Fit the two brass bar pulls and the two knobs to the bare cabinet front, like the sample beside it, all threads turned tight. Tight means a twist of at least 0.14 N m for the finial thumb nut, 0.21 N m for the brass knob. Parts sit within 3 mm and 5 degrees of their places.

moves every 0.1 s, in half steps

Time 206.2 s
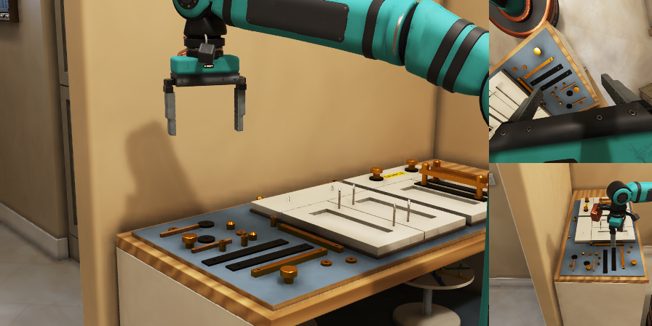C514 R485560547500600500405500468110

R503498500
R505506504500506500500
R510520510500514500476
R517544524500528500500
R524570537500544500471
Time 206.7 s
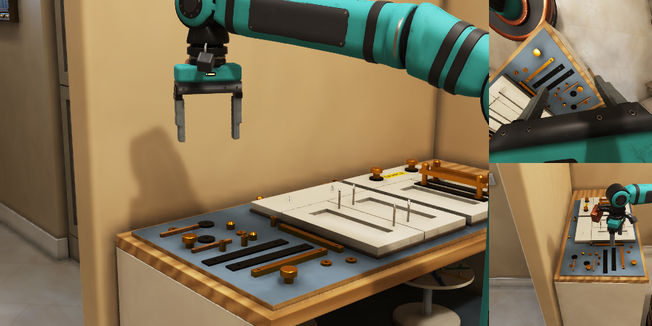C514 R487565550500600500402500478076

R528590551500558500500
R533602558500564500473
R535606562502568501500
R535608562502568501500
R535608562503570500500
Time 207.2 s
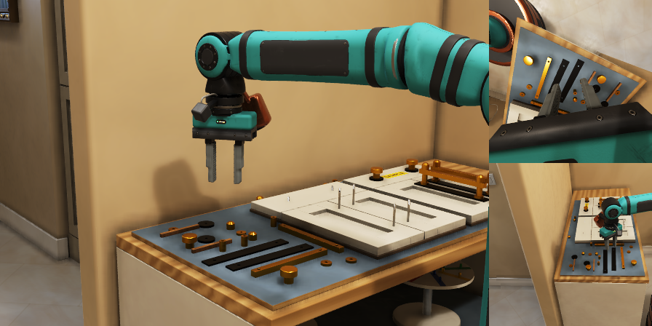C514 R494589563499600499404500529038

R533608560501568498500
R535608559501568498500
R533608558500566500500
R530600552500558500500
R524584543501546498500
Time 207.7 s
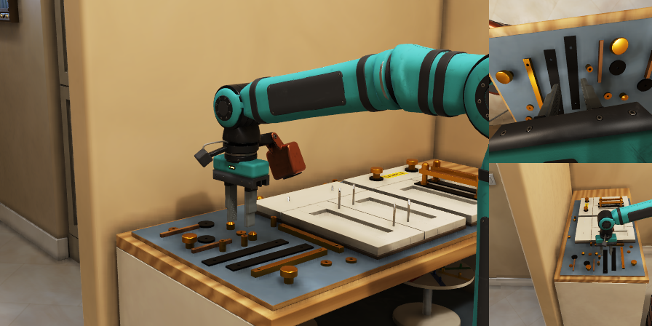C514 R501614576500600499430500572038

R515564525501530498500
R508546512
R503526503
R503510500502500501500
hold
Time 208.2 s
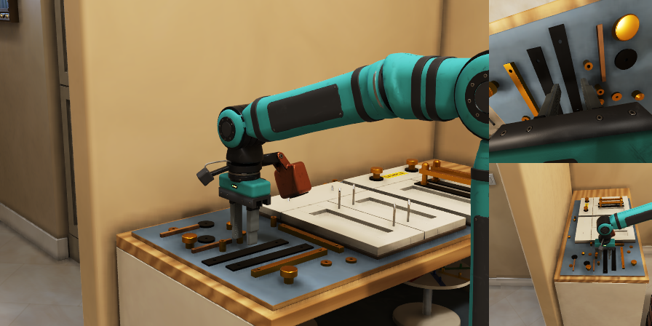C514 R502622579500600500438500578038

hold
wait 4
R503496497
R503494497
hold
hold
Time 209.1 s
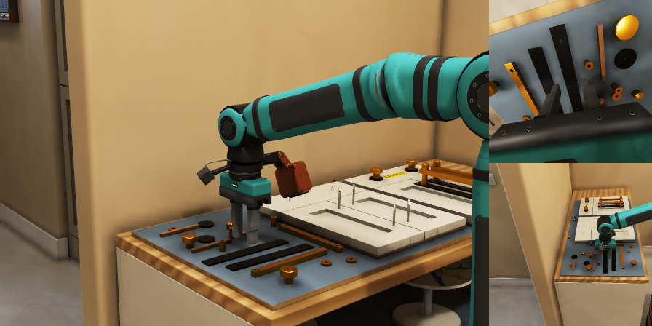C514 R502622578500600500438500578038

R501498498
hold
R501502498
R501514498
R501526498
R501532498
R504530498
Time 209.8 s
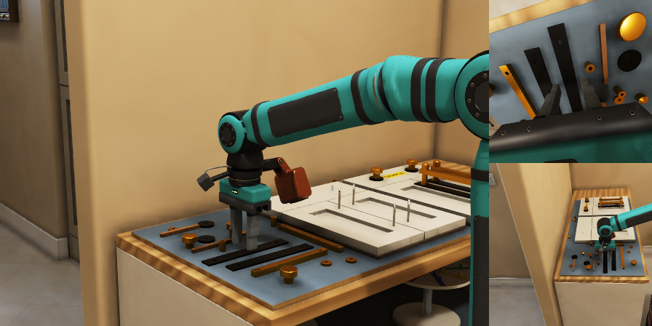C514 R502626578500600500438500578038

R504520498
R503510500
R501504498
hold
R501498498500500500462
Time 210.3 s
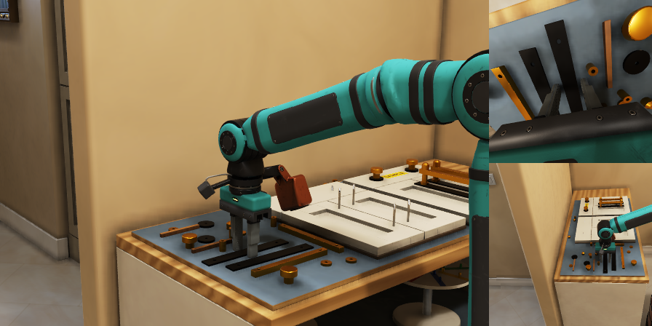C514 R502629579500600500438500578038

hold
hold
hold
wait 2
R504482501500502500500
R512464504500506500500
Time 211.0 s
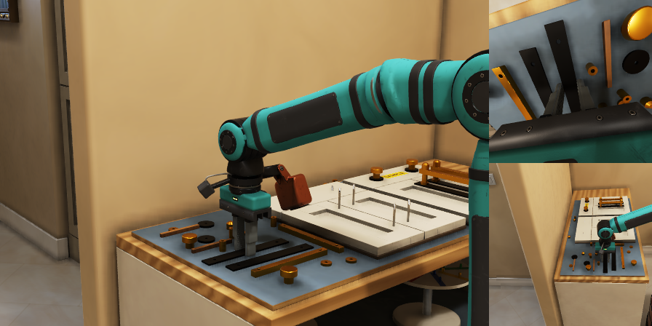C514 R502628579500600500438500579026

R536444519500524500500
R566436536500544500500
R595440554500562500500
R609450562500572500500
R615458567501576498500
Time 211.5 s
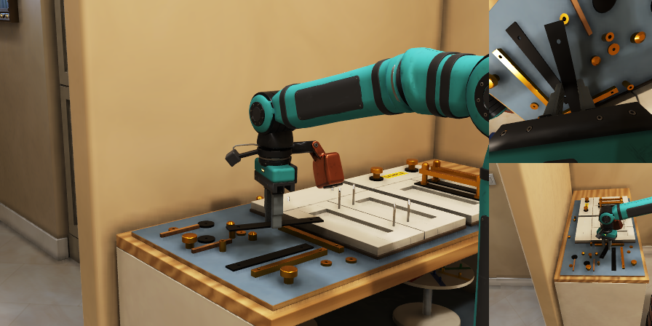C514 R519616589499600500474500597026

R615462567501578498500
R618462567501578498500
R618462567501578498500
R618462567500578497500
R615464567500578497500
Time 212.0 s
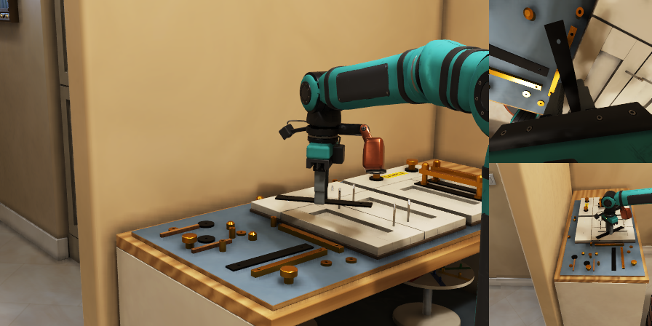C514 R545608604500600500534500594026

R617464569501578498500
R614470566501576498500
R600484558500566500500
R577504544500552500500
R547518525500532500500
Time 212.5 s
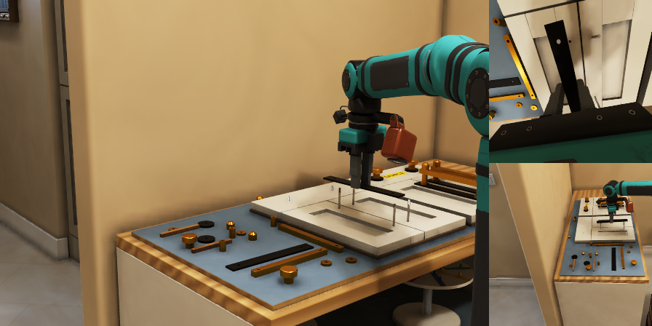C514 R567605617499600500575501566026

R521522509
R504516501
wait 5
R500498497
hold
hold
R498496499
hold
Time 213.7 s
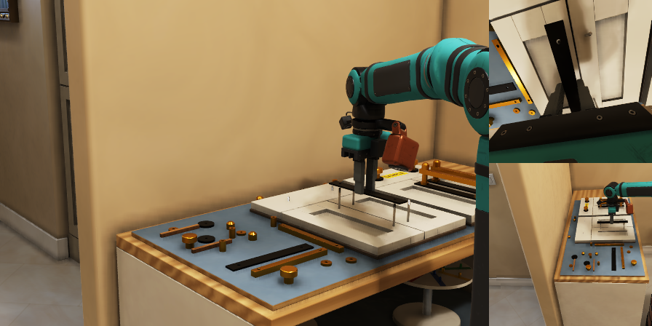C514 R568608617500600500578500563026

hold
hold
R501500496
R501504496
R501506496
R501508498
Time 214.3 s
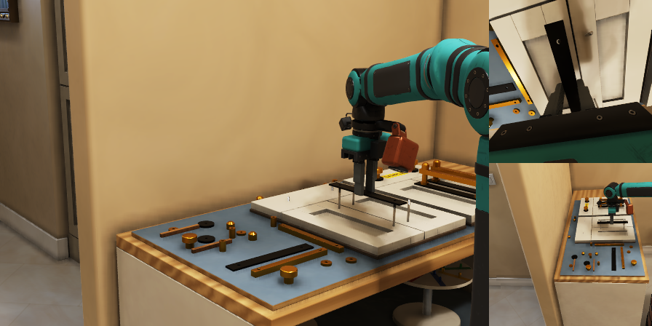C514 R568609617500600500578500563026

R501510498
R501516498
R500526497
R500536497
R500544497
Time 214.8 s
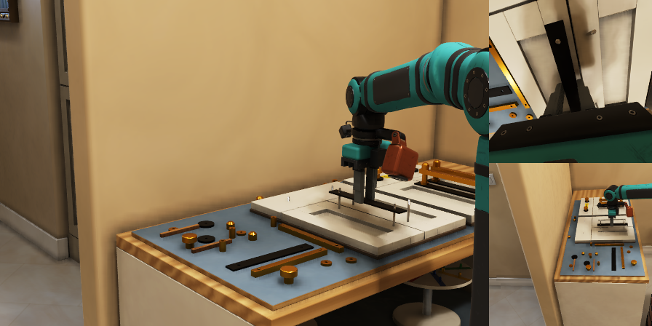C514 R568614617500600500578500563026

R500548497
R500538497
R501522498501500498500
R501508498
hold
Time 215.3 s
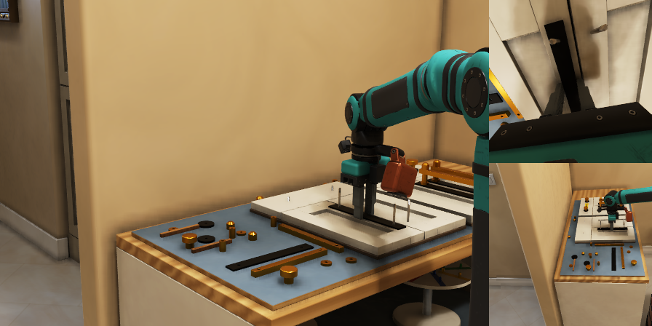C514 R569622617500600500578500563026

hold
R498498499500500500510
R498498499500500500508
hold
hold
R501496498
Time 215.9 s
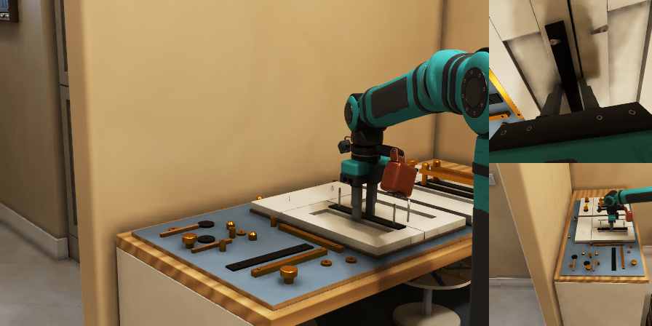C514 R568622617500600500578500563034

R500480497500498500500
R492462491500492500500
R465448470500472500500
R436450443500448500503
R409468421500426500500
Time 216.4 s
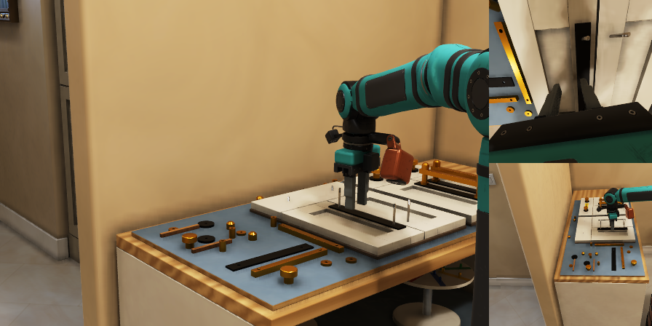C514 R561614611500600500563500578037

R395488410500416500500
R391504406500412500500
R391508406499410502500
R391510406499410502500
R391510406499410502500
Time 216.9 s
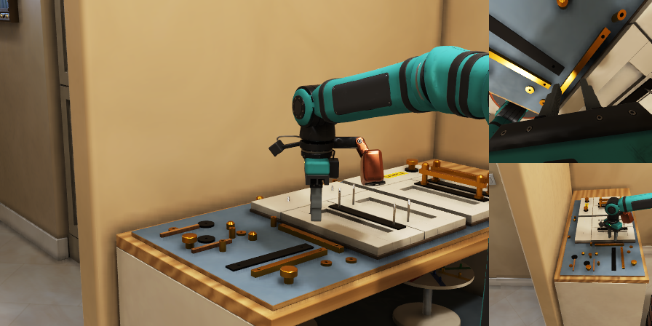C514 R537615591501600500499500600037

R389512405499410502500
R392514408499412502500
R406516419499424502500
R426520435499440502500
R457524460499464502500
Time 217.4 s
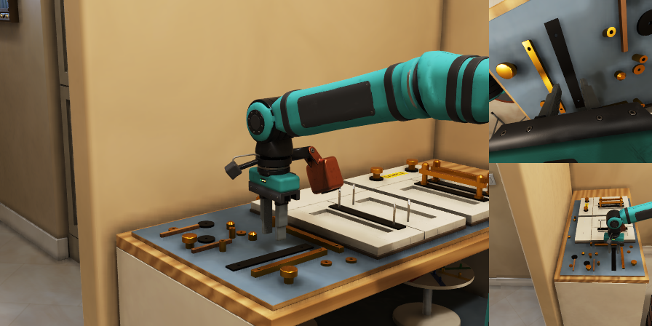C514 R515619573501600500443501582037

R481526482
R497518497500496503500
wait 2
R501498498
hold
R501500498
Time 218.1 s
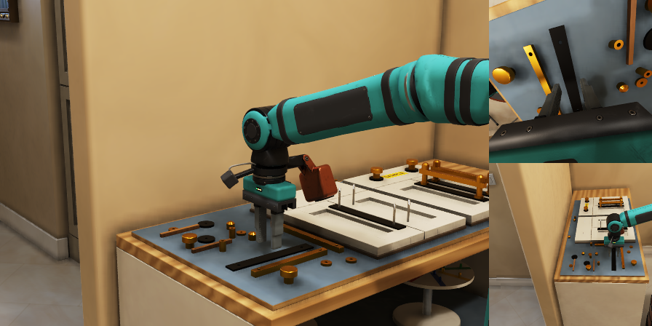C514 R514622572500600500440500580037

R503512497
R504524498
R504530498
R503528500
R501522498
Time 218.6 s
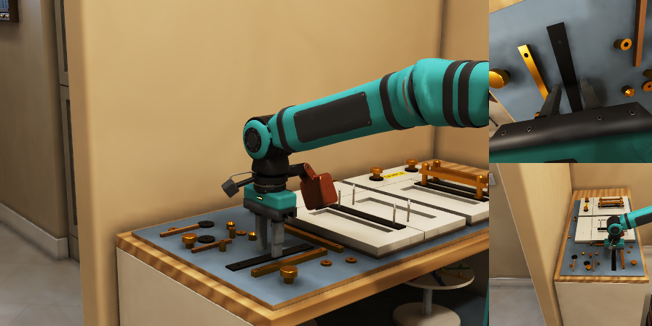C514 R514627572500600500440500580037

R501514498
hold
hold
hold
R501498498500500500464
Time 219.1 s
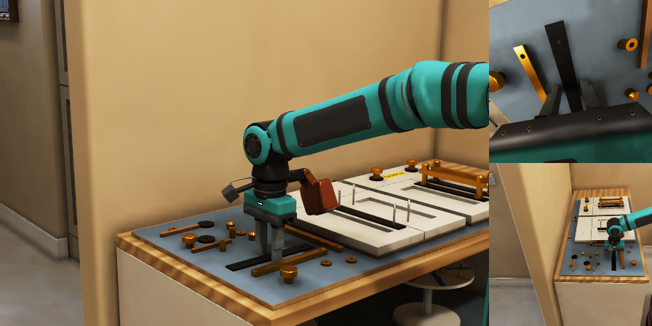C514 R514629572500600500440500580037

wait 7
R503498500
hold
hold
R503482500
R509464505500506500500
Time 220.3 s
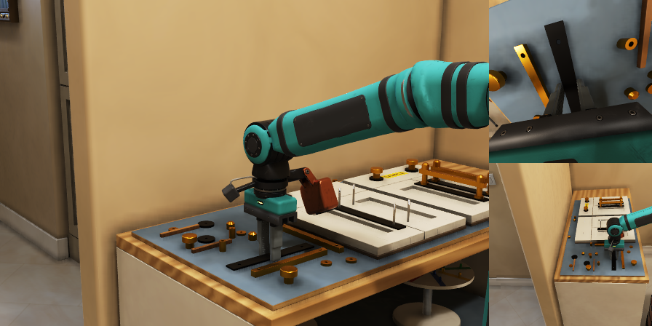C514 R515628572500600500440500580026

R531444522500520500500
R554434544500538500500
R579436564500552500500
R591444576501562498500
R600452580501568498500
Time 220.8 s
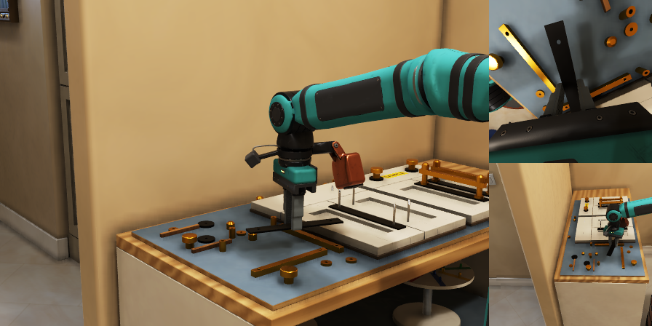C514 R529615584500600500470500596026

R601456582501570498500
R601456582501570498500
R601458582501568498500
R600458583501568498500
R600458583501568498500
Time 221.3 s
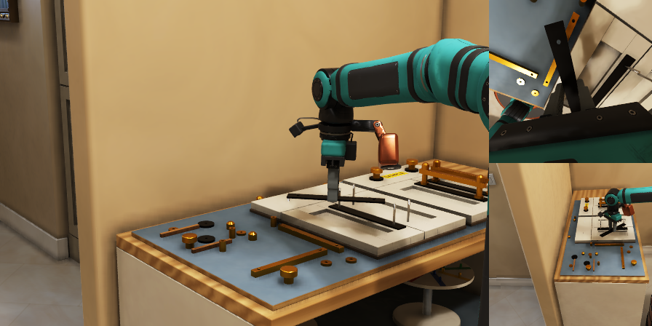C514 R551606603500600500524500597026

R601458582500570500500
R601460582500570500500
R600468583500570500500
R597484581500566497500
R575514563500552497500
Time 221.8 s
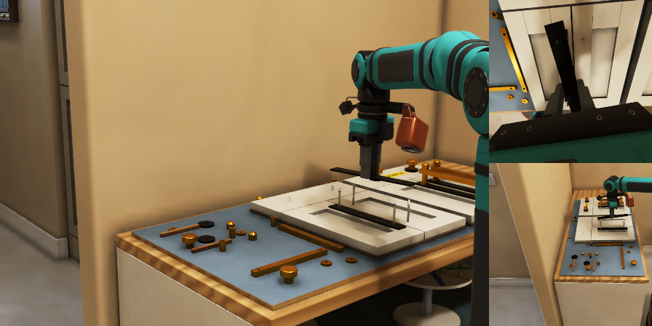C514 R573600621500600499570501571026

R551538539501534498500
R525546517501518498500
R509536505
R500520500
hold
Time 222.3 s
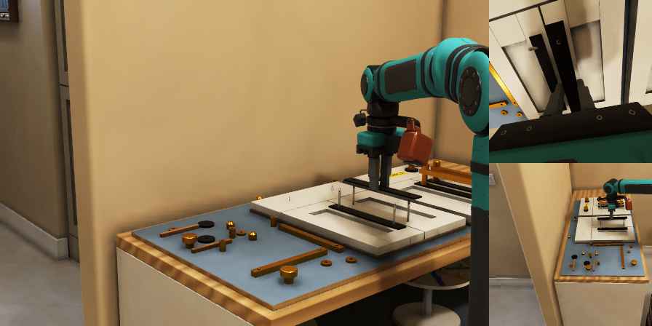C514 R578608625500600500578500563026

R500498497
hold
hold
R500504497
R500512497
R500516497500498500500
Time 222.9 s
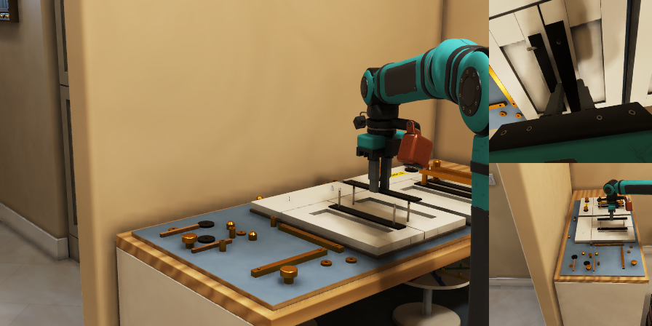C514 R578609625500600500578500563026

R498516499
R501524498
R501536498
R501546498
R500548497
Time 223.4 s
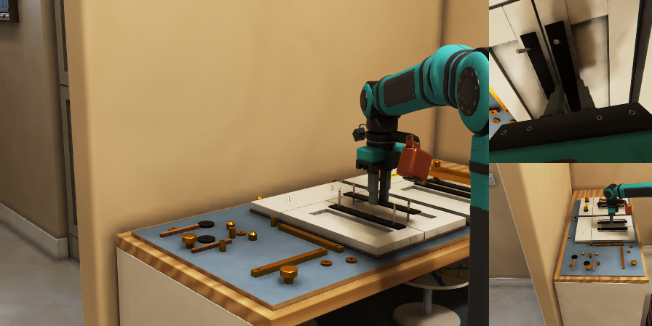C514 R578617625500600500577500563026

R500538497
R500524497
hold
hold
hold
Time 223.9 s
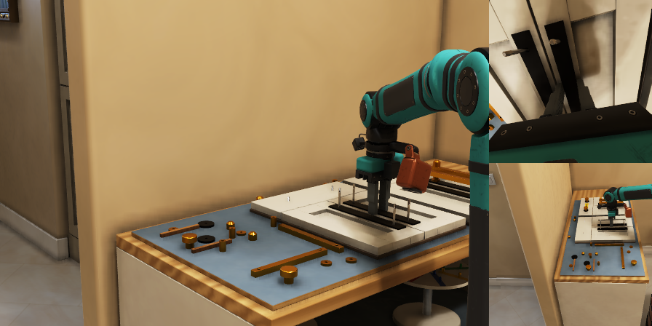C514 R578622625500600500577500564026

R501500498500500500510
R501498498500500500508
hold
hold
R500496497
R497480497
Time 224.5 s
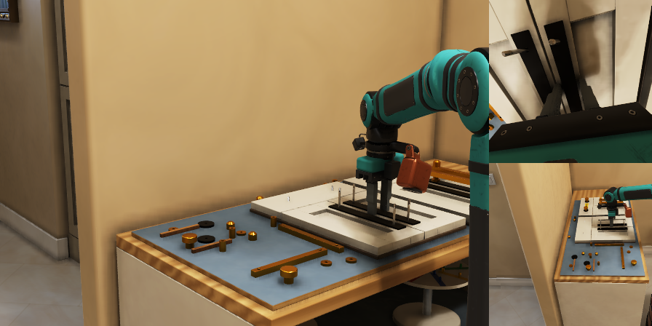C514 R578622625500600500577500564034

R490462497500496500500
R462450490500486500500
R430450482500472500500
R400464474500462500500
R390482473500458500497
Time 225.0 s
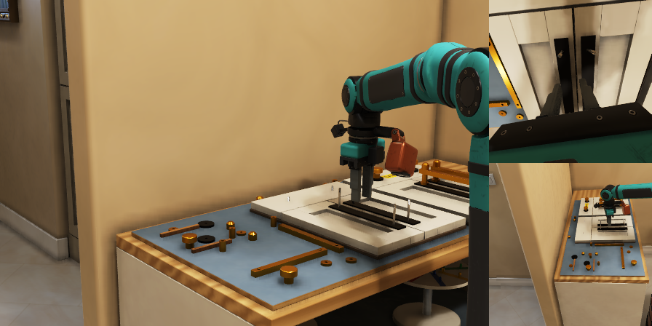C514 R565613622501600500565500576033

R386498472500458500500
R386504472500456503500
R386506472500456503500
R388504474500456503500
R388506474500456500500
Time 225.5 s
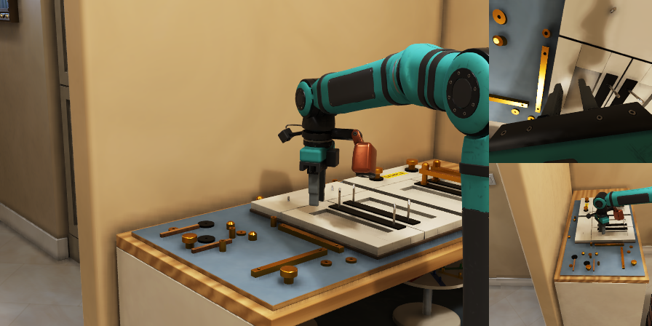C514 R539614616500600500536500593031

R386506472500456500500
R387506471499456502500
R386506472499458502500
R388506474500458503500
R390508473502458501500
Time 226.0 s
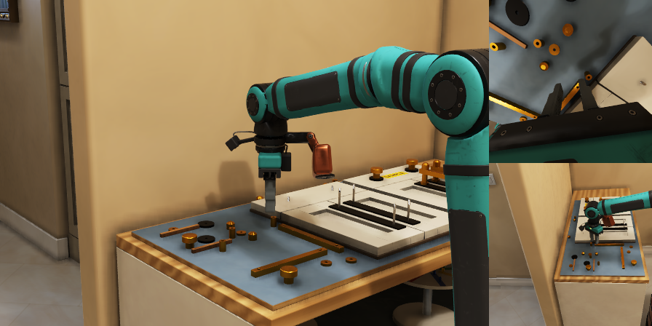C514 R514616610501600500503500600031

R402512475500460503500
R417518479499466502500
R449522487499480502500
R477524494
R498518499
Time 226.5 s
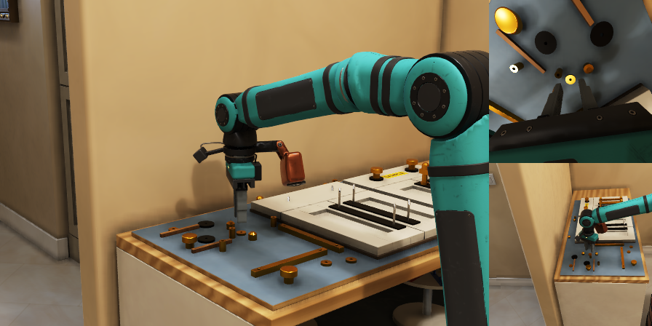C514 R500621607501600500484500599031

hold
hold
hold
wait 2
R501510498
R504524498
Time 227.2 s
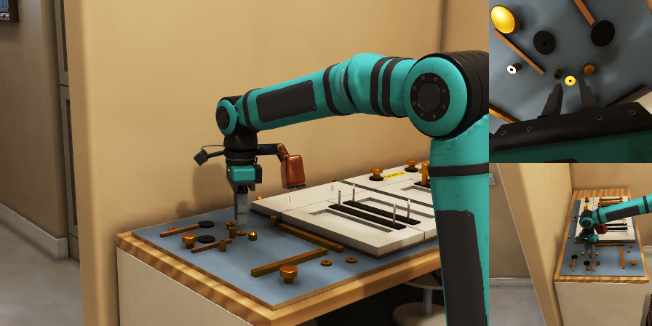C514 R500623607500600500484500599031

R504534498
R504532498
R501520498
R501512498
hold
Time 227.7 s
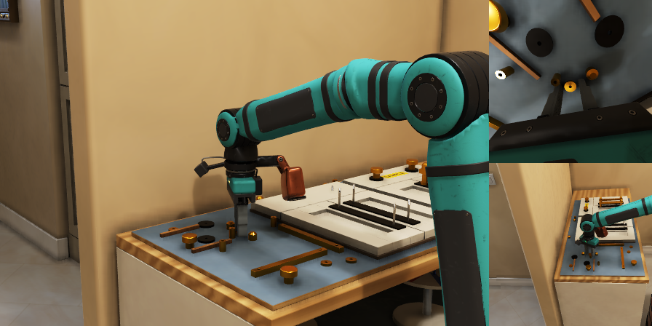C514 R500628607500600500484500599031

hold
hold
R501498498500500500469
hold
hold
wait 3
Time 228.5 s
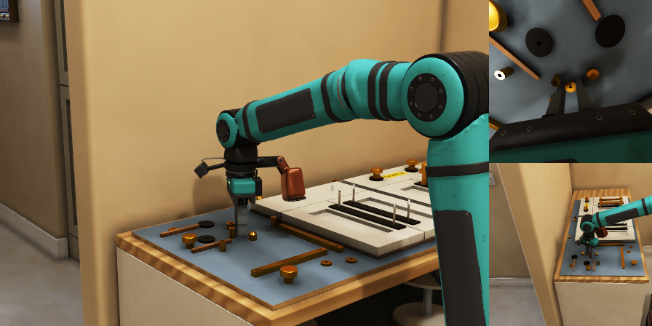C514 R500629607500600500484500599021

R504480501
R513462503
R540442514
R570436528
R595440541
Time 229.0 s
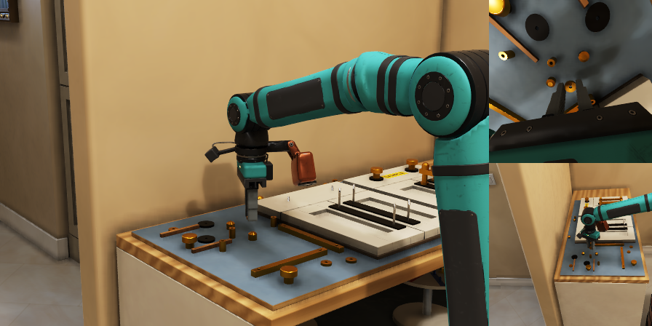C514 R508619610500600500484500599021

R607450545
R612458546
R613460548
R613462548
R615464549
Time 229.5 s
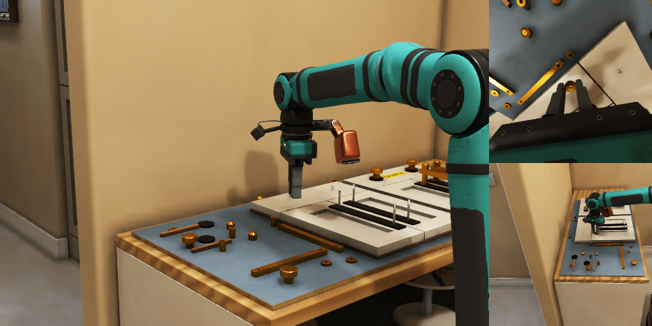C514 R532610621500600499484501599021

R615464549
R612466546
R601476540
R585488535
R554504523
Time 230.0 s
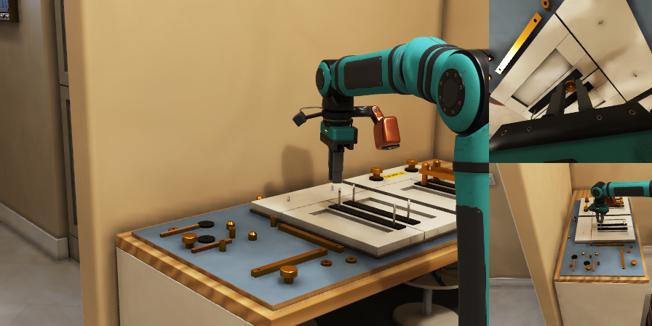C514 R555605631500600499484501599021

R524516509
R504516498
hold
hold
hold
R500504500
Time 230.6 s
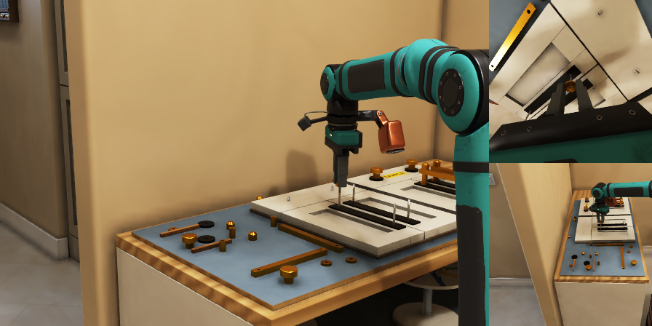C514 R557608632500600500484500599021

R500512500
R500516500
R501518498
R501524498
R501534498
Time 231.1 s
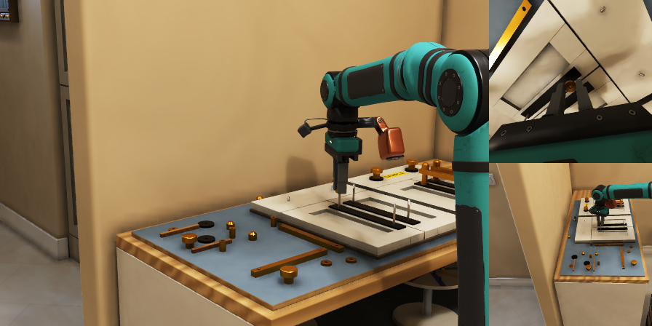C514 R557612632500600500484500599021

R500542497
R500544497
R500534497
R501520498
R501508498
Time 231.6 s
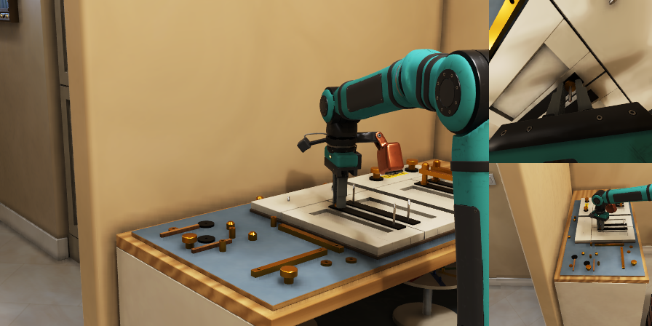C514 R557620632500600500484500599020

hold
hold
hold
R500498497502500501510
hold
hold
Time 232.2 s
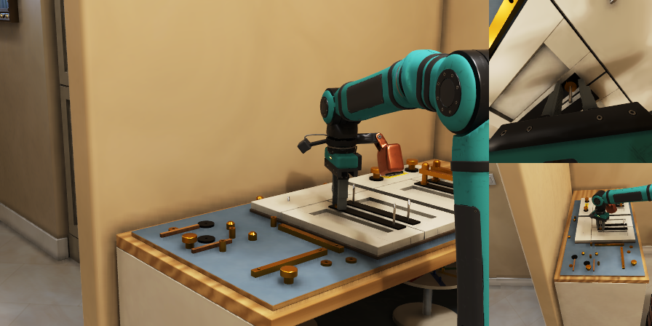C514 R557621632500600500484500599030

hold
R500488500
R500474500
R500446497
R499418492
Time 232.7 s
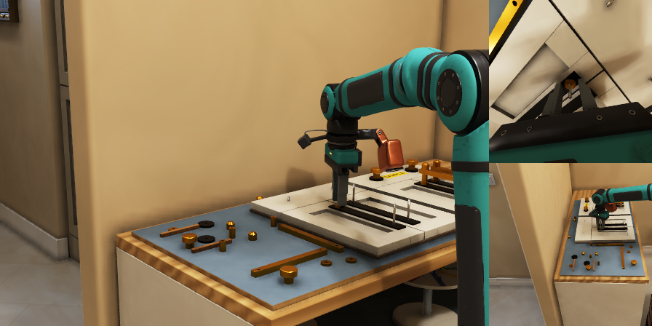C514 R557617632500600500484500599030

R495412471
R488430436
R480462404500498500503
R475490387
R475510385
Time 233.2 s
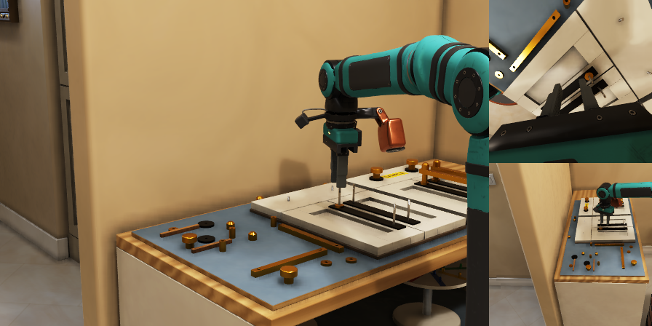C514 R554604617500600501484499599033

R475520385
R476522383
R475520382
R476520383
R475520385
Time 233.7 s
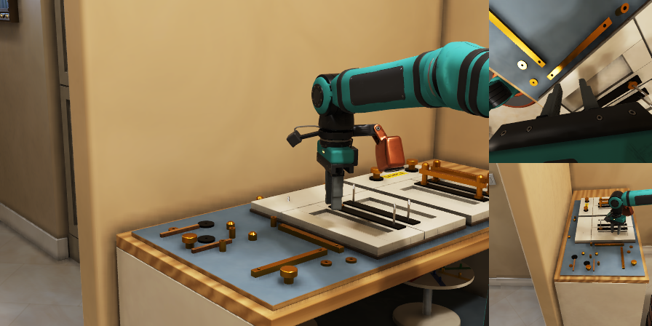C514 R548609592500600501484499599033

R478522384
R478526384
R479530396
R482538414
R488540444
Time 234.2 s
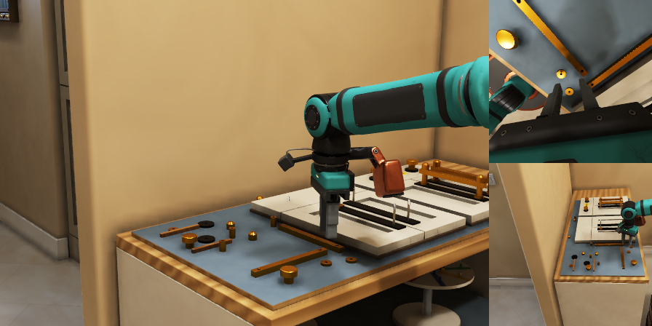C514 R543616568500600501483499599033

R495536471
R499524489
R500512497
hold
hold
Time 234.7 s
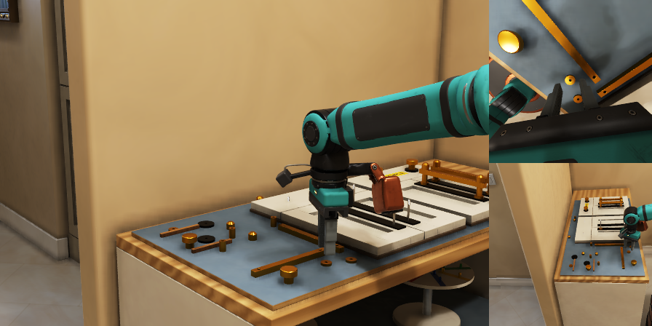C514 R542622564500600500483500599033

hold
R501510498500502500500
R503524497
R503532497
R501530496
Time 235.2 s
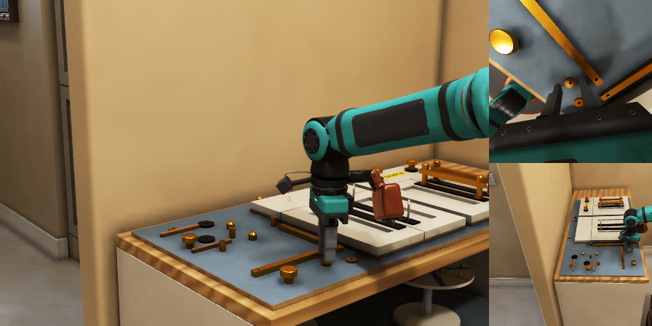C514 R542626564500600500484500599033

R500520497
R500512500
R500506500
R501502498
hold
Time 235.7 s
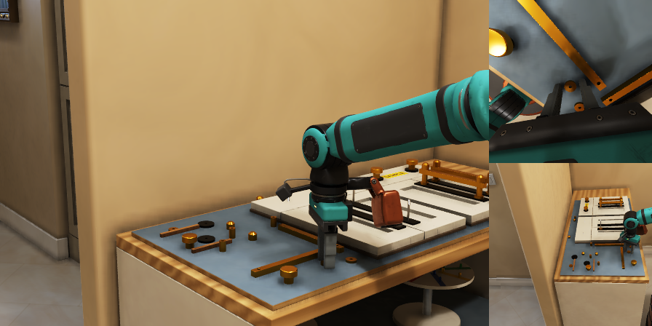C514 R542629564500600500484500599033

R501498498500500500467
hold
hold
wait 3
R503482500
R507466503
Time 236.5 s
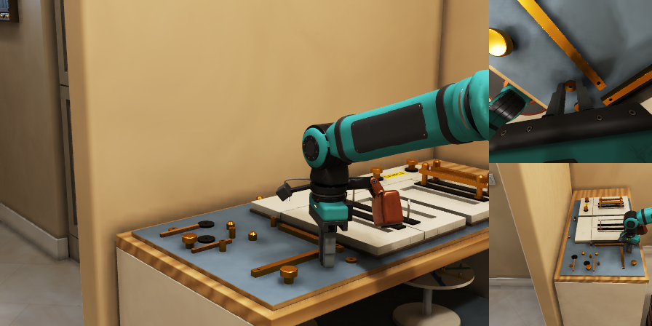C514 R542628564500600500484500599021

R525446520
R544438538
R564442557
R574448568
R580458573
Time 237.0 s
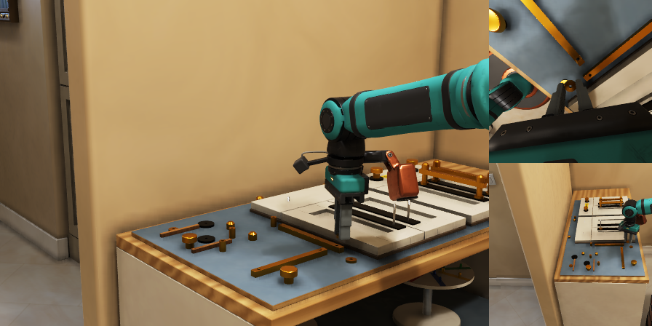C514 R552616573499600500484500599021

R582460574
R582462574
R585462573
R583464575
R583466572
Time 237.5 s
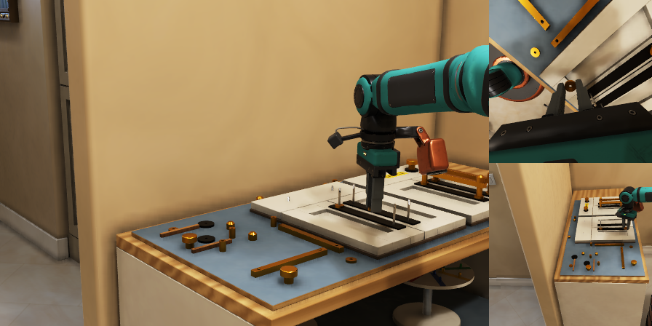C514 R570608590499600500484500599021

R572474566
R561486555
R538504533
R517516514
R503516500
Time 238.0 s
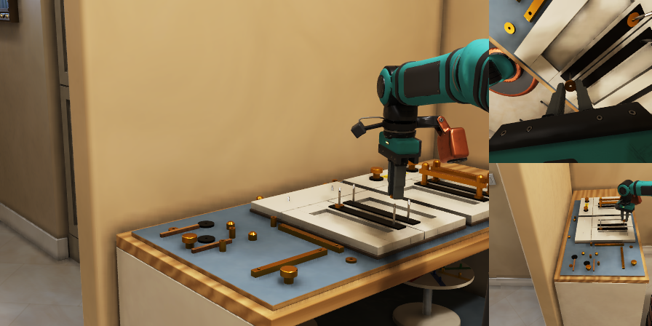C514 R582606601500600500484500599021

R500508497
hold
hold
R501504498
R501512498
R500518497
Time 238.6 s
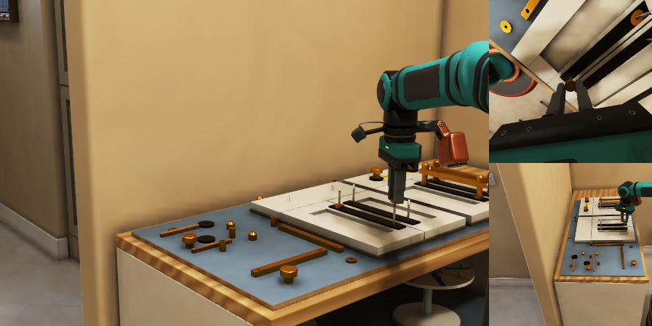C514 R582608601500600500484500599021

R500518497
R500526497
R501534498
R501542498
R501542498
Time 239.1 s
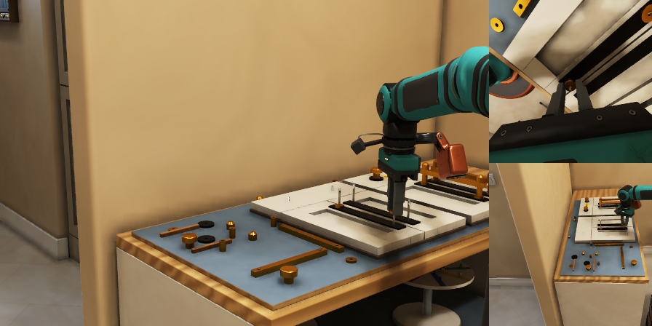C514 R582615601500600500484500599021

R500534497
R498522499
hold
R500502497
hold
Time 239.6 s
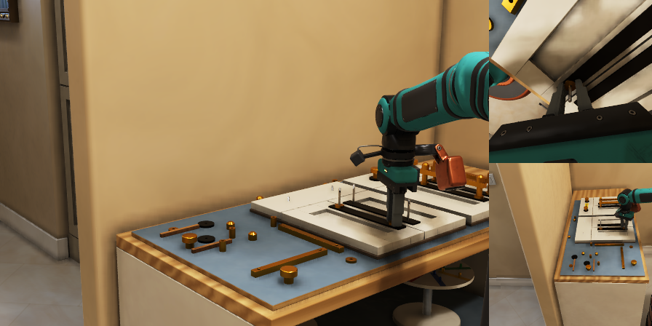C514 R582621601500600500484500599020

hold
hold
R501498498500500500510
hold
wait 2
R498494499
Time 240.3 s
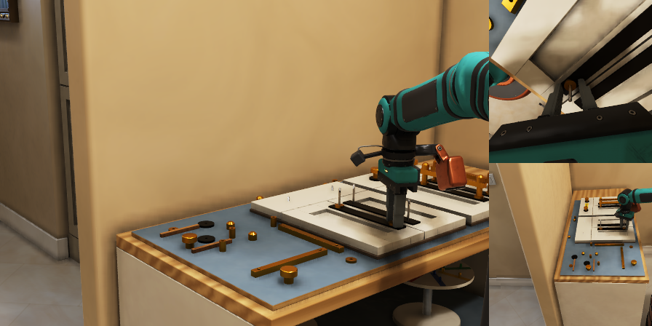C514 R582621601500600500484500599030

R498478499
R498456496
R493426489
R484408479500500500503
R459430452
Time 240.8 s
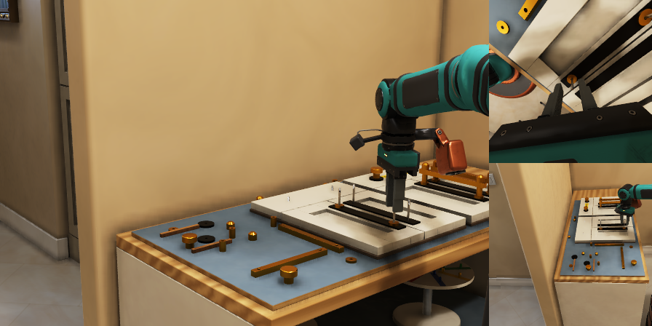C514 R581610599500600500484500599032

R438468424
R421508403
R418528401
R420540402
R422544406
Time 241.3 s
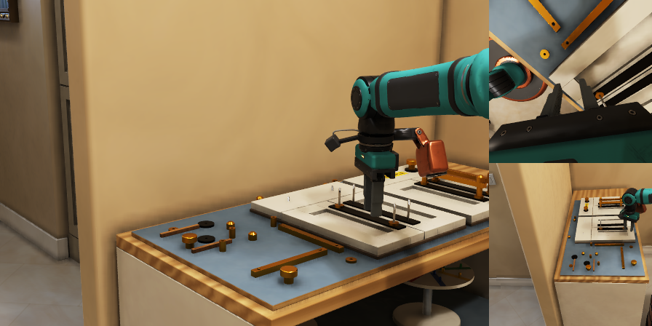C514 R565610581501600500484500599033

R433550418
R448552437
R469548462
R487538482
R498522493
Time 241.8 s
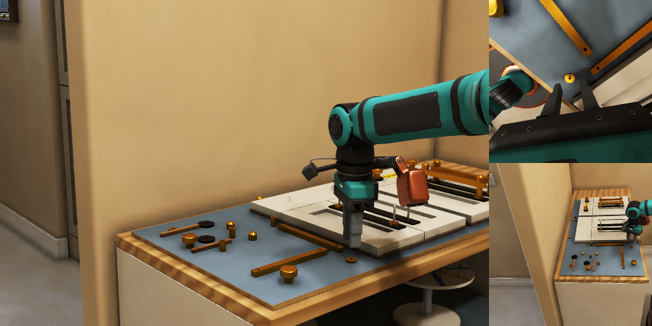C514 R554620568500600500484500599033

R501508498
hold
hold
R501512498
R501524498
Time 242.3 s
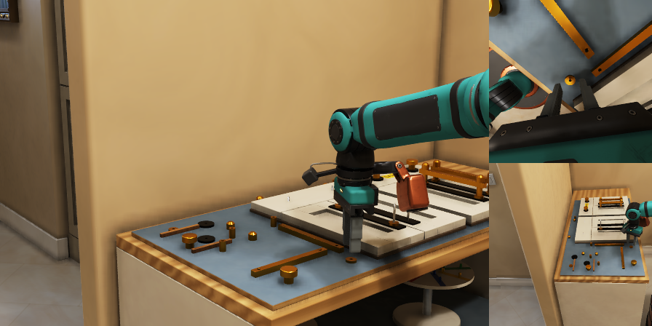C514 R555623568500600500484500599033

R501534498
R501530498
R501520498
R500512497
hold
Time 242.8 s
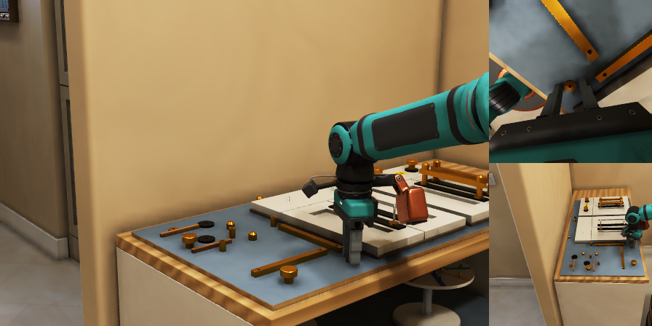C514 R555628568500600500484500599033

hold
R501498498
R501498498500500500467
hold
hold
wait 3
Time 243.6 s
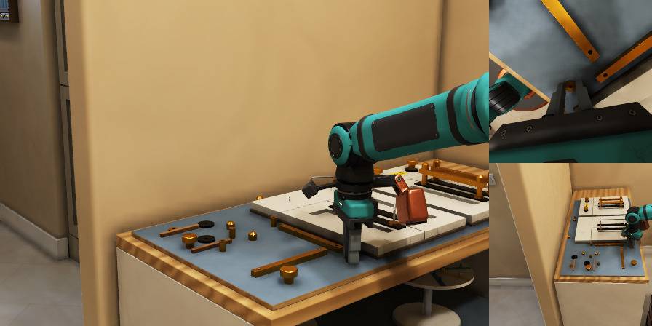C514 R555629568500600500484500599020

R501480498
R504460501500498500500
R516432515500490500500
R529418531500480500500
R547422551500470500500
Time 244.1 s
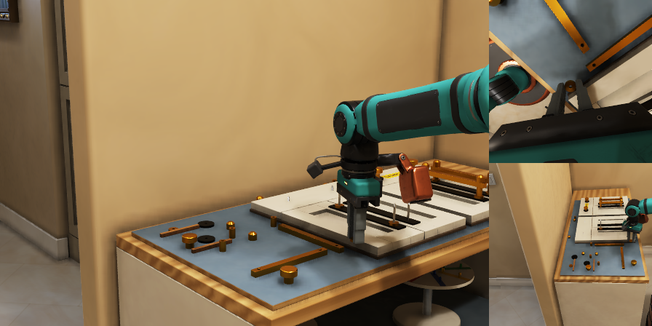C514 R558617572500600499477501597020

R556436561500462500500
R564456567501460498500
R564466570501458498500
R564474570501458498500
R564474570500458500500
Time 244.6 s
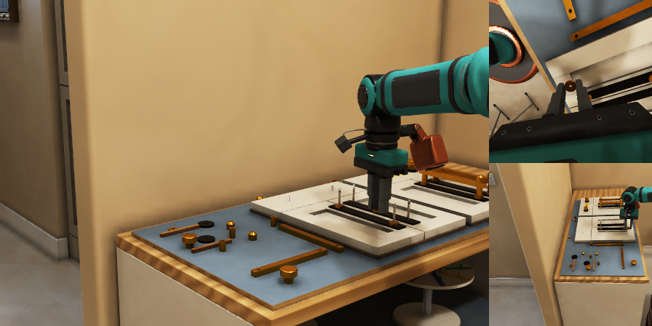C514 R572608587500600499447501585020

R564476570502458501500
R566476568503458500500
R566478568501458498500
R564482567501458498500
R558494562500462500500
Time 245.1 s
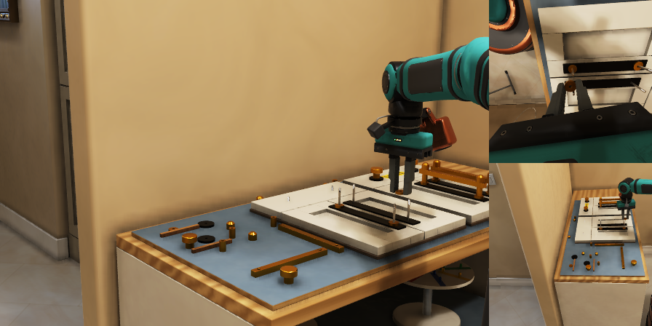C514 R586603603500600500422500563020

R548508552500468500500
R530520530501480498500
R513524513
R503516500
hold
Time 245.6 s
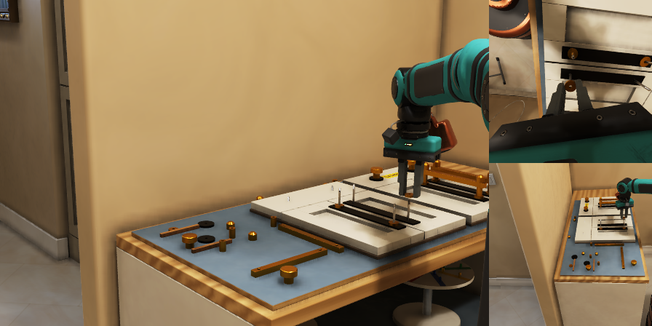C514 R591607608500600500415500553020

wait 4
R498498499
R497498497
hold
hold
hold
R501504498
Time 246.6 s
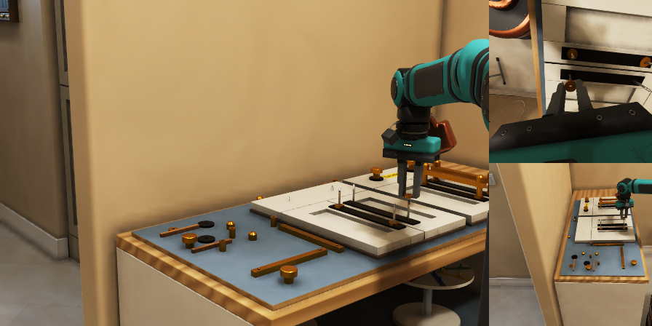C514 R591608608500600500415500553020

R501512498
R501518498
R500518497
R500524497
R500532497
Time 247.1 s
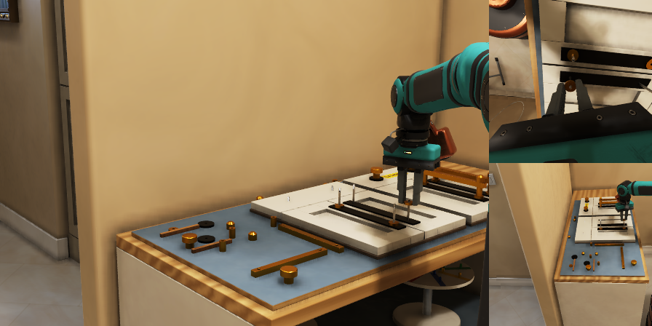C514 R591612608500600500415500553020

R500542497
R500544500
R500534500
R500522497
R500508497
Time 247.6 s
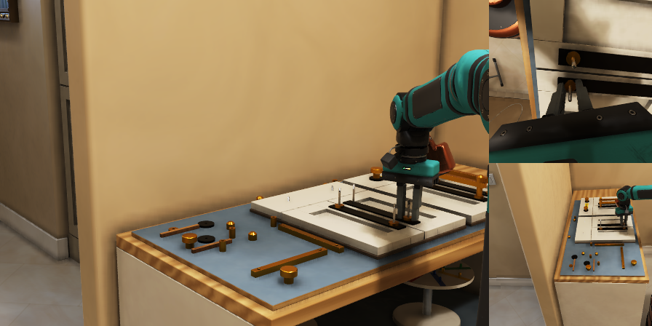C514 R591620608500600500415500553020

hold
hold
R498498499500500500510
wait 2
R501498498
R501494498
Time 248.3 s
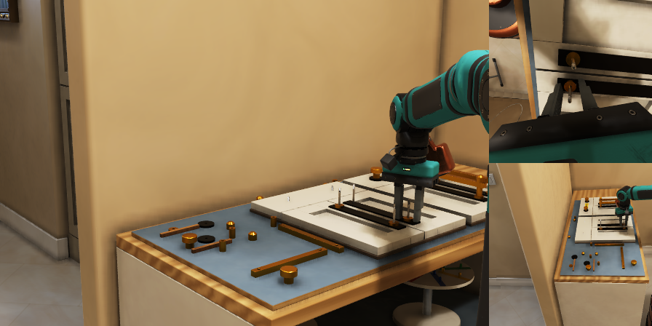C514 R591621608500600500415500553030

R501478498
R500456497
R497420497500496500500
R486398499500488500500
R454410499500458500500
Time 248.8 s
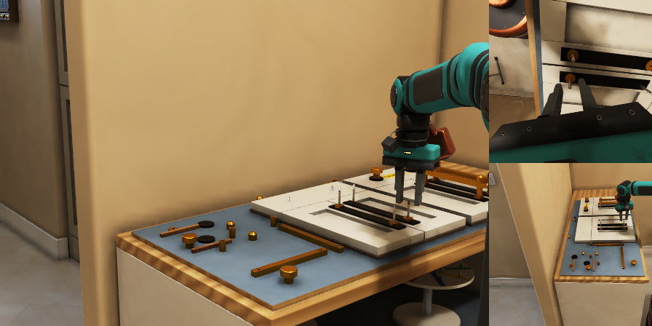C514 R591609608500600500414500551030

R419444501500426500500
R393480501500402500500
R386500501499396502500
R386508501499394502500
R388512502500394503500
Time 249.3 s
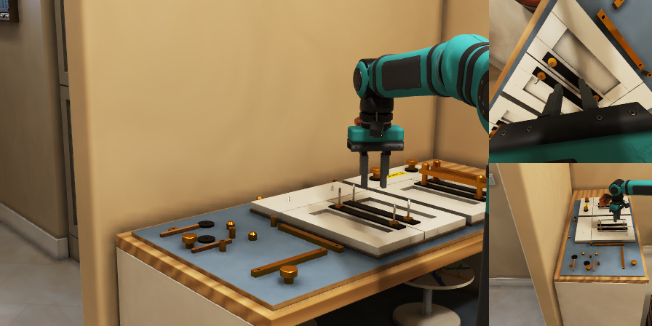C514 R569603609501600500401501485030

R388514502500394503500
R388514499500396503500
R386514501499396502500
R386514501499396502500
R388514502499394502500
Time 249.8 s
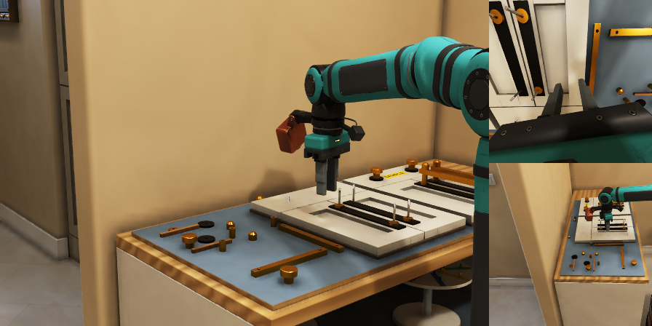C514 R544606610501600500444500417030

R388514502500394503500
R388514502500394503500
R388514502500396503500
R388514502499396502500
R388514502499396502500
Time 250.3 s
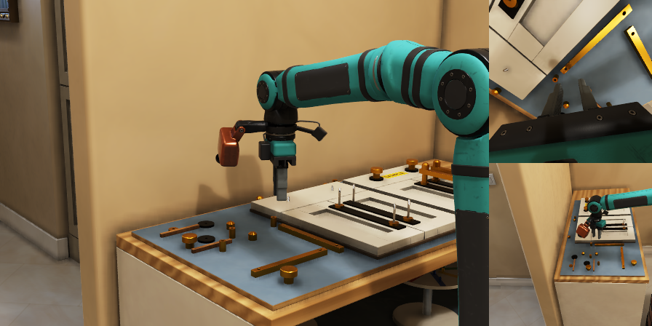C514 R519609611500600500522500402030

R388514502500394500500
R388514502500394500500
R388514502499396502500
R388514502499396502500
R391512502499396502500
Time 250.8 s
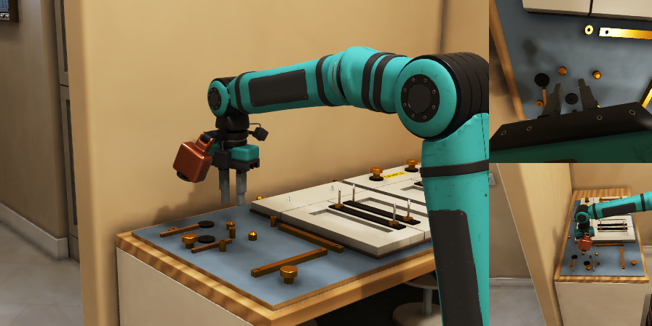C514 R493613611501600500587499450030

R389512500499396502500
R391514502499396502500
R392516503500398500500
R401518502500406500500
R418522500500420500500
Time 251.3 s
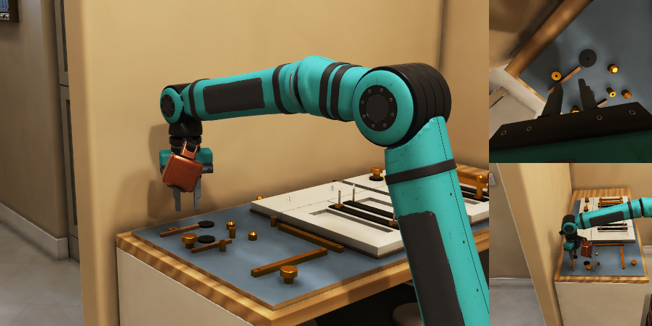C514 R468617612501600500596499528030

R449526500499448502500
R478526498
R498516499
hold
hold
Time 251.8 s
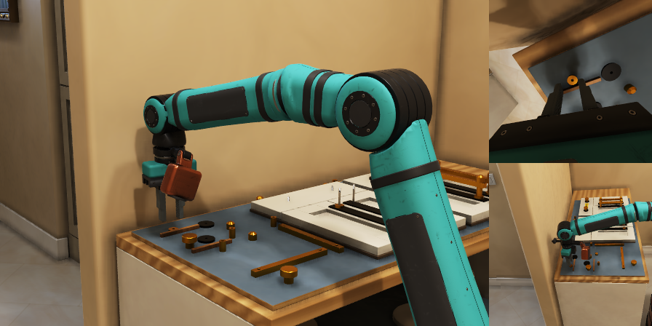C514 R461622612500600500587500549030

hold
hold
hold
R504496501
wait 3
R504510501
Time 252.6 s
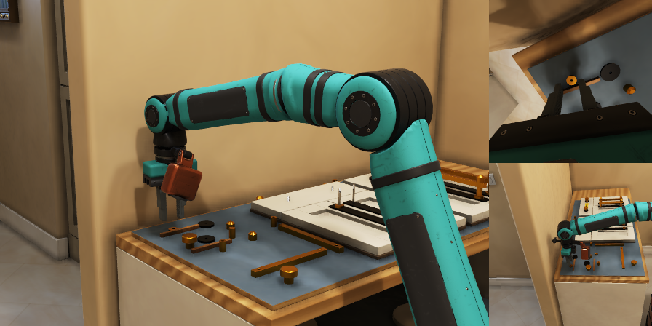C514 R462622612500600500587500549030

R506524502
R506532502
R503528500
R501518498
R501510498
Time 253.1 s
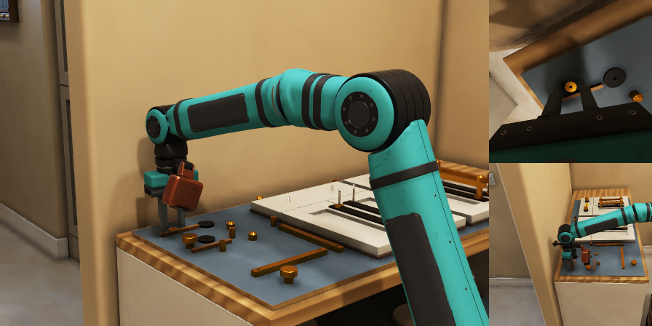C514 R462628613500600500587500549030

R503504500
hold
hold
R501498498502500501470
hold
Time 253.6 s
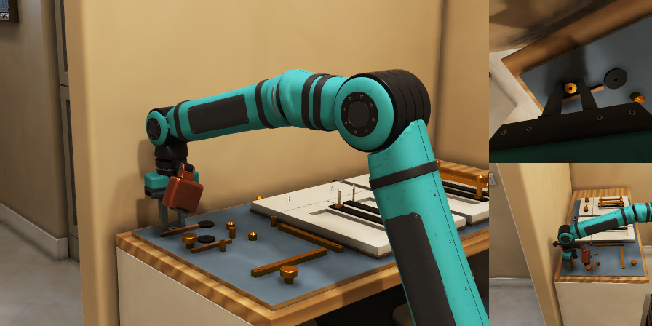C514 R462629613500600500587500549021

hold
hold
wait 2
R504478498
R512458502500502500500
R538438507500506500500
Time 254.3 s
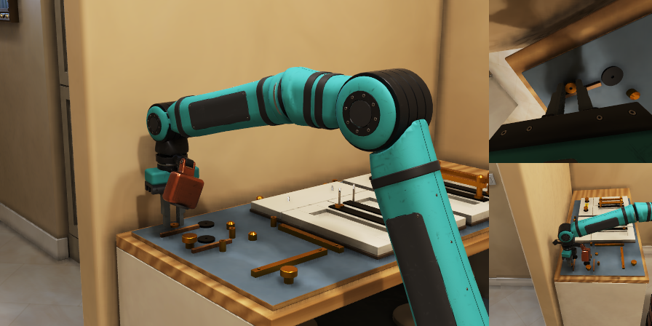C514 R463625613500600500588500548021

R569432517500512500500
R596442524500518500500
R614458528500522500500
R620472530500524500500
R624478531500524500500
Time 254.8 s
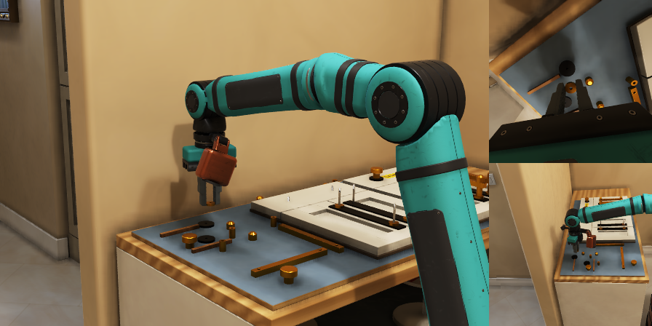C514 R485615619499600500594501535021

R624478531501524498500
R624480531501524498500
R624478531501524498500
R624480531500524500500
R624478531498524499500
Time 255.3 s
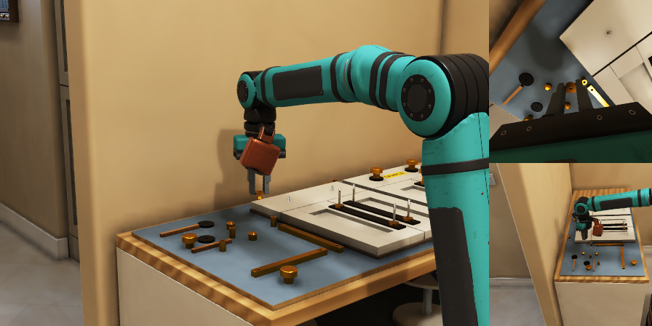C514 R513610626499600500599501517021

R624480531498524499500
R624480531501524498500
R624480531501526498500
R623478530501524498500
R621480531501524498500
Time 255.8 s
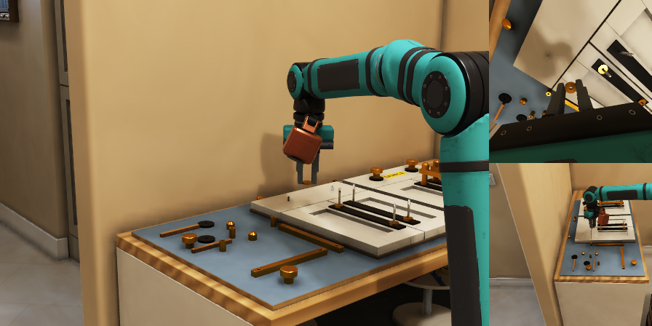C514 R540606633499600500600500498021

R623482530501524498500
R621484528501524498500
R610490527500522500500
R589498523500518500500
R556510514
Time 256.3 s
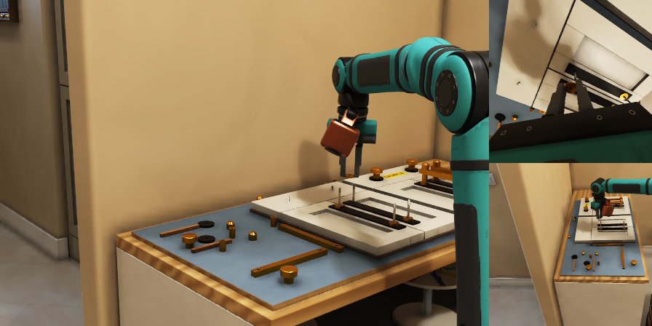C514 R565605640499600500598501481021

R525518504
R504516498
hold
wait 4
R498498499
R497498497
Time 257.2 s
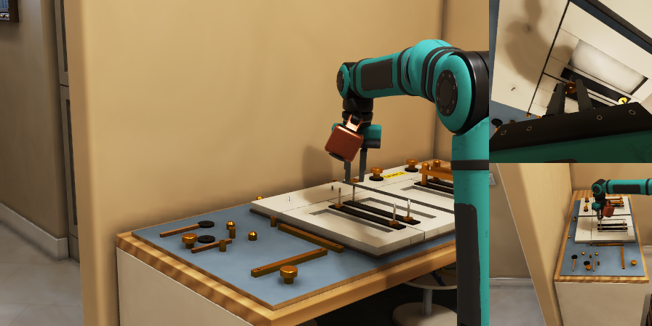C514 R566607640500600500598500480021

hold
hold
hold
R501506498
R501512498
R500518497
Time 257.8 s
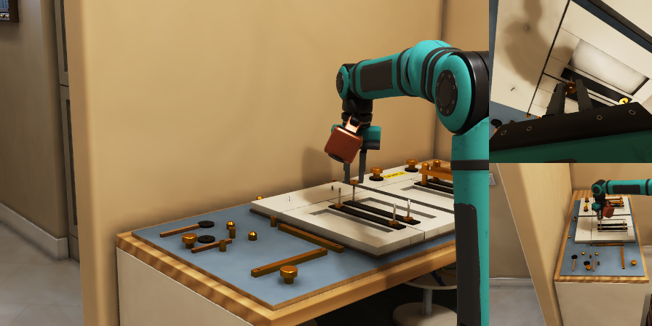C514 R566609640500600500598500480021

R498518499
R498524499
R500532497
R500542497
R500544497
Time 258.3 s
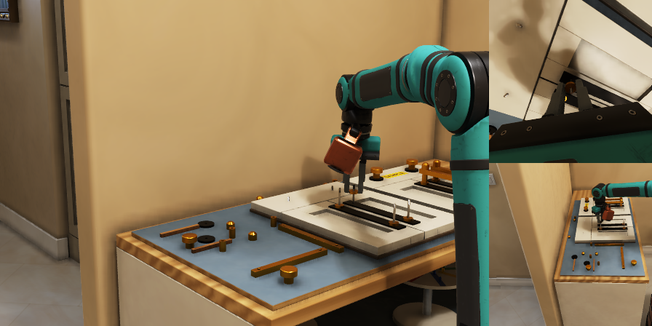C514 R566615640500600500598500480021

R500534497
R500522497
hold
R500502500
hold
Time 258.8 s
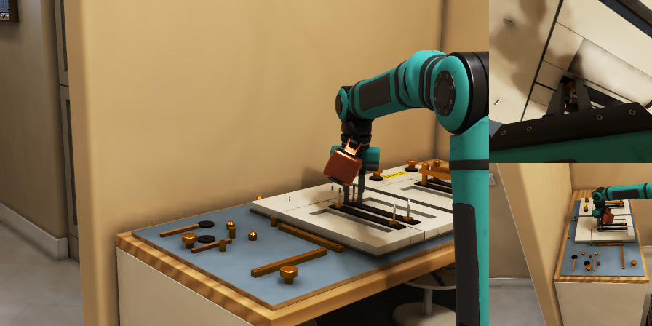C514 R566621640500600500598500480020

hold
R500498500501502498510
hold
hold
hold
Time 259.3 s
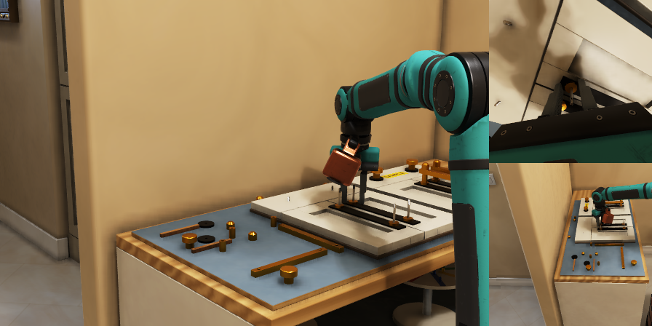C514 R566621640500600500598500479030

R500488500
R499472502
R498460524
R496458559
R494470593500502500495
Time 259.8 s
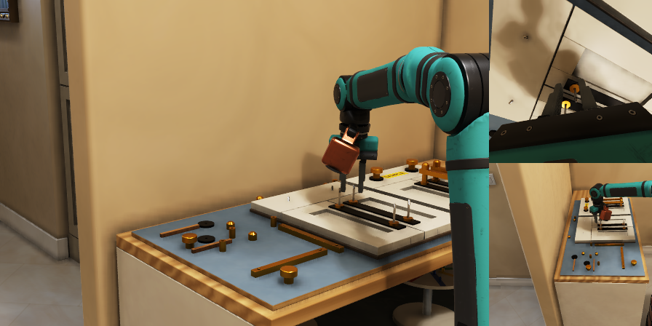C514 R565614647500600500598500479029

R492484612500504500500
R493494617500504500500
R493500620500504500500
R492502622500504500500
R492502622502504501500
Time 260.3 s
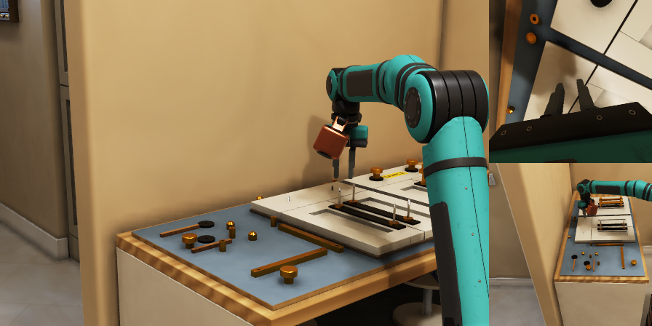C514 R564614674500600499597500476025

R492504622502504501497
R493504620503504500500
R492508612501504498500
R493512597501504498500
R494518567
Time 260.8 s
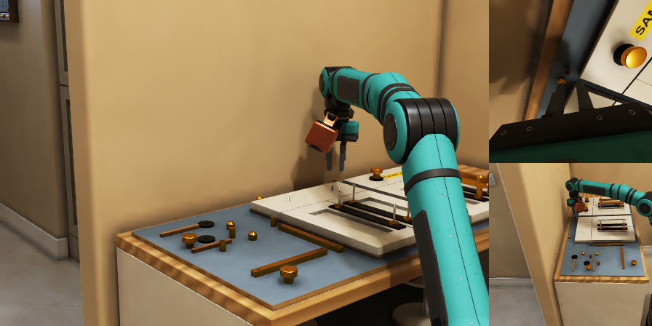C514 R562616699500600499596499473022

R498524534
R498518509
R500510497
hold
hold
hold
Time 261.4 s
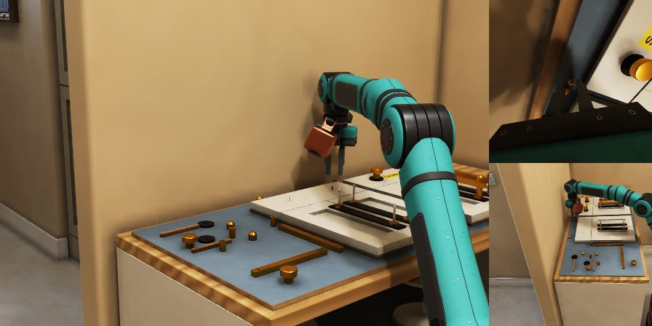C514 R562620702500600500596499473022

R503510500
R503522500
R503528500
R501526498
R500516497
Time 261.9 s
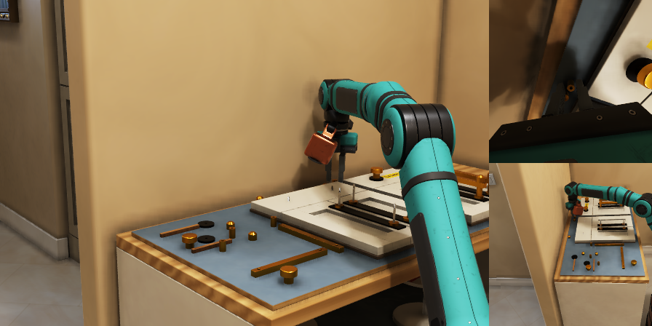C514 R563625702500600500596499473022

R500510497
hold
hold
hold
R500498497500500500478
hold
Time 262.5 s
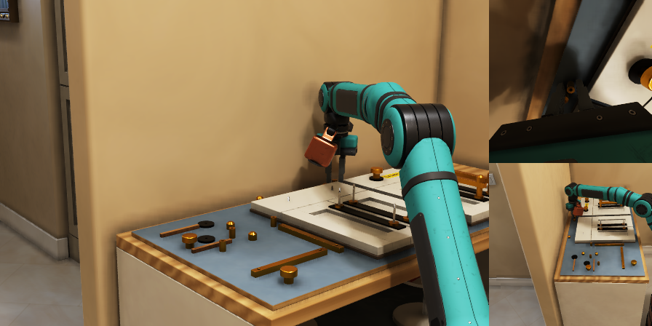C514 R563626702500600500596500473016

hold
hold
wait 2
R500478497
R499458489
R500434462
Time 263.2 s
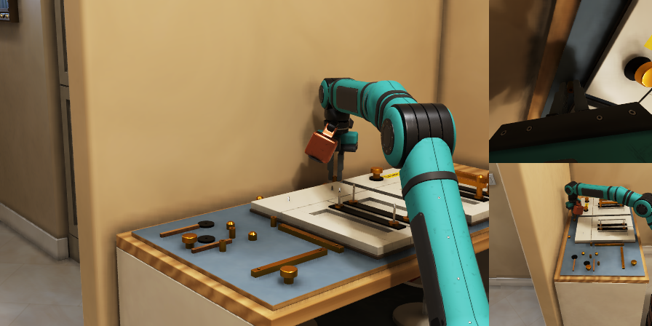C514 R563622701500600500596500473012

R503426430
R505430399
R507444383
R507458374
R505466373
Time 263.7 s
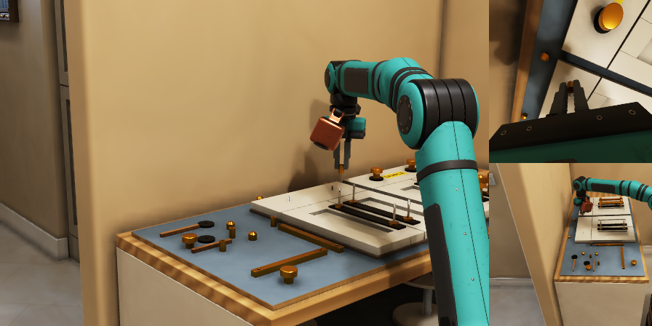C514 R564610678500600500596500473012

R505466373
R506466371
R506466371
R505468373
R505478386
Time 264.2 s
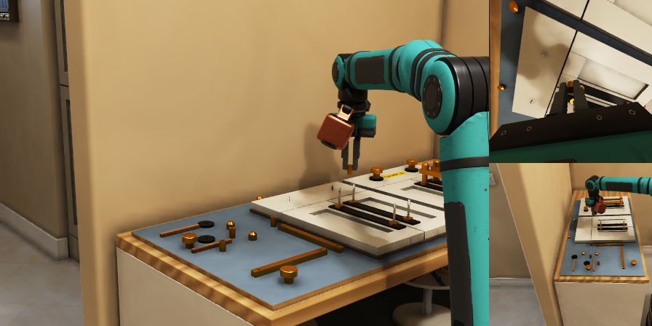C514 R565603650500600500596500473012

R505490404
R504506441
R501516473
R501516493
hold
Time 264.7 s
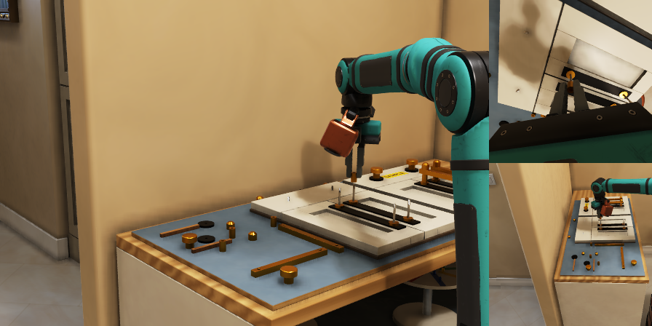C514 R566605640501600500596499473012

hold
hold
hold
R498504499
R498510499
R498516499
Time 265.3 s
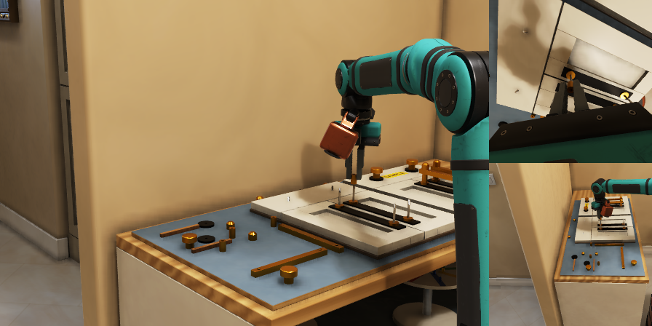C514 R566606640500600500596500473012

R501518498
R500524497
R500530497
R500534497
R500536497
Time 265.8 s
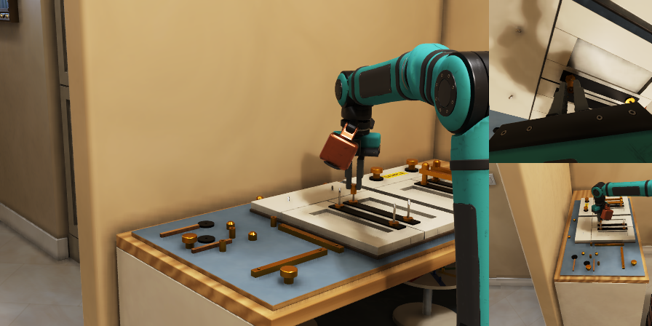C514 R566613640501600500596499473012

R500530497
R500520497
hold
hold
R500498500
hold
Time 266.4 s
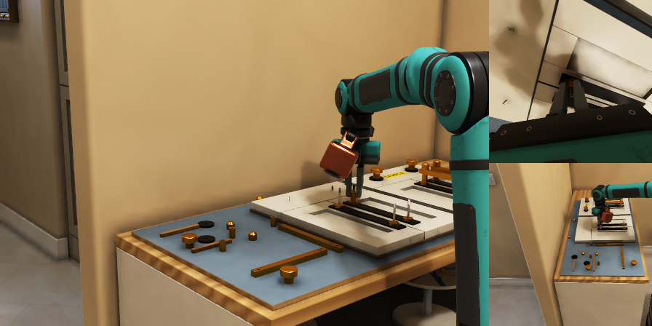C514 R566617640500600500596499473012

hold
R500498497502500501510
hold
hold
hold
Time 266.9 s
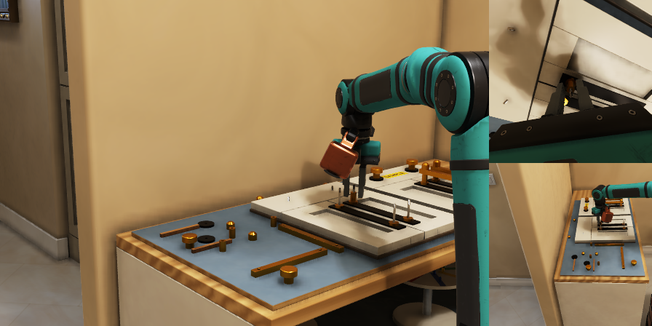C514 R566617640500600500596500473022

R498494499
R500478497
R498456496
R489424491
R470404483
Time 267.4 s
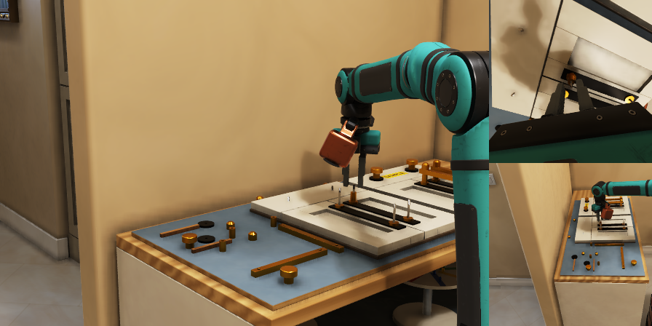C514 R565608639500600500596500473022

R440418467
R409452450500500500503
R391490440
R387514437
R387526437
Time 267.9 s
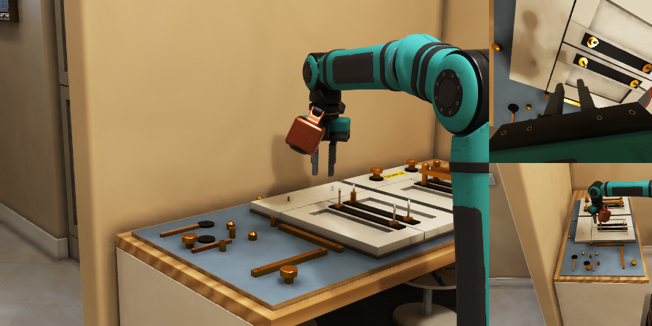C514 R544602628500600500596500473025

R387530437
R387530437
R387530437
R387530437
R387530437
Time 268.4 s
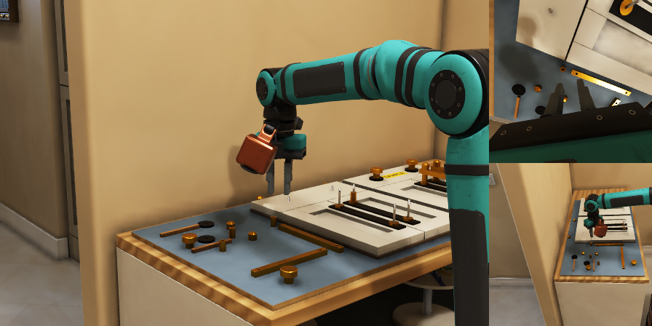C514 R518609614500600501596500473025

R388532438
R390532439
R402534446
R420536456
R453534472
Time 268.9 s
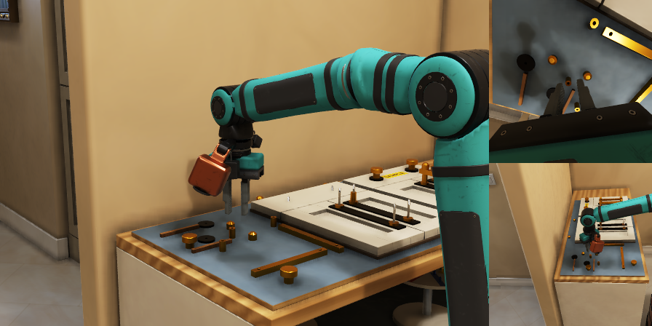C514 R496617603501600500596500473025

R480530486
R498518496
R501508498
hold
hold
hold
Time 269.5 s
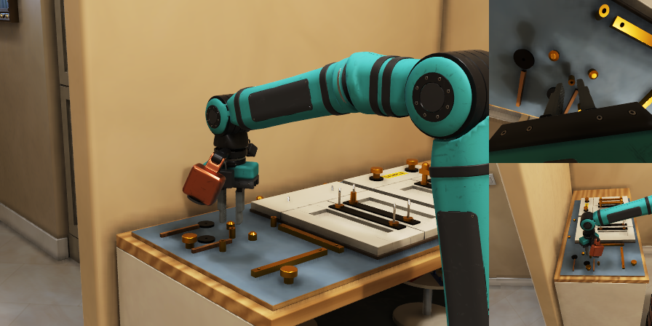C514 R495620602500600500596500473025

hold
hold
R503496500
R504496501
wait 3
R503510497
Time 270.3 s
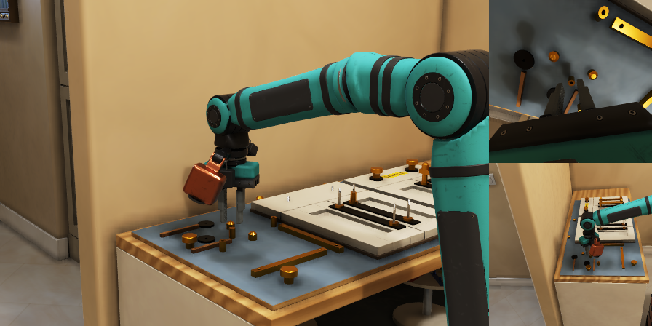C514 R495620602500600500596500473025

R504520495
R505526497
R504522498
R503516500
R501510498
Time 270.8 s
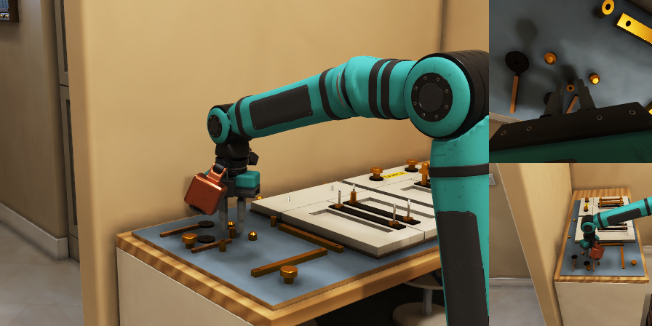C514 R495626602500600500596500473025

R501504498
hold
hold
R503498500500500500475
hold
hold
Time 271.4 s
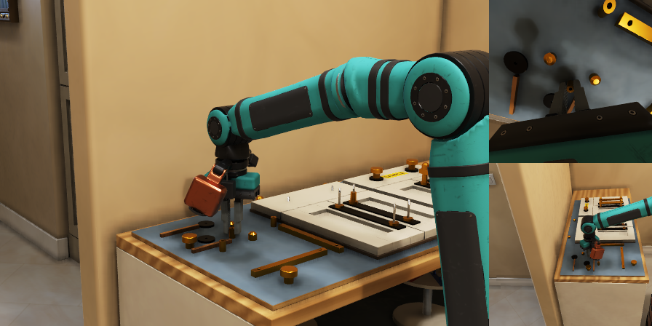C514 R495626602500600500596500473013

hold
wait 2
R504480498
R510464503500502500500
R534446515500504500500
R561440529500508500500
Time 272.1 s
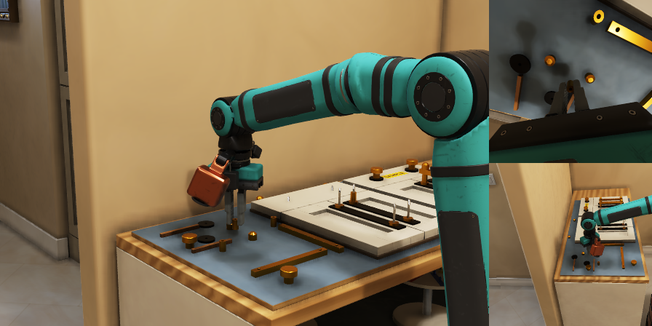C514 R498620603500600500596500471013

R587444542500512500500
R599454546500514500500
R605462549500516500500
R606466550501516498500
R608466551501516498500
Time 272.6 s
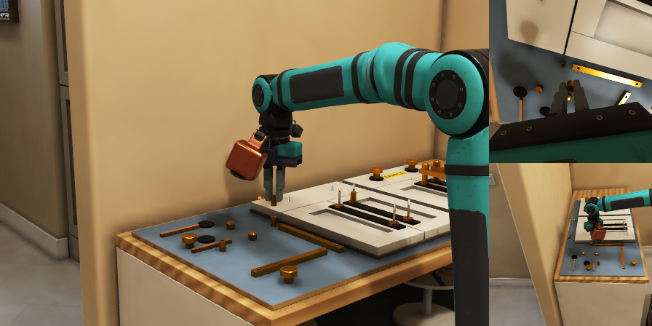C514 R520611614499600500592500461013

R608468551501514498500
R606468550501514498500
R606468550501514498500
R605468551501516498500
R603472550500516500500
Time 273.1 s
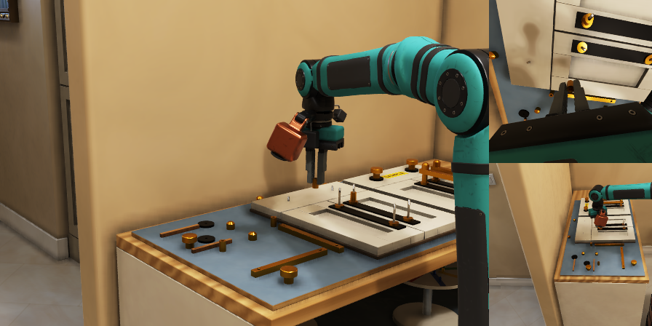C514 R544604626500600500587500451013

R593480544500514500500
R576490536501510498500
R548506521501506498500
R522516508
R506516499
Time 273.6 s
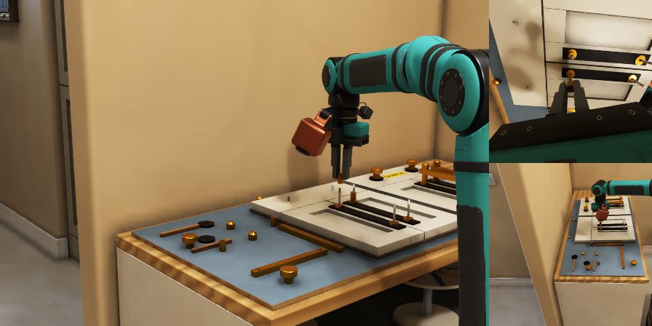C514 R557604632500600500584500445013

hold
hold
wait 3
R497498497
hold
hold
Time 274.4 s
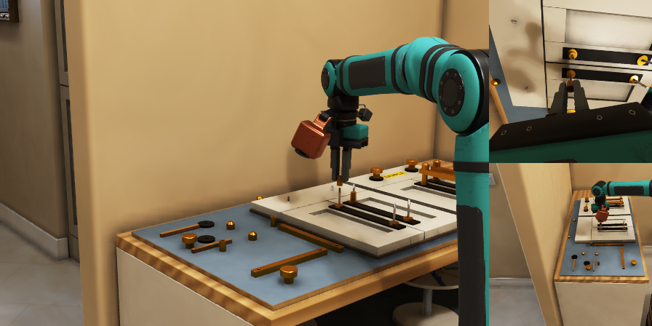C514 R557605632500600500584500445013

hold
R500504497
R500512497
R500516497
R500516497
R500522497
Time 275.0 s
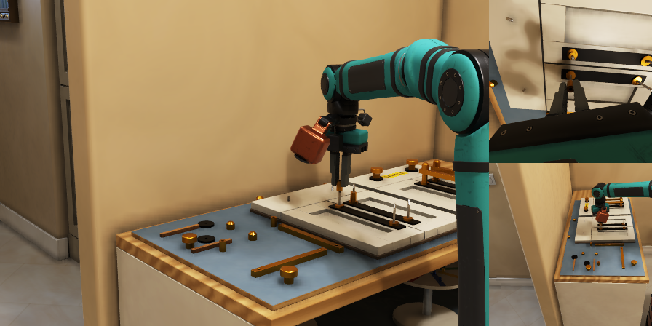C514 R557608632500600500584500445013

R501528498
R501536498
R500536500
R498530499
R500520497
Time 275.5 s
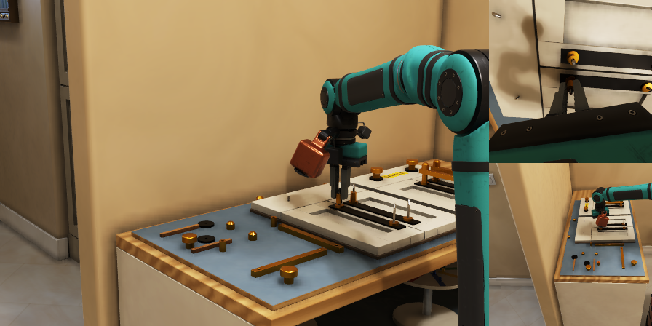C514 R557616632500600500584500445013

hold
hold
hold
R501498498500500500510
R501498498500500500509
hold
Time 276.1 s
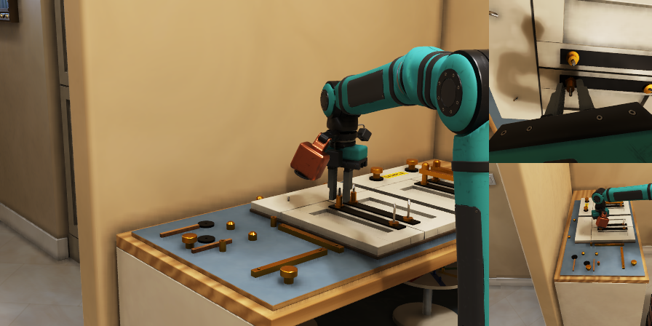C514 R557617632500600500584500445022

hold
R498488499
R498472499
R495446496500502500500
R487420494500504500500
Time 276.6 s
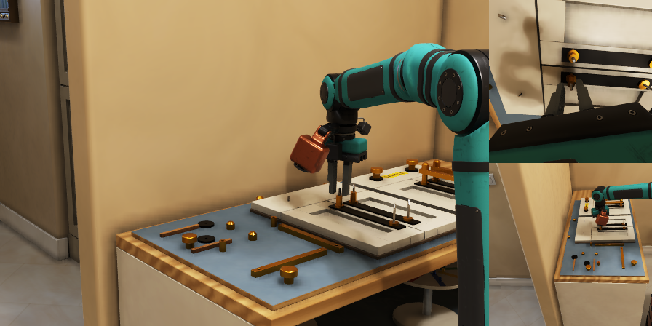C514 R556611632500600500583500445022

R462426487500510500500
R428460478500516500500
R399502470500522500500
R388528466500524500500
R387538465500526500500
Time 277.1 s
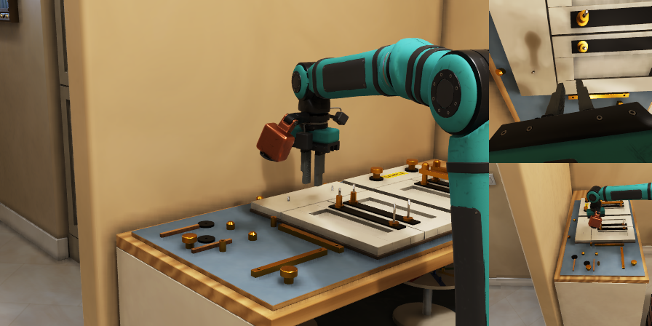C514 R538607627500600500575500433022

R390542465500526500500
R397544468500522500500
R413544474499518502500
R440542482500514503500
R470536489
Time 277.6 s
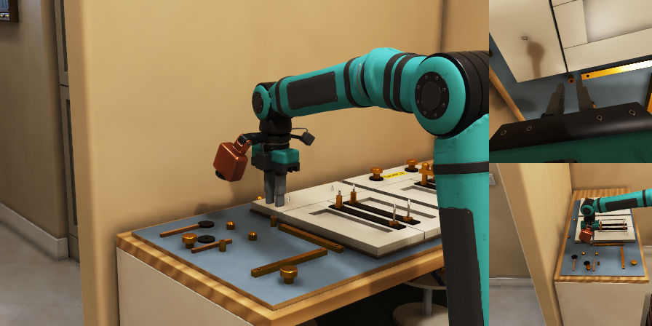C514 R518617621500600500563500423022

R492524494
hold
hold
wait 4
R503498500
hold
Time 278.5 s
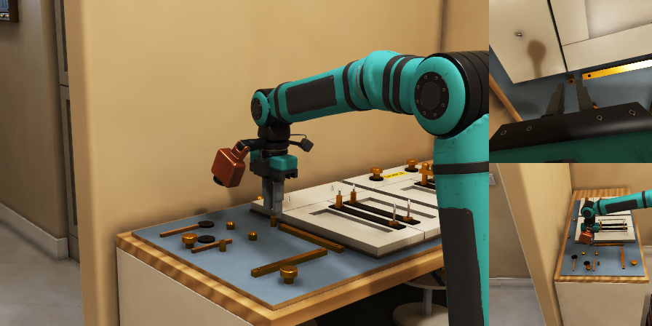C514 R518620621500600500563500422022

hold
hold
R501506498
R503514497
R503522497
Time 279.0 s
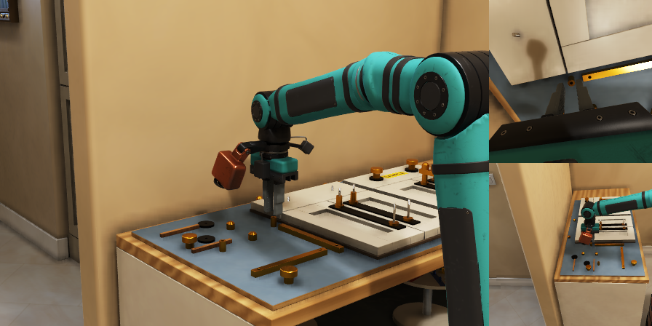C514 R518622621500600500563500422022

R501522498
R501518498
R501514498
R501508498
R501506498
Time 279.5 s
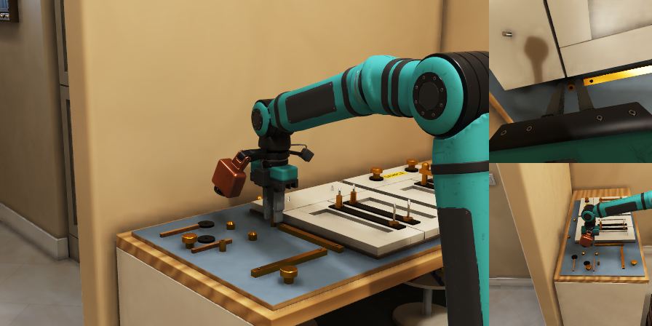C514 R518625621500600500563500422022

hold
hold
hold
R501498498500500500478
hold
hold
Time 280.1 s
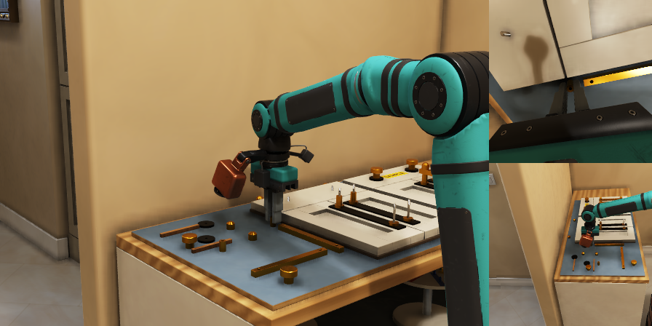C514 R518626621500600500563500422013

hold
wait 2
R503482500
R507462498
R523434493
R544418484
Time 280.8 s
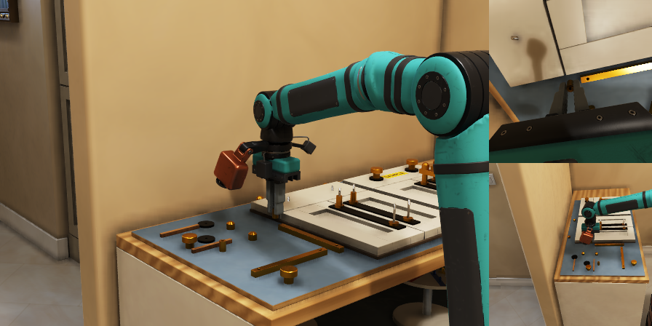C514 R520619620500600500563500422013

R573420477
R595438469
R610458466
R614470464
R615474462
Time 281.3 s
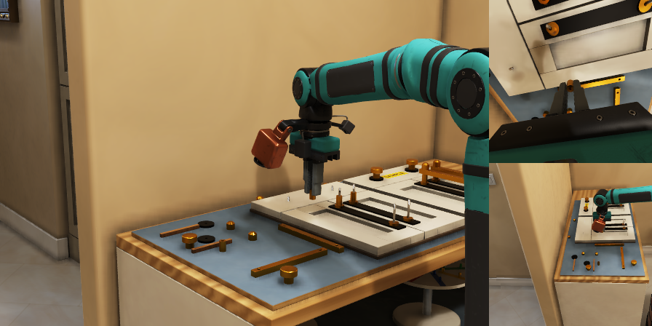C514 R542607613499600500563501422013

R617476461
R617476461
R615478462
R617478463
R614480464
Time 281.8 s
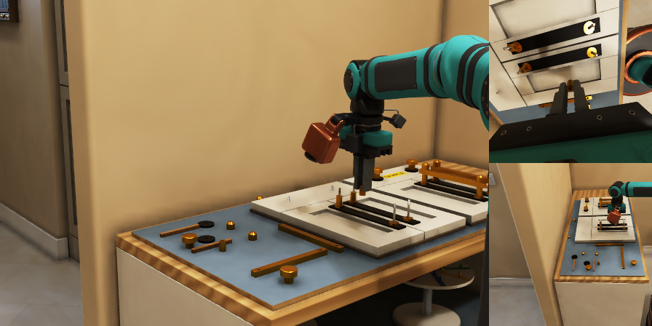C514 R568603605499600500563501422013

R604488466
R585498471500500497500
R552510483
R523518490
R504516498
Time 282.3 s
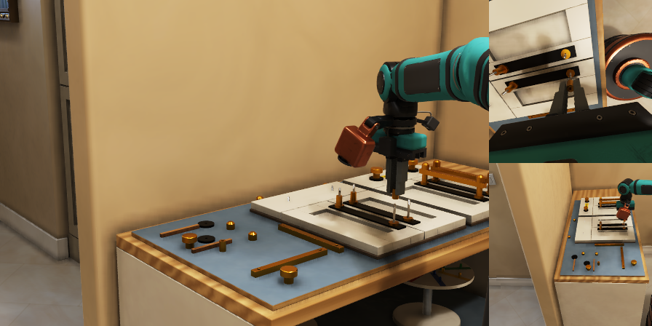C514 R582604601500600500563500422013

hold
hold
hold
R501506498
R501514498
R501518498
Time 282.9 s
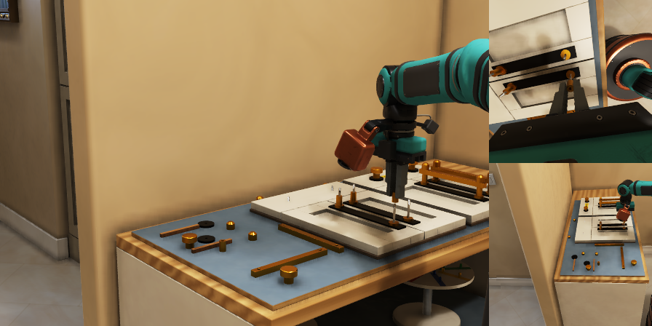C514 R582606601500600500563500422013

R500518497
R500522497
R500528497
R498536499
R498538499
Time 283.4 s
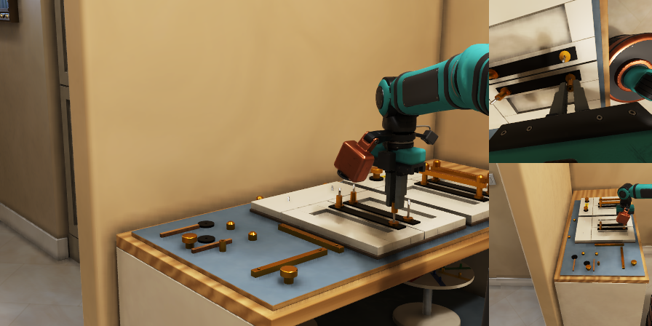C514 R582612601500600500563500422013

R500530497
R501518498
R501508498
hold
hold
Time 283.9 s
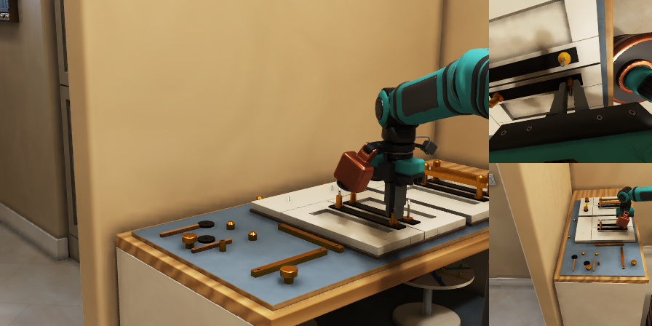C514 R582617601500600500563500422013

R500498497500500500510
hold
hold
hold
R501494498
R501478498
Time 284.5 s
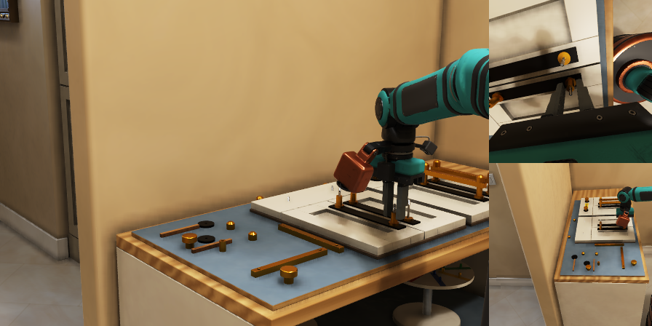C514 R582617601500600500563500422023

R498456499
R485428496
R468414492
R433434484
R400468478
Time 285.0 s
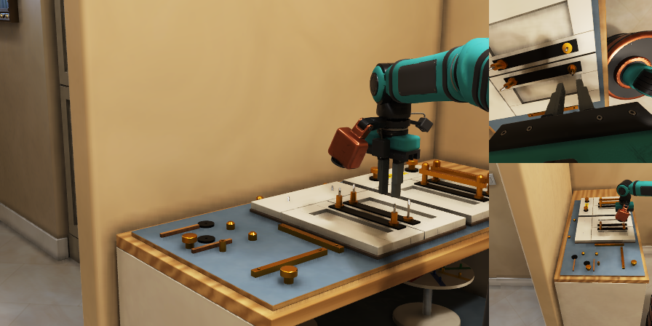C514 R577603600500600500563500422023

R378502473
R372514471500500500503
R372520471
R372520471
R372522471
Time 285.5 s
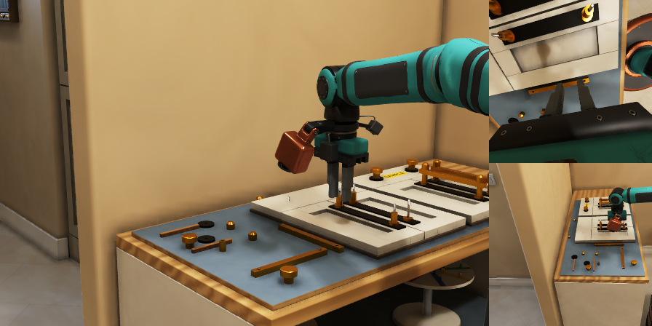C514 R549605594501600500563499422026

R372520471
R373520472
R372520474
R372522474
R372522471
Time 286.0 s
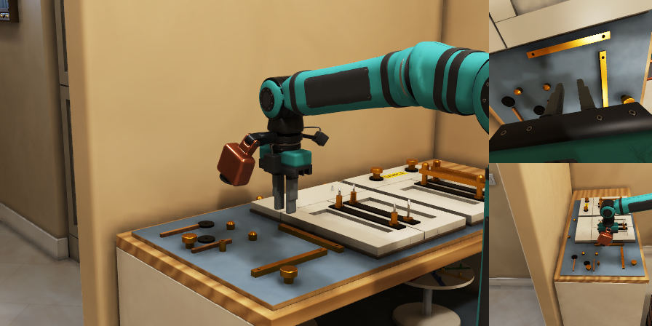C514 R520610588501600500563499422026

R373524472
R376524472
R389526475
R410530478
R445530489
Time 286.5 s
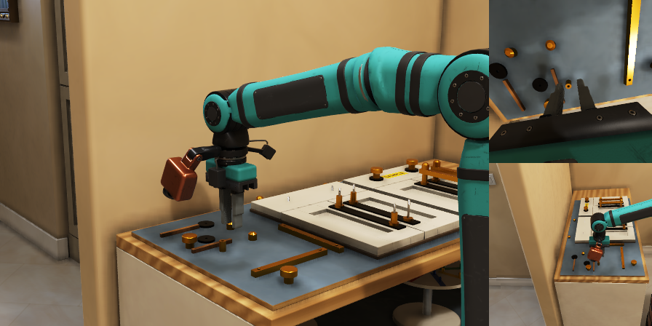C514 R494616583501600500563499422026

R475528496
R497518497
hold
hold
hold
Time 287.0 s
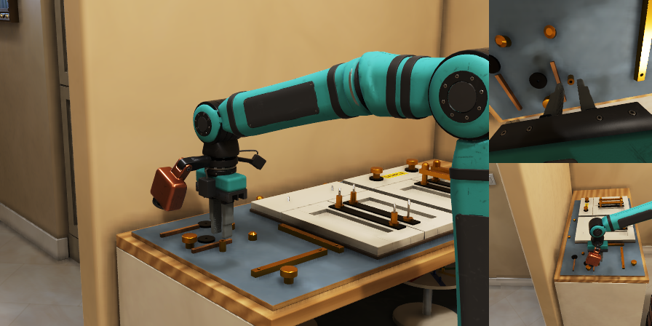C514 R490620582501600500563500422026

R503510500
R504520498
R504526498
R504524498
R503516500
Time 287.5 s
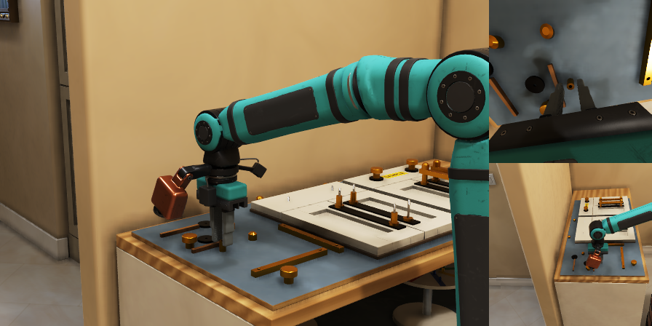C514 R491625582501600500563500422026

R503510500
hold
hold
hold
R501498498500500500474
hold
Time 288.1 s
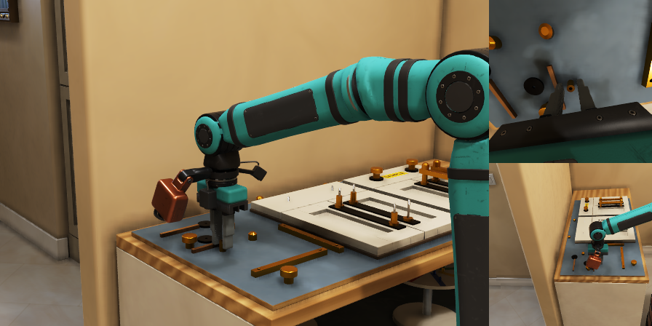C514 R491626582500600500563500422018

hold
hold
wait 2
R507478501
R519460502
R550444512
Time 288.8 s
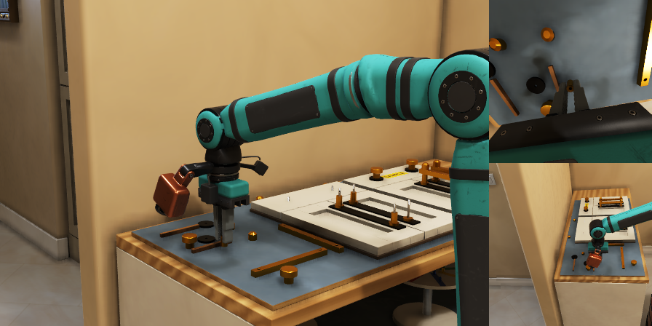C514 R492622582501600500563499422013

R585442519
R614452528
R626464532
R630472533
R630474533
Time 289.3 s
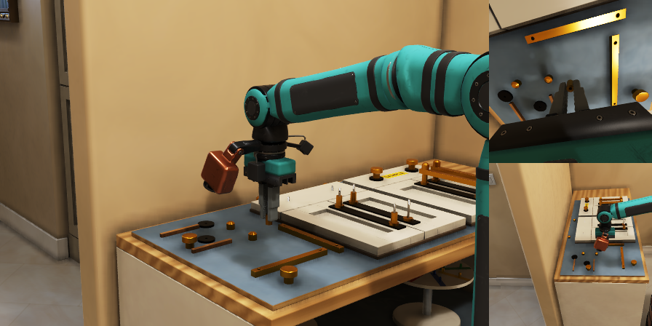C514 R517613589500600500563500423013

R630474533
R630476533
R630476533
R630476533
R630474533
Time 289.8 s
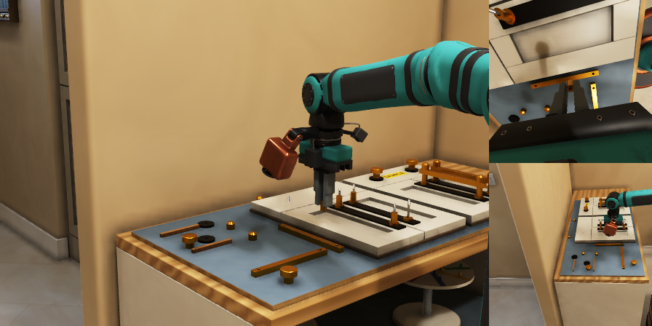C514 R546608597500600500563500423013

R630474533
R630476533
R630476533
R630478533
R627478533
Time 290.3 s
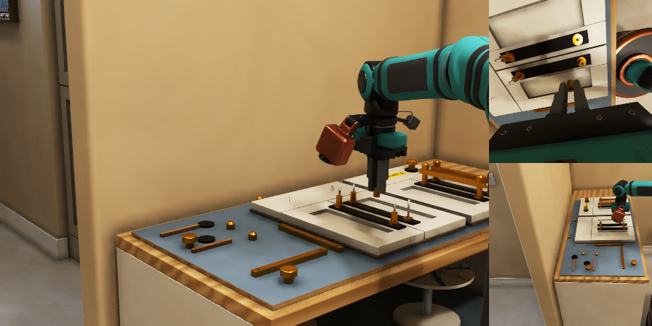C514 R575603604500600500563500423013

R615488529
R598496525
R561512516
R528520507
hold
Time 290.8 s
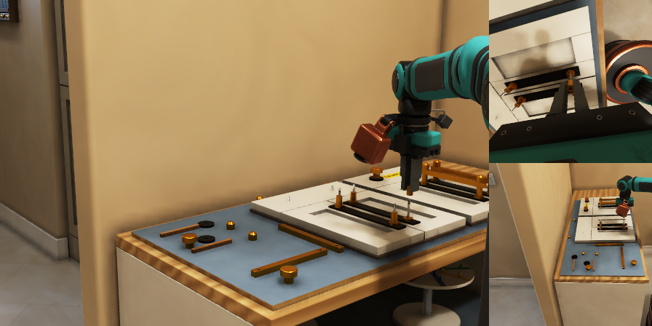C514 R591605608500600500563500422013

R500506497
hold
hold
R498506499
R498512499
R498518499
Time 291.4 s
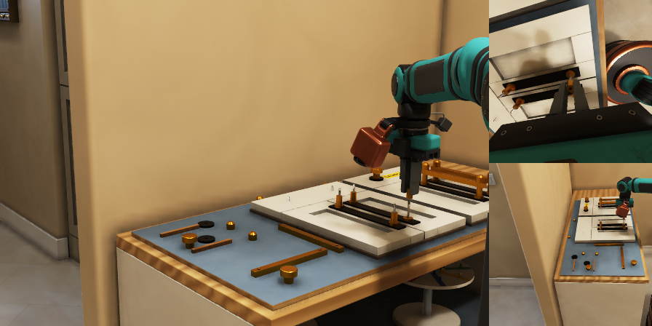C514 R591606608501600500563500422013

R500518497
R500524497
R500530497
R500534497
R500536497
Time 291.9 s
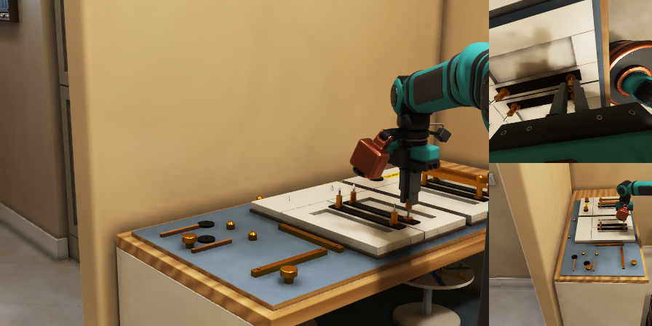C514 R591612608501600500563500422013

R500530497
R500520500
hold
hold
hold
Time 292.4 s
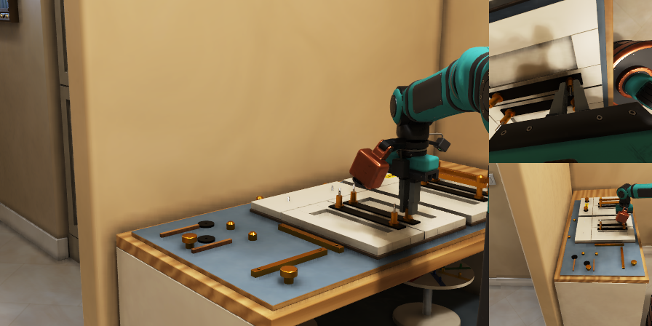C514 R591617608501600500563499422013

R500498497502500501510
hold
hold
hold
R500494500
R498480499
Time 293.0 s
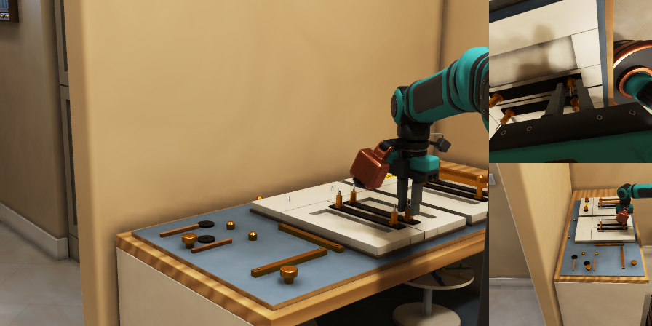C514 R591617608500600500563500422023

R494462495
R475440480
R454430465
R426446448
R409474437500500500503
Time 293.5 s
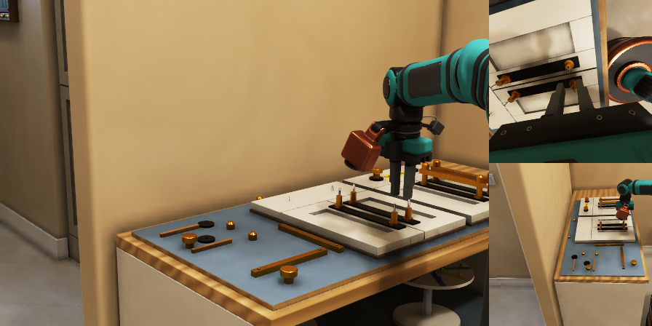C514 R584606603500600501563500422023

R399496431
R396508429
R396512429
R396514429499500502500
R396514429
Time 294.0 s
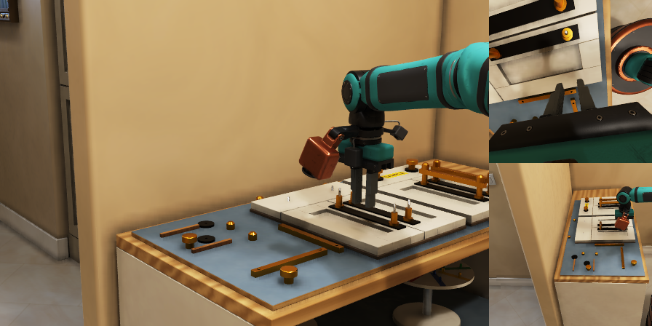C514 R561607588501600501563500422026

R397514427
R397514427
R397514427
R396520429
R400528432
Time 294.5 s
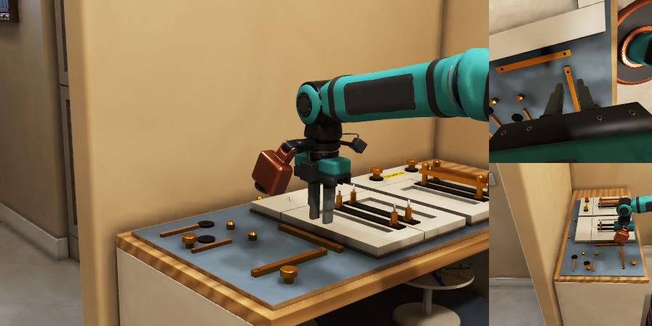C514 R538610572501600500563500422026

R420542446
R443552459
R470550476
R488538490
R500522497
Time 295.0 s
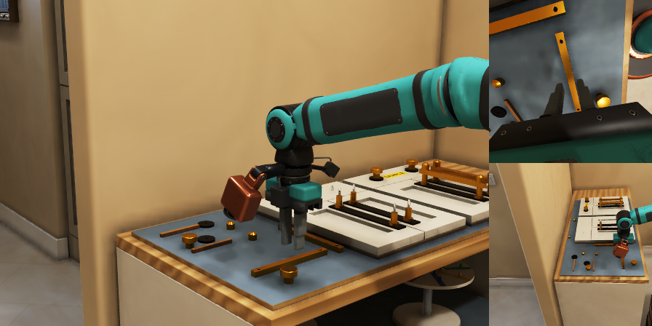C514 R525620564500600500563500422026

hold
R501500498
hold
hold
R501510498
R501522498
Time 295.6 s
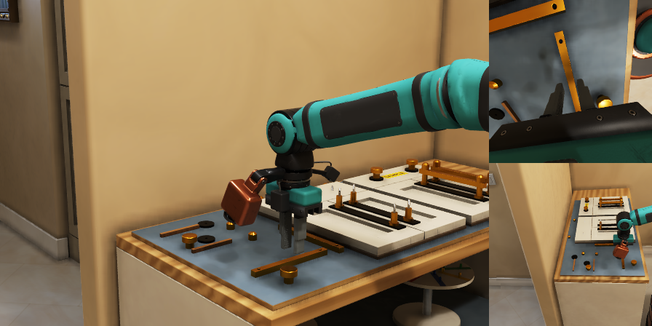C514 R525622564500600500563500422026

R501530498
R501528498
R501520498
R501512498
hold
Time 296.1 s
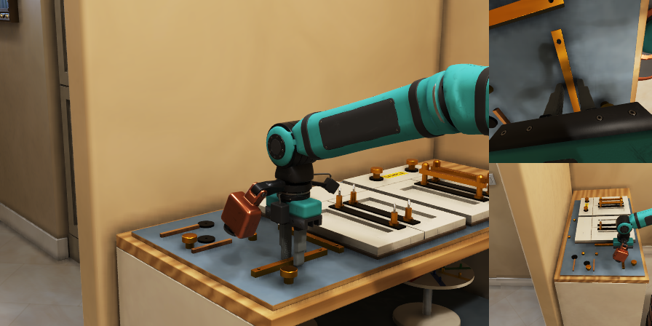C514 R525628564500600500563500422026

hold
hold
R501498498500500500474
hold
hold
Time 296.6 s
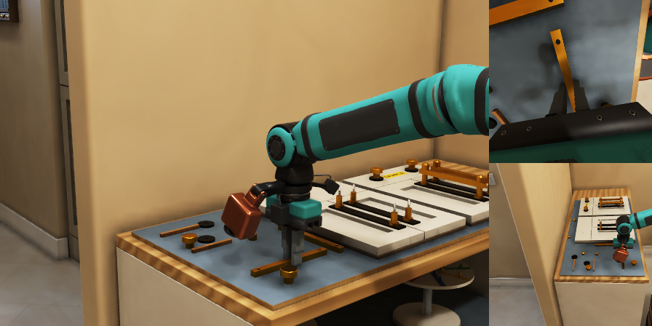C514 R525628564500600500563500422014

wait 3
R504480501500502500500
R509462508500508500500
R530442532500530500500
R553434558500554500500
R574440583500574500500
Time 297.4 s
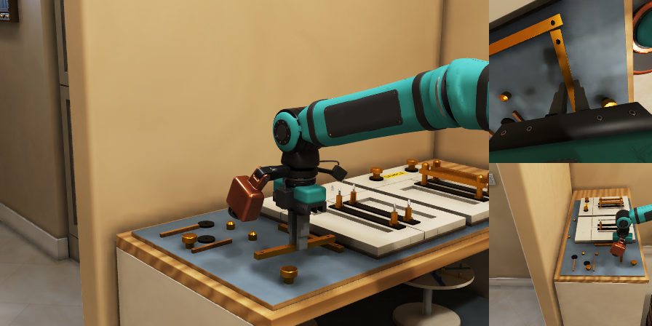C514 R530620569500600500550500413014

R584448596501584498500
R590456601501588498500
R592460603501590498500
R592460603501592498500
R594462604501592498500
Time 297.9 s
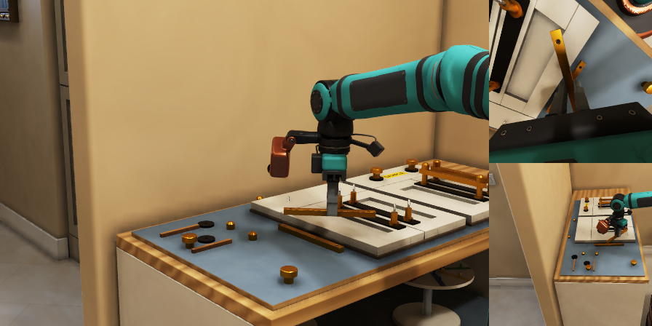C514 R549611591499600499484499401014

R594462604501592498500
R590464601501588498500
R580474588501578498500
R565486573503564497500
R540504543503540497500
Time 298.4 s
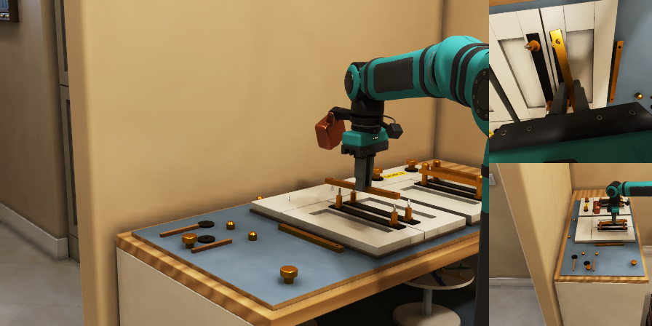C514 R568605613499600499428499431014

R518514519
R503514503
hold
hold
hold
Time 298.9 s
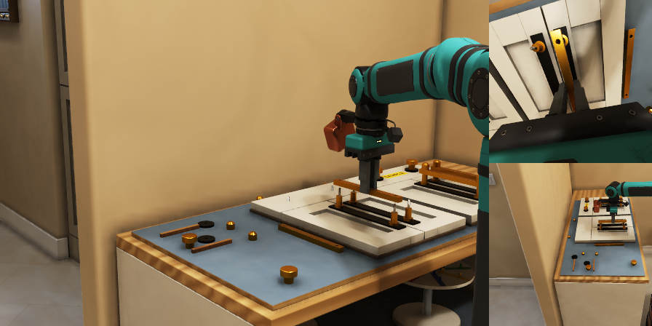C514 R570607615500600500423500437014

R500504497
R500510497
R500514497
R501514498
R501514498
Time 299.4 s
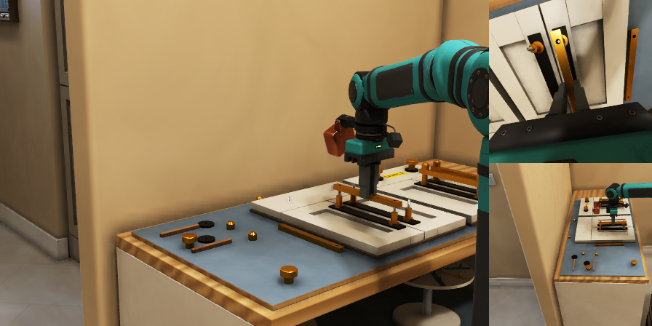C514 R570610615500600500423500437014

R501516498
R500514497
R500512497
hold
hold
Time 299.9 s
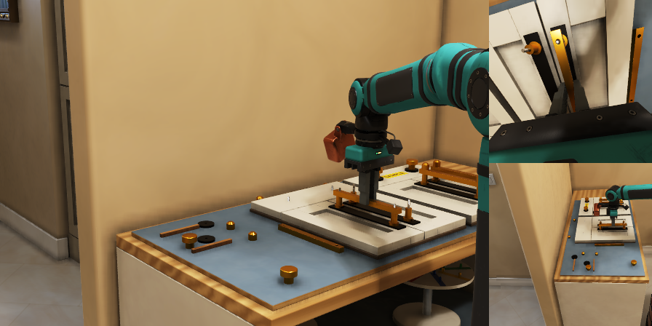C514 R570613615500600500423500437014

hold
hold
hold
R501500498500500500510
R501498498500500500508
hold
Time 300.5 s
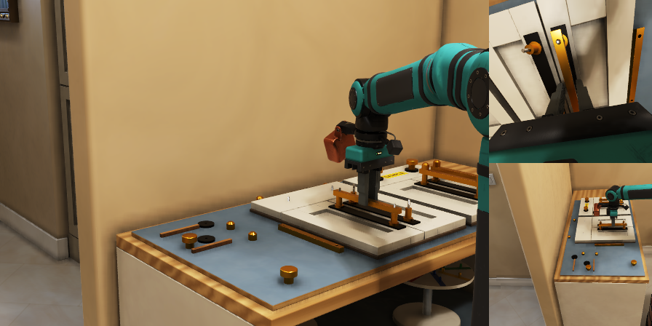C514 R570614615500600500423500437022

hold
R500488497
R500472497
R483458489
R455458474
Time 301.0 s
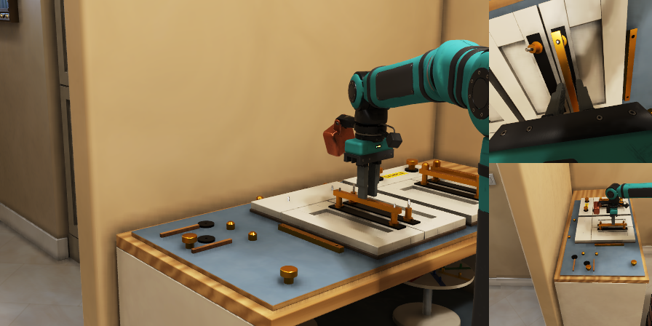C514 R569609614500600500423500437022

R423474456500500500497
R403500445
R395524439
R395536439
R403540442
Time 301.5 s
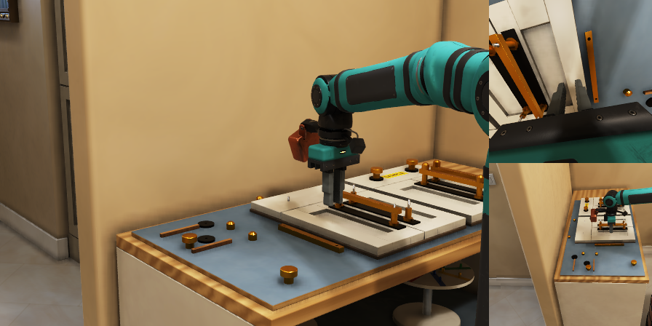C514 R547611602501600500423501437019

R417542451
R441540465
R469536480
R491526492
hold
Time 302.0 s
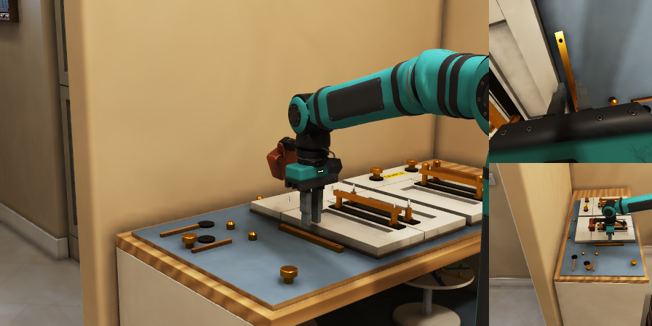C514 R537619597500600500423500437019

hold
hold
R501510498
R503522497500502500500
R503532497
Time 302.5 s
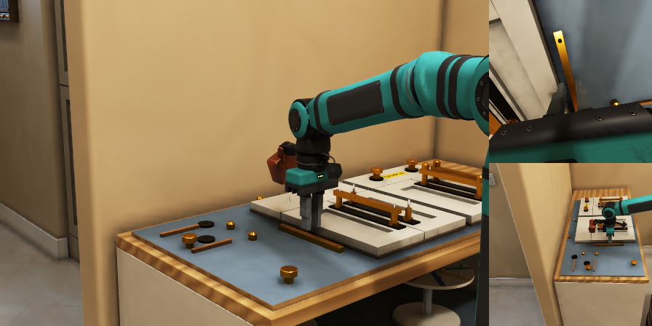C514 R537622597500600500422500437019

R501530498
R501526498
R501520498
R501514498
R501508498
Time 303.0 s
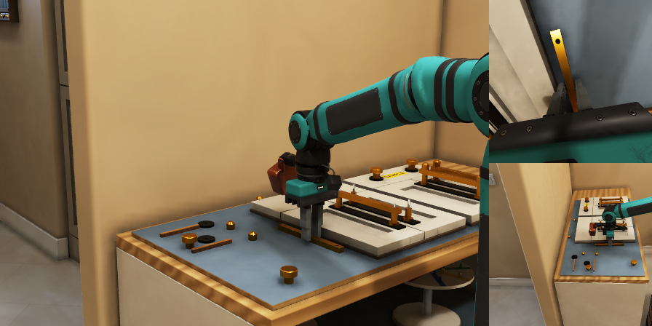C514 R537628597500600500422500437019

hold
hold
R501498498500500500481
hold
hold
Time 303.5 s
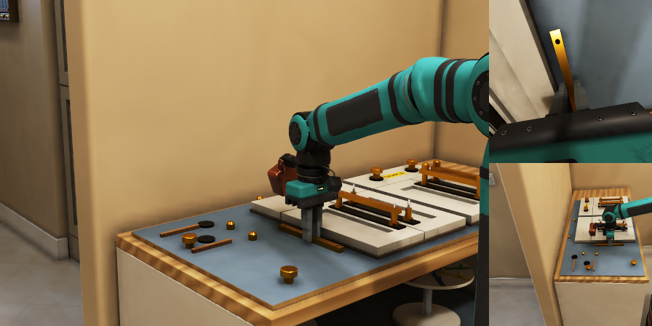C514 R537628597500600500422500437014

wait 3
R500482500
R502462501
R507428503
R517404508
R539400521
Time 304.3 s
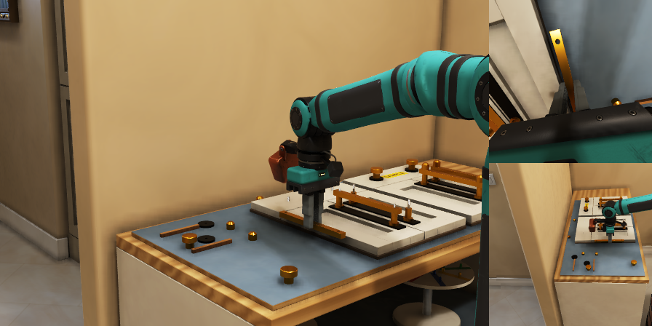C514 R538618598500600500422500437014

R561412536
R583438549
R593460557
R600476560
R602482562
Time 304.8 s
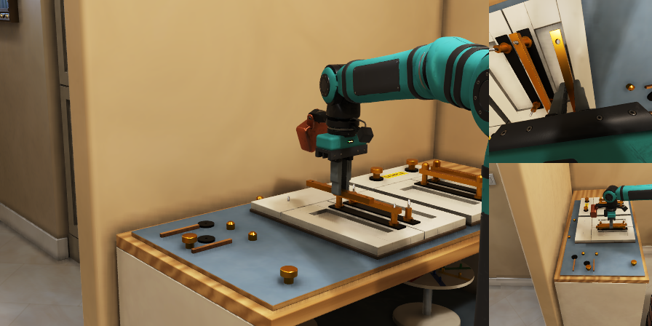C514 R556605608500600500422500437014

R605486561
R600490560500498500500
R590496554
R573504543
R545514526501500498500
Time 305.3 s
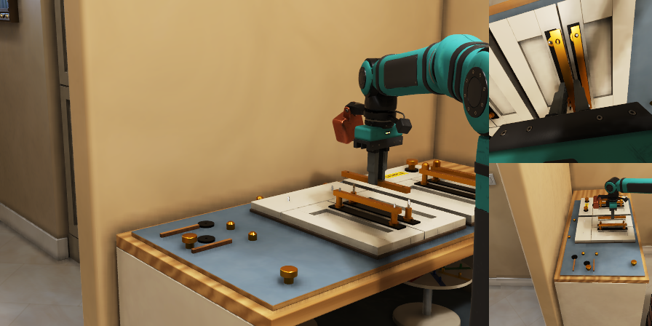C514 R577604621499600499423499437014

R521520509
R506516499
hold
hold
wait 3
R497496497
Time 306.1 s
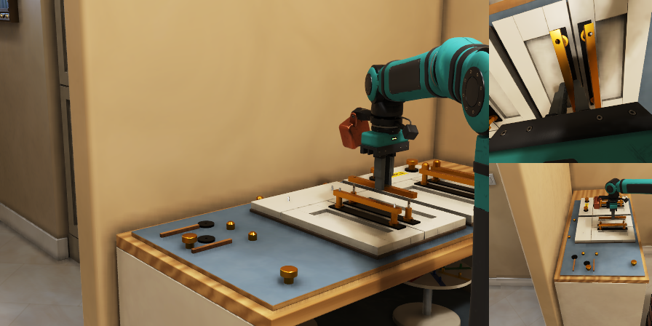C514 R580607623500600500422500437014

hold
hold
hold
R500504497
R500510497
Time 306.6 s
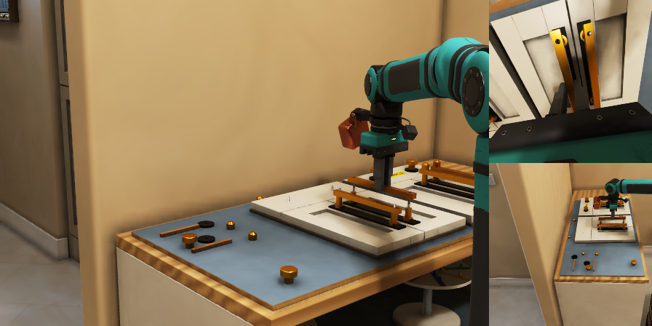C514 R579608623500600500422500437014

R500514497
R501514498
R500516497
R498518499
R498514499
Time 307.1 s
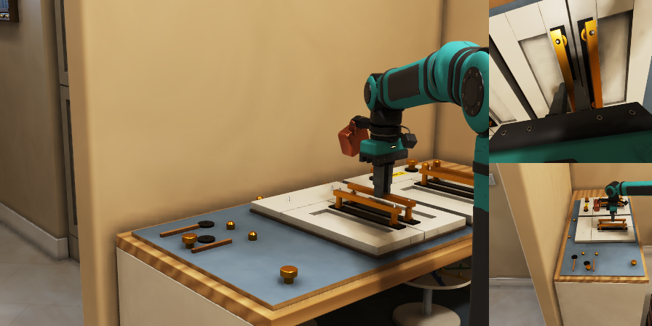C514 R579612623500600500422500437014

R500510497
hold
hold
hold
R498500499500500500510
R498500499500500500508
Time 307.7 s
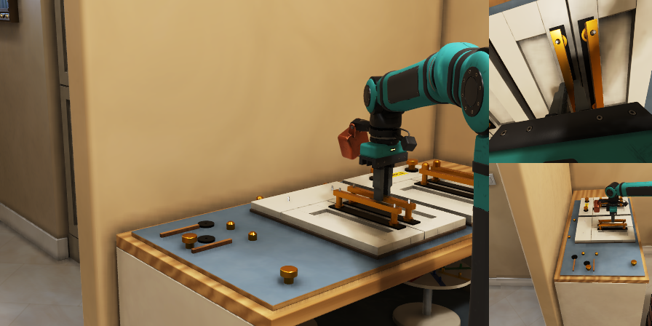C514 R579613623500600500422500437019

hold
R501496498
R501494498
R501480498
R494464501502494501500
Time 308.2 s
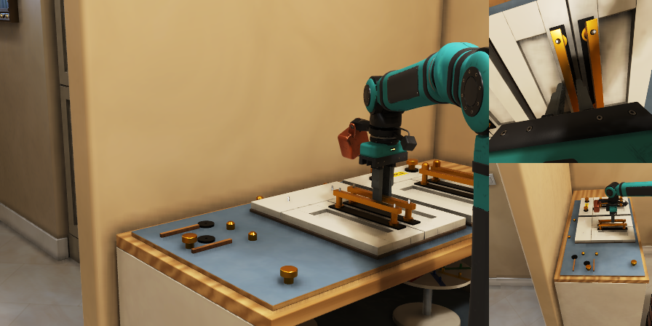C514 R579613623500600500422500437022

R474442513502476501500
R449434528500456500504
R422452545500432500500
R405482557500414500500
R396506562500404500500
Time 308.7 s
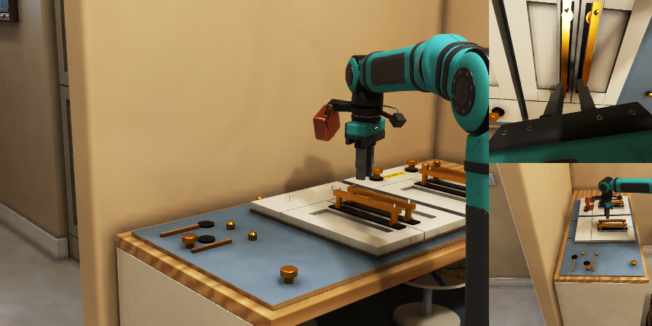C514 R567602630500600500451500413026

R392518564500402500505
R392522564500404500500
R392522564499404502500
R393522563499402502500
R393522563500402503500
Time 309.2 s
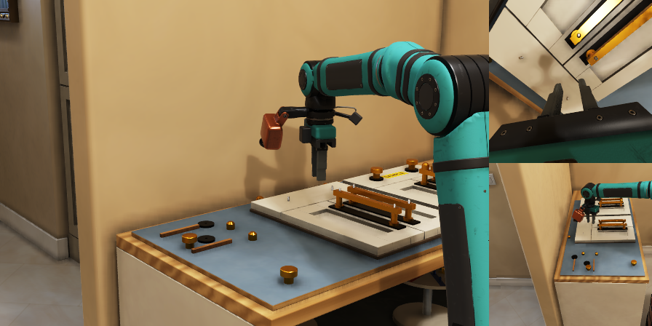C514 R543607645501600499525499403031

R393522563502402501500
R393520563502404501500
R394524564500404500500
R397528561499406502500
R414536552499420502500
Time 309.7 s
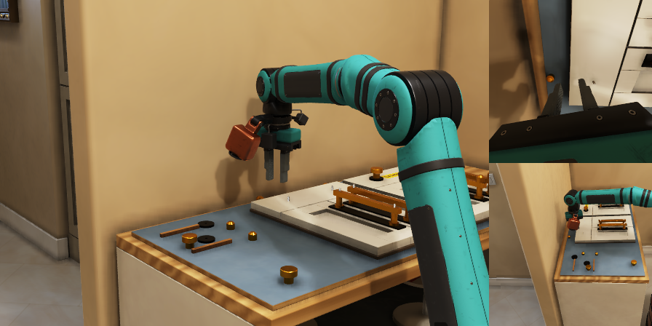C514 R519613660500600500585499447031

R436540538502440501500
R465536521502466501500
R485530506
R497518500
R501508498
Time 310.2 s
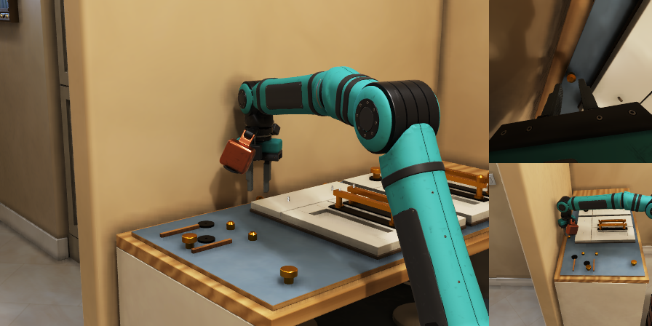C514 R510621665500600500596500473031

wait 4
R503496500
hold
hold
hold
R506502499
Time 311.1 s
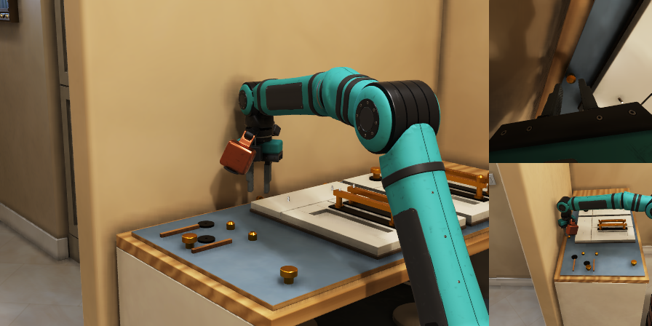C514 R510621665500600500596500473031

R507506501
R507514501
R503518500
R501522498
R501522498
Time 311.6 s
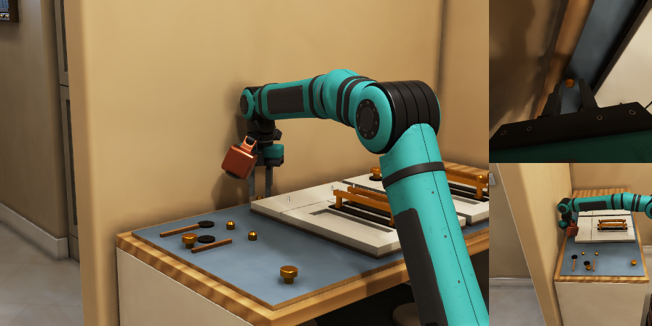C514 R511625665500600500596500473031

R501518498
R501512498
hold
hold
hold
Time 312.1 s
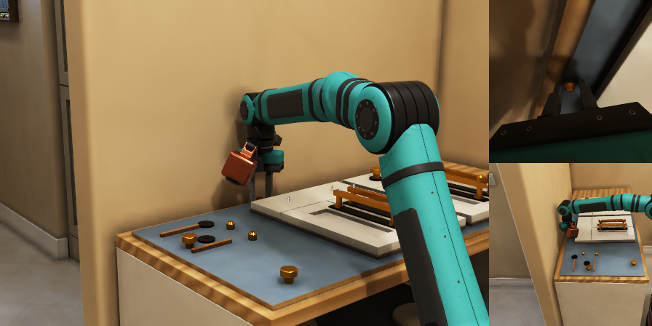C514 R511628665500600500596500473031

R501496498500500500469
hold
hold
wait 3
R501480498
R507462495500498500500
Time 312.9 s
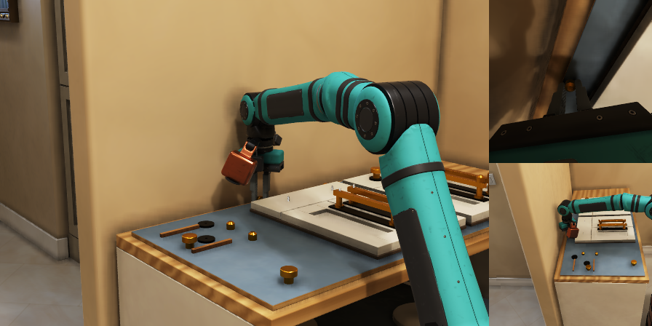C514 R511627665500600500596500473018

R526440480500496500500
R547428464500492500500
R570432446500488500500
R586442435500484500500
R592458430500482500500
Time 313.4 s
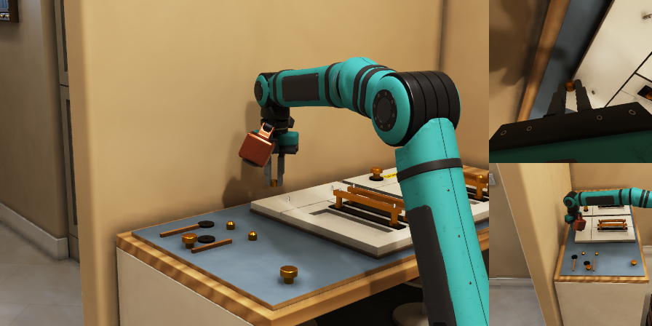C514 R522614657500600500598500480018

R595462427500482500500
R595464427500482500500
R596466429498482499500
R596466429498482499500
R593470429500482497500
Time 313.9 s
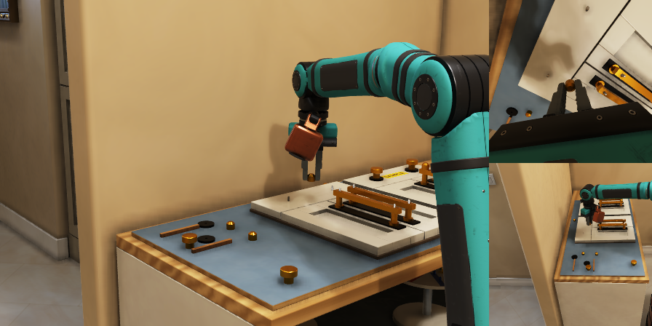C514 R543607641499600500600501494018

R584476434501484498500
R570488446500486500500
R542506467
R520518485498496499500
R504516495
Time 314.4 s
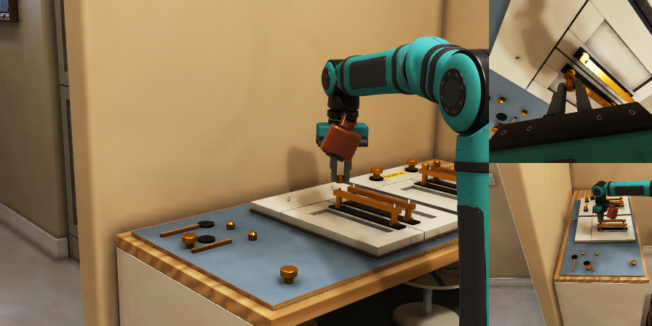C514 R557606631499600500600501503018

hold
hold
hold
hold
R500504500
R500510500
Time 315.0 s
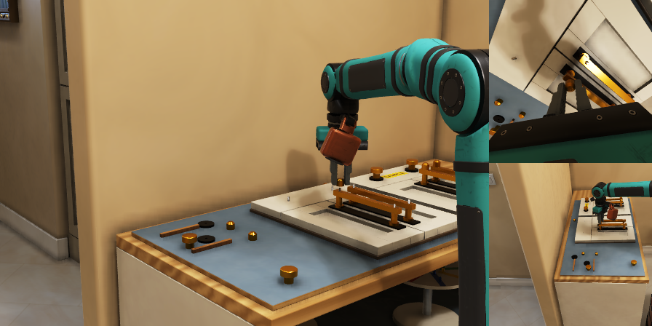C514 R557607631500600500600500503018

R498514499
R500510497
R500506497
R501502498500508500500
R500502497500546500500
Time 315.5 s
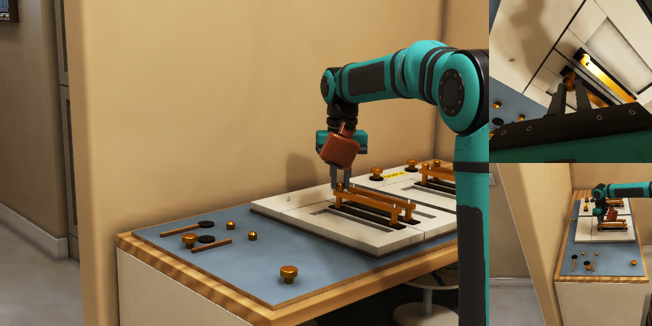C514 R557609631500600500600500501018

R498502499500590500500
R498502499500622500500
R498502499500632500500
R497502500500636500500
R497502500500636500500
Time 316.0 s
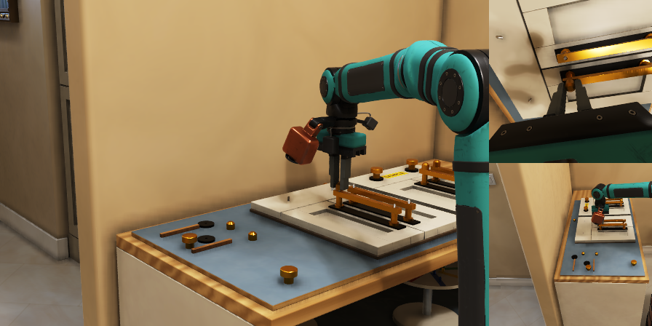C514 R556609631500600499559499420018

R499502502500634500500
R499502502503634500500
R500502503503634500500
R500502503501634498500
R502502501500634500500
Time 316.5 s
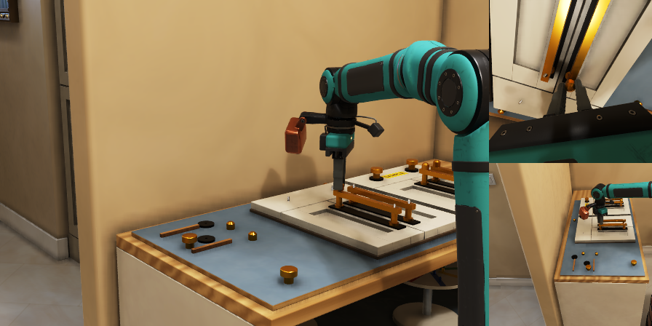C514 R556609632500600499461499408018

R502502501503634500500
R502502501503636500500
R502502501501636498500
R503500500500636500500
R503500500501634498500
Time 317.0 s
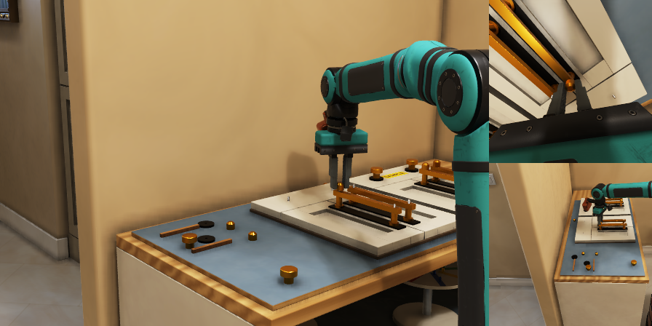C514 R557610632499600500401499488018

R503500500501634498500
R504500498501634498500
R504500498501634498500
R504500498500634500500
R503500497498634499500
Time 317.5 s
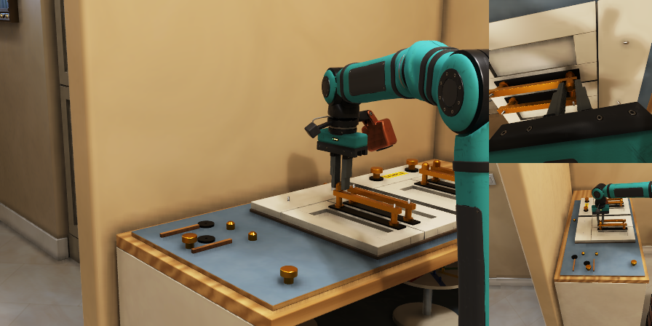C514 R557610632499600500440499580018

R503500497498634499500
R503500497498634499500
R501500496498636499500
R501500496498636499500
R501500496498634499500
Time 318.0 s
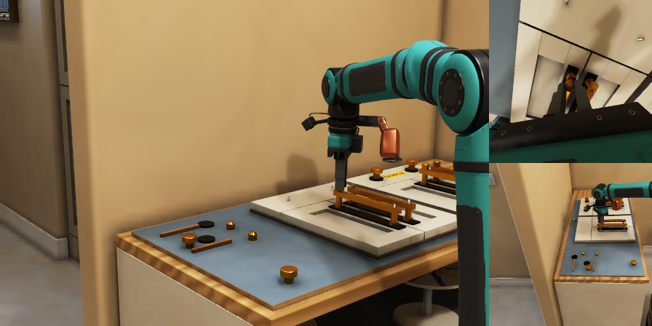C514 R557610632500600500539500592018

R500500497500634500500
R500500497500626500500
R500500497500588500500
R500500497500544500500
hold
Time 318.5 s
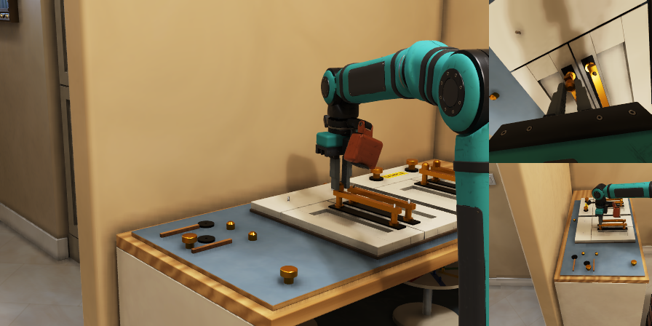C514 R557610631500600500589500545018

hold
hold
R501500498500454500510
R503500500500408500507
R503500500500372500500
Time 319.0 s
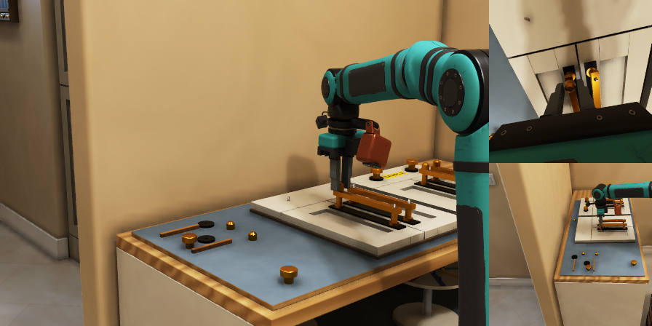C514 R557610631500600500569500572025

R503498500500366500500
R502496501500366500500
R502496501500368500500
R500496500500368500500
R500498500500366500500
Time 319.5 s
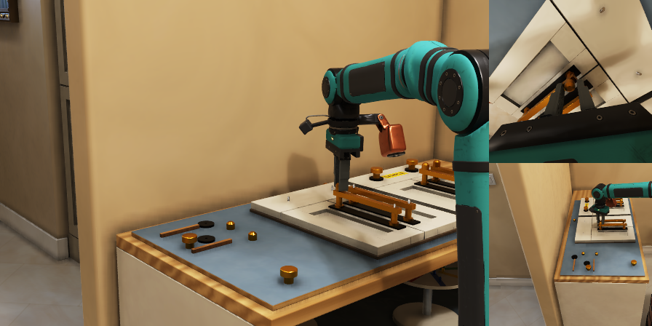C514 R557610632500600499472501596025

R498498499502366501500
R497498500502366501500
R498496499502368501500
R498496499502368501500
R498498499500366500500
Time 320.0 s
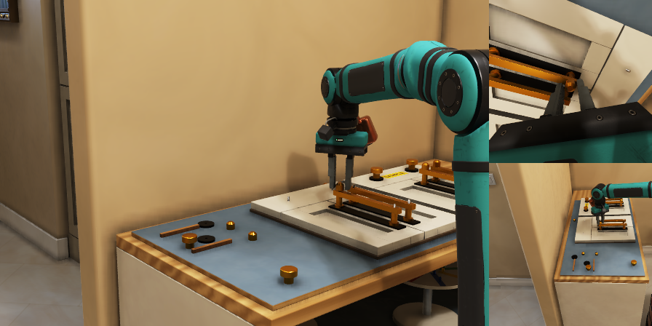C514 R557610632500600500403500524025

R498498496500366500500
R498498496500366500500
R500496497502368501500
R500496497502368501500
R500498497502368501500
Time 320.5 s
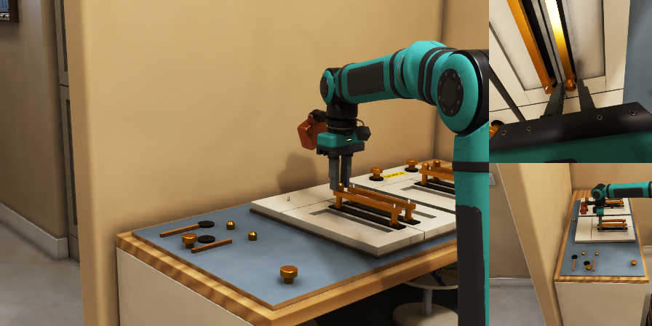C514 R556610632500600500430500428025

R501498496499366502500
R501498496499366502500
R501496498500366500500
R501496498500366500500
R501496498500368500500
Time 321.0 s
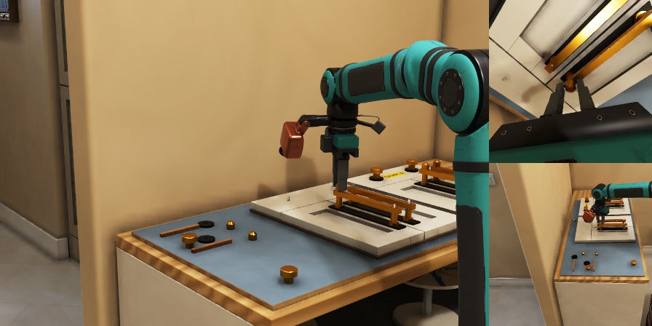C514 R557610632500600500528500404025

R501498498500368500500
R501498498500368500500
R500498497500366500500
R500498497498366499500
R498498499498382499475
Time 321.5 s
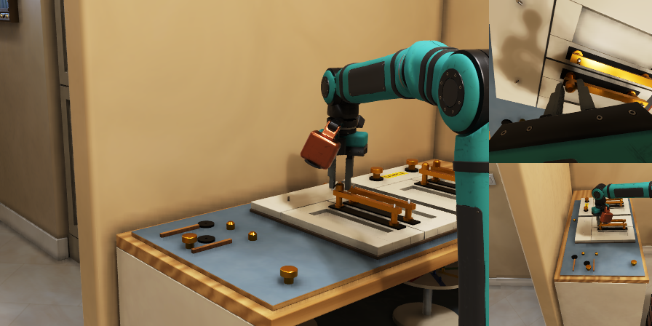C514 R557610632500600500597500475025

R500498500500460500500
R501498498500548500500
R501498498500612500500
R501498498500632500500
R501498498500634500500
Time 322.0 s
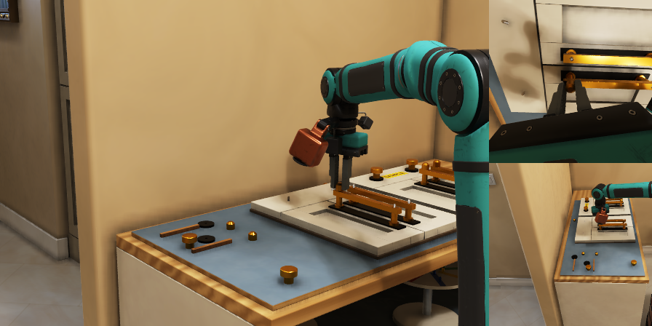C514 R557610632500600500575500434018

R501498498500634500500
R501498498500634500500
R501498498500634500500
R500498500500634500500
R500498500501632498500
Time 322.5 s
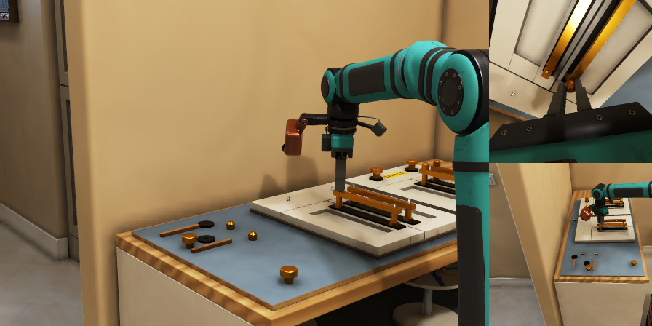C514 R557610632500600499480499402018

R500498500501632498500
R500498500501632498500
R500498500501634498500
R500498500501634498500
R500498500501634498500
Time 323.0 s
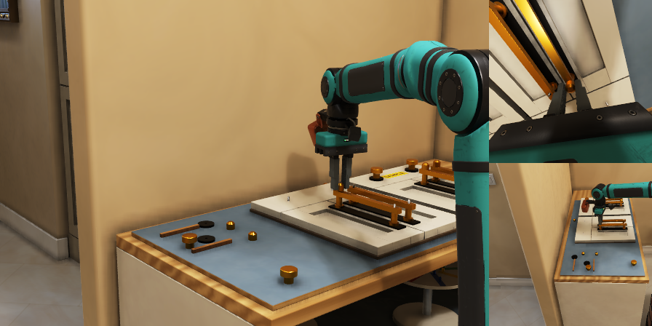C514 R557610632500600499405499468018

R500498500501634498500
R500498500501634498500
R500498500501632498500
R501498498501632498500
R501498498501632498500
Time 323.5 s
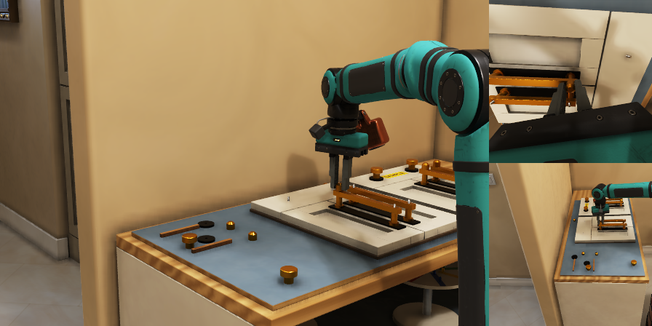C514 R557610632499600500425499566018

R501498498500634497500
R501498498498634499500
R501498498498634499500
R501498498500634500500
R501498498500634500500
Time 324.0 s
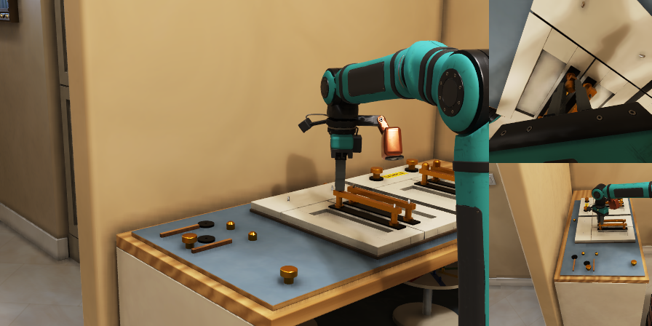C514 R557610632500600500520500598018

R501498498500634500500
R501498498500632500500
R501498498500624500500
R501498498500586500500
R501498498500544500500
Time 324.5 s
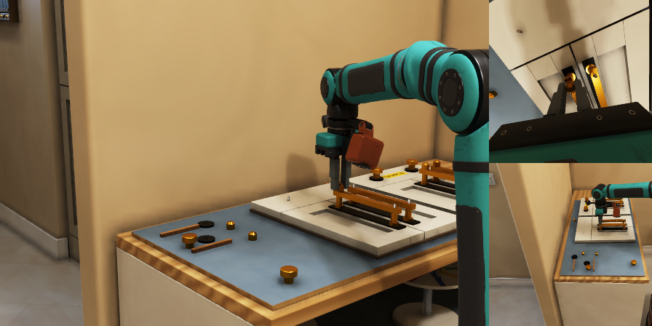C514 R557610632500600500588500547018

hold
hold
hold
R501498498500452500510
R501498498500406500507
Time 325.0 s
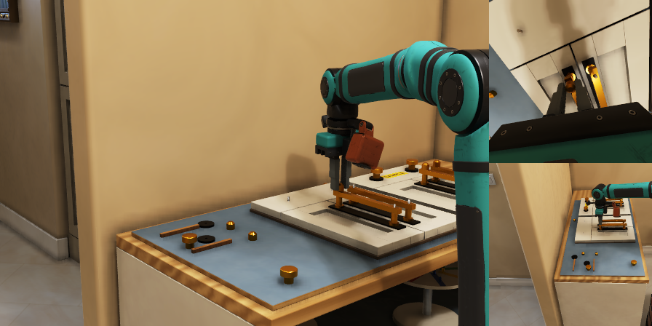C514 R557610632500600500582500557026

R501498498500372500500
R500496497500368500500
R500496497500366500500
R500496497500366500500
R501498498500366500500
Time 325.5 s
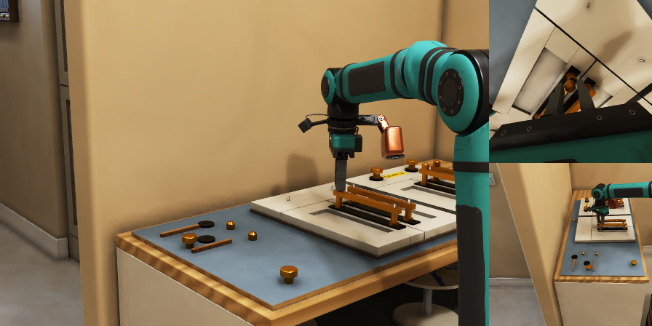C514 R557610632500600500492500600025

R501498498500368500500
R501498498500368500500
R498498499502366501500
R498498499502366501500
R500498497502366501500
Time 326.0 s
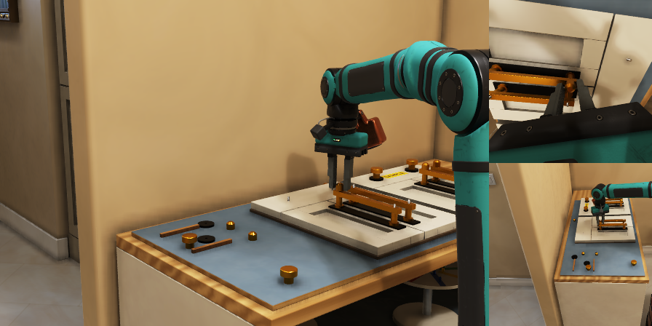C514 R557610632500600500410500543025

R500496497502368501500
R501496498502368501500
R501498498500368500500
R501498498500366500500
R500498497500366500500
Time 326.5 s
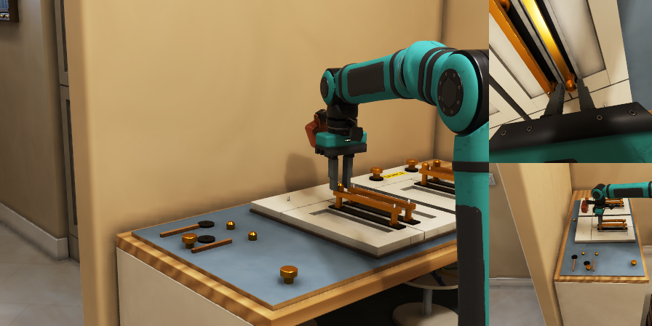C514 R557610632500600500417500444025

R500496497502366501500
R500498497500368500500
R501498498500368500500
R501498498499366502500
R501498498499366502500
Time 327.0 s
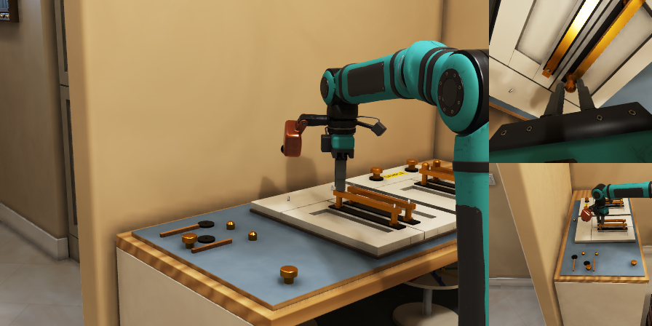C514 R557610632500600500507500400025

R501498498499366502500
R500498500500368500500
R501498498500368500500
R500496497500368500500
R500496497500366500500
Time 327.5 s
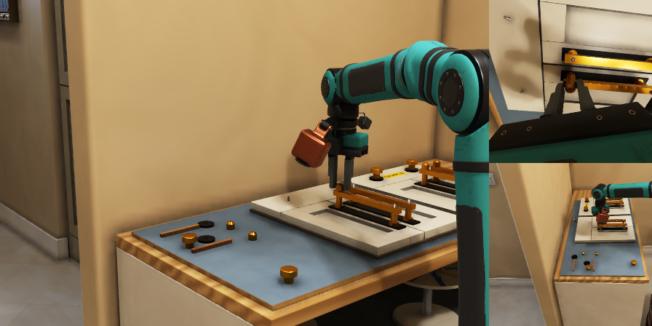C514 R557610632500600500590500456025

R498498499500382500475
R501498498500458500500
R501498498500548500500
R501498498498612499500
R501498498498632499500
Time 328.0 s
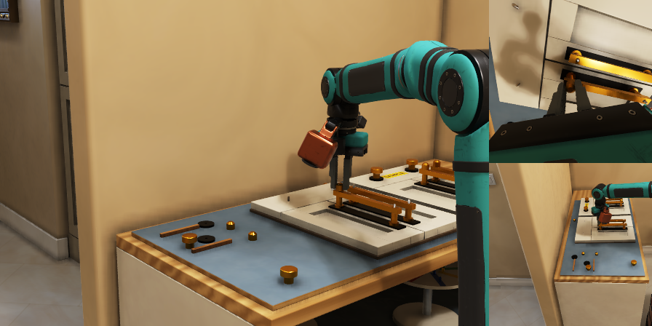C514 R557610632500600500587500451018

R500498497500634500500
R500498497501634498500
R500498497501634498500
R501498498500634500500
R500498500502634501500
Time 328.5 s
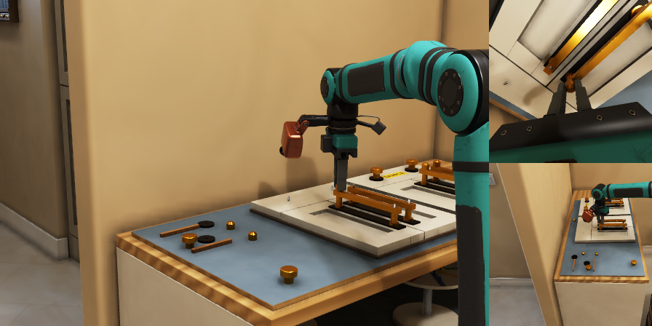C514 R557610632500600499500499400018

R500498500502632501500
R500498500501632498500
R500498500501634498500
R500498500501634498500
R500498500501634498500
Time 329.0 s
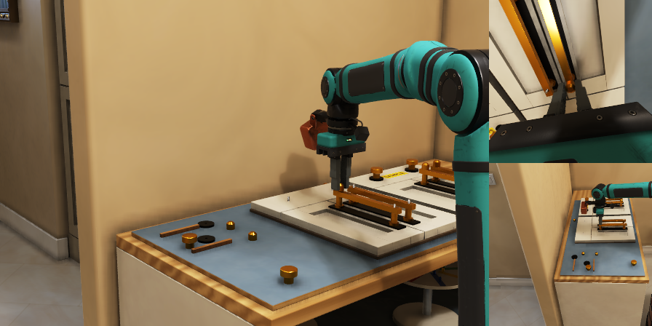C514 R557610632500600499414499449018

R500498500501632498500
R500498500501634498500
R500498500501634498500
R500498500501634498500
R500498500501632498500
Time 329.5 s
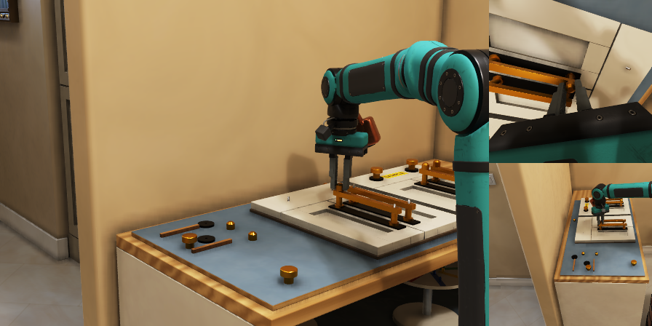C514 R557610632499600500413500549018

R500498500501632498500
R501498498500632497500
R501498498500634497500
R501498498498634499500
R501498498500634500500
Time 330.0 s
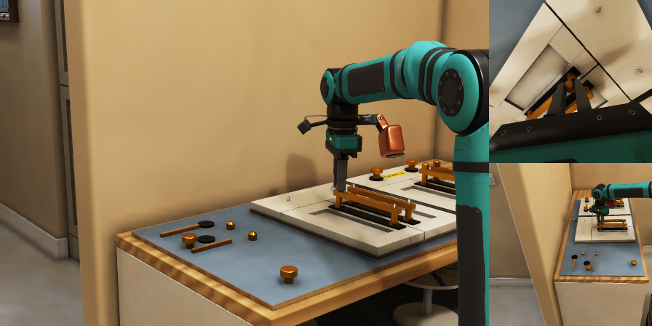C514 R556610632500600500499500600018

R501498498500634500500
R501498498500634500500
R501498498500632500500
R501498498500624500500
R501498498500586500500
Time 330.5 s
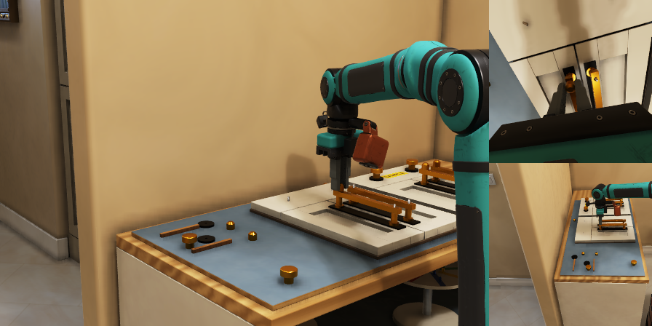C514 R557610632500600500584500554018

R501498498500544500500
hold
hold
hold
R501498498500452500510
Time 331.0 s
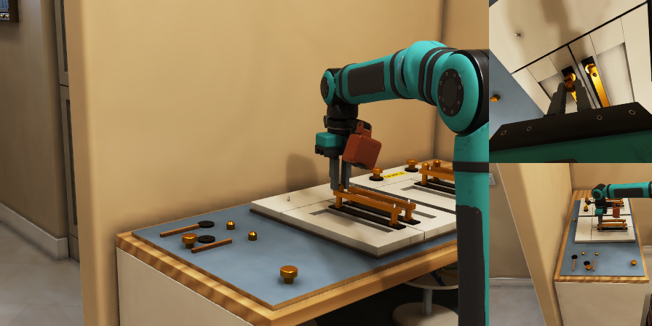C514 R557610632500600500589500545018

R501498498500406500507
R501498498500372500500
R501498498500368500500
R501498498500366500500
R501498498500366500500
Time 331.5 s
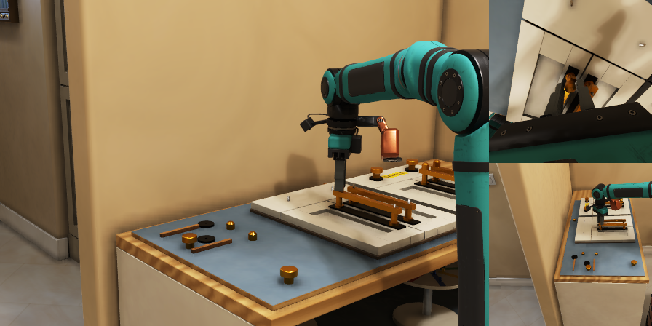C514 R557610632500600500513500599025

R501498498500366500500
R500498497500368500500
R500498497502368501500
R500498497502366501500
R501496498502366501500
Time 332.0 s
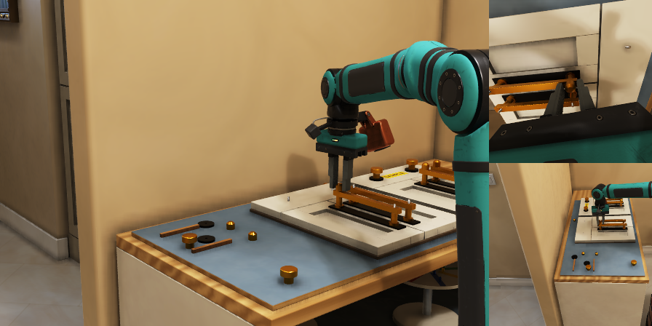C514 R557610632500600500421500561025

R501496498500366500500
R500498497500368500500
R500498497502368501500
R500498497502368501500
R501496498502366501500
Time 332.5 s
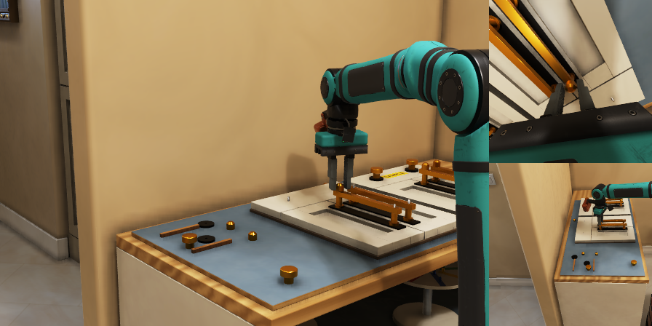C514 R557610632500600500407500463025

R501498498500366500500
R501498498500366500500
R501498498500368500500
R500498497499368502500
R500496497499366502500
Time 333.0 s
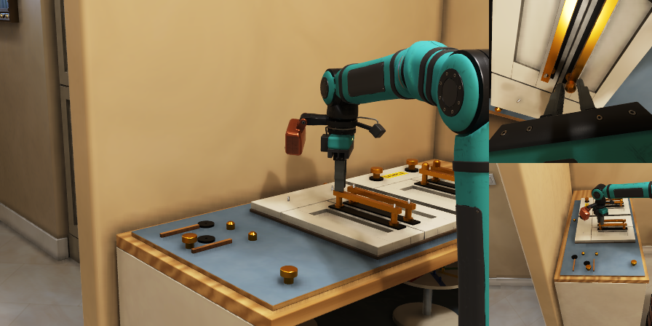C514 R557610632500600500486500401025

R500498500499366502500
R500498500500366500500
R501498498500368500500
R500498497500368500500
R500496497500368500500
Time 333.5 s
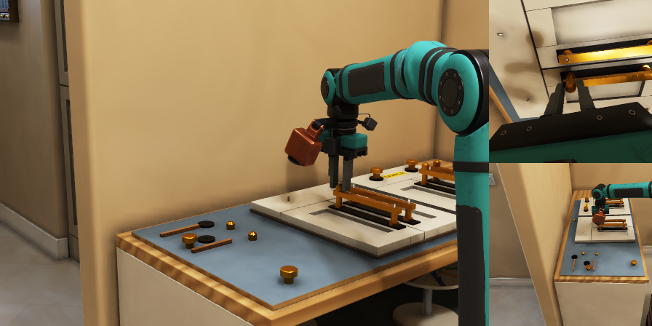C514 R557610632500600500578500438025

R498498499500366500500
R501498498500382500475
R501498498500458500500
R501498498500548500500
R501498498500612500500
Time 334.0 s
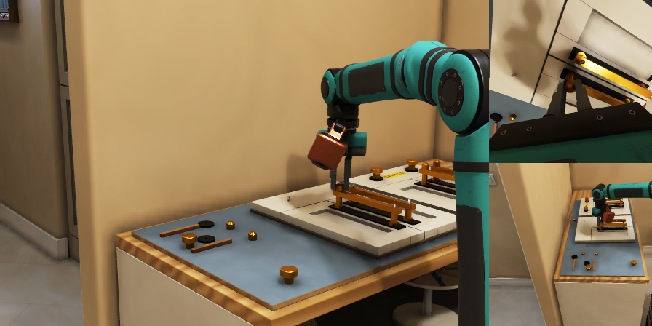C514 R557610632500600500595500470018

R501498498500632500500
R501498498500634500500
R501498498500634500500
R501498498500634500500
R501498498500634500500
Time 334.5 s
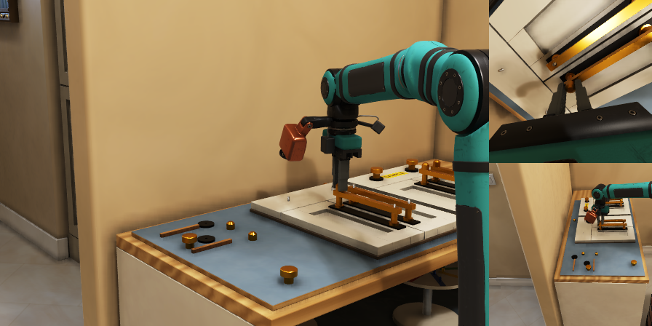C514 R557610632500600500521500402018

R500498500500634500500
R500498500500632500500
R500496500500632500500
R500496500501634498500
R500496500501634498500
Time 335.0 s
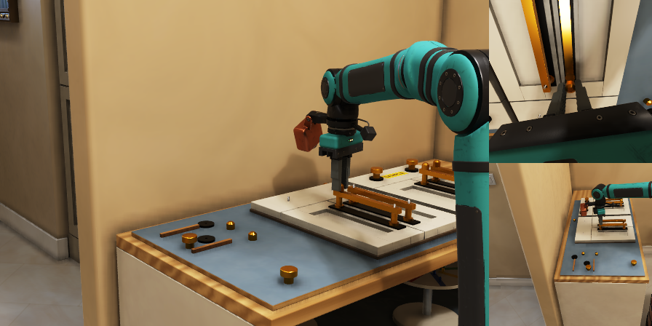C514 R557610632500600499426499433018

R500498500501634498500
R500496500501632498500
R500496500501634498500
R500496500501634498500
R500498500501634498500
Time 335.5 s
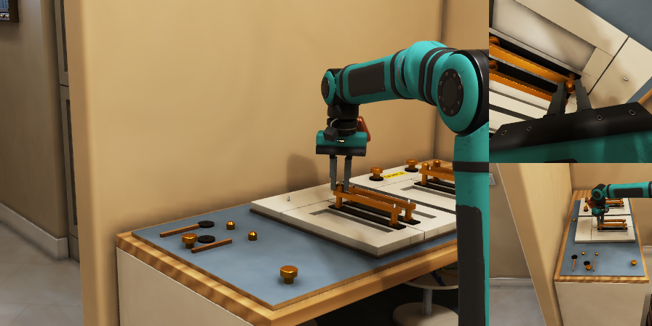C514 R557610632499600499405500530018

R500496500501632498500
R501496498501632498500
R501496498500632497500
R501496498500634497500
R501496498498634499500
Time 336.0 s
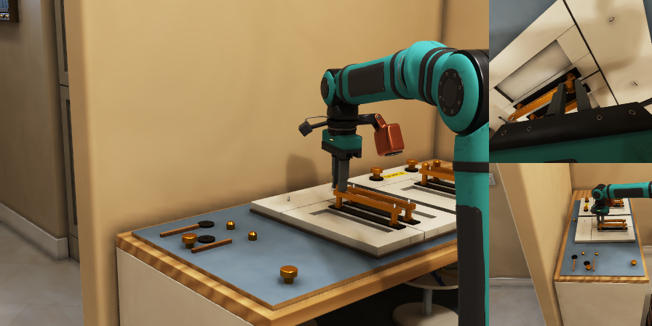C514 R557610632500600500478500598018

R501496498500634500500
R501496498500634500500
R501496498500634500500
R501496498500632500500
R501496498500624500500
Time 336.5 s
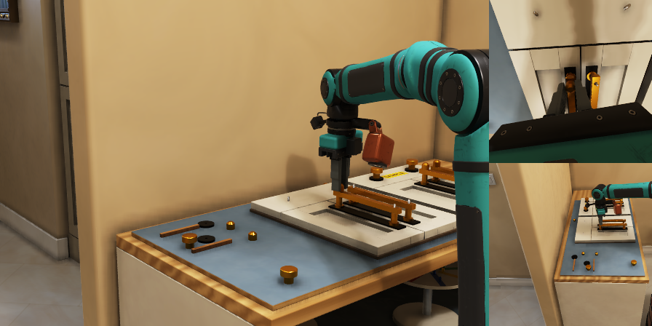C514 R557610632500600500573500568018

R501496498500586500500
R501496498500544500500
hold
hold
hold
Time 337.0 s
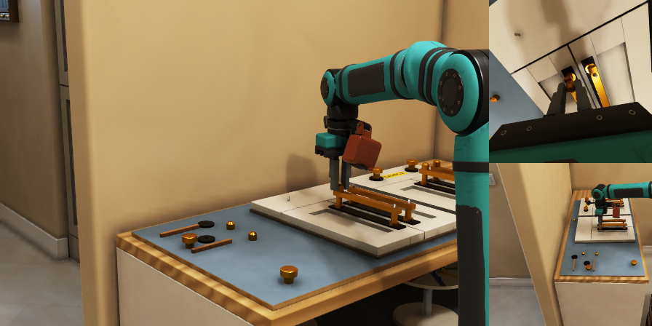C514 R557610632500600500589500545018

R501496498500452500510
R501496498500406500507
R501498498500372500500
R500500497500368500500
R500498497500366500500
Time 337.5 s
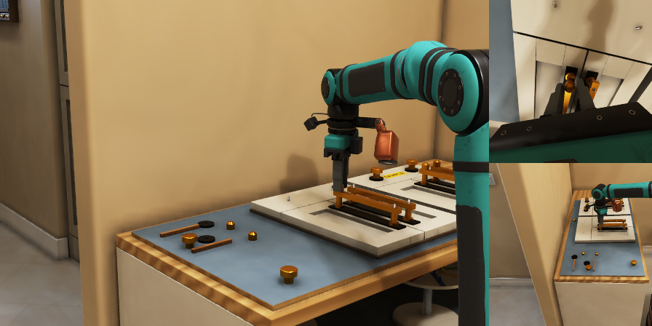C514 R557610632500600500534500594025

R500498497500366500500
R500498497500366500500
R501498498500368500500
R501496498502368501500
R501496498502368501500
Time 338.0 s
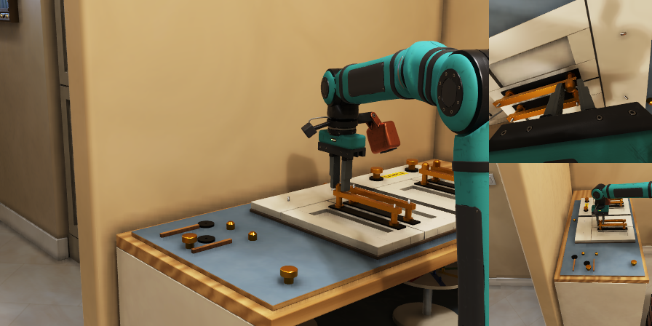C514 R557610632500600499435500576025

R500498497502366501500
R500498497503366500500
R498498499502366501500
R500496497500368500500
R501498498500368500500
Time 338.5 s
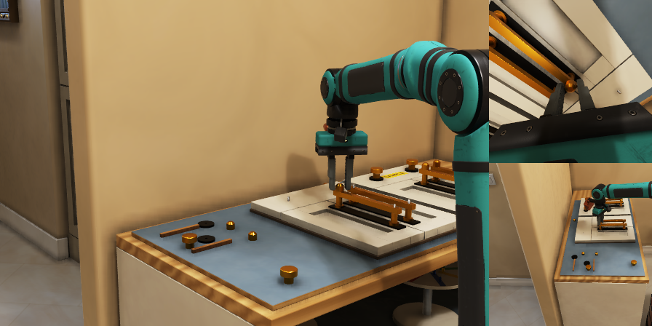C514 R557610632500600500402500483025

R501498498500366500500
R501498498502366501500
R500498497500366500500
R500498497500368500500
R501498498499368502500
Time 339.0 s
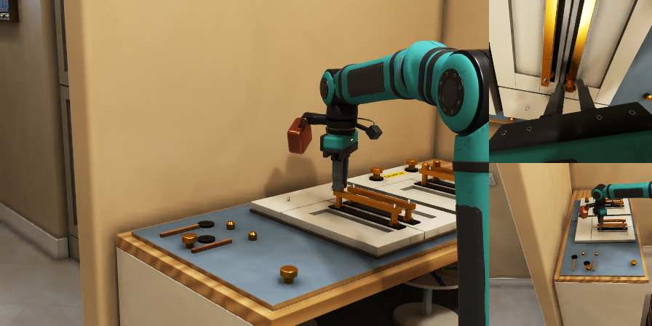C514 R557610632501600500466500406025

R500498500499368502500
R501496498499366502500
R500496497500366500500
R500496497500366500500
R501498498500366500500
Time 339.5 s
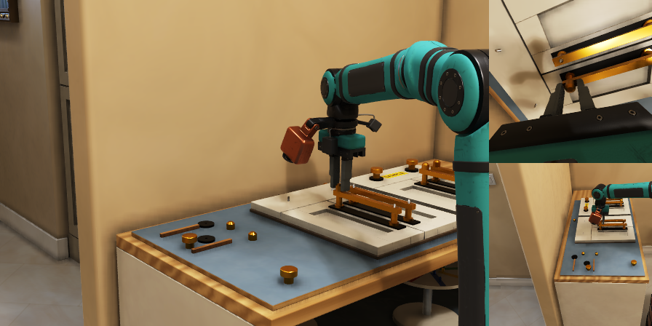C514 R557610632500600500564500423025

R500498500500368500500
R501498498500368500500
R500498497500374500500
R500498497500412500500
hold
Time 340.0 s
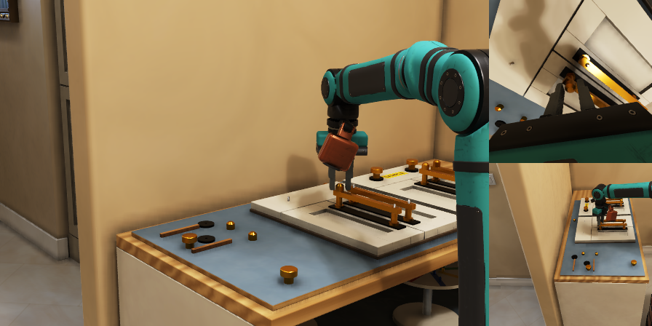C514 R557610632500600500600500502025

hold
R501498498498500499475
hold
R501498498500500500500
hold
R501498498500508500500
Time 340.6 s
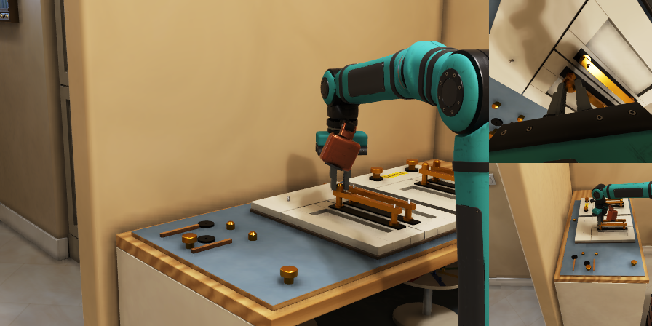C514 R557610632500600500600500504018

R501498498500546500500
R501498498500590500500
R501498498500622500500
R501498498500632500500
R501498498501634498500
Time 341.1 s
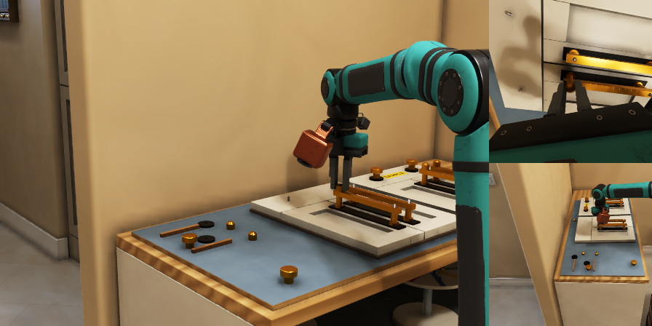C514 R557610632500600500581500442018

R501498498501634498500
R501498498500634500500
R501498498500634500500
R501498498500632500500
R501498498501632498500
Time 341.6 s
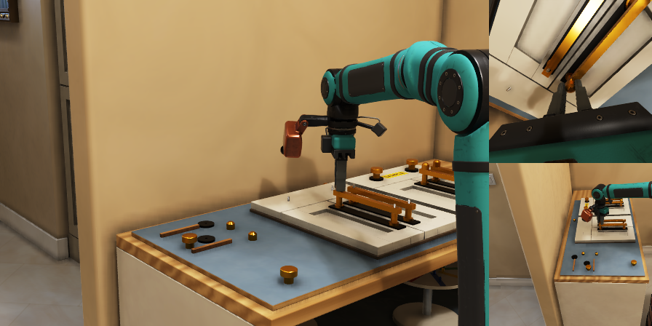C514 R557610632500600500490499401018

R501498498501632498500
R501498498501634498500
R501498498501634498500
R500498500501634498500
R500498500501634498500
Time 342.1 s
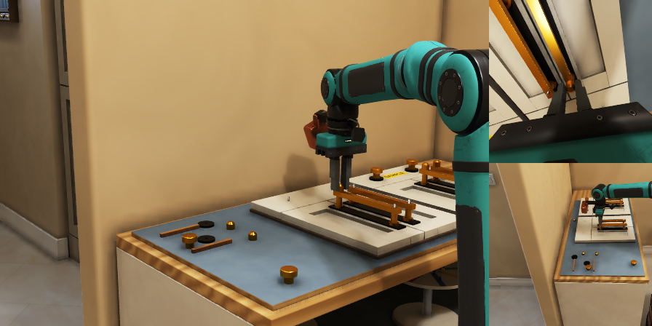C514 R557610632500600500409500458018

R501498498501634498500
R501496498501634498500
R501496498500634500500
R501496498500634500500
R501498498500634500500
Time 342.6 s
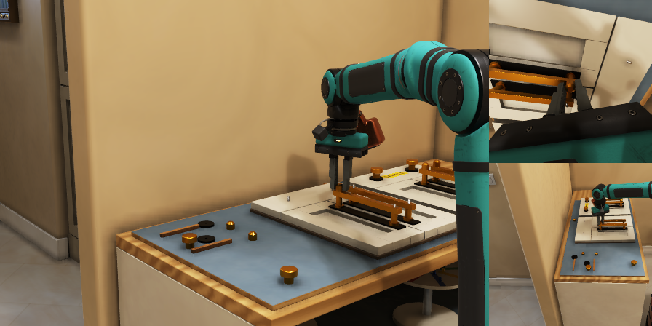C514 R557610632499600500418499558019

R500498497500634497500
R500498497498634499500
R500498497500634500500
R501498498500634500500
R501498498500634500500
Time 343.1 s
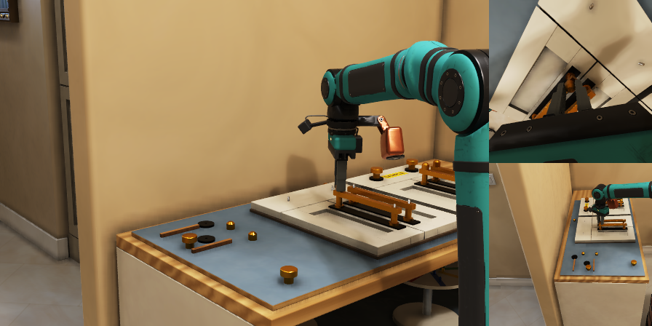C514 R557610632500600501508499600019

R500498500498634499500
R500498500500634500500
R500498500500628500500
R501498498500588500500
R501498498500544500500
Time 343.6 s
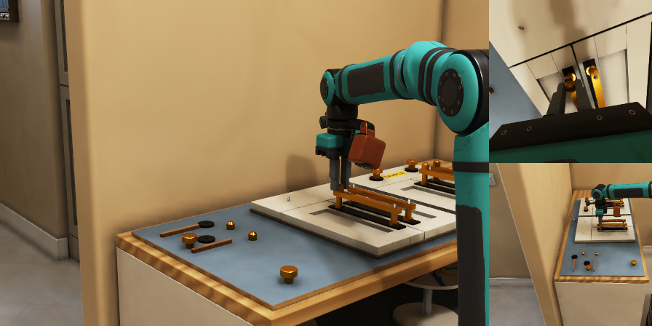C514 R557610632500600500587500550019

hold
hold
hold
R501496498500500500510
R501496498500500500509
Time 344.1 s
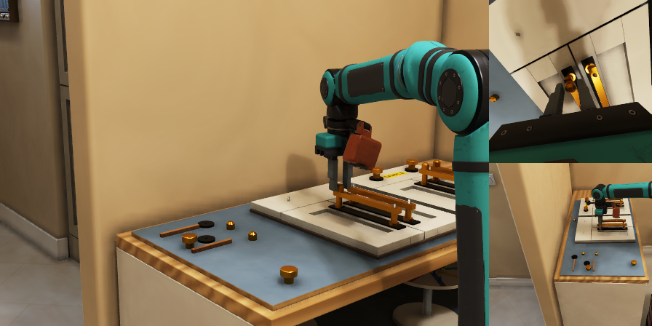C514 R557610632500600500589500545028

hold
hold
R500488497
R500470497
R488450496502488501500
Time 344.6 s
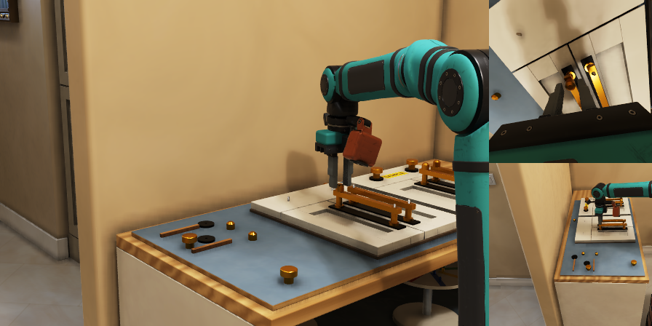C514 R557607632500600500589500545027

R471436492502468501500
R446446484500442500500
R424474480500418500500
R411506477500404500503
R405522475500396500500
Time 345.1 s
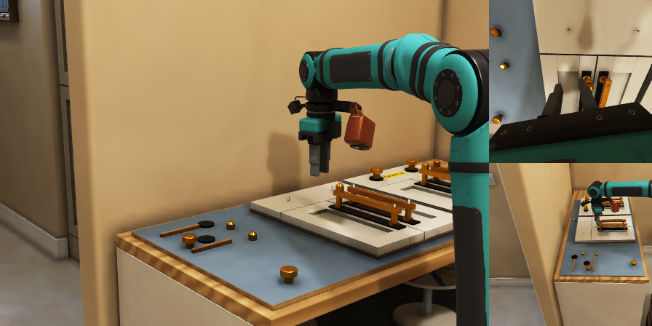C514 R542601628500600500553500585030

R405526475500396500500
R405528475500396500500
R406530476499396502500
R406530476499396502500
R406528476499396502500
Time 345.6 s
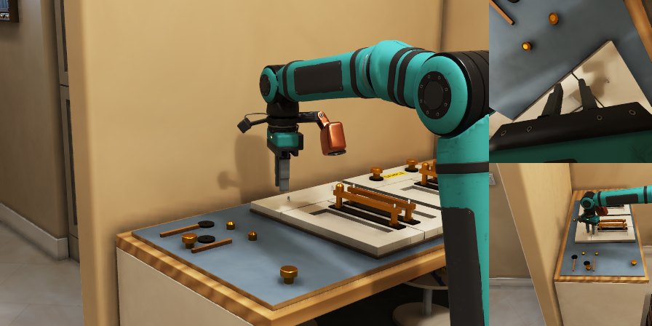C514 R521608623501600499474501597030

R405528475502396501500
R406528473502396501500
R406530473502396501500
R412532475499402502500
R421534480499412502500
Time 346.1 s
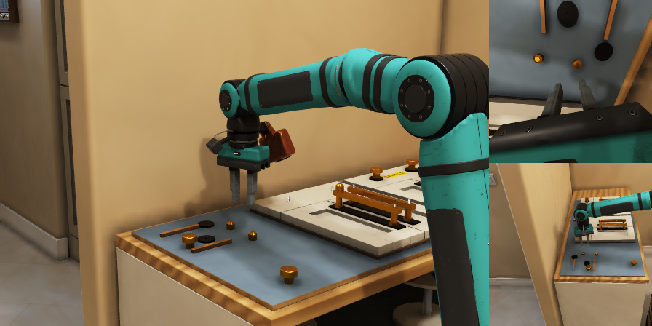C514 R499615618501600500412501548030

R442536486500434503500
R469534490500464503500
R491524495
R501510498
R503502500500500500500
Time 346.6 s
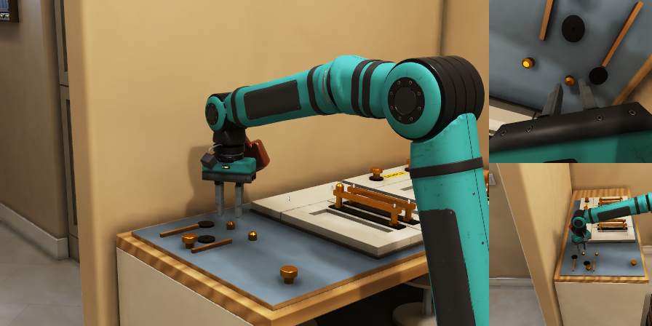C514 R493622617500600500404500527030

hold
hold
R504508498
R505520497
R505530497
R504528498
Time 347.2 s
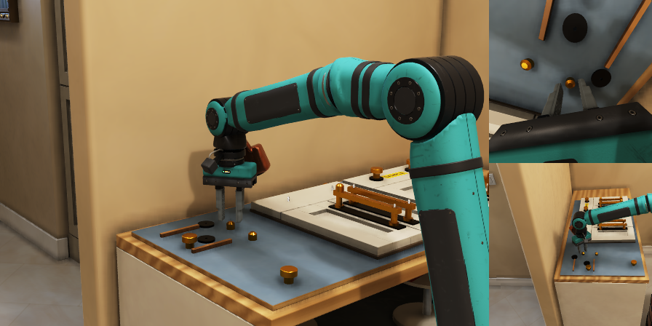C514 R494625616500600500404500527030

R503518500
R501510498
R501504498
hold
hold
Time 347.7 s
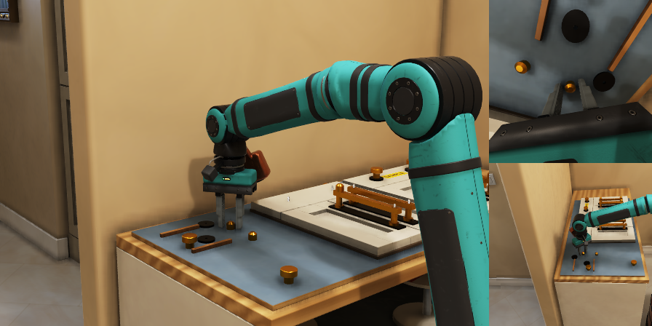C514 R494628616500600500404500527030

R503496500502500501470
hold
hold
R501498498
hold
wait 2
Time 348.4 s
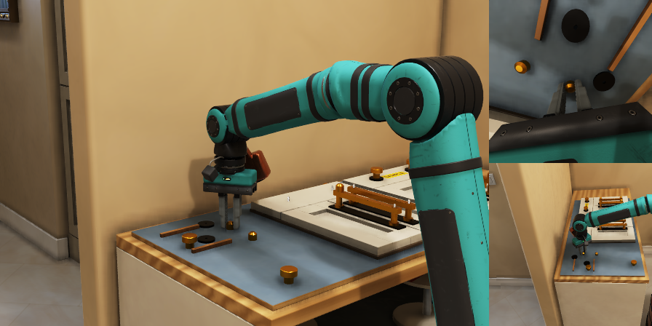C514 R494628616500600500404500527018

R507478498500496500500
R515460497500486500500
R543444491500456500500
R573444487500426500500
R593452483500404500500
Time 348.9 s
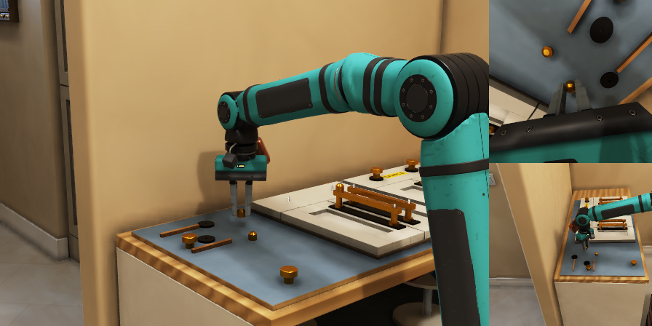C514 R502619615500600500400500496018

R599464482500396500500
R599474482500394500500
R600476481500394500500
R600478481500394500500
R600478481500394500500
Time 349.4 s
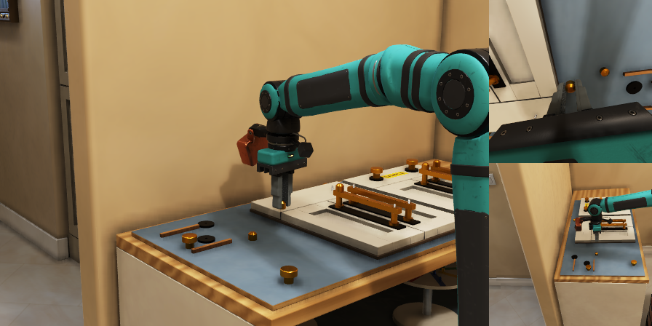C514 R524614611500600500435500424018

R599478482500392500500
R599478482498392499500
R599476482501392498500
R600478481501394498500
R599478480500394500500
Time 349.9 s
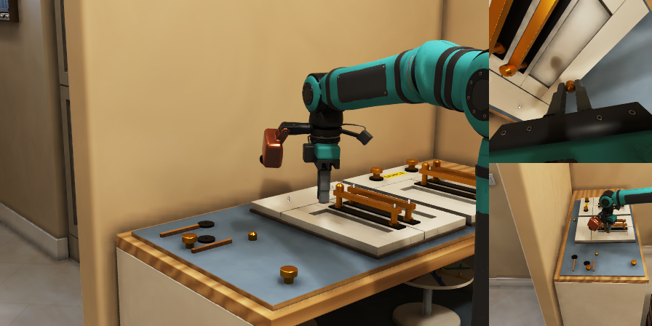C514 R547609607499600501513501401018

R598478481498394499500
R598478481498392499500
R599478482500392497500
R600478481501394498500
R598480481501396498500
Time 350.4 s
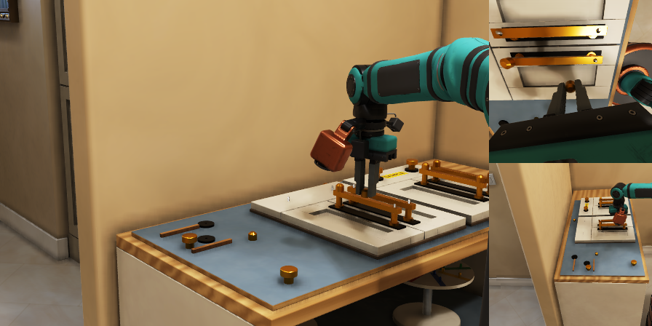C514 R569605603499600500582501443018

R592488482498400499500
R581496486500412497500
R553510492500442497500
R525518494
R504516498
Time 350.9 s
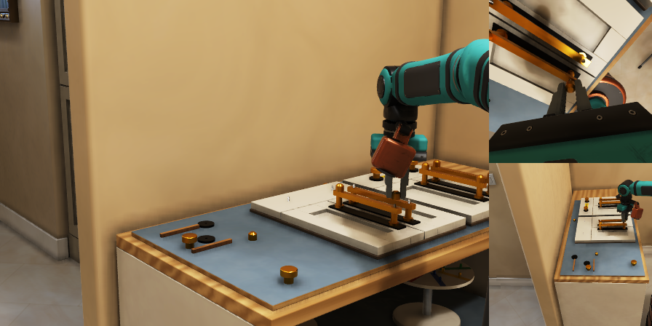C514 R582606601500600500599500489018

R498508499500498500500
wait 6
R498498499
hold
hold
hold
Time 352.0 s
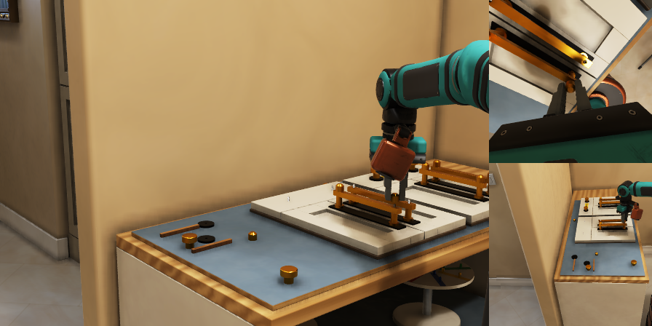C514 R582607601500600500599500490018

R500504497
R500510497
R500512497
R501510498
R501506498
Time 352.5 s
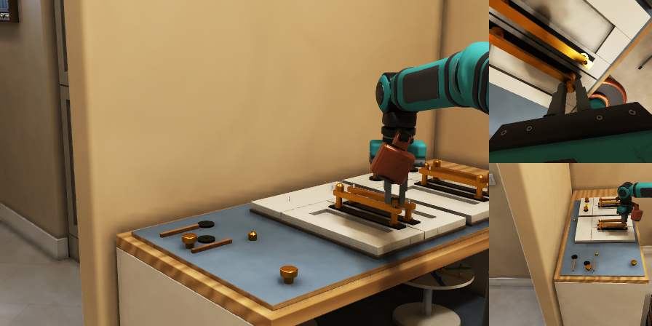C514 R582609601500600500599500490018

R500506497500508500500
R500502497500546500500
R498502499500590500500
R498502499500622500500
R498502499500632500500
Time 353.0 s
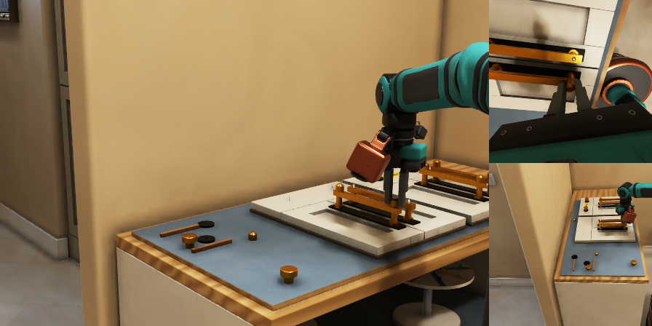C514 R582609601500600500580499440018

R498502499502634501500
R498502499502634501500
R498502499502636501500
R498502499500636500500
R498502499500634500500
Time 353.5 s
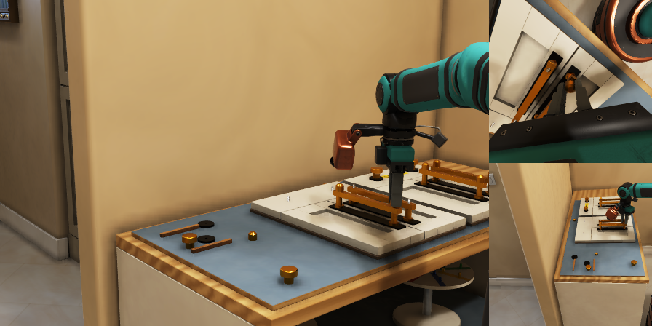C514 R582610601500600499488499401018

R498502499500634500500
R498502499503634500500
R500500500501636498500
R500502500501634498500
R500500500500634500500
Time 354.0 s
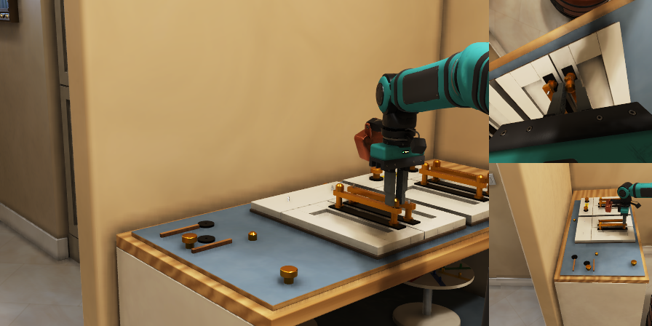C514 R582610601500600499408500460018

R500500500501634498500
R500500500501636498500
R500500500501636498500
R500500500501634498500
R500500500501634498500
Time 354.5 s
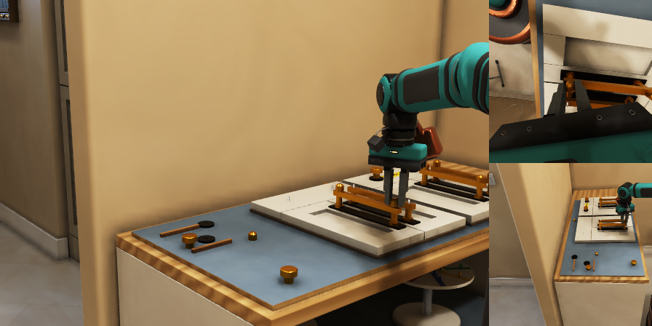C514 R582610601500600500420500560018

R501500498501634498500
R500500497500634500500
R500500497500634500500
R500500497500634500500
R500500497500636500500
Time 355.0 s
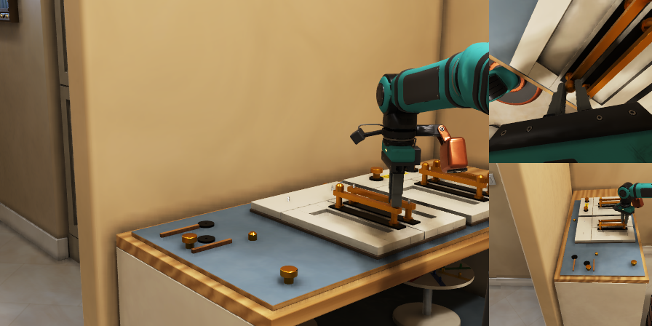C514 R582610601500600500511500599018

R500500497500636500500
R500500497500634500500
R500500497500634500500
R500500497499626502500
R500500497499588502500
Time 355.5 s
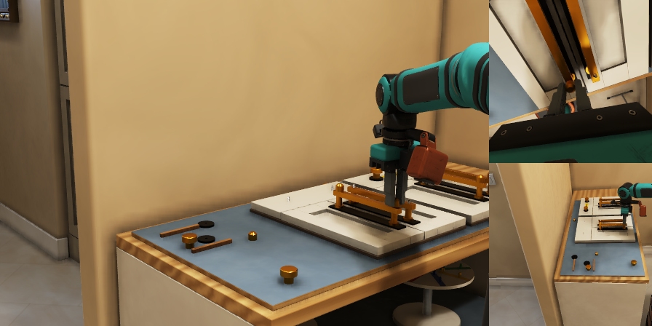C514 R582610601500600500591500542018

hold
hold
hold
hold
R500500497500454500510
R500500497500406500507
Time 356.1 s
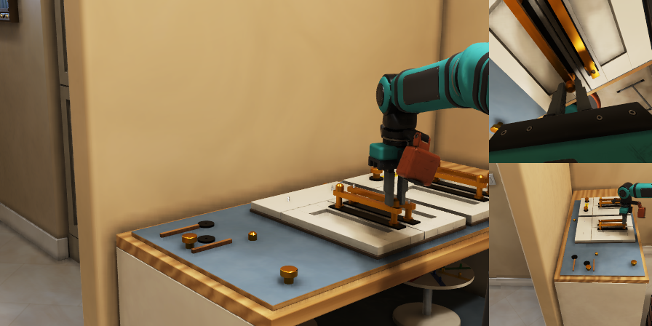C514 R582610601500600500592500538019

R500500497500372500500
R501498498500366500500
R500498500500366500500
R500498500500366500500
R498498499500366500500
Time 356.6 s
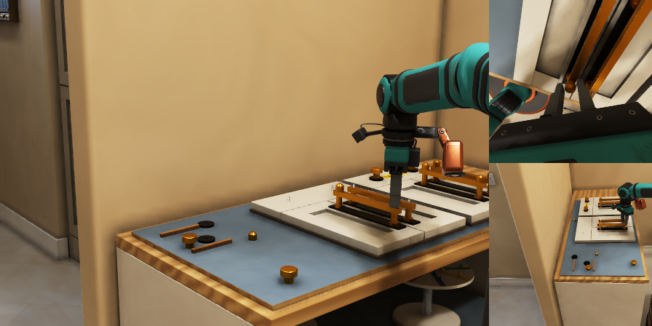C514 R582610601500600500516500599025

R500496497500368500500
R500496497503368500500
R501496498502368501500
R501498498502366501500
R501498498500366500500
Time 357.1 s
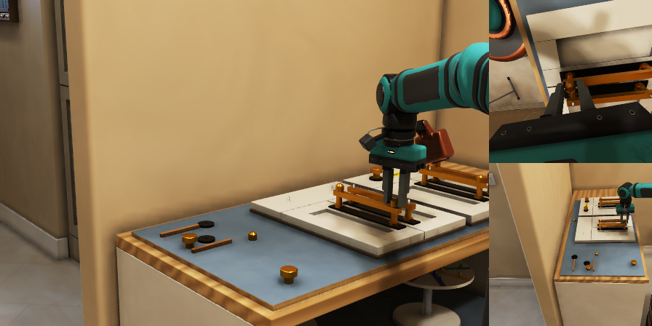C514 R582610601500600500423500563025

R500498497500366500500
R500498497502366501500
R498498499502368501500
R500498497502368501500
R500496497500368500500
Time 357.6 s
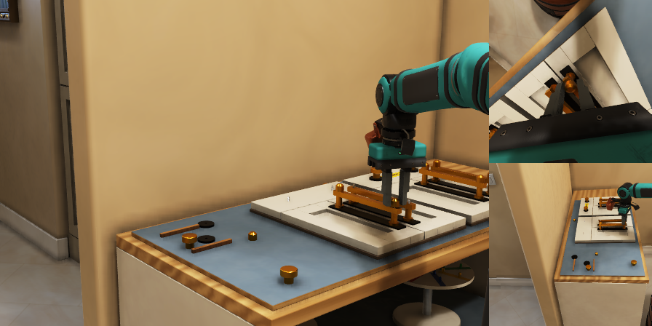C514 R582610601500600500406500465025

R501496498500366500500
R501498498500366500500
R501498498500366500500
R500498497499368502500
R498498499499368502500
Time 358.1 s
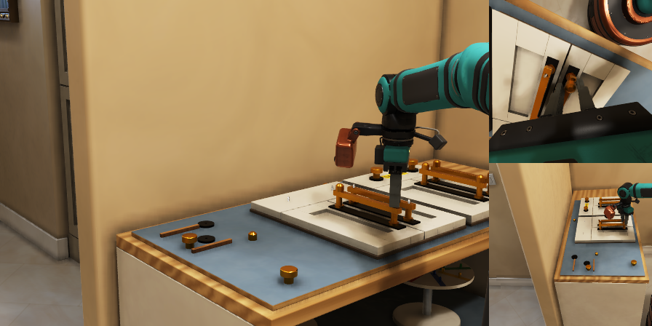C514 R582610601501600500483500401025

R500498500499368502500
R501498498500366500500
R501496498500366500500
R500498497500366500500
R500498497500366500500
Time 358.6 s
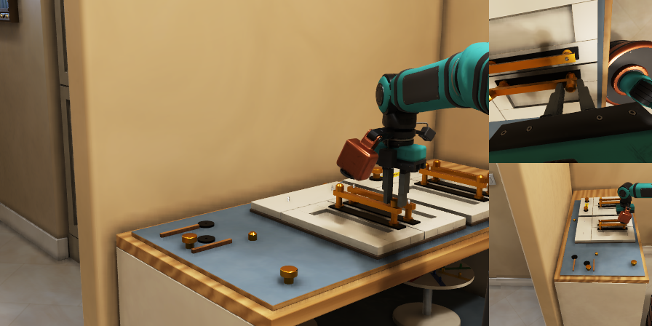C514 R582610601500600500577500436025

R500498497500382500475
R501496498500460500500
R500498500500548500500
R500498500500612500500
R500498500500632500500
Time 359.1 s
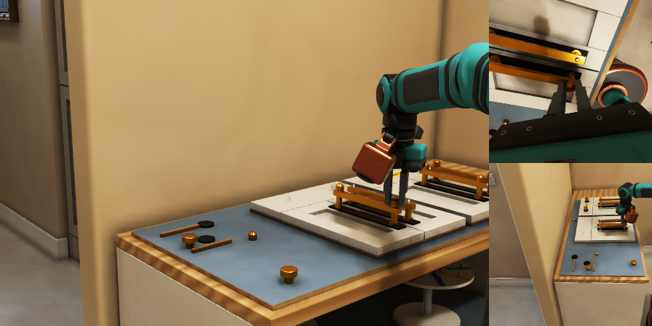C514 R582610601500600500586500449018

R500498500500636500500
R500498500500636500500
R500498500500636500500
R500498500500636500500
R500498500501636498500
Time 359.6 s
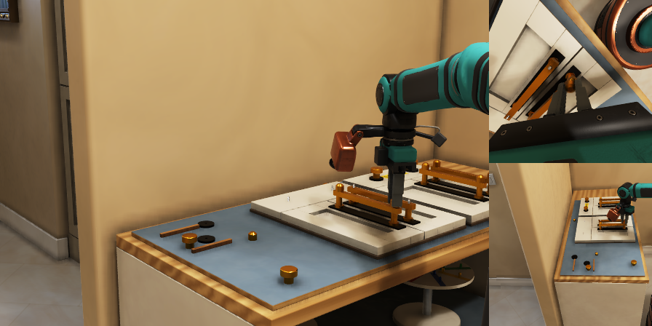C514 R582610601500600499499499400018

R501498498501636498500
R500498497501634498500
R500498497503634500500
R500498497501634498500
R500498497501634498500
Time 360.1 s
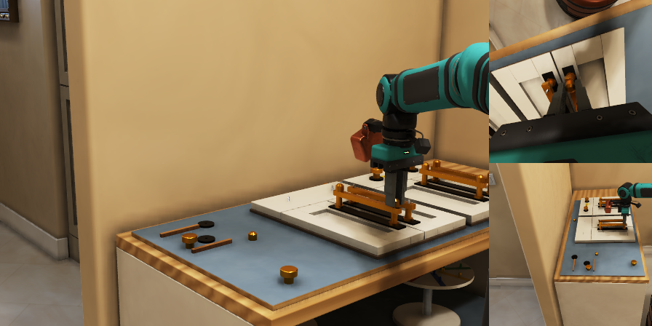C514 R582610601500600500412500452018

R500498497500634500500
R500498497501632498500
R500498497500632500500
R500498497498632499500
R498498499498634499500
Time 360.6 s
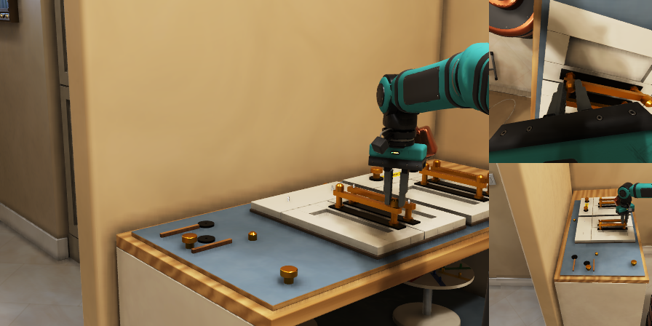C514 R582610601500600500414500551018

R498498499498634499500
R498498499500634500500
R498498499500634500500
R498498499500634500500
R498498499500634500500
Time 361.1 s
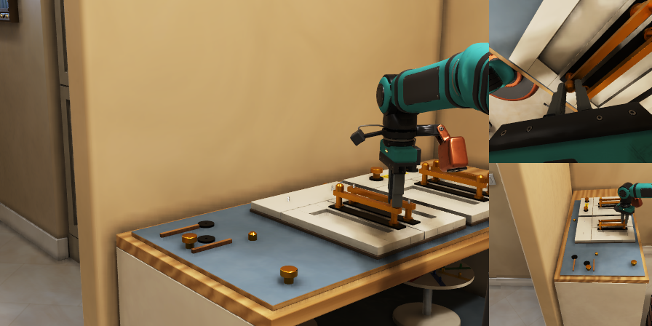C514 R582610601500600500502500600018

R498498499500632500500
R498498499500632500500
R498498499500632500500
R498498499500626500500
R498498499500588500500
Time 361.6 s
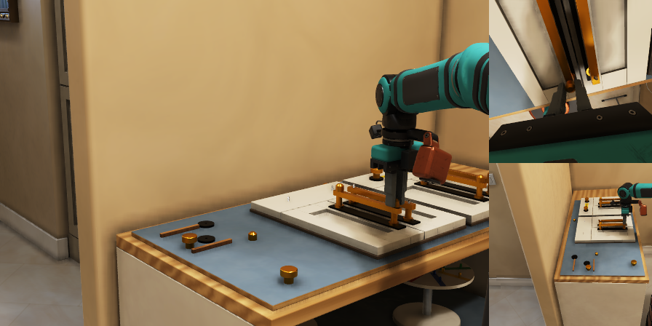C514 R582610601501600500587500550018

hold
hold
hold
hold
R498498499499454502510
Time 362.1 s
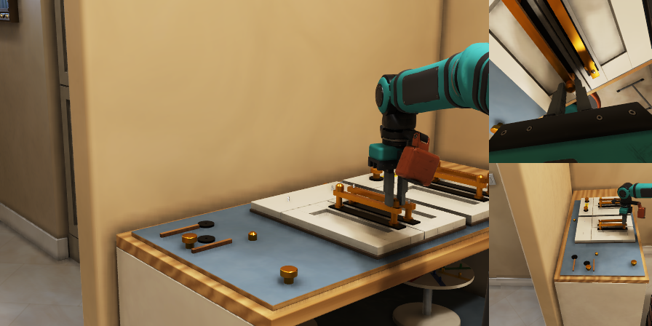C514 R582610601501600500594500533019

R498498499499406502507
R500498500500372500500
R501496498502366501500
R500496497502366501500
R500498497500368500500
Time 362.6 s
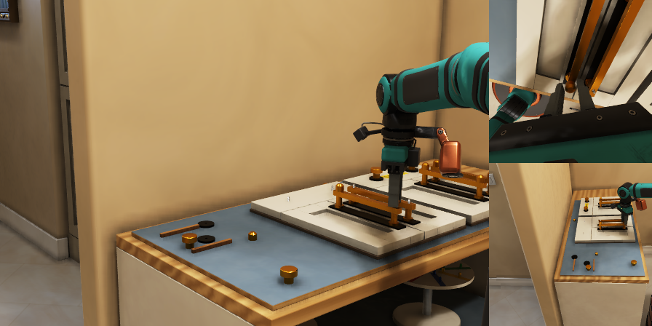C514 R582610601500600500526500597025

R500498497500368500500
R501498498500366500500
R501498498502366501500
R501498498502366501500
R500498497502368501500
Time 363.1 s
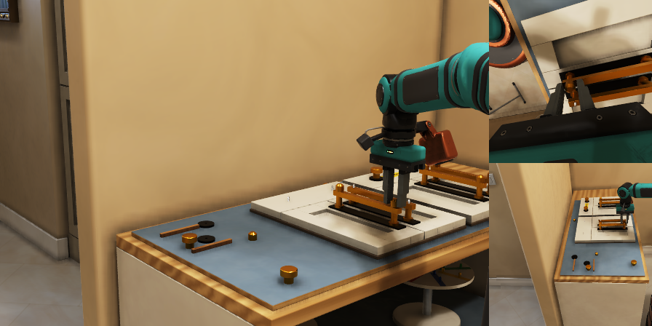C514 R582610601500600499429500571025

R500498497502368501500
R500498497502366501500
R500498497500366500500
R501496498500366500500
R501498498502368501500
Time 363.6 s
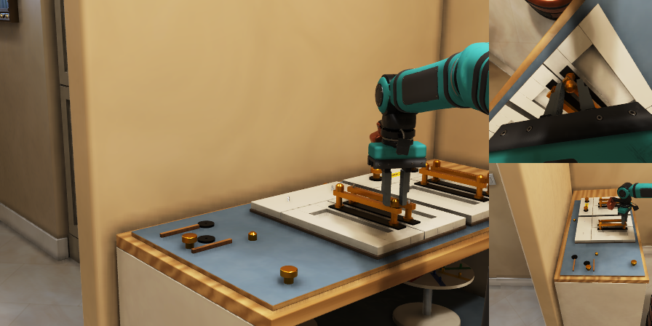C514 R582610601500600499403500475025

R501498498502368501500
R500498497502368501500
R498498499500366500500
R498498499500366500500
R501498498500366500500
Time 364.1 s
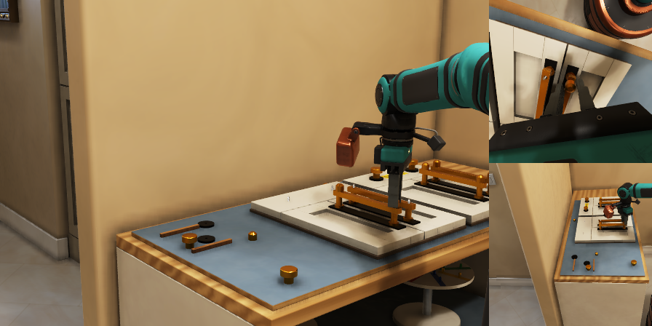C514 R582610601500600500473500404025

R501498498500368500500
R501498498499368502500
R500498497499366502500
R500498497500366500500
R500498497500366500500
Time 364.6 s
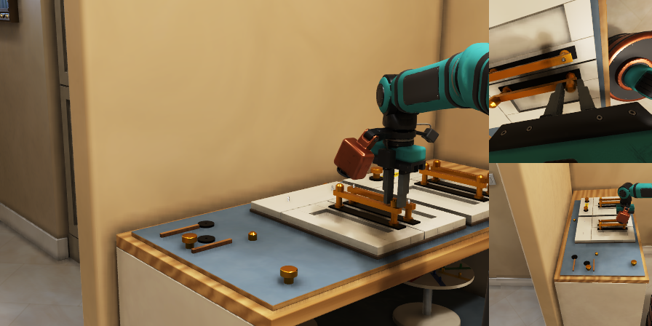C514 R582610601500600500570500429025

R500498500500368500500
R500498500498382499475
R501498498500460500500
R500498497500548500500
R500498497500612500500
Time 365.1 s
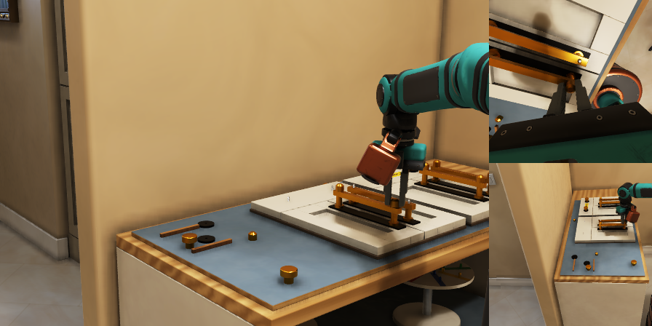C514 R582610601500600500590500457018

R500498497500632500500
R500498497500634500500
R498498499500634500500
R498498499500634500500
R498498499500634500500
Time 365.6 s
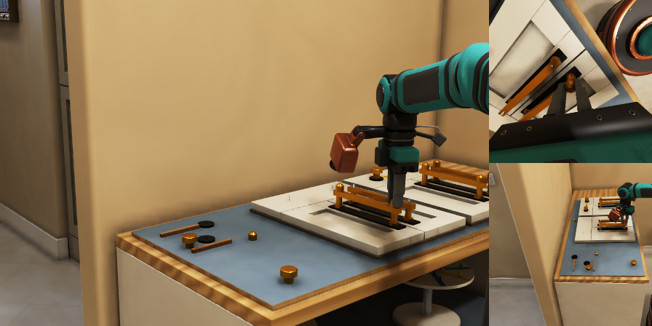C514 R582610601500600500508500400018

R498498499500632500500
R498498499500632500500
R498498499501634498500
R498498499501634498500
R498498499501634498500
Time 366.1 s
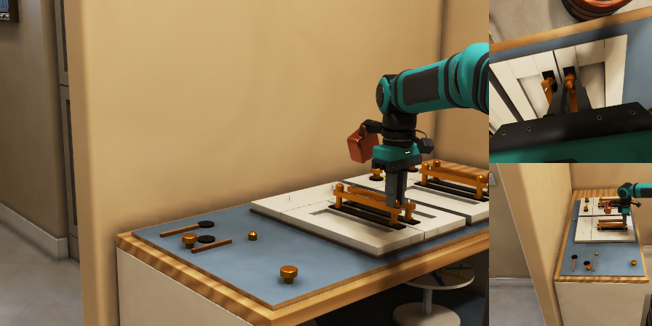C514 R582610601500600499418500443018

R498498499503632500500
R498498499501634498500
R500498500501634498500
R500498500501634498500
R500498500501632498500
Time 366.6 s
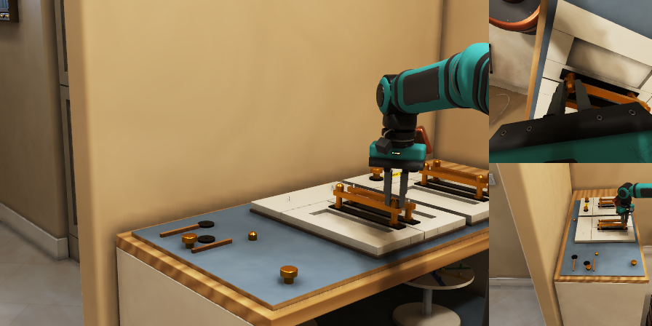C514 R582610601500600500409500542018

R500498500501632498500
R500498500500632500500
R500498500500634500500
R500498500500634500500
R500498500498634499500
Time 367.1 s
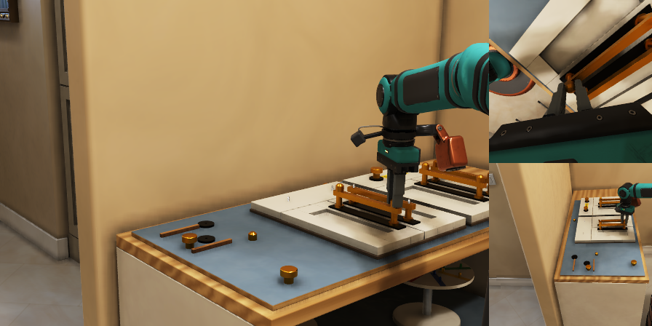C514 R582610601500600500491500600018

R501498498498634499500
R501498498498634499500
R501498498500632500500
R501498498500632500500
R500496497500626500500
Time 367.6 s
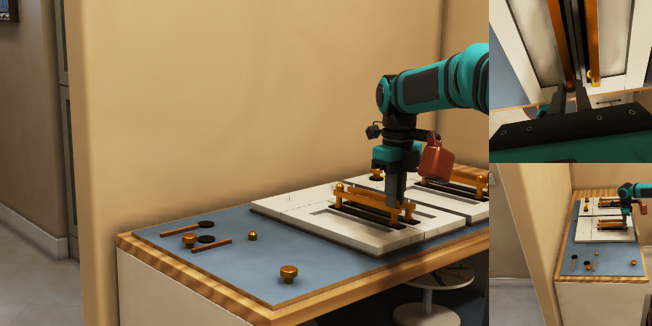C514 R582610601500600500581500558018

R500496497500588500500
hold
R500496497500510500500
hold
hold
R500496497500454500510
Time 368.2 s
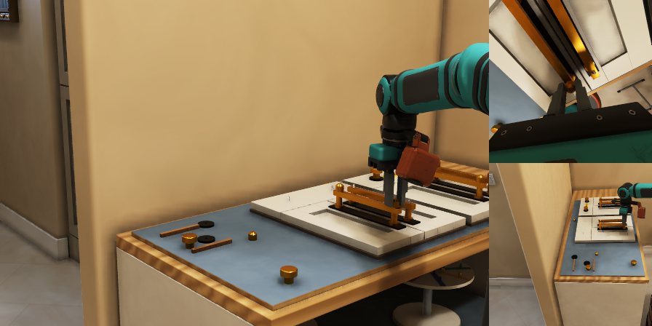C514 R582610601500600500594500533018

R500496497500408500507
R501498498500374500500
R500500500500366500500
R500500500500366500500
R500498497500366500500
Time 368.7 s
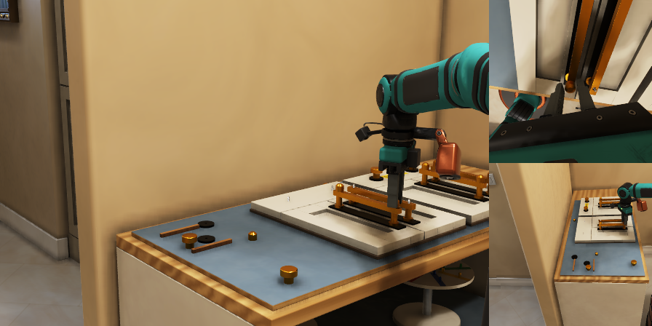C514 R582610601500600500536500593025

R500496497500366500500
R500496497502366501500
R500498497502368501500
R500498497502368501500
R500498497503366500500
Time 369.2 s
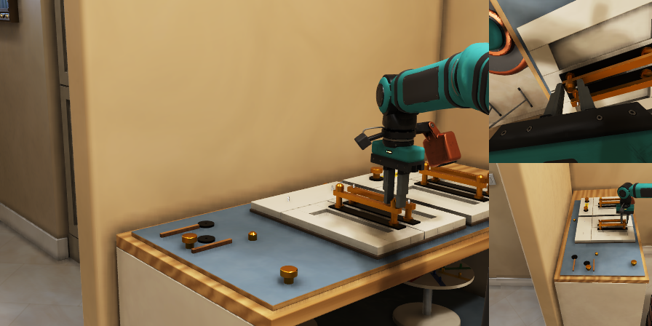C514 R582610601500600499438500578025

R501498498503366500500
R501498498500366500500
R501498498500368500500
R500498500500368500500
R500498497502368501500
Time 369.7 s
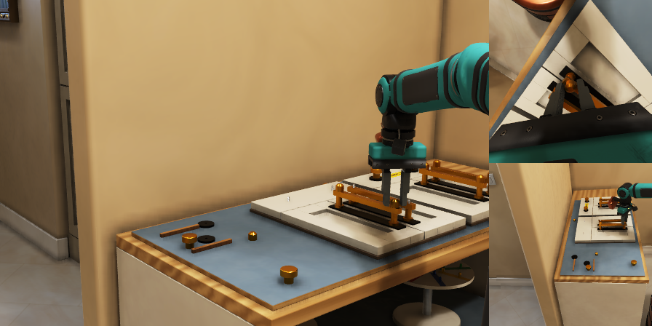C514 R582610601500600500401500485025

R500498497502366501500
R500498497500366500500
R501498498500366500500
R501498498499368502500
R501498498499368502500
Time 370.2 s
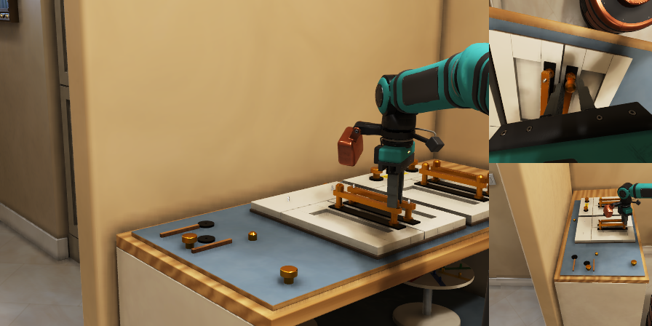C514 R582610601500600500463500407025

R500498497500366500500
R498498499500366500500
R500498497500366500500
R501498498500368500500
R501498498500368500500
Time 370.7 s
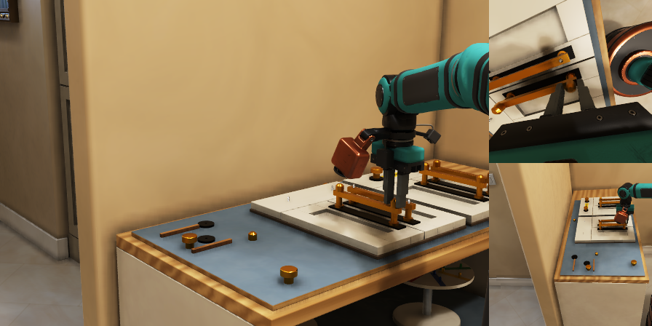C514 R582610601500600500562500422025

R501496498500368500500
R498498499498382499475
R498498499498458499500
R498498499498548499500
R500498497500612500500
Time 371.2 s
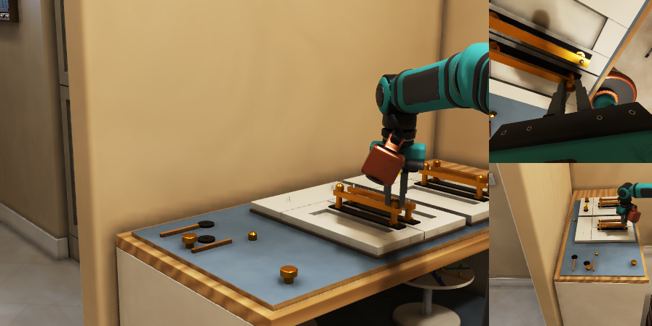C514 R582610601500600500594500467018

R500498497500632500500
R498498499500636500500
R498498499500634500500
R498498499500634500500
R498498499503634500500
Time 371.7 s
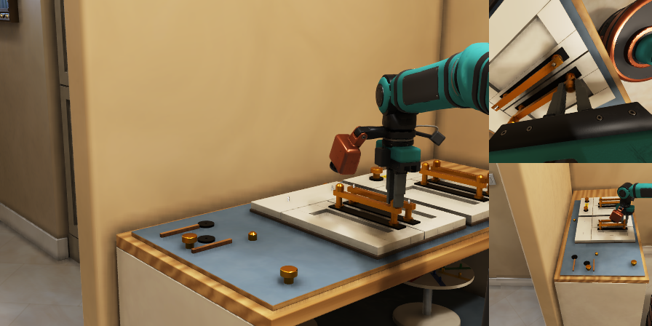C514 R582610601500600499519499402018

R498498499503634500500
R498498499501634498500
R498498499502632501500
R498498499502632501500
R498498499503632500500
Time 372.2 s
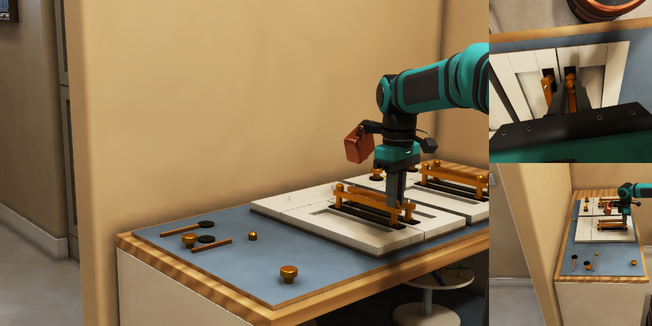C514 R582610601500600500425499434018

R498498499501634498500
R498498499501634498500
R498498499500634500500
R498498499500634500500
R500498500500634500500
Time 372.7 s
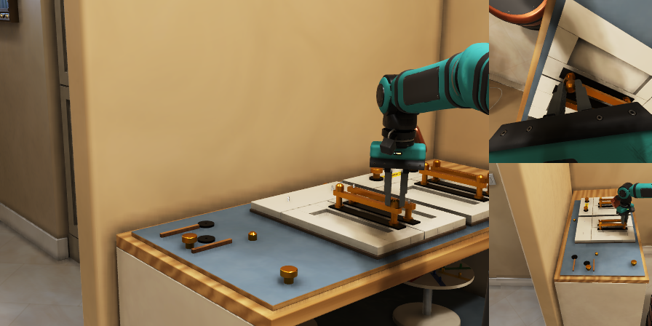C514 R582610601500600500405500533018

R500498500500632500500
R498498499500632500500
R498498499498632499500
R498498499498634499500
R498498499498634499500
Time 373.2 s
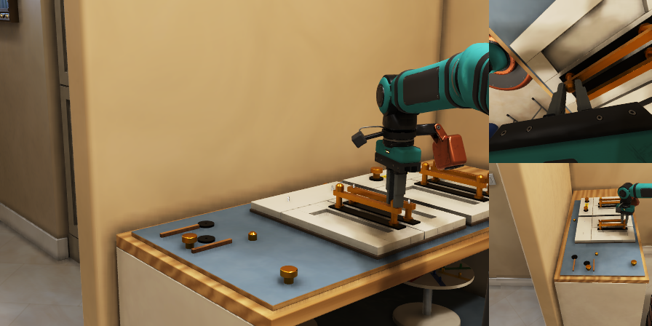C514 R582610601500600500480500598018

R498498499500634500500
R498498499500634500500
R500498497500634500500
R500498497500632500500
R500498497500624500500
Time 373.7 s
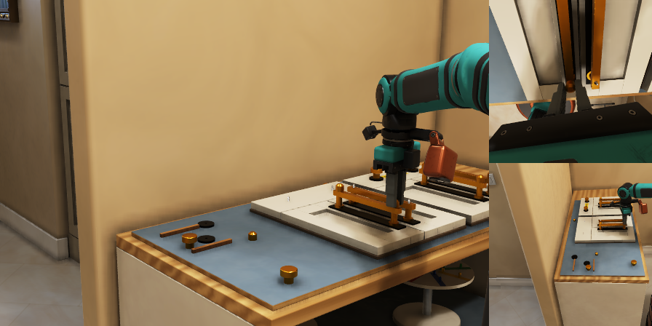C514 R582610601500600500575500566018

R500498497500586500500
R498498499500544500500
hold
hold
hold
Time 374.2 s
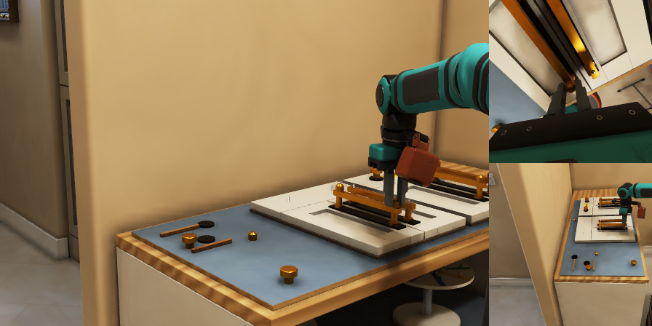C514 R582610601500600500595500532018

R500498497500452500510
R500498497500406500507
R500498497500372500500
R500498500500366500500
R500498500500366500500
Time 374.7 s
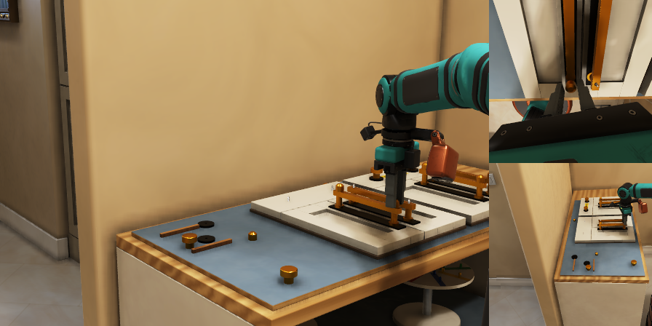C514 R582610601500600500555500584025

R501498498500366500500
R500498497502366501500
R500498497502366501500
R500498497502368501500
R501498498500368500500
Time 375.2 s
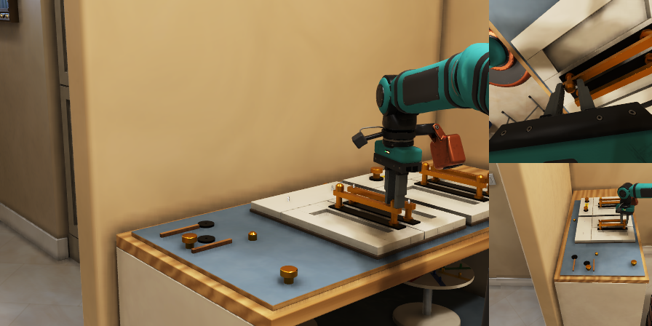C514 R582610601500600500455500589025

R501498498500368500500
R500498497500366500500
R500498497502366501500
R500496497502366501500
R501496498502368501500
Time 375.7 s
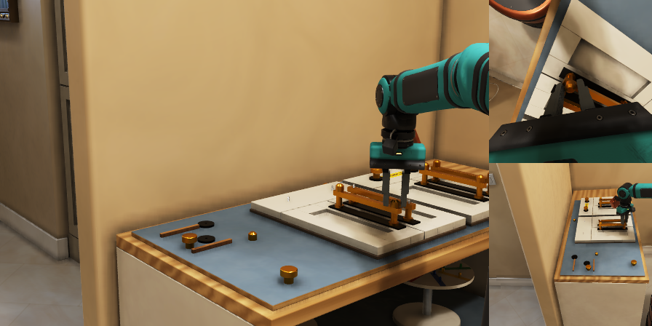C514 R582610601500600499400500506025

R501498498502368501500
R500498497502368501500
R500498497500366500500
R498498499500366500500
R500498500500366500500
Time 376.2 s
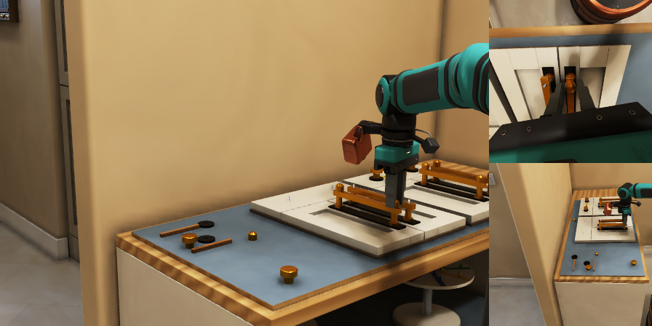C514 R582610601500600500445500417025

R501498498499366502500
R501498498499368502500
R501498498500368500500
R500498500500368500500
R500498497500366500500
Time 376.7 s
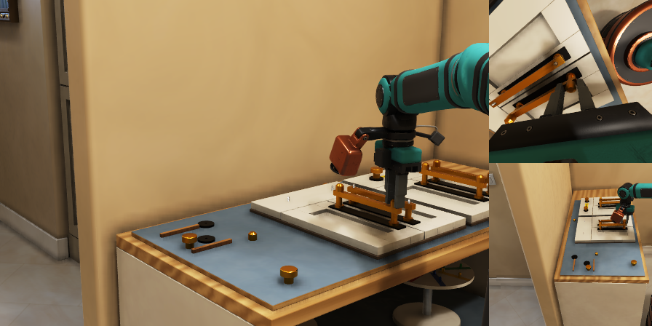C514 R582610601500600500544500410025

R500498497500366500500
R500498497500366500500
R500498497500374500500
R501498498498414499500
R501498498498458499500
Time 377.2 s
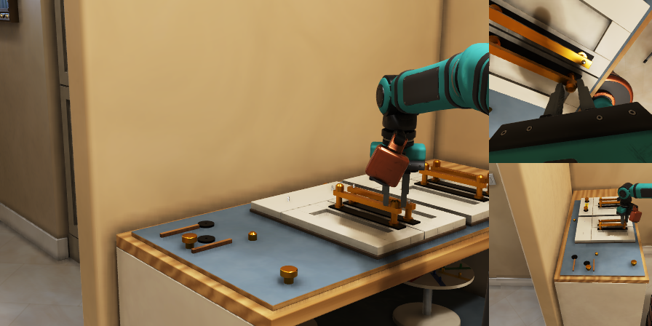C514 R582610601500600500599500486025

hold
R498498499500500500475
hold
hold
hold
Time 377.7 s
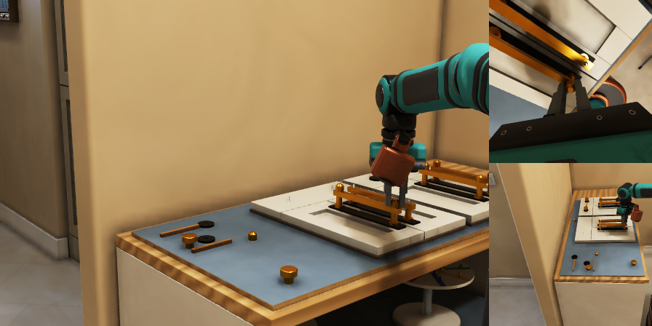C514 R582610601500600500599500490018

R500498497500508500500
R500498497500546500500
R500498497500590500500
R500498497500622500500
R498498499500632500500
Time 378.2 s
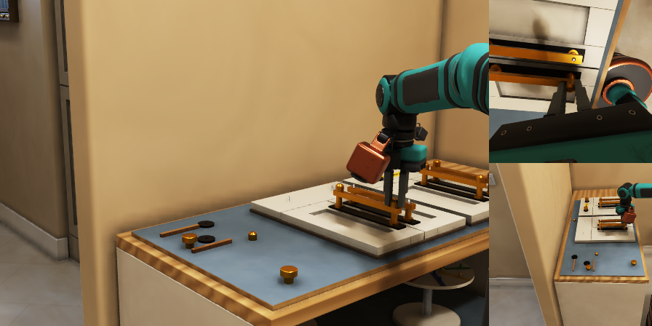C514 R582610601500600500579500439018

R498498499500632500500
R498498499501632498500
R498498499501632498500
R498498499503634500500
R498498499502634501500
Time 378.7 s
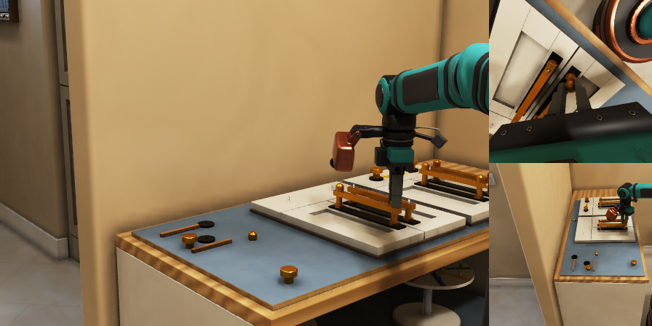C514 R582610601500600499488499401018

R498498499502634501500
R498498499502634501500
R498498499501634498500
R498498499501634498500
R498498499501632498500
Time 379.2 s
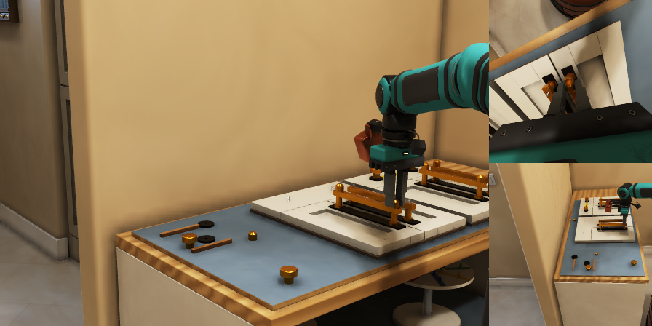C514 R582610601500600500408500461018

R500498497501632498500
R500496497500634500500
R500496497500636500500
R498498499500636500500
R498498499501634498500
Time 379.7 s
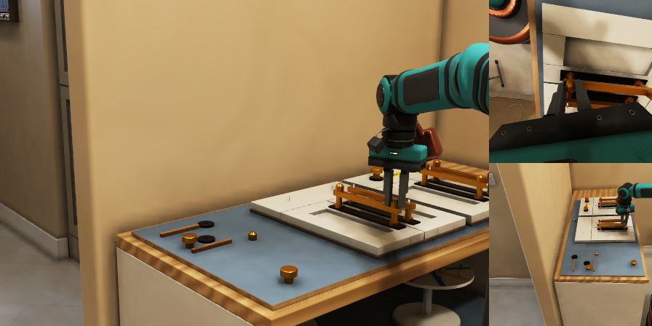C514 R582610601500600500420500560019

R498498499500634500500
R498498499500634500500
R500498500500634500500
R500498500498634499500
R501498498500634500500
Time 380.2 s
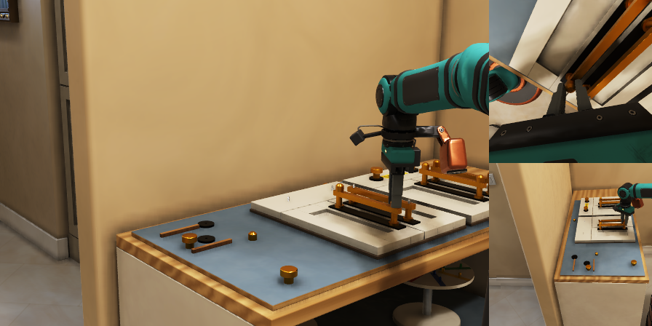C514 R582610601500600500511500599019

R498498499500634500500
R498498499500634500500
R500498497500634500500
R501498498500628500500
R501498496500588500500
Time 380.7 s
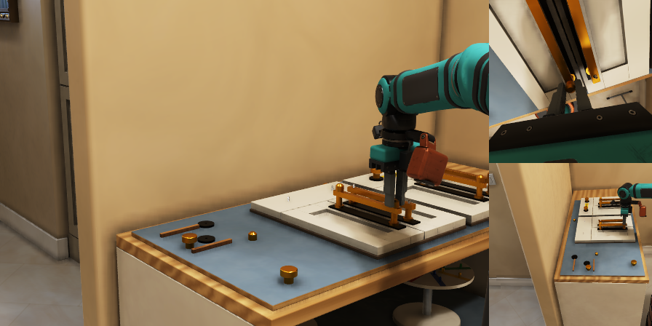C514 R582610601501600500590499543018

R500498497499544502500
hold
hold
hold
R500498497500500500510
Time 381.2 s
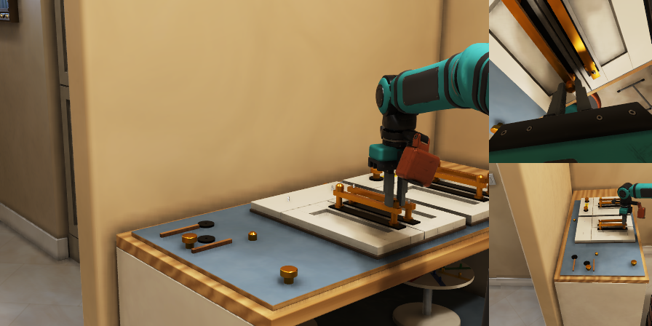C514 R582610601500600500594500533019

R500496497500500500509
hold
hold
R500488500
R500472500
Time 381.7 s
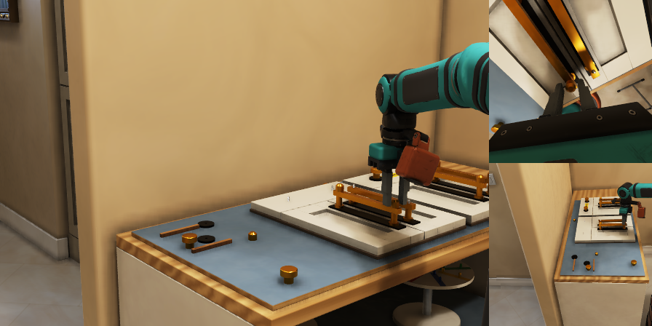C514 R582609601500600500594500533027

R491448498500490500500
R474426497500470500500
R448428497500444500500
R428454496500420500500
R416488496500406500503
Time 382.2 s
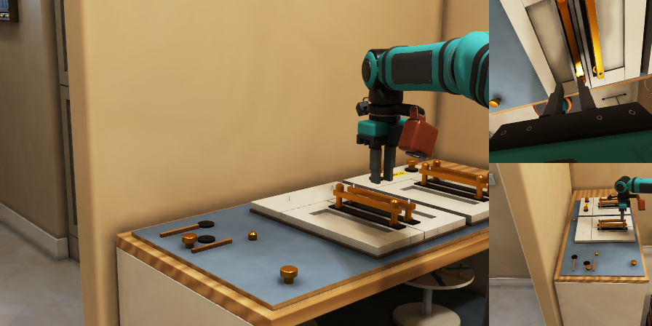C514 R572597601500600500576500565027

R410512497502400501500
R409522496502398501500
R409524496500398500500
R410526494500398500504
R410526497499400502500
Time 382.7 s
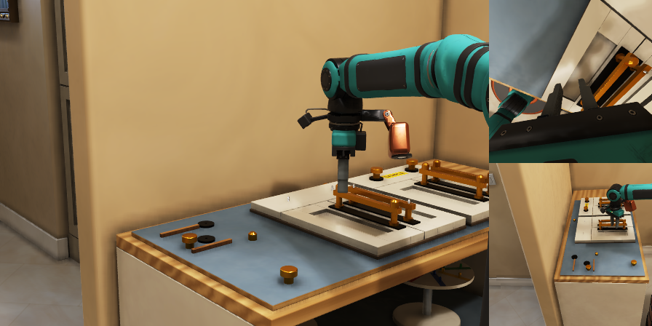C514 R552602600501600500507500600031

R411526495500400503500
R411526495500400503500
R411526495502400501500
R410526497500400500500
R410526497500398500500
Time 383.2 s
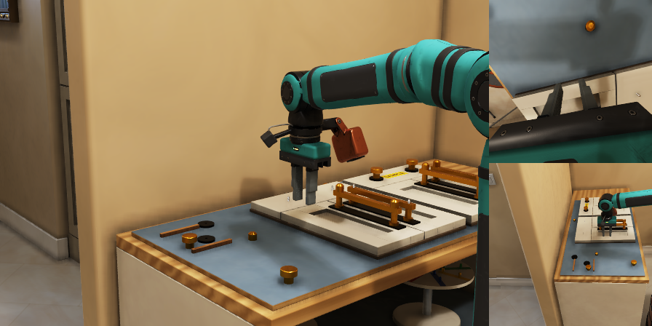C514 R531609600501600500434501575031

R411526495499398502500
R413526496500398503500
R412526498500400503500
R414530498500404503500
R423534497499414502500
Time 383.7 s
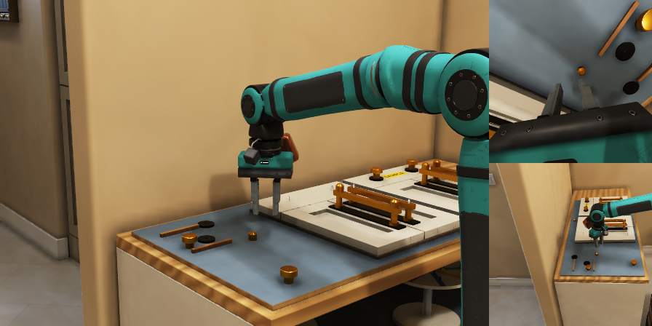C514 R511616599501600500400501506031

R443534498502436501500
R471530497502464501500
R491522498
R501512498
hold
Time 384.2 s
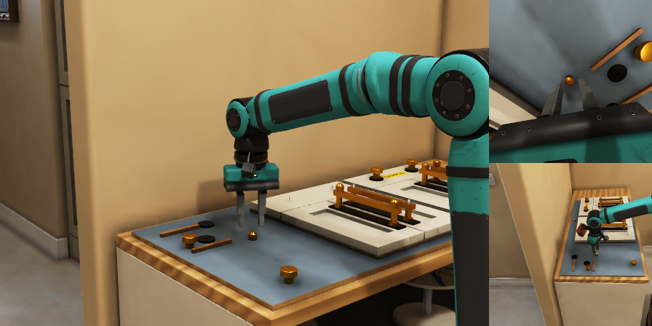C514 R506622599500600500401500484031

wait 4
R503496500
hold
hold
R504498498
hold
hold
R504510498
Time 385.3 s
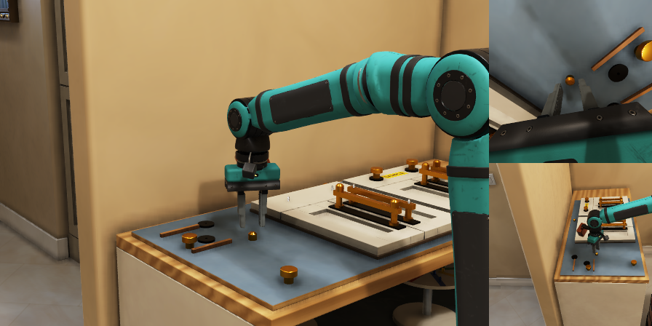C514 R506621599500600500401500484031

R504522498
R504530498
R501526498
R501520498
R501512498
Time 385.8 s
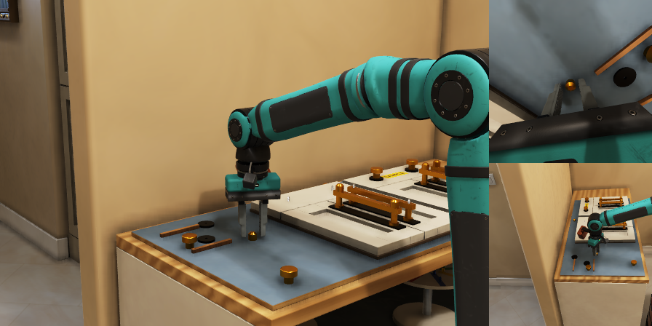C514 R506627599500600500401500484031

hold
hold
hold
R501496498500500500469
hold
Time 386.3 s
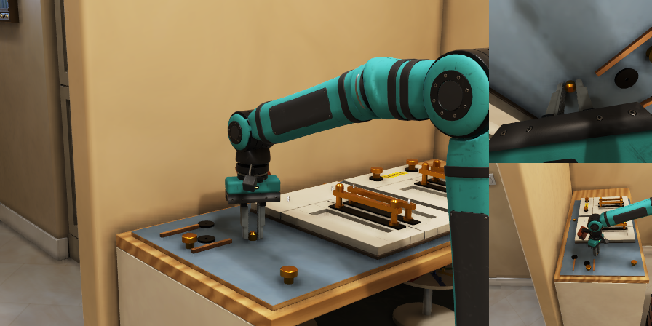C514 R506628599500600500401500484018

hold
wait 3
R504480501500496500500
R510462503500488500500
R529444515500462500500
R549440529499434502500
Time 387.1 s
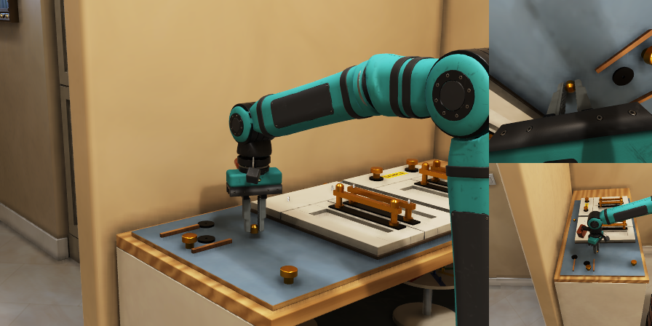C514 R508623600500600500403500476018

R564444542499414502500
R570454547500406500500
R570462547500402500500
R570466547500400500500
R572468545500400500500
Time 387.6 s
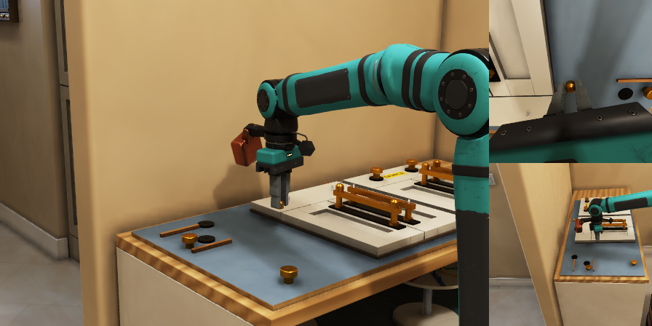C514 R523613610500600500443500418018

R572468545500400500500
R572468545500400500500
R570468547500400500500
R570466547500402500500
R570466547500402500500
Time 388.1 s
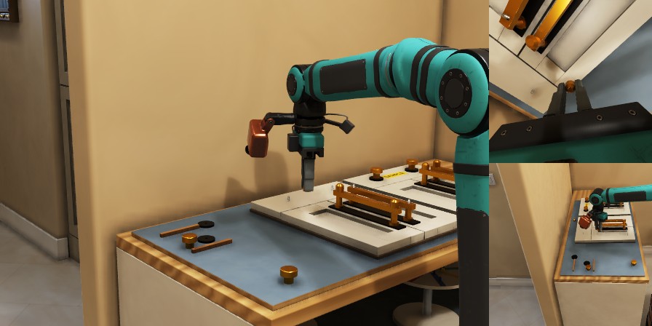C514 R538606621500600499518500402018

R570466547501400498500
R572468545501400498500
R572470545500400500500
R572474545500402500500
R569480545500402500500
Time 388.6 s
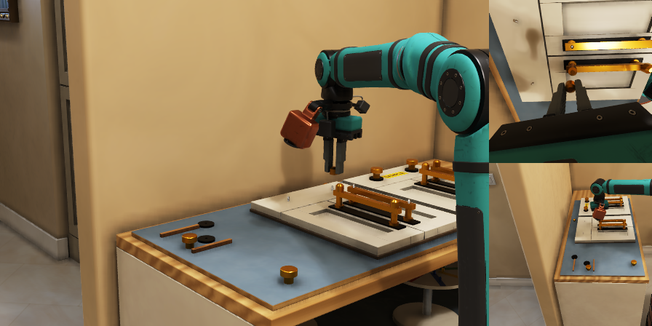C514 R554599631499600500582500442018

R567492544501404498500
R556516535501420498500
R541540525501440498500
R523546513501466498500
R509536505
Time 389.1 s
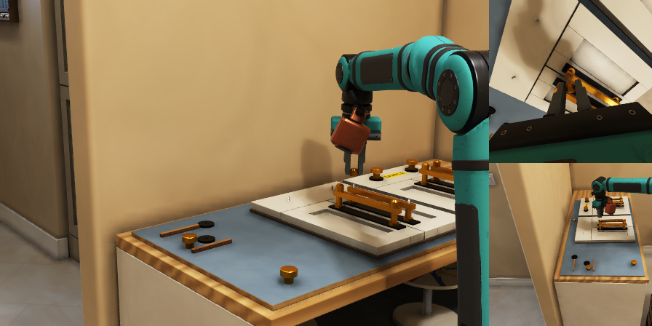C514 R566604639500600500600500496018

R501518498
R500506497
R500500497
hold
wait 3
R498498496
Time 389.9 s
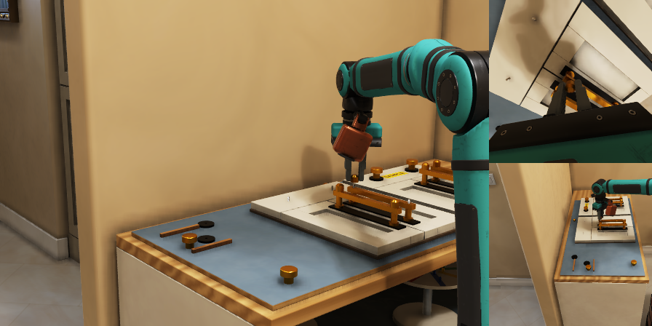C514 R566607639500600500600500497018

hold
hold
R498496499
hold
hold
R501504498
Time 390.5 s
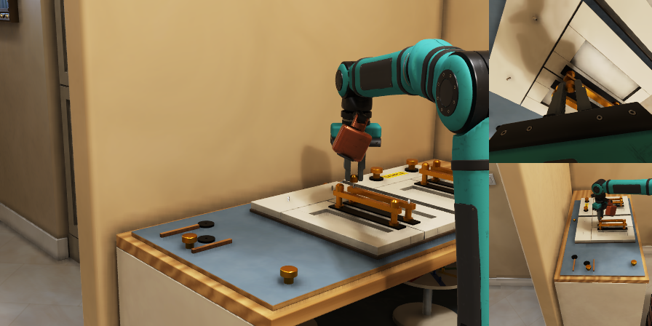C514 R566607639500600500600500497018

R501510498
R501512498
R498510499
hold
R498502499500508500500
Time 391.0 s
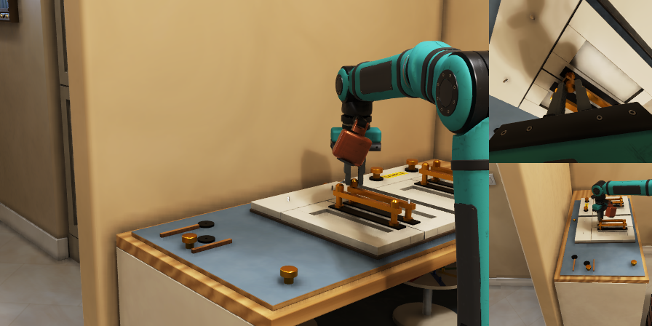C514 R566609639500600500600500497018

R500500497500546500500
R500500497500590500500
R498500499500622500500
R498500499500632500500
R498500499500634500500
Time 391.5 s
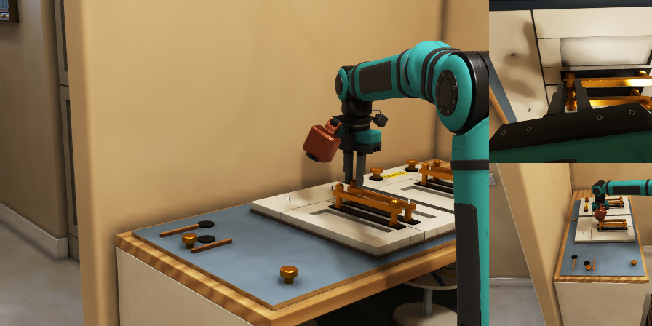C514 R566609639501600500571499429018

R498500499502634501500
R498500499502636501500
R498500499502636501500
R498500499500634500500
R498500499500634500500
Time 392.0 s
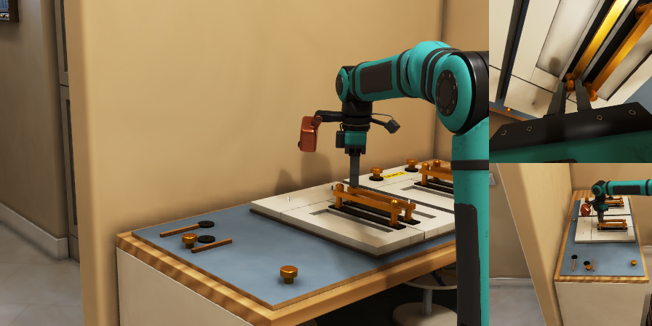C514 R566609639500600499474499403018

R498500499501634498500
R498500499501634498500
R498500499501634498500
R498500499503634500500
R498500499501636498500
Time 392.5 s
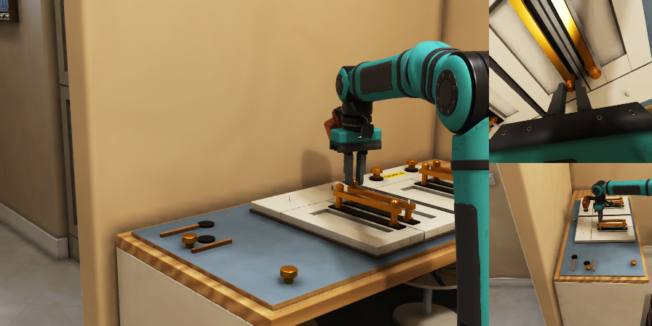C514 R566609639500600500404500474018

R498500499501636498500
R498500499500634500500
R498500499501634498500
R498500499500634500500
R500500497500634500500
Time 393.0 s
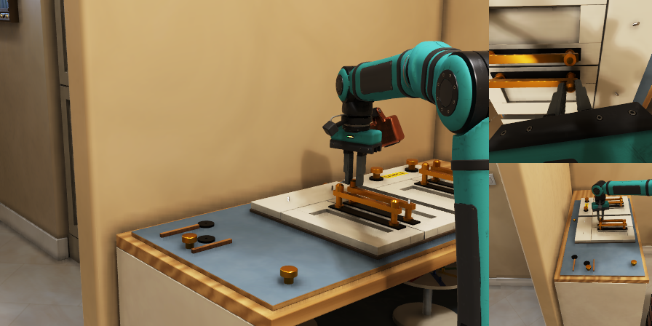C514 R566610639500600500429500570018

R500500497500634500500
R500500497498634499500
R498500499498636499500
R498500499500636500500
R498500499500634500500
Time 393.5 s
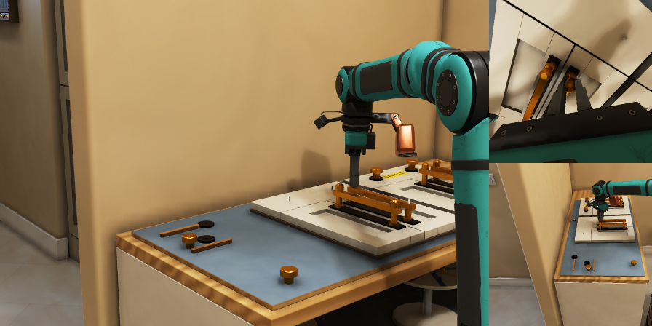C514 R566610639500600500525500597018

R500500497500634500500
R500500497500634500500
R500500497500628500500
R500500497500588500500
R500500497500544500500
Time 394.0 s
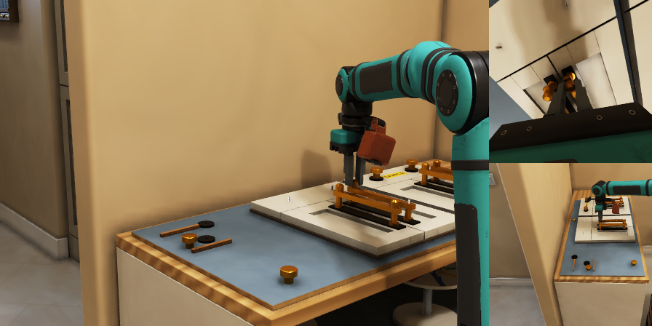C514 R566610639500600500591500541018

hold
hold
hold
R500500497499454502510
R500500497499406502507
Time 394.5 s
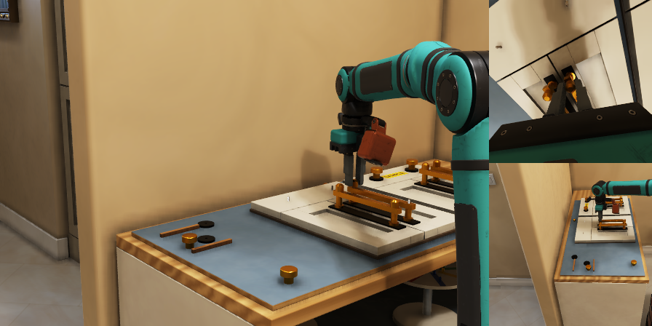C514 R566610639500600500586500552028

R500500497500372500500
R500498497500366500500
R498496499500366500500
R500496500500366500500
R500496500502368501500
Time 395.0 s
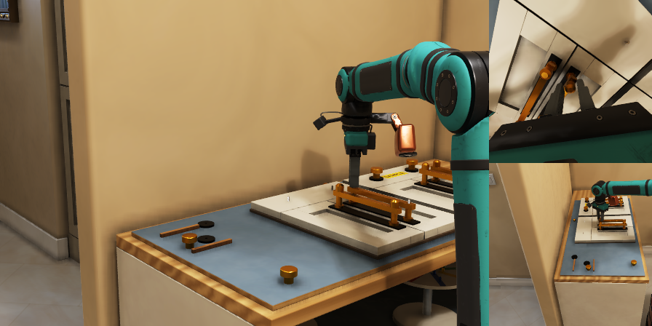C514 R566610639500600499498501600025

R501496498502368501500
R500496497502368501500
R500498497503366500500
R500498497503366500500
R500498497500366500500
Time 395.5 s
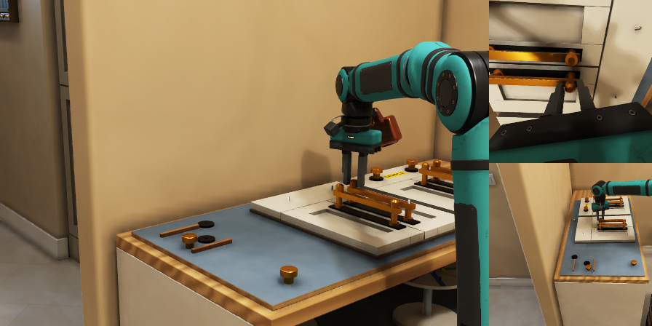C514 R566610639500600500413500549025

R500496497500366500500
R501498498500368500500
R501496498502368501500
R501496498502368501500
R498496499500366500500
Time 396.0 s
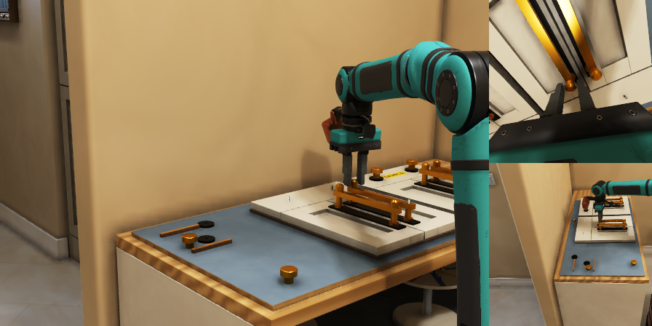C514 R566610639500600500414500450025

R500498497500366500500
R500498497499366502500
R500498497499368502500
R500496497499368502500
R498498499500366500500
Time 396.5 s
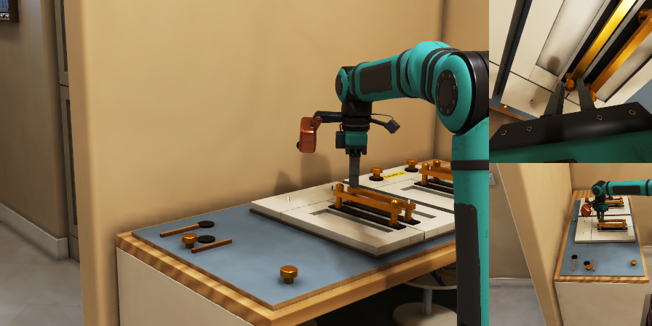C514 R566610639500600500500500400025

R501498498500366500500
R501498498500366500500
R501496498500368500500
R500496497499368502500
R500496497500366500500
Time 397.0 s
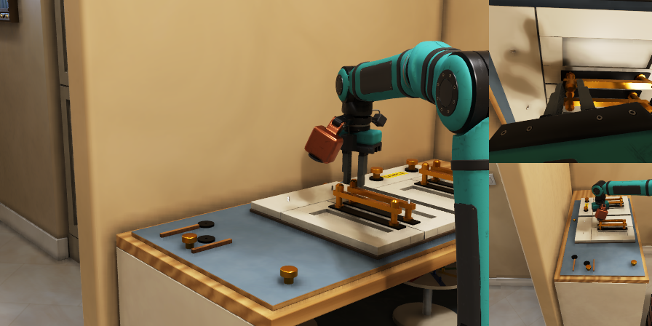C514 R566609639500600500587500450025

R500498497500382500475
R500498500500460500500
R498498499498548499500
R500498500498612499500
R500498500500632500500
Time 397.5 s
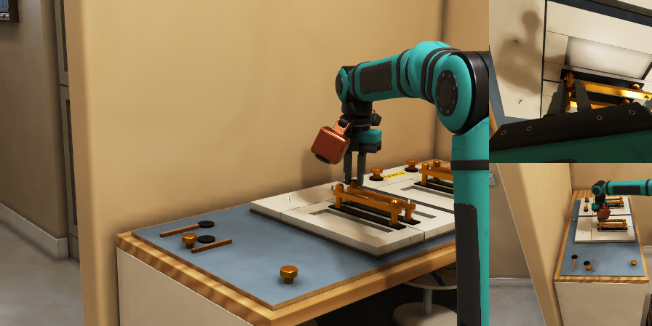C514 R566609639500600499584499446018

R500498500500636500500
R500498500501636498500
R500498500501636498500
R500498500501636498500
R500498497503634500500
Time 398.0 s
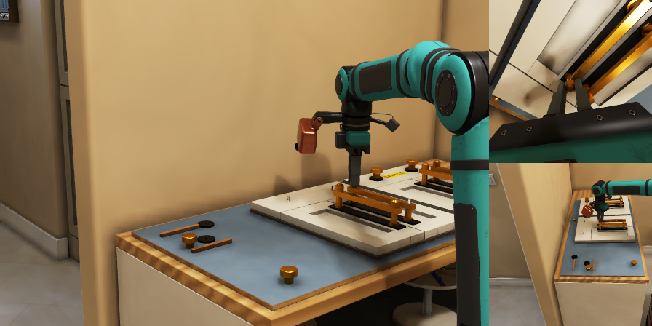C514 R566610639500600499494499400018

R500498497503632500500
R500498497503632500500
R500498497501634498500
R500498497501634498500
R500498497501634498500
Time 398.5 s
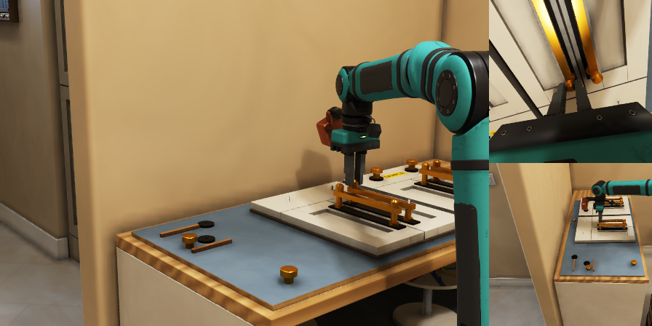C514 R566610639500600500411500455018

R500498497500632500500
R500498497500634500500
R500498497500634500500
R500498497500634500500
R500498497498632499500
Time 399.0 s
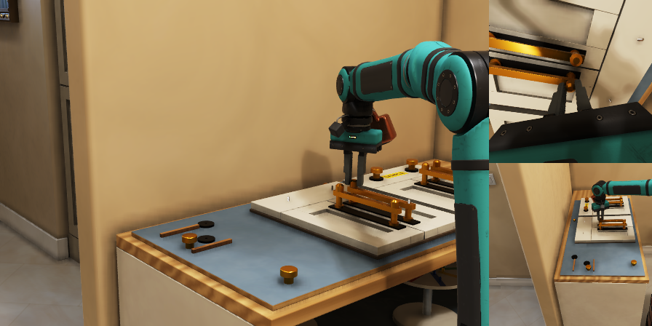C514 R566610639500600500416500555018

R500498497498632499500
R500498497498632499500
R498498499498634499500
R498498499498634499500
R498498499500634500500
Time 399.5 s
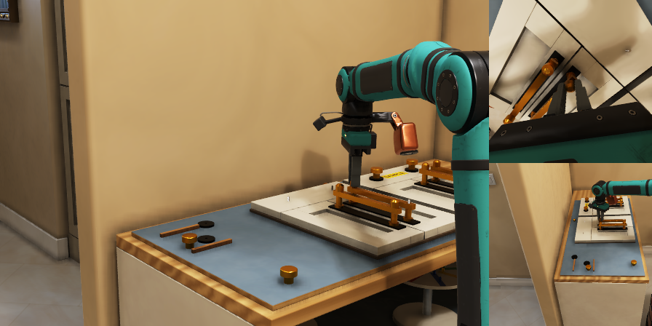C514 R566610639500600500505500600018

R498498499500634500500
R498498499500634500500
R498498499500632500500
R498498499500624500500
R498498499500586500500
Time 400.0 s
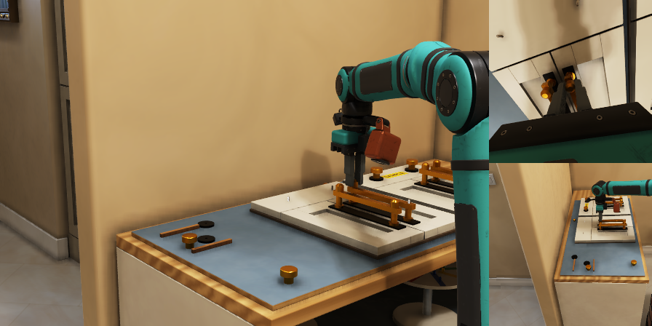C514 R566610639500600500587500549018

R498498499500544500500
hold
hold
hold
R498498499500452500510
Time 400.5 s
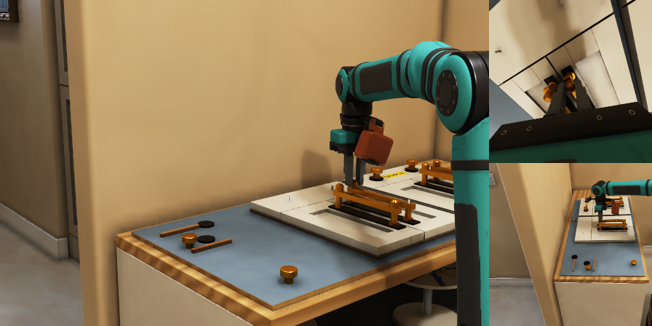C514 R566610639500600500592500539018

R498498499500406500507
R498498499500372500500
R501496498502366501500
R501496498502366501500
R500496497500366500500
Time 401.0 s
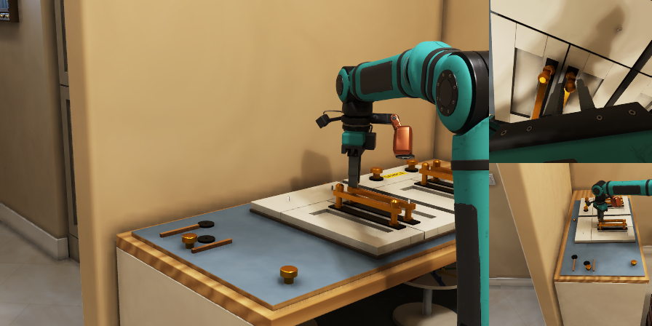C514 R566610639500600500520500598025

R500498497500366500500
R500498497500366500500
R501498498500366500500
R500498497500366500500
R498498499502368501500
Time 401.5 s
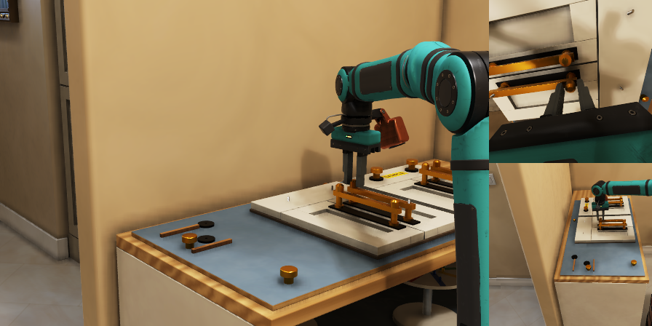C514 R566610639500600499425501566025

R498498499502368501500
R501496498502368501500
R501496498500366500500
R500498497500366500500
R500498497502366501500
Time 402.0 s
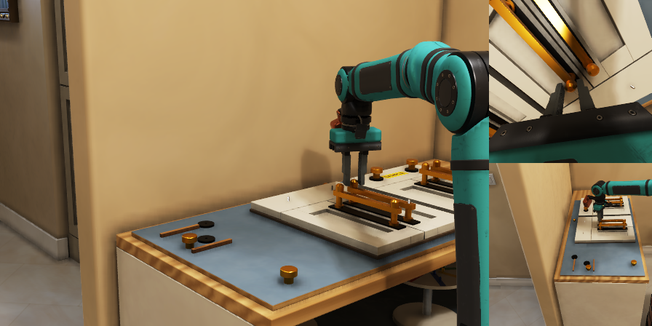C514 R566610639501600500405500468025

R500498497502368501500
R501496498502368501500
R501498498500366500500
R500498497499366502500
R500498497499366502500
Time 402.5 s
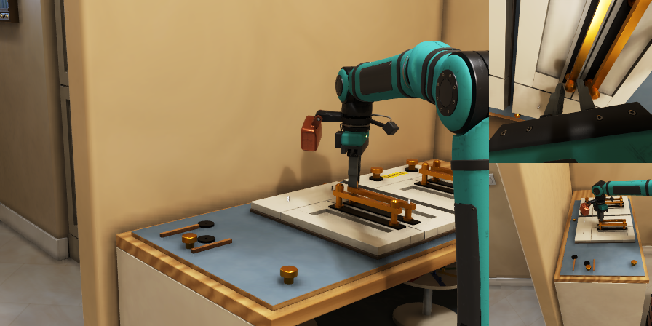C514 R566610639500600500480500402025

R500496497500368500500
R501498498500368500500
R500498497500366500500
R500498500500366500500
R498496499500366500500
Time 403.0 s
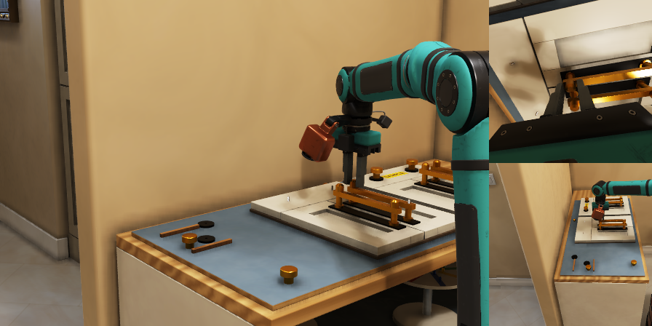C514 R566610639500600500575501433025

R501496498500368500500
R500498497498382499475
R501498498498460499500
R498498499500548500500
R498498499500612500500
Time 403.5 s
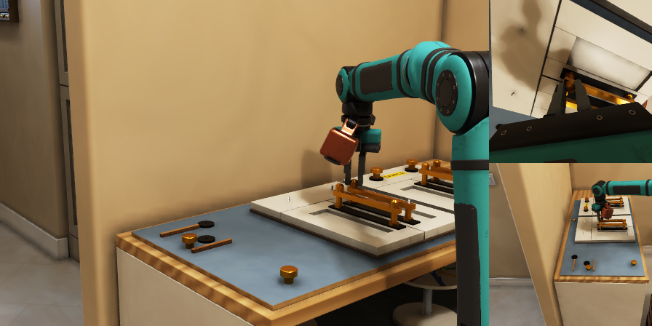C514 R566610639500600500593500463018

R498498499500632500500
R498498499500634500500
R498498499501634498500
R500498497501634498500
R500498497500634500500
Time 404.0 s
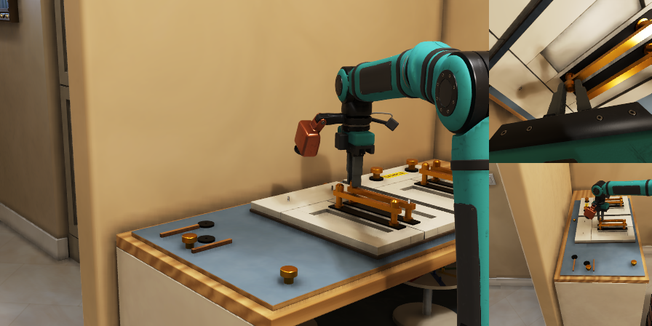C514 R566610639500600500515500401018

R498498499502634501500
R498498499502632501500
R498498499501632498500
R498498499501632498500
R498498499501634498500
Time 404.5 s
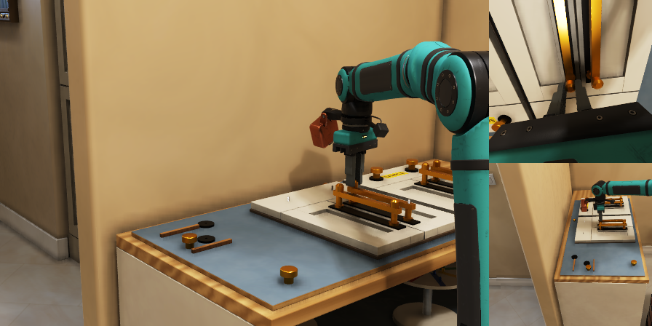C514 R566610639500600499422500437018

R498498499501634498500
R498498499501634498500
R500498497501634498500
R500498497501634498500
R500498497501632498500
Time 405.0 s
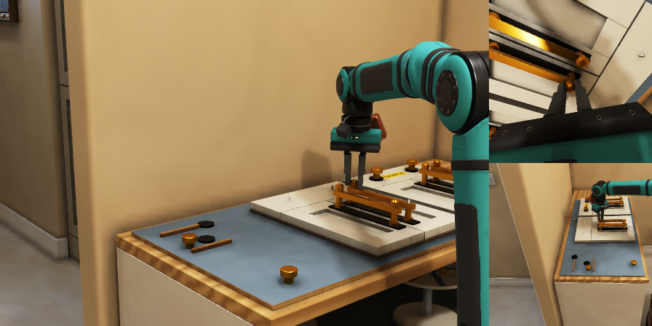C514 R566610639500600500407500536018

R498498499500632500500
R498498499500632500500
R498498499498634499500
R498498499498634499500
R498498499500634500500
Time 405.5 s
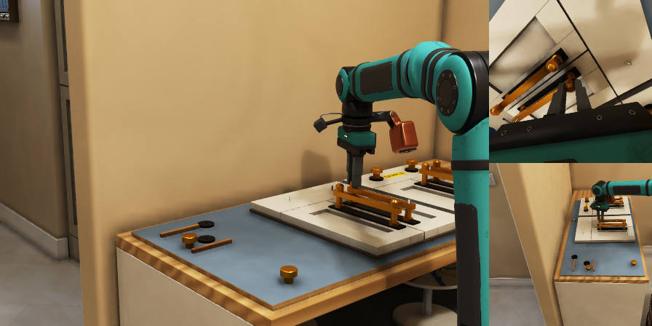C514 R566610639500600500484500599018

R498498499500634500500
R498498499500634500500
R498498499500632500500
R498498499500632500500
R498498499500626500500
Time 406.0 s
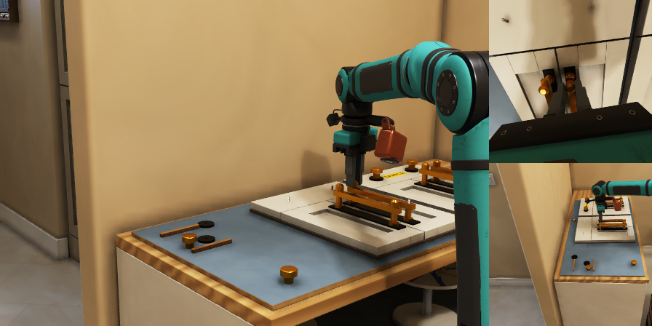C514 R566610639500600500577500563018

R498498499500588500500
hold
hold
hold
hold
R498498499500454500510
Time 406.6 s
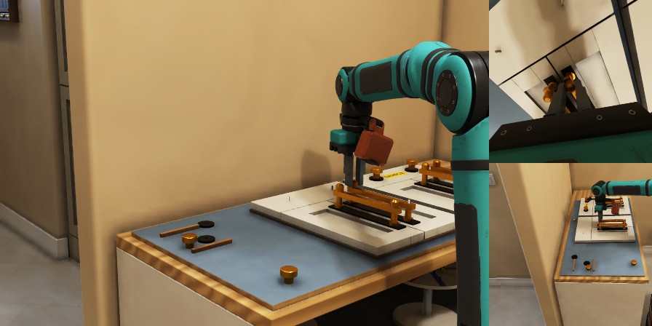C514 R566610639500600500592500539018

R498498499500406500507
R500498497500372500500
R501496498502366501500
R501496498502366501500
R500498497500366500500
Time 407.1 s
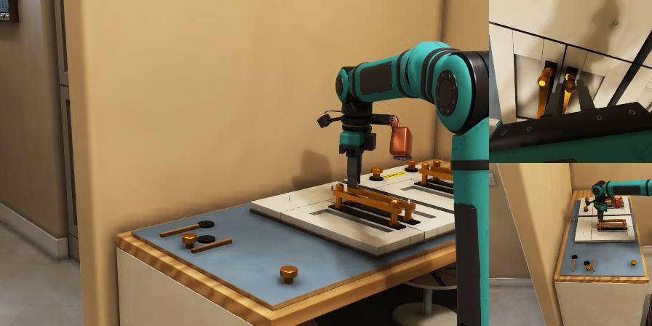C514 R566610639500600500530500596025

R500498497500368500500
R500498497500368500500
R501496498500368500500
R500498497502366501500
R500498497502366501500
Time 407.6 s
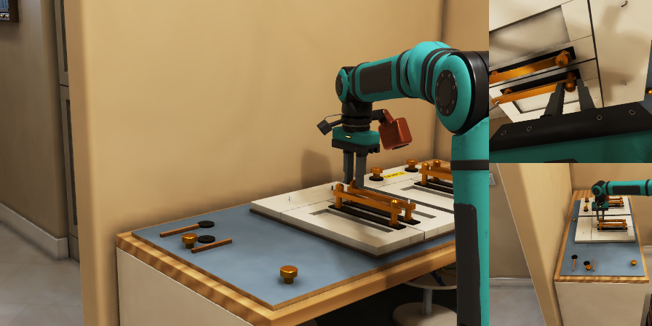C514 R566610639500600499432501574025

R500498497502366501500
R501496498500366500500
R498496499500368500500
R498498499502368501500
R500498497502368501500
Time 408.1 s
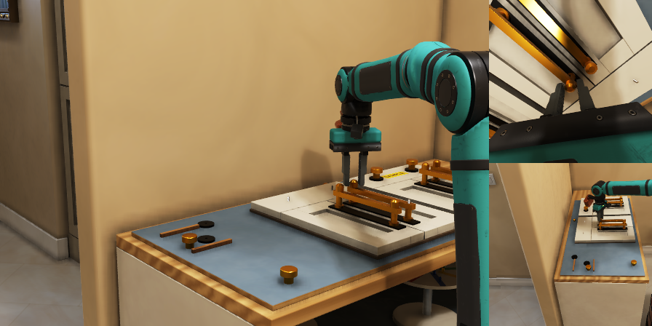C514 R566610639500600499402500479025

R501498498502366501500
R501496498500366500500
R501498498500366500500
R500498497500366500500
R500498497499368502500
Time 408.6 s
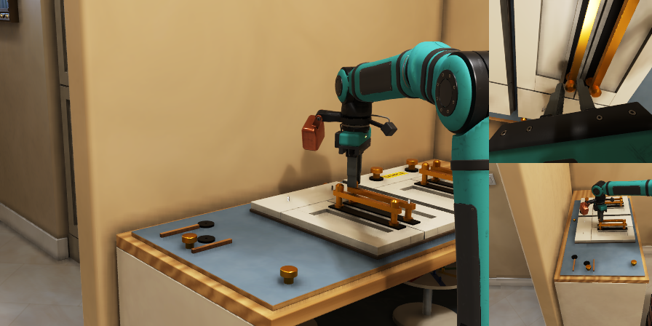C514 R566610639500600500470500405025

R500496497499368502500
R501498498499368502500
R501498498500366500500
R500498497500366500500
R498496499500366500500
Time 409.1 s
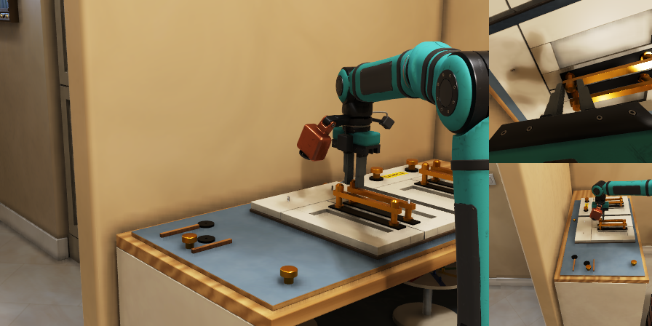C514 R566610639500600500567500426025

R498496499500366500500
R501498498500382500475
R501498498500460500500
R500498497500548500500
R500498497500612500500
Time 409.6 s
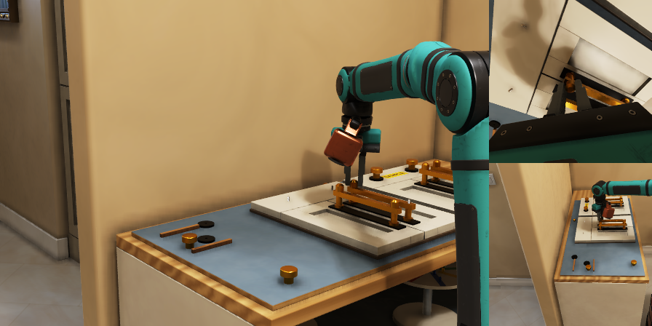C514 R566610639500600500596500473018

R500498497500632500500
R500498497500634500500
R500498497500634500500
R498498499500634500500
R498498499500634500500
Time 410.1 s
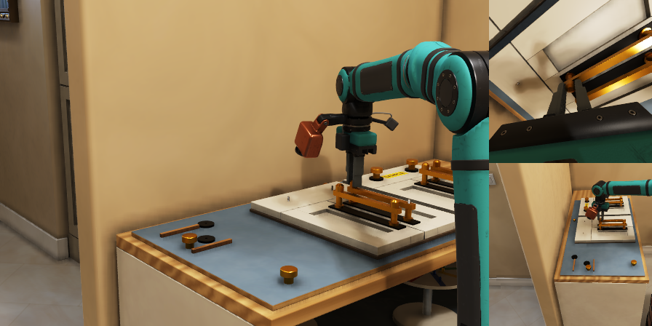C514 R566610639500600500525500403018

R498498499500632500500
R498498499500632500500
R498498499500634500500
R498498499500634500500
R498498499500634500500
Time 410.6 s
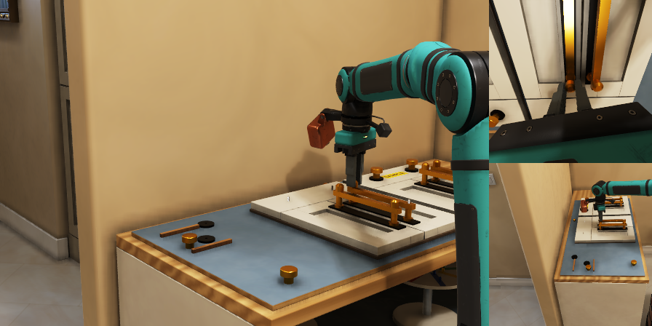C514 R566610639500600500429500430018

R498498499501632498500
R498498499501634498500
R498498499501634498500
R498498499500634500500
R498498499500632500500
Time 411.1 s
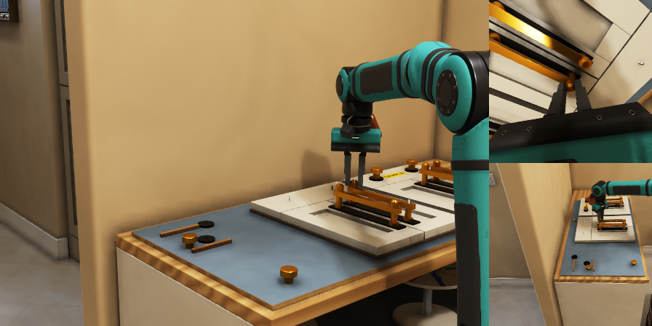C514 R566610639500600500404500526018

R498498499500632500500
R498498499501634498500
R498498499500634500500
R498498499500634500500
R500498497500632500500
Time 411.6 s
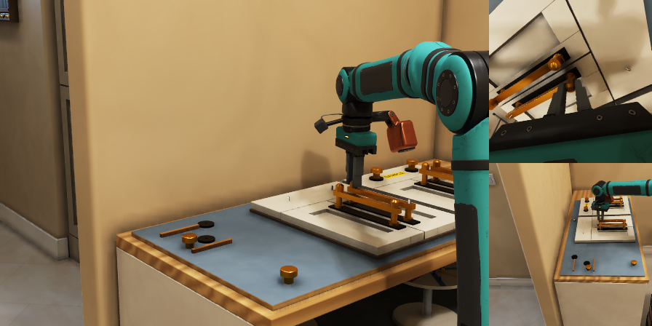C514 R566610639500600500474500597018

R500498497498632499500
R500498497500634500500
R500498497500634500500
R498498499500634500500
R500498497499626502500
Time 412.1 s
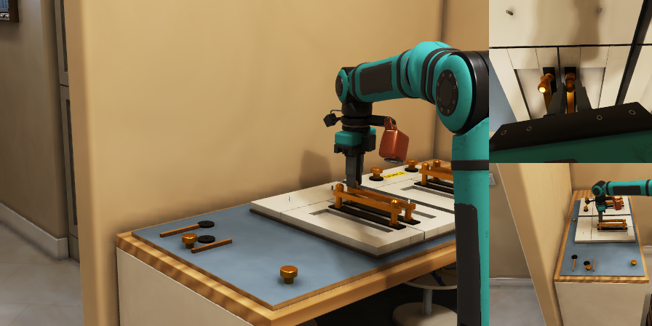C514 R566610639500600500571499571018

R500498497499586502500
R500498497499542502500
hold
R500498497500502500500
hold
hold
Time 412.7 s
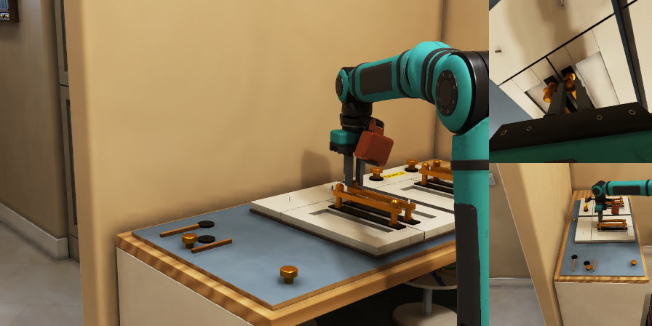C514 R566610639500600500592500539018

R500498497500454500510
R500498497500406500507
R498498499500372500500
R500498500500368500500
R500498500500366500500
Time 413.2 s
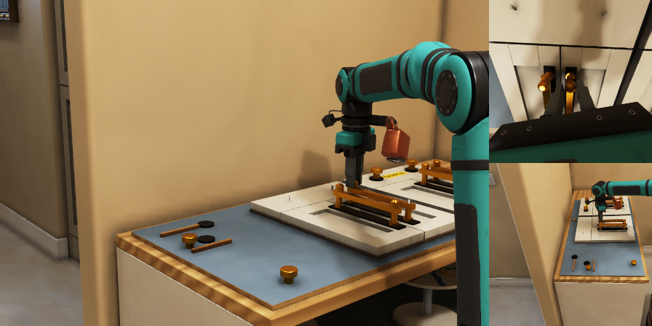C514 R566610639500600500549500587025

R500496497500366500500
R500496497502366501500
R500496497502368501500
R501498498502368501500
R500498497500366500500
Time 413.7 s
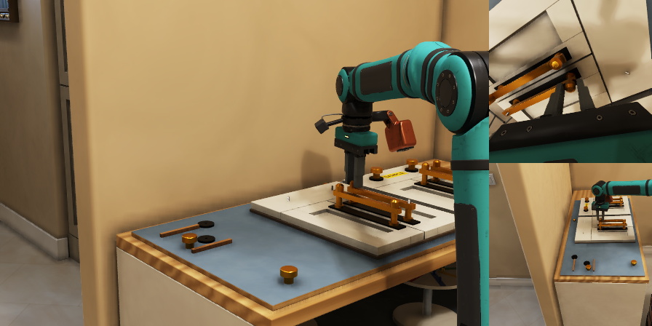C514 R566610639500600500449500586025

R500498497500366500500
R500498497500366500500
R501498498502368501500
R501498498502368501500
R500496497502368501500
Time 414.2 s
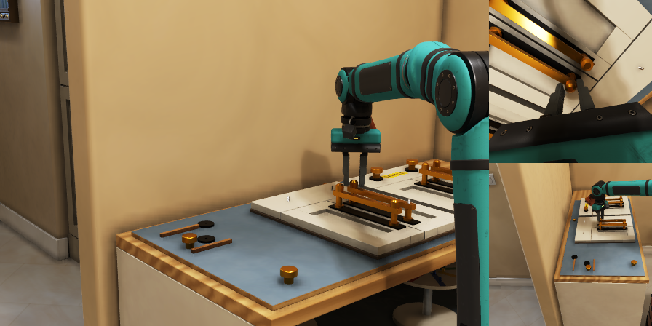C514 R566610639500600500400500499025

R500496497502366501500
R498498499500366500500
R501498498500366500500
R501498498500366500500
R500496497499368502500
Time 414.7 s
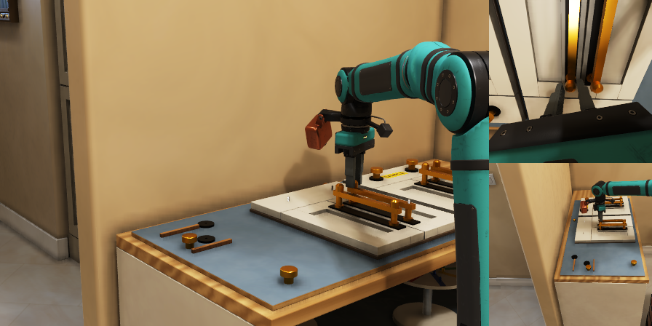C514 R566610639500600500451500413025

R500496497499368502500
R498498499499368502500
R501498498500366500500
R501498498500366500500
R500498497500366500500
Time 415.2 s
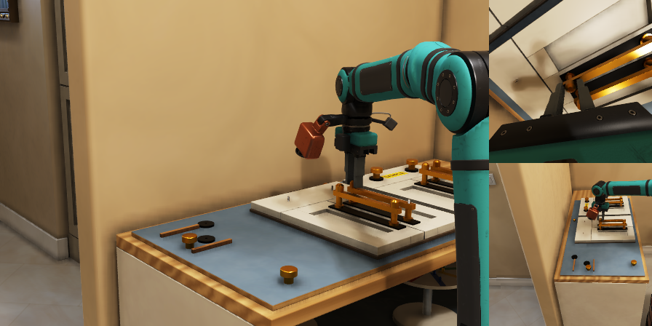C514 R566610639500600500550500414025

R498498499500368500500
R498498499500368500500
R501498498500374500500
R501498498500412500500
hold
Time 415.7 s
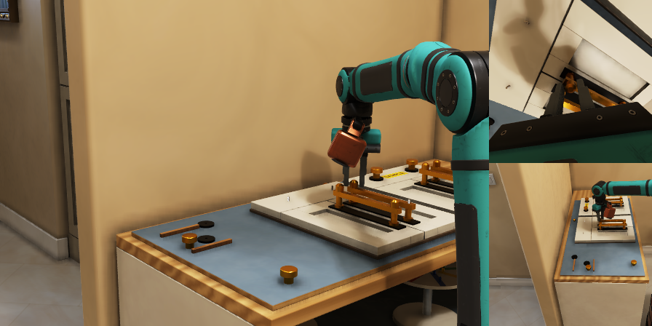C514 R566610639500600500600500492025

R500496497498490499500
R500496497498500499475
hold
hold
hold
R498498499500508500500
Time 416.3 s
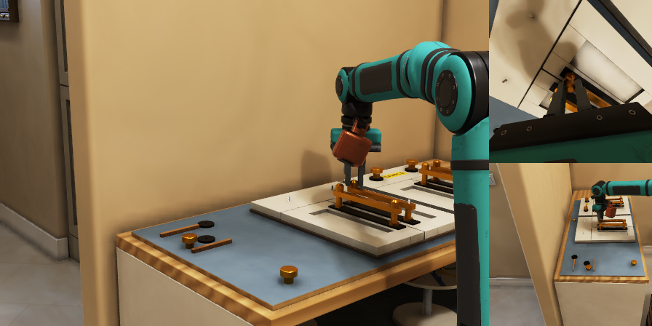C514 R566610639500600500600500497018

R498498499500546500500
R498498499500590500500
R498498499500622500500
R500498497501632498500
R500498497501634498500
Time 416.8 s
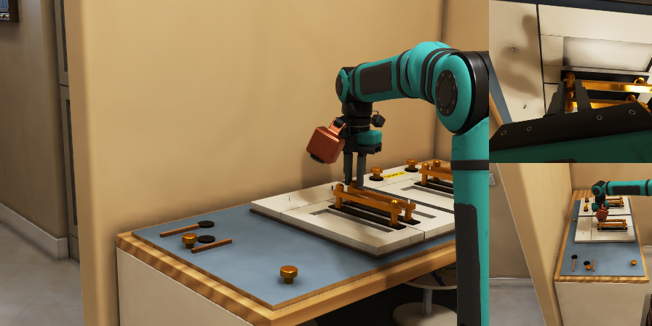C514 R566610639500600499577499436018

R500498497503634500500
R498498499502632501500
R498498499502632501500
R498498499500632500500
R498498499500634500500
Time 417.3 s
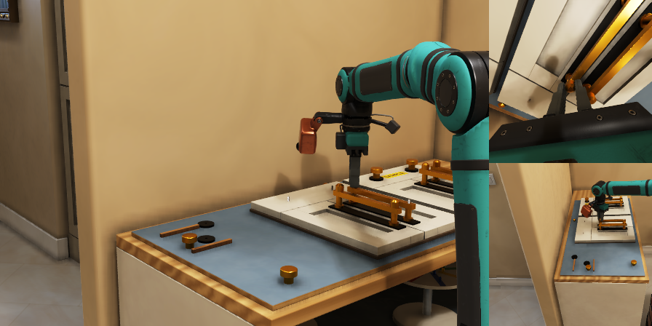C514 R566610639500600499484499401018

R498498499501634498500
R498498499503634500500
R498498499503634500500
R500498497503634500500
R500498497500634500500
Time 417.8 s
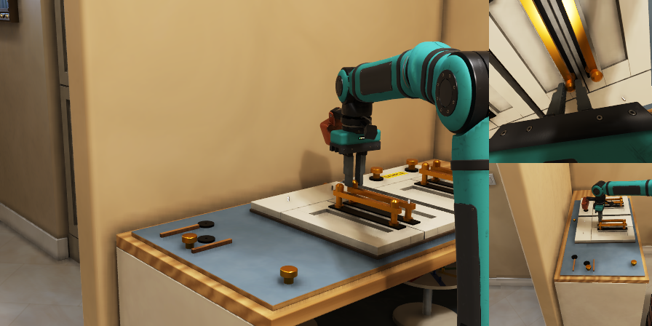C514 R566610639500600500407500464019

R500498497500634500500
R500496497500634500500
R500496497500634500500
R500496497500634500500
R500498497498634499500
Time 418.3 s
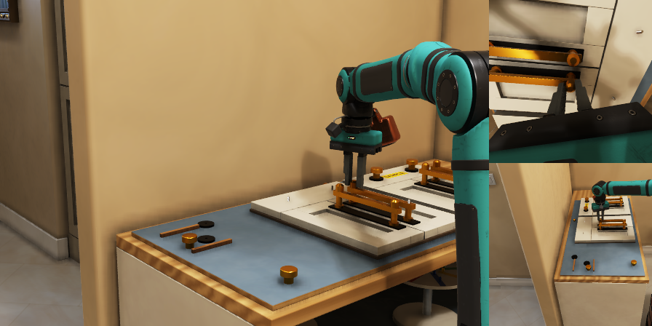C514 R566610639500600500422499562018

R500498497498634499500
R498498499498634499500
R498498499500634500500
R500498497500634500500
R501498498500636500500
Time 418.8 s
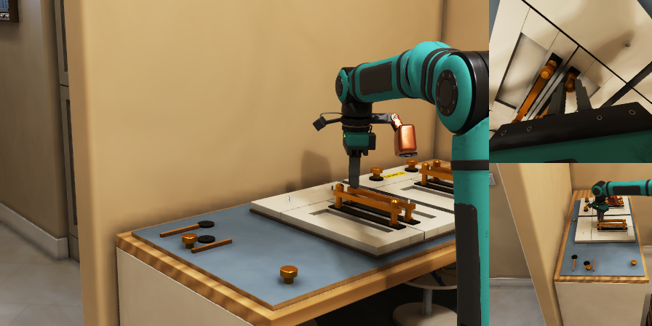C514 R566610639500600500515500599019

R501498498500636500500
R500498497500634500500
R500498497500626500500
R500496497499588502500
R500496497499544502500
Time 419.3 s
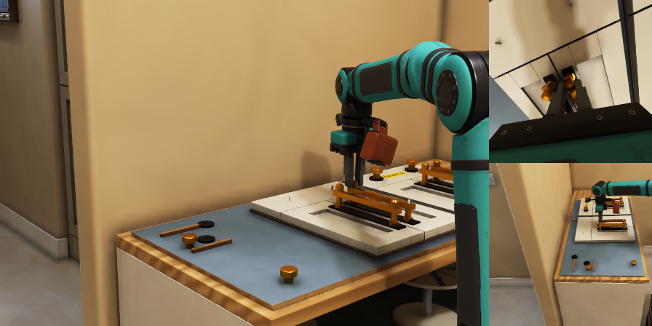C514 R566610639500600500590500544019

hold
R500496497500502500500
hold
R500496497500500500510
R500496497500500500509
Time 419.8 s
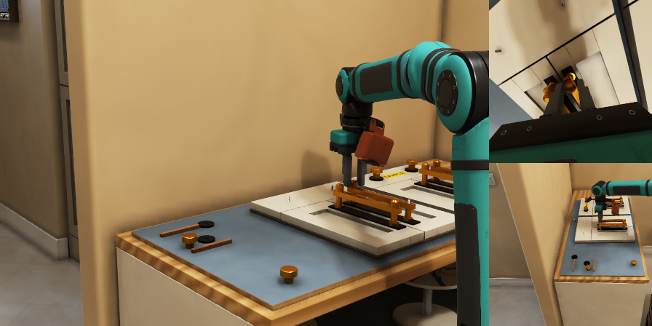C514 R566610639500600500592500539028

hold
hold
R500496500
R500480500
R499462504500496500500
R494446526500476500500
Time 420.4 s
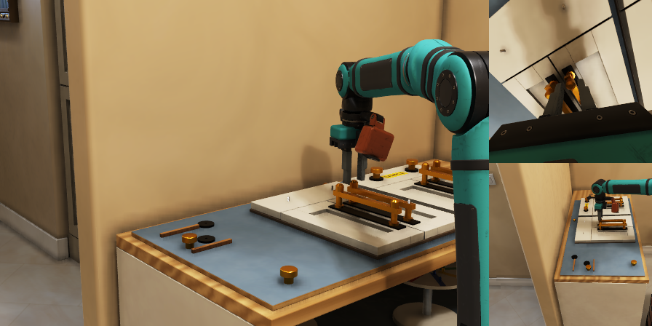C514 R566606640500600500591500541027

R489446555500452500500
R484470590500426500500
R482500609500410500500
R479526619500400500500
R477536620502398501500
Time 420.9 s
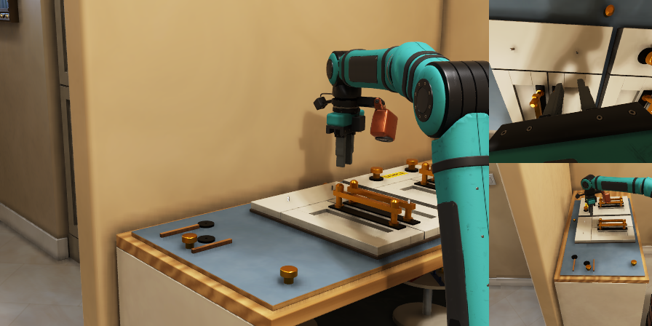C514 R562603661500600499550501586027

R477536620502398501500
R479536619503398500500
R480538620503398500500
R478540616503402500500
R481540603502414501500
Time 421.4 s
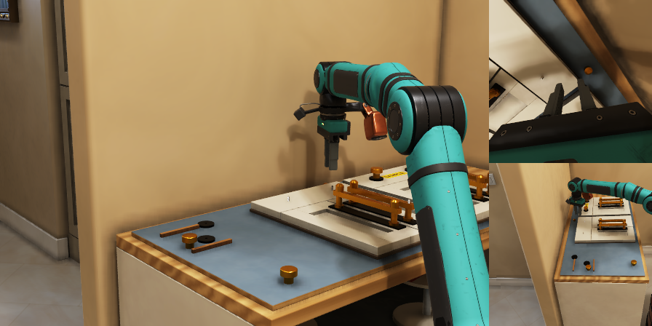C514 R557612689500600499474501597027

R483540581502432501500
R492536548502458501500
R496530520
R499516502
hold
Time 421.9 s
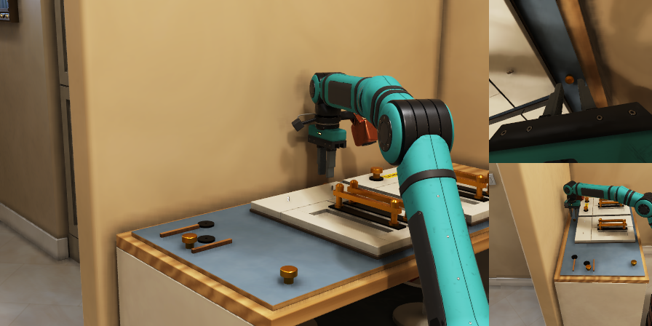C514 R556620697500600500451500587027

hold
R500498497
hold
R500500497
R500508497
R501518496
R503528497
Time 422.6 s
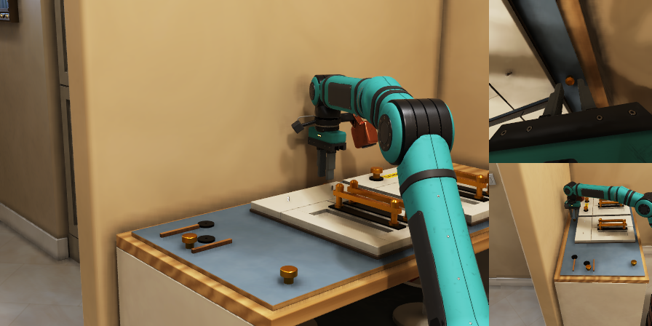C514 R556621697500600500451500587027

R501528498
R500526497
R498518499
R498512499
R498508499
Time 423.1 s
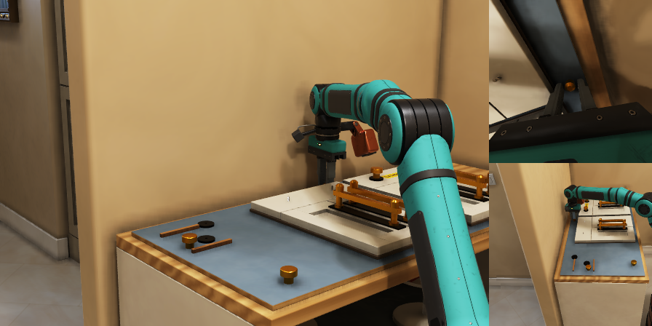C514 R556627697500600500451500587027

R500504497
hold
hold
R500496497500500500473
hold
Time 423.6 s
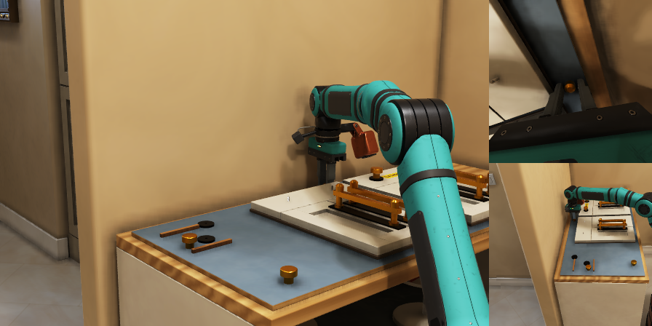C514 R556628697500600500451500587026

hold
hold
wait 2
R500480497
R501458496500496500500
R508434478501474498500
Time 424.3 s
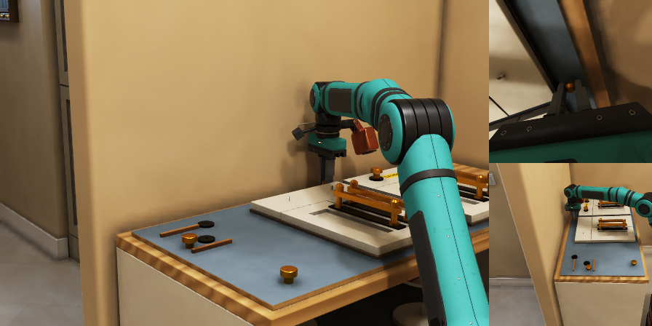C514 R556624697500600500450500587018

R516422459501448498500
R523432436500422500500
R528450427500408500500
R530472421500402500500
R528480420500400500500
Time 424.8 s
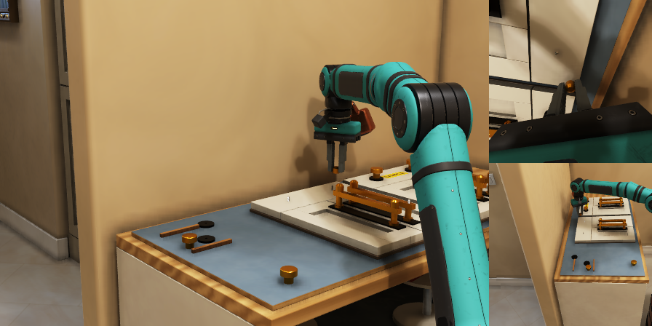C514 R562613683500600500408500540018

R530484419500398500500
R530486419500398500500
R531486420500398500500
R531484420500398500500
R531484420499398502500
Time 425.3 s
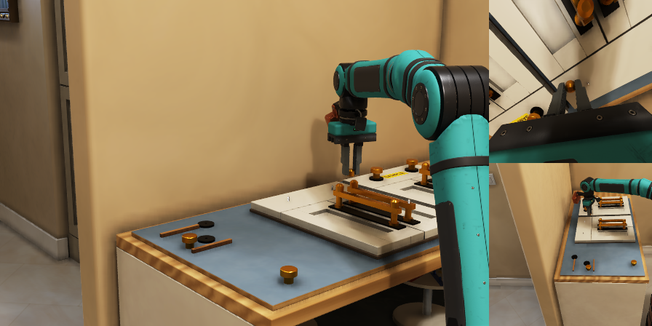C514 R569610665500600500408500462018

R531486420499398502500
R531486420500398500500
R531486420500398500500
R530486419500398500500
R531486420498398499500
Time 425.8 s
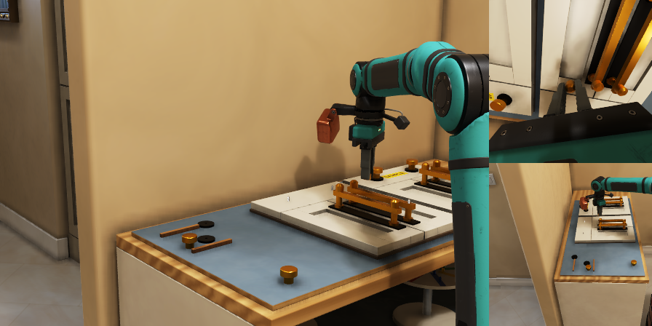C514 R576608647500600500463500407018

R531486420498398499500
R531486420498398499500
R530486421499398502500
R528486420499398502500
R530486421500398500500
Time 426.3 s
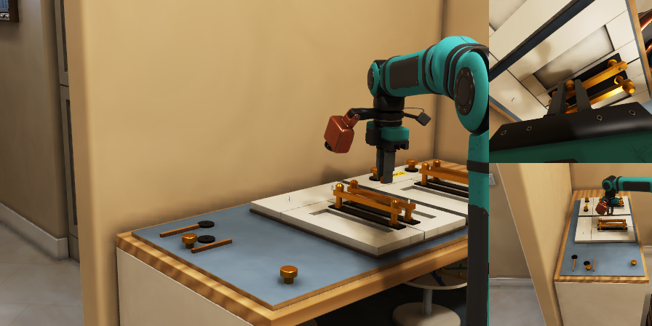C514 R583605629500600500542500409018

R531486420498398499500
R531488420498398499500
R530490421498400499500
R528496425500404500500
R525502430500414500500
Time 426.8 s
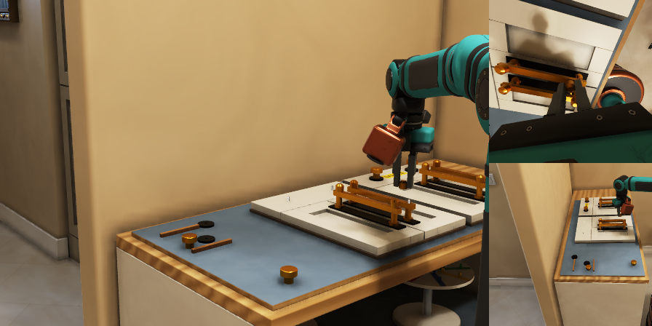C514 R589604612500600500594500465018

R516514454500442500500
R508520478
R501516496
hold
hold
hold
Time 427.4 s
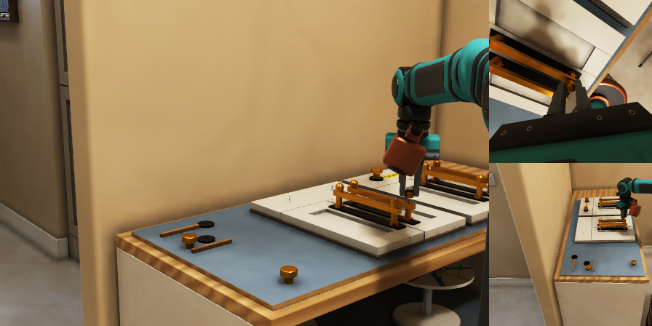C514 R591607608500600500598500482018

R500504497
R500512497
R500514497
R500510497
R500504497500498500500
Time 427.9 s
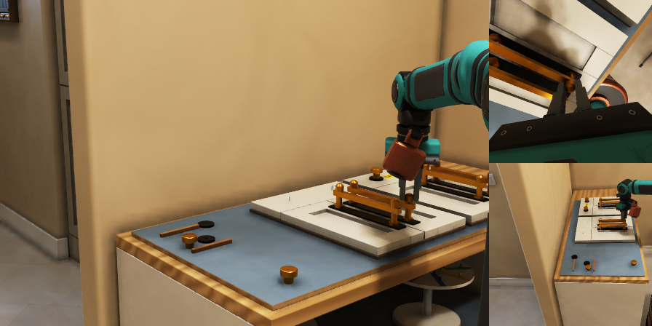C514 R591609608500600500598500482018

R498502499500506500500
R498500499500546500500
R498500499500592500500
R498500499500622500500
R498500499500632500500
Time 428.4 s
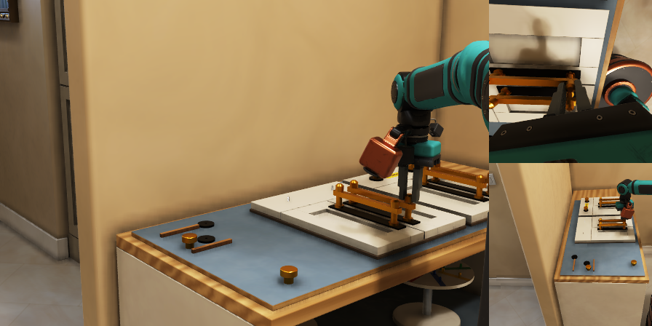C514 R591609608500600500575500434018

R498500499500634500500
R498500499500636500500
R500500500500634500500
R500500500500634500500
R500500500500634500500
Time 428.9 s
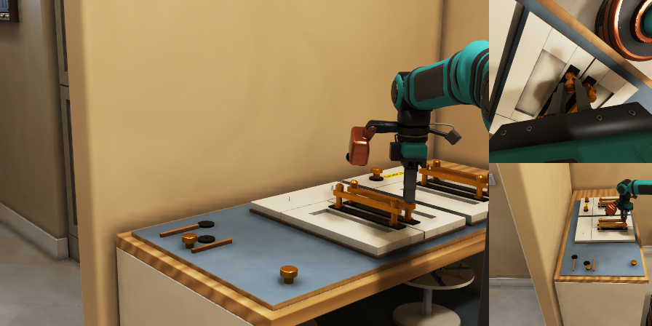C514 R591609608500600499481499402018

R500500500501636498500
R500500500501636498500
R500500500501634498500
R500500500501634498500
R500500500501634498500
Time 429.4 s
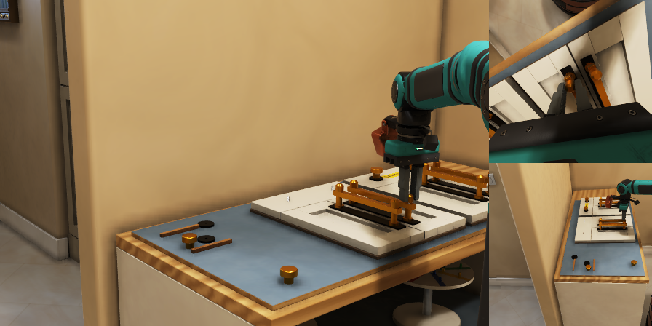C514 R591610608500600499405499467018

R501500498501636498500
R501500498501636498500
R501500498501634498500
R501500498500634497500
R501500498500634497500
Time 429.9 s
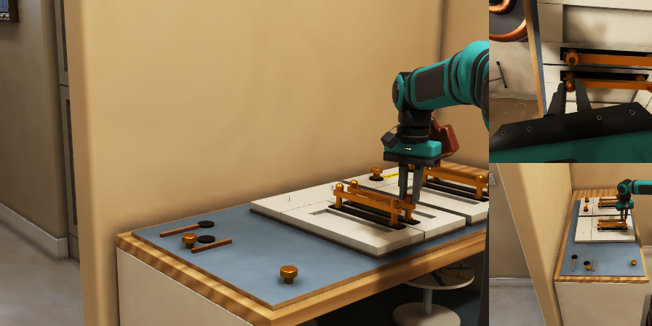C514 R591610608500600500424500565018

R501500498498636499500
R500500497500634500500
R500500497500634500500
R500500497498634499500
R500500497498636499500
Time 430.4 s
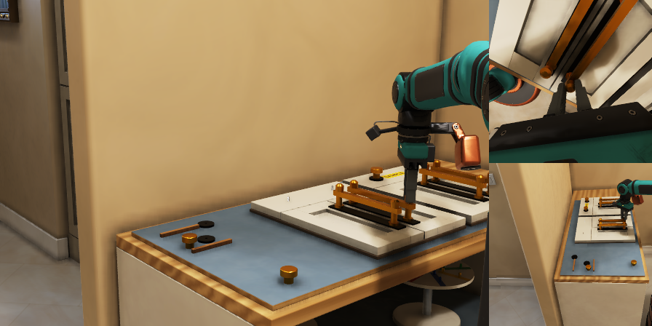C514 R591610608500600500518500598018

R500500497498636499500
R500500497500634500500
R500500497500634500500
R498500499500626500500
R498500499500588500500
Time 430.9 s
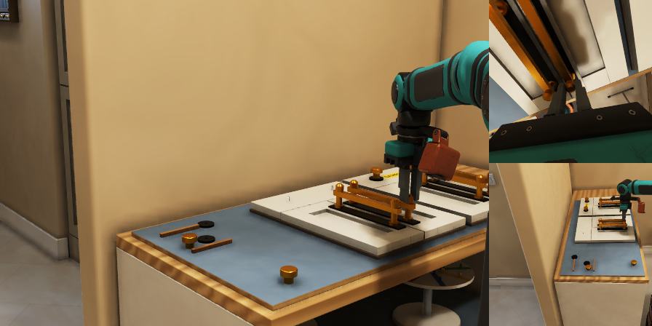C514 R591610608500600500593500536018

R498500499500544500500
hold
hold
hold
R500500497500454500510
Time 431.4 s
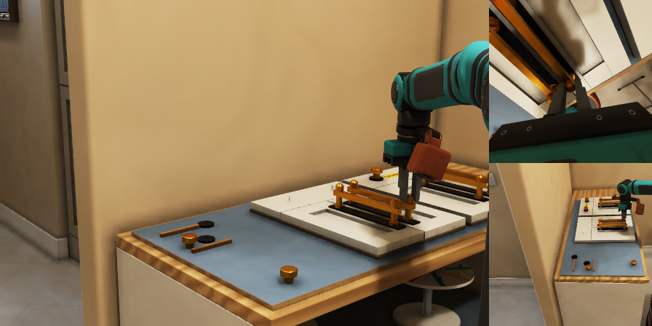C514 R591610608500600500596500527018

R501500498500408500507
R501498498500374500500
R501496498500368500500
R498496499500366500500
R498498499500366500500
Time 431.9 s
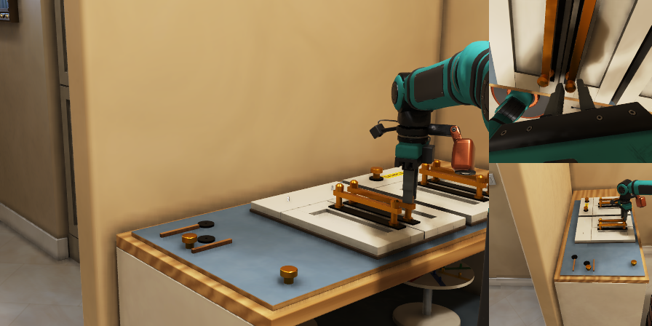C514 R591610608500600500533500594025

R498498499500366500500
R501498498500366500500
R501496498500368500500
R501496498502368501500
R498496499502368501500
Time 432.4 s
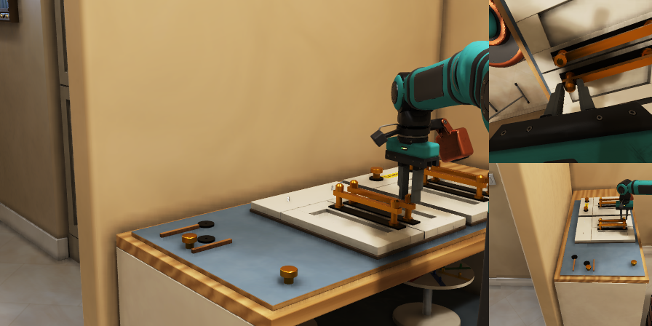C514 R591610608500600500435500576025

R498498499502366501500
R498498499500366500500
R500498497500366500500
R500498497500366500500
R500498497502368501500
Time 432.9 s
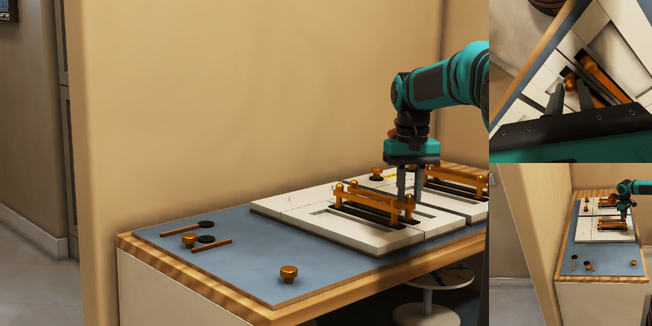C514 R591610608500600500402500482025

R500496497502368501500
R500496497500368500500
R500496497500366500500
R500498497499366502500
R501498498499366502500
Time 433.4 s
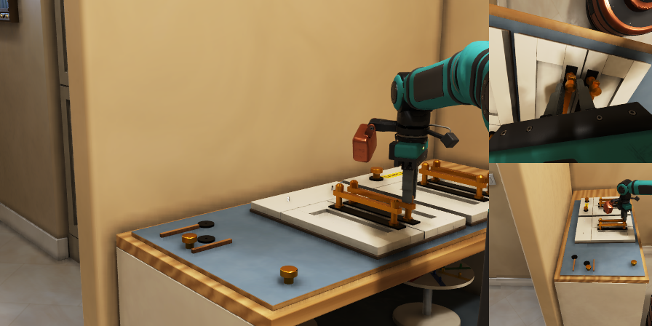C514 R591610608500600500466500406025

R501498498499366502500
R500498500500368500500
R500498497500368500500
R500498497500368500500
R500496497500366500500
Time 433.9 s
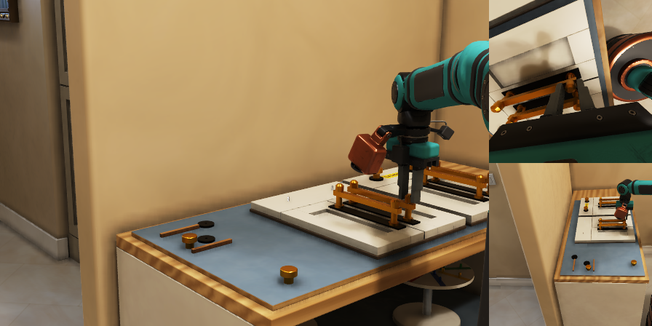C514 R591610608500600500564500423025

R498496499500366500500
R498496499500382500475
R500498497500460500500
R501498498498548499500
R500498497500612500500
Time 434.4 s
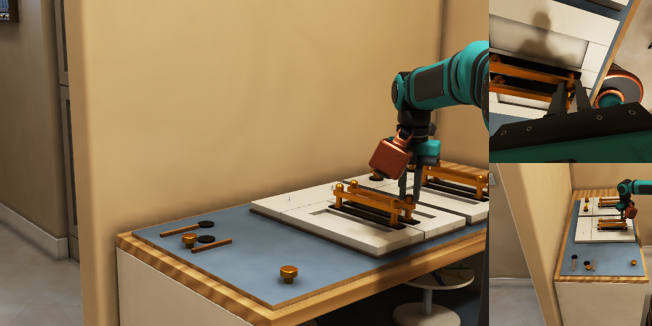C514 R591609608500600500587500451018

R500498497500632500500
R498498499500634500500
R498498499500634500500
R498498499500634500500
R500498497501634498500
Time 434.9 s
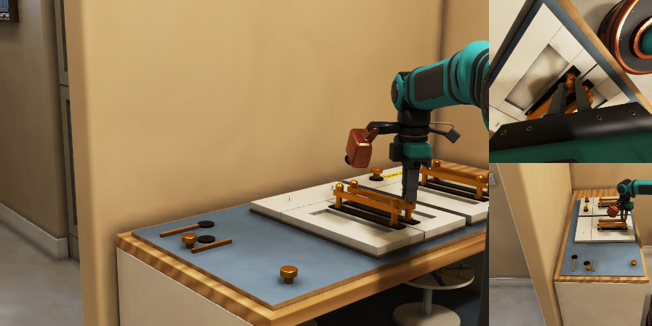C514 R591609608500600499501499400018

R501498498501632498500
R501498498501632498500
R498498499503634500500
R498498499503634500500
R498498499501634498500
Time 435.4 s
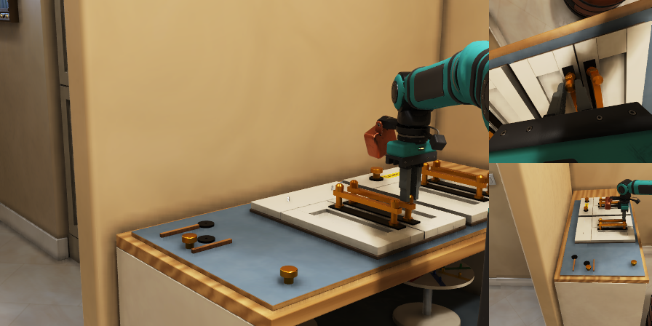C514 R591609608500600500414500449018

R500498497500632500500
R501498498501632498500
R501498498501634498500
R500498497501634498500
R498498499500634500500
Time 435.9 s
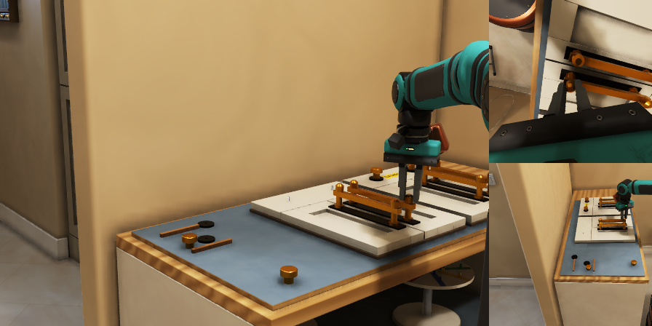C514 R591610608500600500413500549018

R498498499498632499500
R498498499498632499500
R500498497498634499500
R500498497500634500500
R500498497500634500500
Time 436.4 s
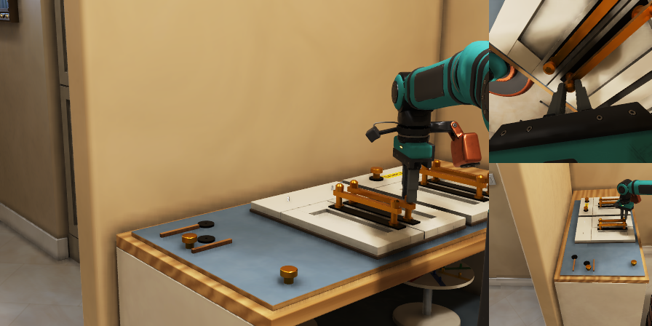C514 R591610608500600500499500600018

R500498497500632500500
R498498499500634500500
R498498499500634500500
R498498499500634500500
R498498499500624500500
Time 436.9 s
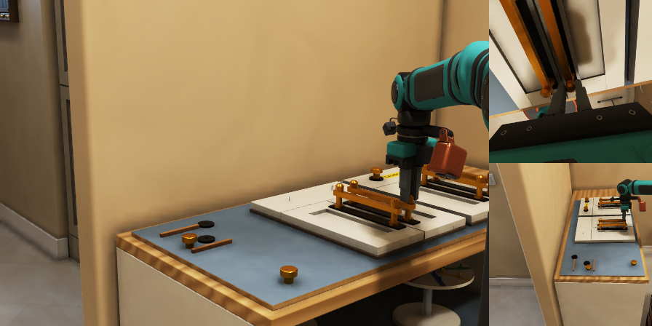C514 R591610608500600500586500551018

R500498497500586500500
R500498497500542500500
hold
hold
hold
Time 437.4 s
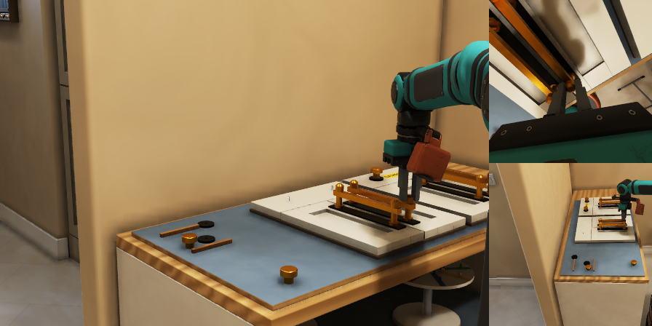C514 R591610608500600500597500526018

R498498499500454500510
R498498499500408500507
R500498500500374500500
R501498498500368500500
R501498498500366500500
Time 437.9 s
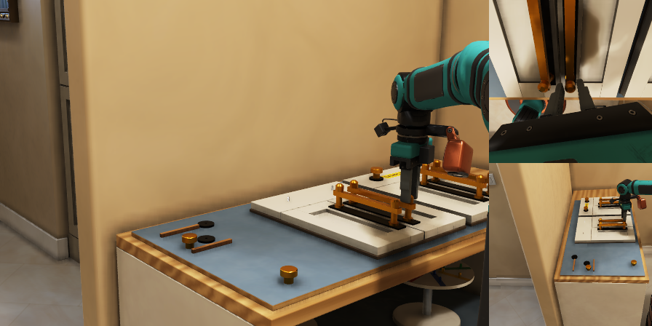C514 R591610608500600500553500585025

R500498497500366500500
R500498497500366500500
R500498497500366500500
R500498497500366500500
R500498497502366501500
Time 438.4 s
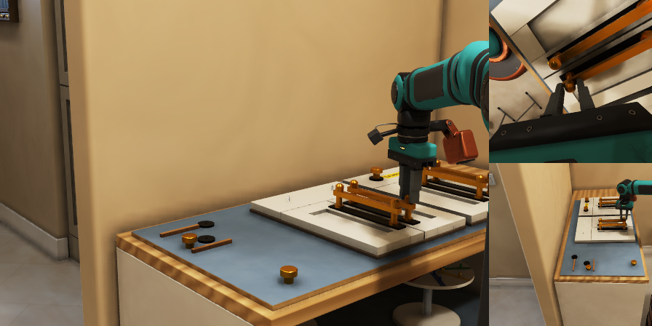C514 R591610608500600499452501588025

R500498497502368501500
R500496497502368501500
R500496497500368500500
R498498499500366500500
R500498500500366500500
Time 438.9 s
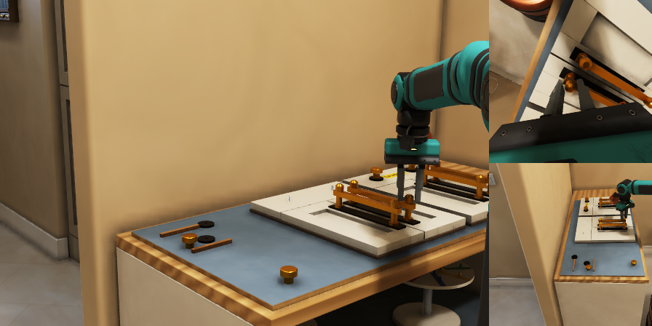C514 R591610608500600499400500503025

R501498498502366501500
R501498498502368501500
R500498497502368501500
R500498497500366500500
R500498497500366500500
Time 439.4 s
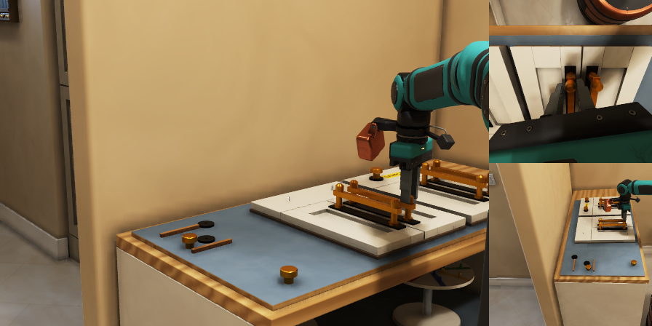C514 R591610608500600500447500415025

R500498497499366502500
R498498499499368502500
R500496500500368500500
R501496498500366500500
R500496497500366500500
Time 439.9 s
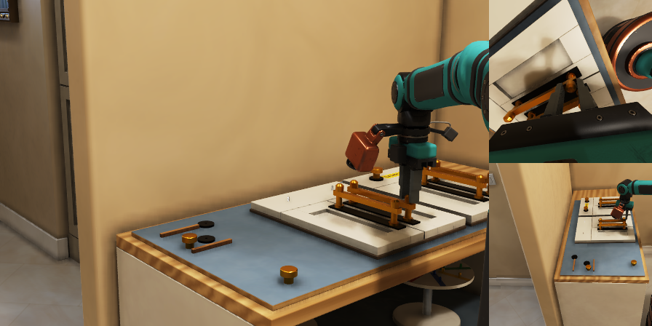C514 R591610608500600500547500412025

R500498497500366500500
R498498499500368500500
R501498498500382500475
R501498498498460499500
R500498497498548499500
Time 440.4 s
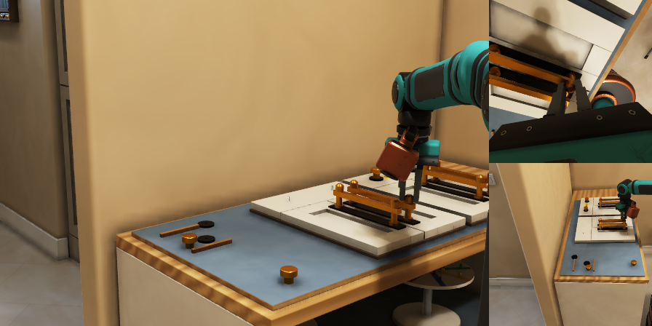C514 R591610608500600500594500466018

R500498497498612499500
R500498497500632500500
R500498497500634500500
R500498497500634500500
R498498499501634498500
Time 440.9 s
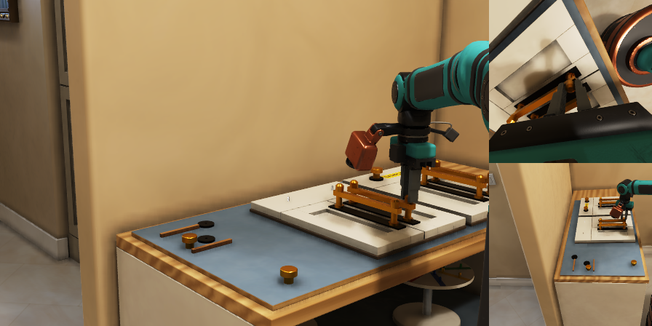C514 R591610608500600500521500402018

R498498499501634498500
R498498499501632498500
R498498499502632501500
R498498499502634501500
R498498499501634498500
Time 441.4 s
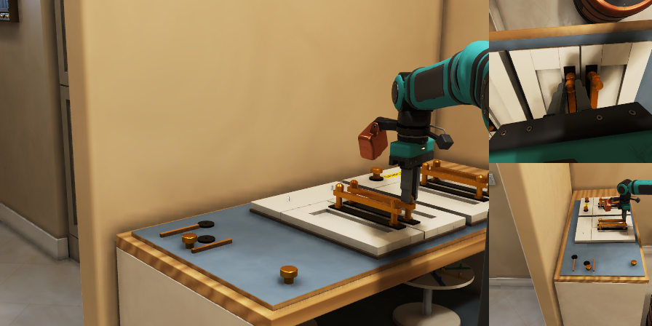C514 R591610608500600500426499433018

R498498499501634498500
R500498500501632498500
R500498500501632498500
R500498500501634498500
R500498500501634498500
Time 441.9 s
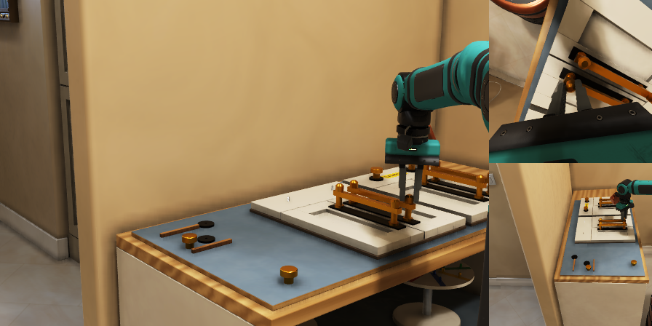C514 R591610608500600500405500530018

R500498500501634498500
R500498500501632498500
R500498500501634498500
R500498500500634500500
R501498498500634500500
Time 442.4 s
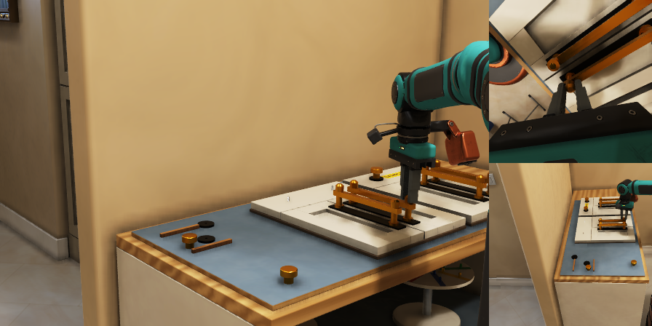C514 R591610608500600500478500598018

R501498498500632500500
R501498498498632499500
R500498497498634499500
R500498497500634500500
R500498497500634500500
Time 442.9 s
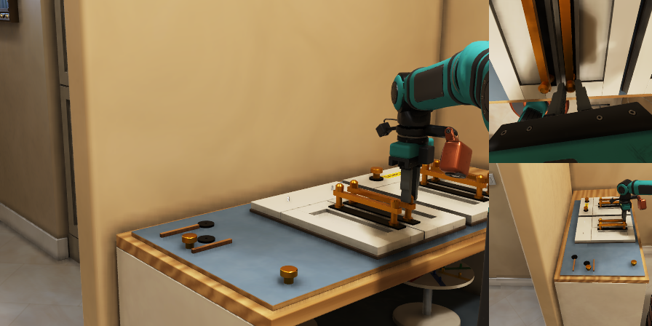C514 R591610608500600500573500568018

R500498497500626500500
R500498497500586500500
R500498497500542500500
hold
hold
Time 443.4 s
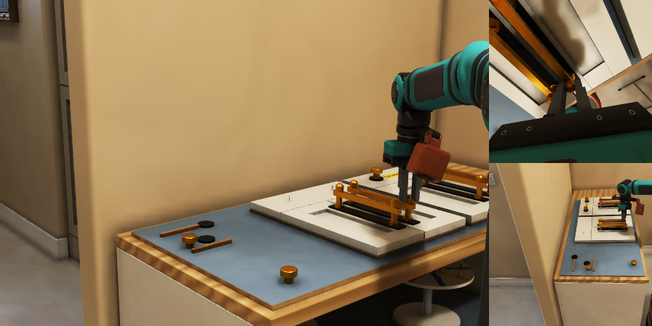C514 R591610608500600500597500525018

hold
R500498497500454500510
R500498497500406500507
R501498498500372500500
R500498500500368500500
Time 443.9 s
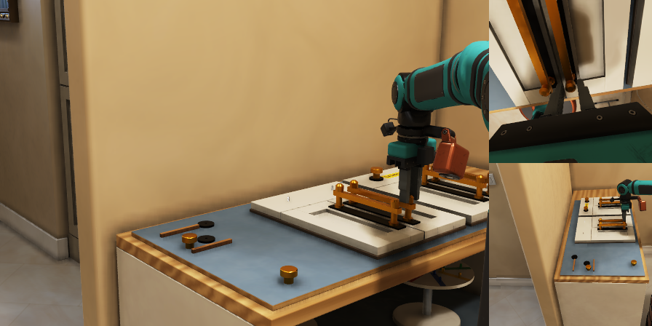C514 R591610608500600500569500573025

R500498500500368500500
R498498499500366500500
R500498497500366500500
R500498497500366500500
R500498497502366501500
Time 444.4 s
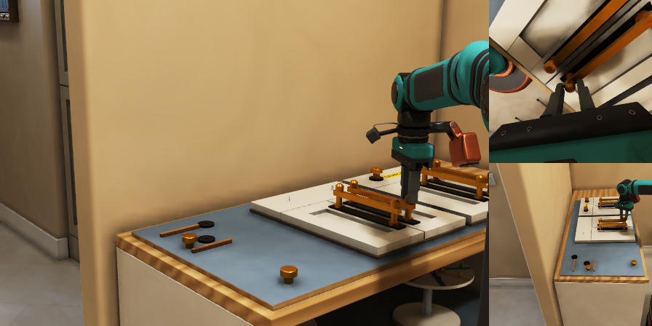C514 R591610608500600499472501596025

R500498497502366501500
R500496497502368501500
R500496497501368498500
R500498497500368500500
R500498497502366501500
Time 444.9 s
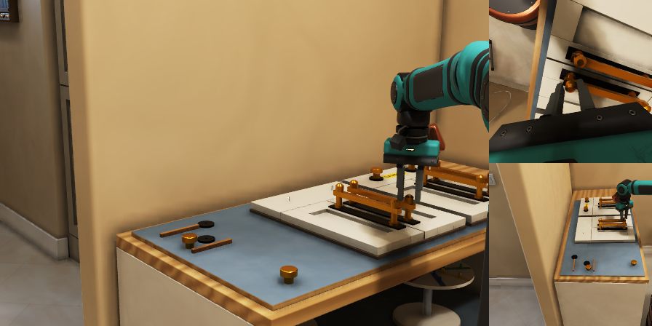C514 R591610608500600499403501524025

R501498498502366501500
R501496498502366501500
R500498497500368500500
R498498499500368500500
R498498499500366500500
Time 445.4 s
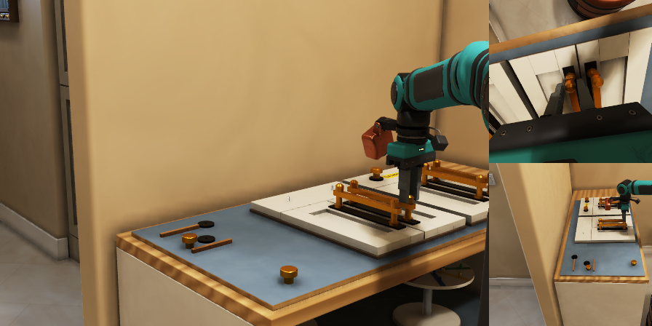C514 R591610608500600500431500428025

R501498498499366502500
R501498498499366502500
R501498498499368502500
R498498499500368500500
R500498497500366500500
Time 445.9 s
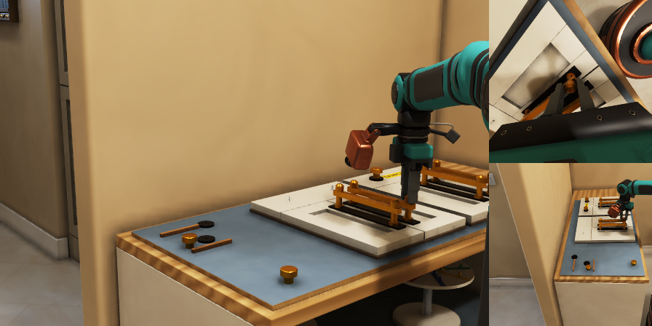C514 R591610608500600500527500404025

R500498497500366500500
R500496497500366500500
R498496499500368500500
R498498499500382500475
R501498498500460500500
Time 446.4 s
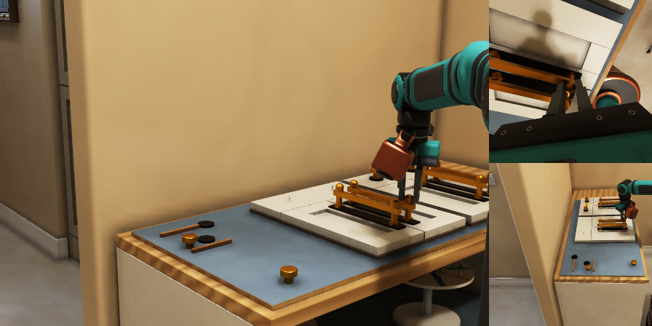C514 R591610608500600500595500470018

R501498498500548500500
R500498497500612500500
R500498497500632500500
R500498497500634500500
R500498497500634500500
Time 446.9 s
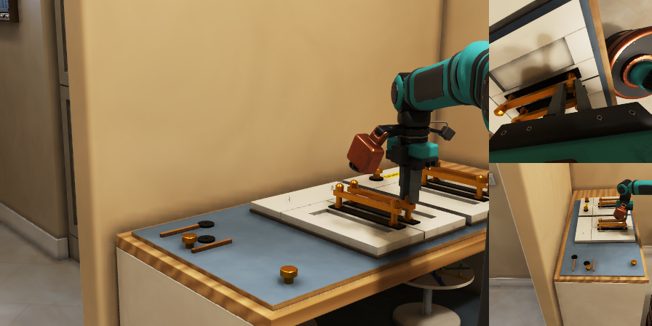C514 R591610608500600500541500409018

R500498497500634500500
R500498497500634500500
R498498499500632500500
R498498499500632500500
R498498499500634500500
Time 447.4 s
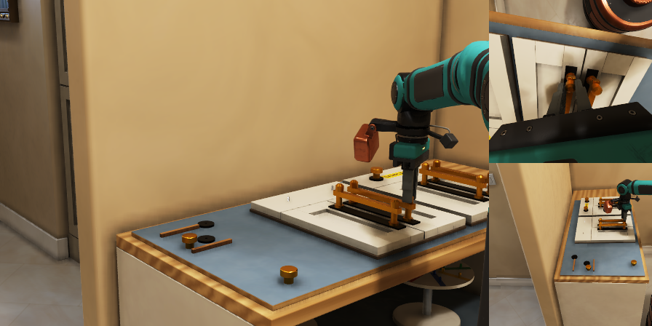C514 R591610608500600500442500418018

R500498497500634500500
R501498498500634500500
R501498498501632498500
R500498497501632498500
R498498499501634498500
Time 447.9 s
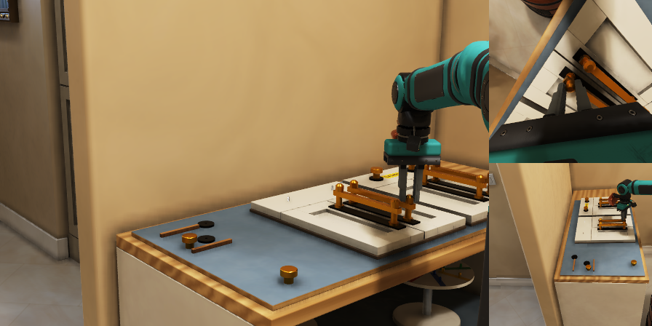C514 R591610608500600500400500509018

R498498499501634498500
R500498497500634500500
R500498497498632499500
R500498497498632499500
R500498497498634499500
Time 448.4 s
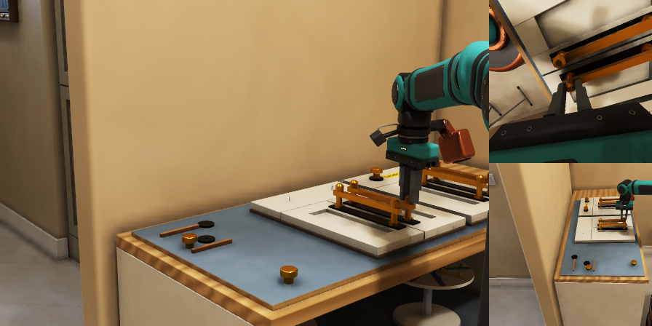C514 R591610608500600500458500591018

R500498497498634499500
R500498497500634500500
R500498497500632500500
R498498499500634500500
R498498499500634500500
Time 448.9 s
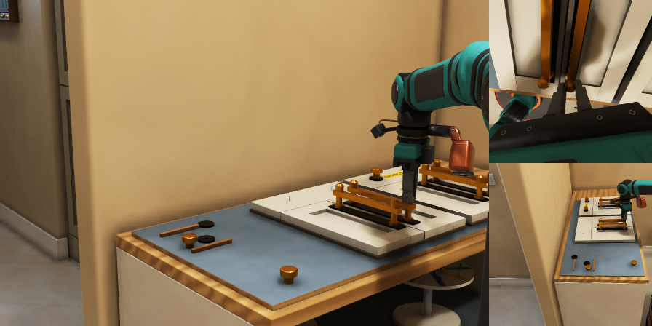C514 R591610608500600500558500582018

R498498499500634500500
R500498497500624500500
R500498497500586500500
R500498497500542500500
hold
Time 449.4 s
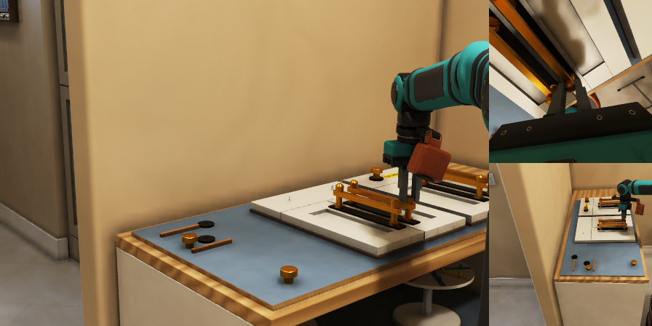C514 R591610608500600500597500526018

hold
hold
R498498499500454500510
R498498499499408502507
R501498498499374502500
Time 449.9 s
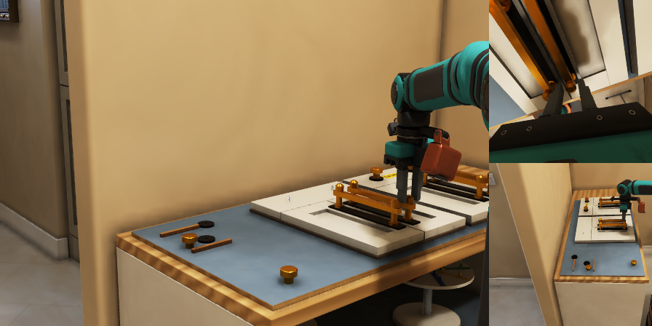C514 R591610608500600500582500557028

R501498498500368500500
R501498498500366500500
R500498497501366498500
R498498499500366500500
R500498497502366501500
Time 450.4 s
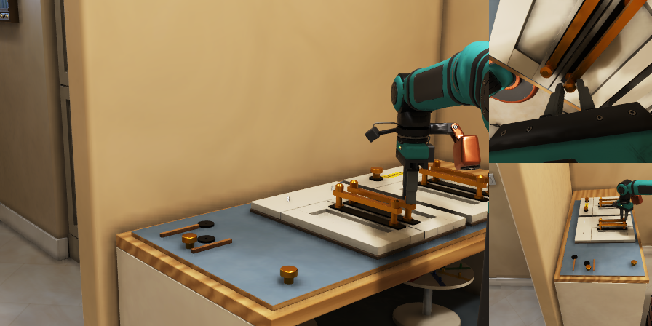C514 R591610608500600499492501600025

R500498497502366501500
R500498497502366501500
R500496497500368500500
R498496499500368500500
R501498498502368501500
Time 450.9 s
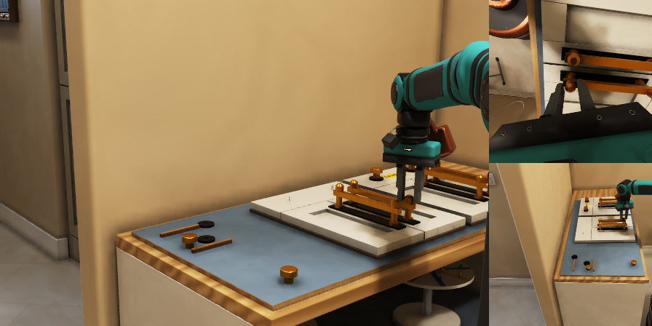C514 R591610608500600499410501543025

R500498497502366501500
R500498497502366501500
R498498499500366500500
R501498498500368500500
R501498498500368500500
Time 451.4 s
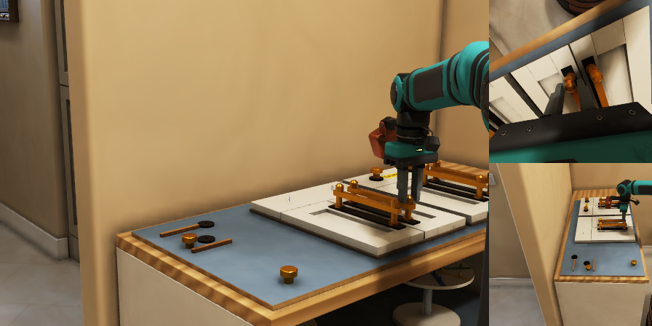C514 R591610608501600500417500444025

R500496497500366503500
R500498497500366503500
R500498497500366500500
R501498498500368500500
R498496499500368500500
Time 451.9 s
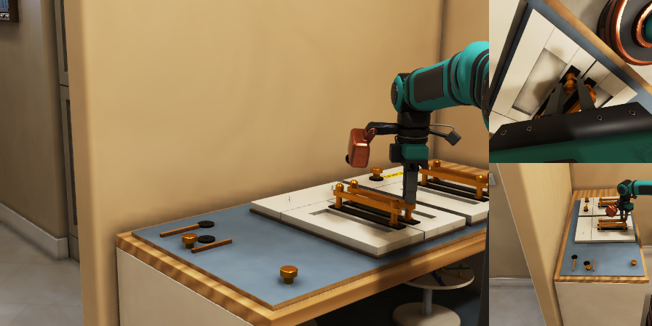C514 R591610608500600500507500400025

R500498500499368502500
R500498497500366500500
R500498497500366500500
R500498497500366500500
R498498499500374500500
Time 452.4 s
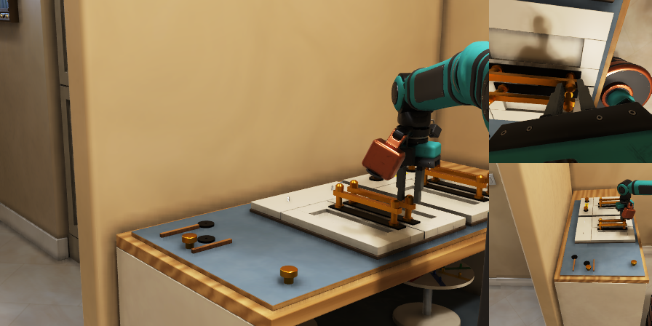C514 R591610608500600500590500456025

R500498500500414500500
R501498498500458500500
hold
R500498497498500499475
hold
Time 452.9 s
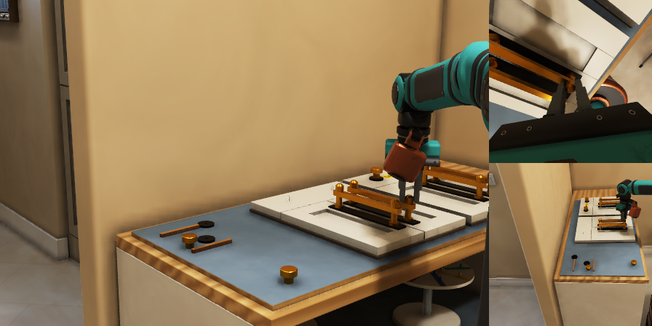C514 R591610608500600500598500483018

hold
hold
R500496497500508500500
R500496497500546500500
R500496497501590498500
R500496497501622498500
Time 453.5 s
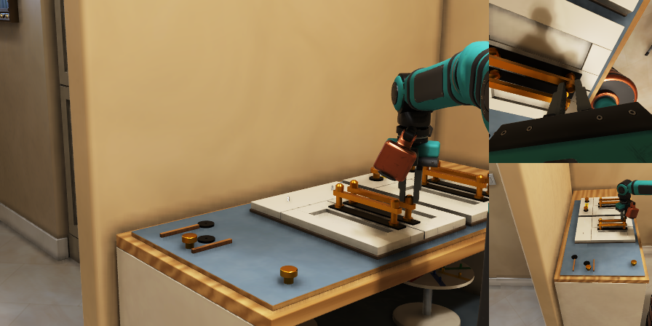C514 R591610608500600500591500459018

R500496497500630500500
R500496497500632500500
R498496499500634500500
R498496499501634498500
R498496499501634498500
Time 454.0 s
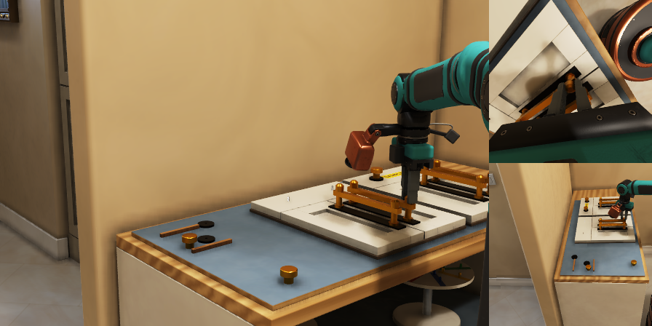C514 R591610608500600499511499401018

R498496499503632500500
R498496499503632500500
R498496499503634500500
R498496499503634500500
R498496499501634498500
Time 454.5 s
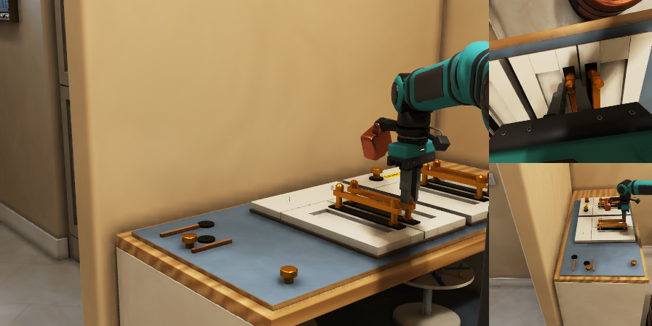C514 R591610608500600499420500440018

R500496500501634498500
R500496497500634500500
R500496497500634500500
R500498497500634500500
R498498499501634498500
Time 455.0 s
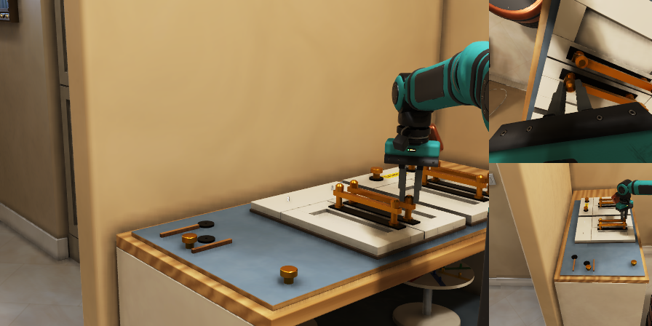C514 R591610608499600500408500539019

R500498497500634497500
R500498497498634499500
R498498499500634500500
R500498500500634500500
R498498499500634500500
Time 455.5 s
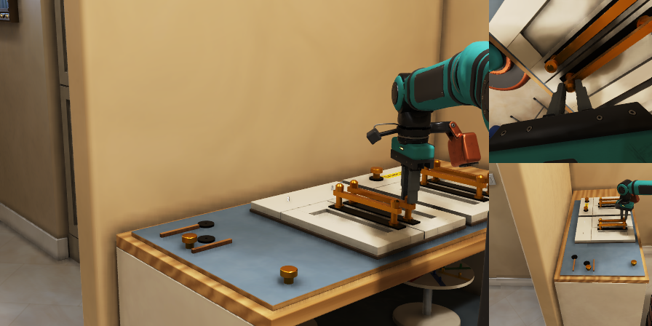C514 R591610608500600500487500599019

R498498499500636500500
R498498499500636500500
R501498498500634500500
R501498498500634500500
R500498497500626500500
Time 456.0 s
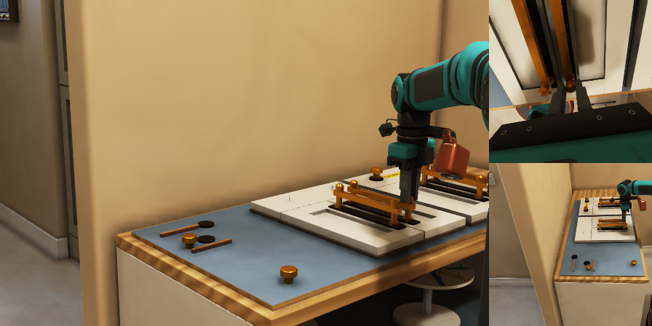C514 R591610608500600500580500561019

R500498497500588500500
R500498497499544502500
hold
hold
hold
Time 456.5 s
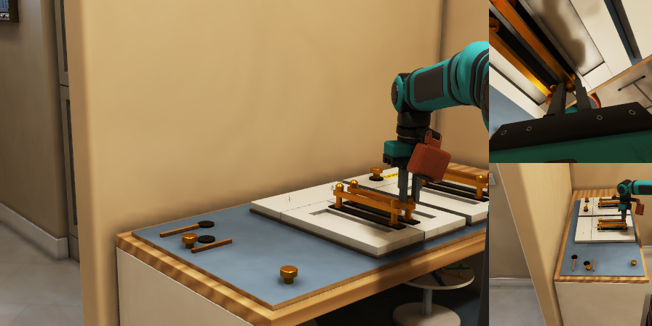C514 R591610608500600500597500526018

R500498497500500500510
R500496497500500500509
hold
hold
R500488500
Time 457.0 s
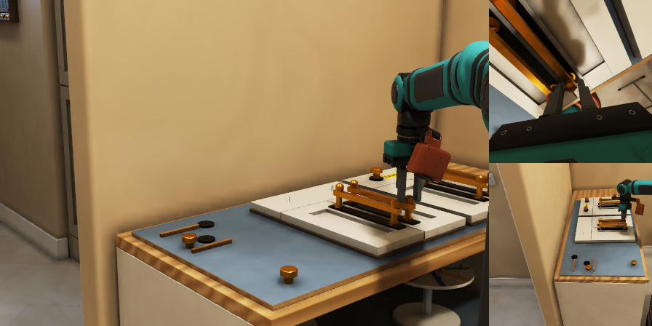C514 R591610608500600500597500526027

R498472499
R488448498500496500500
R471424495500490500500
R442424492500480500504
R412446488500470500500
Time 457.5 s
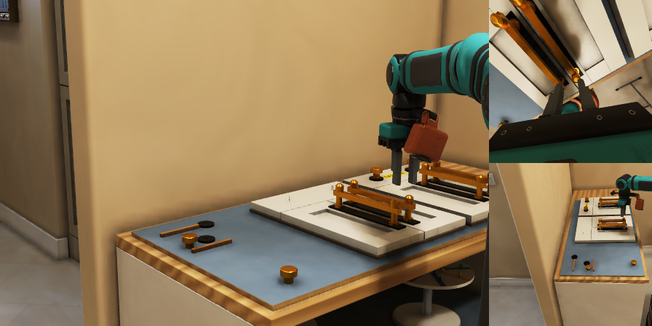C514 R587599608500600500595500531031

R388480486500464500505
R379506487500460500500
R378520486502460501504
R379526484502458501500
R379526484500458503505
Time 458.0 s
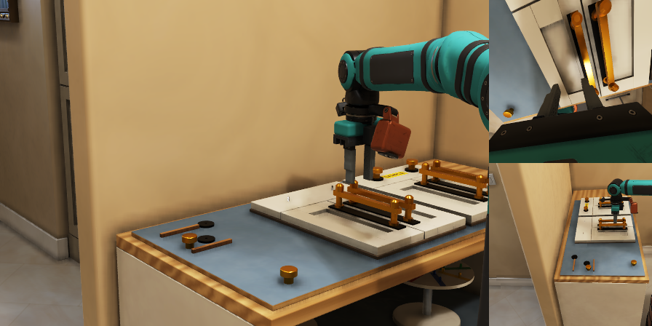C514 R561599605501600500582499558040

R379526484499458502500
R379528487499460502505
R379528487500460500500
R379526487500458503500
R379526484500458503500
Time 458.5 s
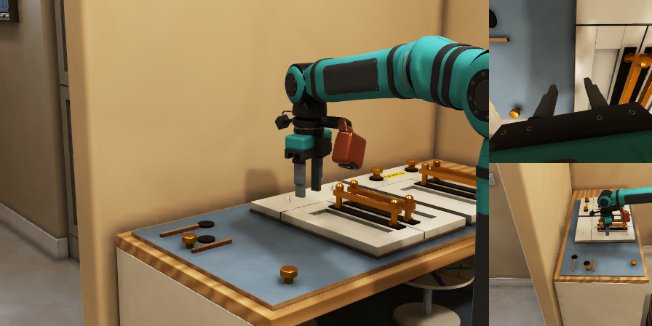C514 R533605603501600500559500581050

R378526486500458503500
R379526484500460500500
R379526487500458500500
R380526486499458502500
R381526488500458503500
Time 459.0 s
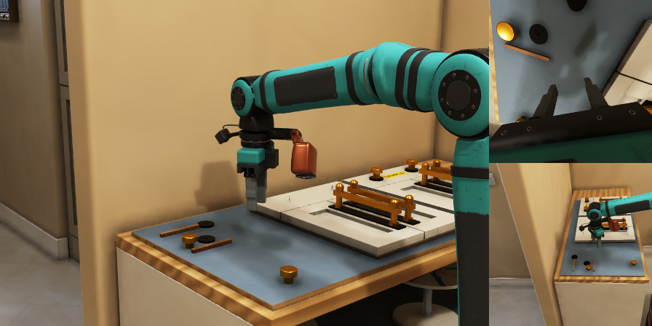C514 R506611600501600500530500595050

R382528487500460503500
R389528488500464503500
R406530489499468502500
R435530491499478502500
R467530496500488500500
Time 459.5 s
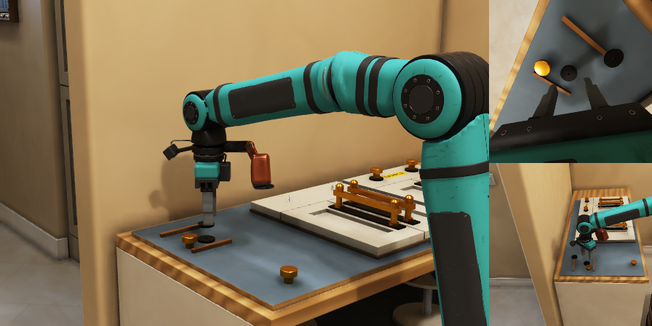C514 R482618598501600500503500600050

R491522498
R501512498
hold
hold
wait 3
R504496501
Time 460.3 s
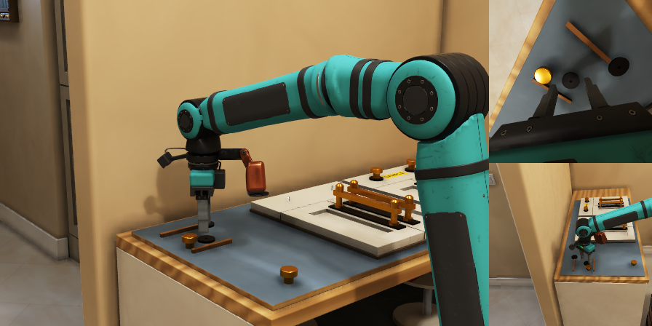C514 R481622597501600500502500600050

hold
hold
R504498498
hold
hold
R504510498
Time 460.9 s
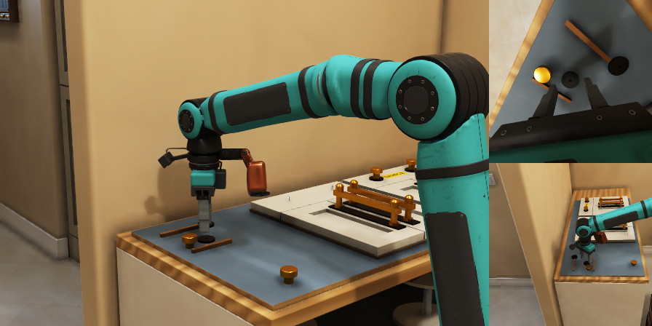C514 R481622597501600500502500600050

R504524498
R504532498
R504530498
R504520498
R503510500
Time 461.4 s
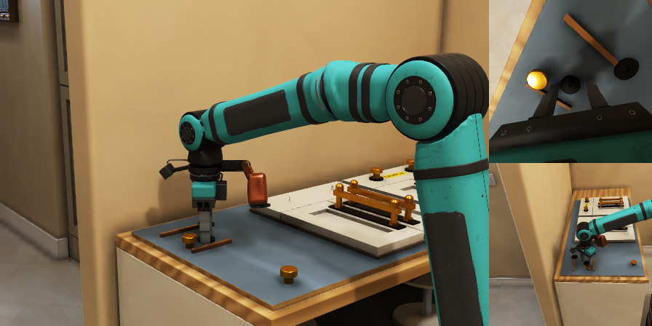C514 R482628597501600500502500600050

hold
hold
R501498498500500500460
R501498498500500500460
R501498498500500500462
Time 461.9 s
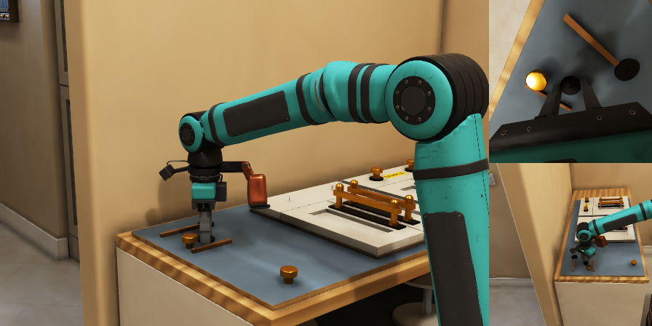C514 R481628597501600500502500600036

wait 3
R506480502
R512460510
R536446535500498503500
R561446562
R581458584
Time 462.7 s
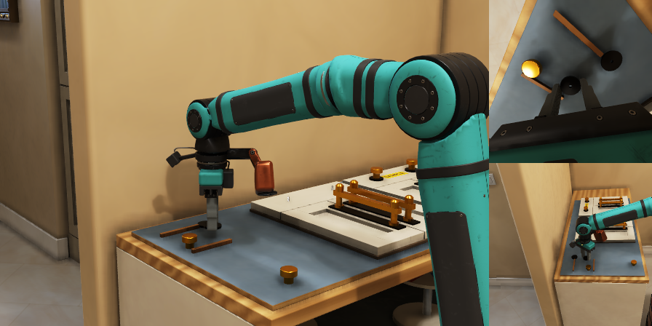C514 R487621603500600500501500600036

R590470593501498498500
R593478595501498498500
R593480595501498498500
R594480597
R593482595501498498500
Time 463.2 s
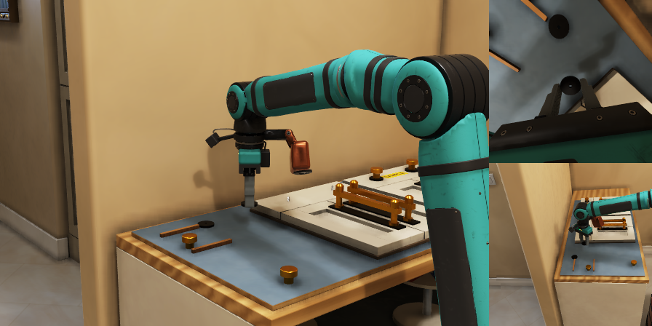C514 R507616624500600499499501600036

R593484595
R591484594501496498500
R583492585
R570500569
R543512542
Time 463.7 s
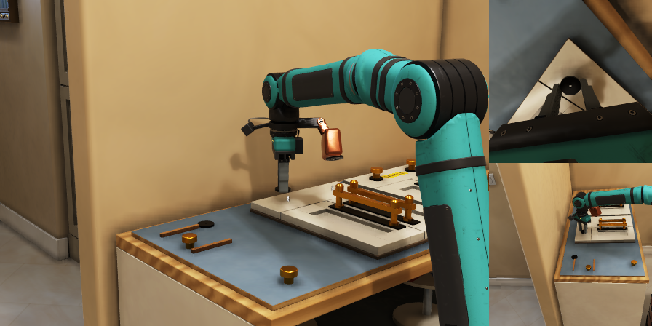C514 R526614644500600499497501600036

R519520518
R503516503
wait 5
R500498497
hold
hold
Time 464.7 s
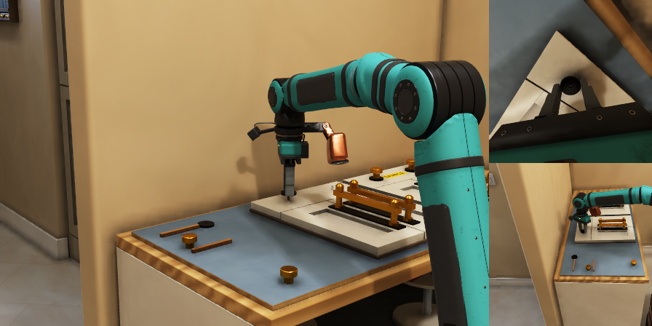C514 R528617647501600500497500600036

hold
R500504497
R501510498
R501516498
R501516498
R501514498
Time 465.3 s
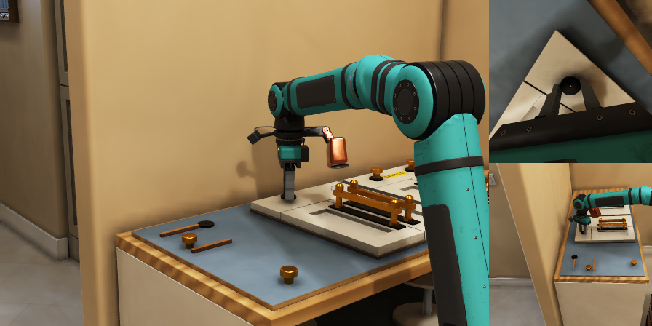C514 R528620647501600500497500600036

R501510498
R501506498
hold
hold
R500498497502500501510
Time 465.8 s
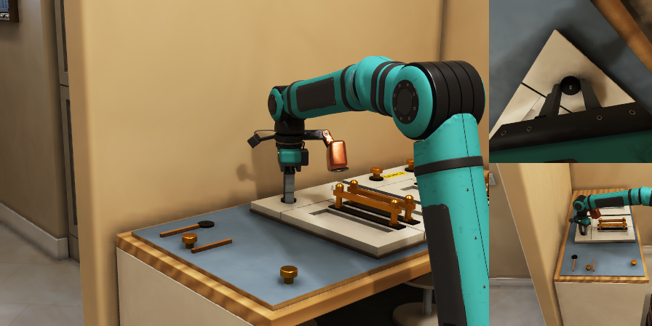C514 R528621647501600500497500600036

hold
hold
hold
R501494498
R498478499
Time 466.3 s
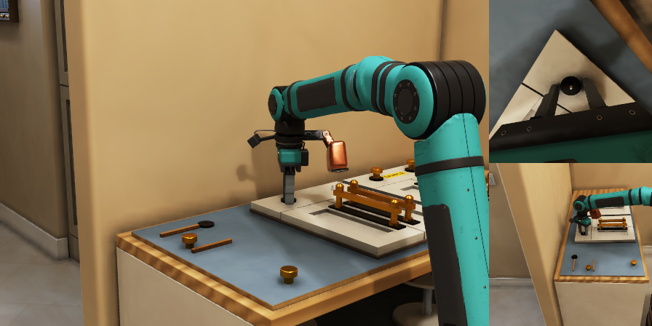C514 R528621646500600500497500600046

R492460494
R461450479500498500500
R427452459500498500503
R396472447500496500500
R388492441
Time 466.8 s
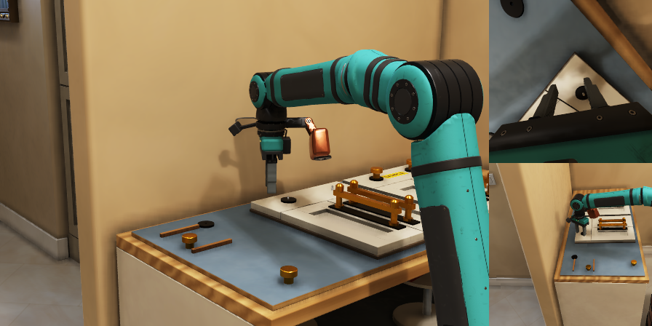C514 R515613640500600501496499600049

R384506440499496502500
R383510439
R383512439499496502500
R386514441
R399518447
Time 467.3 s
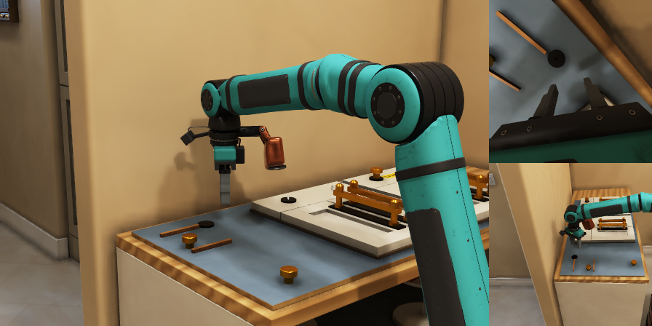C514 R488616627500600500494500600049

R417522456500498500500
R450526473
R479526488
R498516496
R504506498
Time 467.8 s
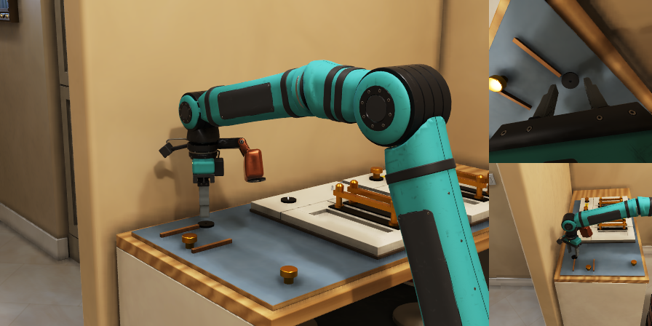C514 R479622622501600500493500600049

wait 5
R503496500
hold
hold
R504510498
R506524499
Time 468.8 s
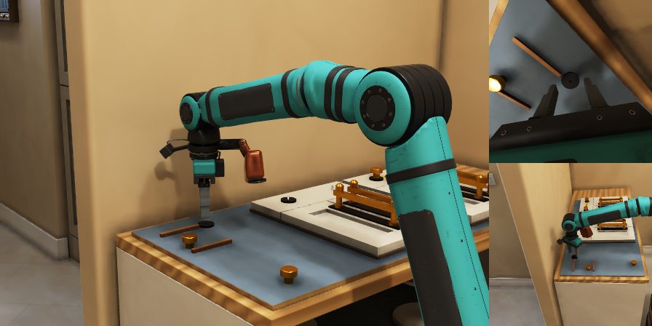C514 R480623622500600500493500600049

R506532499
R504528498
R503520497
R503512497
hold
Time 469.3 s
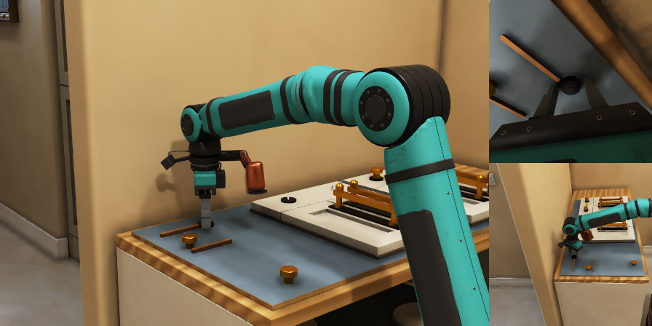C514 R480629622501600500493500600049

hold
hold
R503496500499500502460
R503496500499500502460
R503498500500500500461
hold
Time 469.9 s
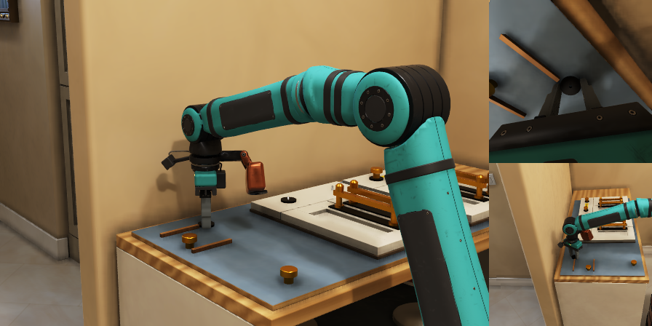C514 R480629622500600500493501600037

hold
hold
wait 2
R501480498
R506460502502498501500
R524440514502490501500
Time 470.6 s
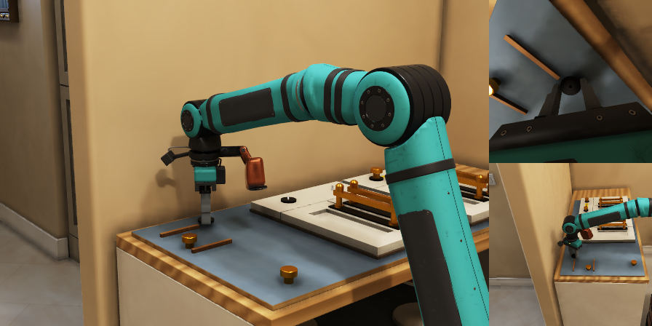C514 R480625622500600500492500600037

R550434527500478500500
R573448543500468500500
R585466551500462500500
R591482556500458500500
R591488556500458500500
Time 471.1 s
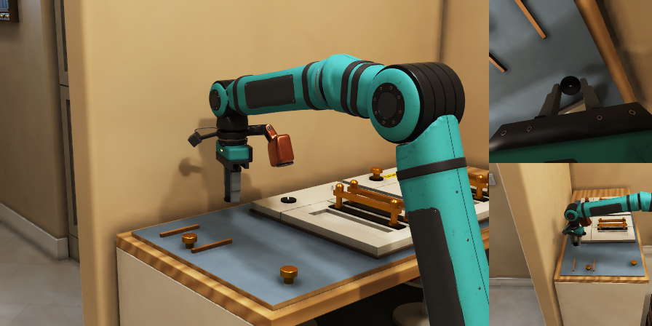C514 R497616633500600500466500594037

R593490557500458500500
R594492555500458500500
R594492555501458498500
R593492554501458498500
R591492556503458500500
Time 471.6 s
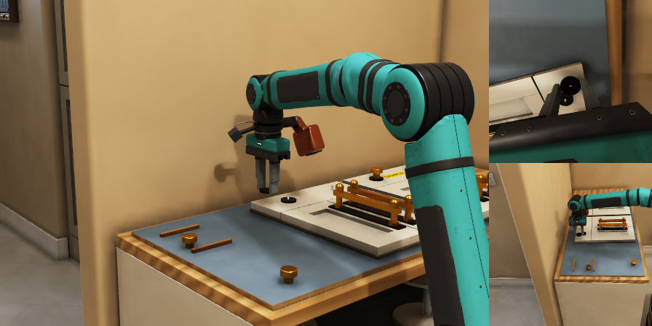C514 R517615645500600499437500577037

R591492556502458501500
R591490556500458500500
R591490556500458500500
R591492556501458498500
R591492556501458498500
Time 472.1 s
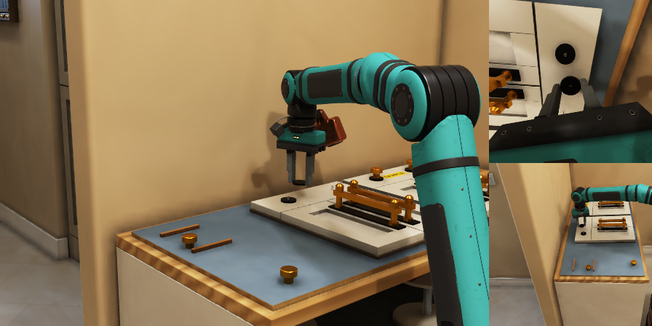C514 R538613658500600500415500552037

R591492556501458498500
R590494554500458500500
R583500549502462501500
R570508541500468500500
R544516525500480500500
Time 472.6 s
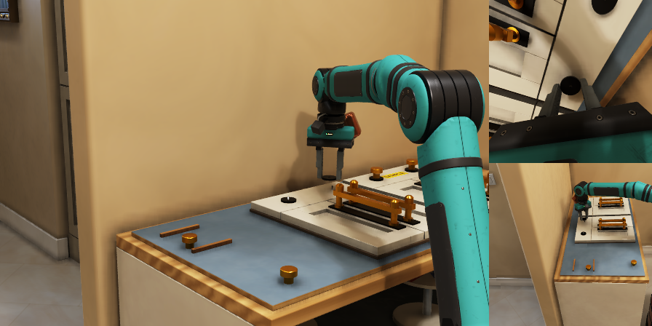C514 R556614670500600499403500525037

R520520511
R503516500
hold
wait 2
R500498497
hold
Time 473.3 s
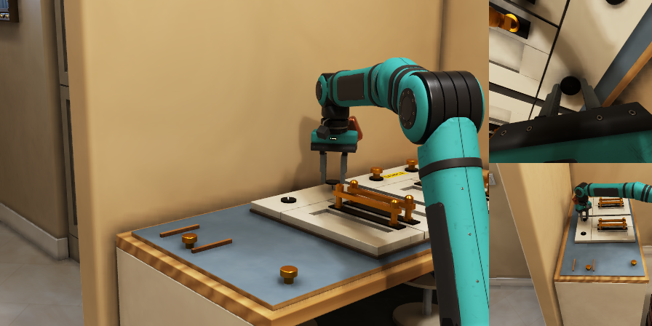C514 R558617671500600499403500523037

R500506497
R500512497
R500516497
R500514497
R500516497
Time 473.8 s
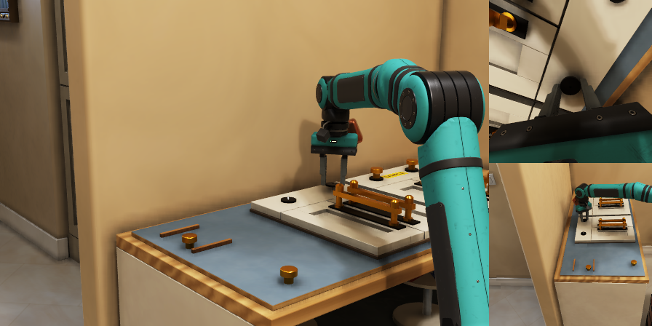C514 R558619671500600500403500523037

R500520497
R500520497
hold
hold
hold
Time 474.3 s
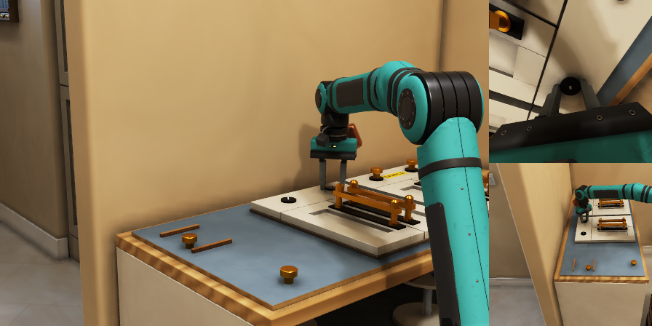C514 R557622670500600499403500523036

hold
R501498498501500498510
hold
hold
R500496497
R500486497
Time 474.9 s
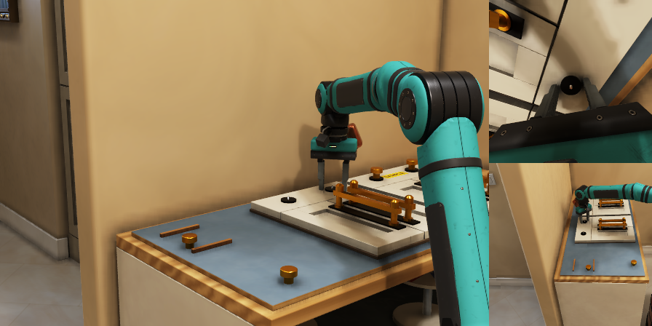C514 R558622670500600500403500523046

R500468497
R498440493500498500500
R494412482502496501500
R489400460500492500500
R481406431500486500500
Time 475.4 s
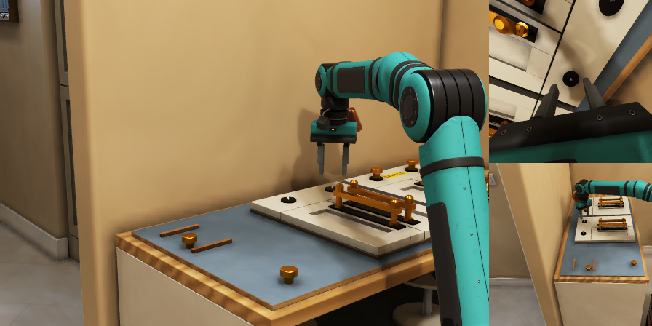C514 R557608668500600500402500521046

R474434405500480500500
R469466385500476500500
R468492377500476500500
R465504374500476500500
R468508374500476500500
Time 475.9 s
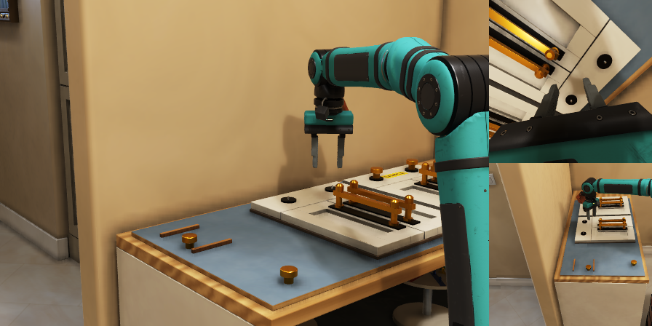C514 R550601644500600500400500504046

R465506374499474502500
R468506374499474502500
R467506376499474502500
R467508376500474500497
R467508376500476500500
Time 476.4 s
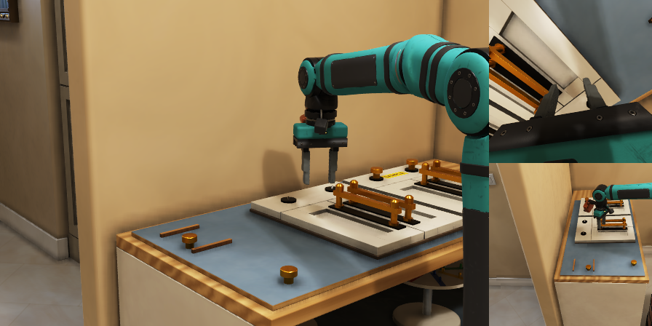C514 R542603616500600500401500484046

R468508374500476500500
R468506374499476502500
R468506374499474502500
R467508376499474502500
R467508376500474500500
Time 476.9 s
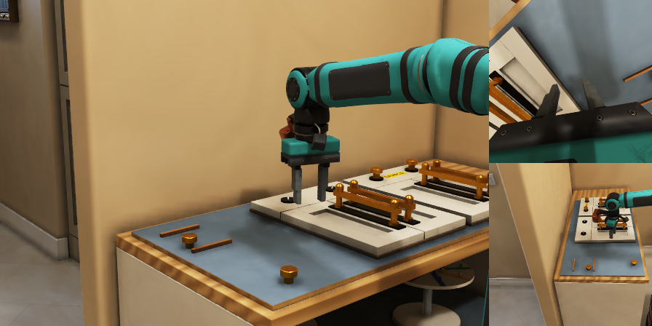C514 R535605588500600500407500465043

R468508377500476500500
R468506377499476502500
R468508377499476502500
R467510376499474502500
R467516376499474502500
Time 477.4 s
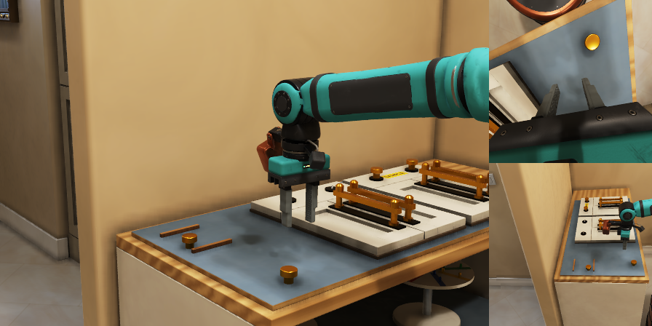C514 R527608560500600501415501447043

R471528389497478500500
R478544416497484500500
R486550447497490500500
R493544474
R498528490
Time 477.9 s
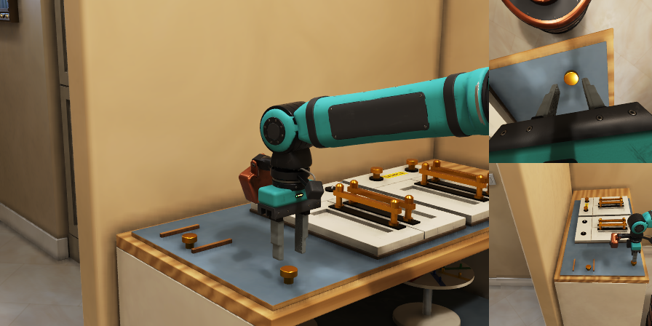C514 R522617543500600500422500437043

hold
R501502498502500501500
R501498498
hold
hold
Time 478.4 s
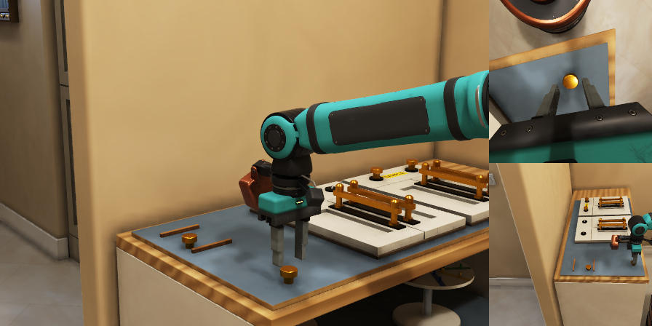C514 R522619543500600500422500437043

hold
hold
R498498499
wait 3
R503512497
R503524497
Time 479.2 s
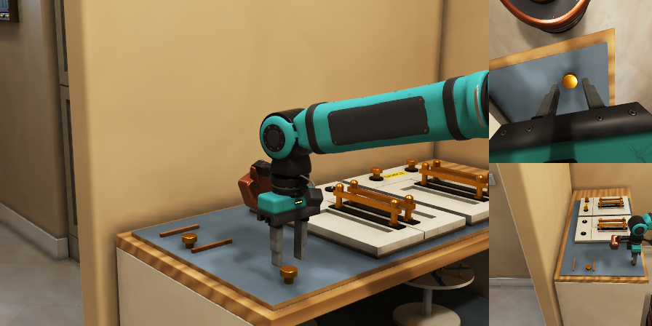C514 R522619543500600500422500437043

R503530497
R501528498
R501520498
R501512498
R501504498
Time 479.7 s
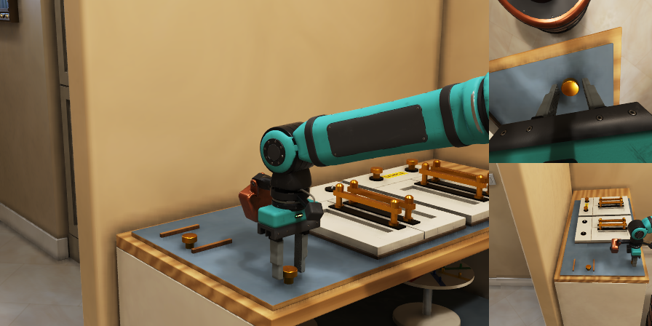C514 R522625542500600500422500437043

hold
R501498498500500500460
R501498498500500500460
R501498498500500500469
hold
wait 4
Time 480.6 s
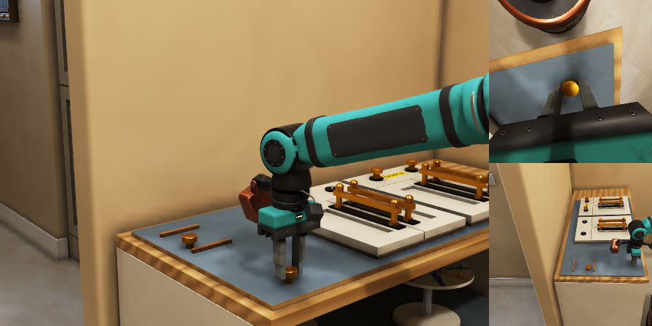C514 R522625542500600500422500437031

R500482503500498500500
R501466511500490500500
R503452544500468500500
R506450579500442500500
R506460613500420500500
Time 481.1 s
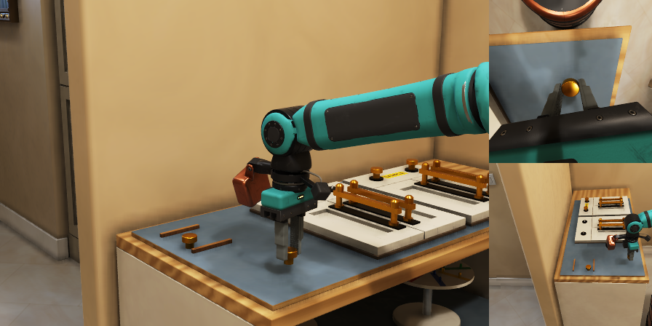C514 R523618552500600500439500420031

R508474627500408500500
R508484633500402500500
R509486636502402501500
R509486636503402500500
R509486636503402500500
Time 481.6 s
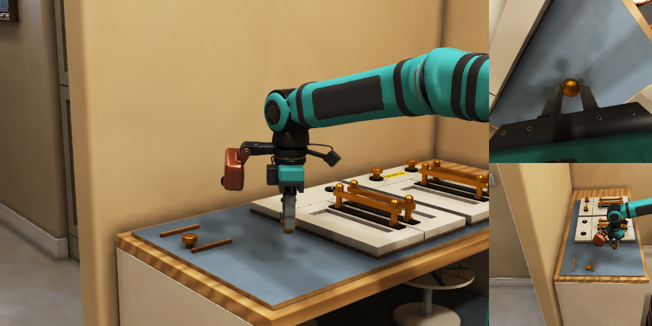C514 R524614582500600500510500401031

R507488634501400498500
R507488634500400500500
R507488634500400500500
R510486634500402500500
R510486634500402500500
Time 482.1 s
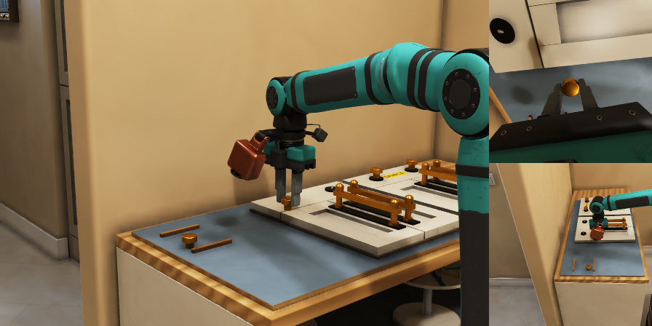C514 R526612613500600499577500436031

R510486634502402501500
R509488636503400500500
R508490630503404500500
R506498613501416498500
R505506589500434500500
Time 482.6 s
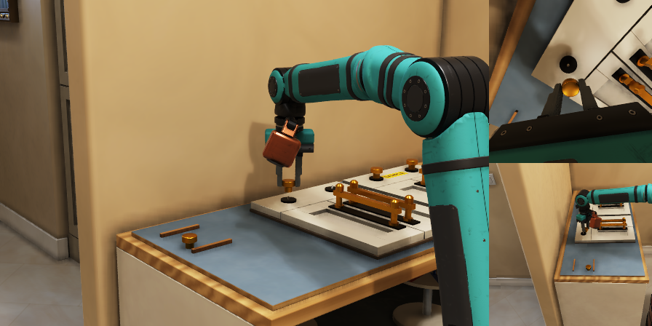C514 R528611642500600499600500504031

R504514552501460498500
R502518523
R500514503503496500500
hold
hold
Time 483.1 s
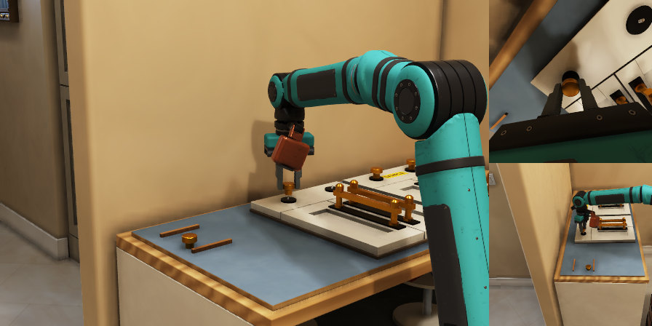C514 R528614647500600500599500516031

hold
R501504498
R501510498
R501512498
R500508497
R500504497
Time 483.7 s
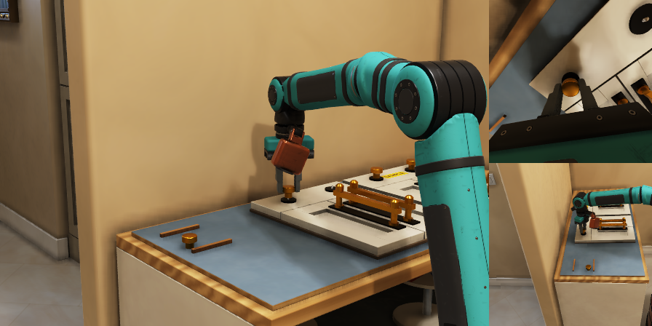C514 R528616647500600500599500516031

R500502497500506500500
R500502497499546502500
R500502497499590502500
R500502497500622500500
R500502497500632500500
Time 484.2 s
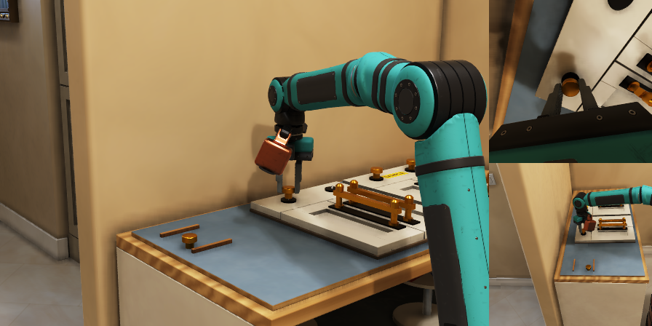C514 R528616647500600500596500473031

R500502497499634502500
R500502497499636502500
R500502497500636500500
R498502499500636500500
R498502499500634500500
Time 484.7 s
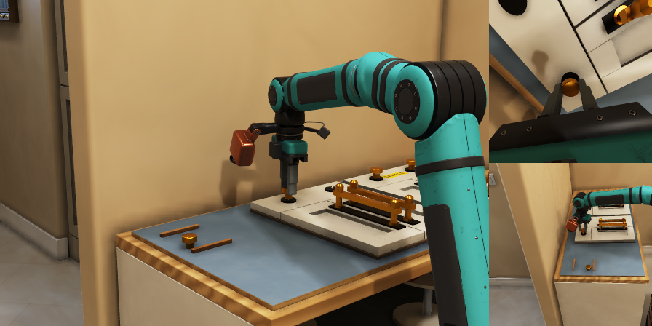C514 R528616647500600500524500403031

R498502499500634500500
R498502499500634500500
R498502499500634500500
R498502499500634500500
R500502500500636500500
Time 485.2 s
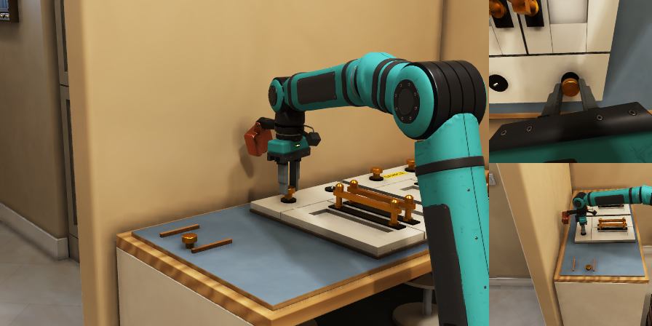C514 R528616647500600499429500430031

R500502500501636498500
R500502500501636498500
R500502500501634498500
R500502500501634498500
R500502500501634498500
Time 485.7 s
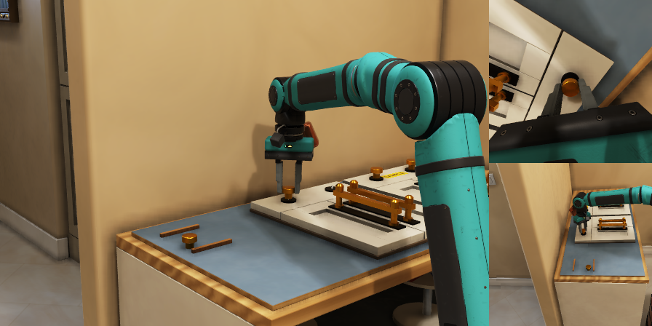C514 R528616647500600500404500527031

R501502498501634498500
R501502498501636498500
R501502498498636499500
R501502498498636499500
R501502498498634499500
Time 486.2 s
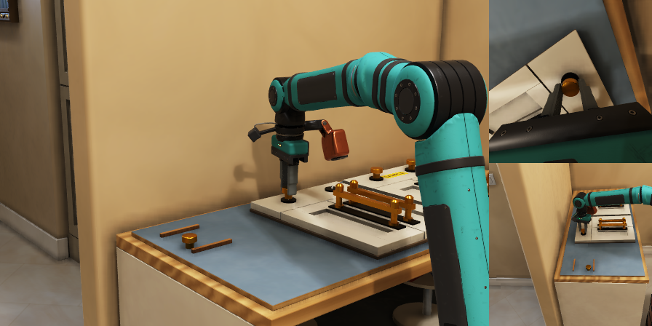C514 R528616647500600500475500597031

R501502498498634499500
R501502498500634500500
R501502498500634500500
R501502498500628500500
R501502498500590500500
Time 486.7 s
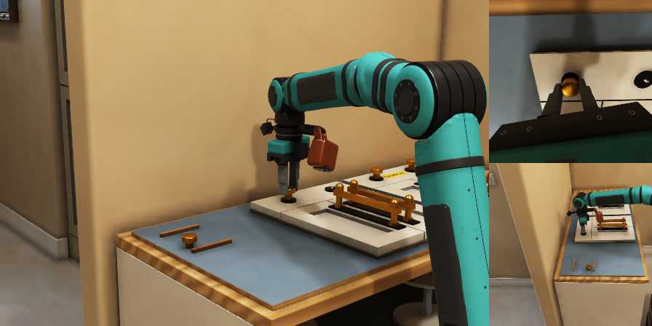C514 R528617647500600500570500571031

hold
hold
hold
hold
R501502498500454500510
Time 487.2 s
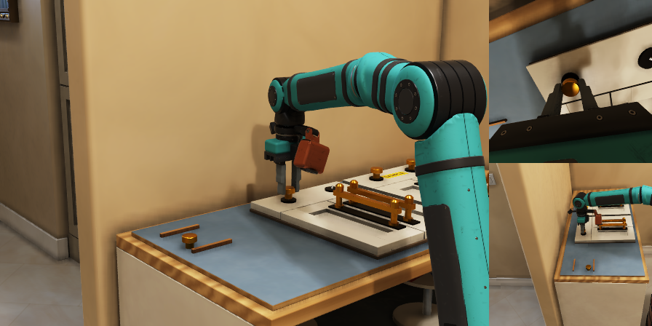C514 R528617647500600500582500557031

R501502498500408500507
R501502498500374500500
R500496497500368500500
R500496497500366500500
R501496498500366500500
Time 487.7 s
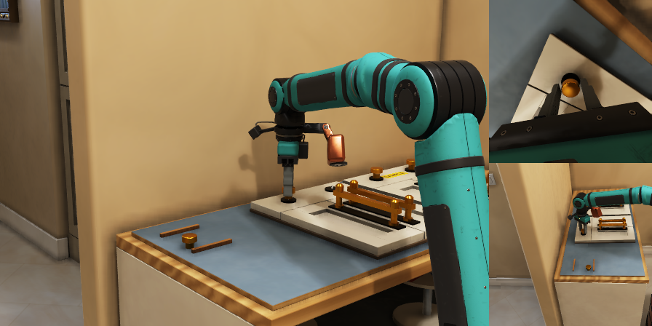C514 R528617647500600500500500600038

R501498498500366500500
R501496498500366500500
R501496498500368500500
R501496498502368501500
R501498498502368501500
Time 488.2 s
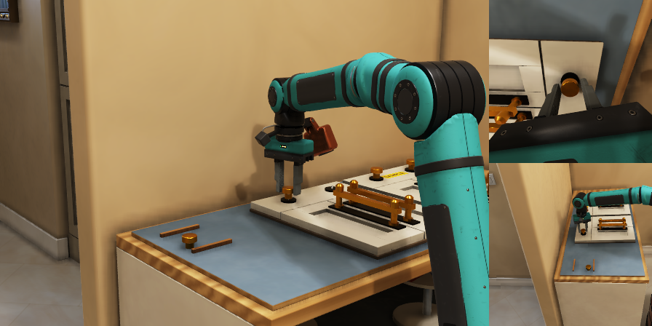C514 R528617647500600500414500551038

R500498497502366501500
R500498497500366500500
R501498498500366500500
R501496498500368500500
R501496498502368501500
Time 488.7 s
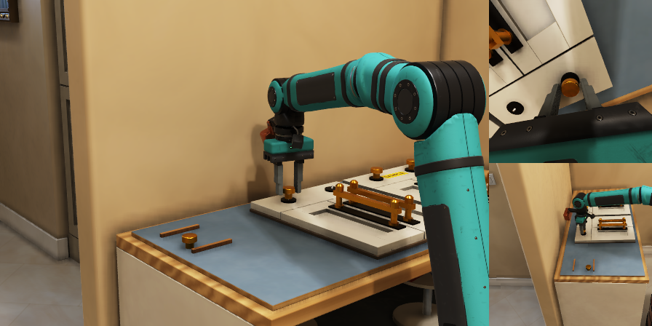C514 R528617647501600500413500451038

R501496498499366502500
R501498498499366502500
R501498498499366502500
R501498498500368500500
R501496498500368500500
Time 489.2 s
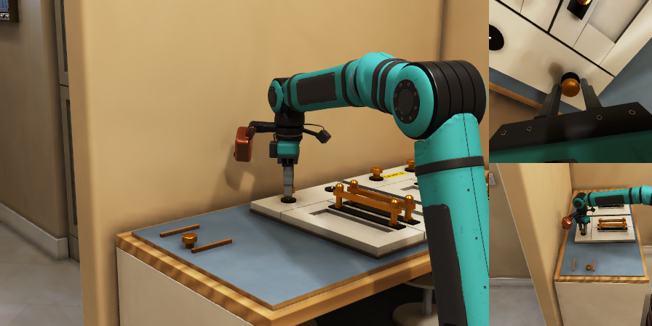C514 R528617647500600500499500400038

R501496498500366500500
R501498498499366502500
R501498498499366502500
R501498498499368502500
R501496498500368500500
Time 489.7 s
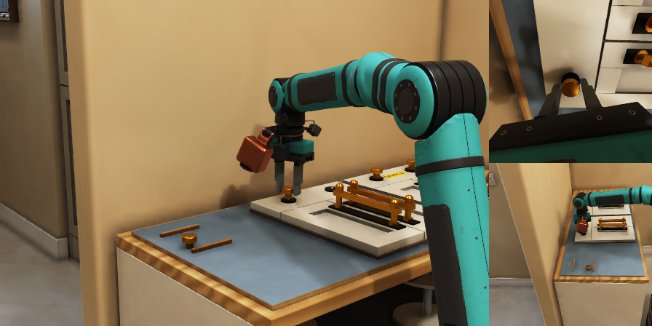C514 R528617647500600500586500449038

R501496498500368500500
R500496497500382500462
R498498499500458500500
R501498498500548500500
R501498498500612500500
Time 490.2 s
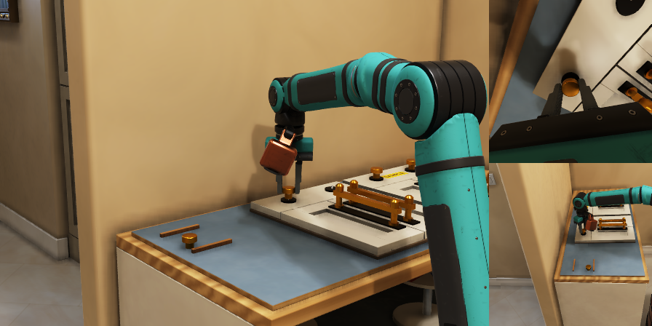C514 R528617647500600500598500482031

R501498498500632500500
R501498498500634500500
R501498498500634500500
R501498498500634500500
R501498498500634500500
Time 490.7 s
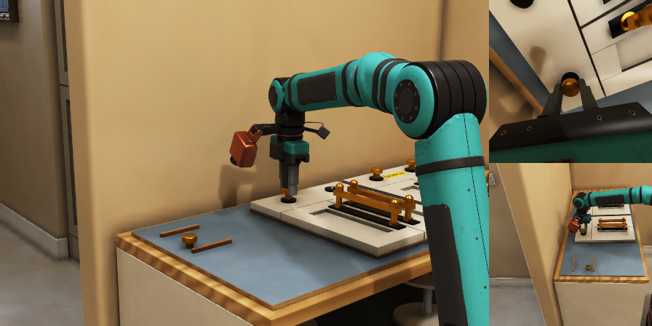C514 R528617647500600500534500406031

R501498498500632500500
R501498498500632500500
R501498498500634500500
R500498497500634500500
R500498497500634500500
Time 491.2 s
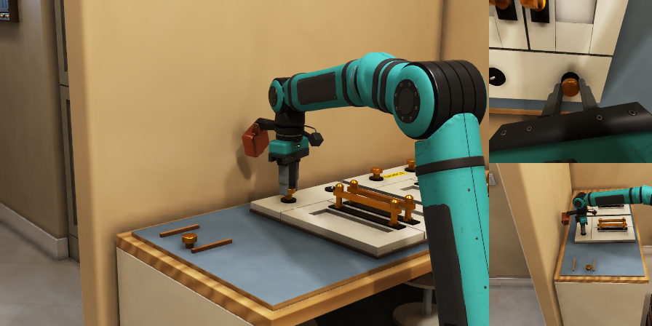C514 R528617647500600500436500424031

R500498497500632500500
R501498498500634500500
R501498498500634500500
R501498498500634500500
R500498497500632500500
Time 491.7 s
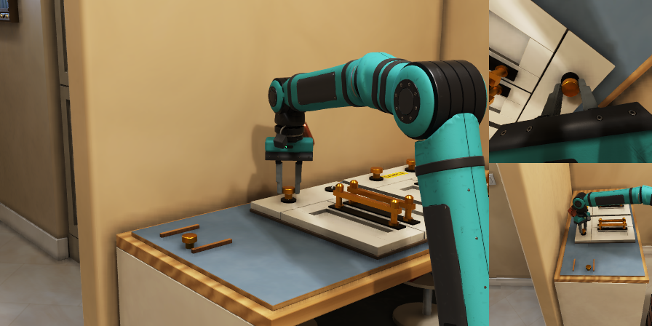C514 R528617647500600500402500517031

R500498497500632500500
R500498497500634500500
R500498497500634500500
R500498497500634500500
R500498497500632500500
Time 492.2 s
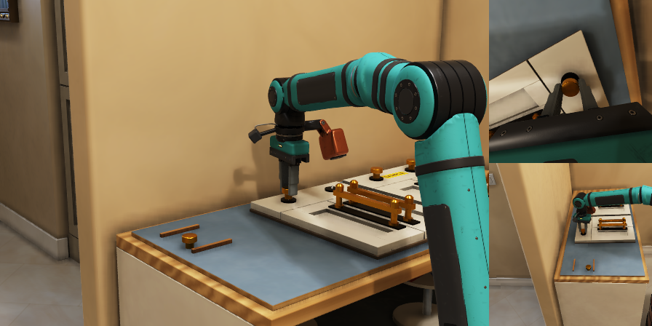C514 R528617647500600500466500594031

R500498497500634500500
R500498497500634500500
R500498497500634500500
R500498497500632500500
R501498498500626500500
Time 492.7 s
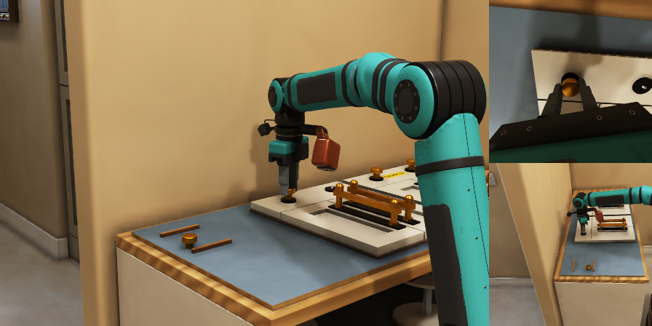C514 R528617647500600500564500577031

R500498500500586500500
R500498500500542500500
hold
hold
hold
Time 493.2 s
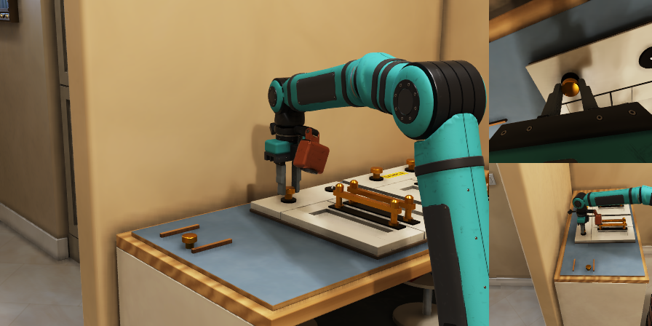C514 R528617647500600500583500556031

R500498497502454501510
R500498497502408501507
R501498498500372500500
R501496498500366500500
R500496500500366500500
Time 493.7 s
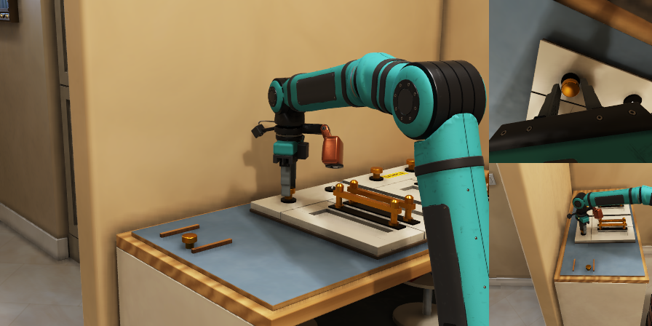C514 R528617647500600500521500598038

R501496498502366501500
R501498498502366501500
R501498498500366500500
R500498497500368500500
R500498497500368500500
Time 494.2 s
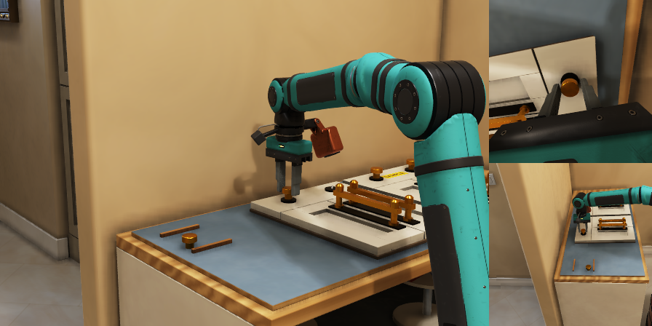C514 R528617647500600499426501567038

R501498498502368501500
R501496498502366501500
R501496498502366501500
R501498498500366500500
R501498498500368500500
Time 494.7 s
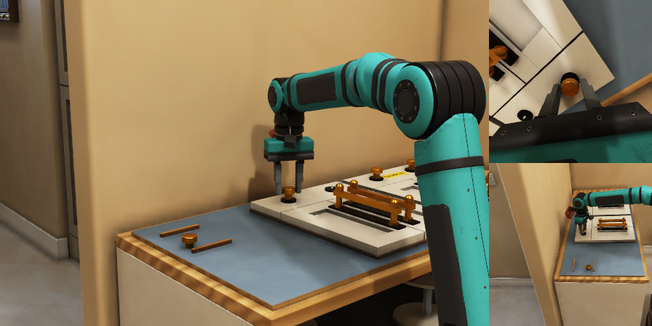C514 R528617647500600500405500470038

R501498498500368500500
R501496498500368503500
R501496498499366502500
R501498498499366502500
R501498498500366500500
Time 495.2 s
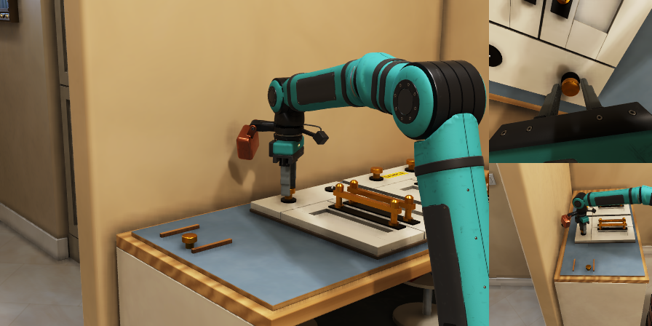C514 R528617647500600500478500402038

R501498498500366500500
R501496498500366500500
R501498498499368502500
R501498498499368502500
R501498498499368502500
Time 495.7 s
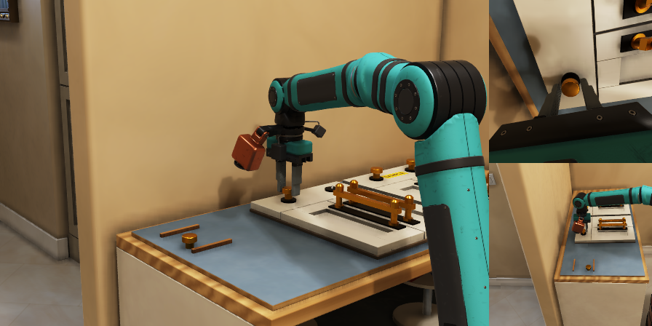C514 R528617647500600500573500432038

R501498498500366500500
R501498498500366500500
R501496498500382500462
R500496497500460500500
R500496497500548500500
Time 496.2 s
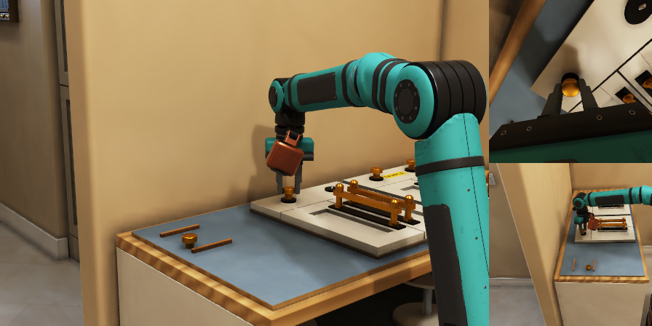C514 R528617647500600500600500499031

R500496497500612500500
R501496498500632500500
R501496498500634500500
R501496498500634500500
R501496498500634500500
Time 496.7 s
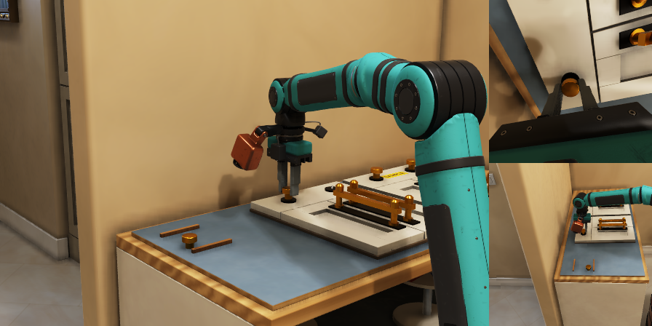C514 R528617647500600500553500415031

R501496498500634500500
R500496497498632499500
R500496497498632499500
R500496497500634500500
R500496497500634500500
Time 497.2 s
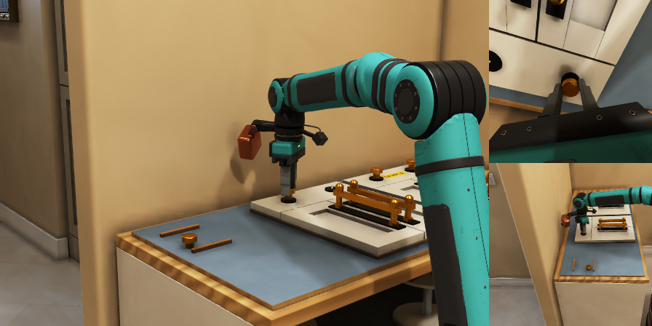C514 R528617647500600500453500412031

R501496498500634500500
R501496498500632500500
R501496498500634500500
R500496497500634500500
R500496497500634500500
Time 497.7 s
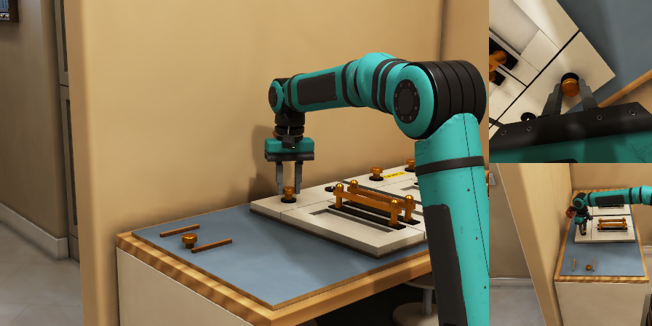C514 R528617647500600500400500497031

R500496497500632500500
R500496497500632500500
R501496498500634500500
R501496498500634500500
R501496498500634500500
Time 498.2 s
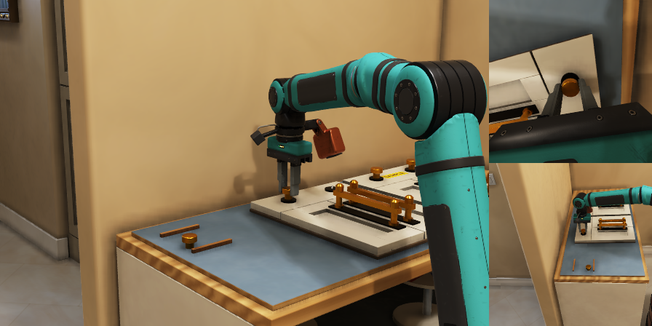C514 R528617647500600500447500585031

R500496497500632500500
R500496497500634500500
R500496497500634500500
R500496497500634500500
R501496498500632500500
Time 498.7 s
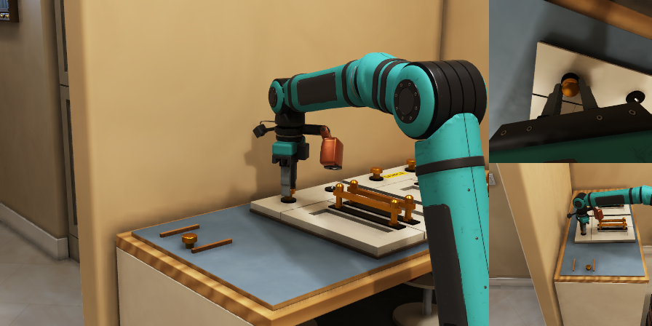C514 R528617647500600500547500588031

R501496498500626500500
R501496498500586500500
R500496497500542500500
hold
R500496497500502500500
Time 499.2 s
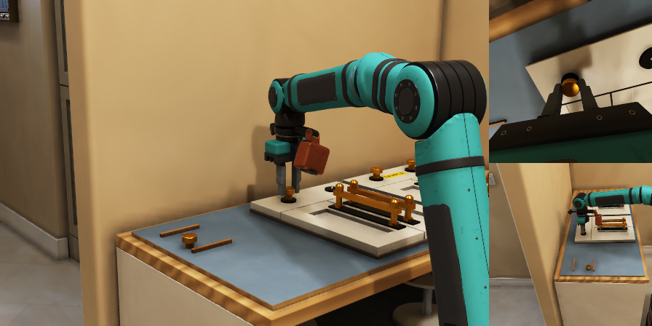C514 R528617647500600500583500556031

hold
hold
R501496498500454500510
R501496498500406500507
R501496498500372500500
R500496497500366500500
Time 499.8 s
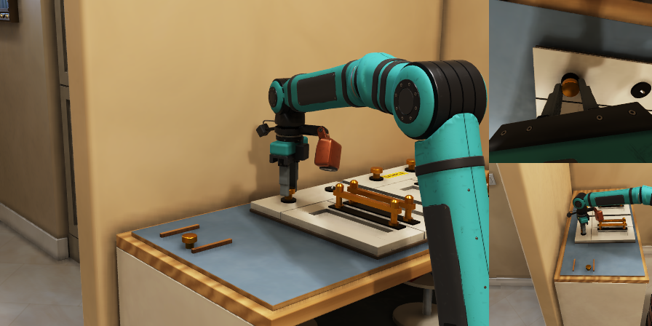C514 R528617647500600500541500591036

R500496497500366500500
R501498498500366500500
R500498500500368500500
R501498498500368500500
R501498498500368500500
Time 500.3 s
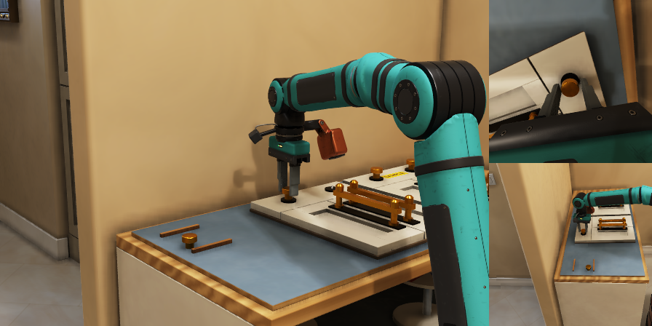C514 R528617647500600500442500581038

R501498498500366500500
R501498498502366501500
R500498497502366501500
R501498496502368501500
R501498498500368500500
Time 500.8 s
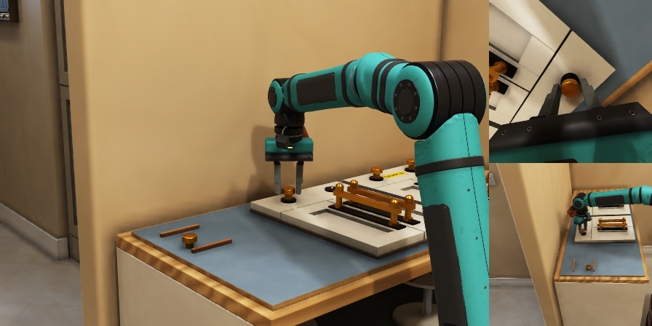C514 R528617646500600500400500490038

R501498498500366500500
R500496500500366500500
R501496498499366502500
R501496498499368502500
R501498498499368502500
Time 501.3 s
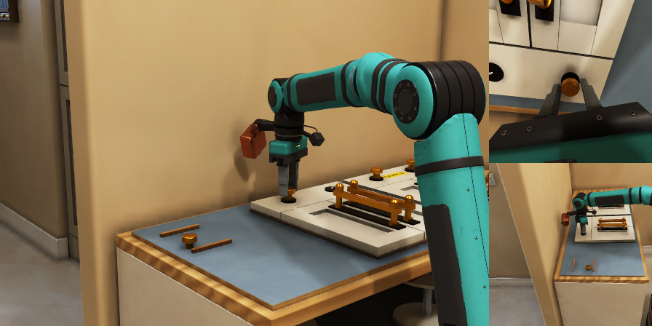C514 R528617647500600500459500409038

R501498498502368501500
R501498498502366501500
R501498498500366500500
R501498498500366500500
R501498498498366499500
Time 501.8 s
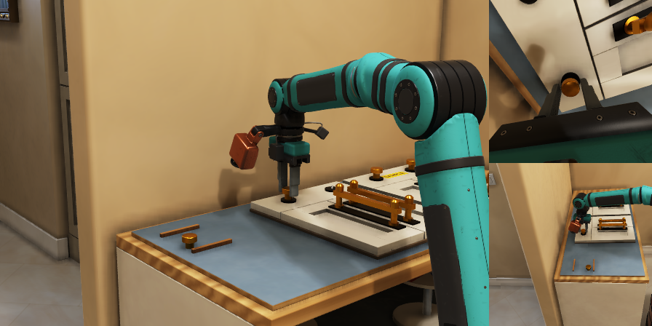C514 R528617647500600500558500419038

R501496498499368502500
R500496500500368500500
R500496500500368500500
R501498498500382500462
R501498498498458499500
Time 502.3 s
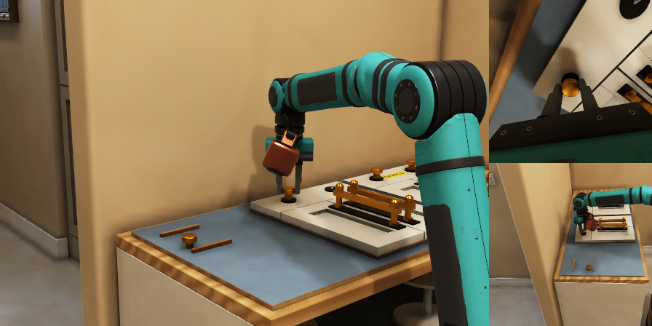C514 R528617647500600500600500503031

R500498497500548500500
R500498497500612500500
R500498497500632500500
R501498498500636500500
R501498498500634500500
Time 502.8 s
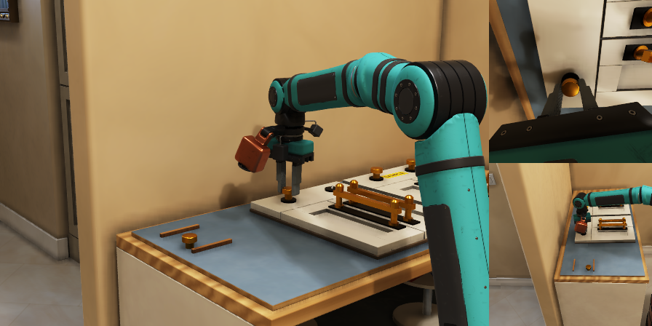C514 R528617647500600500569500428031

R501498498500634500500
R500498497500632500500
R500498497500634500500
R500498497500634500500
R500498497500634500500
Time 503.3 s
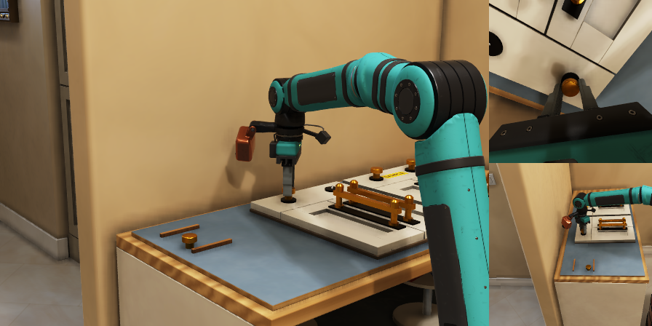C514 R528617647500600500472500404031

R500498497500632500500
R500498497500632500500
R501498498500634500500
R501498498500634500500
R501498498500634500500
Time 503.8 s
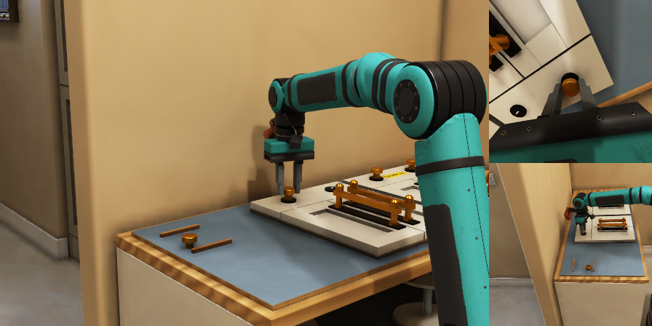C514 R528617647500600500403500476031

R498498499500632500500
R498498499500634500500
R500498497500634500500
R501498498500634500500
R501498498500632500500
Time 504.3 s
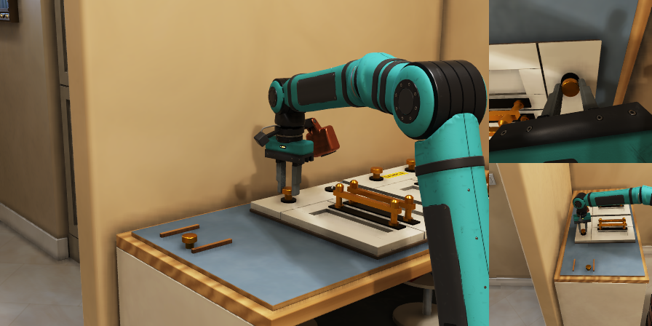C514 R528617647500600500430500572031

R501498498500632500500
R501498498500634500500
R500498497500634500500
R500498497500634500500
R500498497500632500500
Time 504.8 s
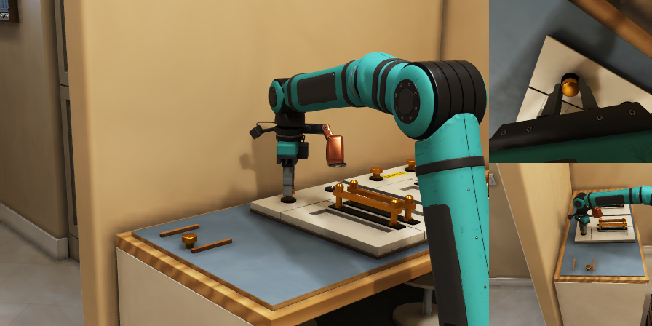C514 R528617647500600500527500596031

R501498498500634500500
R501498498500626500500
R501498498500588500500
hold
hold
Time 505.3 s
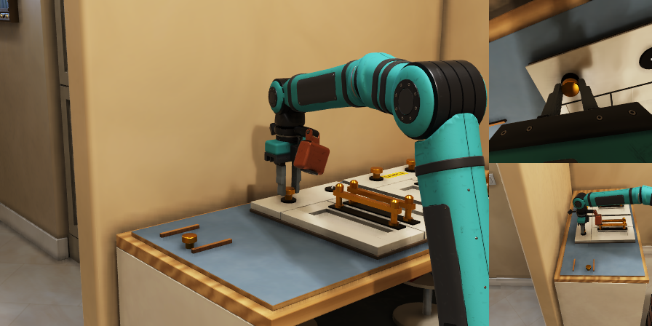C514 R528617647500600500583500556031

hold
hold
R500498497500454500510
R500498497500408500507
R501498498500374500500
R501498498500368500500
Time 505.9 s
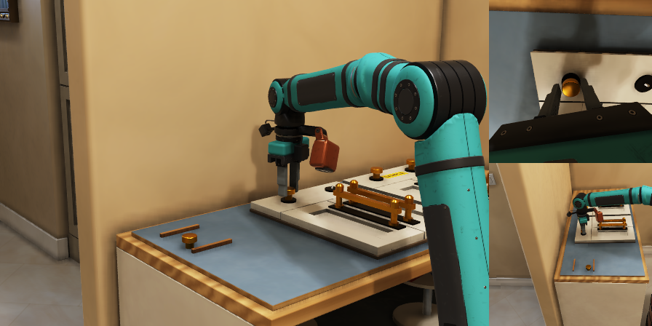C514 R528617646500600500550500586038

R501498498500366500500
R501498498500366500500
R501496498500366500500
R501496498502366501500
R500498497502366501500
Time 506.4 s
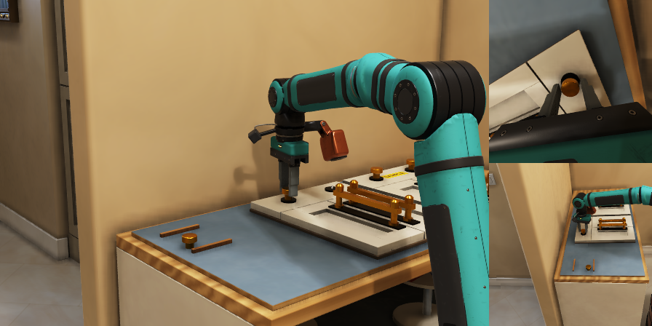C514 R528617647500600499450501587038

R500498497502366501500
R501498498500368500500
R501496498500368500500
R501498498500368500500
R501498498502366501500
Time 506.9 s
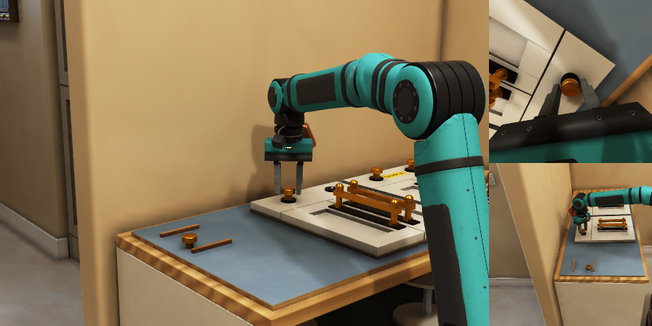C514 R528617647500600499400500501038

R501498498502366501500
R501496498502366501500
R501496498500366500500
R501496498499368502500
R501498498499368502500
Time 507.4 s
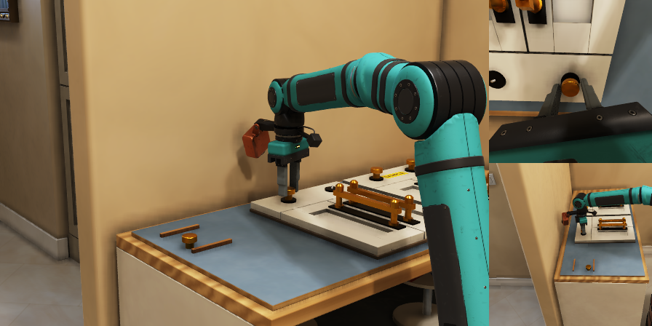C514 R528617647500600500450500414038

R501498498499368502500
R501498498500366500500
R501496498500366500500
R501498498500366500500
R501498498500368500500
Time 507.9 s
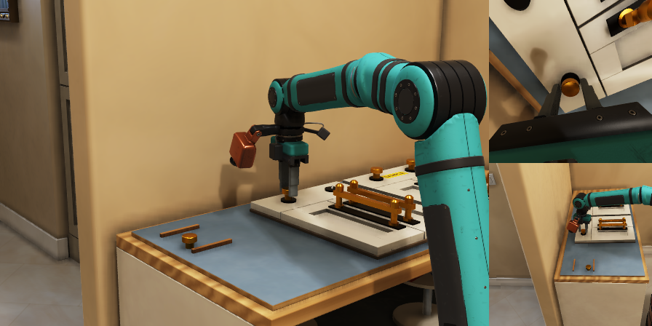C514 R528617647500600500549500413038

R500498500500368500500
R500496500500366500500
R500496497500366500500
R500498497498374499500
R501498498498414499500
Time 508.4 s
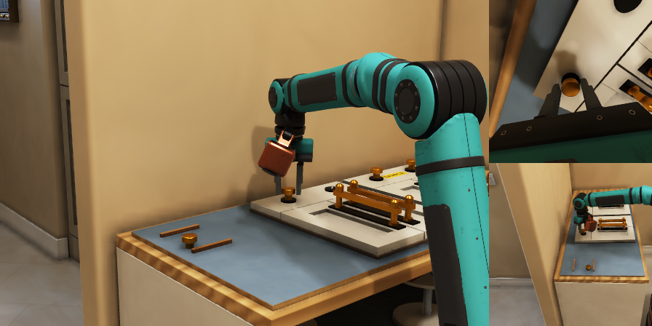C514 R528617646500600500600500498038

R500498500498458499500
R501498498500490500500
R500498497500500500462
hold
R501496498
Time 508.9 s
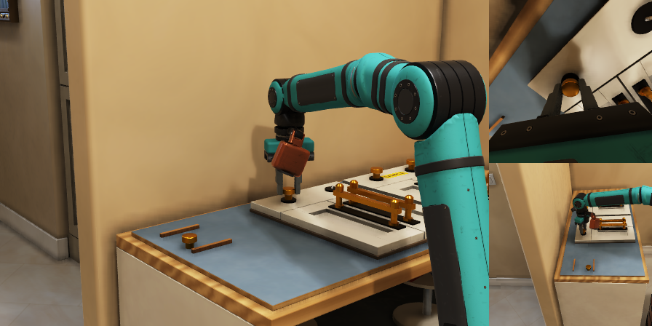C514 R528617647500600500599500516031

hold
R501496498500508500500
R501496498500546500500
R501496498500590500500
R501496498500622500500
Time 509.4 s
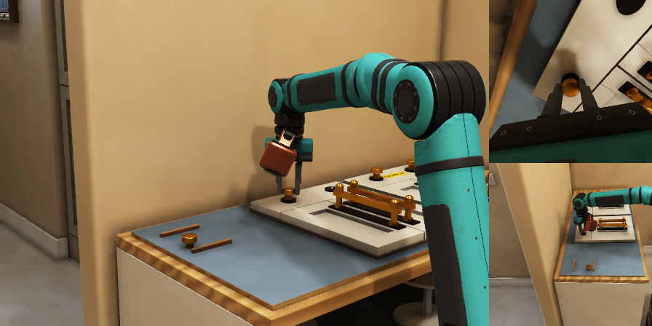C514 R528617647500600500598500482031

R500496497500632500500
R500496497500634500500
R500496497500634500500
R501496498500632500500
R501496498501632498500
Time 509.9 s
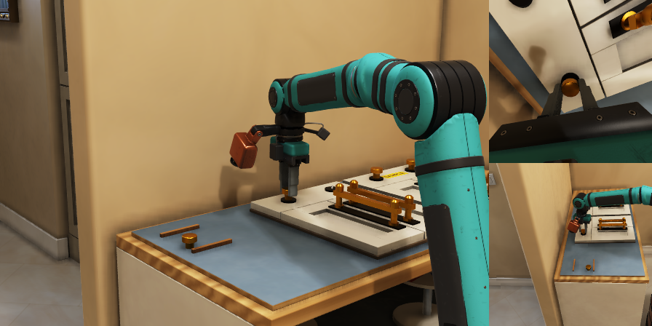C514 R528617647500600500534500406031

R501496498501632498500
R501496498500634500500
R500496497500634500500
R500496497500634500500
R500496497500634500500
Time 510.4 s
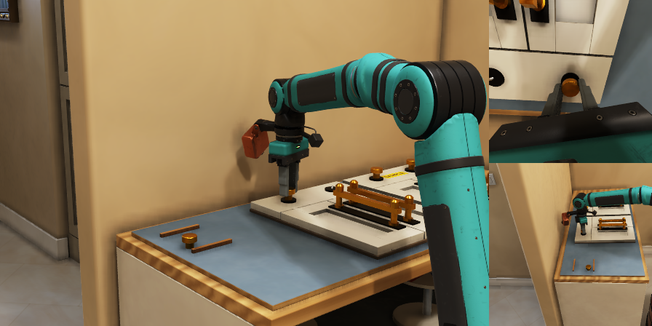C514 R528617647500600500436500423031

R501496498500634500500
R501496498500634500500
R501496498500632500500
R500496497500632500500
R500496497500634500500
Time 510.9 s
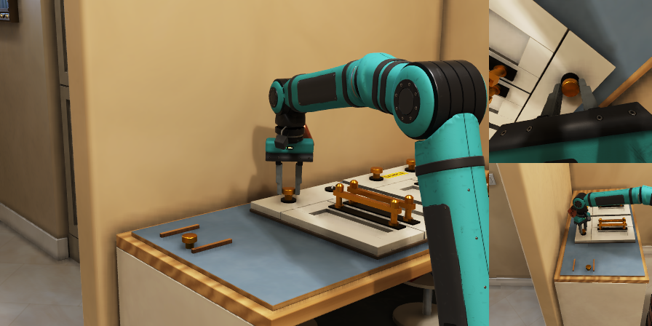C514 R528617647499600500401499516032

R500496497500636497500
R500498500500636497500
R500498500498636499500
R500498500500636500500
R501498498500636500500
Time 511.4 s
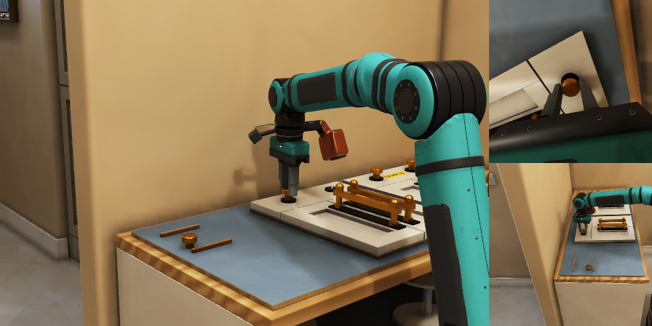C514 R528617647500600500464500593032

R501498498500636500500
R501498498500636500500
R500498497500636500500
R498498499500636500500
R501498498497628500500
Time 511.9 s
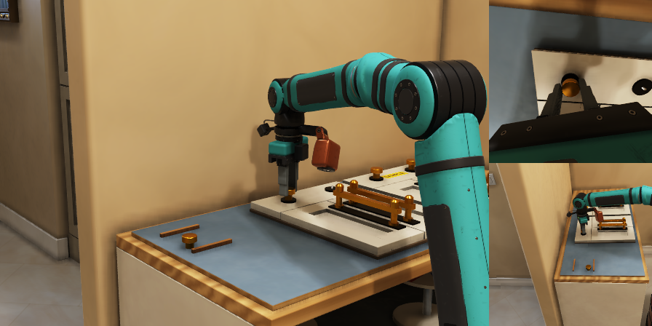C514 R528617647500600501563499578032

R501498498499590502500
hold
R501500498500514500500
hold
hold
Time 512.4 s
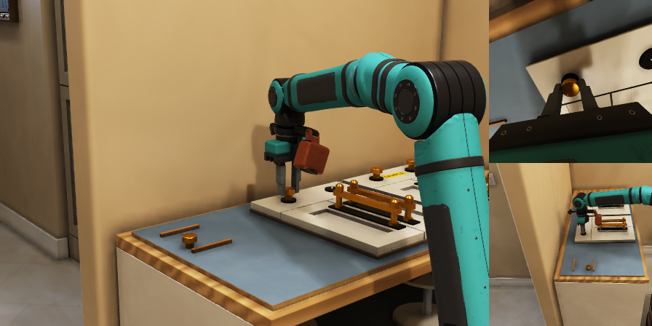C514 R528617647500600500583500556031

R500498497500500500510
hold
hold
hold
R501494498
R501482498
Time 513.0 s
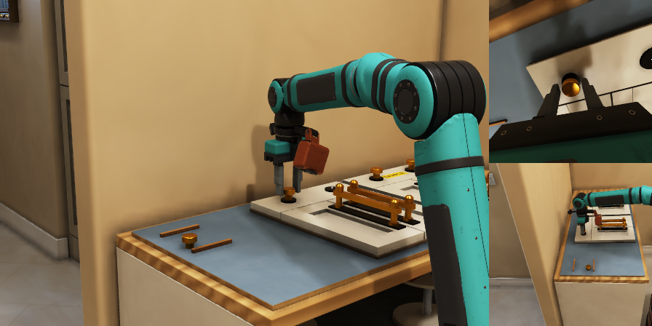C514 R528617647500600500583500556041

R500462497
R492434488500492500500
R480418474500480500500
R454432445500458500500
R430464421500440500500
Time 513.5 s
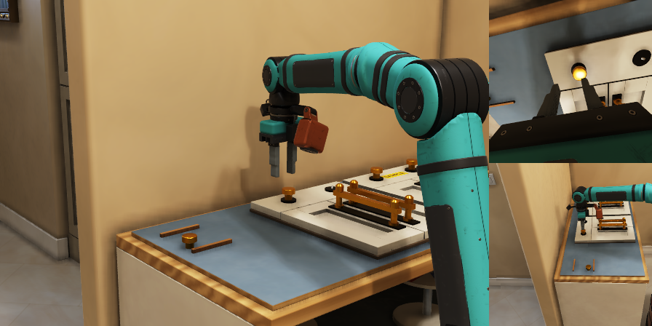C514 R523604641500600500572500569041

R415496405500428500500
R411512403500424500503
R413518401500422500500
R413520401499422502500
R413518401499424502500
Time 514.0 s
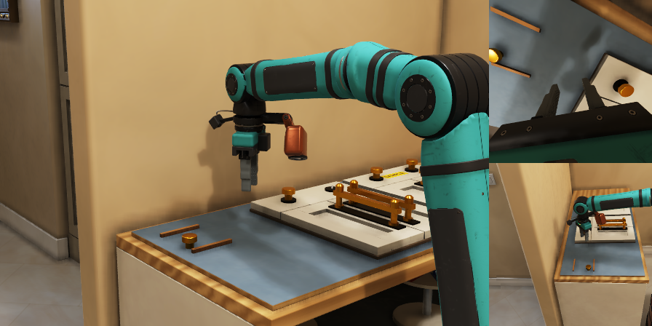C514 R503607619500600500521500598044

R413520401499424502500
R414520400500424500500
R414518400499424502500
R414520402499424502500
R416522407499426502500
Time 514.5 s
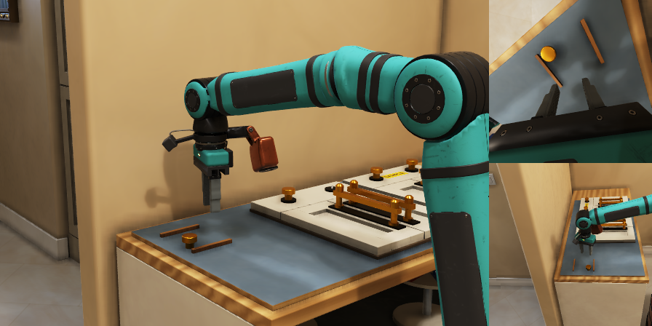C514 R483612597501600500462500592044

R429524419499436502500
R445526435500450503500
R469526462500470503500
R488526483
hold
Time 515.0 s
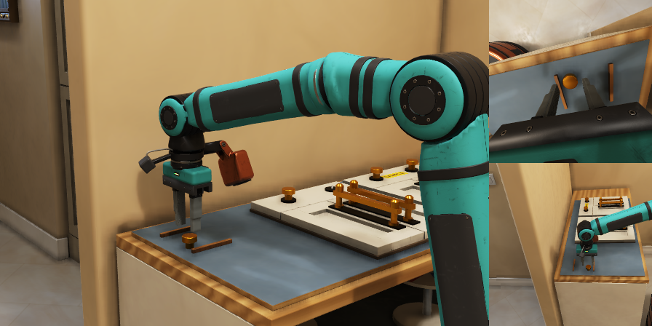C514 R473619587500600500436500577044

R503506500
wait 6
R503496500
hold
hold
R504510498
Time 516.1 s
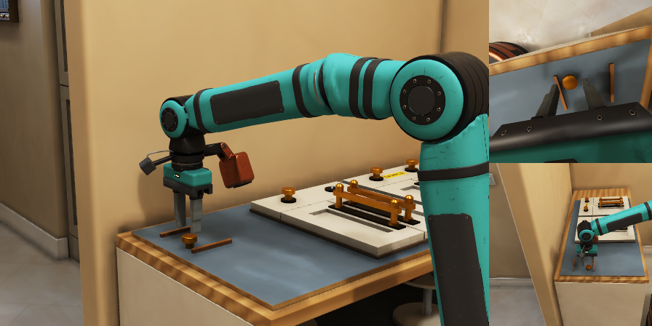C514 R473619587500600500437500577044

R507522498
R506530499
R504526498
R501518498
R501510498
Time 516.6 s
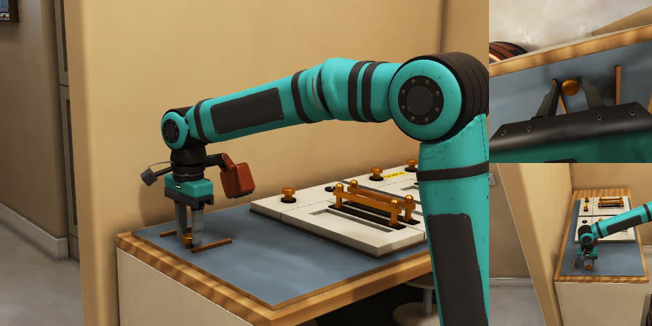C514 R474625587500600500437500577044

R503504500
hold
hold
R501498498500500500460
R501498498500500500460
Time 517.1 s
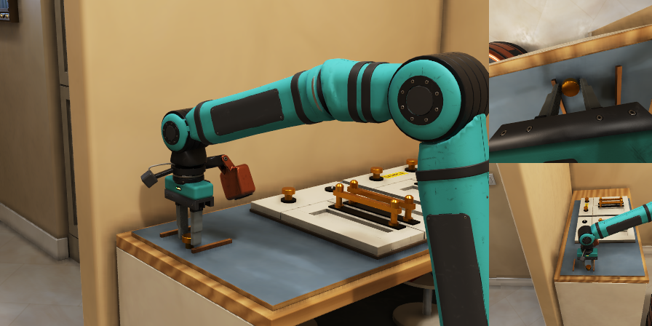C514 R474625587500600500437500577031

R501498498500500500464
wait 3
R504478501500498500500
R509460505500492500500
R528440525500466500500
R548434546500436500500
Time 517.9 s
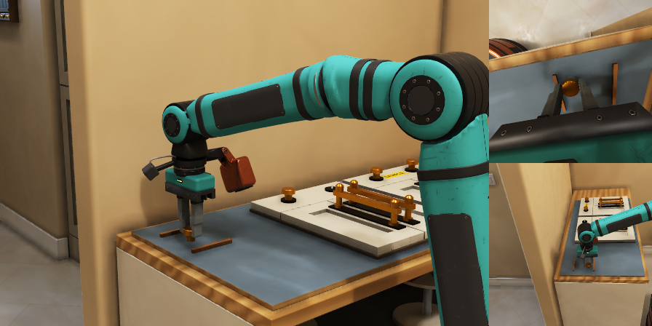C514 R475620588500600500432500573031

R567444564500412500500
R574460570500402500500
R579476574502398501500
R578482576502396501500
R578484576502396501500
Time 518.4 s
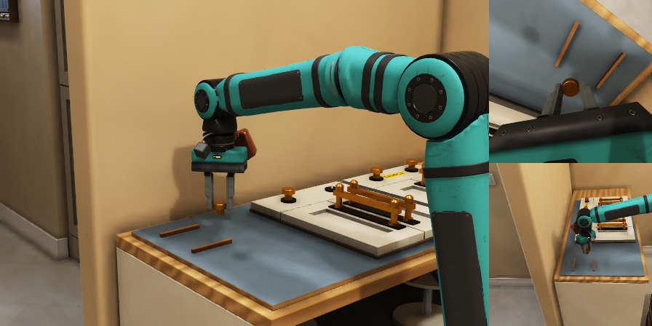C514 R491612604500600500400500507031

R577484573500396500500
R577486573500396500500
R576484574500396500500
R576484574502396501500
R576484574502396501500
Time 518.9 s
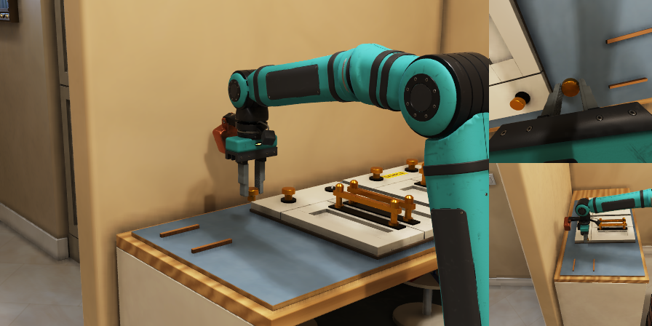C514 R507609621500600499426500432031

R577484573502396501500
R577484573500396500500
R576486574501396498500
R576486574501396498500
R576486574500396500500
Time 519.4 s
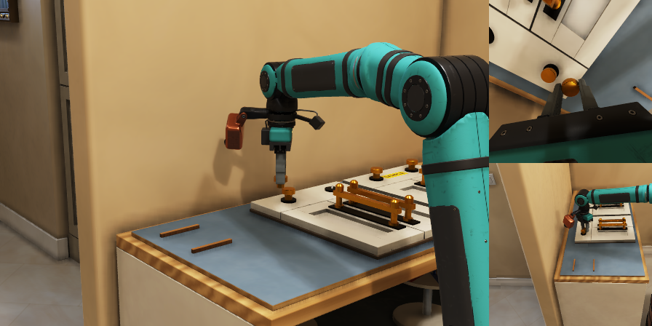C514 R524607638500600500499500400031

R576484574500396500500
R576484574500396500500
R577484573500396500500
R577486573500396500500
R576488574501396498500
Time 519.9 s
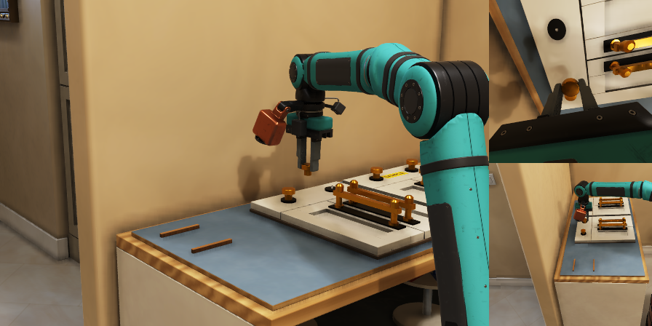C514 R542604655499600500572500430031

R575498573501396498500
R572510571501400498500
R559534558500418500500
R541550541501442498500
R521552519501470498500
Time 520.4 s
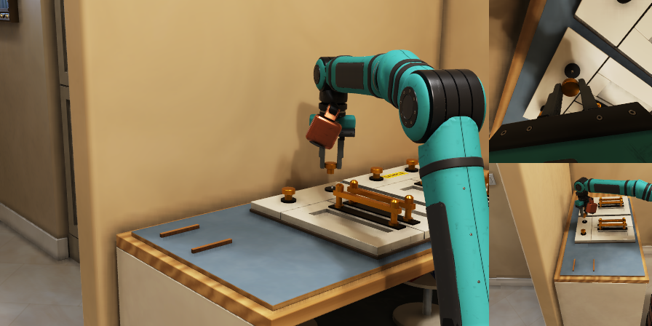C514 R556608670499600500600501493031

R507538503
R500518497
R500506497500500500500
hold
hold
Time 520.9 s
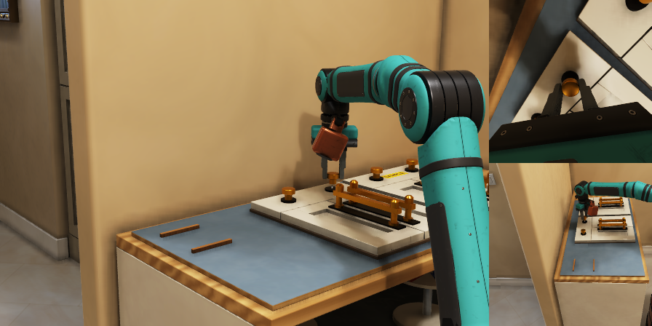C514 R557614670500600500600500498031

hold
hold
hold
R498496496
R497496497
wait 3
R500504497
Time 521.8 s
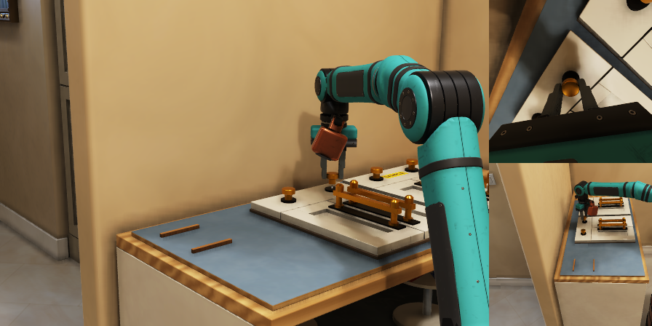C514 R557614670500600500600500498031

R498510496
R498512496
R500508497
R500504497
R500504497500506500500
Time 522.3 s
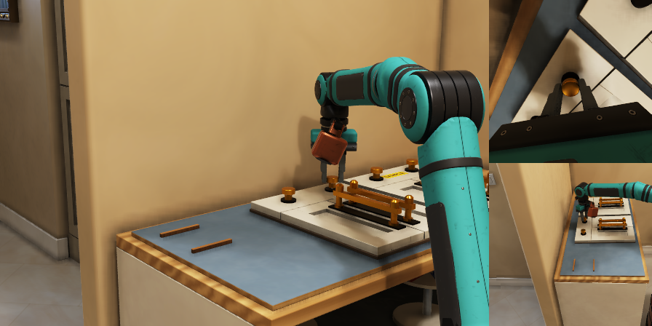C514 R557616670500600500600500498031

R498500499500546500500
R498500499500590500500
R498500499500622500500
R498500499500632500500
R498500499500634500500
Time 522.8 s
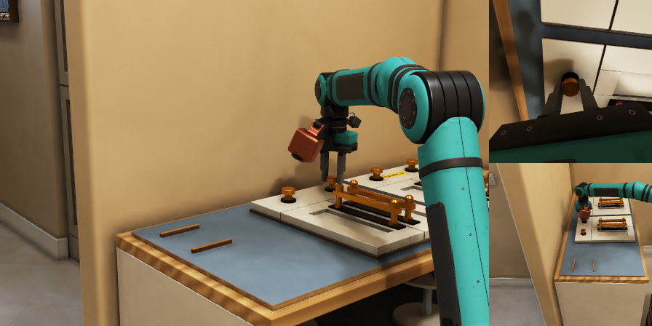C514 R557616670500600500579500438031

R498500499500636500500
R498500499500636500500
R498500499500636500500
R498500499500634500500
R498500499500634500500
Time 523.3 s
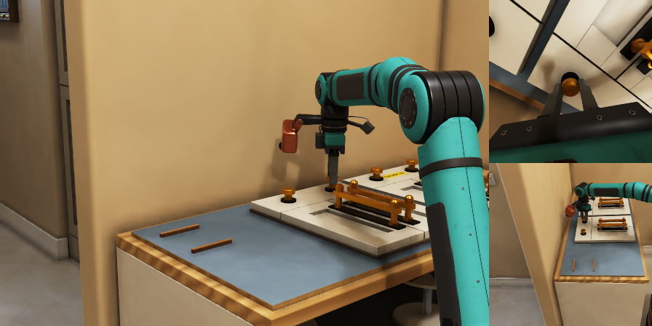C514 R557616670500600500486500401031

R498500499500634500500
R498500499500634500500
R498500499500634500500
R498500499500634500500
R498500499500636500500
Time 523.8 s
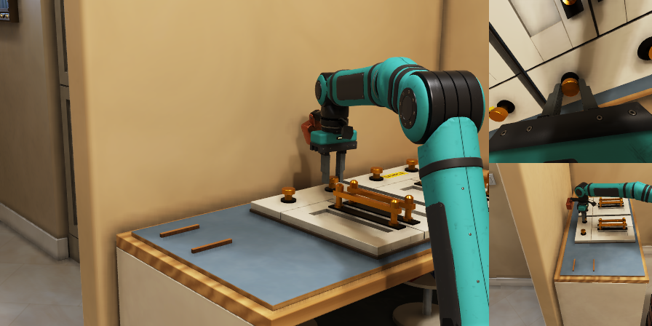C514 R557616670500600500407500462031

R498500499500636500500
R500500497500636500500
R500500497500634500500
R500500497500634500500
R500500497498634499500
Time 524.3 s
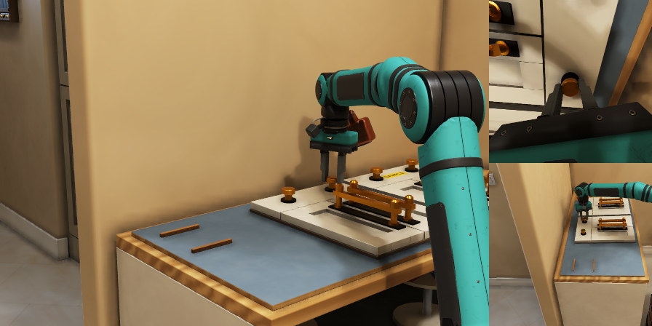C514 R557617670500600500421500561031

R500500497498634499500
R500500497500634500500
R500500497500636500500
R500500497498636499500
R500500497498636499500
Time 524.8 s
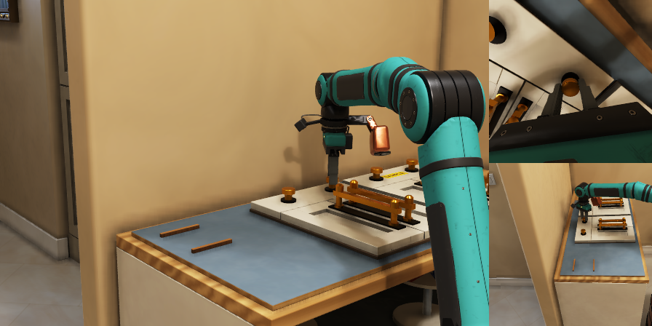C514 R557617670500600500514500599031

R500500497500634500500
R500500497500634500500
R500500497500626500500
R500500497500588500500
R500500497500544500500
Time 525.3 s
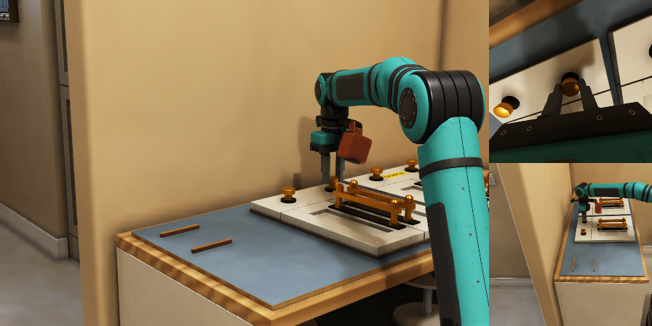C514 R557617670500600500589500546031

hold
hold
hold
R500500497500454500510
R500500497500408500507
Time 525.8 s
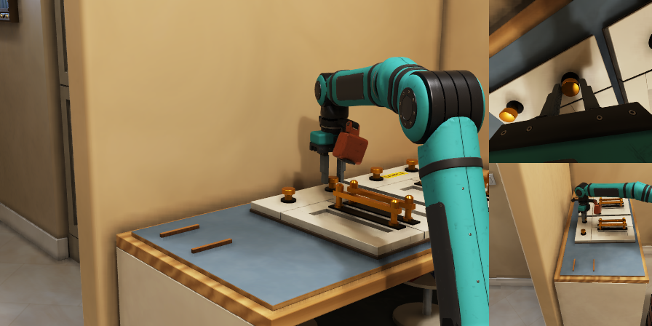C514 R557617670500600500589500546041

R500498497500374500500
R500496497500368500500
R500496497500366500500
R500498500500366500500
R500498500500366500500
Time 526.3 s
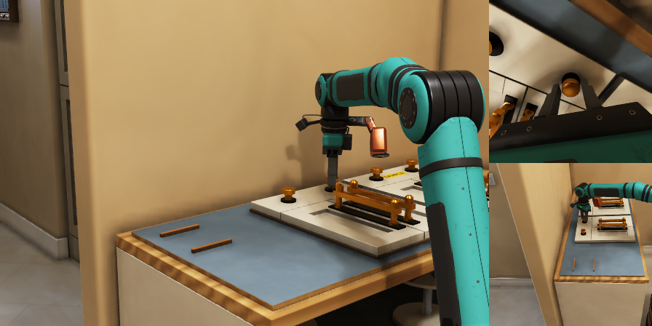C514 R557617670500600500508500600038

R500498500500368500500
R500496497500368500500
R500496497502368501500
R500496497502366501500
R498496499502366501500
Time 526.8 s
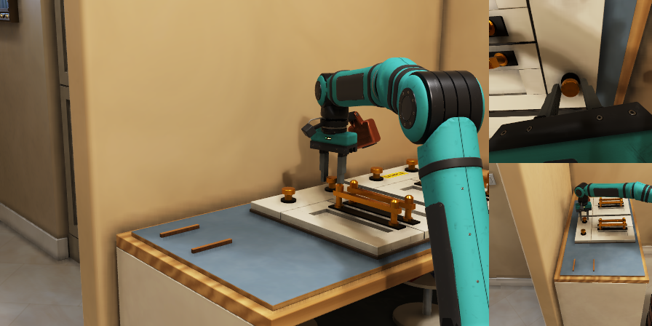C514 R557617670500600500418500557038

R498496499500366500500
R498498499500366500500
R500498497502368501500
R500498497502368501500
R500496497502368501500
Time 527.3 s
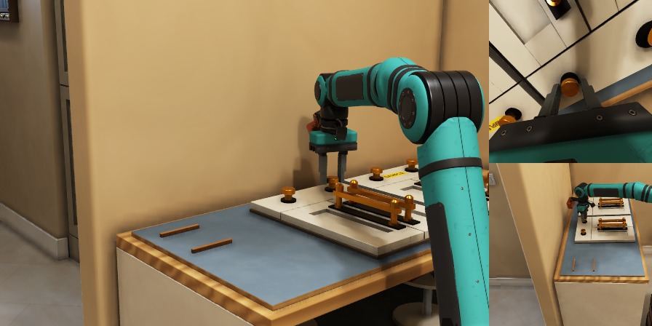C514 R557617670500600500409500458038

R500496497500366500500
R501496498500366500500
R501496498500366500500
R501498498499366502500
R500498497499368502500
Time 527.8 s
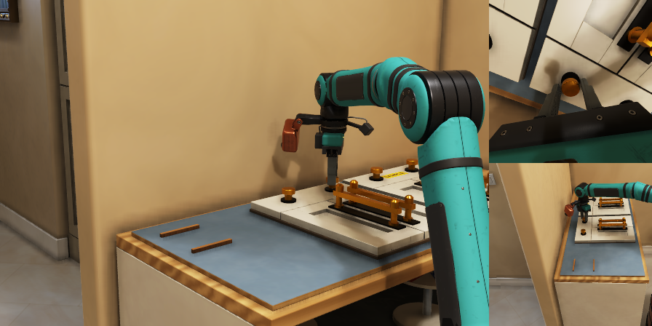C514 R557617670500600500492500400038

R500498497500368500500
R500496497500368500500
R500496497500366500500
R498496499500366500500
R498498499500366500500
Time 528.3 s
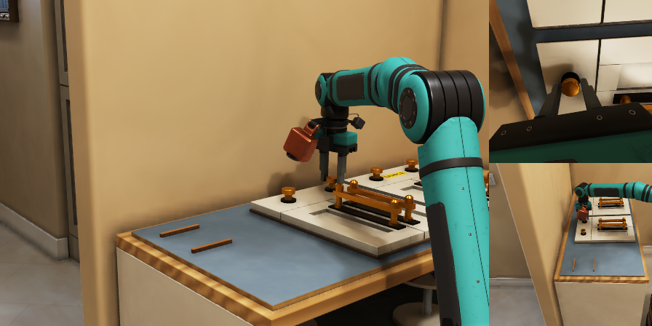C514 R557617670500600500582500443038

R500496497500382500462
R501498498498460499500
R501498498498548499500
R498498499500612500500
R498498499501632498500
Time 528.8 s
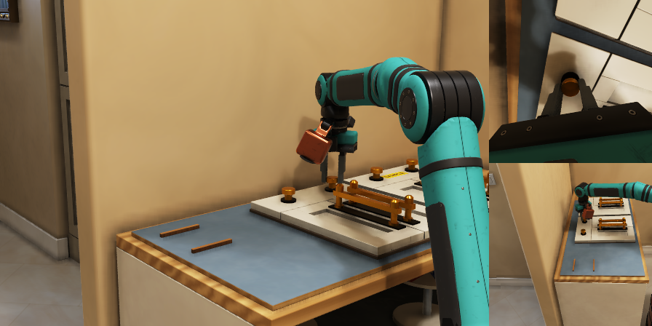C514 R557617670500600500590500456031

R498498499501636498500
R498498499500634500500
R498498499500634500500
R500498497500634500500
R500498497500634500500
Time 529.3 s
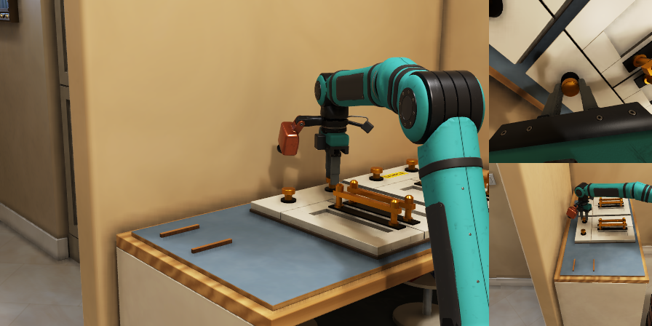C514 R557617670500600500506500400031

R500498497500632500500
R500498497500632500500
R500498497500634500500
R500498497500634500500
R500498497500634500500
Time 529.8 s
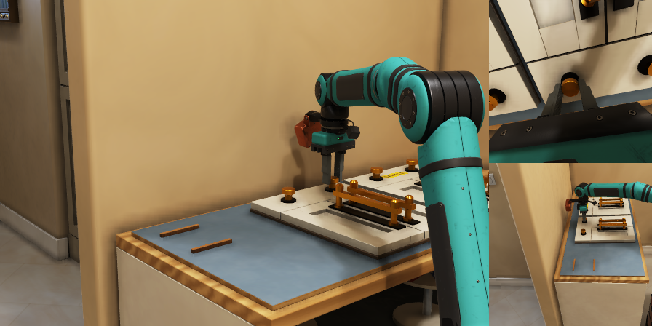C514 R557617670500600500417500445031

R500498497500632500500
R500498497500634500500
R500498497500634500500
R500498497500634500500
R500498497500632500500
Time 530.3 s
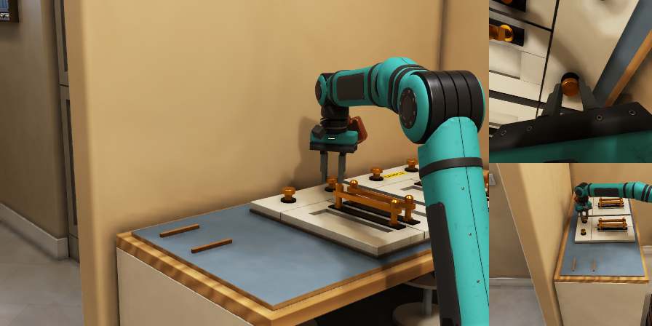C514 R557617670500600500410500544031

R500498497500632500500
R498498499500634500500
R498498499500634500500
R498498499500634500500
R498498499500632500500
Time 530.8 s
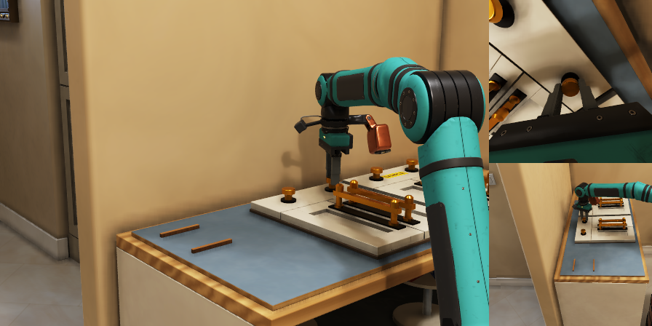C514 R557617670500600500493500600031

R498498499500632500500
R498498499500634500500
R498498499500634500500
R498498499500626500500
R498498499500586500500
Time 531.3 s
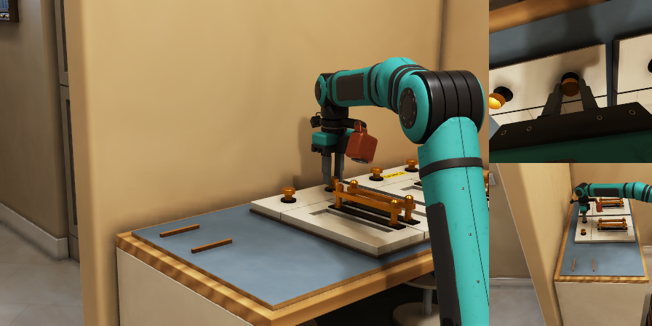C514 R557617670500600500582500557031

R498498499500542500500
hold
hold
hold
R498498499500454500510
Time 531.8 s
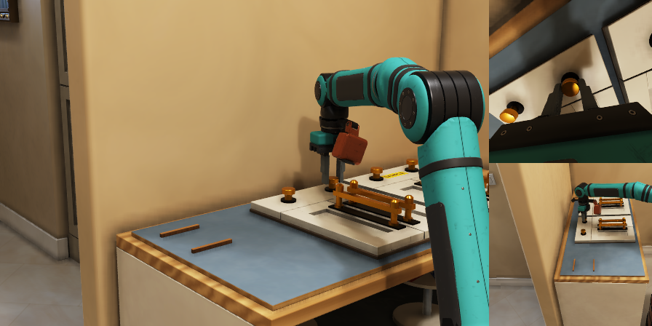C514 R557617670500600500592500540031

R498498499500406500507
R498496499500372500500
R500496497502366501500
R500496497500366500500
R500498497500366500500
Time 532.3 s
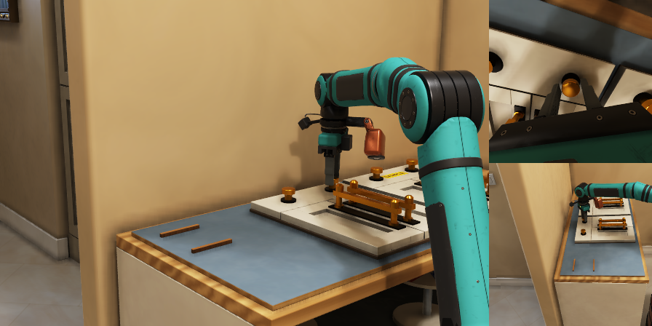C514 R557617670500600500528500596038

R500498497500366500500
R501498498500368500500
R501496498502368501500
R498496499502368501500
R500496497502366501500
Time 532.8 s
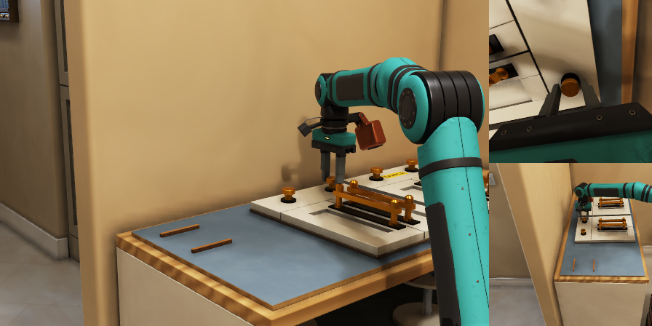C514 R557617670500600500431500573038

R500496497500366500500
R500498497500366500500
R498498499500368500500
R500498497502368501500
R501496498502366501500
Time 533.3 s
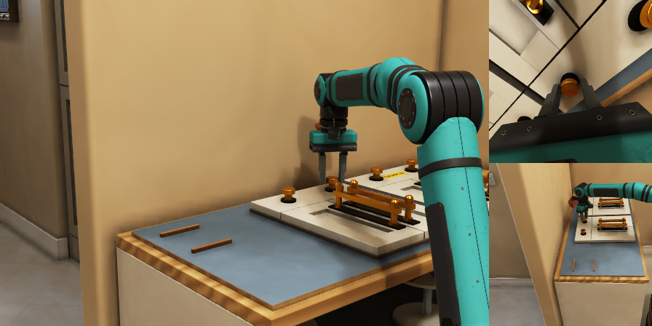C514 R557617670500600500403500477038

R501496498502366501500
R501498498500366500500
R500498497500368500500
R500498497500368500500
R498496499499368502500
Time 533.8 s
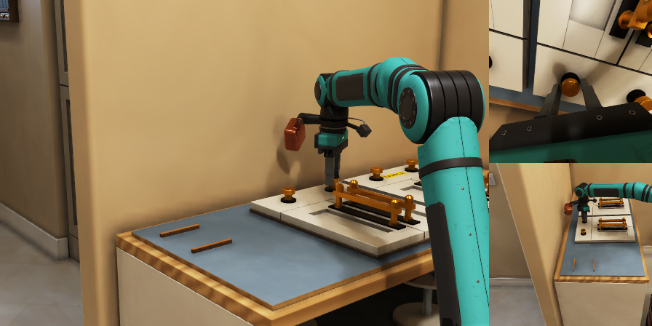C514 R557617670500600500471500404038

R498496499499366502500
R501498498500366500500
R500498497500366500500
R500498497500368500500
R498496499500368500500
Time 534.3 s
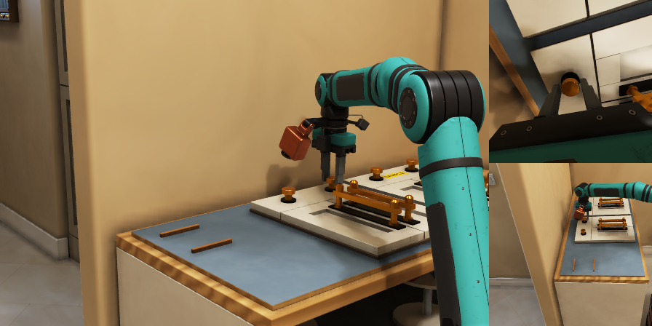C514 R557617670500600500568500427038

R501498498500366500500
R501496498500382500462
R500498497498460499500
R498498499498548499500
R498498499498612499500
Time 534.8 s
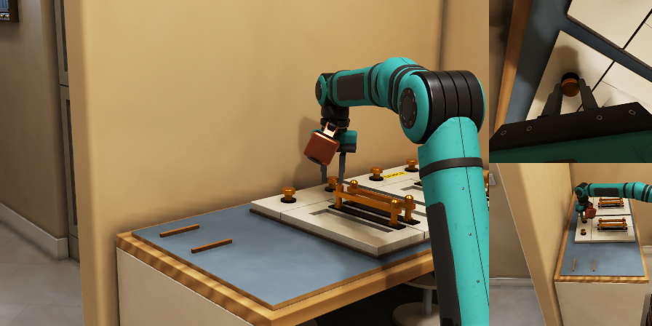C514 R557617670500600500596500474031

R498498499501632498500
R500498497501634498500
R500498497501634498500
R498498499500634500500
R498498499500634500500
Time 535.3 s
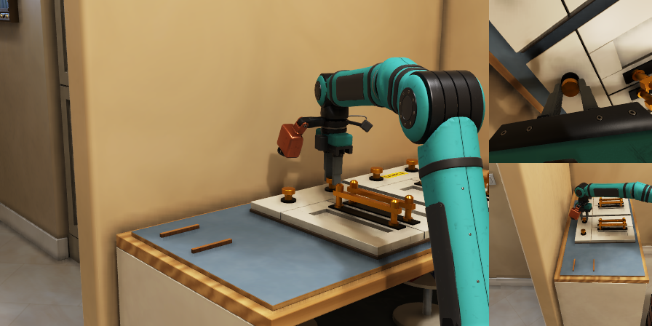C514 R557617670500600500527500404031

R498498499500634500500
R498498499500632500500
R498498499500634500500
R498498499500634500500
R498498499500634500500
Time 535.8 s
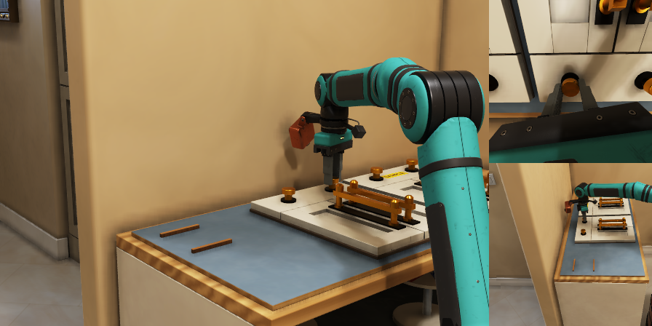C514 R557617670500600500430500429031

R498498499500632500500
R498498499500632500500
R498498499501634498500
R498498499501634498500
R498498499501634498500
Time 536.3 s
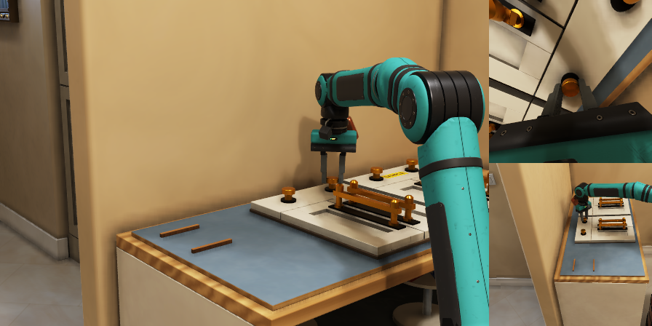C514 R557617670500600500403500525031

R498498499501632498500
R498498499501632498500
R498498499500634500500
R498498499500634500500
R498498499500634500500
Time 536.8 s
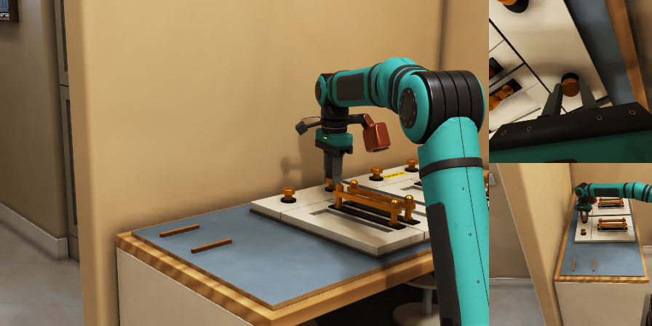C514 R557617670500600500473500596031

R498498499500632500500
R498498499500634500500
R498498499500634500500
R498498499500634500500
R498498499500626500500
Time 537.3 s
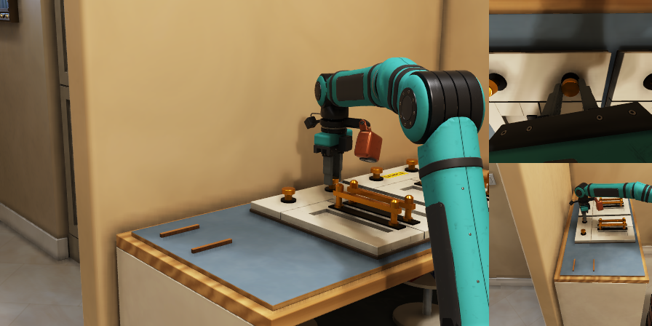C514 R557617670500600500570500572031

R498498499500586500500
R498498499500542500500
hold
hold
hold
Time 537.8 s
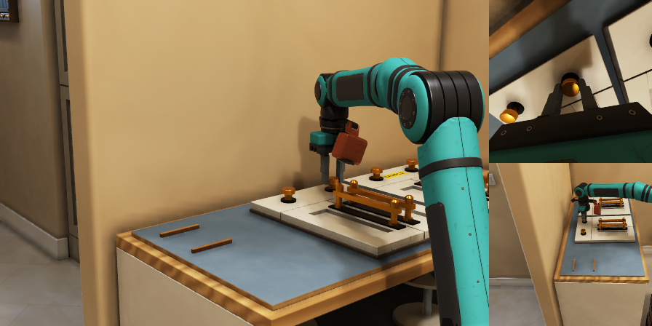C514 R557617670500600500592500540031

R498498499500452500510
R498498499500406500507
R500496497500372500500
R500496497502368501500
R500496497502366501500
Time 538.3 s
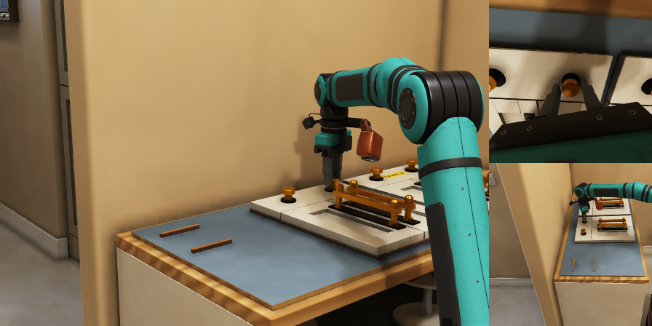C514 R557617670500600500548500588038

R500498497500366500500
R500498497500366500500
R500498497500366500500
R501496498502368501500
R501496498502368501500
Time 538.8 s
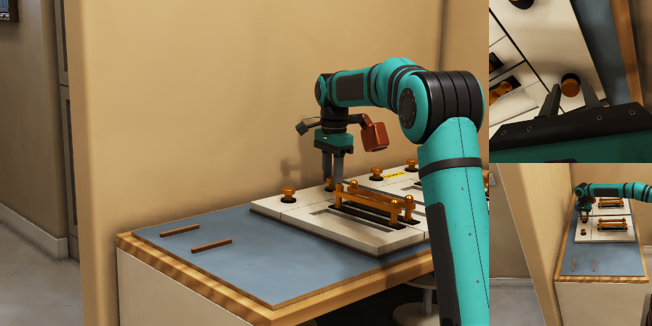C514 R557617670500600499448500585038

R500496497502368501500
R500498497500366500500
R498498499500366500500
R498498499500366500500
R498496499502366501500
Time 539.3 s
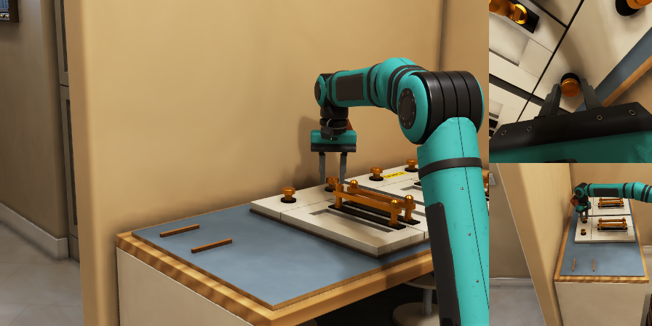C514 R557617670500600499400500498038

R500496497502368501500
R501496498502368501500
R501498498500368500500
R501498498500366500500
R500498497499366502500
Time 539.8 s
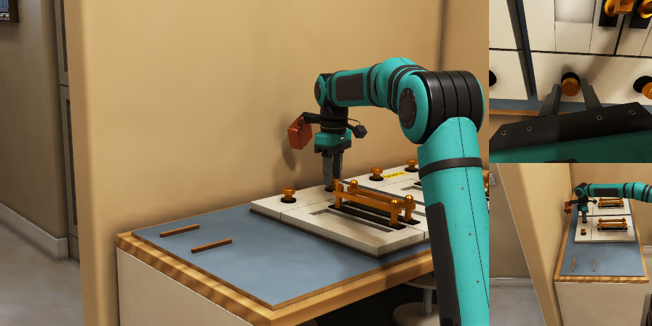C514 R557617670501600500452500412038

R500496497499366502500
R500496497499366502500
R500498497500368500500
R500498497500368500500
R500498497500368500500
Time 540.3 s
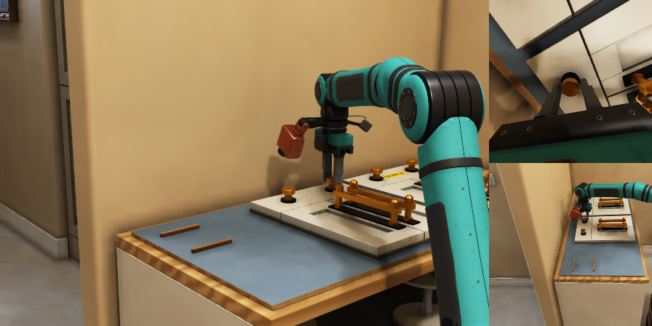C514 R557617670500600500551500414038

R500496500500366500500
R500498500500366500500
R500498500500382500462
R500498497500460500500
R500496497500548500500
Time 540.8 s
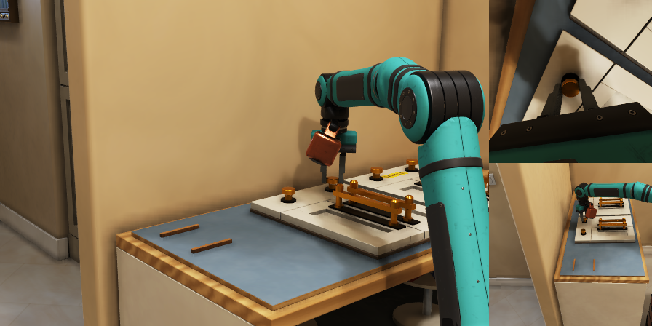C514 R557617670500600500599500486031

R500496497500612500500
R500496497500632500500
R500496497500634500500
R500496497500634500500
R498496499500634500500
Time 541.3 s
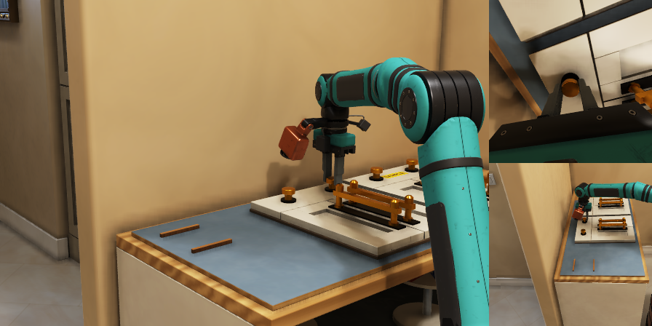C514 R557617670500600500546500411031

R498496499500634500500
R498496499500634500500
R498496499500632500500
R498496499500632500500
R498496499500632500500
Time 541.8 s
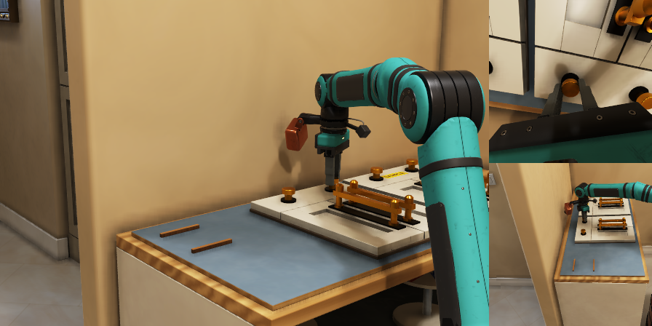C514 R557617670500600500447500415031

R498496499500634500500
R498496499500634500500
R498496499500634500500
R498496499500634500500
R498496499501634498500
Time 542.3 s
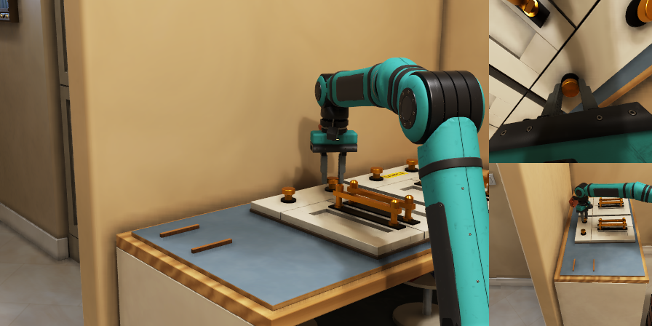C514 R557617670500600499400500504031

R498496499501634498500
R498496499501632498500
R498496499501632498500
R500496500500632500500
R500496500500634500500
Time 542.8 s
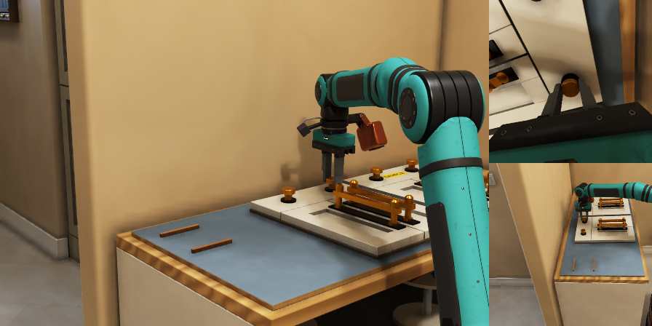C514 R557617670500600500453500588031

R501496498500634500500
R500496497500634500500
R500496497498634499500
R500496497498634499500
R500496497498634499500
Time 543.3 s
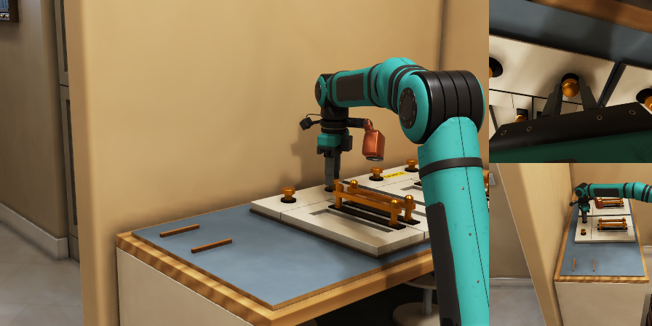C514 R557617670500600500553500585031

R500496497500626500500
R500496497500586500500
R500496497500542500500
hold
hold
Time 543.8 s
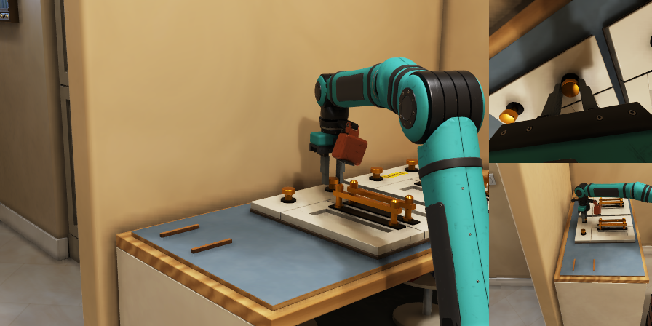C514 R557617670500600500591500540031

hold
R500496497500454500510
R500496497500406500507
R500496497500372500500
R498498499500368500500
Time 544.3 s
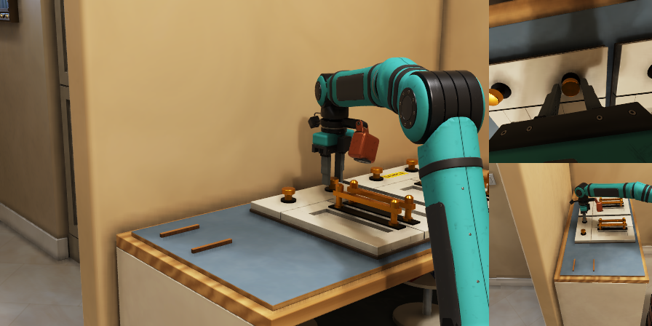C514 R557617670500600500565500576038

R498498499500368500500
R500498497500366500500
R500498497500366500500
R500498497502366501500
R501498498502366501500
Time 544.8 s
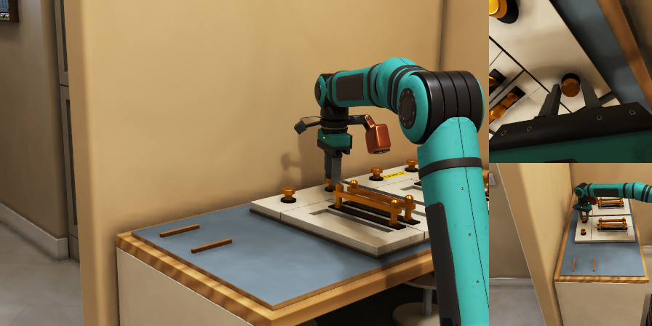C514 R557617670500600499467501594038

R501496498502366501500
R501496498501368498500
R498498499500368500500
R500498497500368500500
R500498497502366501500
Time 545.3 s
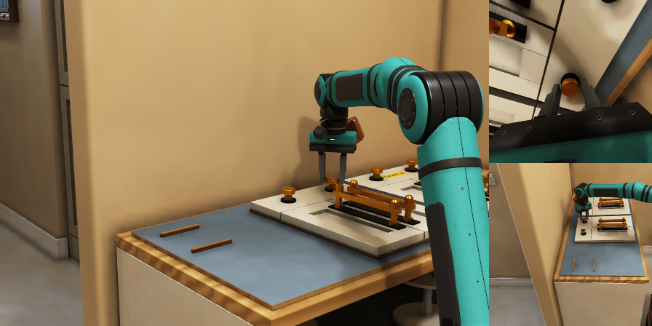C514 R557617670500600499402501519038

R500496497502366501500
R500496497502366501500
R498498499500368500500
R501498498500368500500
R500498497499366502500
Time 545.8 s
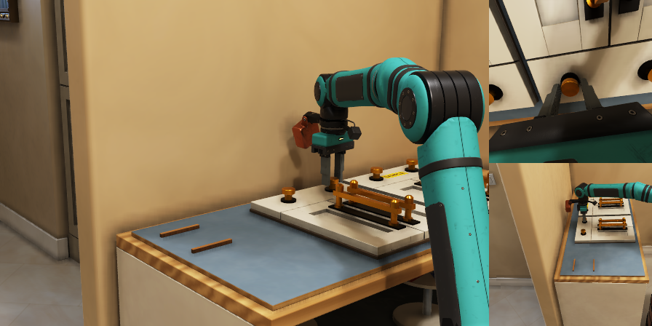C514 R557617670501600500435500424038

R501496498499366502500
R500496497499366502500
R498496499500368500500
R500498497500368500500
R500498497500368500500
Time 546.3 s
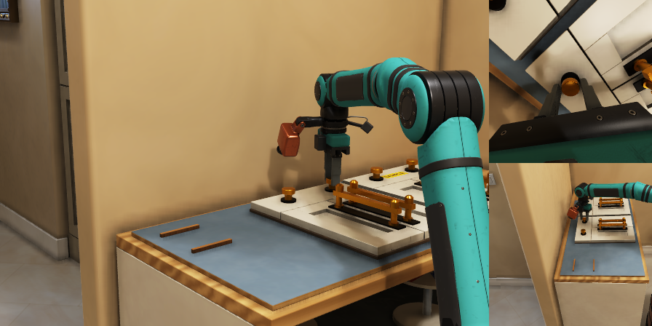C514 R557617670500600500533500405038

R501498498500366500500
R500496500500366500500
R498498499500366500500
R500498497500374500500
R500498497500414500500
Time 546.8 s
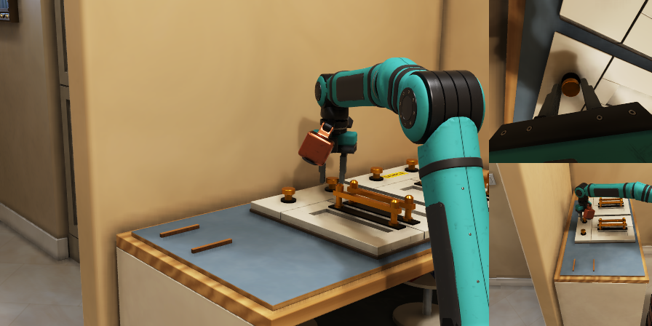C514 R557617670500600500598500480038

R500496497498458499500
hold
R498498499500500500462
hold
hold
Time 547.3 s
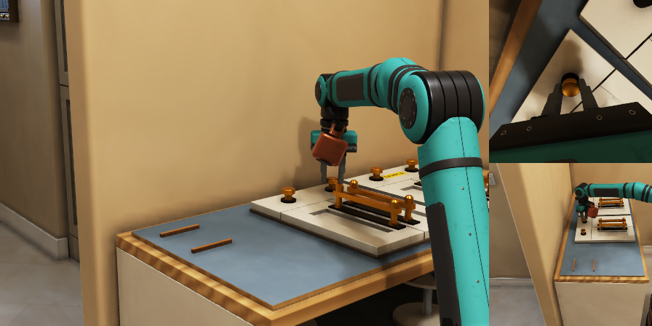C514 R557617670500600500600500498031

R500496497500500500500
R500496497500508500500
R500496497500546500500
R500496497500590500500
R498496499500622500500
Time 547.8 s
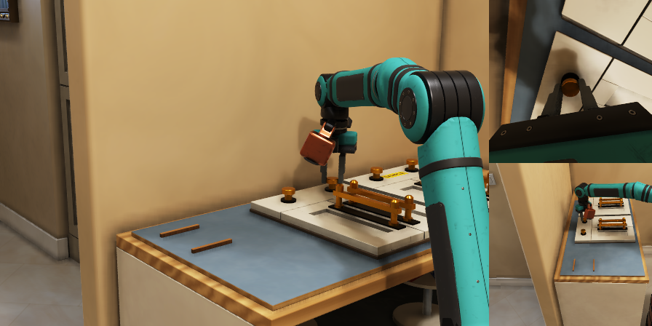C514 R557617670500600500594500465031

R498496499500632500500
R498496499500634500500
R498496499500634500500
R498496499500632500500
R498496499500632500500
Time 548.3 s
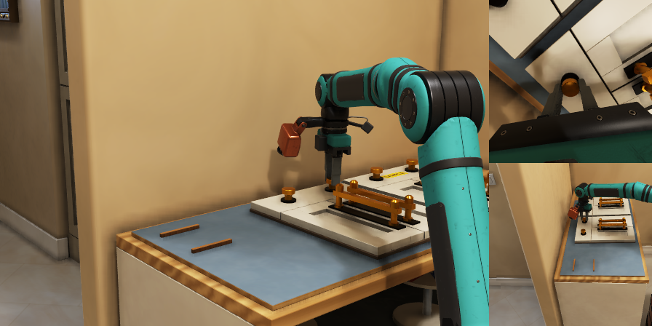C514 R557617670500600500517500401031

R498496499500632500500
R498496499500634500500
R498496499500634500500
R498496499500634500500
R498496499500634500500
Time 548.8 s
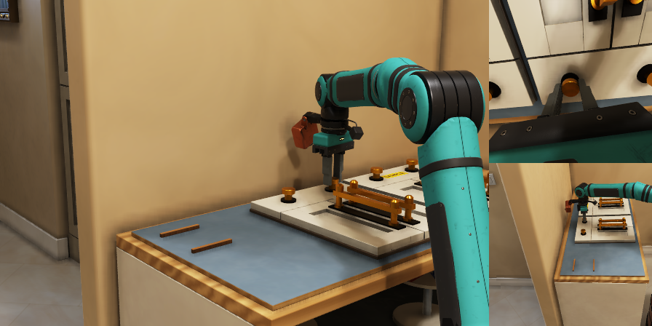C514 R557617670500600500423500436031

R498496499500634500500
R500496497500634500500
R500498497501636498500
R500498497498636499500
R500498497498636499500
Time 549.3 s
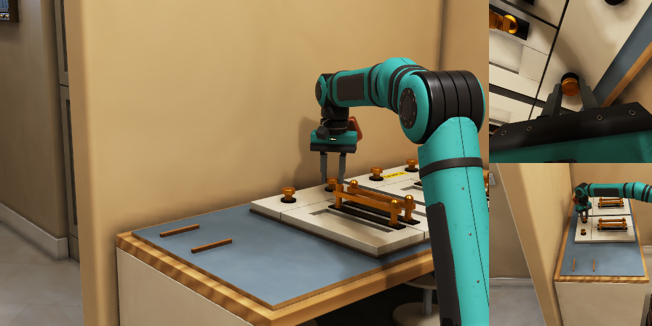C514 R557617670499600500406499534032

R500498497498636499500
R500498497501636498500
R498498499501636498500
R498498499500634500500
R498498499498636499500
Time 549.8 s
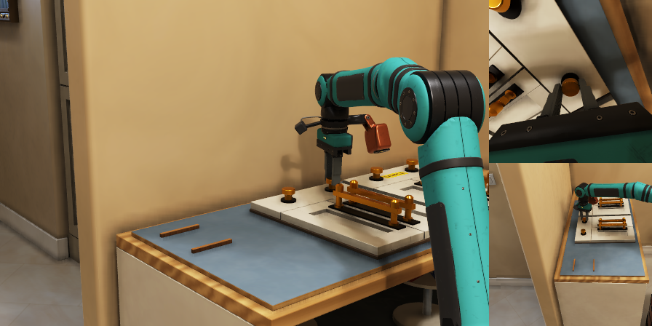C514 R557617670500600500481500598032

R498498499500636500500
R500498497498636499500
R500498497500636500500
R500498497500636500500
R500498497500628500500
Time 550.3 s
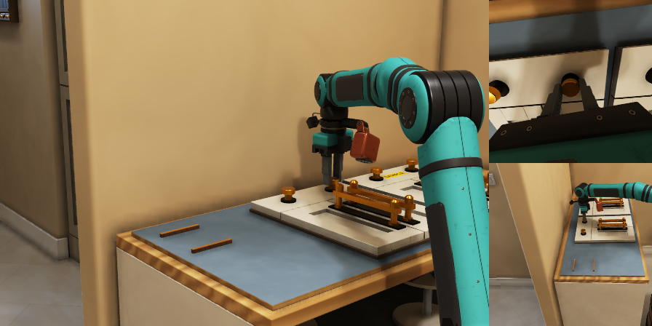C514 R557617670501600501576499565032

R500498497499590502500
hold
hold
hold
hold
R500498497500502500510
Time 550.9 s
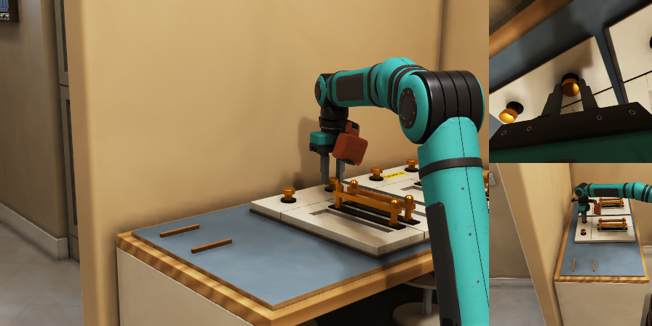C514 R557617670500600500591500541031

hold
hold
hold
R500486497
R500468497
R499440489500494500505
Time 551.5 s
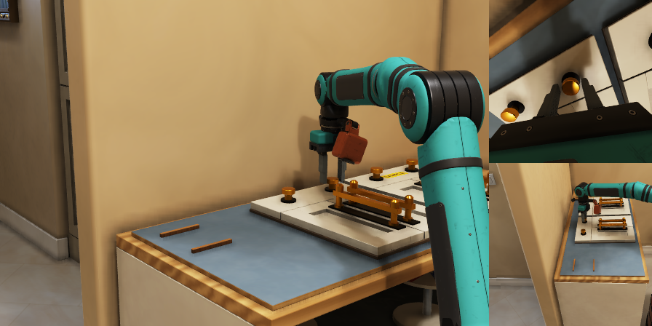C514 R557615670500600500591500541041

R497414472500484500500
R495400449500472500511
R492400434500464500500
R492410427500458500503
R492418424500456500500
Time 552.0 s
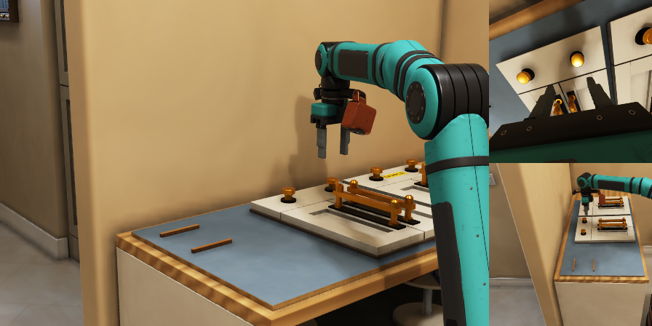C514 R556596660500600500581500559060

R493426425500456500500
R493436430500458500500
R494460444500468500500
R495492468500482500500
R499512486
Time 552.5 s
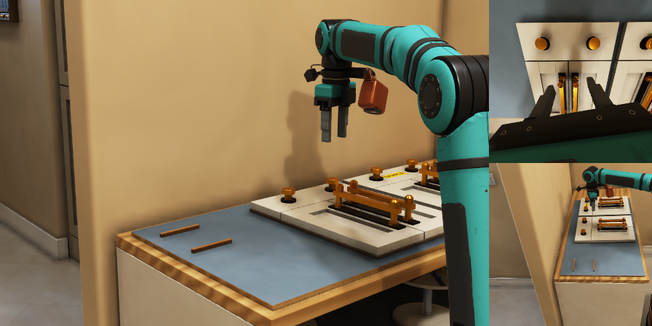C514 R554584646500600500561500579060

hold
R501502498
hold
hold
hold
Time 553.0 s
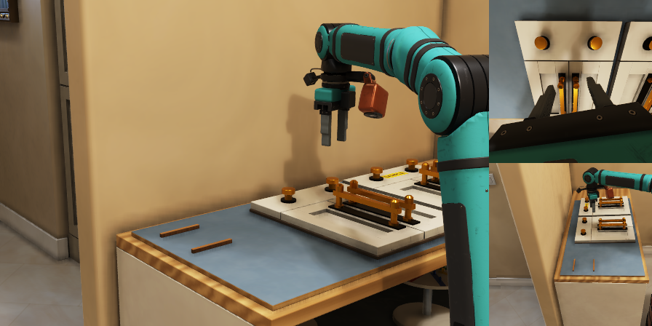C514 R554586646500600500561500579060

hold
hold
hold
hold
hold
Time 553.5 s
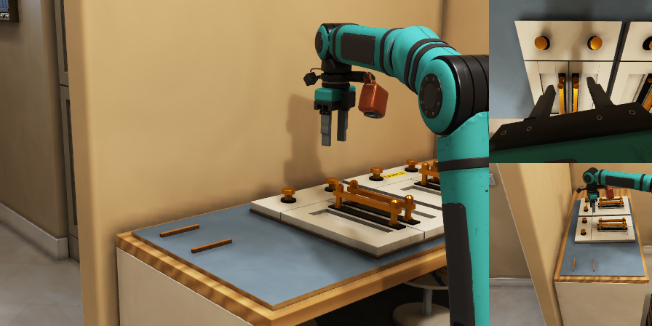C514 R554586646500600500561500579060

done
